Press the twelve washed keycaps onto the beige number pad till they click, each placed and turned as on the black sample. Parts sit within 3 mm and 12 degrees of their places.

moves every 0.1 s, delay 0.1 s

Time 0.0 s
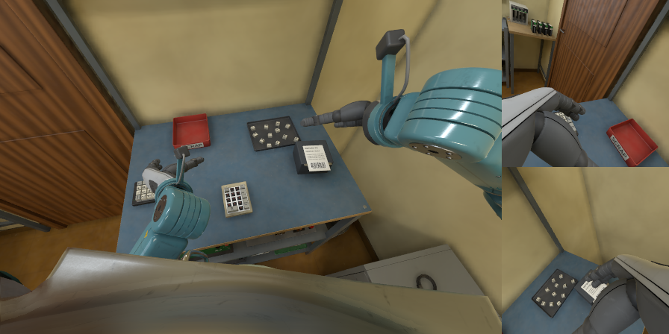C556 R540567324438562549578539549096t515488623i521606624m504606625e610565277 L457598321514553584598480496096t515512623i521394624m504394625e433608236

hold
L504499506500502500500
L510498515501505501500
L513495525501508502500
L512489534502512502500e498499530
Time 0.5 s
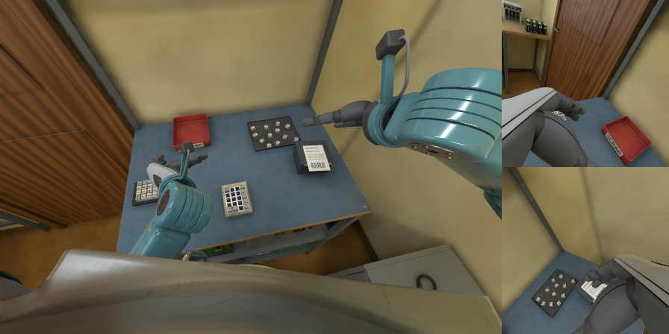C556 R540567324438562549578539549096t515488623i521606624m504606625e610565277 L460598325518553583598481491096t515512623i521394624m504394625e434608239

L504481539502515502500e488496534
L494476539502518503500e477492533
L487473533502520503500e468489527
L483474526502520503500e461486520
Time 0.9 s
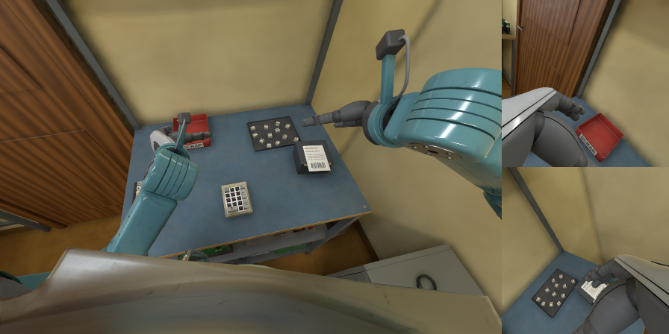C556 R540567324438562549578539549096t515488623i521606624m504606625e610565277 L461590341534551578594485469096t515512623i521394624m504394625e429606252

L482477520502520503500e458484514
L483480516501520504500e458482509
L485483513500520504500e459479506
L486486510500519504500e460477504
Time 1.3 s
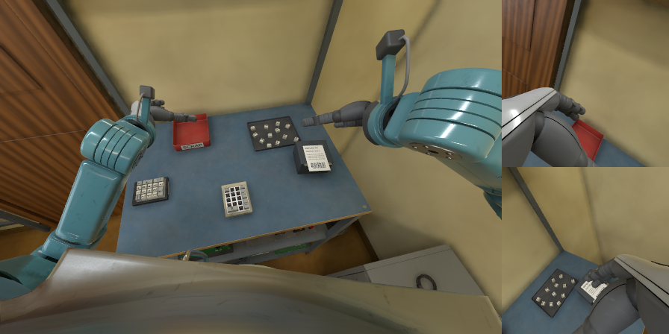C556 R540567324438562549578539549096t515488623i521606624m504606625e610565277 L454580349553553566581491442096t515512623i521394624m504394625e413600259

L488488508500519505500e463476503
L490490507499519506500
L492492507499519506500
L493493505499519506500
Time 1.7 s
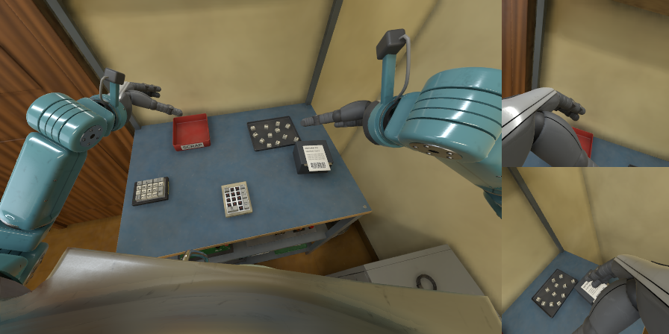C556 R540567324438562549578539549096t515488623i521606624m504606625e610565277 L450575352565558549562496422096t515512623i521394624m504394625e397589261

L495495504499517506500
L497496503500515505500
L499498502500510504500
L499499500500505502500
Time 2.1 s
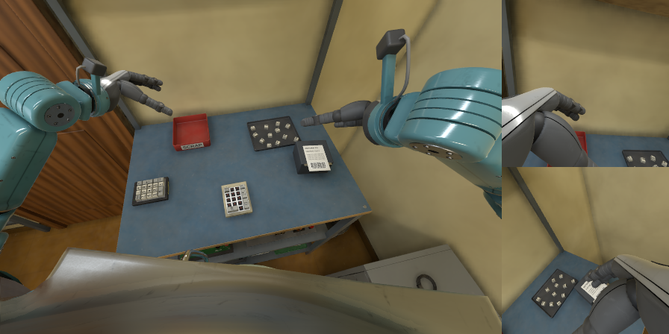C556 R540567324438562549578539549096t515488623i521606624m504606625e610565277 L448574353570564532542500409096t515512623i521394624m504394625e388579262

L500500500500501500500
hold
hold
R500501500e498505500 L500502500
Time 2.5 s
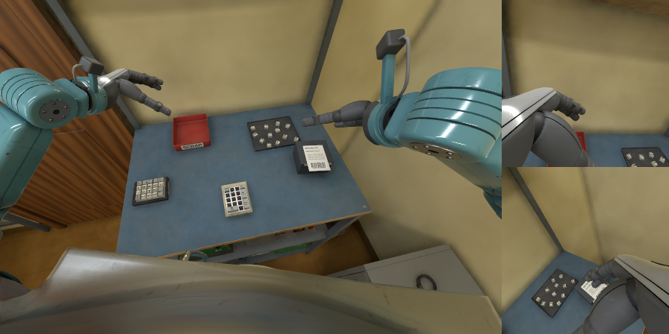C556 R540567324438562549578539549096t515488623i521606624m504606625e610565277 L448573353570564531540500408096t515512623i521394624m504394625e387578263

R499505501e488523499 L500506500e501507500
R500512501e483535499 L500512500e502514500
R500518502e489532501 L500517500e502520501
R500523502499500500500e496527502 L500521500e502524501
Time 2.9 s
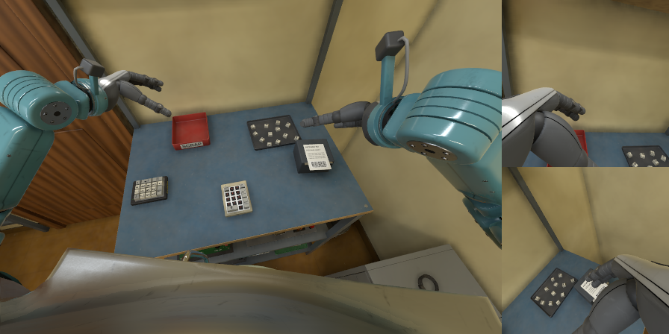C556 R540567324438562549578539549096t515488623i521606624m504606625e606570277 L448574352570564531540500408096t515512623i521394624m504394625e387578262

R501528502e500526500 L500525500e503527500
R501532503499500500500e502527498 L500528500e503528499
R500531503498500500500e501526499 L500526500e503526500
R500528503e500524501 L500523501e502524501
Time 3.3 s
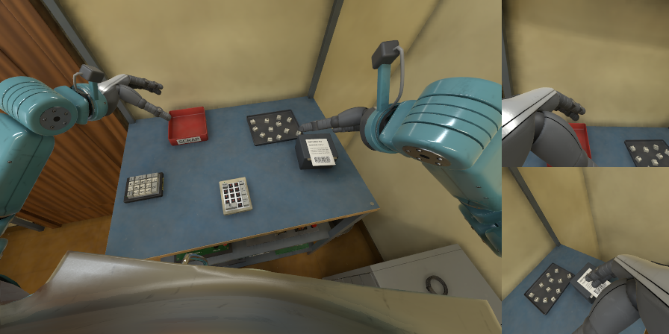C556 R540570323438563548578540548096t515488623i521606624m504606625e605572275 L448576350570564531540500408096t515512623i521394624m504394625e388579260

R500526502499500500500e500524502 L500522501e501523502
R500526502499500500500e500524502 L500522500e501523502
R500524503499500500500e500523503 L500520500e501522502
R500525503498500500500e500523502 L500521500e501522502
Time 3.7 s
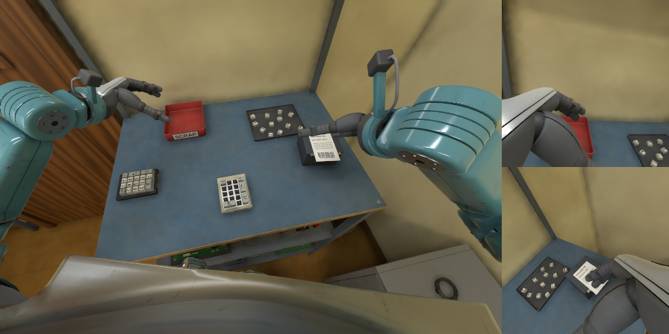C556 R540572322438563547578541547096t515488623i521606624m504606625e605574273 L448576349570564531540500409096t515512623i521394624m504394625e388582258

R501525503e500523503 L500520500e501522502
R501526503498500500500e500524503 L500521500499500500500e500522502
R500526503e500524503 L500521500e500522502
R500527503498500501500e500524502 L500521500e501523501
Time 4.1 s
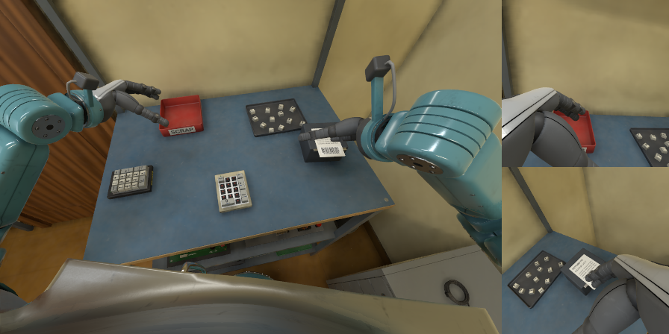C556 R540574321438565545578542546096t515488623i521606624m504606625e605574272 L447576346570565530540499409096t515512623i521394624m504394625e388581256

R500526503e501524503 L500521500e501523501
R501527503498500500500e500524503 L500521500e501523501
R500527503498500500500e500524503 L500521500e501523501
R500526503498500500500e500524504 L500519500e500522501
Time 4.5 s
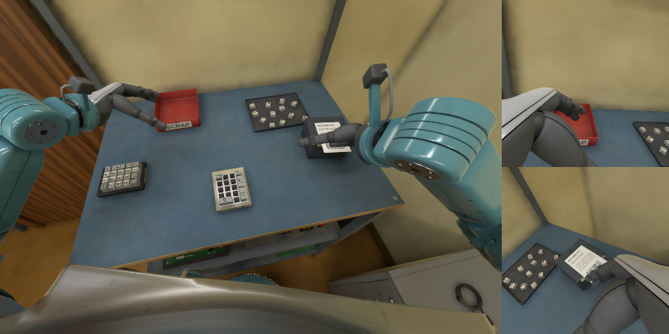C556 R540577319438566543578544545096t515488623i521606624m504606625e605576270 L447576343570565530540499409096t515512623i521394624m504394625e388582253

R500526503498500500500e500524504 L500519500e500522501
R500525503498500500500e500524504 L500519500e501522501
R501522503e500522506 L501516499501500500500e501522502
R501516502499500500500e499518507 L501511499e500518504
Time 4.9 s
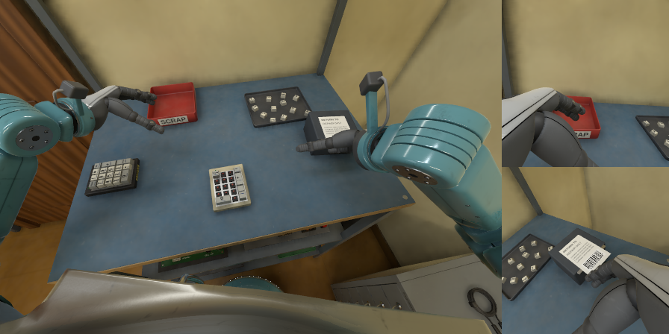C556 R539579317438567541578546544096t515488623i521606624m504606625e605577268 L447575340570565530540499409096t515512623i521394624m504394625e388582250

R500508501e499510505 Le501511503
hold
hold
hold
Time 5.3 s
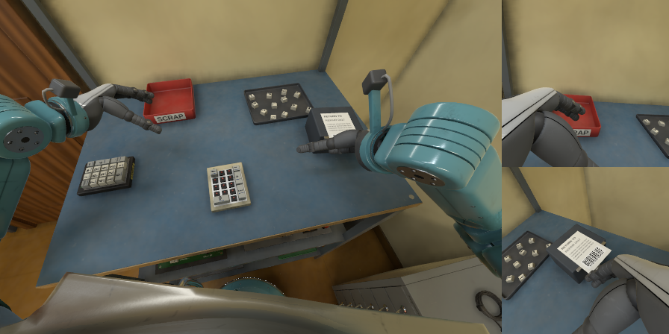C556 R539578316438567541577546544096t515488623i521606624m504606625e604578269 L447573338570564531540500409096t515512623i521394624m504394625e388584250

hold
R500501501
R499501504503497497500
R499500510507493494500
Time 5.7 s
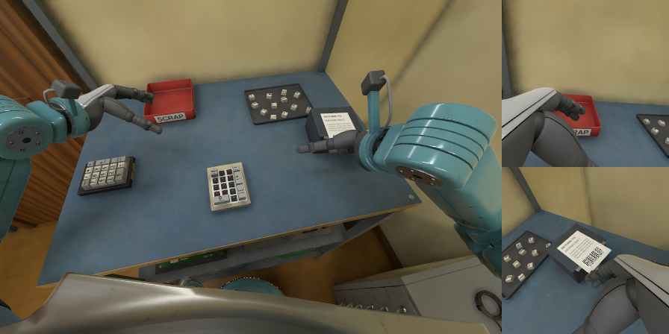C556 R539578316438567541577545544096t515488623i521606624m504606625e604578268 L447573338570564531540500409096t515512623i521394624m504394625e388584250

R499500518510490492500
R501500526512488491500
R513498532513488491500
R528496533513488492500
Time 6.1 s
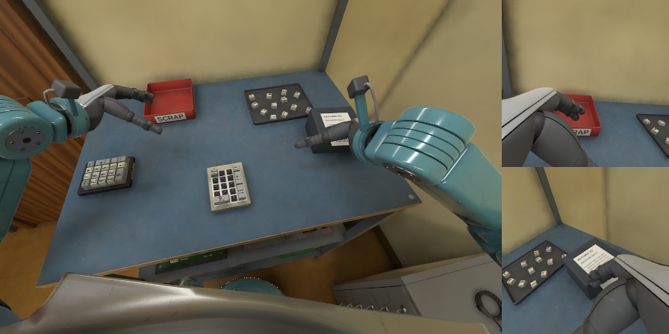C556 R540578325440568541574528561096t515488623i521606624m504606625e608575268 L447573338570564531540500409096t515512623i521394624m504394625e388584250

R544495521512489494500e543478462
R553495506511491496500e549470447
R556494493509493497500e547461438
R555494485508494497500e540451435
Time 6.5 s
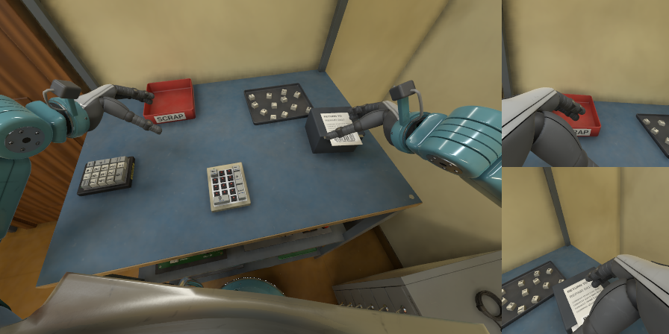C556 R558576332439566544565510575096t515488623i521606624m504606625e624566253 L447573338570564531540500409096t515512623i521394624m504394625e388584250

R549495482506495498500e531442440
R542496483505496498500
R532496486504497499500
R523497489502498499500
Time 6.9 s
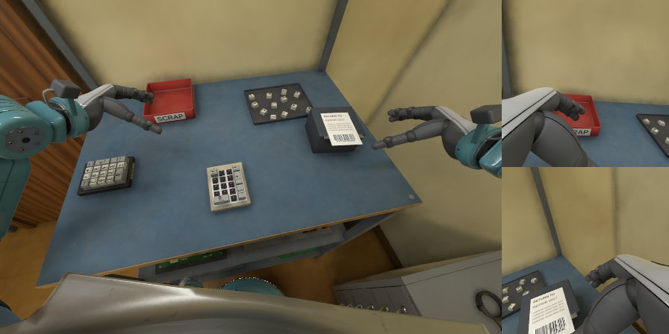C556 R578574325439565545560501580096t515488623i521606624m504606625e637543228 L447573338570564531540500409096t515512623i521394624m504394625e388584250

R512499494
R504500498
hold
hold
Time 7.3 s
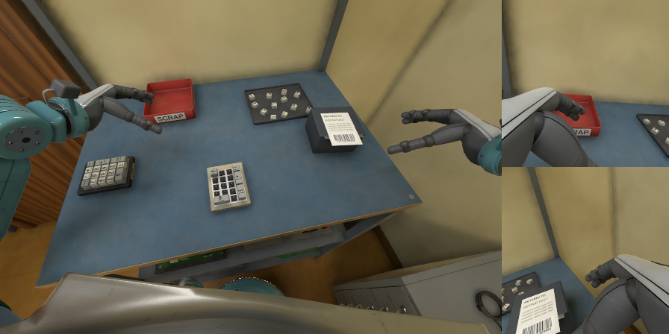C556 R583573323438565545559500580096t515488623i521606624m504606625e638531222 L447573338570564531540500409096t515512623i521394624m504394625e388584250

B500499501
B501495510
L500500500 B502487526
B504478542
B505471555
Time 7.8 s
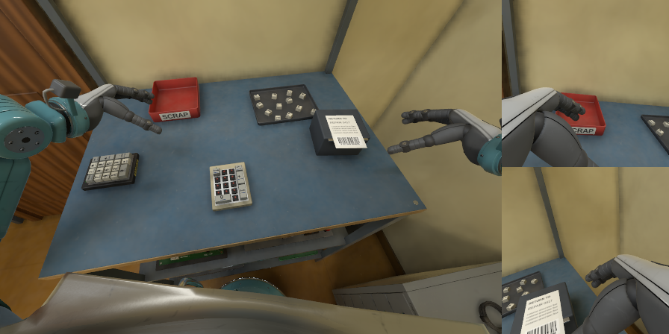C556 R583573323438565545559500580096t515488623i521606624m504606625e637531219 L447573338570564531540500409096t515512623i521394624m504394625e388584252

B506468561
B506468561
R500500501501500500500 B506471554
B504478542
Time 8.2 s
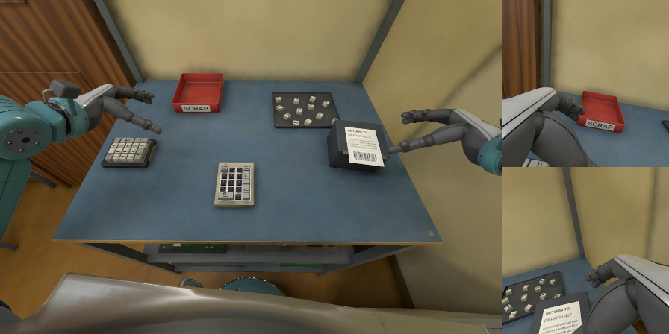C556 R583573323438565545559500580096t515488623i521606624m504606625e636531219 L446573338570564531540500409096t515512623i521394624m504394625e387584252

R500500500 B502487526
B501495512
B499494513
B498485527
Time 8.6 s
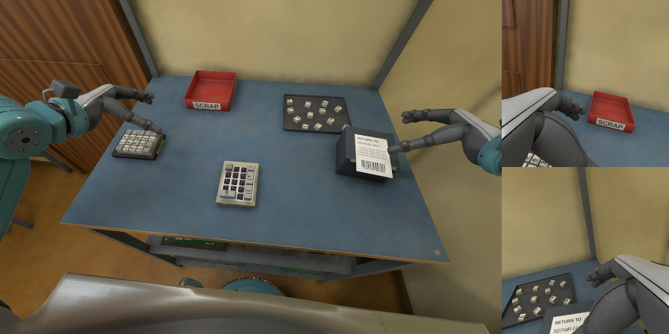C556 R583573323438564546559500580096t515488623i521606624m504606625e638531221 L447573338570564531540500409096t515512623i521394624m504394625e388584250

B497475544
B497469556
B496467562
B496468560
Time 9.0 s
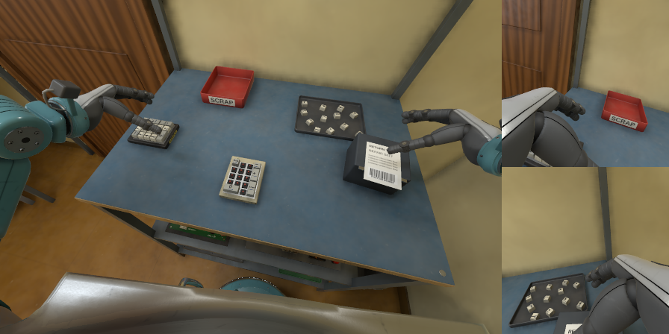C556 R583573323438564546559500580096t515488623i521606624m504606625e638531222 L446573338570564531540500409096t515512623i521394624m504394625e388584250

B497471552
B498478540
B499488523
hold
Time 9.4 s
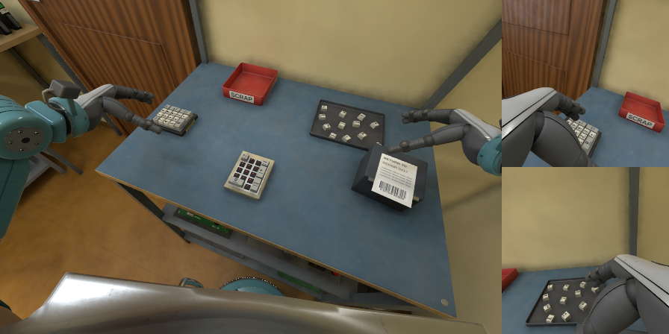C556 R583573323438564546559500580096t515488623i521606624m504606625e637531221 L446573338570564531540500409096t515512623i521394624m504394625e387584251

hold
hold
hold
hold
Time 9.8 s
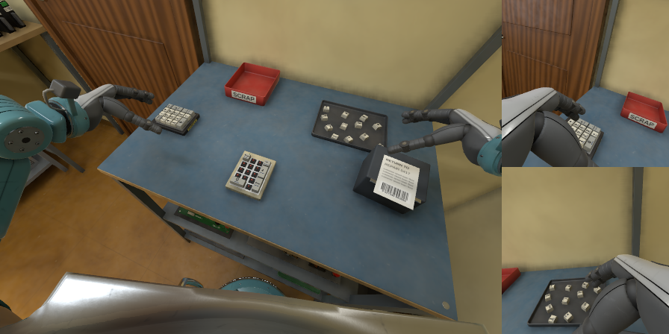C556 R583573323438564546559500580096t515488623i521606624m504606625e638531222 L447573338570564531540500409096t515512623i521394624m504394625e388584250

hold
Rm500499500
Ri498500500m500488501
Ri496500500m500457488
Ri495500500m501442464
Rm502455454
Ri498500500m502478464
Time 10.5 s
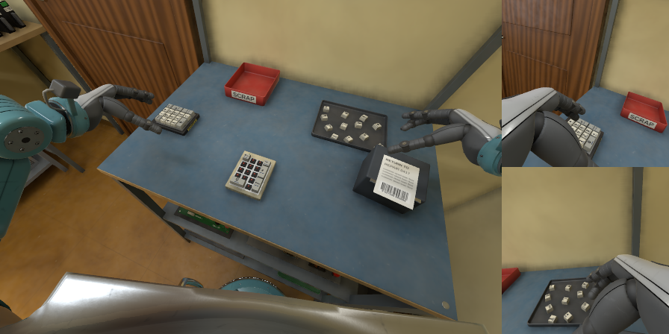C556 R583573323438564546559500580082t515488623i518606624m504565614e638531222 L446573338570564531540500409096t515512623i521394624m504394625e388584250

Rm501495484
Rm500498493
Rm500500495
R500500501499502498500t500505501i499495501
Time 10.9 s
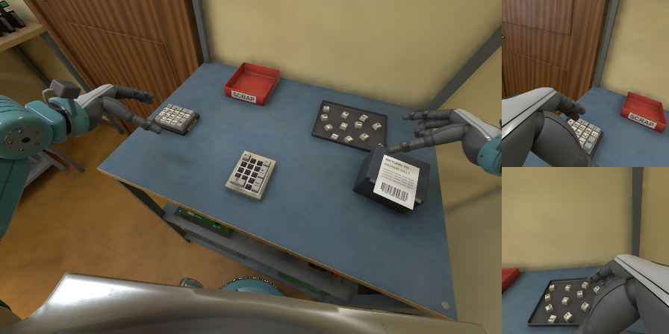C556 R583573323438564546559500580072t515488623i516605624m506544578e638531222 L446573338570564531540500409096t515512623i521394624m504394625e388584250

R500499501496506495500t500510501i499489501m500500498
R500499502494509493500t500512501i500489501
R500499504492512491500t500511499i500488496
R501500505490513490500t500511494i500487488
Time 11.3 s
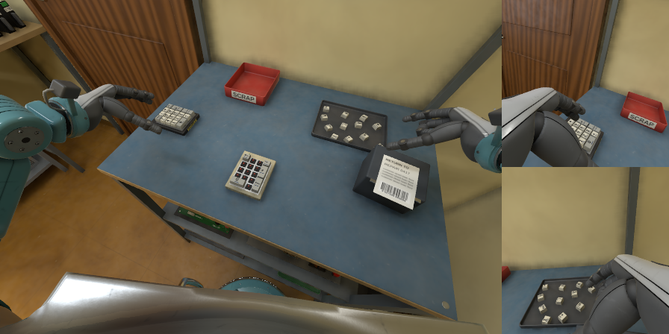C556 R583573323446570547565500576058t515497624i515595625m506544574e638536225 L446573338570564531540500409096t515512623i521394624m504394625e388584250

R501500507489514490500t500512487i501486483
R501501509490515491500t500512484i501489486
R502502510490516492500t501510487i501497493
R502504511491518494500t500505493i500497498
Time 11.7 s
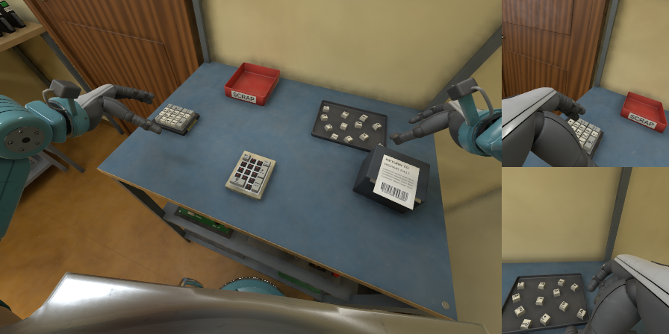C556 R584574326466583545579500561034t516512613i516578609m506544574e633555241 L446573338570564531540500409096t515512623i521394624m504394625e388584250

R502505513493519496500t500503498
R502507514496519498500i500496500
R502510515500519499500t500504500i501494499m500500498e481508526
R502513517504519500500t500501499i500500501m500499500e484505521
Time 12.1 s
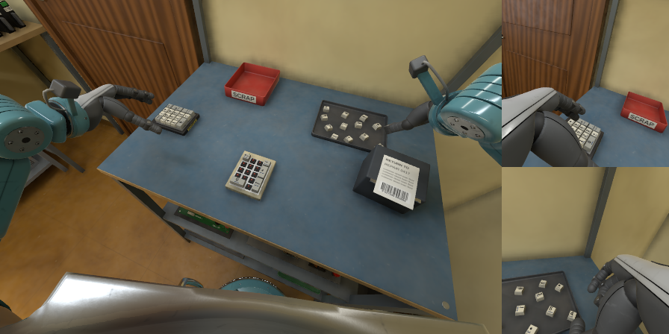C556 R586576331482589542592500538027t516518607i516575607m506544574e623563259 L447573338570564531540500409096t515512623i521394624m504394625e388584250

R501516520507519501500i500502500e485508516
R500520522509518502500t500499500m500500501e483512513
R499524524511516501500
R499528525513515500500
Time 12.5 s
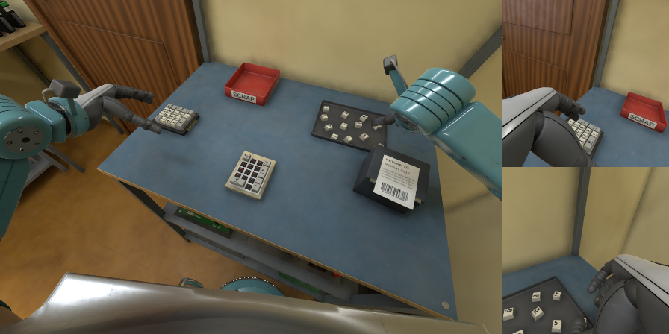C556 R587583340494584553599500511025t516519606i516575608m506543574e616566266 L446573338570564531540500409096t515512623i521394624m504394625e388584250

R498530525514514500500
R498528522514513499500
R498524517512511499500
R499517511509508499500
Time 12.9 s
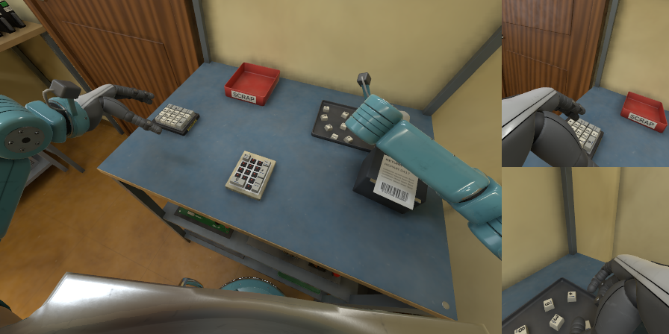C556 R587594351507573568599500490026t516519607i517575607m506544574e606574270 L446573338570564531540500409096t515512623i521394624m504394625e388584250

R500508505
R500502501
hold
hold
R500505506500502500500t501505500i500495500
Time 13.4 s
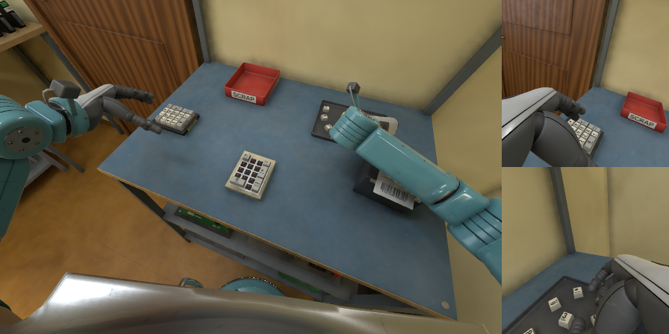C556 R587598354513567573598500483026t516519607i517575607m506544574e602577271 L446573338570564531540500409096t515512623i521394624m504394625e388584250

R501509512500504500500e490499509
R501511515e490498510
R500511515i500495500
R501510513
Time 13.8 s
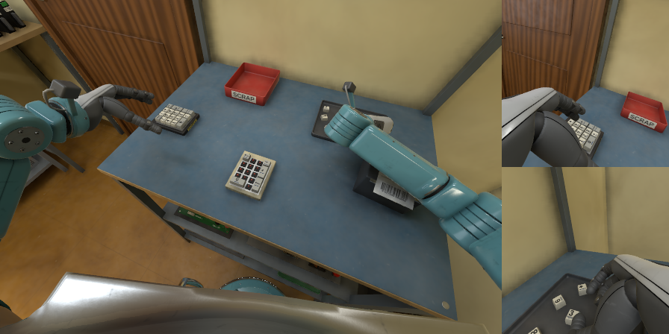C556 R587601358516567573598500479019t517523607i517570607m506544574e599577273 L446573338570564531540500409096t515512623i521394624m504394625e388584250

R501508511t500502500i500495500
R500506507t500503500i500495500
R500505503t500503500i500495500
Rt501503500i501495500
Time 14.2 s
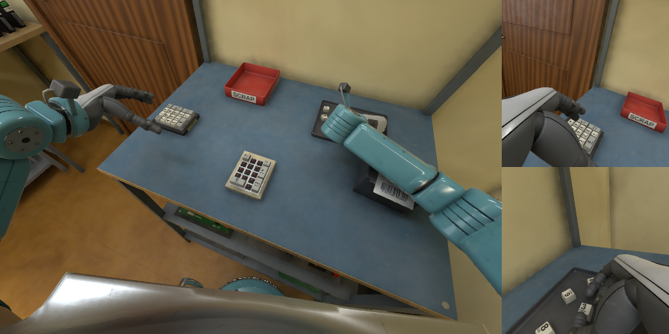C556 R587605363516567573598500479014t517525607i517566608m506544574e596577275 L447573338570564531540500409096t515512623i521394624m504394625e388584250

Rt500503500i501495500
Rt500504500i501495500
Rt499504500i500495500
Rt499504500i500495500
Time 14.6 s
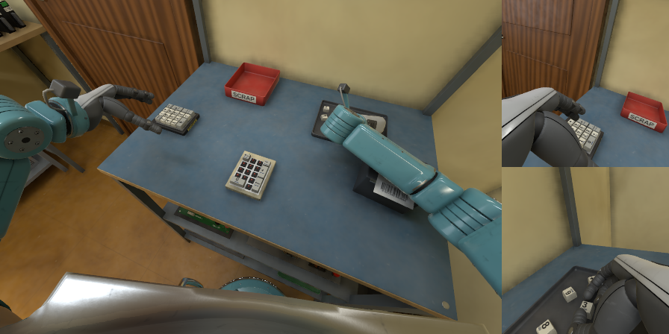C556 R587606363515567573598500479008t518529607i518560608m506544574e596578275 L447573338570564531540500409096t515512623i521394624m504394625e388584250

Rt500504500i501495500
R500499500t500501499i500498499
R500494500t500503497i501496497m500500498
R500488500t500505496i501495496m500500497
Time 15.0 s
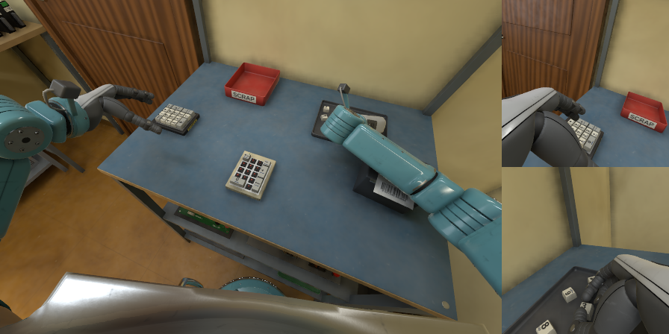C556 R587606363516567573598500479005t518531608i519557609m506544574e596578275 L447573338570564531540500409096t515512623i521394624m504394625e388584250

R498485499499495501500m500500497
R495487497497489501500i501494496m500500497
R491488493496484500500m500500497
R485489490495482500500m500500497e520492490
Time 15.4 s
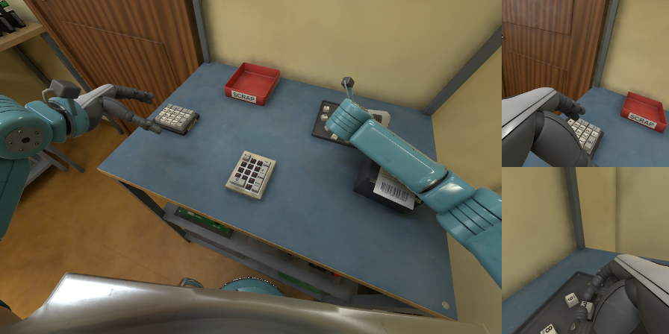C556 R586600362510569572599500487004t518532607i519559609m506544571e599576274 L447573338570564531540500409096t515512623i521394624m504394625e388584250

R480490487495481500500e519492490
R476491485496480500500m500500497e516494490
R472492482497480500500e513497491
R468491480497480500500e510497493
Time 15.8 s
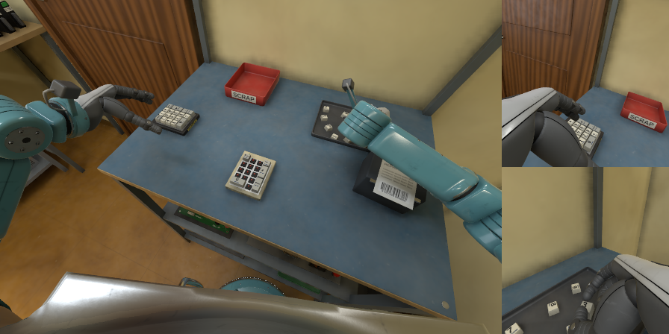C556 R577596357490573567599500515004t518532607i518559608m506544568e607573270 L446573338570564531540500409096t515512623i521394624m504394625e388584250

R462492476498480499500m500500497e506499495
R457493473499480499500e503500496
R455495472499481500500e500502498
R454495472500481501500m500501499e497503499
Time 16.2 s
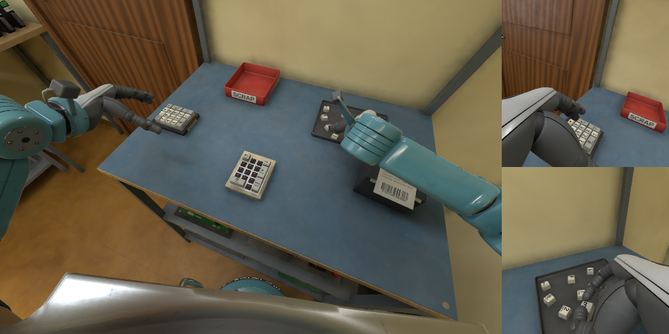C556 R561593346472575560590499543004t518532607i518559608m506544564e610573267 L446573338570564531540500409096t515512623i521394624m504394625e388584250

R453496472501480501500e496505500
R453497472501480502500e495506500
R453498472502480503500e493507501
R453498471502480503500e492508501
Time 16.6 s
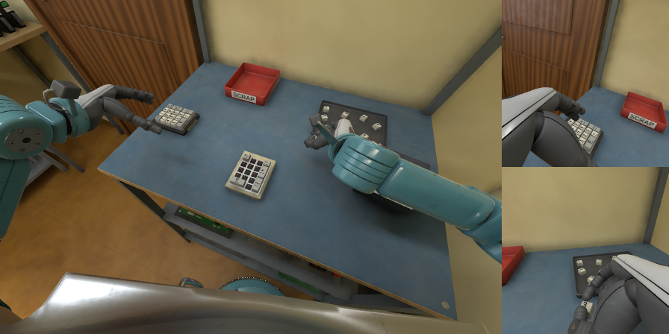C556 R540591334455574550575500567005t518532607i518559608m506545563e608575268 L446573338570564531540500409096t515512623i521394624m504394625e388584250

R454500471502481503500e489509502
R453501472502482503500e486510503
R453503472502484504500e481512504
R455504473502487504500e479513504
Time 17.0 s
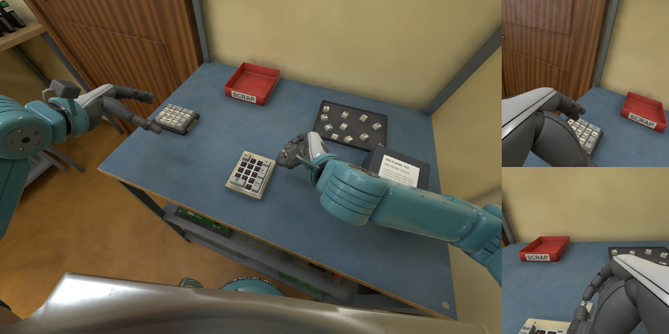C556 R519591321440571538553500585005t518532607i518559608m506545563e603579269 L446573338570564531540500409096t515512623i521394624m504394625e388584250

R463507478501489503500
R472510483501492502500
R485511491
R495508497500498501500
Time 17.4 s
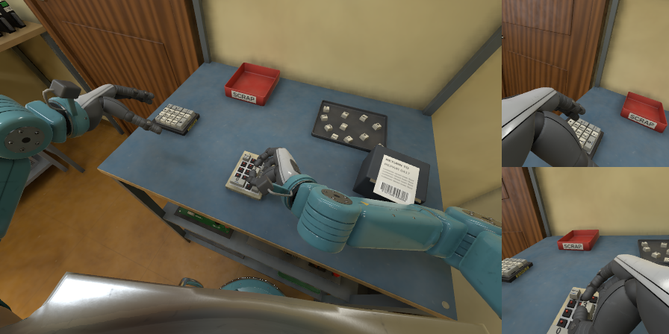C556 R503594311432567529539500592005t518532607i518559608m506545563e595584269 L447573338570564531540500409096t515512623i521394624m504394625e388584250

hold
R501502500
hold
hold
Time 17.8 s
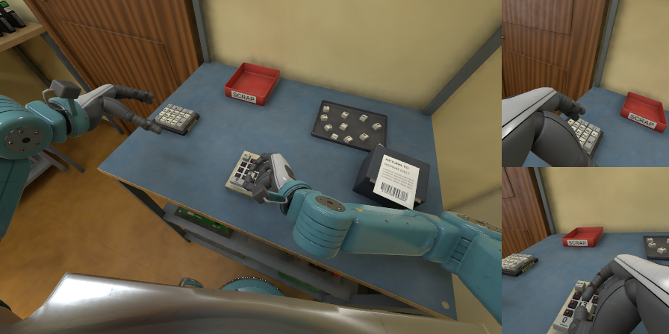C556 R501596310431566528537500593005t518532607i518559608m506545563e595585268 L446573338570564531540500409096t515512623i521394624m504394625e388584250

R500501504
R501503506
R501504505
R500505501
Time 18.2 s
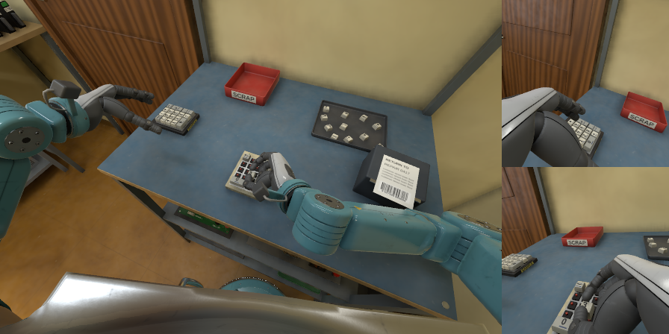C556 R502596312431566528537500593005t518532607i518559608m506545563e595585268 L446573338570564531540500409096t515512623i521394624m504394625e388584250

R500507500t499503498i501493496
R500508500
R500508500
R500506500
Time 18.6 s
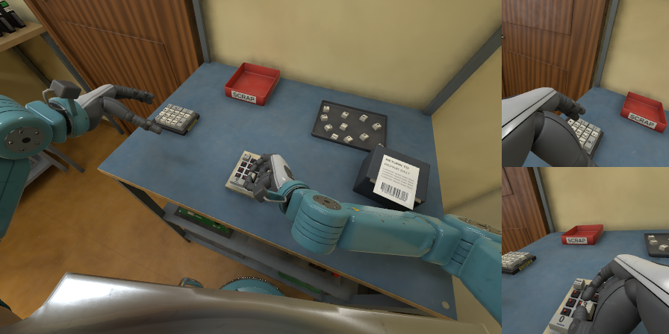C556 R502599312431566528537500593005t518532607i518559608m506545563e596586267 L447573338570564531540500409096t515512623i521394624m504394625e388584250

R500504500
hold
hold
Rt500505498i500496500
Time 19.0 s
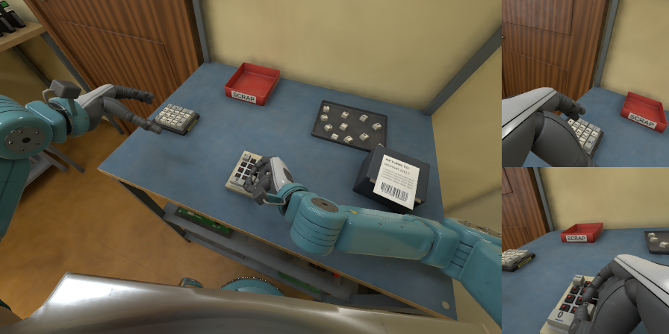C556 R501601312430566527537500593001t518533606i519554606m506545563e596586266 L446573338570564531540500409096t515512623i521394624m504394625e388584250

Ri500497500
Rt500505498
Rt500505498i500497500
Rt500505498
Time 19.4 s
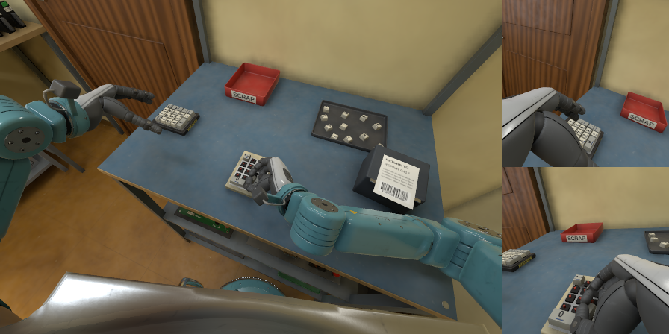C556 R501601312431566527537500593000t518535605i520550605m506545563e596586266 L447573338570564531540500409096t515512623i521394624m504394625e388584250

Ri500497500
Rt500505499i500497499
Rt500503500i500499500m500501498
Rt500502500m500500501
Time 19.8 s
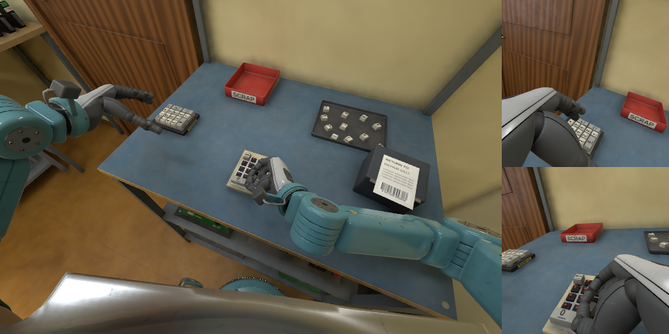C556 R502601312431567528537500593000t518537605i520549606m506545563e596586266 L446573338570564531540500409096t515512623i521394624m504394625e388584250

Rm500499503
Rm500499504
Ri500499500m500499504
Ri500499500m500500502
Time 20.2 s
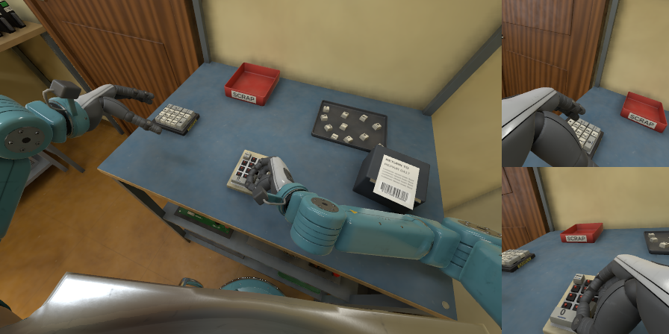C556 R502601312431566528537500593000t518538606i520550607m506544565e596586266 L446573338570564531540500409096t515512623i521394624m504394625e388584250

R500499500t500497501i499506501m500500502
Rt499490501i498516501m500500505
R500498500t499485500i498521500e500497504
R500497500t499487500i498517500m500501504
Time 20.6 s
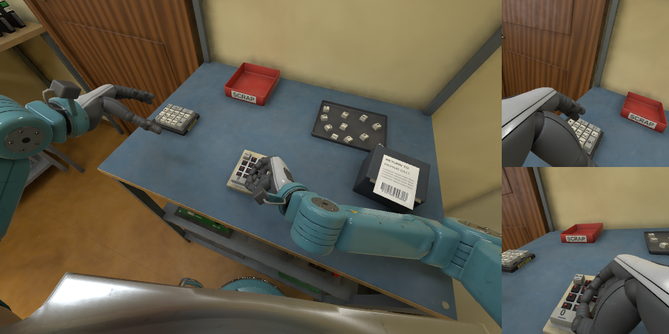C556 R502601312431567528537500593000t518535606i519555608m506544568e596586266 L446573338570564531540500409096t515512623i521394624m504394625e388584250

R500493500m500500502
R502489499m500500503
R508490497500502499500
R514496496500504499500
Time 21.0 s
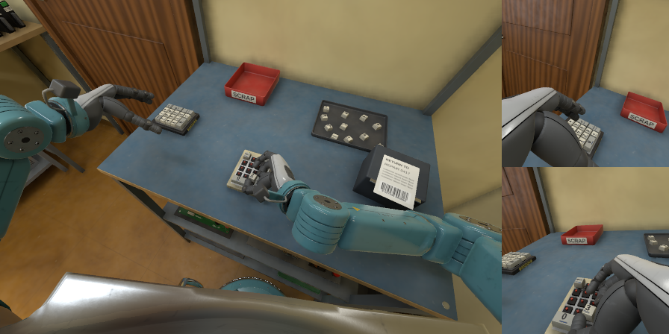C556 R502598312430566528537500593020t517522606i517572608m506544573e596585268 L447573338570564531540500409096t515512623i521394624m504394625e388584250

R514501496500505500500
R510504497500504500500
R505504498500502500500
hold
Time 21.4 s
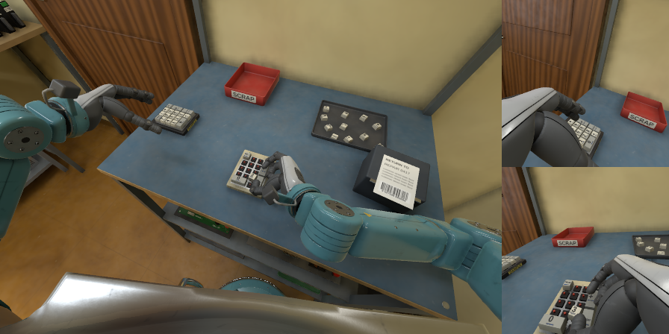C556 R507597310433567532543500591021t517522606i517572608m506544574e598585265 L446573338570564531540500409096t515512623i521394624m504394625e388584250

R500500500
hold
R500499500
R500494500
R502488502500500499500e500493508
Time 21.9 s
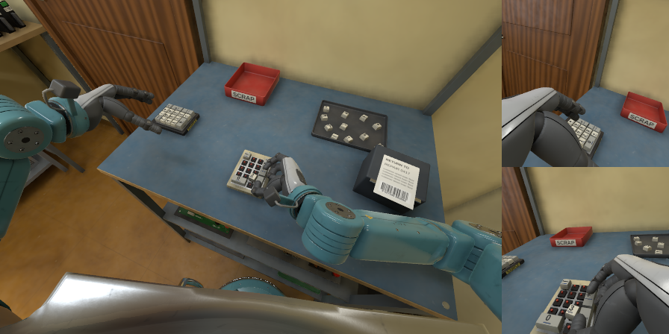C556 R508597310433567532543500590021t517522606i517572608m506544574e599586264 L446573338570564531540500409096t515512623i521394624m504394625e388584250

R511484508498501496500e505486512
R522485514496501493500e513480512
R533489521495501491500e522475508
R541494526495501489500e527472503
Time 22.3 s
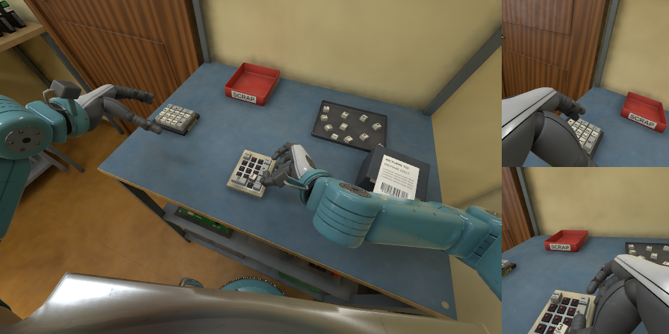C556 R514592314438572530544500590021t517522606i517572608m506544574e601580268 L447573338570564531540500409096t515512623i521394624m504394625e388584250

R544497528495501489500e527472499
R544499528494501489500e524473497
R543501529494501489500e520476497
R543503529494501488500e516479498
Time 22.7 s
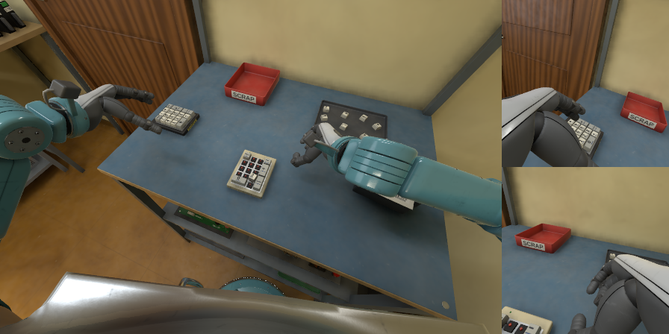C556 R533591326451584524545500589021t517522606i517572608m506544574e612569269 L446573338570564531540500409096t515512623i521394624m504394625e388584250

R543504529495501488500e513482498
R543505529495502490500e511484498
R543506528497503494500
R543508528499503498500
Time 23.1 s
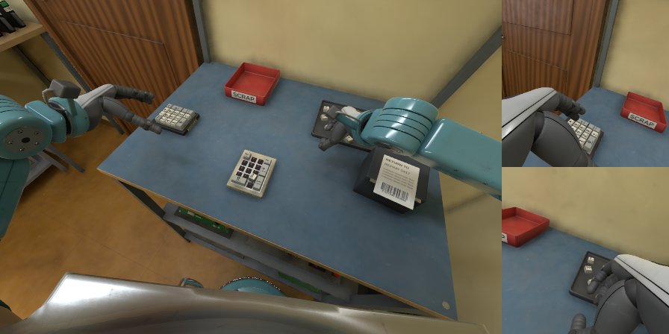C556 R552593338465592518547500588021t517522606i517572608m506544574e618560268 L447573338570564531540500409096t515512623i521394624m504394625e388584250

R544510528503503504500
R543511528505502509500
R539513525506502511500
R533513522507502510500
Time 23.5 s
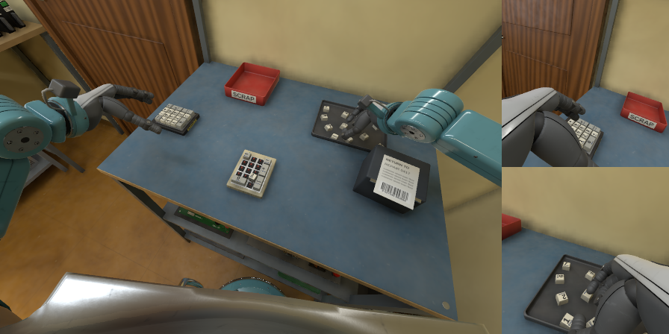C556 R570597350459588523550501587021t517522606i517572608m506544574e623559261 L446573338570564531540500409096t515512623i521394624m504394625e388584250

R522514518507501509500
R512513513505501508500
R505508506
hold
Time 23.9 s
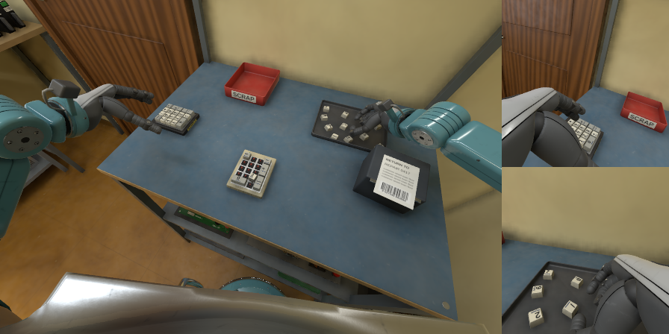C556 R578602357448580530551501586021t517522606i517572608m506544574e625561257 L446573338570564531540500409096t515512623i521394624m504394625e388584250

hold
R498501501501501500500i500499500
R493503504500507500500t501505500i501495500e494505506
R487504507500513500500
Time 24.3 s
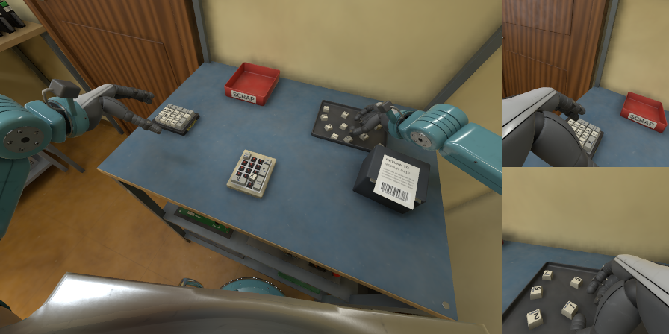C556 R578603358449580532553500585021t517522606i517572608m506544574e624561257 L446573338570564531540500409096t515512623i521394624m504394625e388584250

R488504507500512500500i501495500
R491506505500507500500t500502500i500495500
R496506503i500495500
R499505501t500501500i500495500
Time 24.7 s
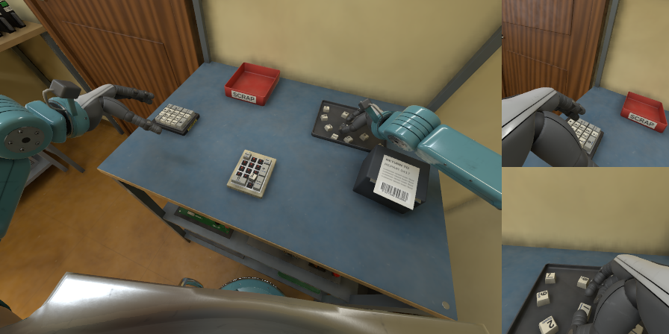C556 R574605361454580538564500577012t517527606i518565608m506544574e620566261 L446573338570564531540500409096t515512623i521394624m504394625e388584250

R500503500t500503500i500495500
Rt500504500i500495500
Rt500504500i500495500
Rt500504500i500495500
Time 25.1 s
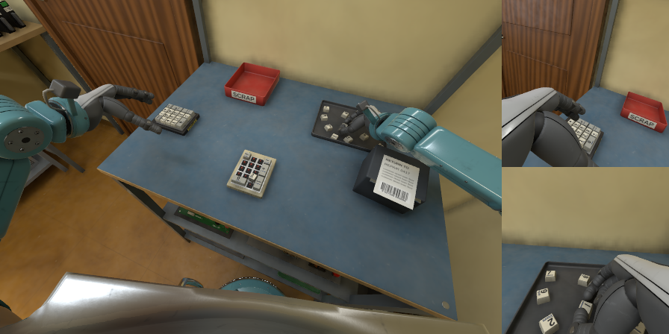C556 R574606361454580538564500577006t517530607i518560608m506544574e619567261 L446573338570564531540500409096t515512623i521394624m504394625e388584250

Rt500502500i500497500
Rt500501498i500498498m500500499
R500500500t501503497i501496496m500500497
R500494500t501505497i502494496
R499487500i501494497m500500497
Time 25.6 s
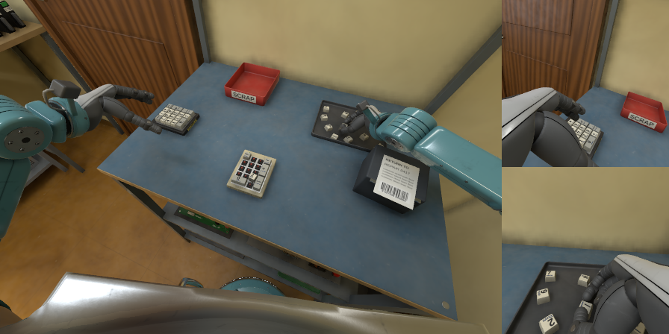C556 R574606361454580538564500577005t518531607i518559608m506544573e619567261 L446573338570564531540500409096t515512623i521394624m504394625e388584250

R496484498500495500500i501493497m500500497
R492484496500489500500m500500497
R486486493500484500500t499505497m500500497
R480488491500482500500
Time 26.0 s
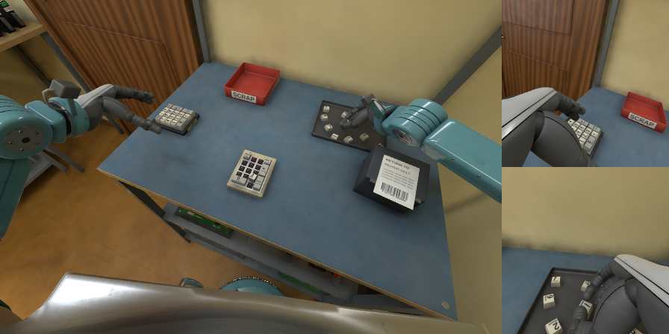C556 R572600360451580535558500581005t519532607i518559608m506544569e621564261 L446573338570564531540500409096t515512623i521394624m504394625e388584250

R477490490500481500500m500500497
R476492489500481500500e504489502
R476494488500481500500
R475495489500481501500m500500497
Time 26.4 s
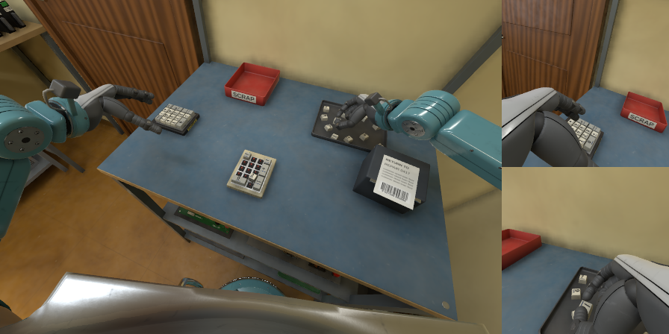C556 R562596355444580520534500594005t518532607i518559608m506544566e623559262 L446573338570564531540500409096t515512623i521394624m504394625e388584250

R475496489500480501500
R475496489500480500500
R475496489500481500500m500501499
R474497489500481500500
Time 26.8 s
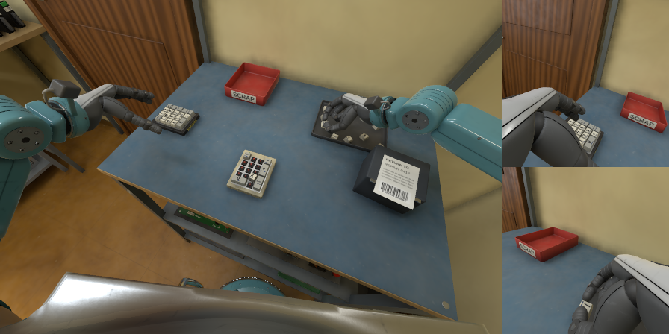C556 R551594350440580504506500600005t518532607i518559608m506544563e622557264 L446573338570564531540500409096t515512623i521394624m504394625e388584250

R474498489500481500500
R474498488500481500500
R474498488500481500500
R474499488500480500500
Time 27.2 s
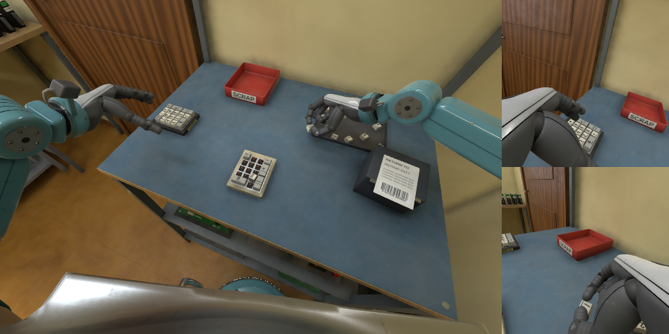C556 R540593344441580487478500598005t518532607i518559608m506545563e618557269 L446573338570564531540500409096t515512623i521394624m504394625e388584250

R474499489500480500500
R474499489500481500500
R473500488500481500500
R473501488500481500500
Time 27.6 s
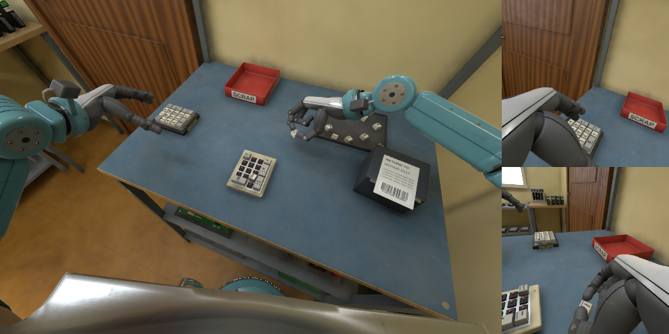C556 R529592338447580471451500587005t518532607i518559608m506545563e612559275 L446573338570564531540500409096t515512623i521394624m504394625e388584250

R473501489500481500500
R474501489500481500500
R473502488500481500500e475499517
R473503488500481500500
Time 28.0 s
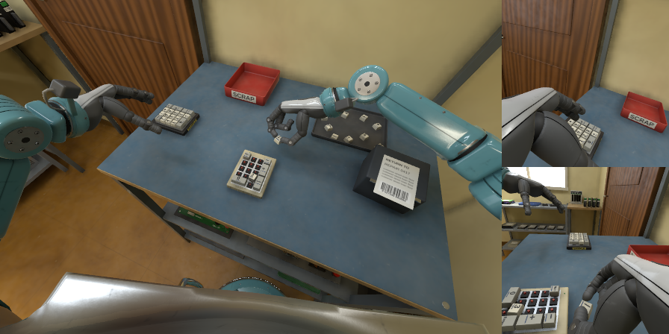C556 R518592333458580457429500570005t518532607i518559608m506545563e602561282 L446573338570564531540500409096t515512623i521394624m504394625e388584250

R474504488500481500500
R475505489500482500500
R479507491500484499500
R485509493500487499500
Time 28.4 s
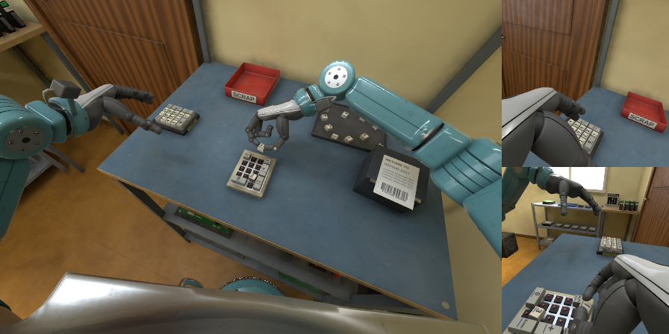C556 R508594328471580447412499548005t518532607i518559608m506545563e590561289 L446573338570564531540500409096t515512623i521394624m504394625e388584250

R492509496500492500500
R498507499
R500504500
hold
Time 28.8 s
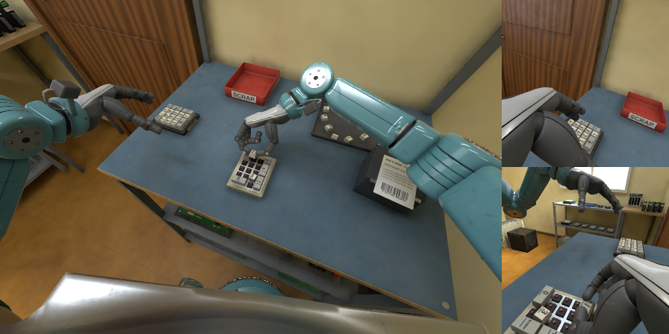C556 R504598325478580444407500536005t518532607i518559608m506545563e583562291 L447573338570564531540500409096t515512623i521394624m504394625e388584250

hold
hold
R501502500500497500500
R501503500500495500500
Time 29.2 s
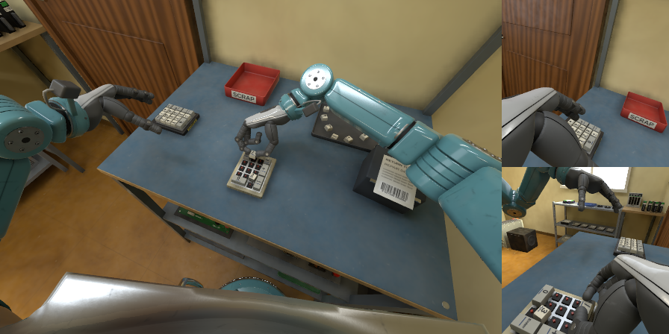C556 R504598326478580444406500535005t518532607i518559608m506545563e583562291 L446573338570564531540500409096t515512623i521394624m504394625e388584250

R499504500500496500500
R499505500
R500506500
R501504500
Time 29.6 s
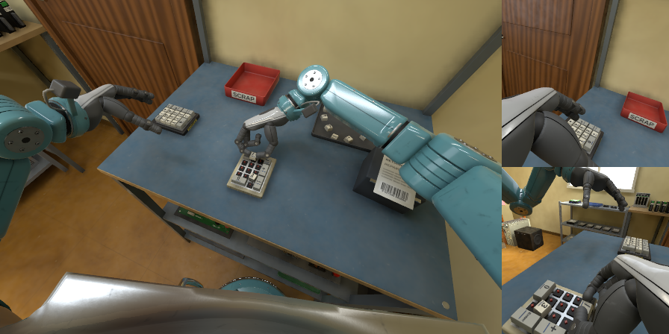C556 R504600326481580443405500531005t518532607i518559608m506545563e580562292 L447573338570564531540500409096t515512623i521394624m504394625e388584250

R500502500
hold
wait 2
Rt500503498i501496498
R500499500t500501500i500499500
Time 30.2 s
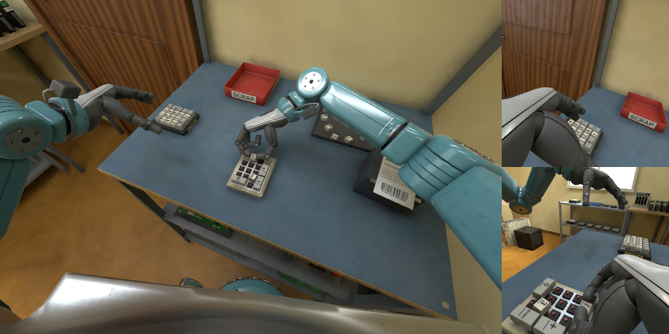C556 R504601326481580443405500531005t518532607i518559608m506545563e580563291 L446573338570564531540500409096t515512623i521394624m504394625e388584250

R500498500t500499500i500501500
R500497500t500498500i500502500
R500493500t500497500i500503500
R502489501500501500500t500493501i499508500m500499505
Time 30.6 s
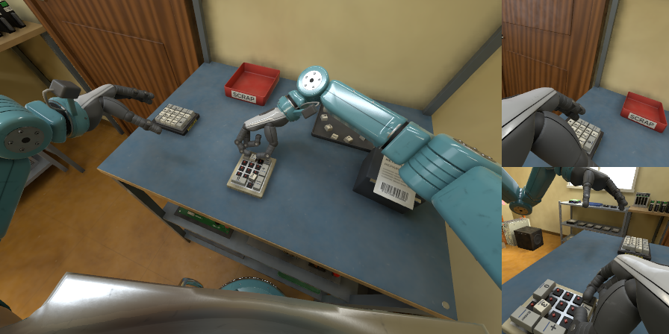C556 R504600325481580443405500531007t518531607i518560608m506545563e580563292 L446573338570564531540500409096t515512623i521394624m504394625e388584250

R513485504499504500500t499490499i499511499m500499506
R526484508498508501500t499493499m500500506
R540488513497511501500t499497499m500500506e532494491
R550493515497512501500i499502500m500500505e534495488
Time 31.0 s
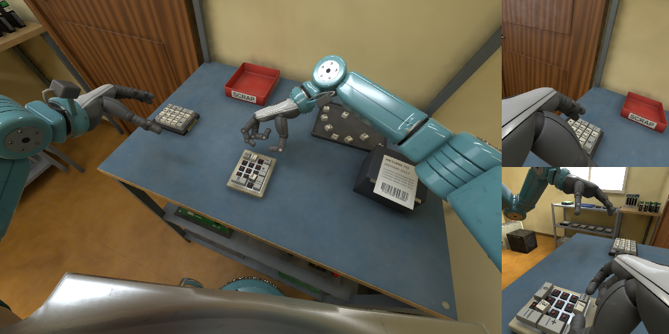C556 R511594328476579443408500539021t517521607i517571608m506544569e585561291 L446573338570564531540500409096t515512623i521394624m504394625e388584250

R554497516497513502500m500499504e532497485
R554500516497513502500m500500502e528499485
R554503517497513502500e524499486
R554505517497513502500m500500501e521499487
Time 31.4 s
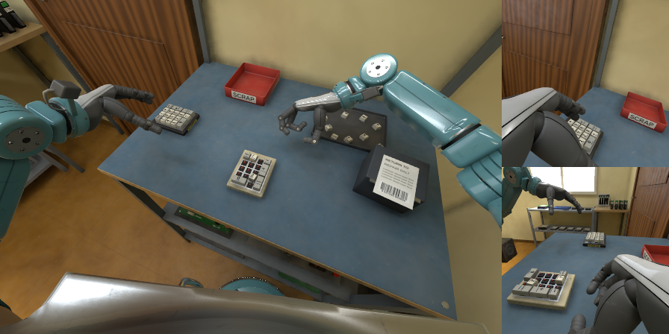C556 R533593335463576446417500556021t517522607i517572608m506543574e599559285 L446573338570564531540500409096t515512623i521394624m504394625e388584250

R554505516497514502500
R553505515497513502500
R553507515497513502500
R552509515498513502500
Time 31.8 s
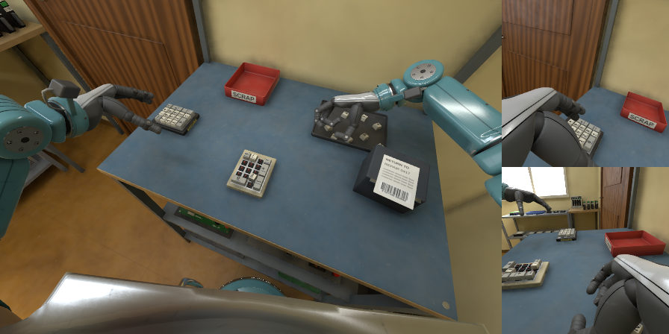C556 R556594342450572451430500571021t517522607i517572608m506543574e607559280 L446573338570564531540500409096t515512623i521394624m504394625e388584250

R548511513498513502500
R541512510498513502500
R529514507498512502500
R518514504499510502500
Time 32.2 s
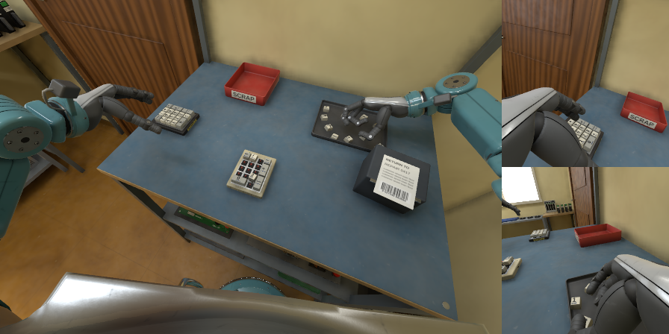C556 R575599347439568460445500583021t517522607i517572608m506543574e608559279 L446573338570564531540500409096t515512623i521394624m504394625e388584250

R508509501
R502503500500502500500
hold
R500500500
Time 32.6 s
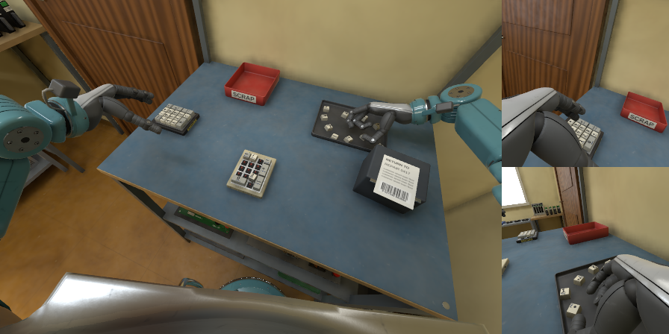C556 R578602348435567464451500587021t517522607i517572608m506543574e609561277 L446573338570564531540500409096t515512623i521394624m504394625e388584250

R499501499t500503500i500497500
R493502497t501505500i501495500
R487504495500501500500e508503490
R487506495t500503500i500495500
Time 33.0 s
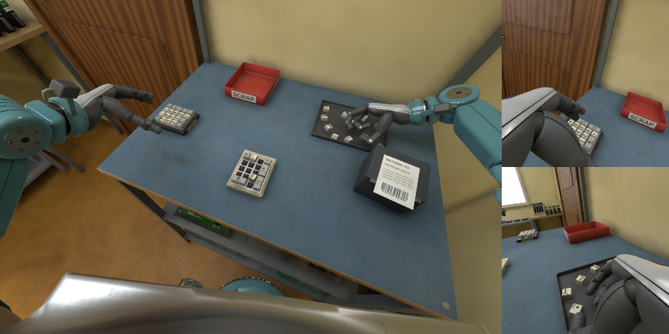C556 R576603347435567464451500587016t517525607i517568608m506543574e610561276 L446573338570564531540500409096t515512623i521394624m504394625e388584250

R491506496t500502500i500495500
R495506498i501495500
R499505499t500502500i500495500
Rt500503500i500495500
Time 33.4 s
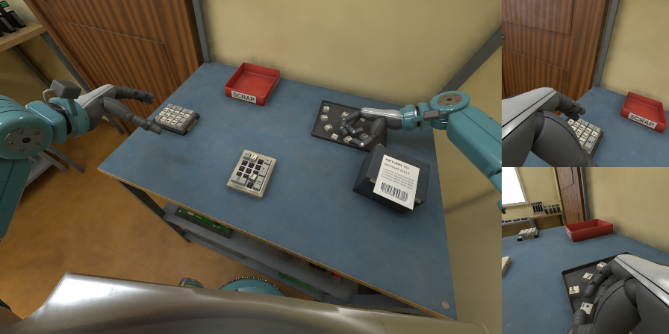C556 R573606346435567464452500588011t517528607i518563608m506543574e612563273 L446573338570564531540500409096t515512623i521394624m504394625e388584250

Rt500504500i500495500
Rt500504500i501495500
Rt500504500i501495500
Rt500501499i500499499
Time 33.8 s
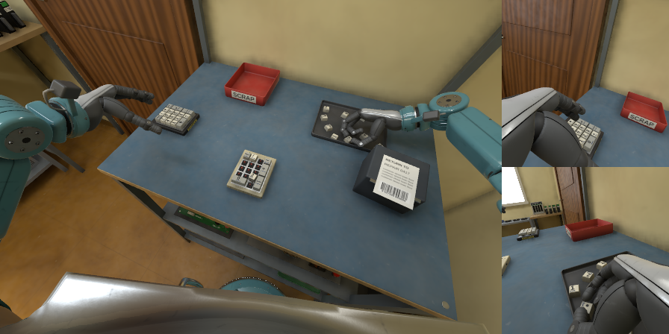C556 R573606346435567464452500588005t518531607i518558608m506543574e612563273 L447573338570564531540500409096t515512623i521394624m504394625e388584250

Rt500502498i500497498m500500499
R500500500t500504497i501496497m500500497
R500494500t500505497i501494497
R499487500m500500497
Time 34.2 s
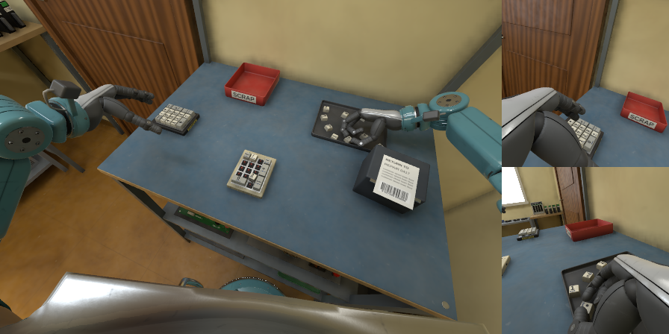C556 R573606346435567464452500588004t518532607i518558608m506543573e611563273 L446573338570564531540500409096t515512623i521394624m504394625e388584250

R494482498500495500500t500506497i501492496m500500497
R486482494499489500500m500500497
R471483486499484500500m500500497
R459485480500481500500
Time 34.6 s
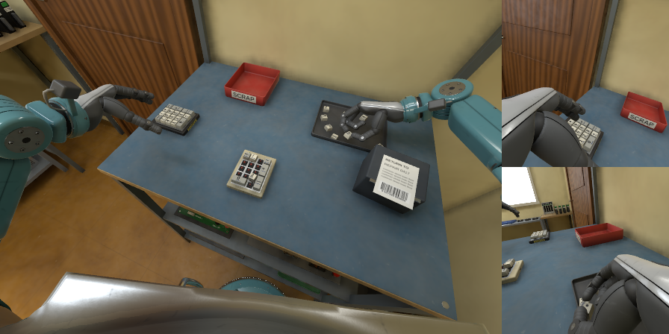C556 R570599345438567459445500584004t518532607i518558608m507543569e611561275 L446573338570564531540500409096t515512623i521394624m504394625e388584250

R452487476500480500500m500500497
R450490474500480500500e490500509
R449493473500482501500e489501509
R449494473500484501500m500500497
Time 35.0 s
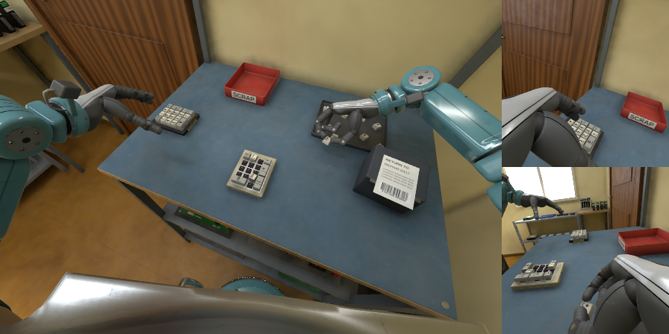C556 R549593333454567442422500562004t518532608i518558608m507544566e608561278 L447573338570564531540500409096t515512623i521394624m504394625e388584250

R449496473500486500500
R449498473499489500500
R449499473499491501500m500501499
R450500472500493501500
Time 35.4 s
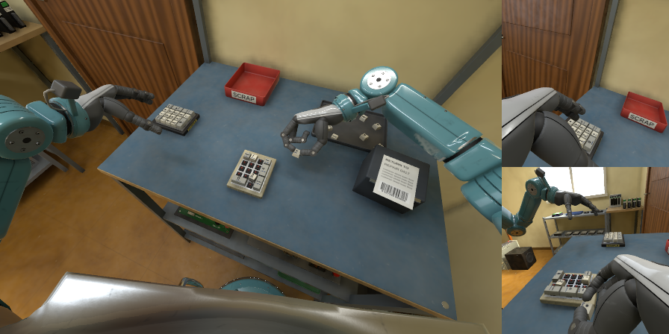C556 R527592321466567434411500546004t518532608i518558608m507544563e602563281 L447573338570564531540500409096t515512623i521394624m504394625e388584250

R451503472500494500500e484506507
R453505474500495500500
R460508479500496500500
R470511484
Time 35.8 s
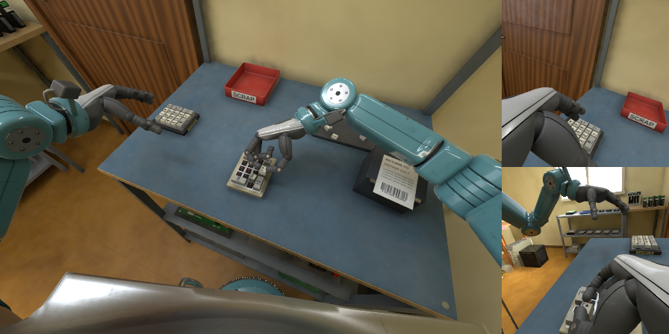C556 R507593309472567431407500538005t518532608i518558608m507544563e595566284 L447573338570564531540500409096t515512623i521394624m504394625e388584250

R484511491500499501500
R496509497
hold
hold
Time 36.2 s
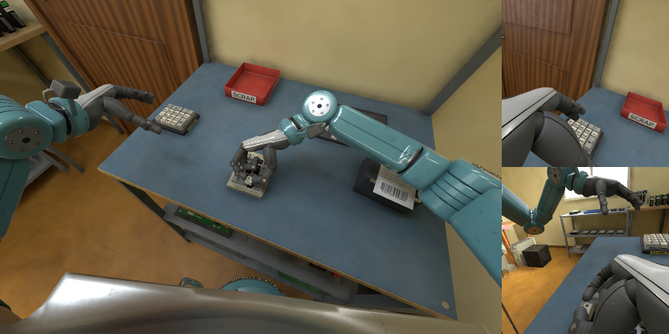C556 R501597306473567430407500536005t518532608i518558608m507544563e590569284 L446573338570564531540500409096t515512623i521394624m504394625e388584250

R500500501
hold
R500500500
R500501500500497500500
R500503499500494500500
R500504500
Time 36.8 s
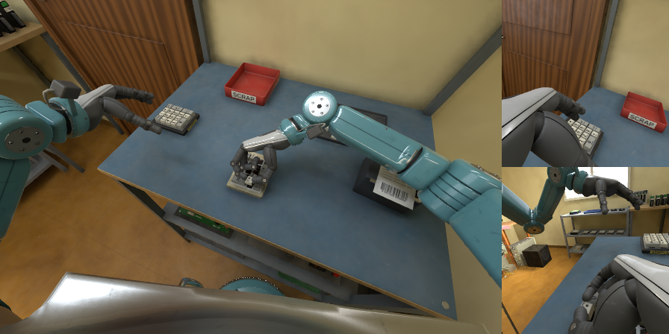C556 R501598306473567431407500536005t518532608i518558608m507544563e589570285 L446573338570564531540500409096t515512623i521394624m504394625e388584250

R500505500500498499500
R500505500
R500504500
R500503500
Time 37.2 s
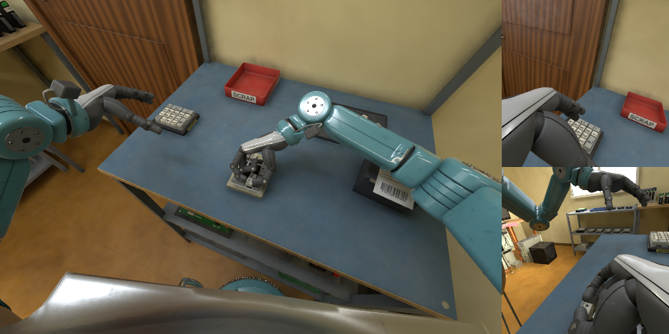C556 R501600306477567429405500531005t518532608i518558608m507544563e587570285 L446573338570564531540500409096t515512623i521394624m504394625e388584250

hold
hold
hold
R500499500t500503498i501496498
Rt500499500i500499500
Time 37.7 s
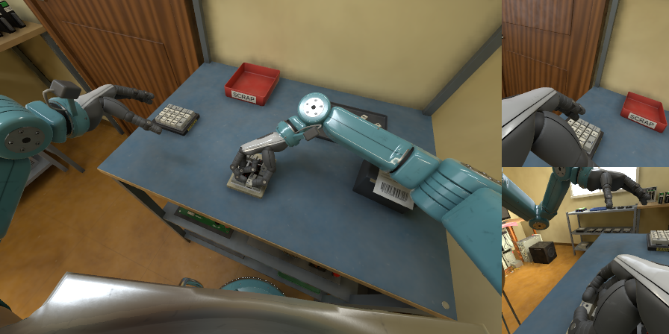C556 R501600306477567429405500531005t518532608i518558608m507544563e587570285 L446573338570564531540500409096t515512623i521394624m504394625e388584250

R501498500i500501500
R501497500t500498500i500502500
R500493500t500497500i500504500m500500501
R501489501t499493501i499510500m500499505
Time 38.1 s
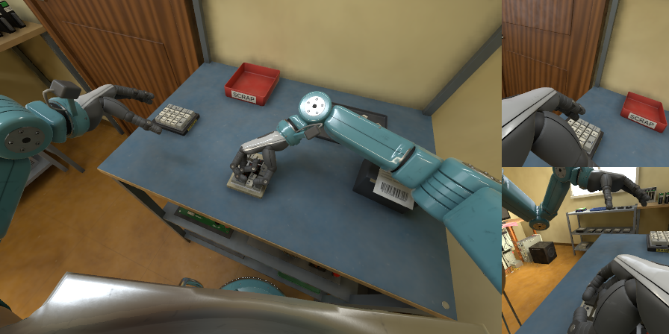C556 R501599306477567429405500531007t518530608i518559608m507544563e587570285 L446573338570564531540500409096t515512623i521394624m504394625e388584250

R509485507502502500500t498490499i498512499m500498507
R519484514504503499500t499494499m500499507
R530488521505504498500m500500506
R538493526505504498500m500501504e519486499
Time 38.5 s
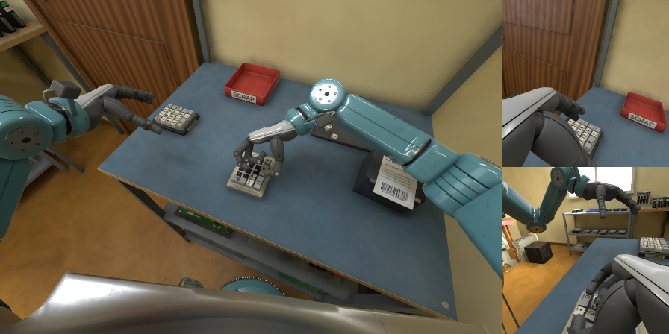C556 R507593310476570433406500534020t517521607i517571608m507543570e591567286 L446573338570564531540500409096t515512623i521394624m504394625e388584250

R541497529506504498500m500501503e518486498
R541499529506504497500
R540500529506505497500
R540502529506505497500
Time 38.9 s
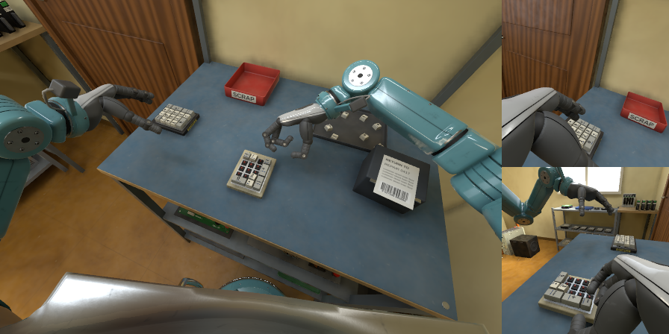C556 R524592322474576440408500540021t517522607i517572608m507544574e598561285 L446573338570564531540500409096t515512623i521394624m504394625e388584250

R541504529506504497500
R541504529506504497500
R540505529506505497500
R540506528506505497500
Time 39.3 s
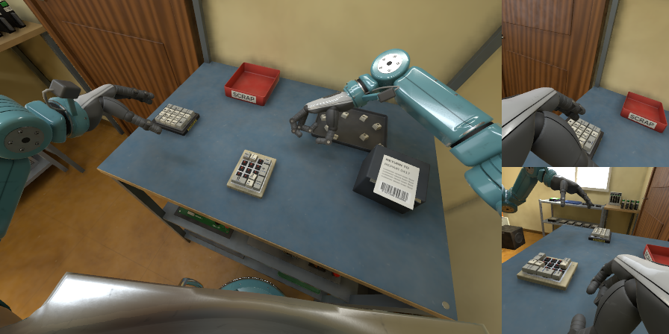C556 R541594335473582449411500546021t517522607i517572608m507544574e601558284 L446573338570564531540500409096t515512623i521394624m504394625e388584250

R540508528506504496500
R539509527506504496500
R536509524505504496500
R531511520505505496500
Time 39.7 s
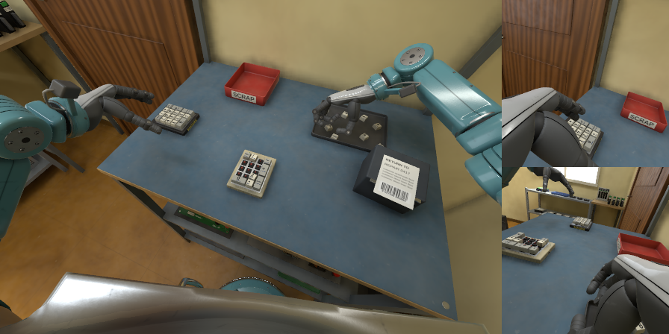C556 R558598347474587458415500552021t517522607i517572608m507544574e599555287 L446573338570564531540500409096t515512623i521394624m504394625e388584250

R522512514505504497500
R514513508504503497500
R507508503503502498500
hold
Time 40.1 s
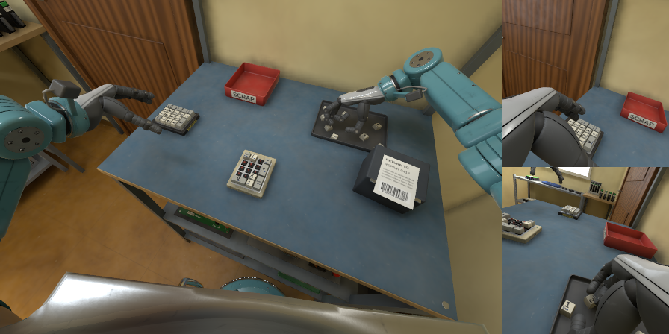C556 R567602353476590465417500556021t517522607i517572608m507544574e596553289 L446573338570564531540500409096t515512623i521394624m504394625e388584250

hold
hold
R495502494t500503500i500497500e510502493
R491504489500501500500t500505500i500495500
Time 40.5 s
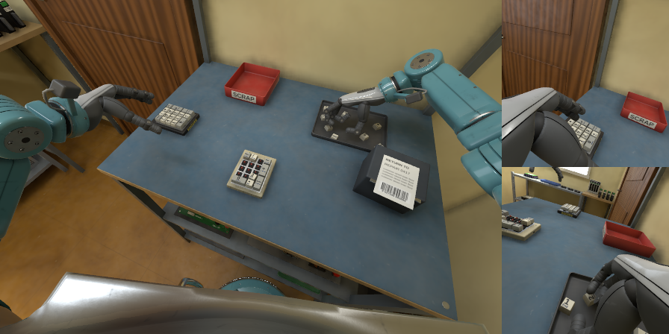C556 R567603353476591466418500557021t517522607i517572608m507544574e597554288 L447573338570564531540500409096t515512623i521394624m504394625e388584250

R492506488
R494506491i500495500
R497506496t500502500i500495500
R499505499i500495500
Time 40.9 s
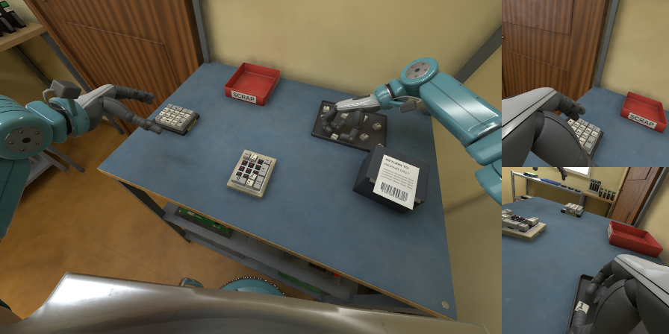C556 R564605348476591466418500557013t517527607i517566608m507544574e603557283 L446573338570564531540500409096t515512623i521394624m504394625e388584250

Rt501502500i501495500
R500501500t501503500i501495500
Rt501504500i501495500
Rt500504500i500495500
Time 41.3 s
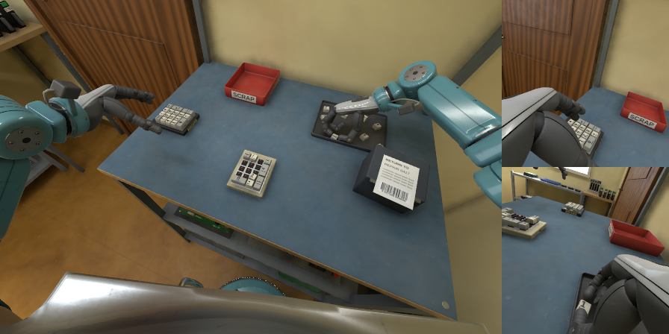C556 R564606348476591466418500557008t518529607i518560608m507544574e603557283 L447573338570564531540500409096t515512623i521394624m504394625e388584250

Rt500504499i500495500
Rt500500499i500499499
R500499500t500502498i501497498m500500499
R500494500t500505497i501495497m500500497
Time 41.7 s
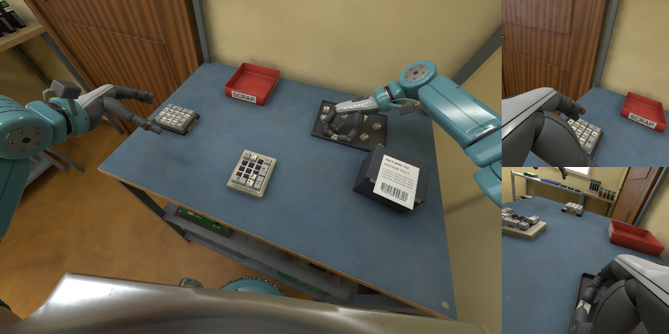C556 R564606348476591466418500557006t518530607i518558608m507544574e603557283 L447573338570564531540500409096t515512623i521394624m504394625e388584250

R499486500500501500500i501495497
R496479498500505500500t500506497i501493497m500500497
R492475496500511500500m500500497
R483473491500516500500m500500497
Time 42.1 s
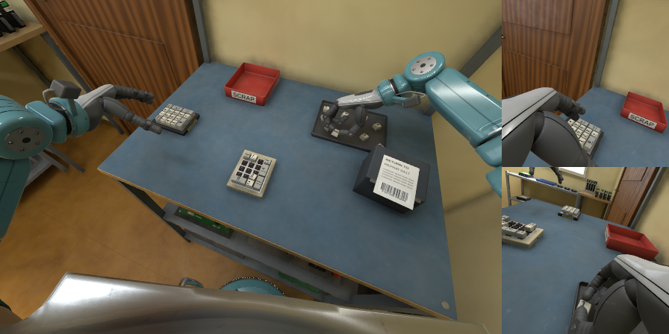C556 R563600348474591467421500562005t518531607i518559609m507544571e606556282 L447573338570564531540500409096t515512623i521394624m504394625e388584250

R473474486499518500500m500500497
R466479483499518501500e521492483
R463483482500519501500m500500497
R462487480500519501500
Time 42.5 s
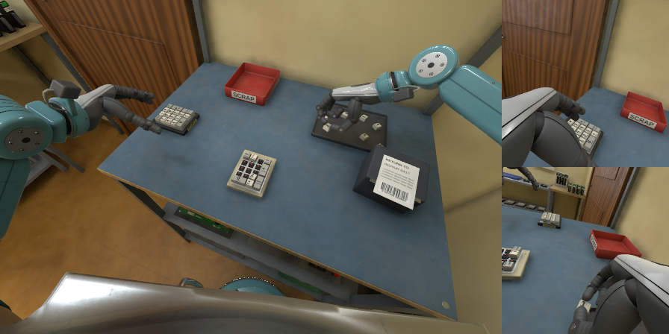C556 R551590342467591475440500580005t518532607i518559609m507544567e616553274 L447573338570564531540500409096t515512623i521394624m504394625e388584250

R461489480500519501500
R460493480500519501500i501492496m500500497
R460495480499519501500
R460497480499519500500
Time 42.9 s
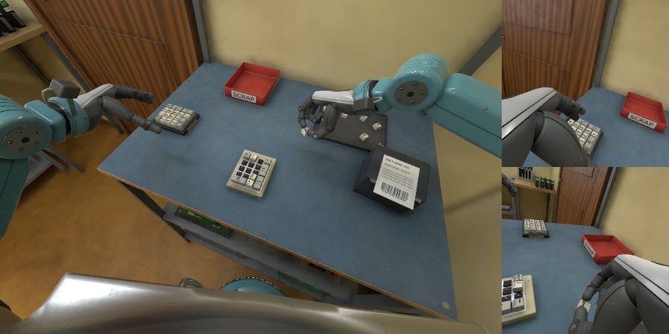C556 R536586335461591484461500592005t518532607i518559609m507544565e618551272 L446573338570564531540500409096t515512623i521394624m504394625e388584250

R460499481500519500500
R460501481500519501500
R460503481500519501500
R460505482500520500500
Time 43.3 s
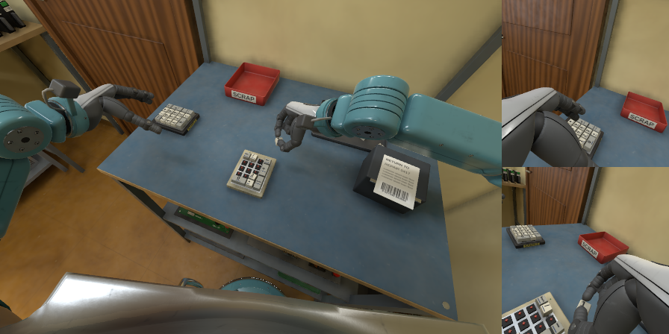C556 R517586326458591496491500600005t518532607i518559609m507544563e610555279 L446573338570564531540500409096t515512623i521394624m504394625e388584250

R461507482500520500500
R462513482500519500500
R466518483500519500500e447517513
R475521487500517500500
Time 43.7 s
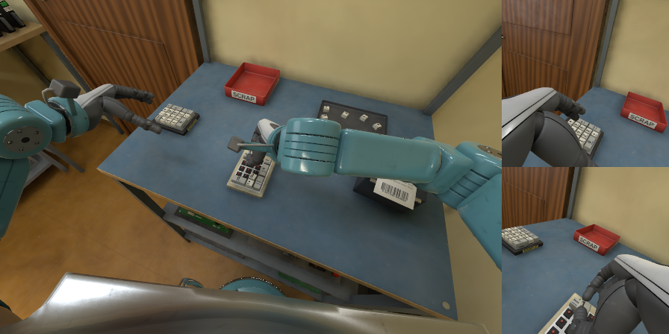C556 R500590319458591508519500598005t518532607i518559609m507544563e590563288 L446573338570564531540500409096t515512623i521394624m504394625e388584250

R485521492500514500500
R494517496500508500500
R498510499
R500504500
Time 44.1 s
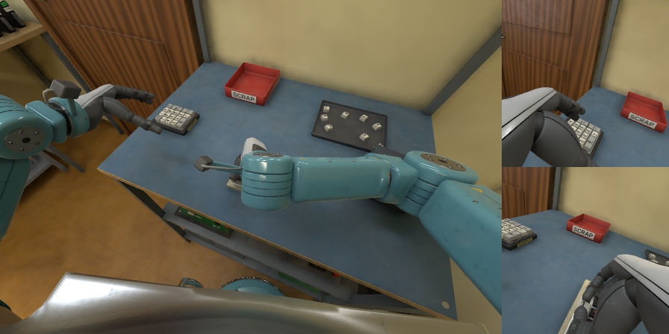C556 R495598316460591515536500593005t518532607i518559609m507544563e576569289 L446573338570564531540500409096t515512623i521394624m504394625e388584250

hold
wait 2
R500501500500499500500
R500503500500498500500
R500505500
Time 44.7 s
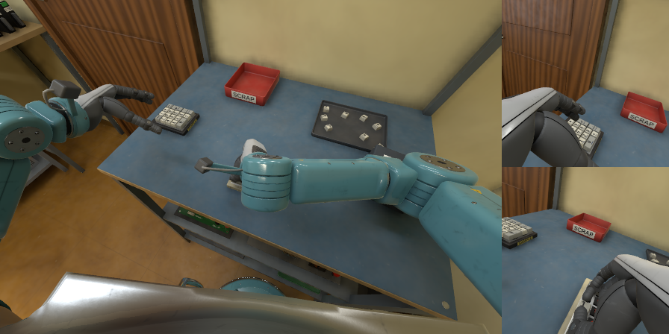C556 R495598316460591515535500594005t518532607i518559609m507544563e576570289 L446573338570564531540500409096t515512623i521394624m504394625e388584250

R500506500
R500505500
R500504500
hold
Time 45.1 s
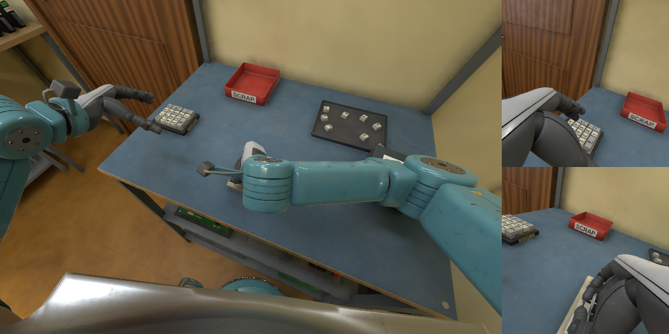C556 R495600316460591514534500594005t518532607i518559609m507544563e577571288 L447573338570564531540500409096t515512623i521394624m504394625e388584250

R500501500
hold
hold
Rt500503499i501496498
R500499500t501500500i500499500
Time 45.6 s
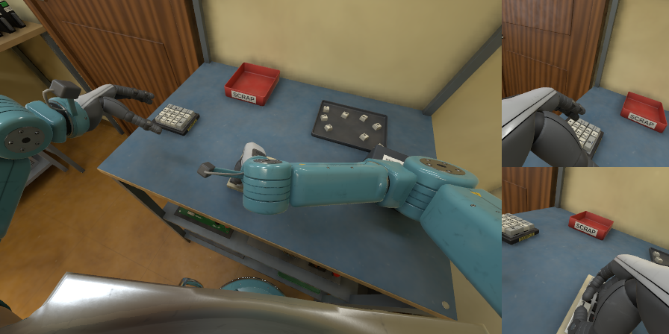C556 R495601316460591514534500594005t518532607i518559609m507544563e577571288 L446573338570564531540500409096t515512623i521394624m504394625e388584250

R500498500t500499500i500501500
R500497500t500498500i500502500
R500493500t500497500i500503500
R502488500t499493500i499509499m500499505
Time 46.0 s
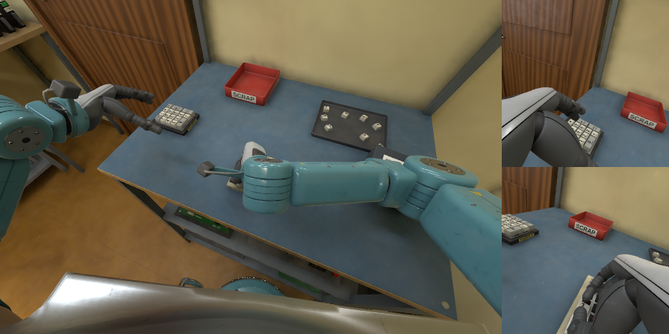C556 R495600316460591514534500594006t518531607i518559609m507544563e577571288 L446573338570564531540500409096t515512623i521394624m504394625e388584250

R513485504499503498500t498490499i498512499m500500506e505489505
R526485509498507496500t499493499m500500506e512487505
R539488514498509494500t499497499m500500506e520488501
R547493516497511494500m499500505e527490496
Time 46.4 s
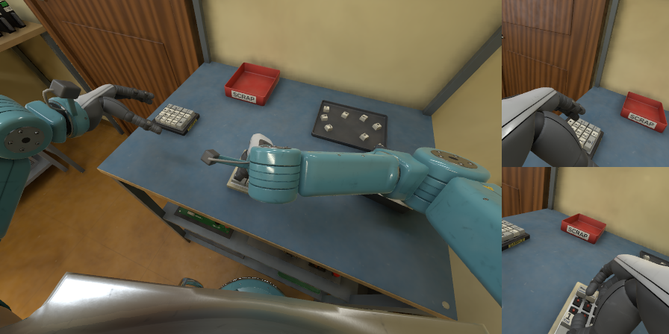C556 R500595318463592515538500592021t517521607i517571608m507544568e580567290 L447573338570564531540500409096t515512623i521394624m504394625e388584250

R551496518497512494500m499500504e530491493
R552498518498512495500e531492492
R552500518498513496500e531493490
R552500518498513497500e530493487
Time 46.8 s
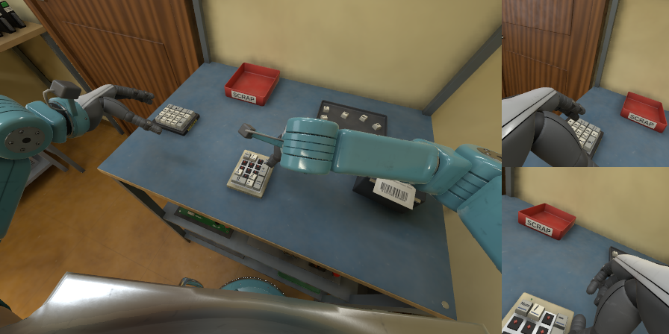C556 R522593325473595517553500585022t517521606i517572608m506543573e592563287 L446573338570564531540500409096t515512623i521394624m504394625e388584250

R552500518499513499500e530493484
R553502518500513500500e530495482
R553504518502513501500e530496480
R552504518503513502500e529496477
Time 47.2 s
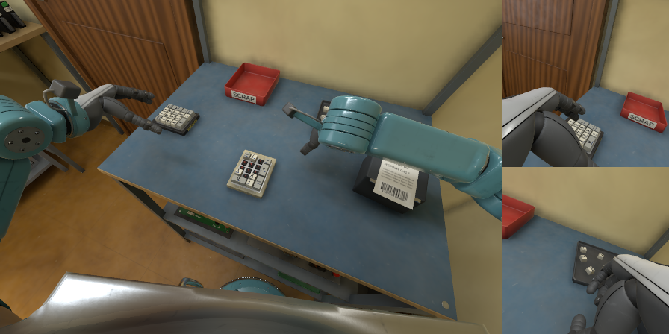C556 R544593333478596519568501573022t517521606i517572608m506544574e605560281 L446573338570564531540500409096t515512623i521394624m504394625e388584250

R552504518505512504500e527496475
R553504518506511504500e526496474
R553506518507511504500e523497475
R552506518507510505500e520497476
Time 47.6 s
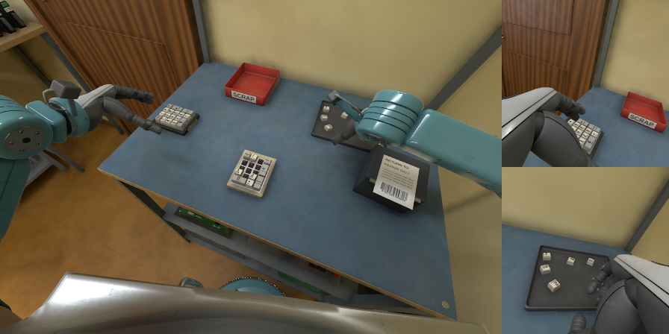C556 R567595341478593529580500560022t517521606i517572608m506544574e617559270 L446573338570564531540500409096t515512623i521394624m504394625e388584250

R551508518508510505500e517497477
R550508519508510504500
R546509518509509504500
R539510516509509504500
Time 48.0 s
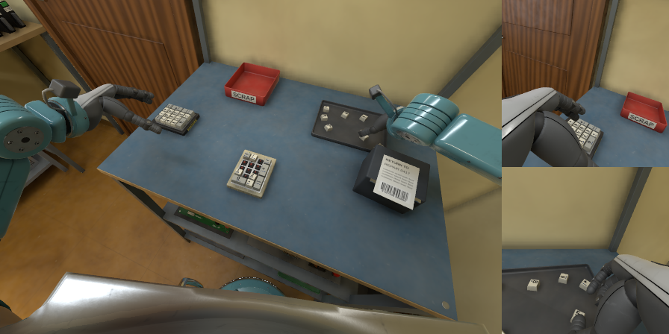C556 R589598350477588542588500547022t517521606i517572608m506544574e624557261 L446573338570564531540500409096t515512623i521394624m504394625e388584250

R529511513508508503500
R518511511507506502500
R508507507505504501500
hold
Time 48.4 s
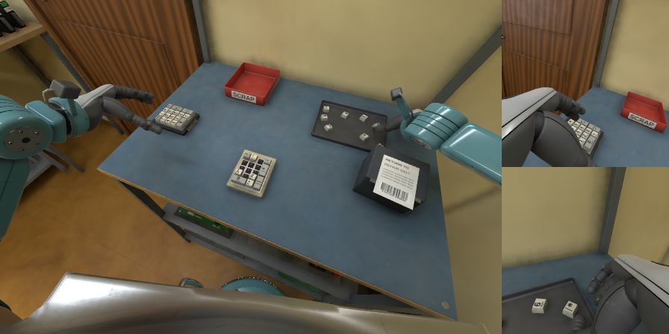C556 R602602356478581555593500537022t517521606i517572608m506544574e625560257 L446573338570564531540500409096t515512623i521394624m504394625e388584250

hold
hold
hold
hold
R496502506t501505500i501495500
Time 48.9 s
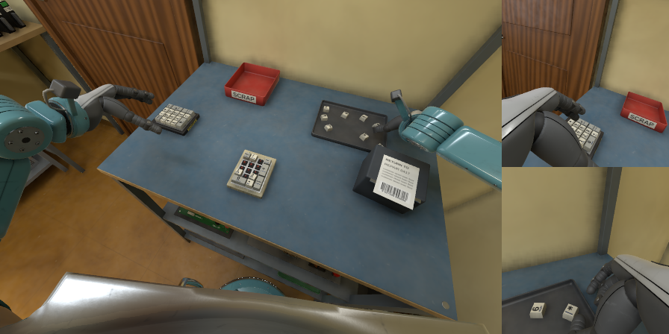C556 R603603357479580556593500536022t517521606i517572608m506544574e625560257 L446573338570564531540500409096t515512623i521394624m504394625e388584250

R494504512500501500500
R494506512i501495500
R496506508i500495500
R498506503t500501500i500495500
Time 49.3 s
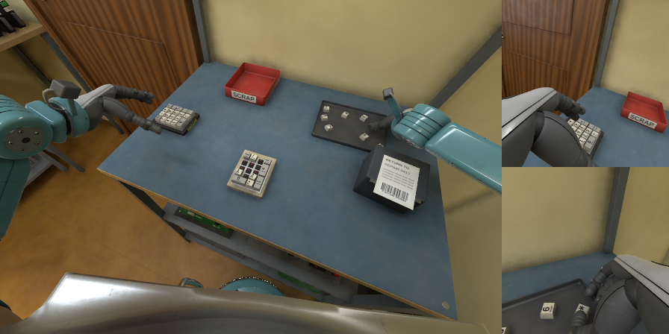C556 R600604361479580557594500535014t517526606i517567608m506544574e622562260 L447573338570564531540500409096t515512623i521394624m504394625e388584250

R499505501t500502500i501495500
R500503500t500503500i501494500
Rt500504500i501494500
Rt500504500i500494500
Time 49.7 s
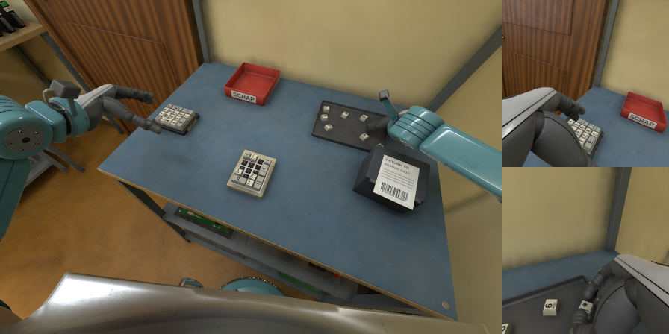C556 R600606361479580557594500535009t517529606i518561608m506543574e621563261 L446573338570564531540500409096t515512623i521394624m504394625e388584250

Rt500504500i500494500
Rt500502500i500497500
Rt500501499i500497498
R500500500t500503497i501495496m500500498
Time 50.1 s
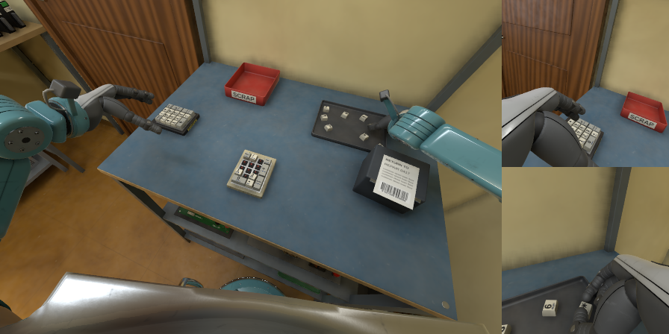C556 R600606361479580557594500535005t517531607i518558609m506543574e621563261 L446573338570564531540500409096t515512623i521394624m504394625e388584250

R500494500t500504497i501494496m501500497
R498487499
R490482496500497501500m500500497e505490500
R479481492499493501500m500500497
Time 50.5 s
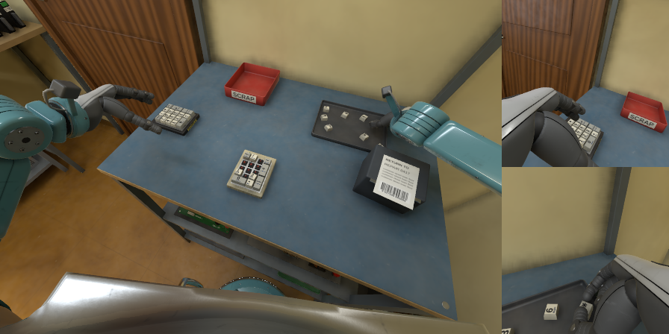C556 R599602361479580557594500535005t518532607i518559609m507543571e621562261 L446573338570564531540500409096t515512623i521394624m504394625e388584250

R468483488500490500500m500500497
R459487485500488500500
R455490483500487500500m500500497
R453492482500487500500e497501504
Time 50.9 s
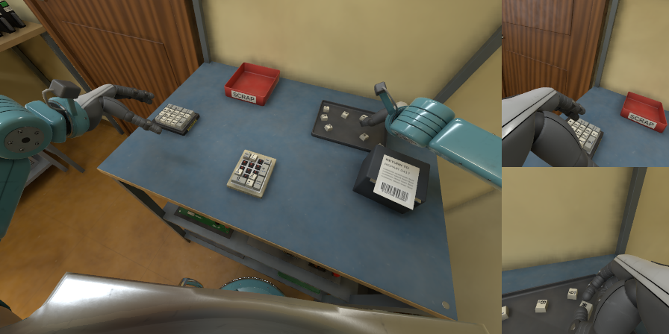C556 R584596355470580553587500549004t518532607i518559609m507543568e623560261 L447573338570564531540500409096t515512623i521394624m504394625e388584250

R453494482500488500500e495501507
R453495483500488500500m500501497
R453496483500488500500
R453497482499487500500
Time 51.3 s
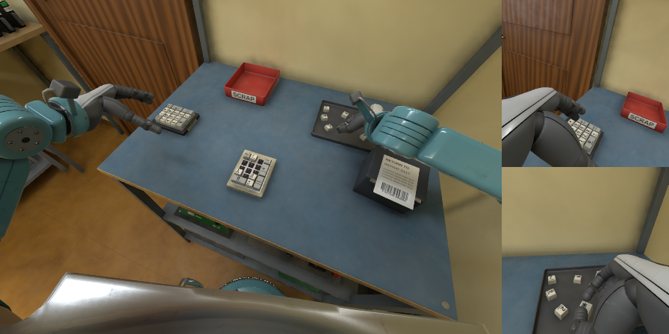C556 R564593347462580547577499564005t518532607i518559609m507544564e621561263 L446573338570564531540500409096t515512623i521394624m504394625e388584250

R453497482499487501500e488505512
R453498483500488501500e486505514
R453499483500488500500e483507515
R453500483500488500500e481508515
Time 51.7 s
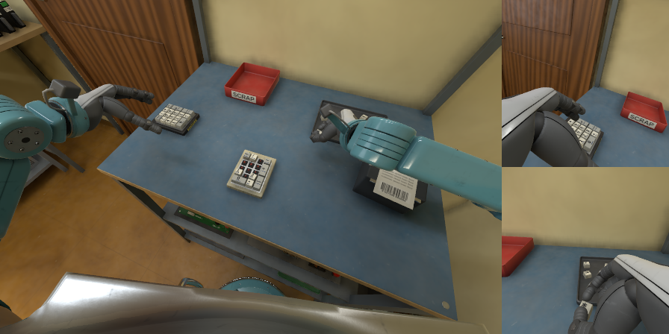C556 R543592340454580539564500577005t518532607i518559609m507545563e615564269 L446573338570564531540500409096t515512623i521394624m504394625e388584250

R452501482500487500500
R453502482500487500500
R454504483499488501500
R455505484500488501500e476508514
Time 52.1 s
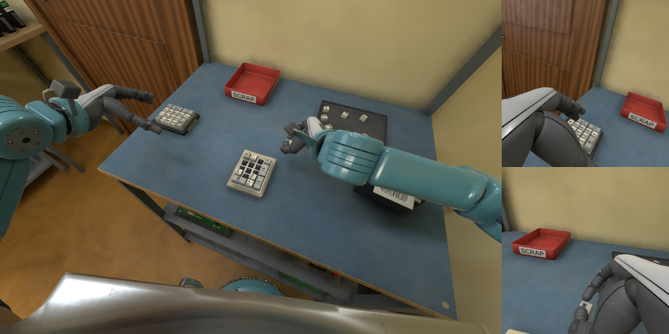C556 R523593332448580530549500587005t518532607i518559609m507545563e606568275 L446573338570564531540500409096t515512623i521394624m504394625e388584250

R463508486500489500500e481505511
R473510490500491500500
R486510495500495500500
R495508498
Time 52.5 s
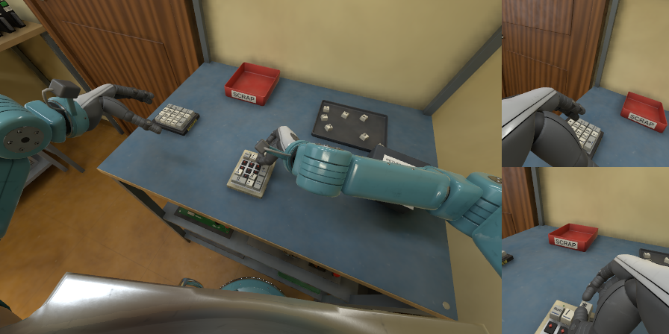C556 R508596326444580521536500593005t518532607i518559609m507545563e598571279 L447573338570564531540500409096t515512623i521394624m504394625e388584250

R500504500
hold
hold
R500501500500497500500
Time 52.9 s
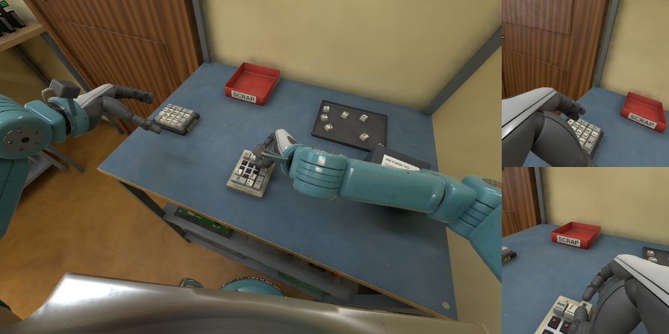C556 R508598326444580521536500593005t518532607i518559609m507545563e597572279 L446573338570564531540500409096t515512623i521394624m504394625e388584250

R500503500500495500500
R501505500500496500500
R500506500
R500506500
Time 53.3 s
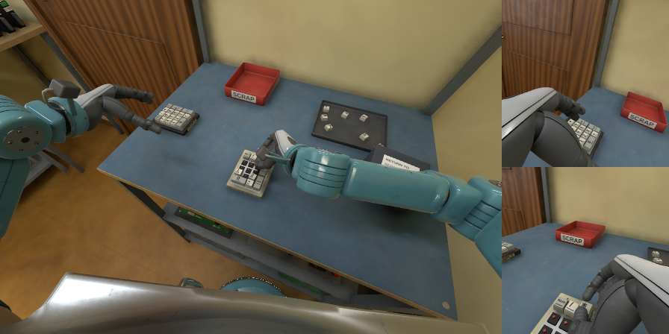C556 R508599326443580519531500595005t518532607i518559609m507545563e599572278 L446573338570564531540500409096t515512623i521394624m504394625e388584250

R500505500
hold
hold
hold
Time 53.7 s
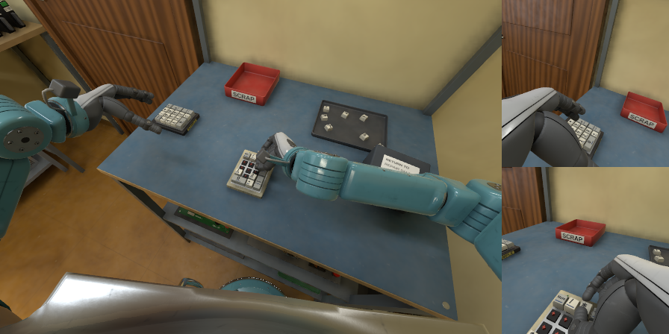C556 R508601326443580519531500595005t518532607i518559609m507545563e599573277 L446573338570564531540500409096t515512623i521394624m504394625e388584250

R500499500t500502498i501496498
Rt499500500i500499500
R500498500t500499500i500501500
R500497500t500498500i500502500
R500493500t500497500i499503500
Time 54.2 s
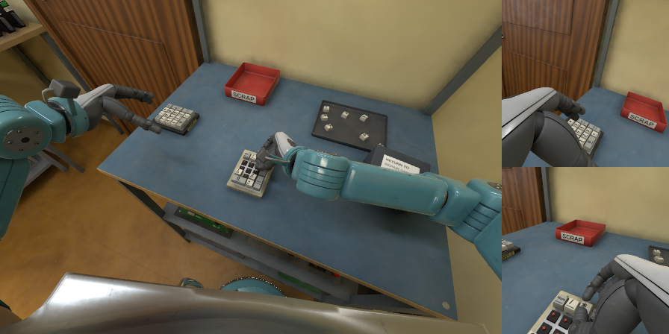C556 R508600326443580519531500595006t518531607i518559609m507545563e599573277 L446573338570564531540500409096t515512623i521394624m504394625e388584250

R501489501t499493499i499509499m500499505
R510485505500505501500t499489501i499512499m500498507
R523483509501511502500t499493501m500499508e510492498
R536488514501515503500t499497500m500500506e517492492
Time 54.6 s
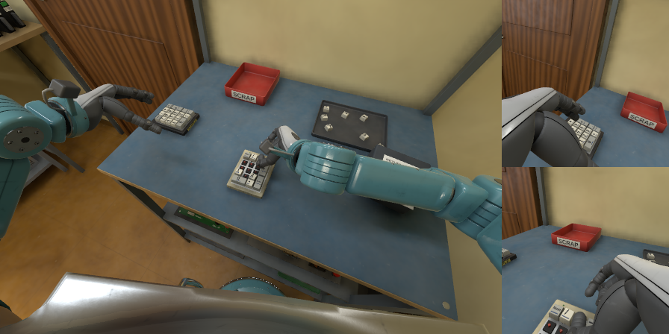C556 R511595327443579521535500594019t517522607i517569608m507543568e600571278 L447573338570564531540500409096t515512623i521394624m504394625e388584250

R544494518502518504500m500501504e521495487
R547500520502519504500t500501499
R548502521502519503500m500500502
R548504521502519503500
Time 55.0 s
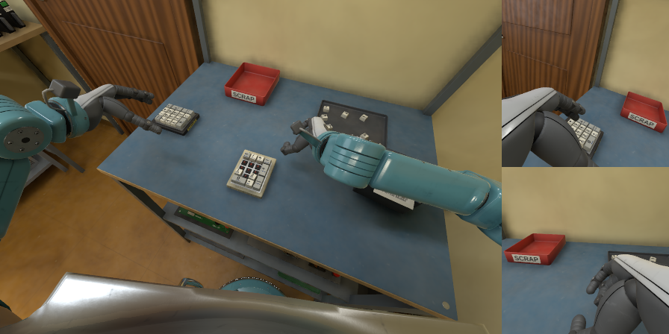C556 R530593336446575538558501581022t516521607i517572608m507544573e608569273 L446573338570564531540500409096t515512623i521394624m504394625e388584250

R547506521503519503500e513499486
R546509521503519502500e510499489
R545511522504519502500e506502491
R540512522504519502500e500505495
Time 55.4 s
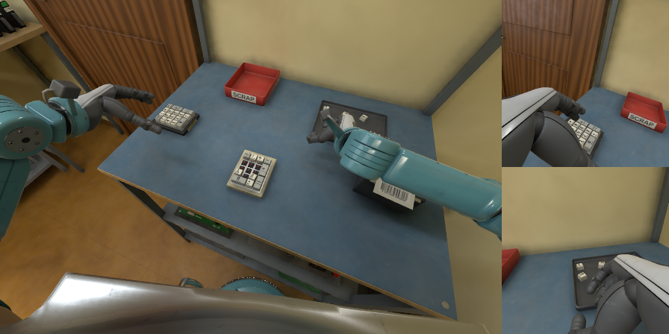C556 R550596345456572554578500562021t517522607i517572608m507543574e613569267 L446573338570564531540500409096t515512623i521394624m504394625e388584250

R532513520503519502500e494508500
R521514516503517501500e489510504
R512513512503514501500
R505508507502508500500
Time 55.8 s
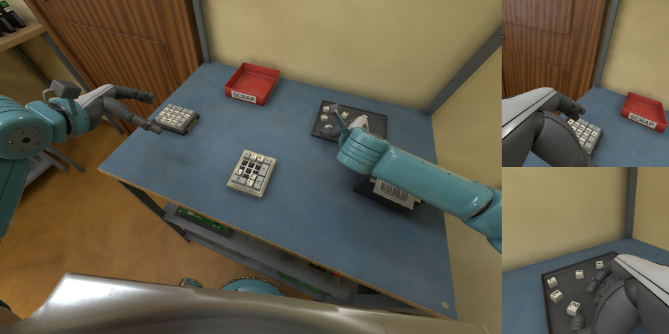C556 R563601354470568567592500540021t517522607i517572608m507543574e612572266 L446573338570564531540500409096t515512623i521394624m504394625e388584250

hold
hold
hold
R497502507500501500500t500505500i500495500
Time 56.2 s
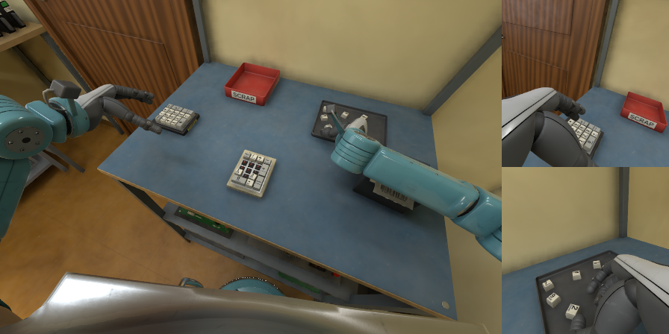C556 R564602355473567569593500536021t517522607i517572608m507543574e609574267 L446573338570564531540500409096t515512623i521394624m504394625e388584250

R495504514500503500500
R495505514i500495500
R497506509t501502500i501495500
R499506504i501495500
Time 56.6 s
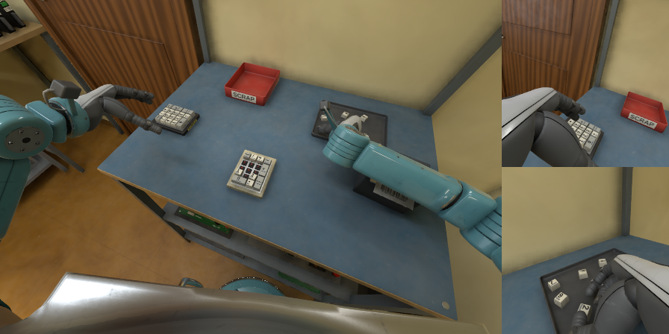C556 R562604360475567570594500533014t517526607i517567608m507543574e605575270 L447573338570564531540500409096t515512623i521394624m504394625e388584250

R500505501t501501500i501495500
Rt500503500i500495500
R500501500t500504500i500495500
Rt500504500i501495500
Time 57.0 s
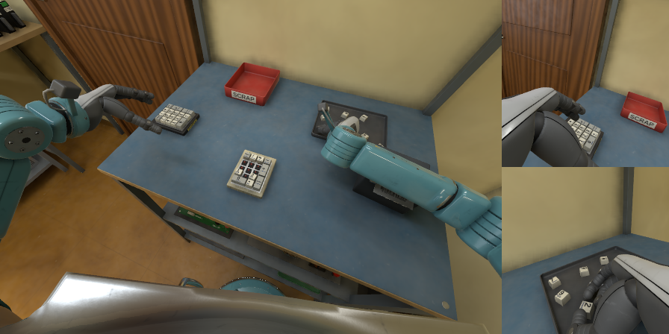C556 R562606360475567570594500533009t518529607i518561608m507543574e604576270 L446573338570564531540500409096t515512623i521394624m504394625e388584250

Rt500504500i501495500
Rt500503500i501495500
Rt500500498i500498498
R500499500t500503497i500496497m500500498
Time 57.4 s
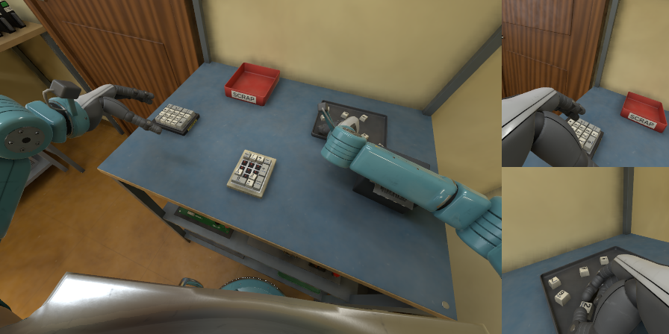C556 R562606360475567570594500533005t518531608i519558609m507543574e604576270 L446573338570564531540500409096t515512623i521394624m504394625e388584250

R500494500t500505496i501495495m500500497
R500487500500499500500m500500497
R498485499498495499500m500500497
R495485497495490498500i501493497m500500497e511486502
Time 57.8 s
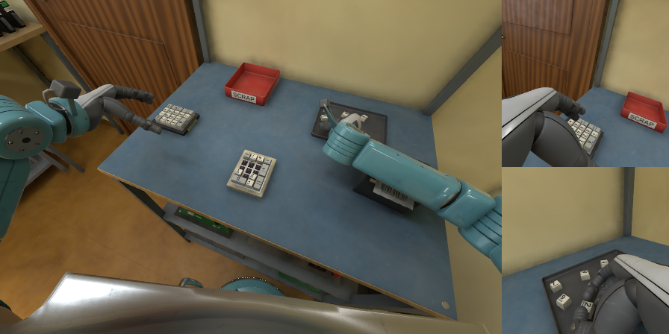C556 R562603360474567569594500535004t518532607i518559608m507543572e605575271 L447573338570564531540500409096t515512623i521394624m504394625e388584250

R491487493493486497500t500503498m500500497e513484501
R487488491493483497500e513485500
R485490489493482496500m500500497
R484492489493482495500
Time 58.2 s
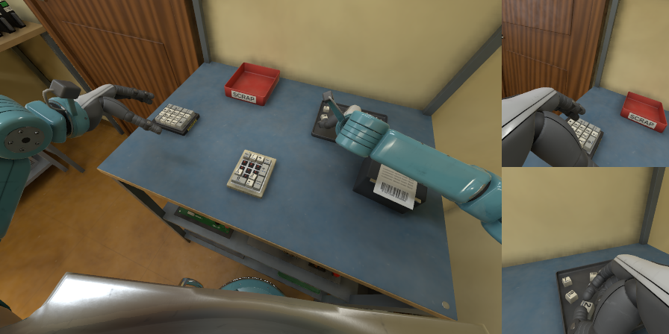C556 R557597357464575556584500554004t519532607i518559609m507543568e610569271 L447573338570564531540500409096t515512623i521394624m504394625e388584250

R483493489493481495500
R483495488494481495500m500500497
R483495488495481495500
R483496488496482495500
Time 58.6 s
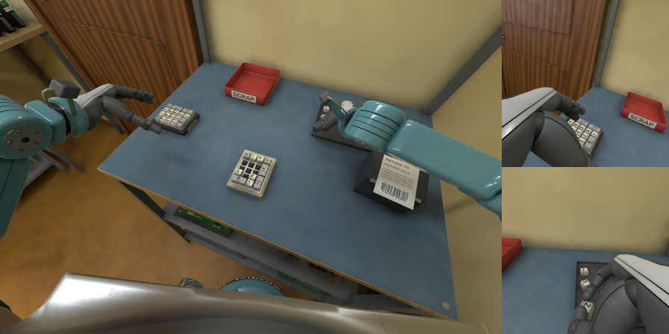C556 R551595351458581540569500572004t519532607i518559609m507543566e613564271 L446573338570564531540500409096t515512623i521394624m504394625e388584250

R482496488496482495500m500501498e504488503
R482496488496481495500
R483496489497480495500
R482497488498480496500
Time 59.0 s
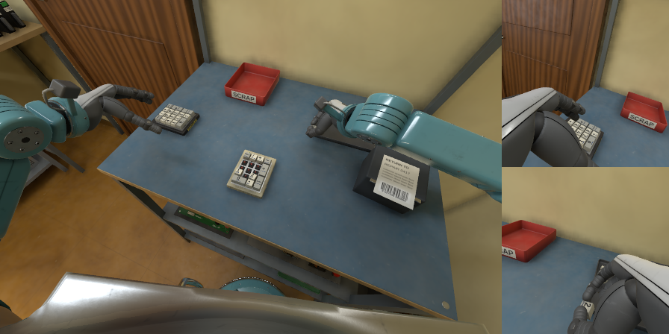C556 R542593345456587521543500590005t519532607i518559608m507544563e614560272 L446573338570564531540500409096t515512623i521394624m504394625e388584250

R482497488499481497500
R482497488500481498500
R482498488500480498500
R482499487499480499500
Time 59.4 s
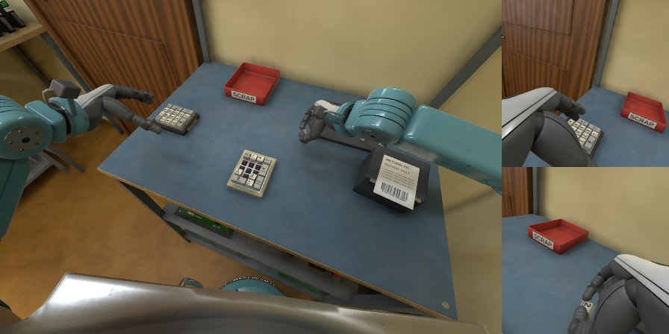C556 R534592339456589507516500599005t519532607i518559608m507544563e615558273 L446573338570564531540500409096t515512623i521394624m504394625e388584250

R482499488499480500500
R482499488500480501500e500493503
R482499488500480502500
R483499488500481503500t498503497i501493496m500501500
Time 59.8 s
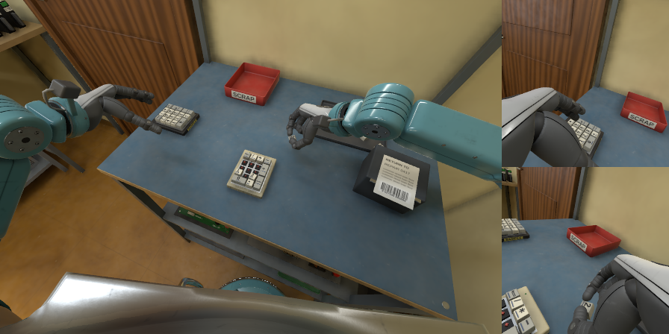C556 R527592333456590494486500599005t519532607i518559608m507544563e614555274 L446573338570564531540500409096t515512623i521394624m504394625e388584250

R482500487499481504500
R482500487498481504500
R482500488498481504500
R482501488498481505500
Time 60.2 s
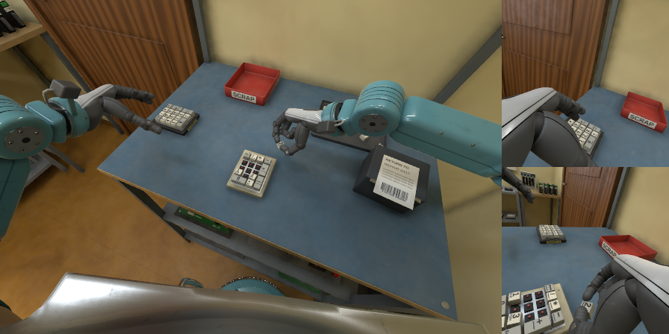C556 R519592327455587479459500591005t518532607i518559608m507545563e613555276 L446573338570564531540500409096t515512623i521394624m504394625e388584250

R482501488497481506500
R482501488496481506500
R482502488495481506500
R482503488495481505500
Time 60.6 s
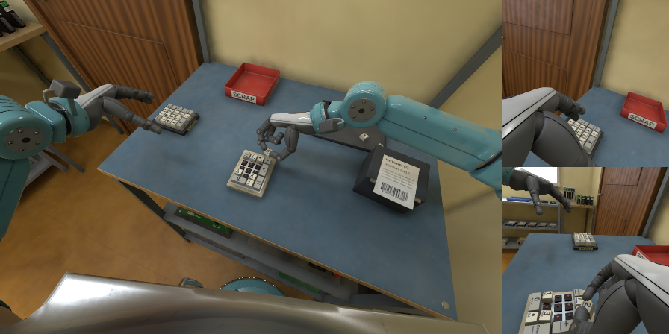C556 R511592322456582463435500576005t518532607i518559609m507545563e609557279 L446573338570564531540500409096t515512623i521394624m504394625e388584250

R481503488494482505500
R481503488493482505500
R481505488493482505500
R482506489493482505500
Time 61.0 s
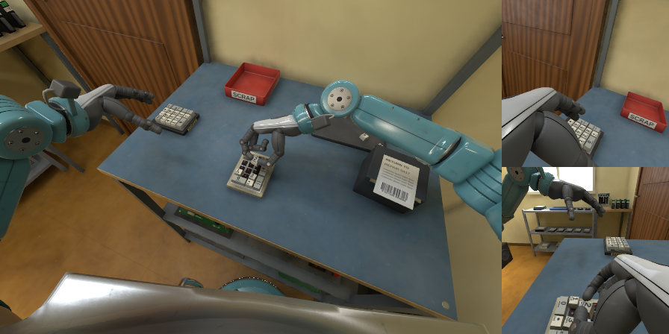C556 R503593316463574444417500556005t518532607i518559609m507545563e599562284 L446573338570564531540500409096t515512623i521394624m504394625e388584250

R486508491494484504500
R490509495495487502500
R495508498497493501500
R498507499
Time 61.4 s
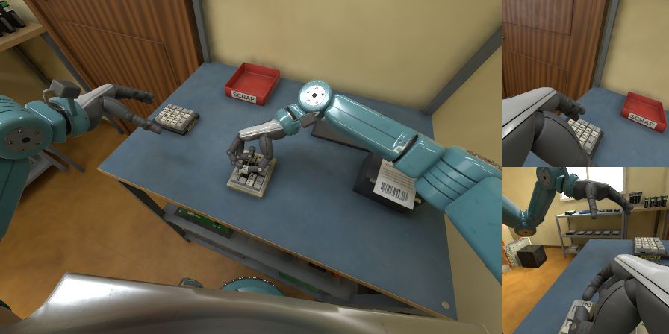C556 R498596312473567431407500537005t518532607i518559609m507545563e587566288 L446573338570564531540500409096t515512623i521394624m504394625e388584250

R500505499
hold
hold
hold
R501501500500498500500
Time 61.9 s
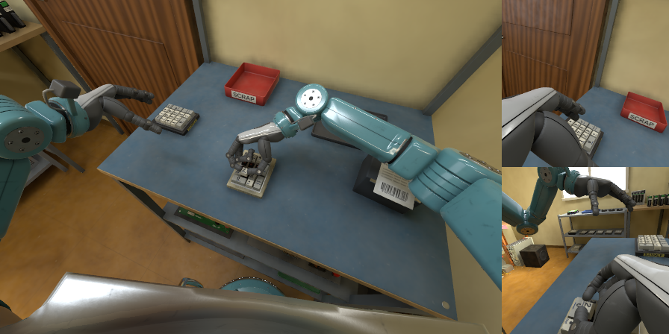C556 R498598312473567431407500537005t518532607i518559609m507545563e585567288 L446573338570564531540500409096t515512623i521394624m504394625e388584250

R501502500500497500500
R500504500
R500505500
R500505500
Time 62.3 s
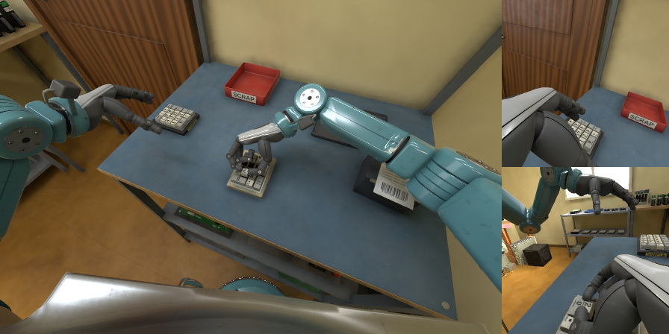C556 R499599312474567430406500534005t518532607i518559609m507545563e584567288 L446573338570564531540500409096t515512623i521394624m504394625e388584250

R500504500
hold
hold
hold
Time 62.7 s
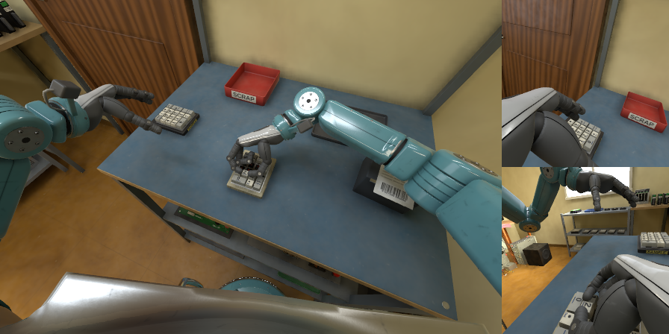C556 R498600312475567430406500534005t518532607i518559609m507545563e584568288 L446573338570564531540500409096t515512623i521394624m504394625e388584250

R500499500t500502499i501496498
Rt499500500i500499500
R500498500t500499500i500501500
R500497500t500498500i500502500
R500493500t500497500i499503500e502494503
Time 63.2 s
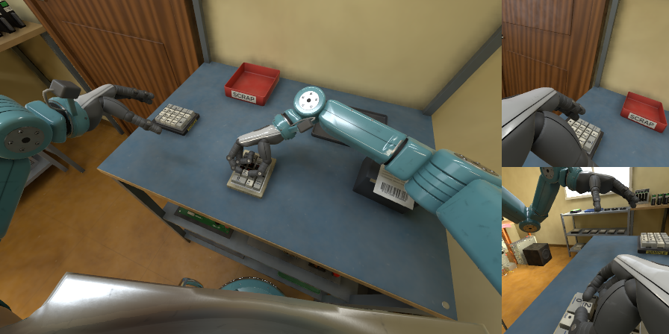C556 R498600312474567430406500534006t517531607i518559609m507545563e584568288 L446573338570564531540500409096t515512623i521394624m504394625e388584250

R502489501500501500500t500493500i499508500m500499505
R511485508501505500500t499490500i499512499m500499506
R522484517501510499500t499493499m500500506
R533488525502515499500i499505499m500500506
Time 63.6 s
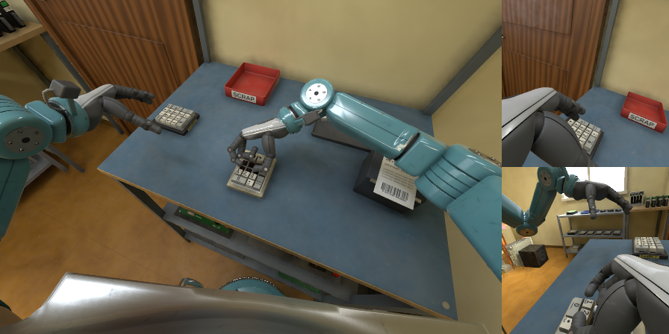C556 R500595313472567431407500537016t517525607i517567608m507544566e587565288 L447573338570564531540500409096t515512623i521394624m504394625e388584250

R540493531502518499500m500499505
R544498533502518498500m500499504
R544500534503518498500
R543501534503518498500e522492489
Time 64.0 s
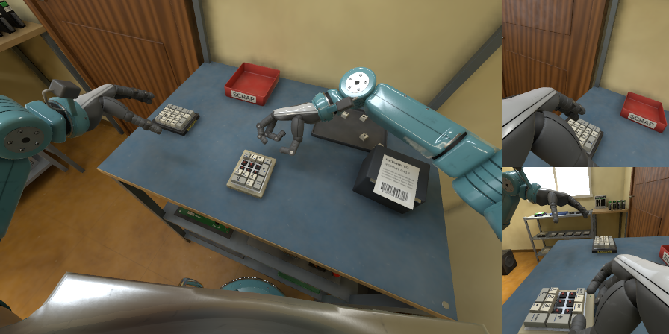C556 R518592328457571444421500561021t517521606i517572608m507543573e599562284 L446573338570564531540500409096t515512623i521394624m504394625e388584250

R543502534502518498500m499500501e519491490
R543504533502518498500
R543505533502519498500m500500501
R543506534502519497500
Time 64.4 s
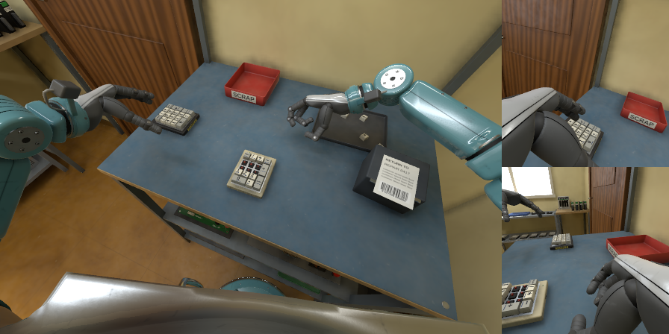C556 R536593343446573459440500580021t517521606i517572608m506543574e607559279 L446573338570564531540500409096t515512623i521394624m504394625e388584250

R542506534502518497500
R541507534501518497500
R539509533501519497500
R535510531501519496500
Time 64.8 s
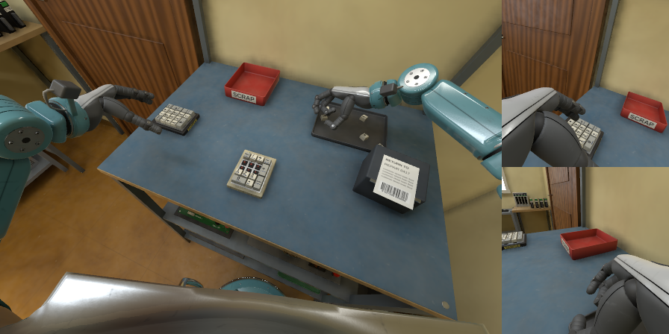C556 R554596358440576476464500593021t516521606i517572608m506543574e610558278 L446573338570564531540500409096t515512623i521394624m504394625e388584250

R530511527501518496500e501496502
R520512521501516497500e501497500
R512512514501513498500
R505508506501508498500
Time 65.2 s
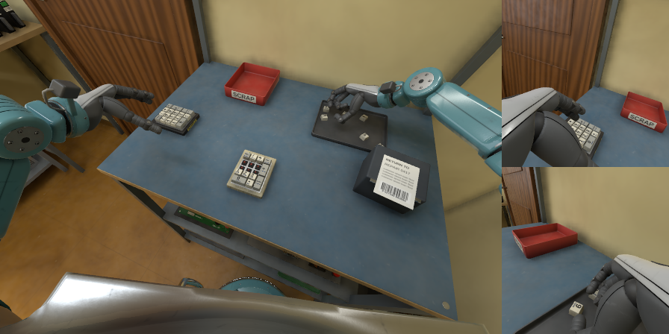C556 R564600368439579491486501599021t516521606i517572608m506543574e610557278 L446573338570564531540500409096t515512623i521394624m504394625e388584250

hold
hold
R500500500
R499500500t500503500i500497500
R492502500500502500500t501505500i501495500
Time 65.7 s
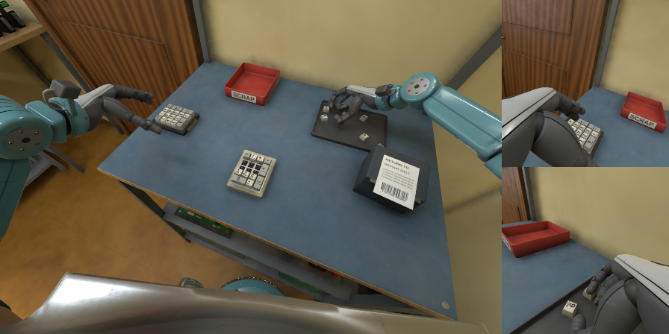C556 R566603370440580496493500600021t516521606i517572608m506543574e610557278 L446573338570564531540500409096t515512623i521394624m504394625e388584250

R485504499500503500500
R486506499i501495500
R491507500t500502500i500495500
R495506500i500495500
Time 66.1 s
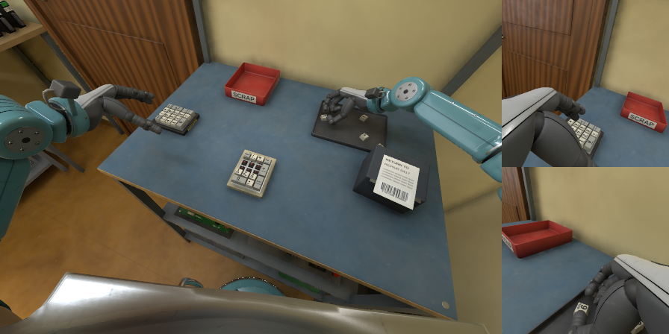C556 R561605370440580497495500600014t517526606i518566608m506543574e610558278 L447573338570564531540500409096t515512623i521394624m504394625e388584250

R498504500t500502500i500495500
R499502500t500503500i500495500
Rt501504500i501495500
Rt500504500i500495500
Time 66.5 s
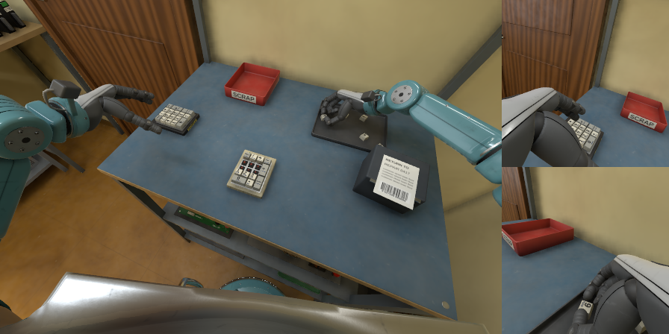C556 R560606370440580497495500600008t517529606i518560608m507543574e609559278 L446573338570564531540500409096t515512623i521394624m504394625e388584250

Rt500504500i500495500
Rt500500499i500499499
Rt500502498i500497498m500500499
R500500500t500504497i501495496m500500497
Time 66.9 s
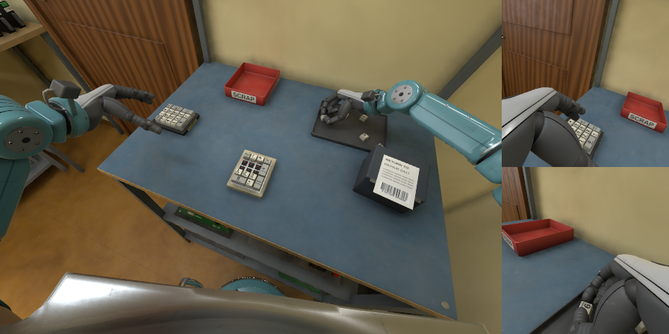C556 R560606370440580497495500600006t517530607i518558608m507543574e609559278 L446573338570564531540500409096t515512623i521394624m504394625e388584250

R500494500t500505498
R500487499m500500497
R494481495500495500500i501494497m500500497
R488480489500489500500m500500497
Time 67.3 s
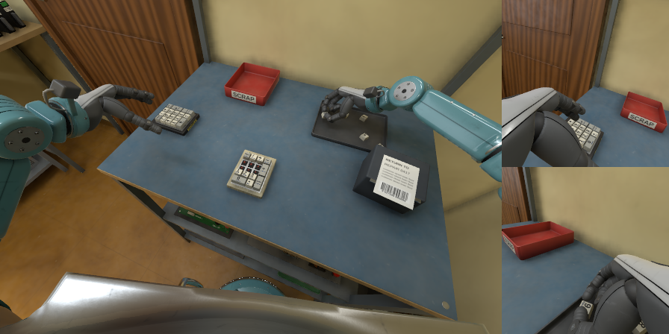C556 R560603370440580497495500600005t518531607i518559608m507544571e610558278 L446573338570564531540500409096t515512623i521394624m504394625e388584250

R479482482500485500500
R473486476500483500500m500500497
R469489473500481501500
R468492472499481500500e497498503
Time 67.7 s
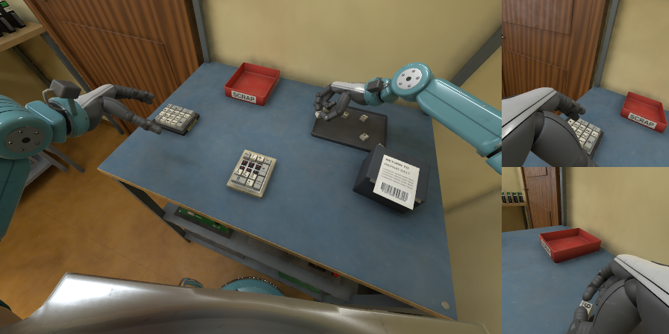C556 R550595361442580484473500596005t518532607i518559608m507544568e610556278 L446573338570564531540500409096t515512623i521394624m504394625e388584250

R467494471499481500500m500500497e496498505
R468494471500481500500e494500505
R468496471500481501500e492502506
R467497472500481501500m500501498
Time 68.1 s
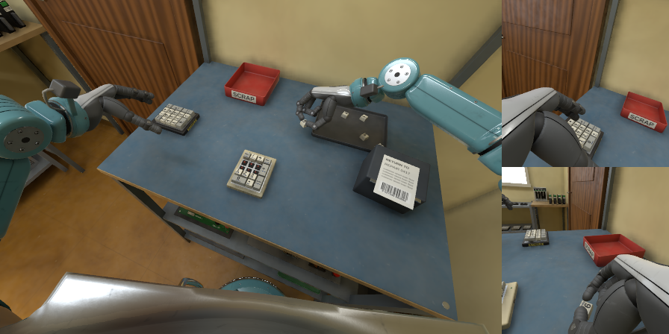C556 R537593348449580468447500585005t518532607i518559608m507544565e609556280 L446573338570564531540500409096t515512623i521394624m504394625e388584250

R467499472499481500500
R467499471499481500500
R467500471500482500500
R467501471500482500500
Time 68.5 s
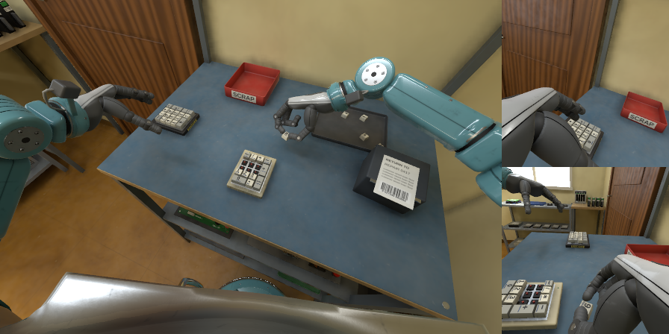C556 R523592335460580455426500567005t518532607i518559608m507545563e604557283 L447573338570564531540500409096t515512623i521394624m504394625e388584250

R467503471500481500500
R469505472500481500500
R475509478500484500500
R481511484500487500500
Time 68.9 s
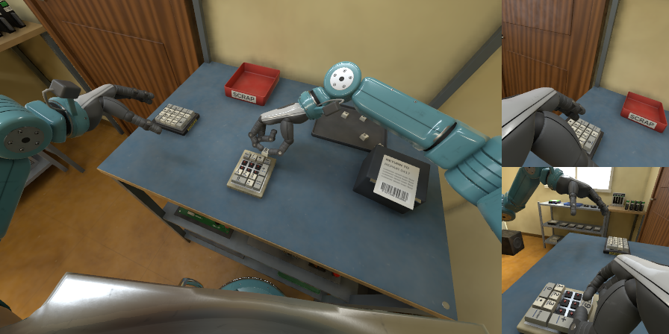C556 R510594323473580446410500544005t518532607i518559608m507545563e595559287 L447573338570564531540500409096t515512623i521394624m504394625e388584250

R490510491500492500500e489502504
R497508497
hold
hold
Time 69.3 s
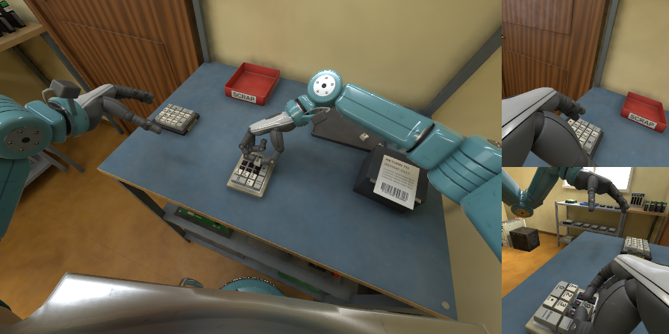C556 R506598319479580444406500535005t518532607i518559608m507545563e590561289 L446573338570564531540500409096t515512623i521394624m504394625e388584250

R500500501
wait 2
R500501500500497500500
R500503500500495500500
R500505500
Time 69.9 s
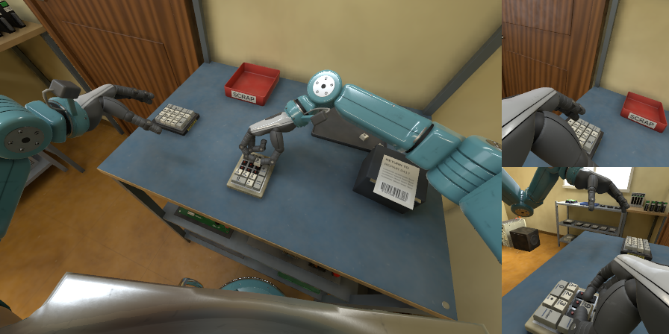C556 R506598319480580444406500534005t518532607i518559608m507545563e589561289 L446573338570564531540500409096t515512623i521394624m504394625e388584250

R500506500
R500506500
R500505500
hold
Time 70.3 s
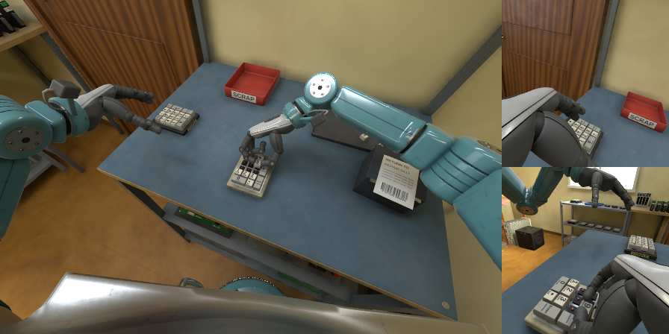C556 R506600319481580443405500531005t518532607i518559608m507545563e588562289 L446573338570564531540500409096t515512623i521394624m504394625e388584250

hold
hold
R500499500t500502498i501497499
Rt499500500i500499500
R500498500t500499500i500501500
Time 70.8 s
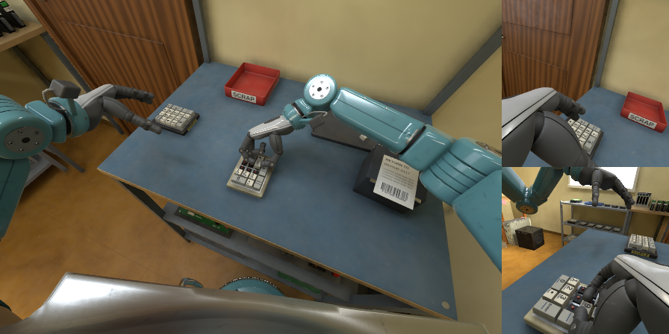C556 R506601319481580443405500531005t518532607i518559608m507545563e588562289 L446573338570564531540500409096t515512623i521394624m504394625e388584250

R500497500t500498500i500502499
R500493500t500497500i499503499
R501489501t500493500i499508500m500499505
R508485506502505500500t499490500i499512500m500500506
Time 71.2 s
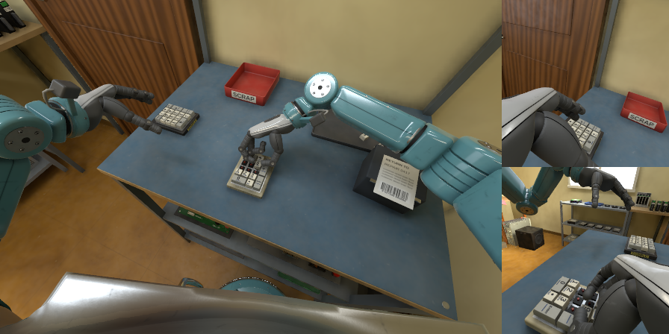C556 R506599319481580443405500531008t518530607i518561608m507545563e588561289 L446573338570564531540500409096t515512623i521394624m504394625e388584250

R516485512504510499500t499493499m500500507
R524488519506515497500m500500506
R530492524506517496500m500499505
R532495527506518496500e526488490
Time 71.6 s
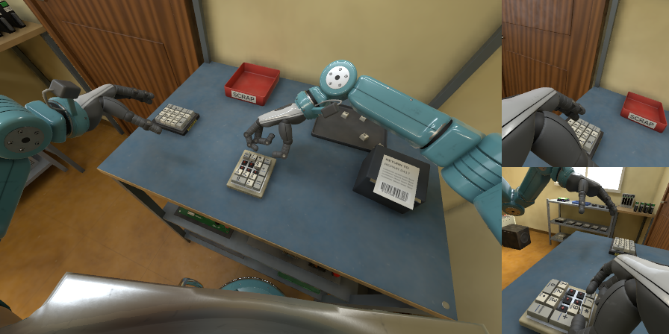C556 R512594324476583450410500544022t517521606i517572608m507544570e595558288 L446573338570564531540500409096t515512623i521394624m504394625e388584250

R533498527506519497500e524489489
R533500527505519497500
R532500528503519497500
R532501528502519497500m500500501
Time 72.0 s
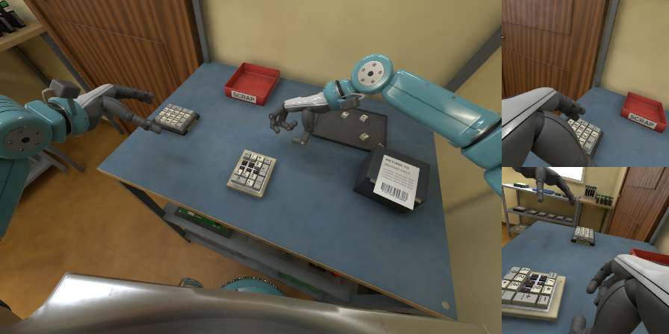C556 R526593337468588465425500567022t517521606i517572608m507543573e605554283 L446573338570564531540500409096t515512623i521394624m504394625e388584250

R532502528502520498500
R532503527501520500500
R532504528499520501500
R533505528498519502500
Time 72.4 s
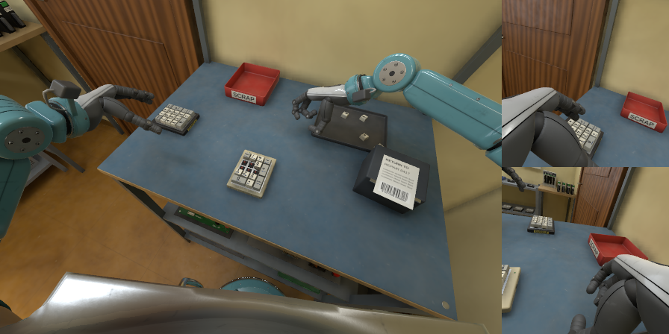C556 R539593349462590477448500585022t517521606i517573608m507543574e610552280 L446573338570564531540500409096t515512623i521394624m504394625e388584250

R532505528499519504500e504499497
R532506528499519505500
R532506528498519506500
R531508528498518508500
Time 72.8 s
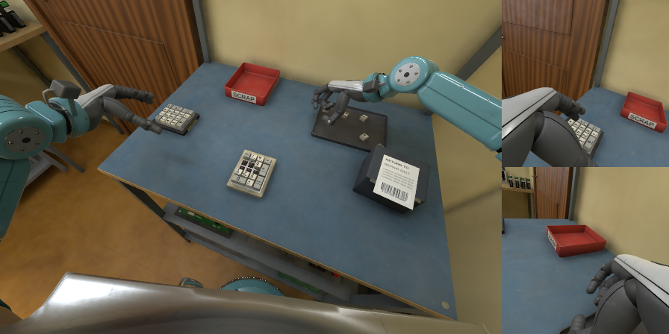C556 R551595360453587485470500595022t517521606i517573608m507543574e612552278 L446573338570564531540500409096t515512623i521394624m504394625e388584250

R530509528500518509500
R527510526500518509500
R522511522500517509500
R514512516501515508500
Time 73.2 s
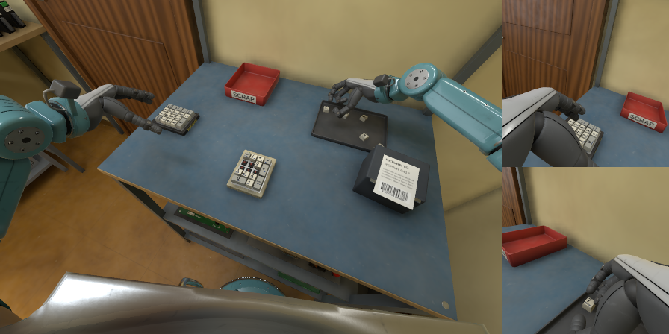C556 R565598374439579500500500600022t517521606i517573608m507543574e609556279 L446573338570564531540500409096t515512623i521394624m504394625e388584250

R507511511501513507500
R503507506501508504500
hold
R500501500
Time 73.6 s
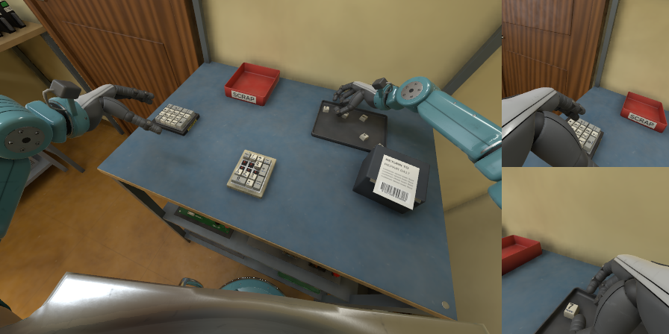C556 R569602379433573512518501598022t517521606i517573608m507543574e608559279 L446573338570564531540500409096t515512623i521394624m504394625e388584250

hold
R499501500t500503500i500497500
R492502501500501500500t500505500i500495500
R485504502500502500500i500495500
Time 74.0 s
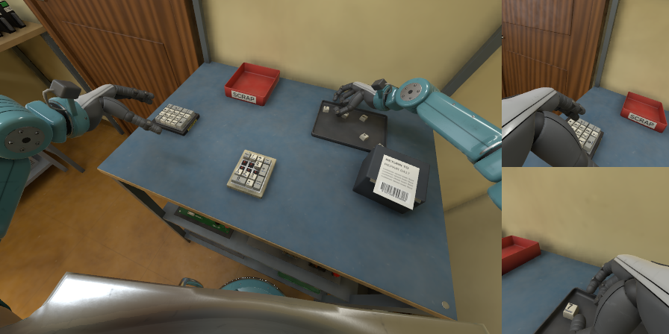C556 R569603379433573512518500598021t517522606i517572608m507543574e608559279 L446573338570564531540500409096t515512623i521394624m504394625e388584250

R485505502500502500500i500495500e497498504
R490506502t500502500i500495500
R496505501i501495500
R499505500t501502500i501495500
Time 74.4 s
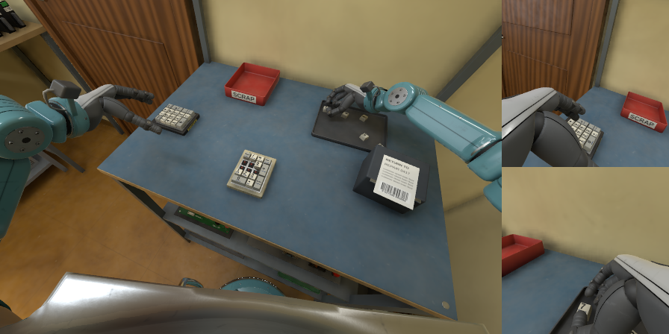C556 R564605380433573514521500598013t517526606i517566608m507543574e607559280 L447573338570564531540500409096t515512623i521394624m504394625e388584250

R500503500t501503500i501495500
Rt500504500i500495500
Rt500504500i500495500
Rt500504500i500495500
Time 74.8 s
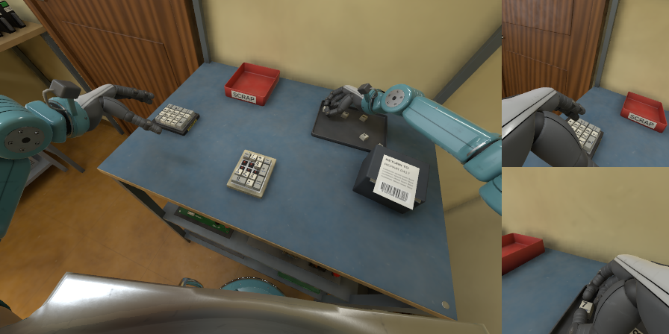C556 R564606380433573514521500598007t518529606i518560608m507543574e606560280 L447573338570564531540500409096t515512623i521394624m504394625e388584250

Rt500501500i500499500
Rt500501498i500498498m500500499
R500500500t500504498i501496497m500500497
R500494500t500505497i501494496
R499487499i501494497m500500497
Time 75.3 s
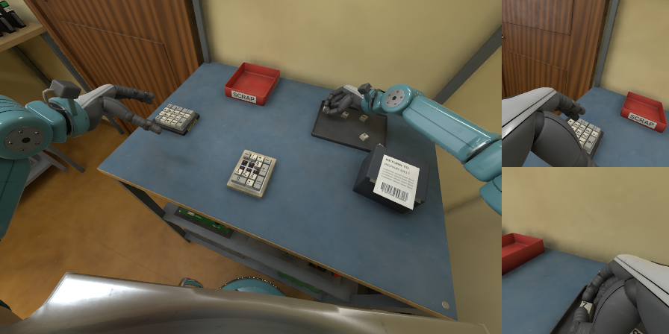C556 R564606380433573514521500598005t518531606i518558608m507543573e606560280 L446573338570564531540500409096t515512623i521394624m504394625e388584250

R492481493500501498500t500505497i501493497m500500497
R483479486499501495500m500500497
R472481478498501493500m500500497
R464485472498501492500
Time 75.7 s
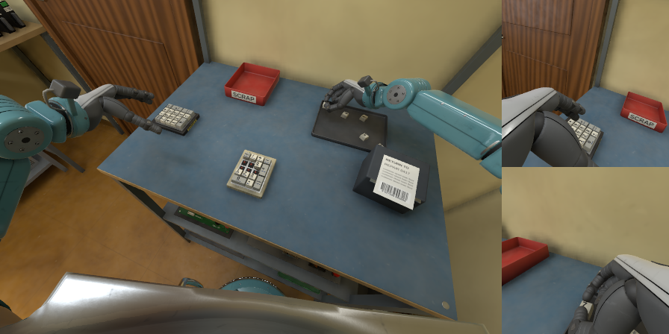C556 R560599377436575514522500598004t518532607i518559609m507543569e610555279 L446573338570564531540500409096t515512623i521394624m504394625e388584250

R461489469498502493500m500500497
R461491468498502493500
R460492468498502493500m500500497
R460493468498503493500
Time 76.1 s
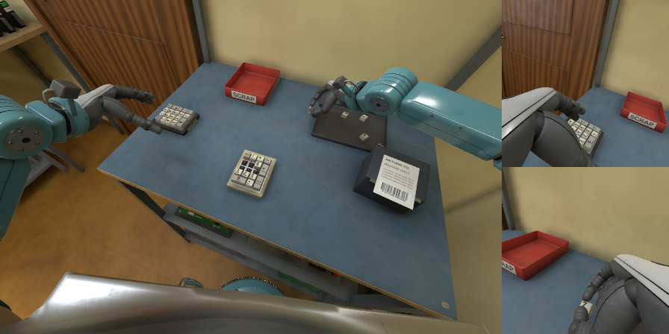C556 R545594365445583513524500597004t518532607i518559609m507543566e612552278 L446573338570564531540500409096t515512623i521394624m504394625e388584250

R461495468498504495500e487501511
R461497468499504499500m500501498e485504511
R461499468501504503500e486511507
R462501467502503506500e485515505
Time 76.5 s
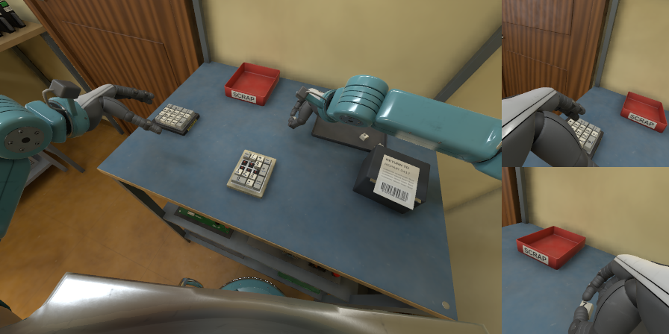C556 R530592353452586514528500596004t518532607i518559609m507543564e607553282 L447573338570564531540500409096t515512623i521394624m504394625e388584250

R462501467502502508500e484517504
R462502467502502508500e482519504
R462504467502502508500
R464506469502501508500
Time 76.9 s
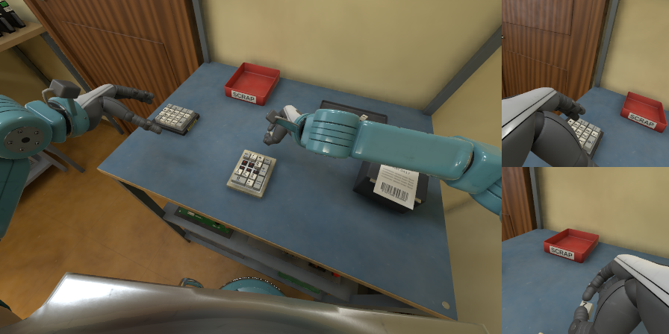C556 R512592337444580520533500594005t518532607i518559609m507544563e600560284 L446573338570564531540500409096t515512623i521394624m504394625e388584250

R470510474502501507500
R478512481502501505500
R488511490
R496508497501500501500
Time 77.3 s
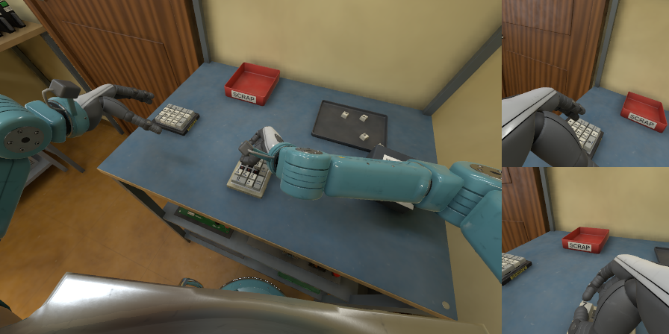C556 R499595326437574523535500594005t518532607i518559609m507544563e592570283 L446573338570564531540500409096t515512623i521394624m504394625e388584250

R500505500e501500499
hold
hold
hold
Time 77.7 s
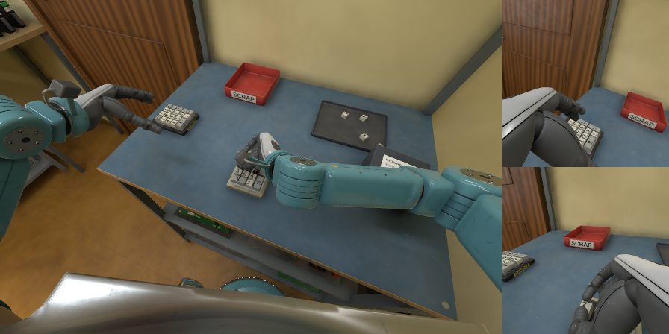C556 R497598325436573524535500594005t518532607i518559609m507544563e591571283 L446573338570564531540500409096t515512623i521394624m504394625e388584250

R500501499499498500500
R500503499500496500500
R500505499500497500500
R500506500
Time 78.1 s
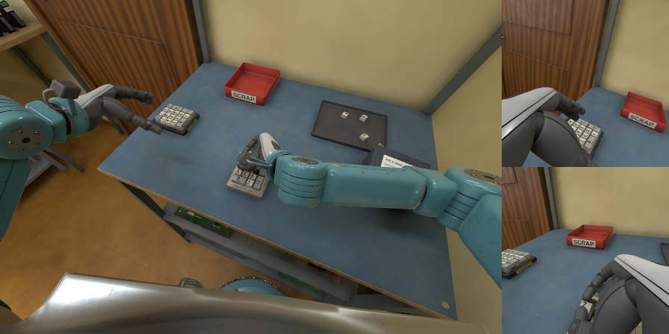C556 R497599325435573522532500595005t518532607i518559609m507544563e592571282 L446573338570564531540500409096t515512623i521394624m504394625e388584250

R500505500
R500505500
hold
hold
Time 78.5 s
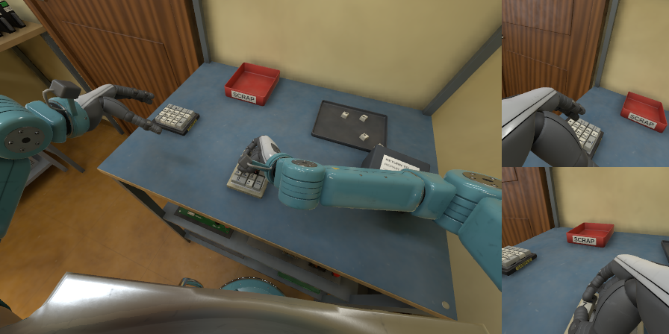C556 R497601325435573521532500595005t518532607i518559609m507544563e593572282 L446573338570564531540500409096t515512623i521394624m504394625e388584250

hold
R500499500t500502498i501496498
Rt499500500i500499500
R500498500t500499500i500501500
R500497500t500498500i500502500
R500493500t500497500i499503500
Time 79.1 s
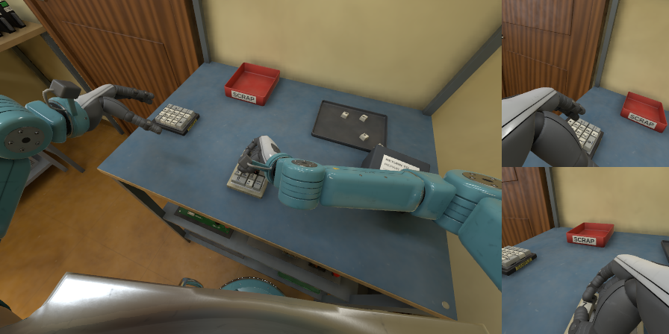C556 R497600325435573521532500595005t518532607i518559609m507544563e593572282 L446573338570564531540500409096t515512623i521394624m504394625e388584250

R502489501t500493500i499508500m500499505
R511485506499501498500t499490501i499512499m500498507e507486505
R522484511499502496500t499493501m499499509e514481504
R534488517498503494500t499497499e521479500
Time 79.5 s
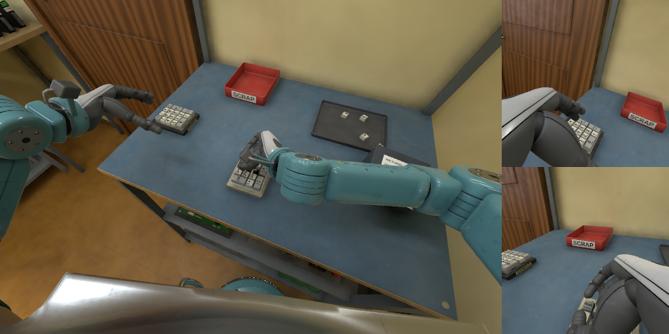C556 R498597325436573521532500595012t518527607i517564609m507544565e594569283 L447573338570564531540500409096t515512623i521394624m504394625e388584250

R542493521497504493500m500501504e525479496
R546495523497504492500m500501502
R547498523497504492500
R546499524497505493500m500500501
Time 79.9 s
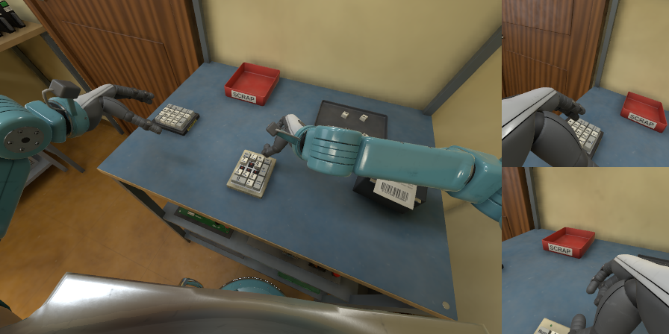C556 R516592334445581522537500593021t517522606i517573608m506543573e604560281 L446573338570564531540500409096t515512623i521394624m504394625e388584250

R546500524497506494500i500499500e519485491
R546502523497506495500e517486490
R546503523498507496500e515490489
R546504523500508499500e515494487
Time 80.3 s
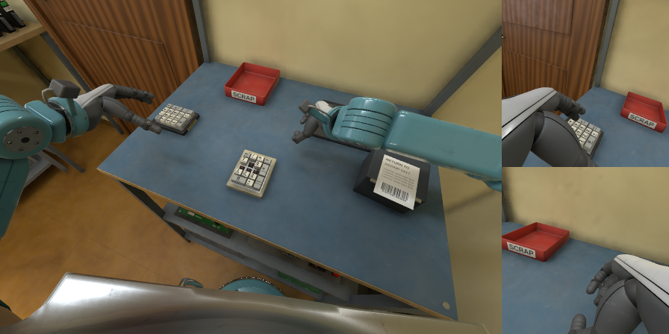C556 R536593344454586522545501590021t517522606i517572608m506543574e612554277 L446573338570564531540500409096t515512623i521394624m504394625e388584250

R547505524502508502500
R547506524503507504500
R547507523504506505500
R546508523504505506500
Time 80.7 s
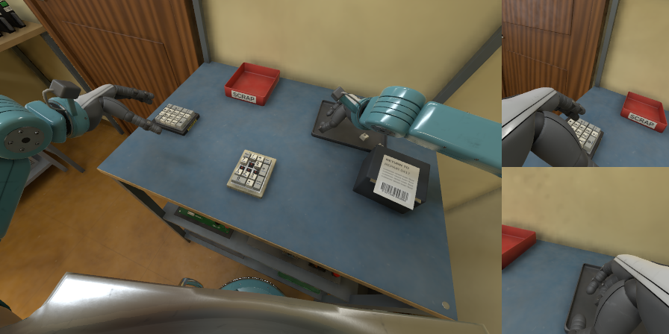C556 R556595355455585528554501584021t517522606i517572608m506543574e619553271 L446573338570564531540500409096t515512623i521394624m504394625e388584250

R545509523505504506500e509499488
R541510523505504506500
R535511520505504506500
R524512516505504506500
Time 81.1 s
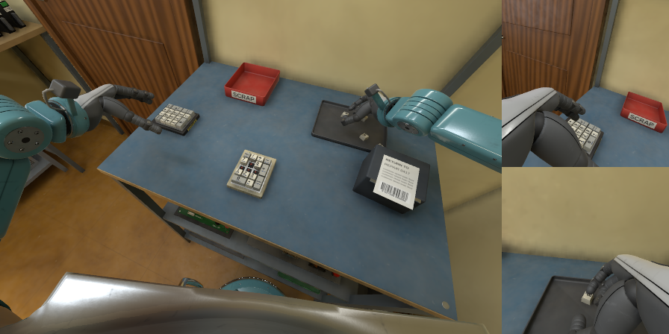C556 R575598365450579536559500581021t517522606i517572608m506543574e623553265 L446573338570564531540500409096t515512623i521394624m504394625e388584250

R515512512504503504500
R506508507502502502500
hold
hold
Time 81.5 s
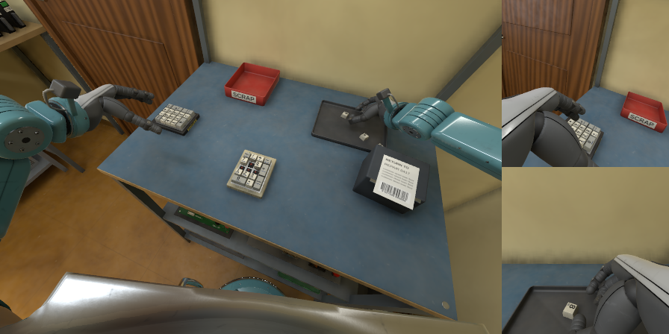C556 R583603370447573542562500578021t517522606i517572608m506543574e622556265 L446573338570564531540500409096t515512623i521394624m504394625e388584250

hold
R494502505500501500500t500505500i500495500
R488504509
R488505509500501500500t501504500i501495500
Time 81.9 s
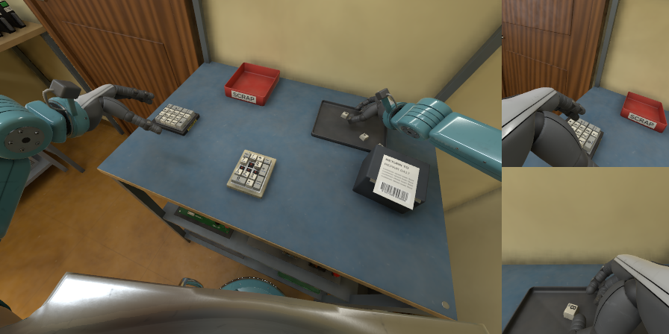C556 R582603371447573543563500578020t517522606i517571608m506543574e621557266 L446573338570564531540500409096t515512623i521394624m504394625e388584250

R492506506t501502500i501495500
R496506503t501502500i501495500
R499505501t500502500i500495500
Rt500503500i500495500
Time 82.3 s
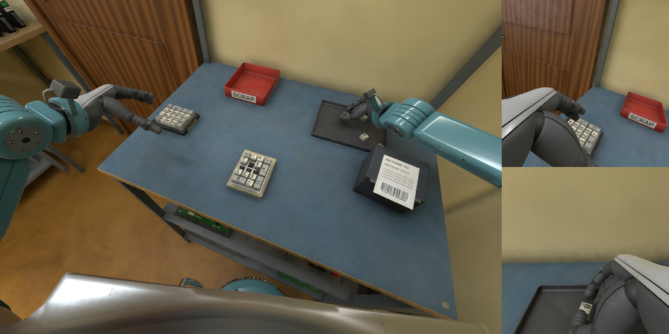C556 R578605374448573543564500577012t518527606i518564608m506543574e618559269 L446573338570564531540500409096t515512623i521394624m504394625e388584250

Rt500503500i500495500
Rt500504500i501495500
Rt500504500i501495500
Rt500501500i500499500
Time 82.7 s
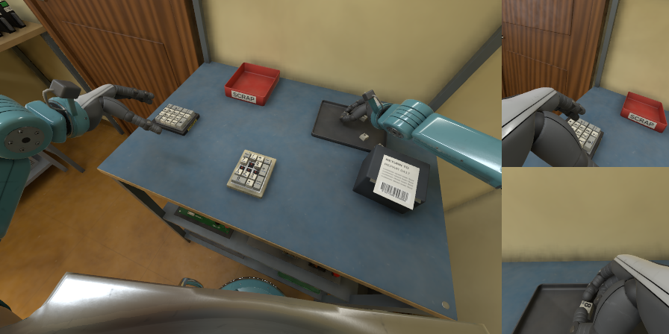C556 R578606374448573543564500577005t518531607i518559608m506543574e618559269 L446573338570564531540500409096t515512623i521394624m504394625e388584250

Rt500501499i500497498m500500499
R500500500t501504497i501495496m500500497
R500494500t500505497i501494496
R499487499500499500500m500500497
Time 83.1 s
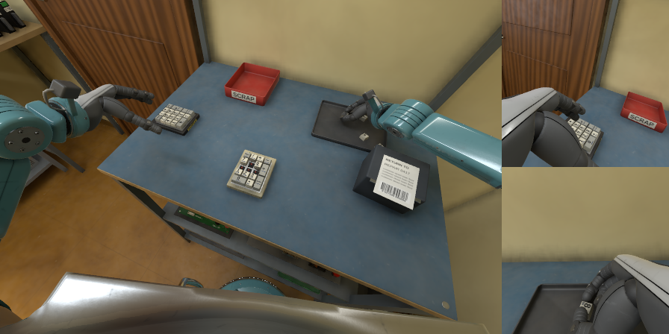C556 R578606374448573543564500577005t518531607i518558608m506543573e618559269 L446573338570564531540500409096t515512623i521394624m504394625e388584250

R495483497500495500500m500500497
R490484493500489500500m500500497
R484486489500484500500m500500497e509483497
R478488485500482500500e508483498
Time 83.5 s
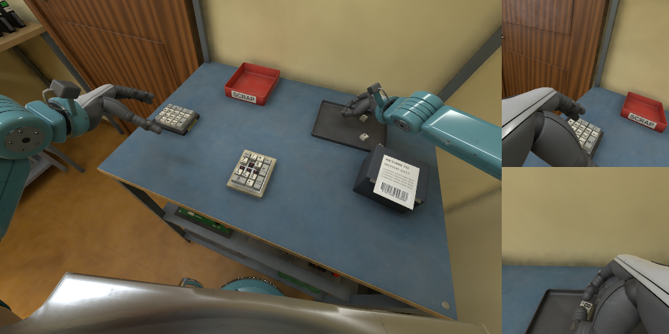C556 R576600372444573539558500582005t518532607i518559608m506544569e620556268 L447573338570564531540500409096t515512623i521394624m504394625e388584250

R475490483500481500500m500500497e506486498
R474493483500481501500e504488499
R474494483500481501500e502488502
R473495483500481500500m500501497
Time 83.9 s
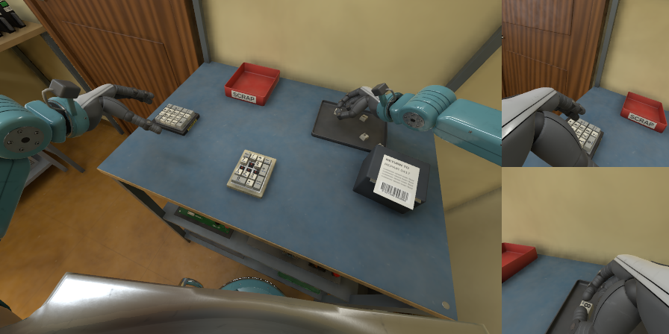C556 R565595365436573523533500594005t518532607i518559608m506544566e622550267 L446573338570564531540500409096t515512623i521394624m504394625e388584250

R472495482500481500500
R472496482500481500500
R473497482499481500500
R472497483500480500500
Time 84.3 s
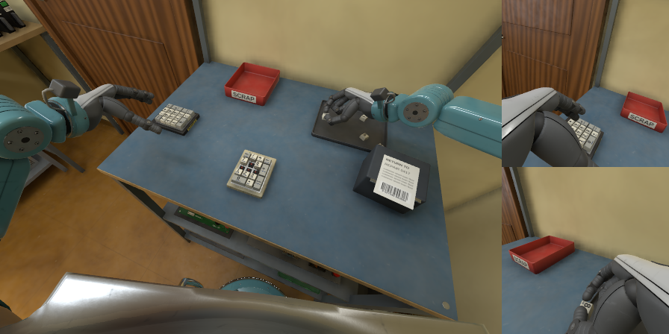C556 R553593357432573505507500600005t518532607i518559608m507545563e622547269 L446573338570564531540500409096t515512623i521394624m504394625e388584250

R472498482500480500500
R472498482500481500500
R472498482500481500500
R472499482500481500500
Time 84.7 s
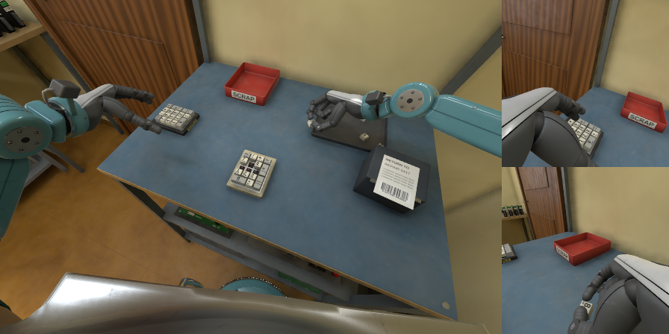C556 R542592349434573486478500598005t518532607i518559608m507545563e619549272 L446573338570564531540500409096t515512623i521394624m504394625e388584250

R472499483500481500500
R472499483499481500500
R471500482499481500500
R471500482500481500500e481503515
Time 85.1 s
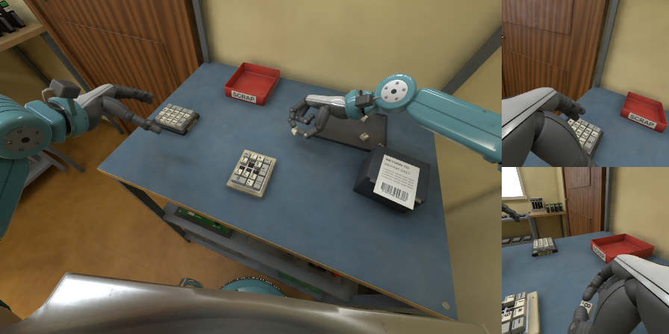C556 R530592340440573467452500588005t518532607i518559608m507545563e613553277 L446573338570564531540500409096t515512623i521394624m504394625e388584250

R471500482500481501500e480503515
R471501482500481500500
R471503482500481500500
R471502483500482500500
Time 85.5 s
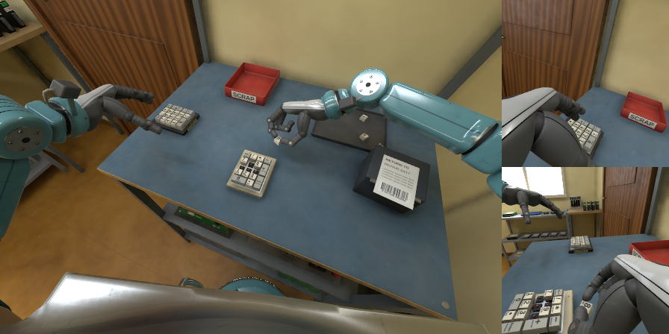C556 R518592332452573452429500571005t518532607i518559608m507545563e604555283 L446573338570564531540500409096t515512623i521394624m504394625e388584250

R472503482500482500500
R473505483500482500500
R477508486500483500500
R483509490500486500500
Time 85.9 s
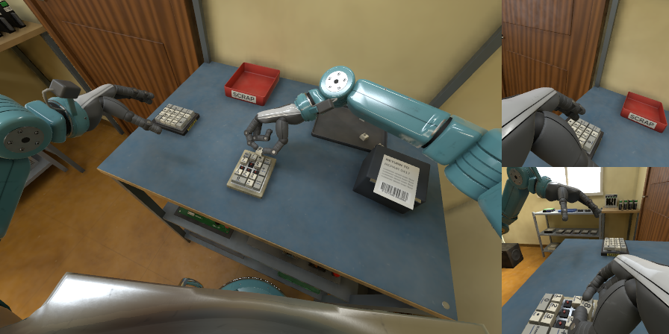C556 R506594324466573441413500549005t518532607i518559608m507545563e592557289 L446573338570564531540500409096t515512623i521394624m504394625e388584250

R491509495500492500500
R498508498
hold
hold
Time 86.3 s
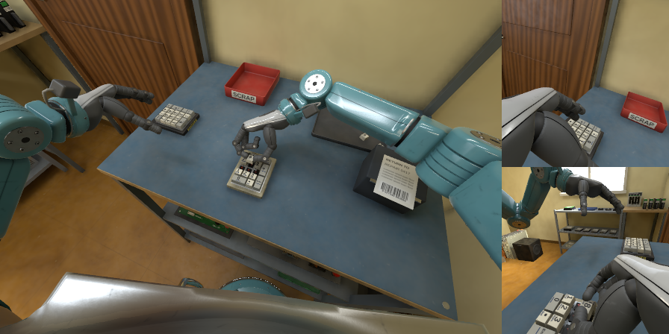C556 R502597321475573436407500537005t518532607i518559608m507545563e585559292 L447573338570564531540500409096t515512623i521394624m504394625e388584250

hold
R500501501500496500500
R500503501500492500500
R499504501500493500500
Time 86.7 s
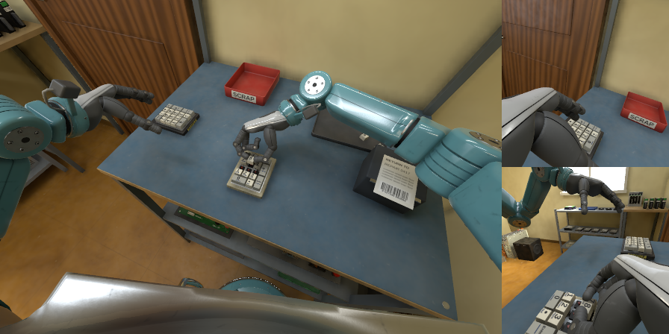C556 R502598321476573436406500535005t518532607i518559608m507545563e584559292 L446573338570564531540500409096t515512623i521394624m504394625e388584250

R500505500
R500505499
R500505500
hold
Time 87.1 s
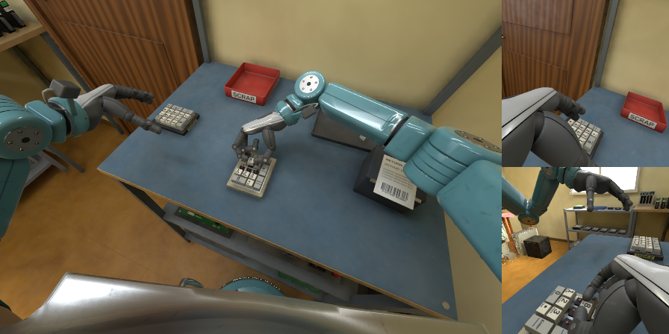C556 R502600321480573435404500529005t518532607i518559608m507545563e580560293 L446573338570564531540500409096t515512623i521394624m504394625e388584250

hold
hold
Rt499503498i501495498
R500499500t499501499i500498499
R500498500t500499500i500501500
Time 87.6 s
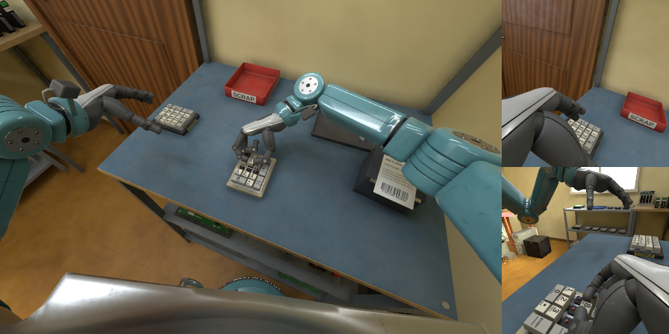C556 R502600321480573435404500529005t518532607i518559608m507545563e580560293 L446573338570564531540500409096t515512623i521394624m504394625e388584250

R500497500t500498500
R501493500t501497500i500502500e503493502
R501487500t500494500i499507500m500499504
R505477501500503500500t499490500i499512499m500499507
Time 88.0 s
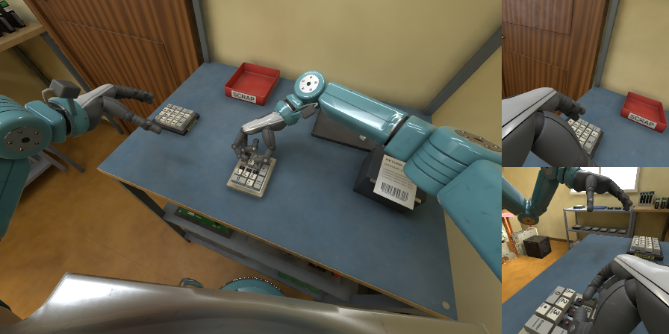C556 R502599321480573435404500529007t518530607i518560608m507545563e581559293 L446573338570564531540500409096t515512623i521394624m504394625e388584250

R511468502500506500500t499493500i499511499m500498507
R525464505500508500500t499496499m500500506
R538466508500509500500m500500505
R547473510499509500500e537484487
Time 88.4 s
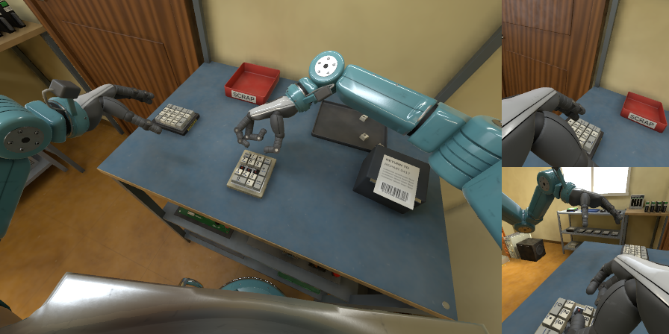C556 R507587322475573437407500536021t517521607i517572608m507543570e589553292 L447573338570564531540500409096t515512623i521394624m504394625e388584250

R552479511499509500500
R554486512500509500500
R555491512500509500500
R556496512500509500500
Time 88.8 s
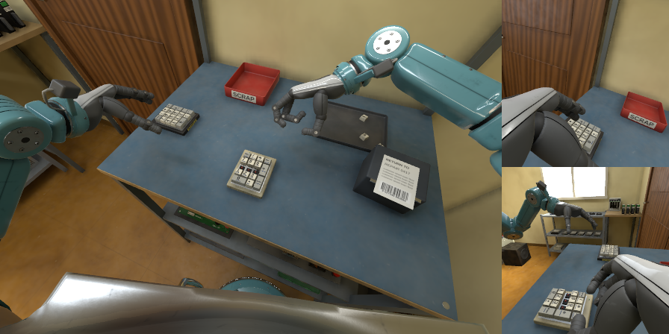C556 R529577327467573441413500549021t517521606i517572608m506543574e604548285 L446573338570564531540500409096t515512623i521394624m504394625e388584250

R556499512500509500500e522495483
R556502512499509500500e518494485
R555504512500509500500
R555508511500509500500
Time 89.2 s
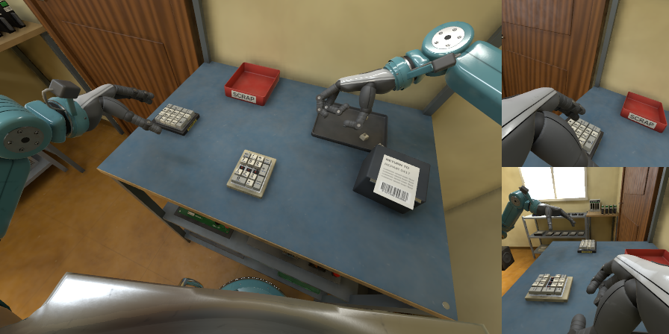C556 R552576332458573446420500561021t517521606i517572608m506543574e614546278 L446573338570564531540500409096t515512623i521394624m504394625e388584250

R555511511500509500500
R554514511500509499500
R552518511500509499500
R550523510500509500500
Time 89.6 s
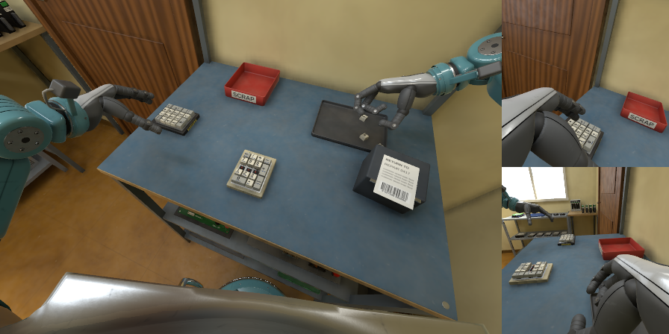C556 R576581337451573452429499571021t517521606i517572608m506543574e617547274 L446573338570564531540500409096t515512623i521394624m504394625e388584250

R546528508500509500500
R537533506500509499500
R527535504500509499500
R514531501500509499500
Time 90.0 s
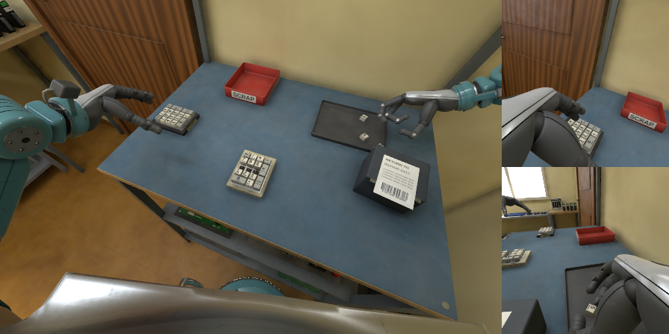C556 R595592341445573459440499580021t517521606i517572608m506543574e614550277 L446573338570564531540500409096t515512623i521394624m504394625e388584250

R505524499500507499500
R502513499
R500505501500501500500
R499501501
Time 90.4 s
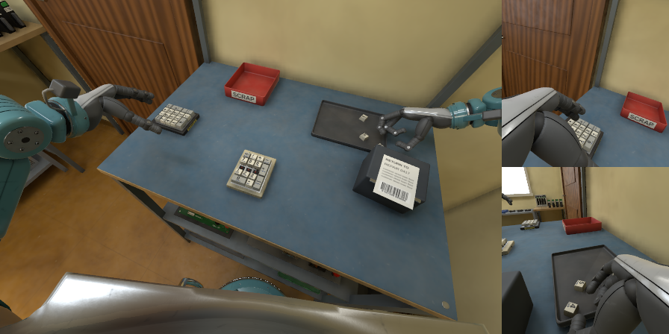C556 R599602341442573465448500585021t517521606i517572608m506543574e613554276 L446573338570564531540500409096t515512623i521394624m504394625e388584250

hold
hold
R493502496500502500500t500503500i500497500e515500486
R486504493t500505500i500495500
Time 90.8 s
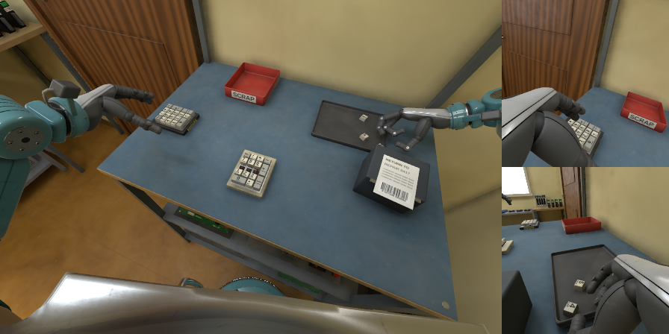C556 R598602341442573465448500585021t517521606i517572608m506543574e613554276 L446573338570564531540500409096t515512623i521394624m504394625e388584250

R486506491
R489506494500501500500i500495500
R494506498t500502500i501495500
R499505499i500495500
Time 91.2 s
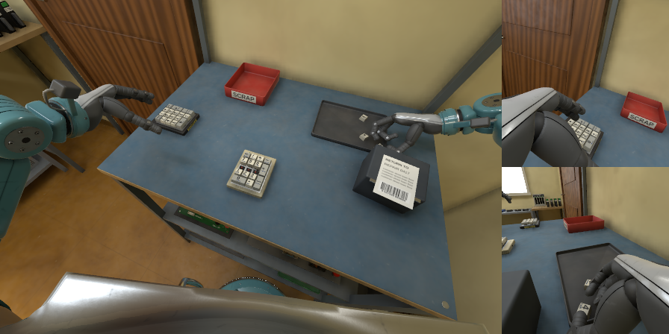C556 R593605339441573466450500587014t517526606i517567608m506543574e620556268 L446573338570564531540500409096t515512623i521394624m504394625e388584250

Rt500502500i500495500
R500501500t500503500i500495500
Rt500504500i501495500
Rt500504500i500495500
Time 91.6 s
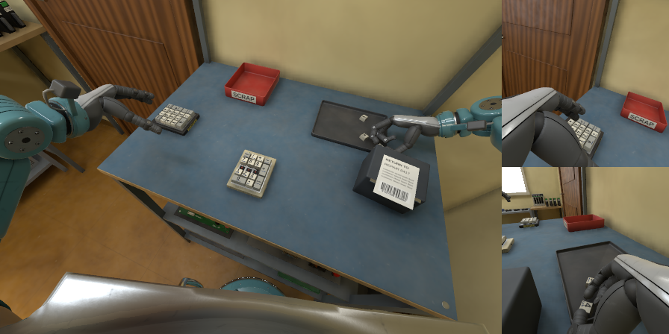C556 R593606339441573466450500587009t517528606i518561608m507543574e619556268 L447573338570564531540500409096t515512623i521394624m504394625e388584250

Rt500504500i501495500
Rt500501500i500499500
R500499500t500501499i501498498
R500494500t500503498i501496497m500500497
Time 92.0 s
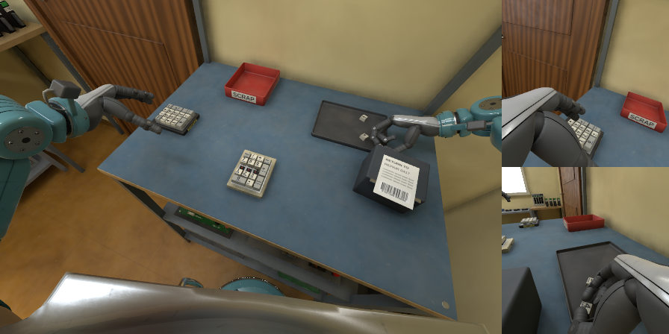C556 R593606339441573466450500587005t518531607i518558609m507543574e619556268 L447573338570564531540500409096t515512623i521394624m504394625e388584250

R500487500500499500500t500504498i501495497
R499481500500494500500t500502498i500497498m500500497
R495477500500489500500t500501499i500497499m500500497
R487471500500484500500m500500497
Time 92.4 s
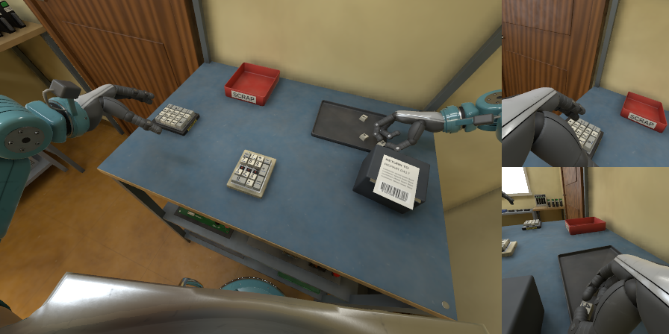C556 R593601338442573464447500585004t518532607i519558608m507543571e620554269 L446573338570564531540500409096t515512623i521394624m504394625e388584250

R478466498500482500500m500500497
R466465495500483500500m500501498
R456468492500484500500t499501498
R451473490499486500500i501496498m500501499e497491506
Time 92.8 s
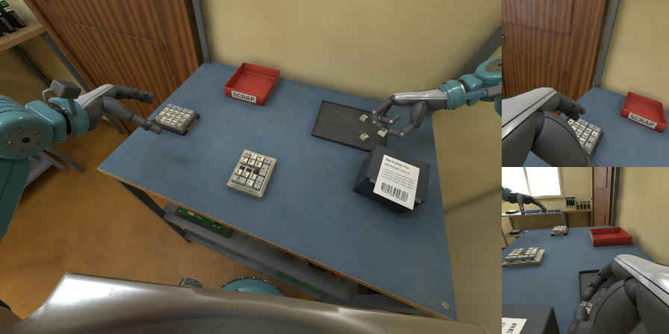C556 R584588337452573451428500570004t518532607i518558608m507543568e616549276 L447573338570564531540500409096t515512623i521394624m504394625e388584250

R447479490499488501500t500502498m500500498e495493506
R445484489500490501500t500503498i501495497m500500497e493497507
R445487489500491501500e490499509
R445491489500492500500m500501498
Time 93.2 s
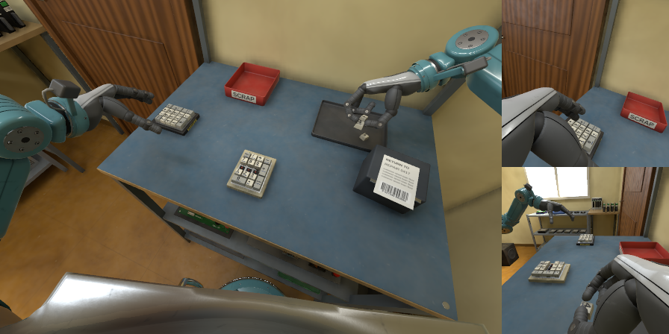C556 R562578332463573443417500555005t518532606i518559608m507544565e613546278 L446573338570564531540500409096t515512623i521394624m504394625e388584250

R444495489500493500500t499502498i501495497
R443498488500494501500t499500499i500497498
R443501488500495501500m500499502e481504513
R444505489500496500500e478503514
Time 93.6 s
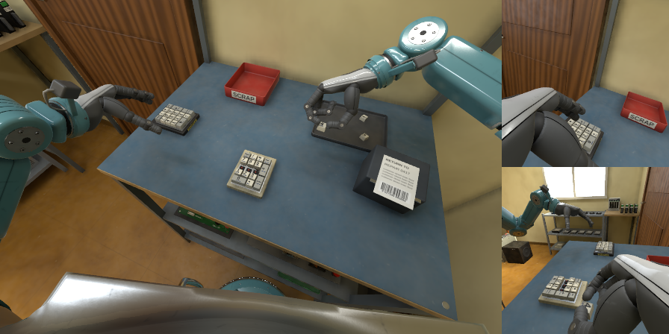C556 R538575327469573439411500546005t518532606i518559608m507545564e607547284 L447573338570564531540500409096t515512623i521394624m504394625e388584250

R445508489500496500500e475505514
R446513489500497501500m500500501e473508513
R447518489500497501500
R452526490m500500501
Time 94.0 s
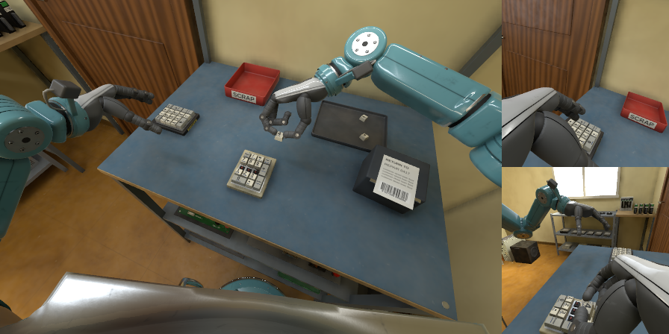C556 R515579322473573437408500540005t518531606i518559608m507544566e596549290 L447573338570564531540500409096t515512623i521394624m504394625e388584250

R458532491500498500500t500502499i501496498
R472534494m500500499
R485532497501499500500t500503498i501495498m500501498
R494522499t500501499i501497499
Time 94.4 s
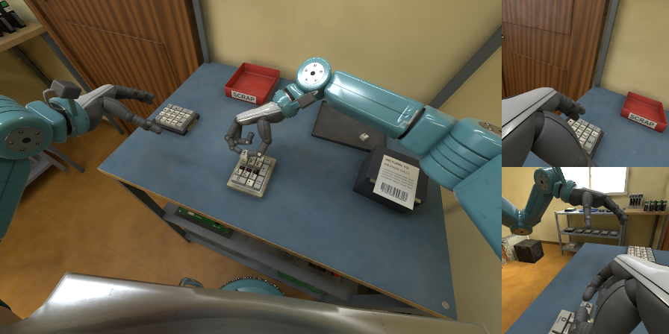C556 R497591319475573436407500537005t518531607i518558608m507544566e584557293 L447573338570564531540500409096t515512623i521394624m504394625e388584250

R499512500i500497499m499500500
R500505500500500500500m500499501
Rm500499502
hold
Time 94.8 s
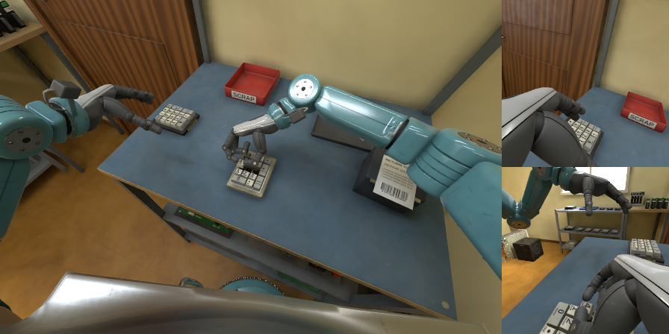C556 R496598318475573437407500536005t518531607i518559608m506544565e582560292 L446573338570564531540500409096t515512623i521394624m504394625e388584250

hold
R501501500500499500500
R501503500500498500500
R500504500500498500500
R499505500
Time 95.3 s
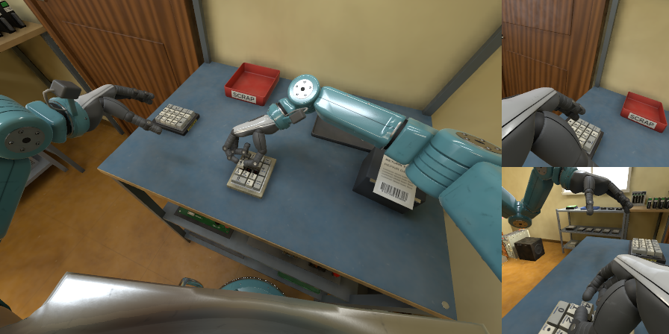C556 R496599318476573436406500535005t518531607i518559608m506544566e581560292 L446573338570564531540500409096t515512623i521394624m504394625e388584250

R500505500e499499501
R500504500
hold
R500501500
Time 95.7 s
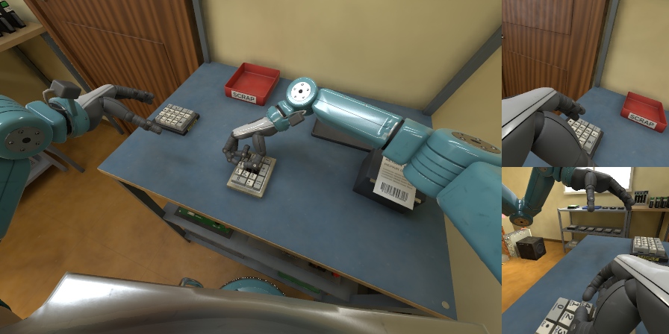C556 R496600318477573436406500534005t518531607i518559608m506544566e580560292 L447573338570564531540500409096t515512623i521394624m504394625e388584250

hold
hold
Ri500498499
R500499500t500500499i500499500
R500498500t500499500i500501500
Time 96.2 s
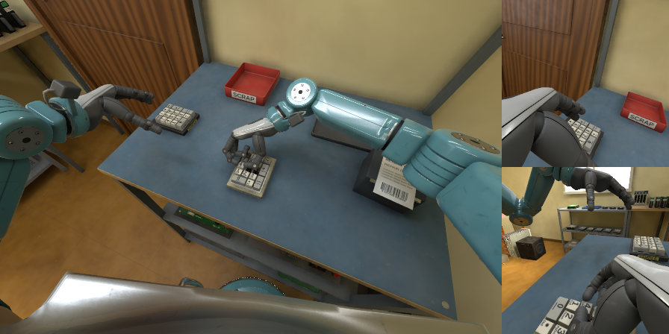C556 R496601318477573436406500534005t518531606i518559608m506544566e580560292 L447573338570564531540500409096t515512623i521394624m504394625e388584250

R500497500t500498500
R500493500t500497501i500503500
R502488501t499493500i499509499m500500504
R513485504500503500500t499490501i499512499m500500506
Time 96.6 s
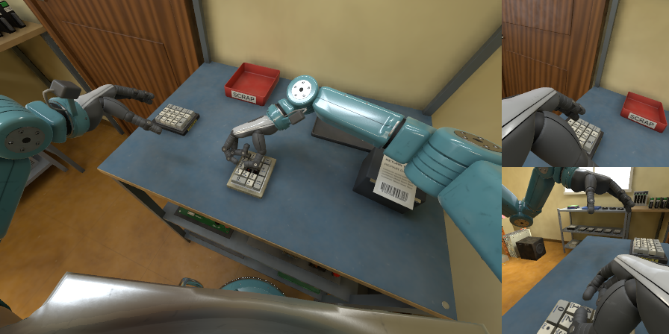C556 R496598318477573436406500534008t518529607i518561608m506544566e581560293 L446573338570564531540500409096t515512623i521394624m504394625e388584250

R526485509501506500500t499493501m500500506
R539489514501508500500t499497500m500500504
R548493516501509499500e535492488
R552497517501509499500e534493486
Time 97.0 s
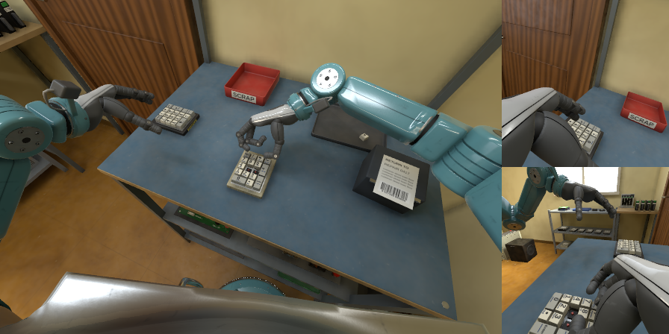C556 R508593323471574439410500543021t517521607i517572607m506543573e590557291 L446573338570564531540500409096t515512623i521394624m504394625e388584250

R552498518501509500500m500500501e530494485
R552501518501510499500
R552501518501510499500
R552503518501509499500
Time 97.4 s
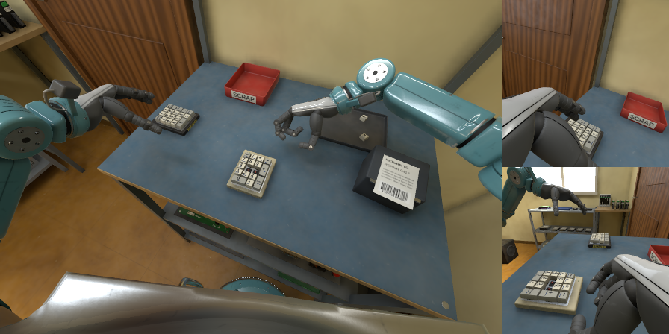C556 R530593331463576446417500556021t516521607i517572607m506543574e603554284 L446573338570564531540500409096t515512623i521394624m504394625e388584250

R551503518501509499500
R551504517501510499500
R552504517501510499500e512495492
R552505517501510498500e509494495
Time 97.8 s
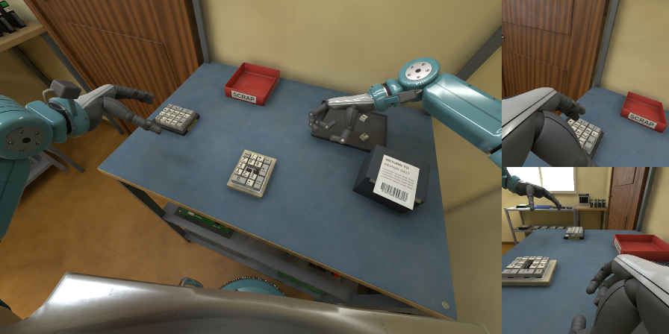C556 R552594338457577452426500567021t516521607i517572607m506543574e610554279 L446573338570564531540500409096t515512623i521394624m504394625e388584250

R551506518501510498500e504496498
R551507517501509499500e500497501
R549508517501509499500e495497505
R545509515501510498500
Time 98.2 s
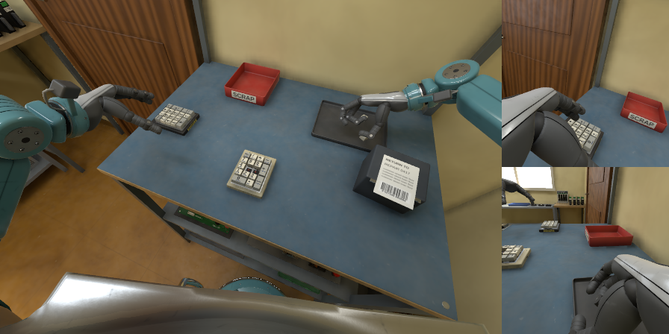C556 R574596346452578460436500577021t516521607i517572607m506543574e612552278 L446573338570564531540500409096t515512623i521394624m504394625e388584250

R539510513501510498500
R529512508501508498500
R518513505501507498500
R509508502500504499500
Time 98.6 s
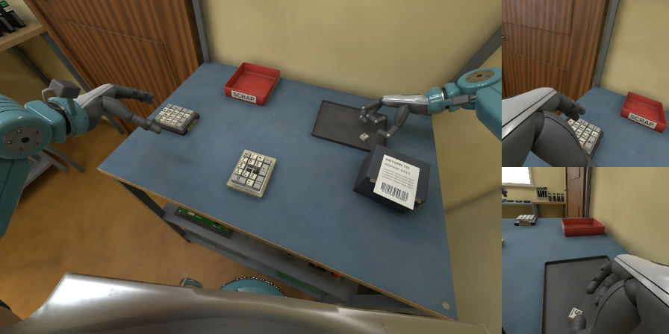C556 R589601351449579468447500585021t516521607i517572607m506543574e609552280 L446573338570564531540500409096t515512623i521394624m504394625e388584250

R503503500
hold
hold
R494502497500501500500t501503499i500498500
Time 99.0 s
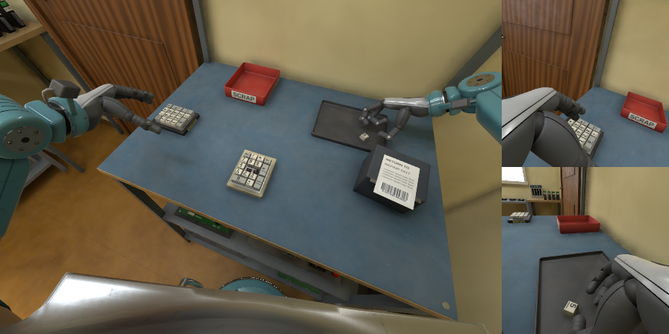C556 R590603351448580469449500586021t516521607i517572607m506543574e609553280 L446573338570564531540500409096t515512623i521394624m504394625e388584250

R488504494t501505500i500495501
R488505493500501500500t501505500
R491506495i500495500
R495506498t500502500i501495500
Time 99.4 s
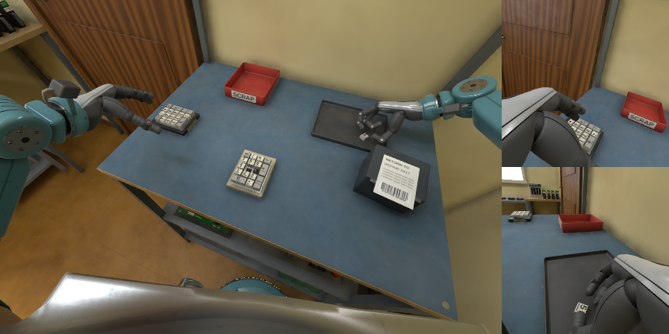C556 R586604349448580469450500586015t517526607i517567608m506543574e613554276 L446573338570564531540500409096t515512623i521394624m504394625e388584250

R499505500i501494500
R500503500t500502500i501495500
Rt500503500i500495500
Rt500504500i500495500
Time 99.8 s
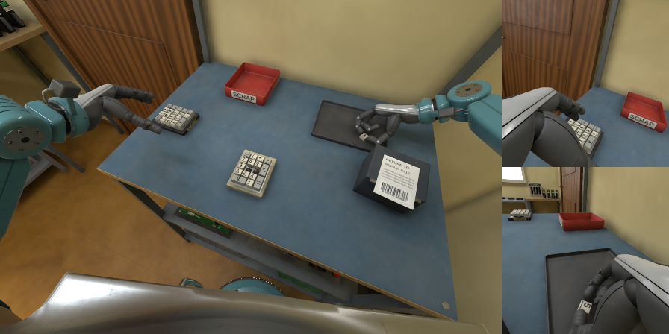C556 R585606349448580469450500586009t517528607i518561608m506543574e614555275 L446573338570564531540500409096t515512623i521394624m504394625e388584250

Rt500504500i500495500
Rt501504500i501494500
Rt500500499i500498499
R500499500t501503498i501496497m500500498
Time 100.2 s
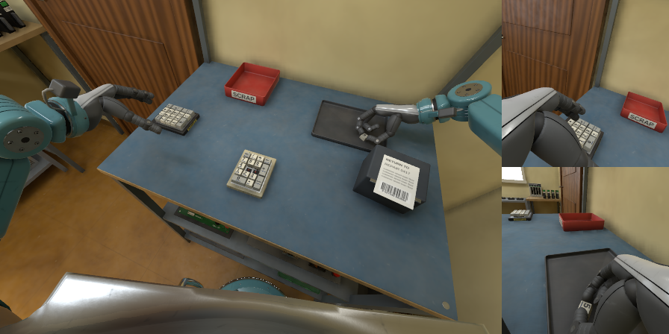C556 R585606349448580470450500587005t517530607i518558609m506543574e614555275 L446573338570564531540500409096t515512623i521394624m504394625e388584250

R500494500t500505496i501495495m500500497
R499487500t500506497i501494496m500500497
R495484499500495500500m500500497
R488484496500488500500t500504497m500500497
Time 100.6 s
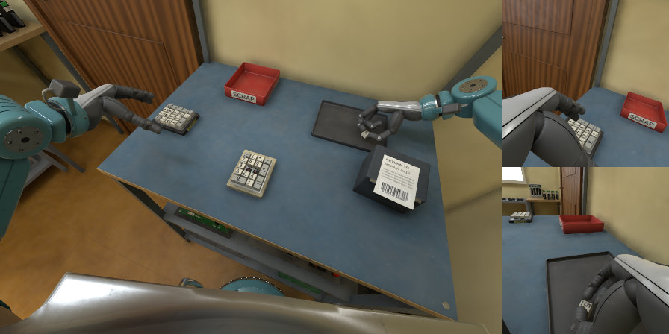C556 R585602349448580469449500586005t518531607i518559609m507544571e615554275 L446573338570564531540500409096t515512623i521394624m504394625e388584250

R476486493500483500500m500500497
R466487489500481500500
R456488485500481500500t499504497m500500497e493495508
R449489483500482500500e494495506
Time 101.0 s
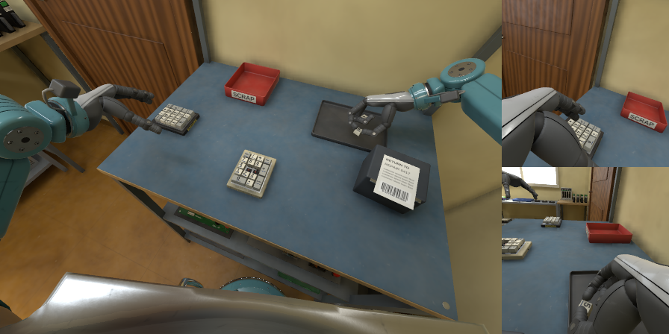C556 R574596344457580458430500571005t519532607i518559609m507544568e611552279 L446573338570564531540500409096t515512623i521394624m504394625e388584250

R446491481500484500500
R446493480500486500500m500500497
R446495480500488501500
R446496481500490501500
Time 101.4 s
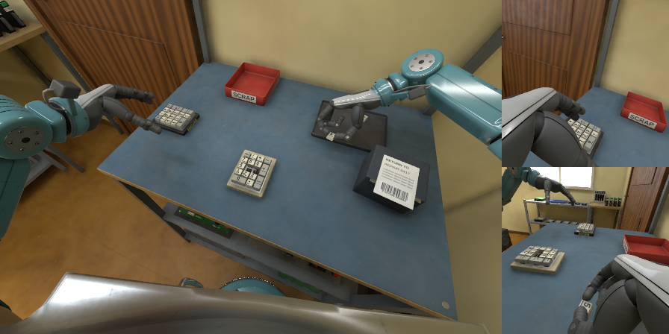C556 R554593337468580450416500555005t518532607i518559609m507544566e608552281 L446573338570564531540500409096t515512623i521394624m504394625e388584250

R445498480500492500500m500501498e487502509
R446499480500493500500e486501509
R446500480500494501500e483502510
R446501480500495501500
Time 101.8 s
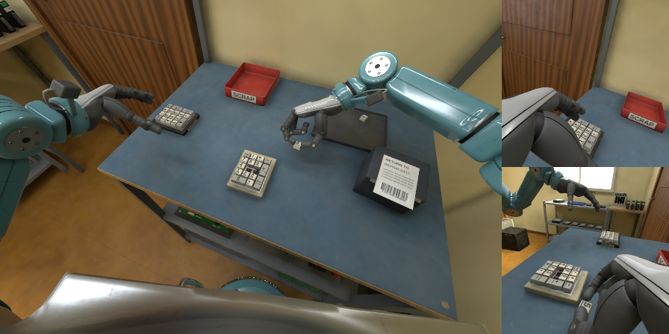C556 R528592327475580446409500542005t518532607i518559609m507545563e603553285 L447573338570564531540500409096t515512623i521394624m504394625e388584250

R447502480500496500500
R450505481500497500500
R458509484500497500500
R469511488
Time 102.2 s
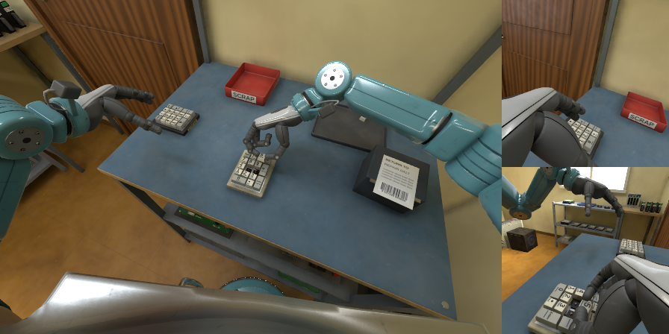C556 R507594319478580444407500537005t518532607i518559609m507545562e593555290 L447573338570564531540500409096t515512623i521394624m504394625e388584250

R483511494
R495508498500500501500
R500504500
hold
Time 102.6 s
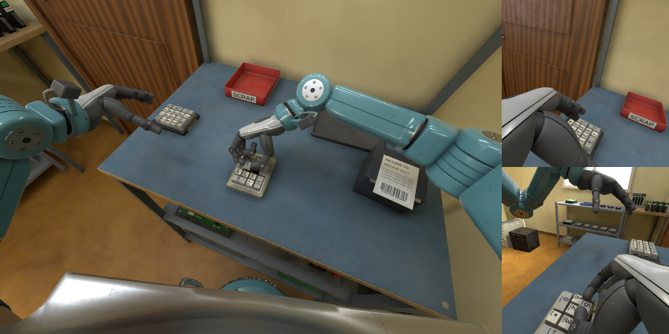C556 R500598317479580444407500536005t518532607i518559609m507545562e588558291 L447573338570564531540500409096t515512623i521394624m504394625e388584250

hold
R500502500500496500500
R500503500500493500500e491497505
R500504501
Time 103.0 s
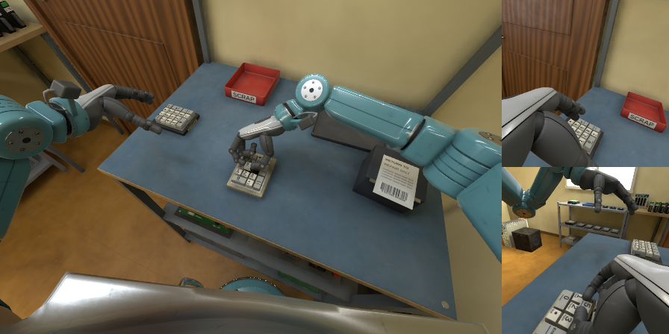C556 R500599317480580443405500532005t518532607i518559609m507545562e587558291 L446573338570564531540500409096t515512623i521394624m504394625e388584250

R500504501
R500505500
R500504500
R500502500
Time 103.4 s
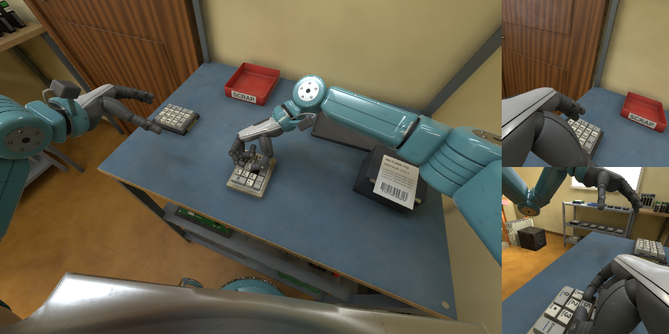C556 R500600317482580443405500530005t518532607i518559609m507545562e586558292 L446573338570564531540500409096t515512623i521394624m504394625e388584250

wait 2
Rt499502498i501496498
R500499500t500499500i500499500
Ri500501500
R500497500t500498500i500502500
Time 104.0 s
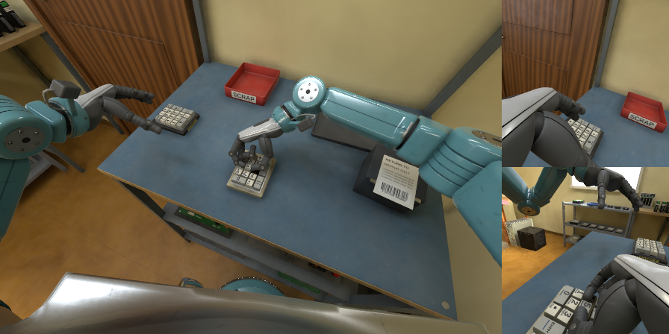C556 R500600317482580443405500530005t518531607i518559609m507545562e586558292 L446573338570564531540500409096t515512623i521394624m504394625e388584250

R500493500t500497500i500503500
R502488500t499493500i499509500m500499505
R511483501499501500500t499490500i499512499m500499506
R522479501498503500500t499494500i499509499m500500506
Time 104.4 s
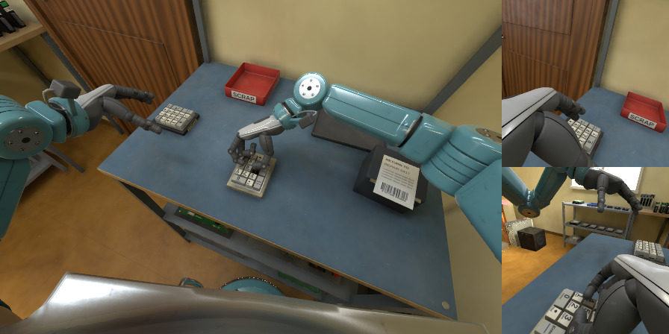C556 R501598317482580443405500530011t518528607i518563609m507544563e586557292 L446573338570564531540500409096t515512623i521394624m504394625e388584250

R534479501497505501500m500500506
R543481502496507501500m500500506
R548484502496507502500e536492482
R549486502496506502500e534491480
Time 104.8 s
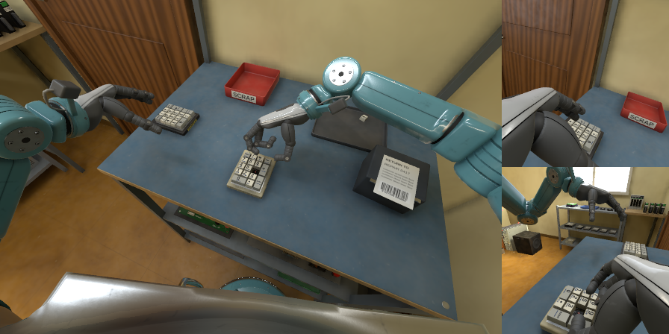C556 R511590317478578442406500535021t517522607i517572608m507544570e598554288 L446573338570564531540500409096t515512623i521394624m504394625e388584250

R550487502496506501500
R550488502496506501500
R550488501497506502500
R550489501497506502500
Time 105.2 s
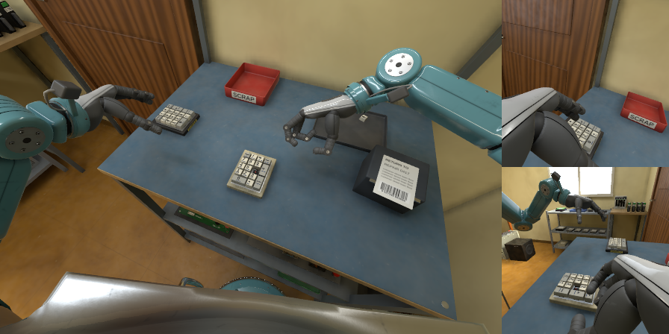C556 R535583318469574440411500546021t517522607i517572608m507544574e612551279 L446573338570564531540500409096t515512623i521394624m504394625e388584250

R550490502496506501500
R550490502496507501500e518491482
R550490502497506502500e516491483
R549491501497506502500e513493485
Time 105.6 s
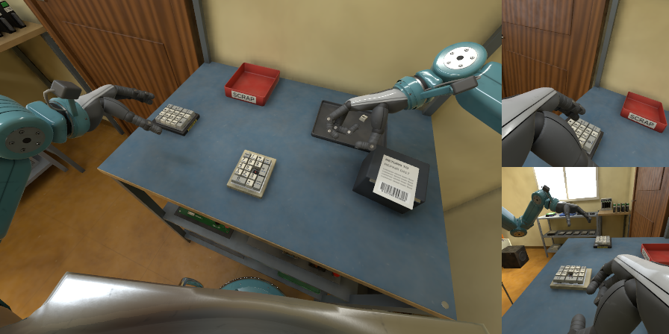C556 R556578319461570440416500554021t517522607i517572608m507544574e621549270 L447573338570564531540500409096t515512623i521394624m504394625e388584250

R545492501497506502500e510495488
R540493501497506502500e508495490
R532495501497506502500
R523497501498505501500
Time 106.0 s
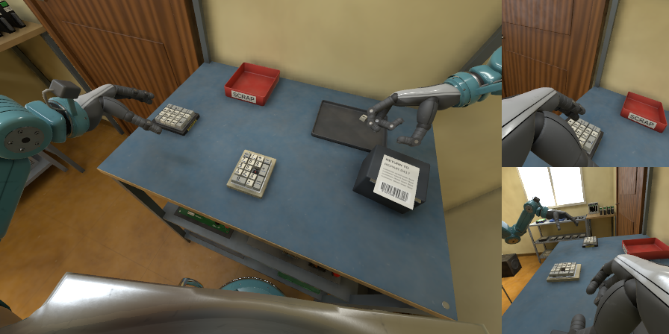C556 R575574319453566441421499562021t517522607i517572608m507544574e626546264 L446573338570564531540500409096t515512623i521394624m504394625e388584250

R512498501
R504499500499500500500
hold
hold
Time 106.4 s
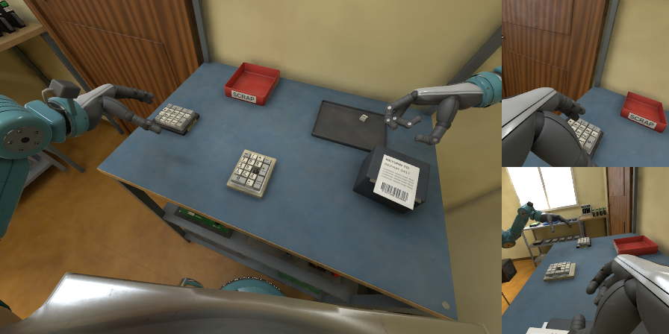C556 R582573319450564442424500565021t517522607i517572608m507544574e627545262 L446573338570564531540500409096t515512623i521394624m504394625e388584250

B500501499
B500503491
B501506477
B501510461
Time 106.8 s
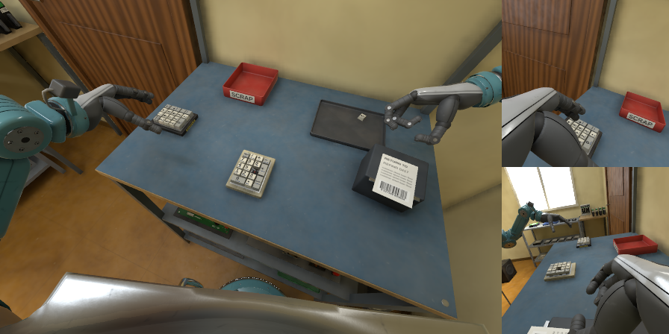C556 R581573319450564442424500565021t517522607i517572608m507544574e626545264 L447573338570564531540500409096t515512623i521394624m504394625e388584249

B502514448
B502516439
B503518434
B503518432
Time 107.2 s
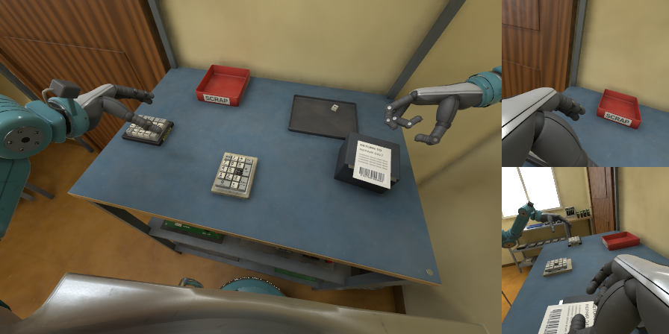C556 R582573319450564442424500565021t517522607i517572608m507544574e626545266 L447573338570564531540500409096t515512623i521394624m504394625e388584247

B503517434
B502515442
B501512453
B501509466
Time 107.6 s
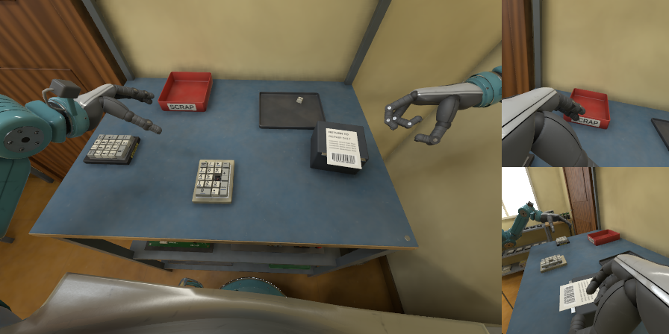C556 R581573319450564442424500565021t517522607i517572608m507544574e626545265 L447573338570564531540500409096t515512623i521394624m504394625e388584248

B501505482
B500502491
B498503486
B497507471
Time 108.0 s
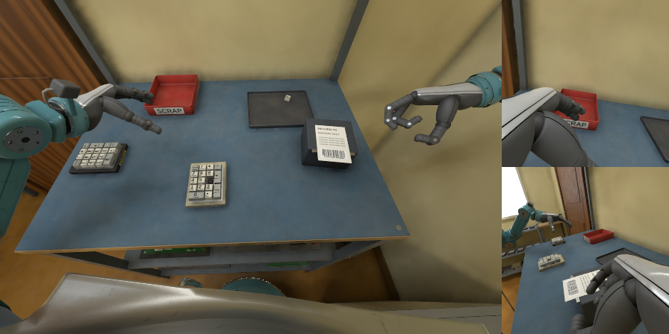C556 R581573319450564442424500565021t517522607i517572608m507544574e626545263 L446573338570564531540500409096t515512623i521394624m504394625e388584249

B496512455
B496515443
B496516435
B495517432
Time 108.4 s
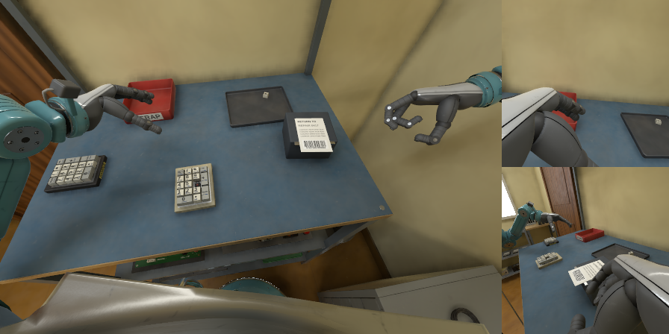C556 R582573319450564442424500565021t517522607i517572608m507544574e626545266 L447573338570564531540500409096t515512623i521394624m504394625e388584247

B495517433
R499500500 B495515438
B496513448
B497510461
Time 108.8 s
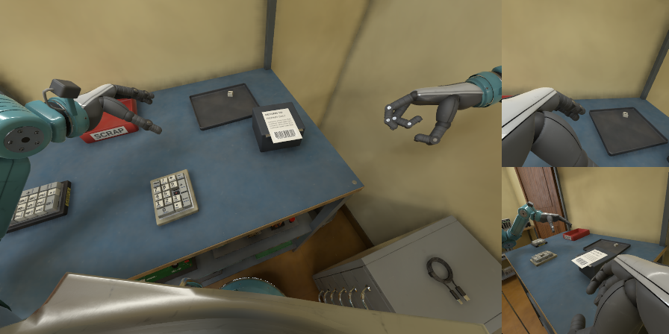C556 R581573319450564442424500565021t517522607i517572608m507544574e626545265 L447573338570564531540500409096t515512623i521394624m504394625e388584248

B498506476
B499502491
hold
hold
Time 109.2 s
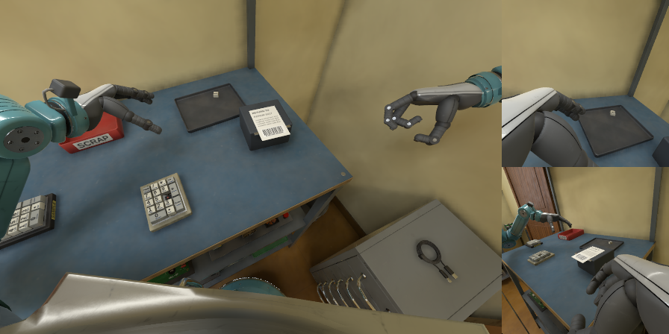C556 R581573320450564442424500565021t517522607i517572608m507544574e626545263 L446573338570564531540500409096t515512623i521394624m504394625e388584250

hold
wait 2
Li499500500m500508500
Li497500500m500530494
Li495500500m501553474
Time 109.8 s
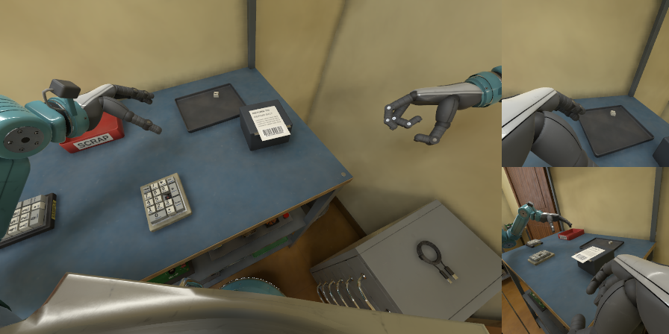C556 R581573320450564442424500565021t517522607i517572608m507544574e626545263 L446573338570564531540500409096t515512623i521394624m504395625e388584250

Li495500500m502552453
Lm502532456
Lm501511474
Lm501502491
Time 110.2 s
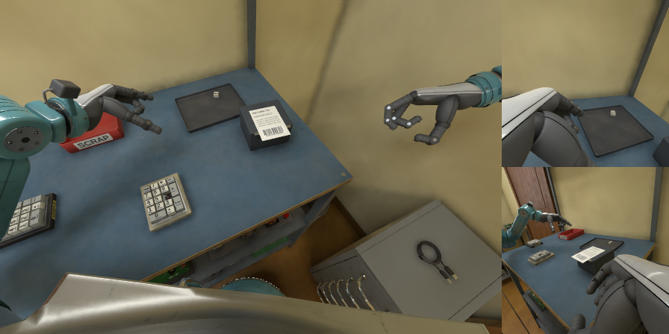C556 R581573320450564442424500565021t517522607i517572608m507544574e626545263 L446573338570564531540500409073t515512623i516395624m506455583e388584250

hold
Lm500500499
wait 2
L498501510500502501500t500496501i500509502
L497503522500505501500t500491502i500515502
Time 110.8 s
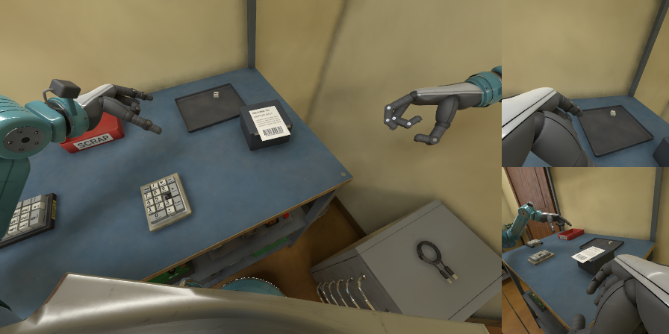C556 R581573320450564442424500565021t517522607i517572608m507544574e626545263 L446573338570564531540500409072t515512623i515395624m506456575e388584250

L499506532499507501500t500489501i500516497
L502509538499507502500t500488500i500512493
L505512543500507502500t500490496i500510486
L508515547500508502500t500490491i501511486
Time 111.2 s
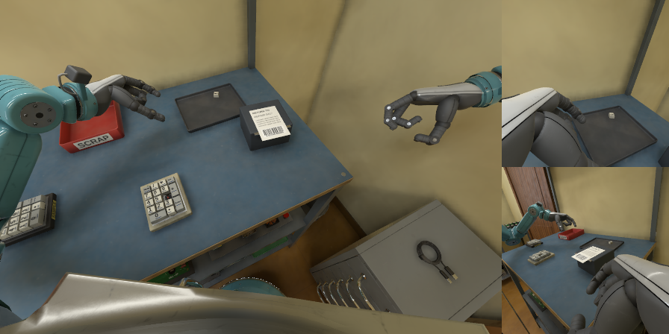C556 R581573319450564442424500565021t517522607i517572608m507544574e626545263 L446575350571566524532500405051t515501625i515413622m506456575e389581260

L511516548500508502500t501487483i501509489
L513517547500507502500i500503495
L515519546500507503500t500494493i500498500
L516520545500507503500t499494499i501507498m500500498
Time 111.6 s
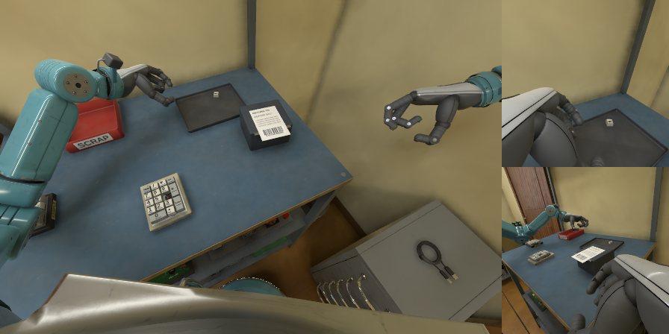C556 R581573319450564442424500565021t517522607i517572608m507544574e626545263 L450582369571568515521500402030t517486610i516425608m506456575e397579275

L517522544500508502500t499499499i500502500m500500499
L518523543500508502500t500497498i500502499
L518523538500507503500t501490495i501506497m500500498
L518521531501507503500t501499499i500498500m500500501
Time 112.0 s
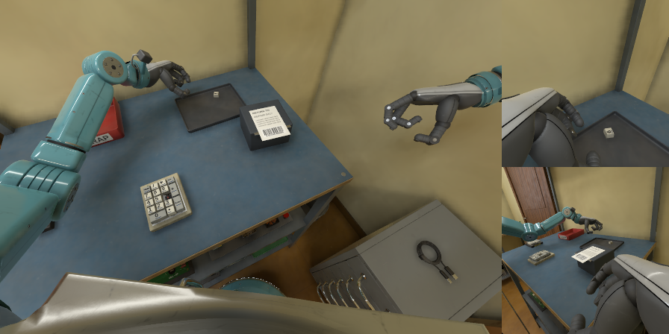C556 R581573319450564442424500565021t517522607i517572608m507544574e626545263 L457591388571571506509499400026t516482608i516427607m506456573e411575291

L516519521501506502500
L512516513500505502500t500505501i499495502
L507509506
hold
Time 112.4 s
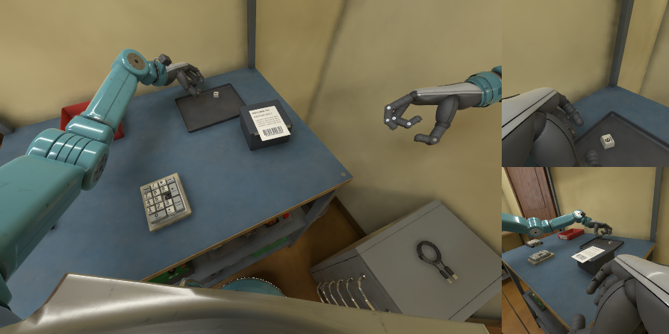C556 R581573319450564442424500565021t517522607i517572608m507544574e626545263 L463599397569572500500500400024t517480606i517426607m506457574e424567302

hold
L500501500500500500500
L500501500
hold
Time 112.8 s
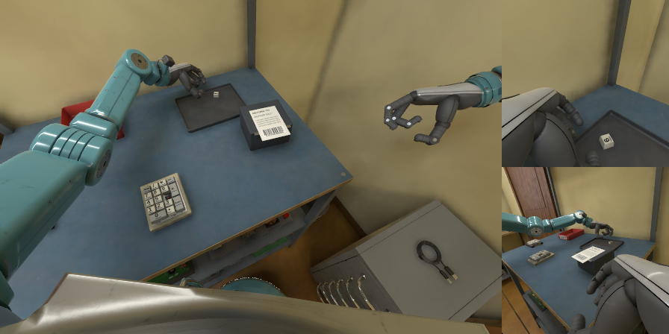C556 R581573320450564442424500565021t517522607i517572608m507544574e626545263 L464600398568573499499500400026t517481607i516425608m506456574e425567302

hold
hold
L507503501t500498500i500503500
L514506502501501500500t500495500i500505500
L517507502
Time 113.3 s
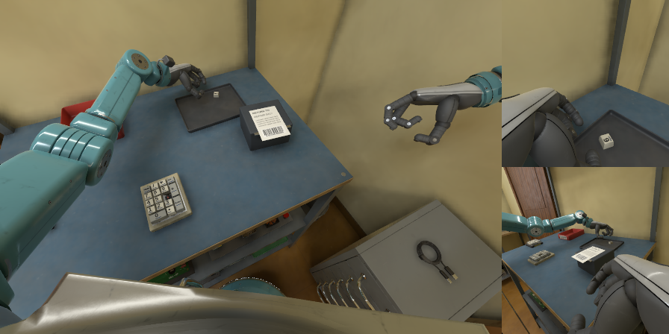C556 R581573320450564442424500565021t517522607i517572608m507544574e626545263 L465601398568573499499500400025t516481607i516426608m506456574e426567303

L517506502i500505500
L516506503i500505500
L514507502t501498500i501505500
L508506501t501498500i501505500
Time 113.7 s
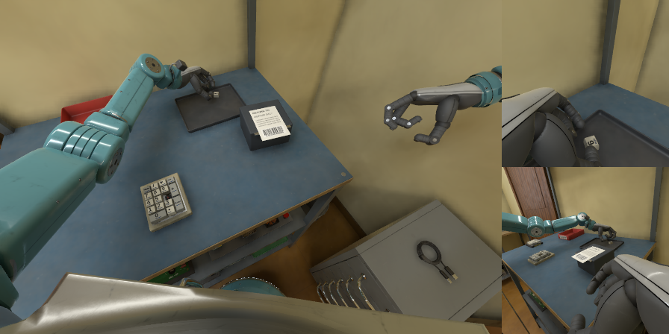C556 R581573319450564442424500565021t517522607i517572608m507544574e626545263 L472603399568573499498501400018t516476607i517431608m506456574e431566304

L503505500t501497500i501505500
L500503500t500497500i500505500
Lt500496500i500505500
Lt500496500i500505500
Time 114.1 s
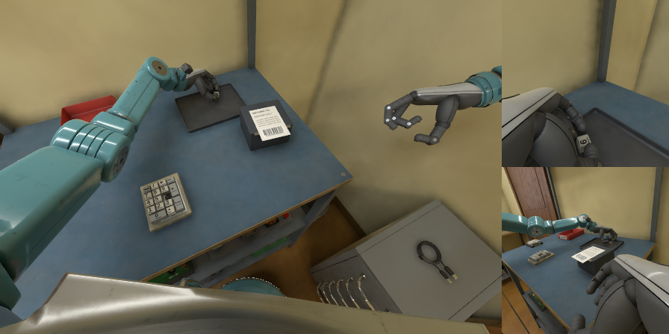C556 R581573320450564442424500565021t517522607i517572608m507544574e626545263 L474605399568573499498501400011t517473607i518438608m506456574e433566304

Lt500496500i500505500
Lt500496500i500505500
Lt500496500i500505500
L500499500t500499498i500502498
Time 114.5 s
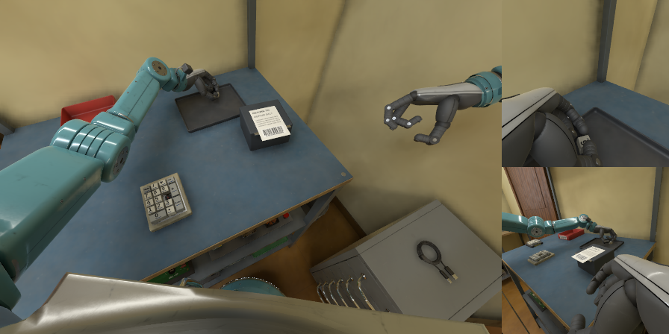C556 R581573320450564442424500565021t517522607i517572608m507544574e626545263 L474605399568573499498501400005t517469607i518442609m506456574e433566304

L500494500t501497497i501504497m500500497
L500487499t501495496i501505495
L498481489500504501500m500500497
L496480477500509503500t500495497i502508496m500500497
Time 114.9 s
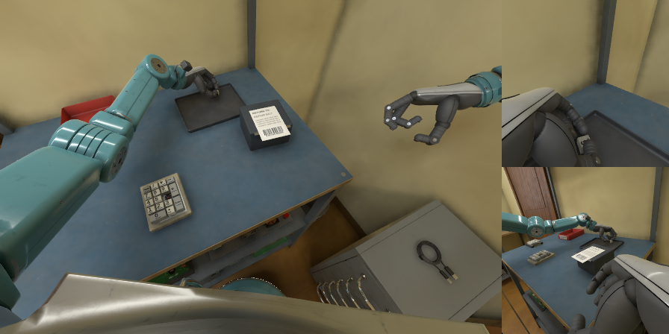C556 R581573319450564442424500565021t517522607i517572608m507544574e626545263 L474604399568573499498501400005t518469607i518442608m506456573e432566304

L494482464500513504500t499495497m500500497
L493485454500515504500m500500497
L492488449501515504500
L492490448501516504500m500500497
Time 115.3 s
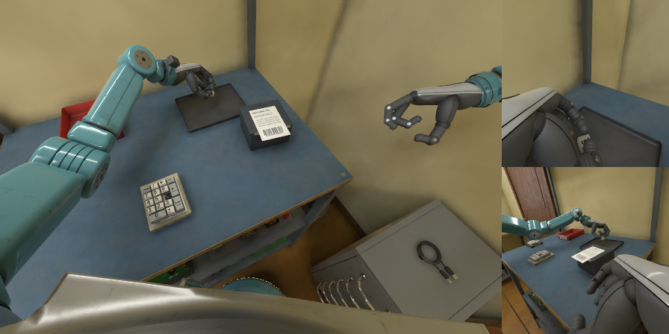C556 R581573320450564442424500565021t517522607i517572608m507544574e626545263 L472595385563577489482500402004t518468607i519442609m506456569e420572298

L492492447500516503500
L492493447500517502500e471504478
L492495448500517502500m500500497
L492496448500517501500
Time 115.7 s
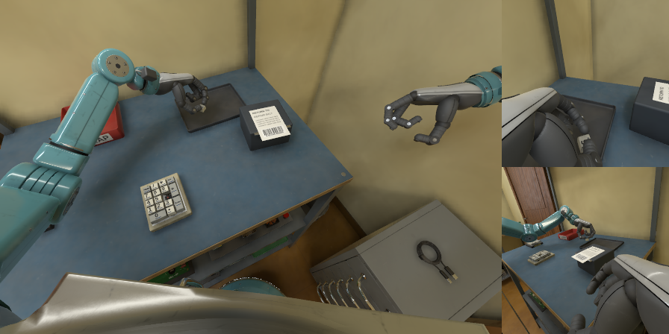C556 R581573320450564442424500565021t517522607i517572608m507544574e626545263 L468592362555580477460501408004t518468607i519442609m506456566e407577287

L492496448499517500500
L491497447499517499500m500499499
L491498447498517498500
L492498448498516497500
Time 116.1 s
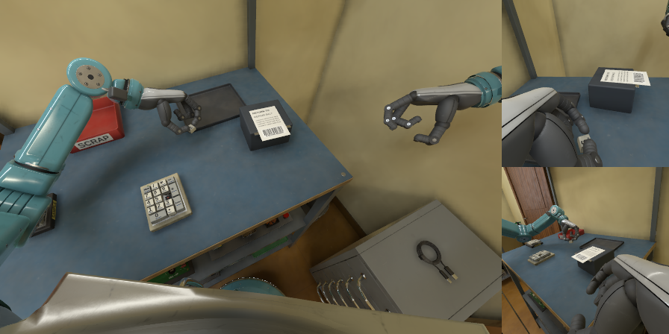C556 R581574320450564442424500565021t517522607i517572608m507544574e626545263 L464591339547581465440500420004t518468607i519442609m506456563e397578277

L492499448497516497500
L492501448496516497500
L492503449496516497500
L492504451495516497500
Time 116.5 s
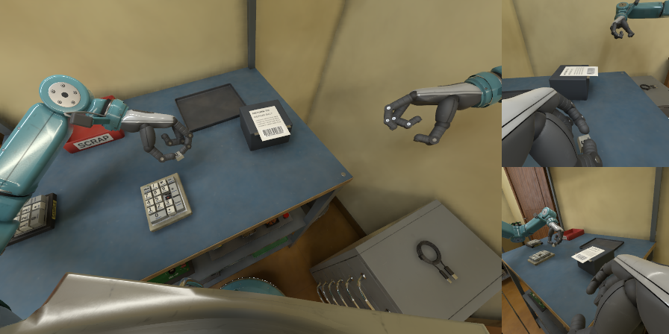C556 R581573320450564442424500565021t517522607i517572608m507544574e626545263 L461591317540578452423500436005t518468607i519442609m506455563e389578266

L493507459495514497500
L495510469496511497500
L498510483498507498500
L499507495
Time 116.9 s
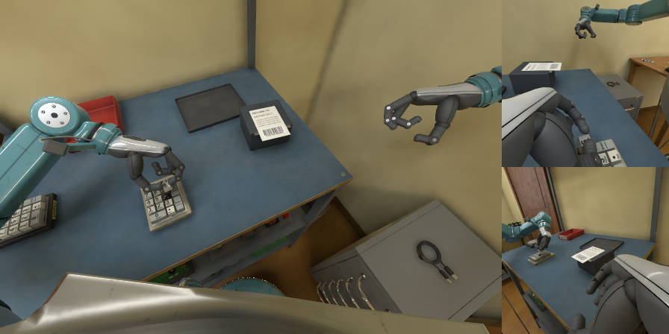C556 R581573320450564442424500565021t517522607i517572608m507544574e626545263 L458593298532574441412500452005t518468607i519442609m506455563e385578258

L500504500
hold
hold
hold
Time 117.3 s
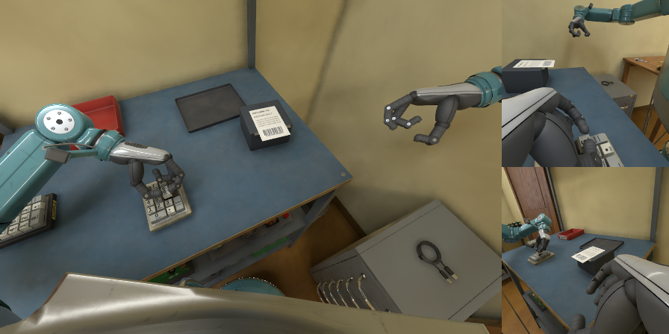C556 R581573320450564442424500565021t517522607i517572608m507544574e626545263 L457595297531573439411500454005t518468607i519442609m506455563e386578257

L496501501
L493501502
L494502502
L498503501
L500504500
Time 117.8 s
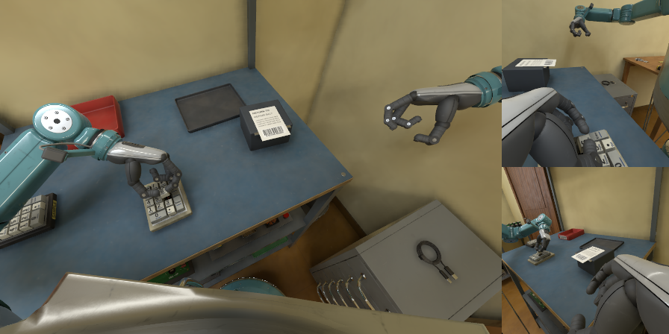C556 R581573320450564442424500565021t517522607i517572608m507544574e626545263 L455596298531573439411500454005t518468607i519442609m506455563e385578257

L500505500
L500507500
L500508500
L500507500
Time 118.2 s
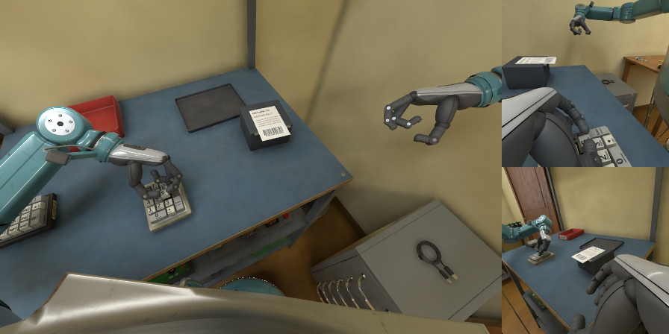C556 R581573320450564442424500565021t517522607i517572608m507544574e626545263 L455598298531573439411500454005t518468607i519442609m506455563e385578256

L500505500
hold
hold
hold
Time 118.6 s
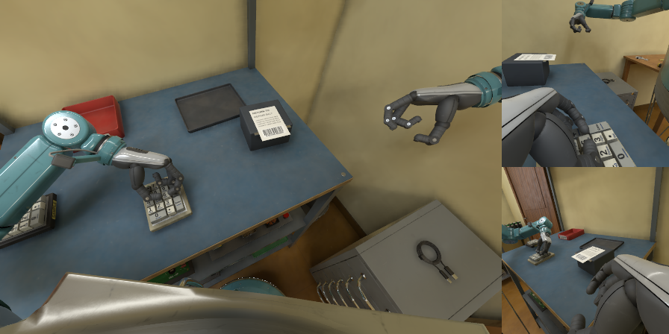C556 R581573320450564442424500565021t517522607i517572608m507544574e626545263 L455600298531573439411500454005t518468607i519442609m506455563e386579256

Lt500497498i500504498
L500499500t499500500i500501500
L500498500t500501500i500499500
L500497500t500502500i500498500
L500493500t500503500i500497500
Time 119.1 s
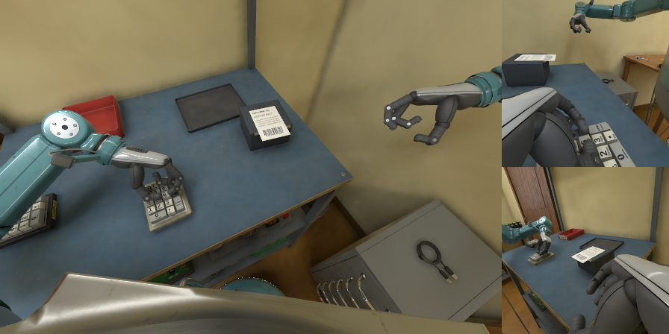C556 R581573320450564442424500565021t517522607i517572608m507544574e626545263 L455600298531573439411500454005t518468607i519442609m506455563e386579256

L500489500t500507499i499491499m500501504
L500489499505500499500t499511500i498488499m500500506
L500491498510501498500t499508500m500500506
L500491496513503496500t499503500m500500506
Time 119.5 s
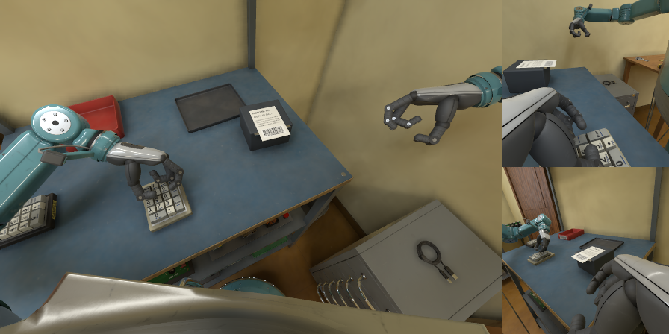C556 R581574320450564442424500565021t517522607i517572608m507544574e626545263 L455596297532576443411503455019t517477607i518431608m506456567e385578256

L501490495515503495500i499498500m500501505
L501490495516503495500m500501504
L501491494516503494500
L501491494516503493500
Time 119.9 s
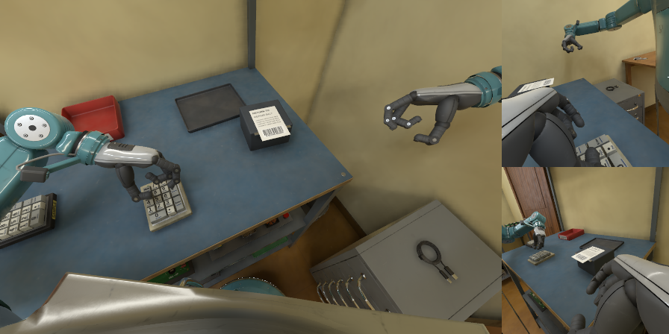C556 R581573320450564442424500565021t517522607i517572608m507544574e626545263 L456592296535585460410519461021t517478607i517428608m506457573e383577250

L500492493516503493500
L500492493515503493500
L501492492515503493500
L501492492515503492500
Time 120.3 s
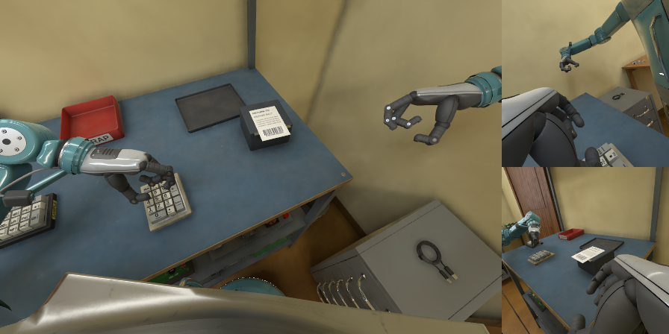C556 R581573320450564442424500565021t517522607i517572608m507544574e626545263 L456589294543588478411536472021t517478607i517428608m506457574e384580242

L501494492515503492500
L501497492515503492500
L501500493514503491500
L501503495512503491500
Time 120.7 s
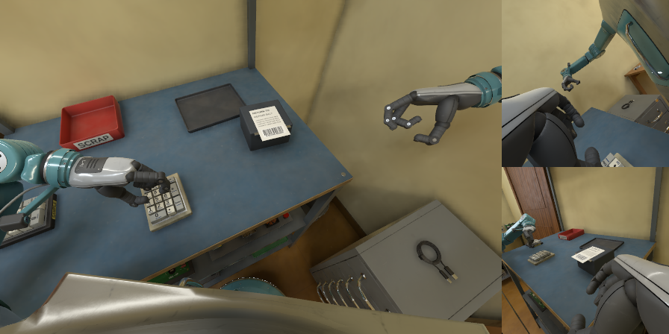C556 R581573320450564442424500565021t517522607i517572608m507544574e626545263 L457586291553585496416552485021t517478607i517428608m506457574e388585233

L500504498510503493500
L500503499
hold
L500500500500500500500
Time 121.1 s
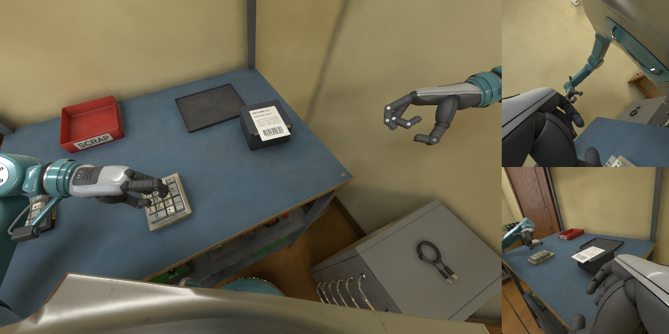C556 R581573320450564442424500565021t517522607i517572608m507544574e626545263 L458587291560580504420560494021t517478607i517428608m506457574e394590227

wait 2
Lt513493503i500493503m500499506
Lt537475501i500472509m498490531
Lt548456490i504446501m497448551
Lt538442475i507443491m498404531
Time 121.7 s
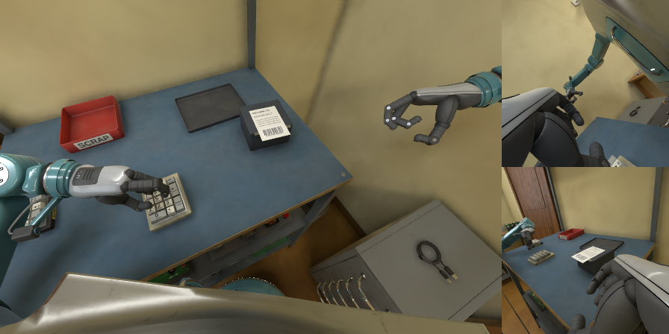C556 R581573320450564442424500565021t517522607i517572608m507544574e626545263 L458587291560580504420560494019t530472610i516419612m506457583e394590227

Lt509440465i508462486m500404501
Lt492457473i507480485
Lt489477484i504493493
Lt495495497i499507506m500499499
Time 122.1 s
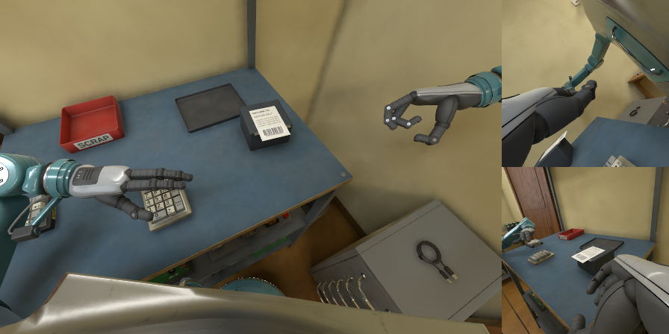C556 R581573320450564442424500565021t517522607i517572608m507544574e626545263 L458587291560580504420560494032t566405579i524362603m504356611e394590227

Lt497512509i492537525m499542518
Lt489528514i491570528m500589503
Lt477541510i495582515m502595467
Lt467544497i499556503m503562453
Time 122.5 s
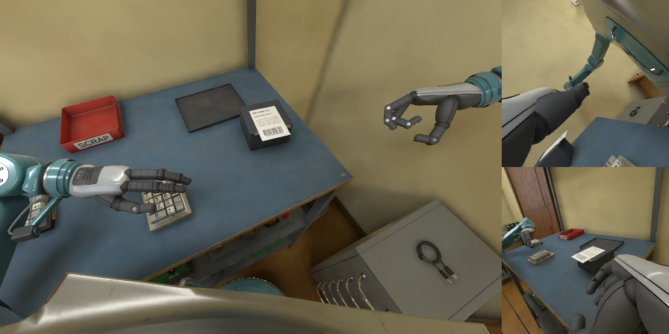C556 R581573320450564442424500565021t517522607i517572608m507544574e626545263 L457587291560580504420560494001t556409584i518392623m503395625e394590227

Lt475533494i501525497
Lt485517494i500509498
Lt492508498i500504499m500501494
L500502500t497502498i500504499m500500495
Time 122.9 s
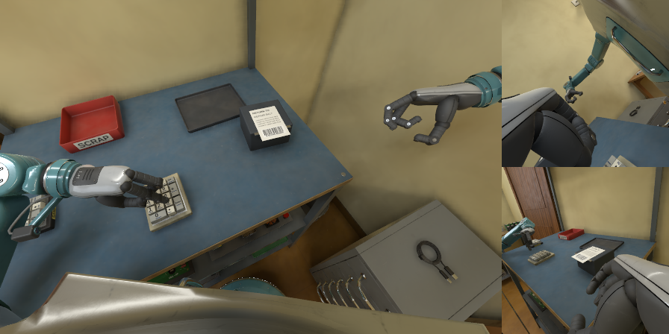C556 R581573320450564442424500565021t517522607i517572608m507544574e626545263 L457587291560580504420560494000t525453582i517447626m506456579e394590227

L499509500t498502499
L499516499i500502499
L500519499
L500519499
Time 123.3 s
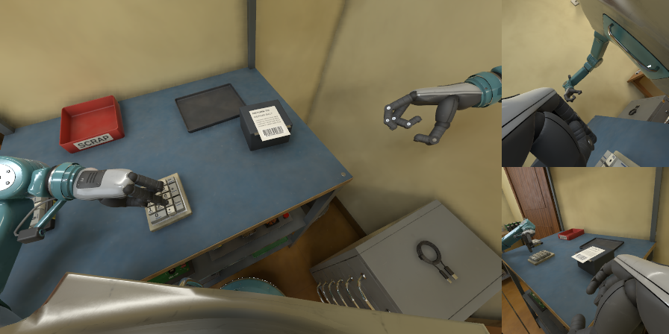C556 R581573320450564442424500565021t517522607i517572608m507544574e626545263 L457591290560580504420560494000t522455581i517452625m506456574e395590226

L500515500i500501500
L500512500i500502500
L500514500i500501500
L500518499
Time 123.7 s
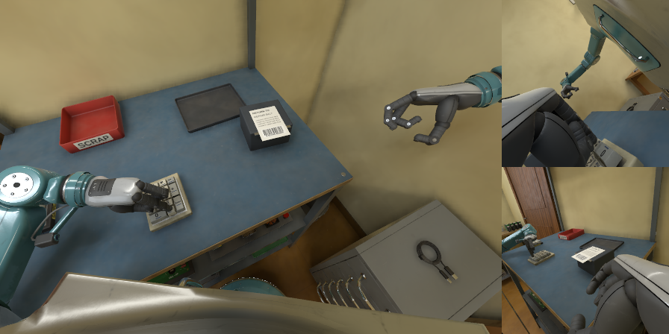C556 R581573320450564442424500565021t517522607i517572608m507544574e626545263 L457598290560580504420560494000t521456581i517453624m506456574e397591224

L499515500i500501500
L501511500
L503500501
L502489502i501506498
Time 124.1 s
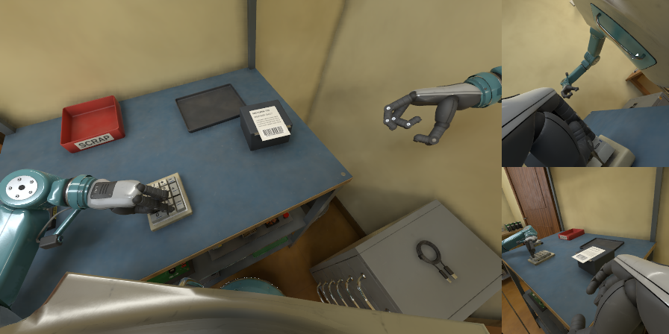C556 R581574320450564442424500565021t517522607i517572608m507544574e626546263 L457599291561579505421561495000t521456581i516448626m506456574e398592223

L498489509
L493495514
L494503511i500499500
L498507504
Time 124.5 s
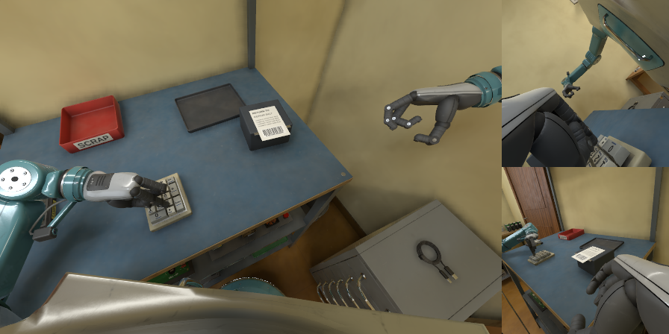C556 R581573320450564442424500565021t517522607i517572608m507544574e626545263 L456596293560580504420560494000t521456580i518455624m506456574e396591227

L500513500
L500518500
L500516500i500498501
L501512501i499498501
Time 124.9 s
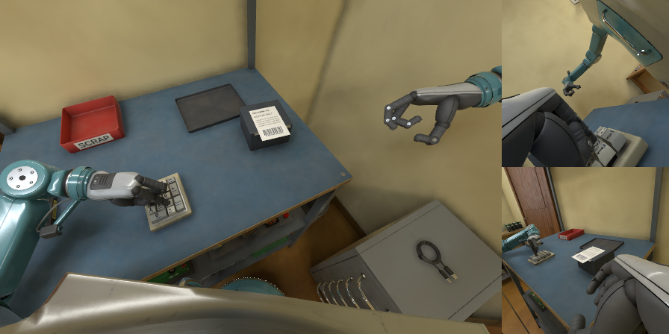C556 R581573320450564442424500565021t517522607i517572608m507544574e626545263 L455599295561579505421561495000t521456580i517453624m506456574e396592228

L502501501i500499500
L502491500i500502499
L494490497500500500500
L486495493i500498501
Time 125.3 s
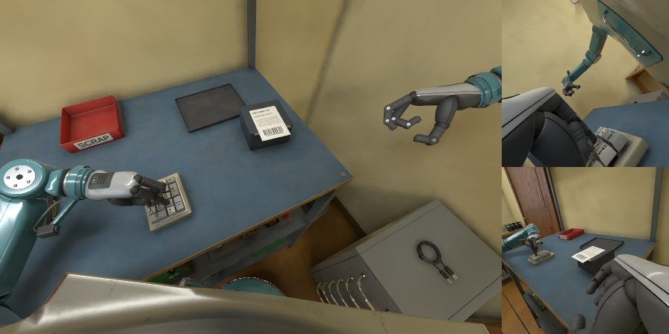C556 R581574320450564442424500565021t517522607i517572608m507544574e626545263 L455597294560580504420560494000t521456580i517453624m506456574e396591227

L489502493i500498501
L496507497
L500514500
L500518500
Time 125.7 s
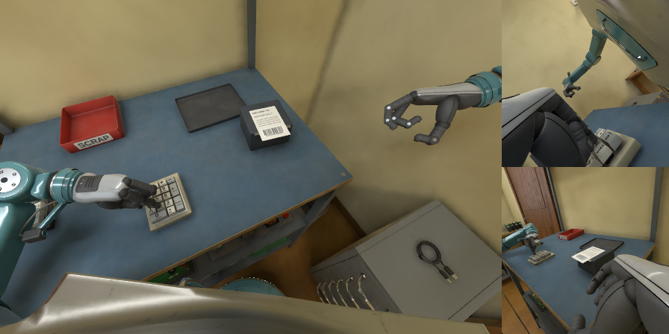C556 R581573320450564442424500565021t517522607i517572608m507544574e626545263 L451597292560580504420560494000t521456580i518452625m506456574e395590225

L500515500
L501511501i500503499
L503500501
L502489500
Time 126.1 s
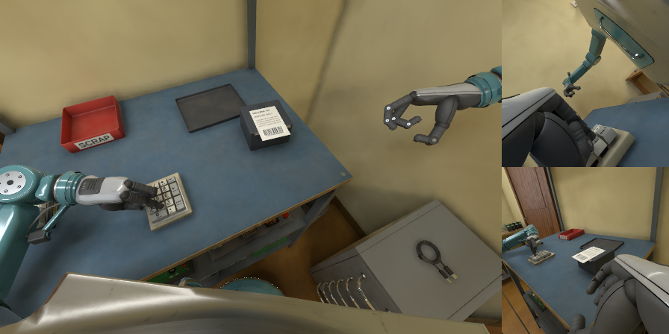C556 R581574320450564442424500565021t517522607i517572608m507544574e626546263 L450599293561579504421561495000t521456580i517448626m506456574e396591225

L494489497i501505498
L486495493i500502499
L489503494
L496507498
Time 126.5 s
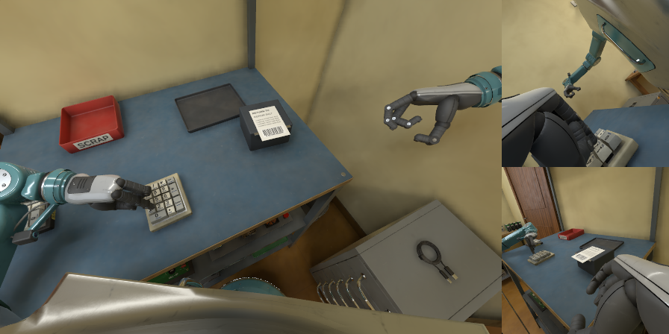C556 R581573320450564442424500565021t517522607i517572608m507544574e626545263 L448596291560580504420560494000t521456580i518454624m506456574e394589223

L499514500i500501500
L500518499i500501500
L500516500i500501500
L502511501
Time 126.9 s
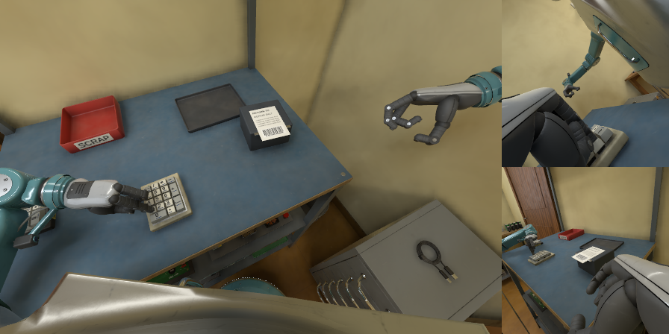C556 R581573320450564442424500565021t517522607i517572608m507544574e626545263 L446599290561579505421561495000t521456580i517450625m506456574e395590222

L503500501
L502490502i501505498
L498490509i501504499
L493494514
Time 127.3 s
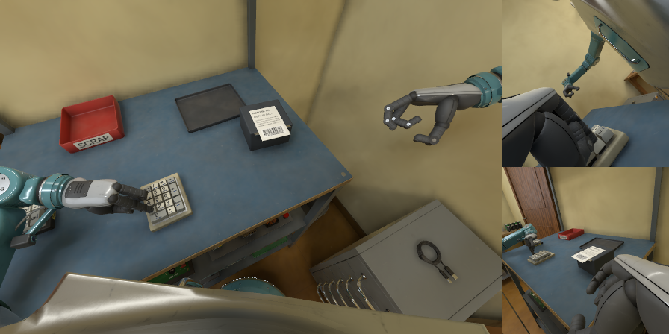C556 R581574320450564442424500565021t517522607i517572608m507544574e626545263 L446597290560580504420560494000t521456580i517452624m506456574e395589222

L494499511i500499500
L498500505
hold
hold
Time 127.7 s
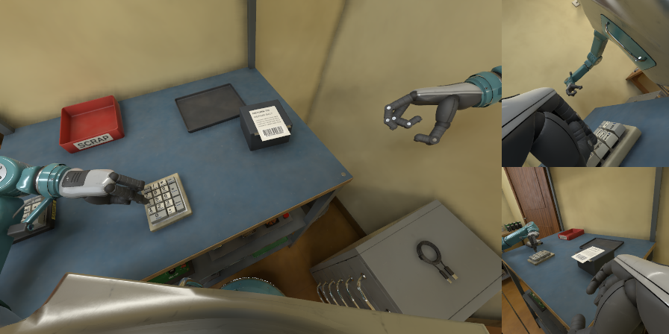C556 R581573320450564442424500565021t517522607i517572608m507544574e626545263 L444596294560580504420560495000t521456580i518453624m506456574e393589227

L500503500i500499501
L501508500
L501515500
L500518500
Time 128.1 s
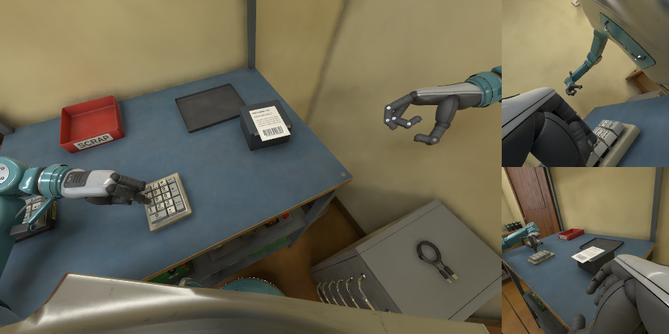C556 R581573320450564442424500565021t517522607i517572608m507544574e626545263 L445597295560580504420560494000t521456580i517451625m506456574e393589227

L500515500i500502499
L501510500i500504499
L502499501i500504499
L504489502i501509497
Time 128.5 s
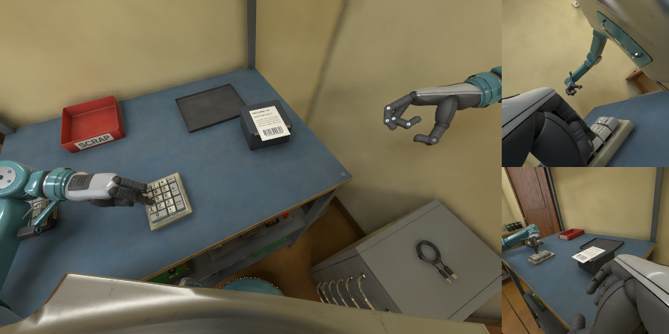C556 R581574320450564442424500565021t517522607i517572608m507544574e626546263 L444599295561579504421561495000t521456580i517446626m506456574e394590226

L510489505
L514495507i500503499
L511502505i500499501
L504507503i500498501
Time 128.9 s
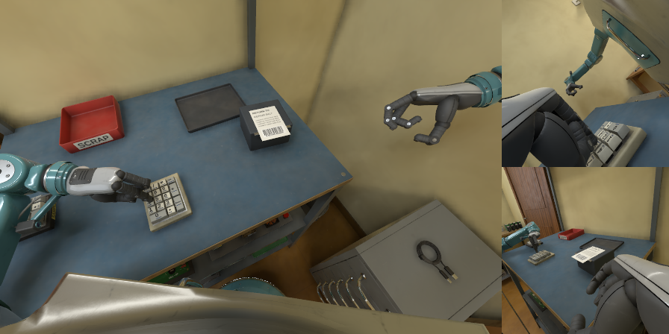C556 R581573320450564442424500565021t517522607i517572608m507544574e626545263 L448596296560580504420560495000t521456580i518455624m506456574e394590229

L500514500
L500518499
L500515500
L501511500i500502499
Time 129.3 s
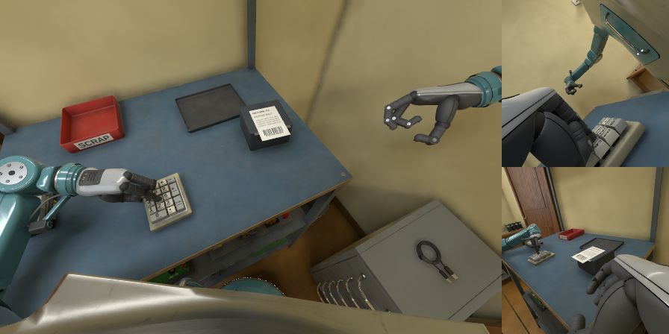C556 R581573320450564442424500565021t517522607i517572608m507544574e626545263 L449599297561579505421561495000t521456580i517450625m506456574e395591229

L503500501i500504499
L504490501i500505498
L510490504i500503499
L514495507
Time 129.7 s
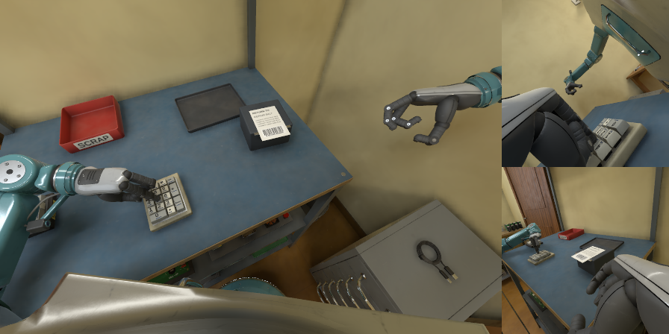C556 R581574320450564442424500565021t517522607i517572608m507544574e626545263 L449597297560580504420560494000t521456580i517453624m506456574e394590229

L511502506
L504507503i500498501
L501514500
L500518499
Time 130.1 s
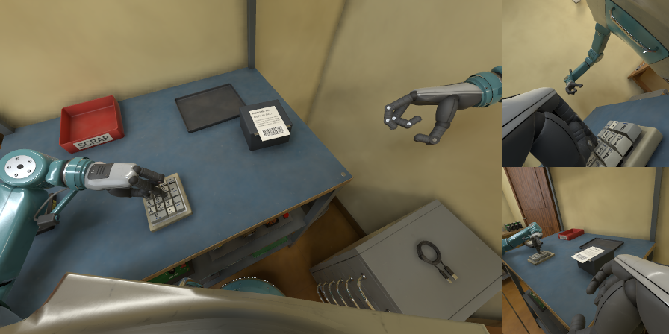C556 R581573320450564442424500565021t517522607i517572608m507544574e626545263 L453597299560580504420560494000t521456580i517454624m506456574e395591232

L500516499
L502511500
L503500500i500504499
L503490501
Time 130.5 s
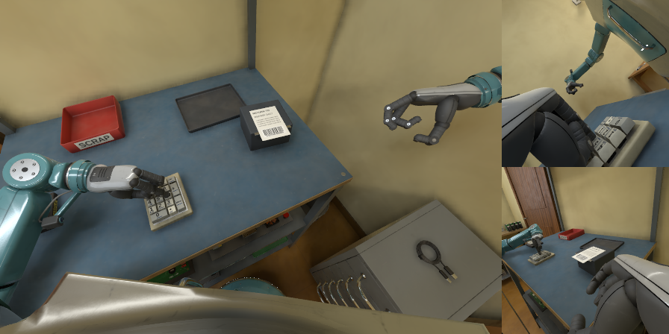C556 R581574320450564442424500565021t517522607i517572608m507544574e626546263 L452599299561579505421561495000t521456580i517448626m506456574e396592232

L498490508i500504499
L493495514
L494502511i500499500
L497507505
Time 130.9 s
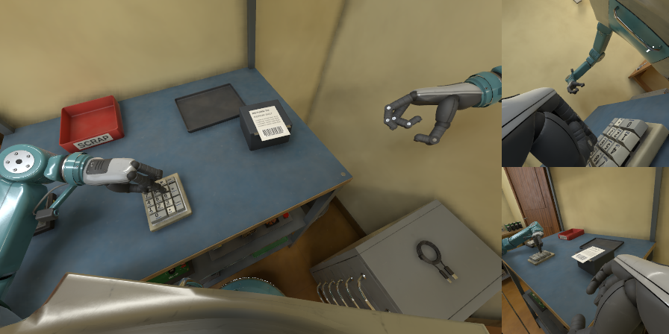C556 R581573320450564442424500565021t517522607i517572608m507544574e626545263 L452596302560580504420560495000t521456580i517453624m506456574e394591235

L500514500
L500519499i500501500
L500516499
L502511500
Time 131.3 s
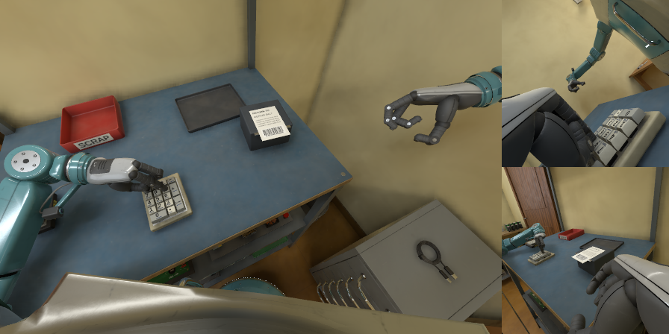C556 R581573320450564442424500565021t517522607i517572608m507544574e626545263 L451599303561579505421561495000t521456580i517449625m506456574e395592236

L503500501i501504499
L501490500i501505498
L494489496i501505498
L487494492i500502499
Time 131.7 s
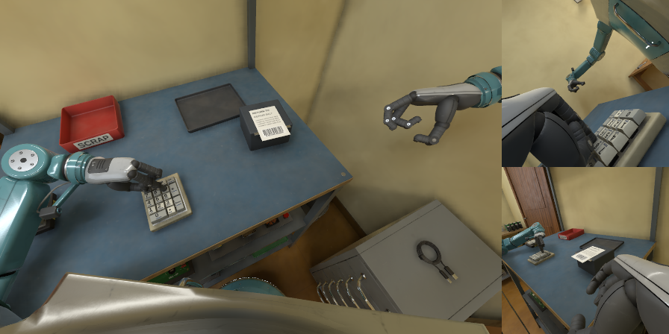C556 R581574320450564442424500565021t517522607i517572608m507544574e626545263 L450597303560580504420560494000t521456580i517451625m506456574e394591235

L489499494i500501500
hold
Li500499500
L500500500
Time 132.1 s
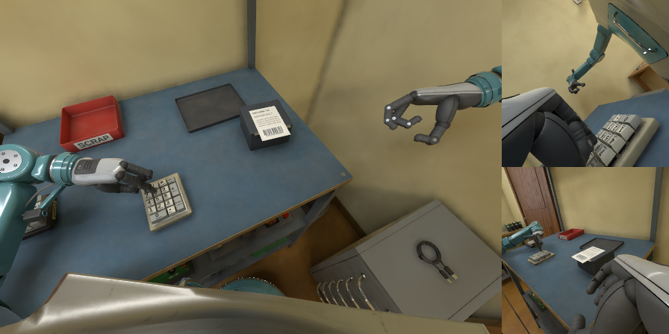C556 R581573320450564442424500565021t517522607i517572608m507544574e626545263 L447596301560580504420560494000t521456580i517454624m506456574e393590233

hold
L500503500
L500508500
L500515500
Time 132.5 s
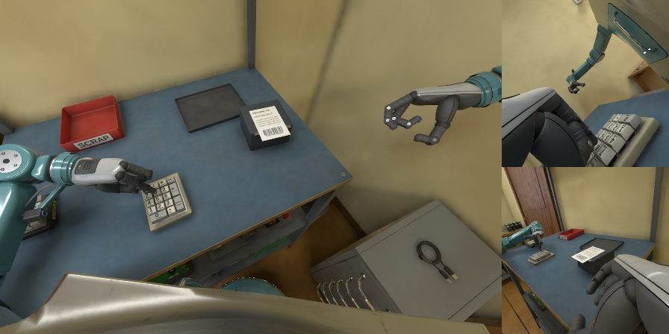C556 R581573320450564442424500565021t517522607i517572608m507544574e626545263 L447596301560580504420560495000t521456580i518455624m506456574e393590233

L500518499
L500516499i500499500
L501512500i500499500
L503501501
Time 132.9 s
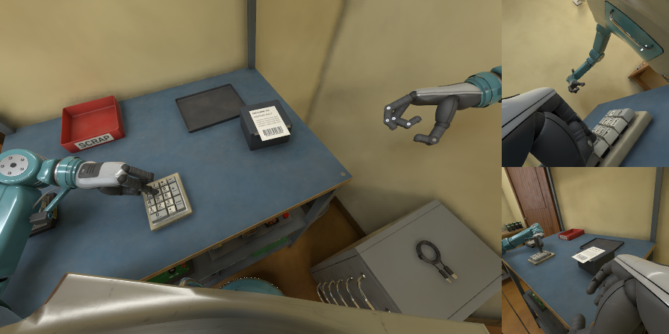C556 R581574320450564442424500565021t517522607i517572608m507544574e626546263 L446599301561579505421561495000t521456580i517452625m506456574e394591233

L501491500
L494490496
L487495492i500499500
L489502493i500499500
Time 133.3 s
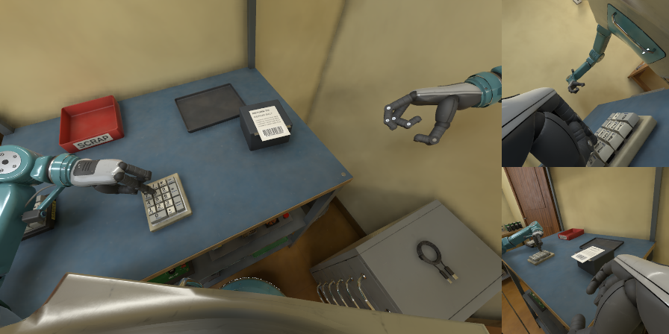C556 R581573319450564442424500565021t517522607i517572608m507544574e626545263 L445596300560580504420560494000t521456580i518454624m506456574e393590232

L495507498
L500514500i500499500
L500519500
L500516500
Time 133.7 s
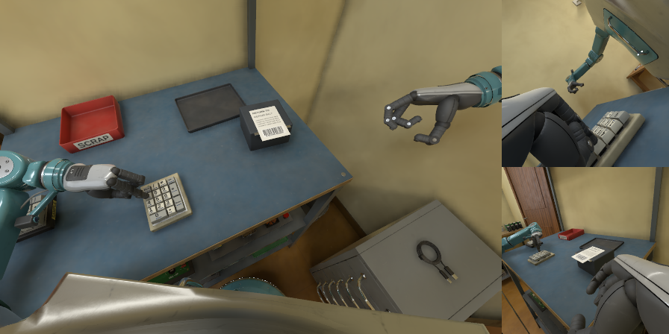C556 R581573320450564442424500565021t517522607i517572608m507544574e626545263 L442598299561579504421561495000t521456580i518454624m506456574e393590231

L501512500i499500500
L503501501i499500500
L503490503
L506490513
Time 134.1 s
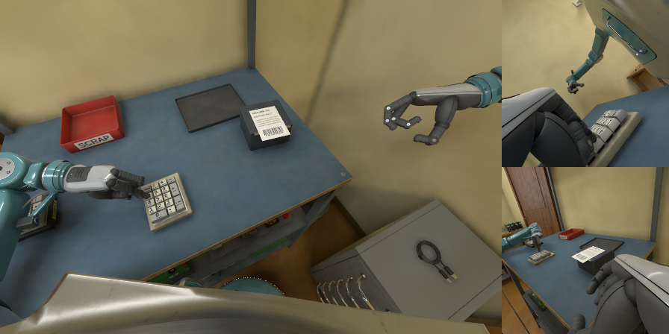C556 R581574320450564442424500565021t517522607i517572608m507544574e626546263 L442599299561580504421561495000t521456580i517452625m506456574e393590231

L508495522i500499500
L505502517
L502507507
L500514500i500498501
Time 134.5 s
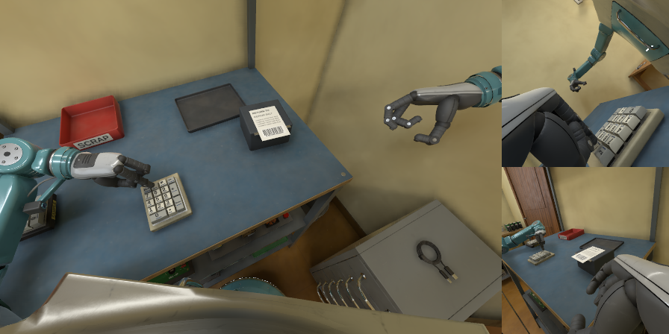C556 R581573320450564442424500565021t517522607i517572608m507544574e626545263 L444596305560580504420560495000t521456580i518454624m506456574e393589237

L500518499i500498501
L500516500i500498501
L502511500i500501500
L503500500i500503499
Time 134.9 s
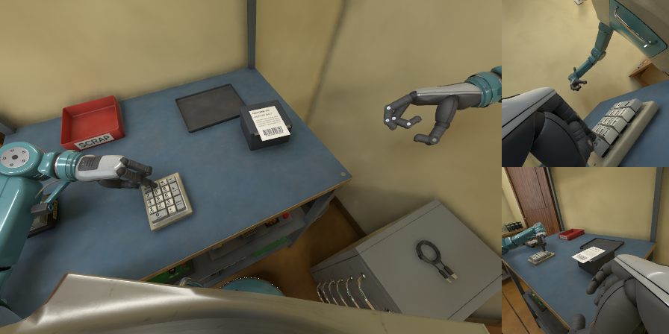C556 R581573320450564442424500565021t517522607i517572608m507544574e626546263 L444599306561579505421561495000t521456580i517449626m506456574e394590238

L505490501i500504499
L511490504i500504499
L515495507i500501500
L511502506
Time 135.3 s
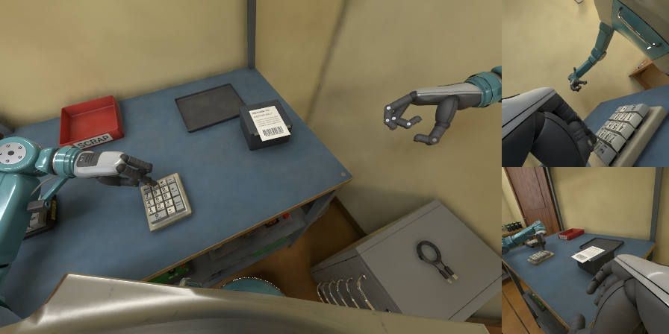C556 R581573320450564442424500565021t517522607i517572608m507544574e626545263 L445596305560580504420560494000t521456580i517452625m506456574e393590238

L504507503
L500514500
L499518499
L500516499
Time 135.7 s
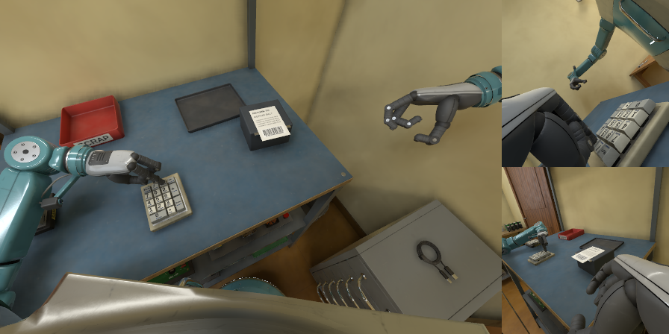C556 R581573320450564442424500565021t517522607i517572608m507544574e626545263 L449598308561579504421561495000t521456580i517452625m506456574e395591240

L501511500
L502500500
L502487500i501505499
L500472500i501504499
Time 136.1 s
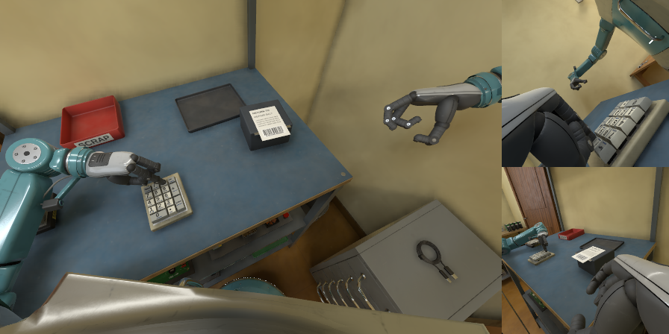C556 R581574320450564442424500565021t517522607i517572608m507544574e626546263 L448599307561579504421561495000t521456580i517450625m506456574e395591240

L496461499
L489458499i500499500
L483458499
L478462498
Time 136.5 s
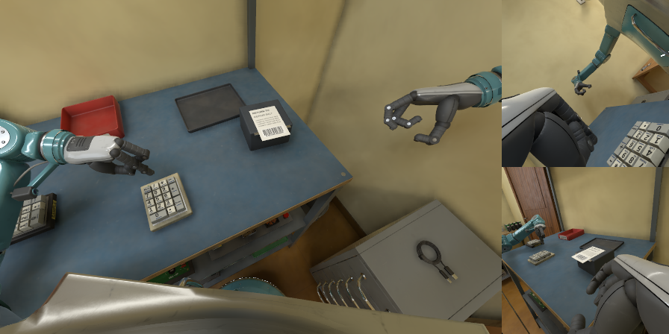C556 R581573320450564442424500565021t517522607i517572608m507544574e626545263 L446584307560580504420560494000t521456580i518453624m506456574e390587243

L474468498
L475477499
L480486499i499498501
L488494499
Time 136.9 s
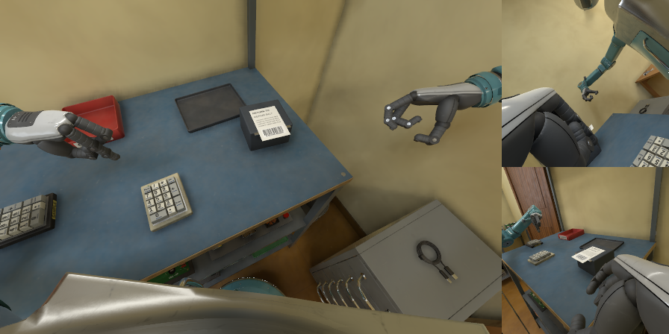C556 R581573320450564442424500565021t517522607i517572608m507544574e626545263 L436570306560580504420560494000t521456580i518454624m506456574e385581245

hold
hold
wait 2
Li500499500
Lt499500507i499491502m500500504
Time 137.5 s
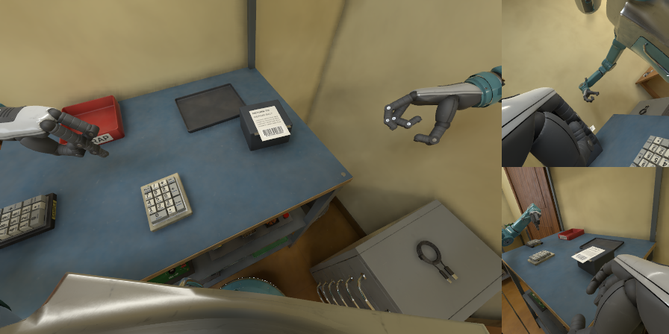C556 R581573320450564442424500565021t517522607i517572608m507544574e626545263 L433569306560580504420560494000t521456580i517452624m506456574e384580245

Lt498508529i499472505m499495523
Lt495532543i500455503m498472544
Lt495551535i503454498m498448544
Lt496547516i505467495m498447527
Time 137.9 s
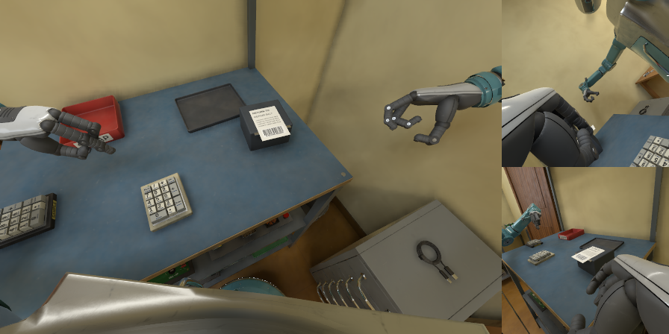C556 R581573320450564442424500565021t517522607i517572608m507544574e626545263 L433569306560580504420560494008t519462607i516427629m505452598e384580245

Lt498531501m500461509
Lm500481501
hold
hold
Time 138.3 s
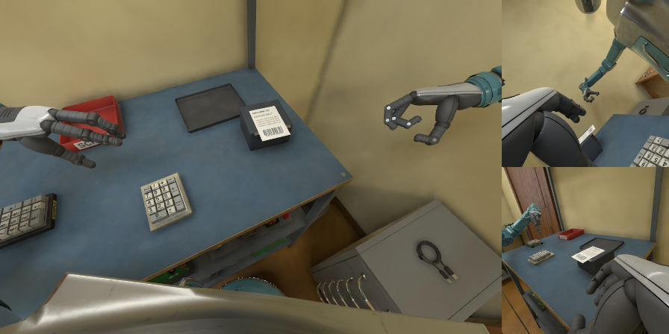C556 R581573320450564442424500565021t517522607i517572608m507544574e626545263 L433569306560580504420560494096t515510623i521396625m504396626e384580245

Lt500501500
hold
hold
hold
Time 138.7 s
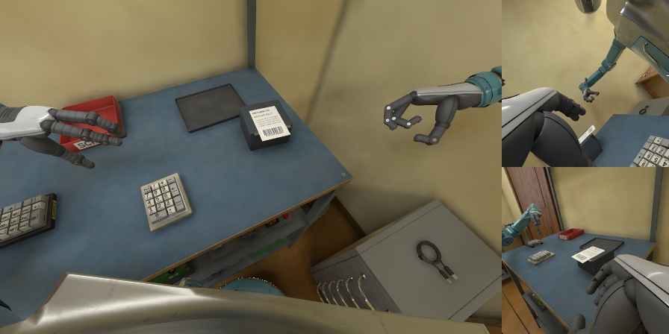C556 R581573320450564442424500565021t517522607i517572608m507544574e626545263 L433569306560580504420560494096t515512623i521396625m504394625e384580245

hold
hold
hold
hold
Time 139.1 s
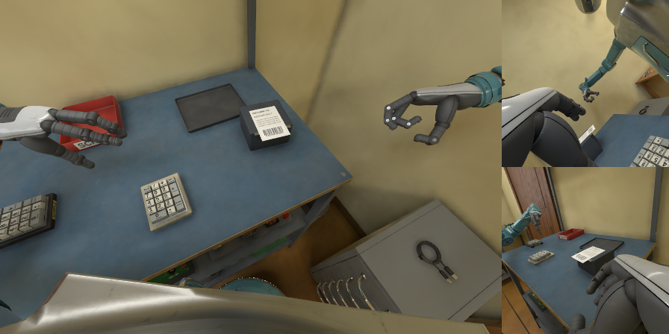C556 R581573320450564442424500565021t517522607i517572608m507544574e626545263 L433569306560580504420560494096t515512623i521396625m504394625e384580245

done
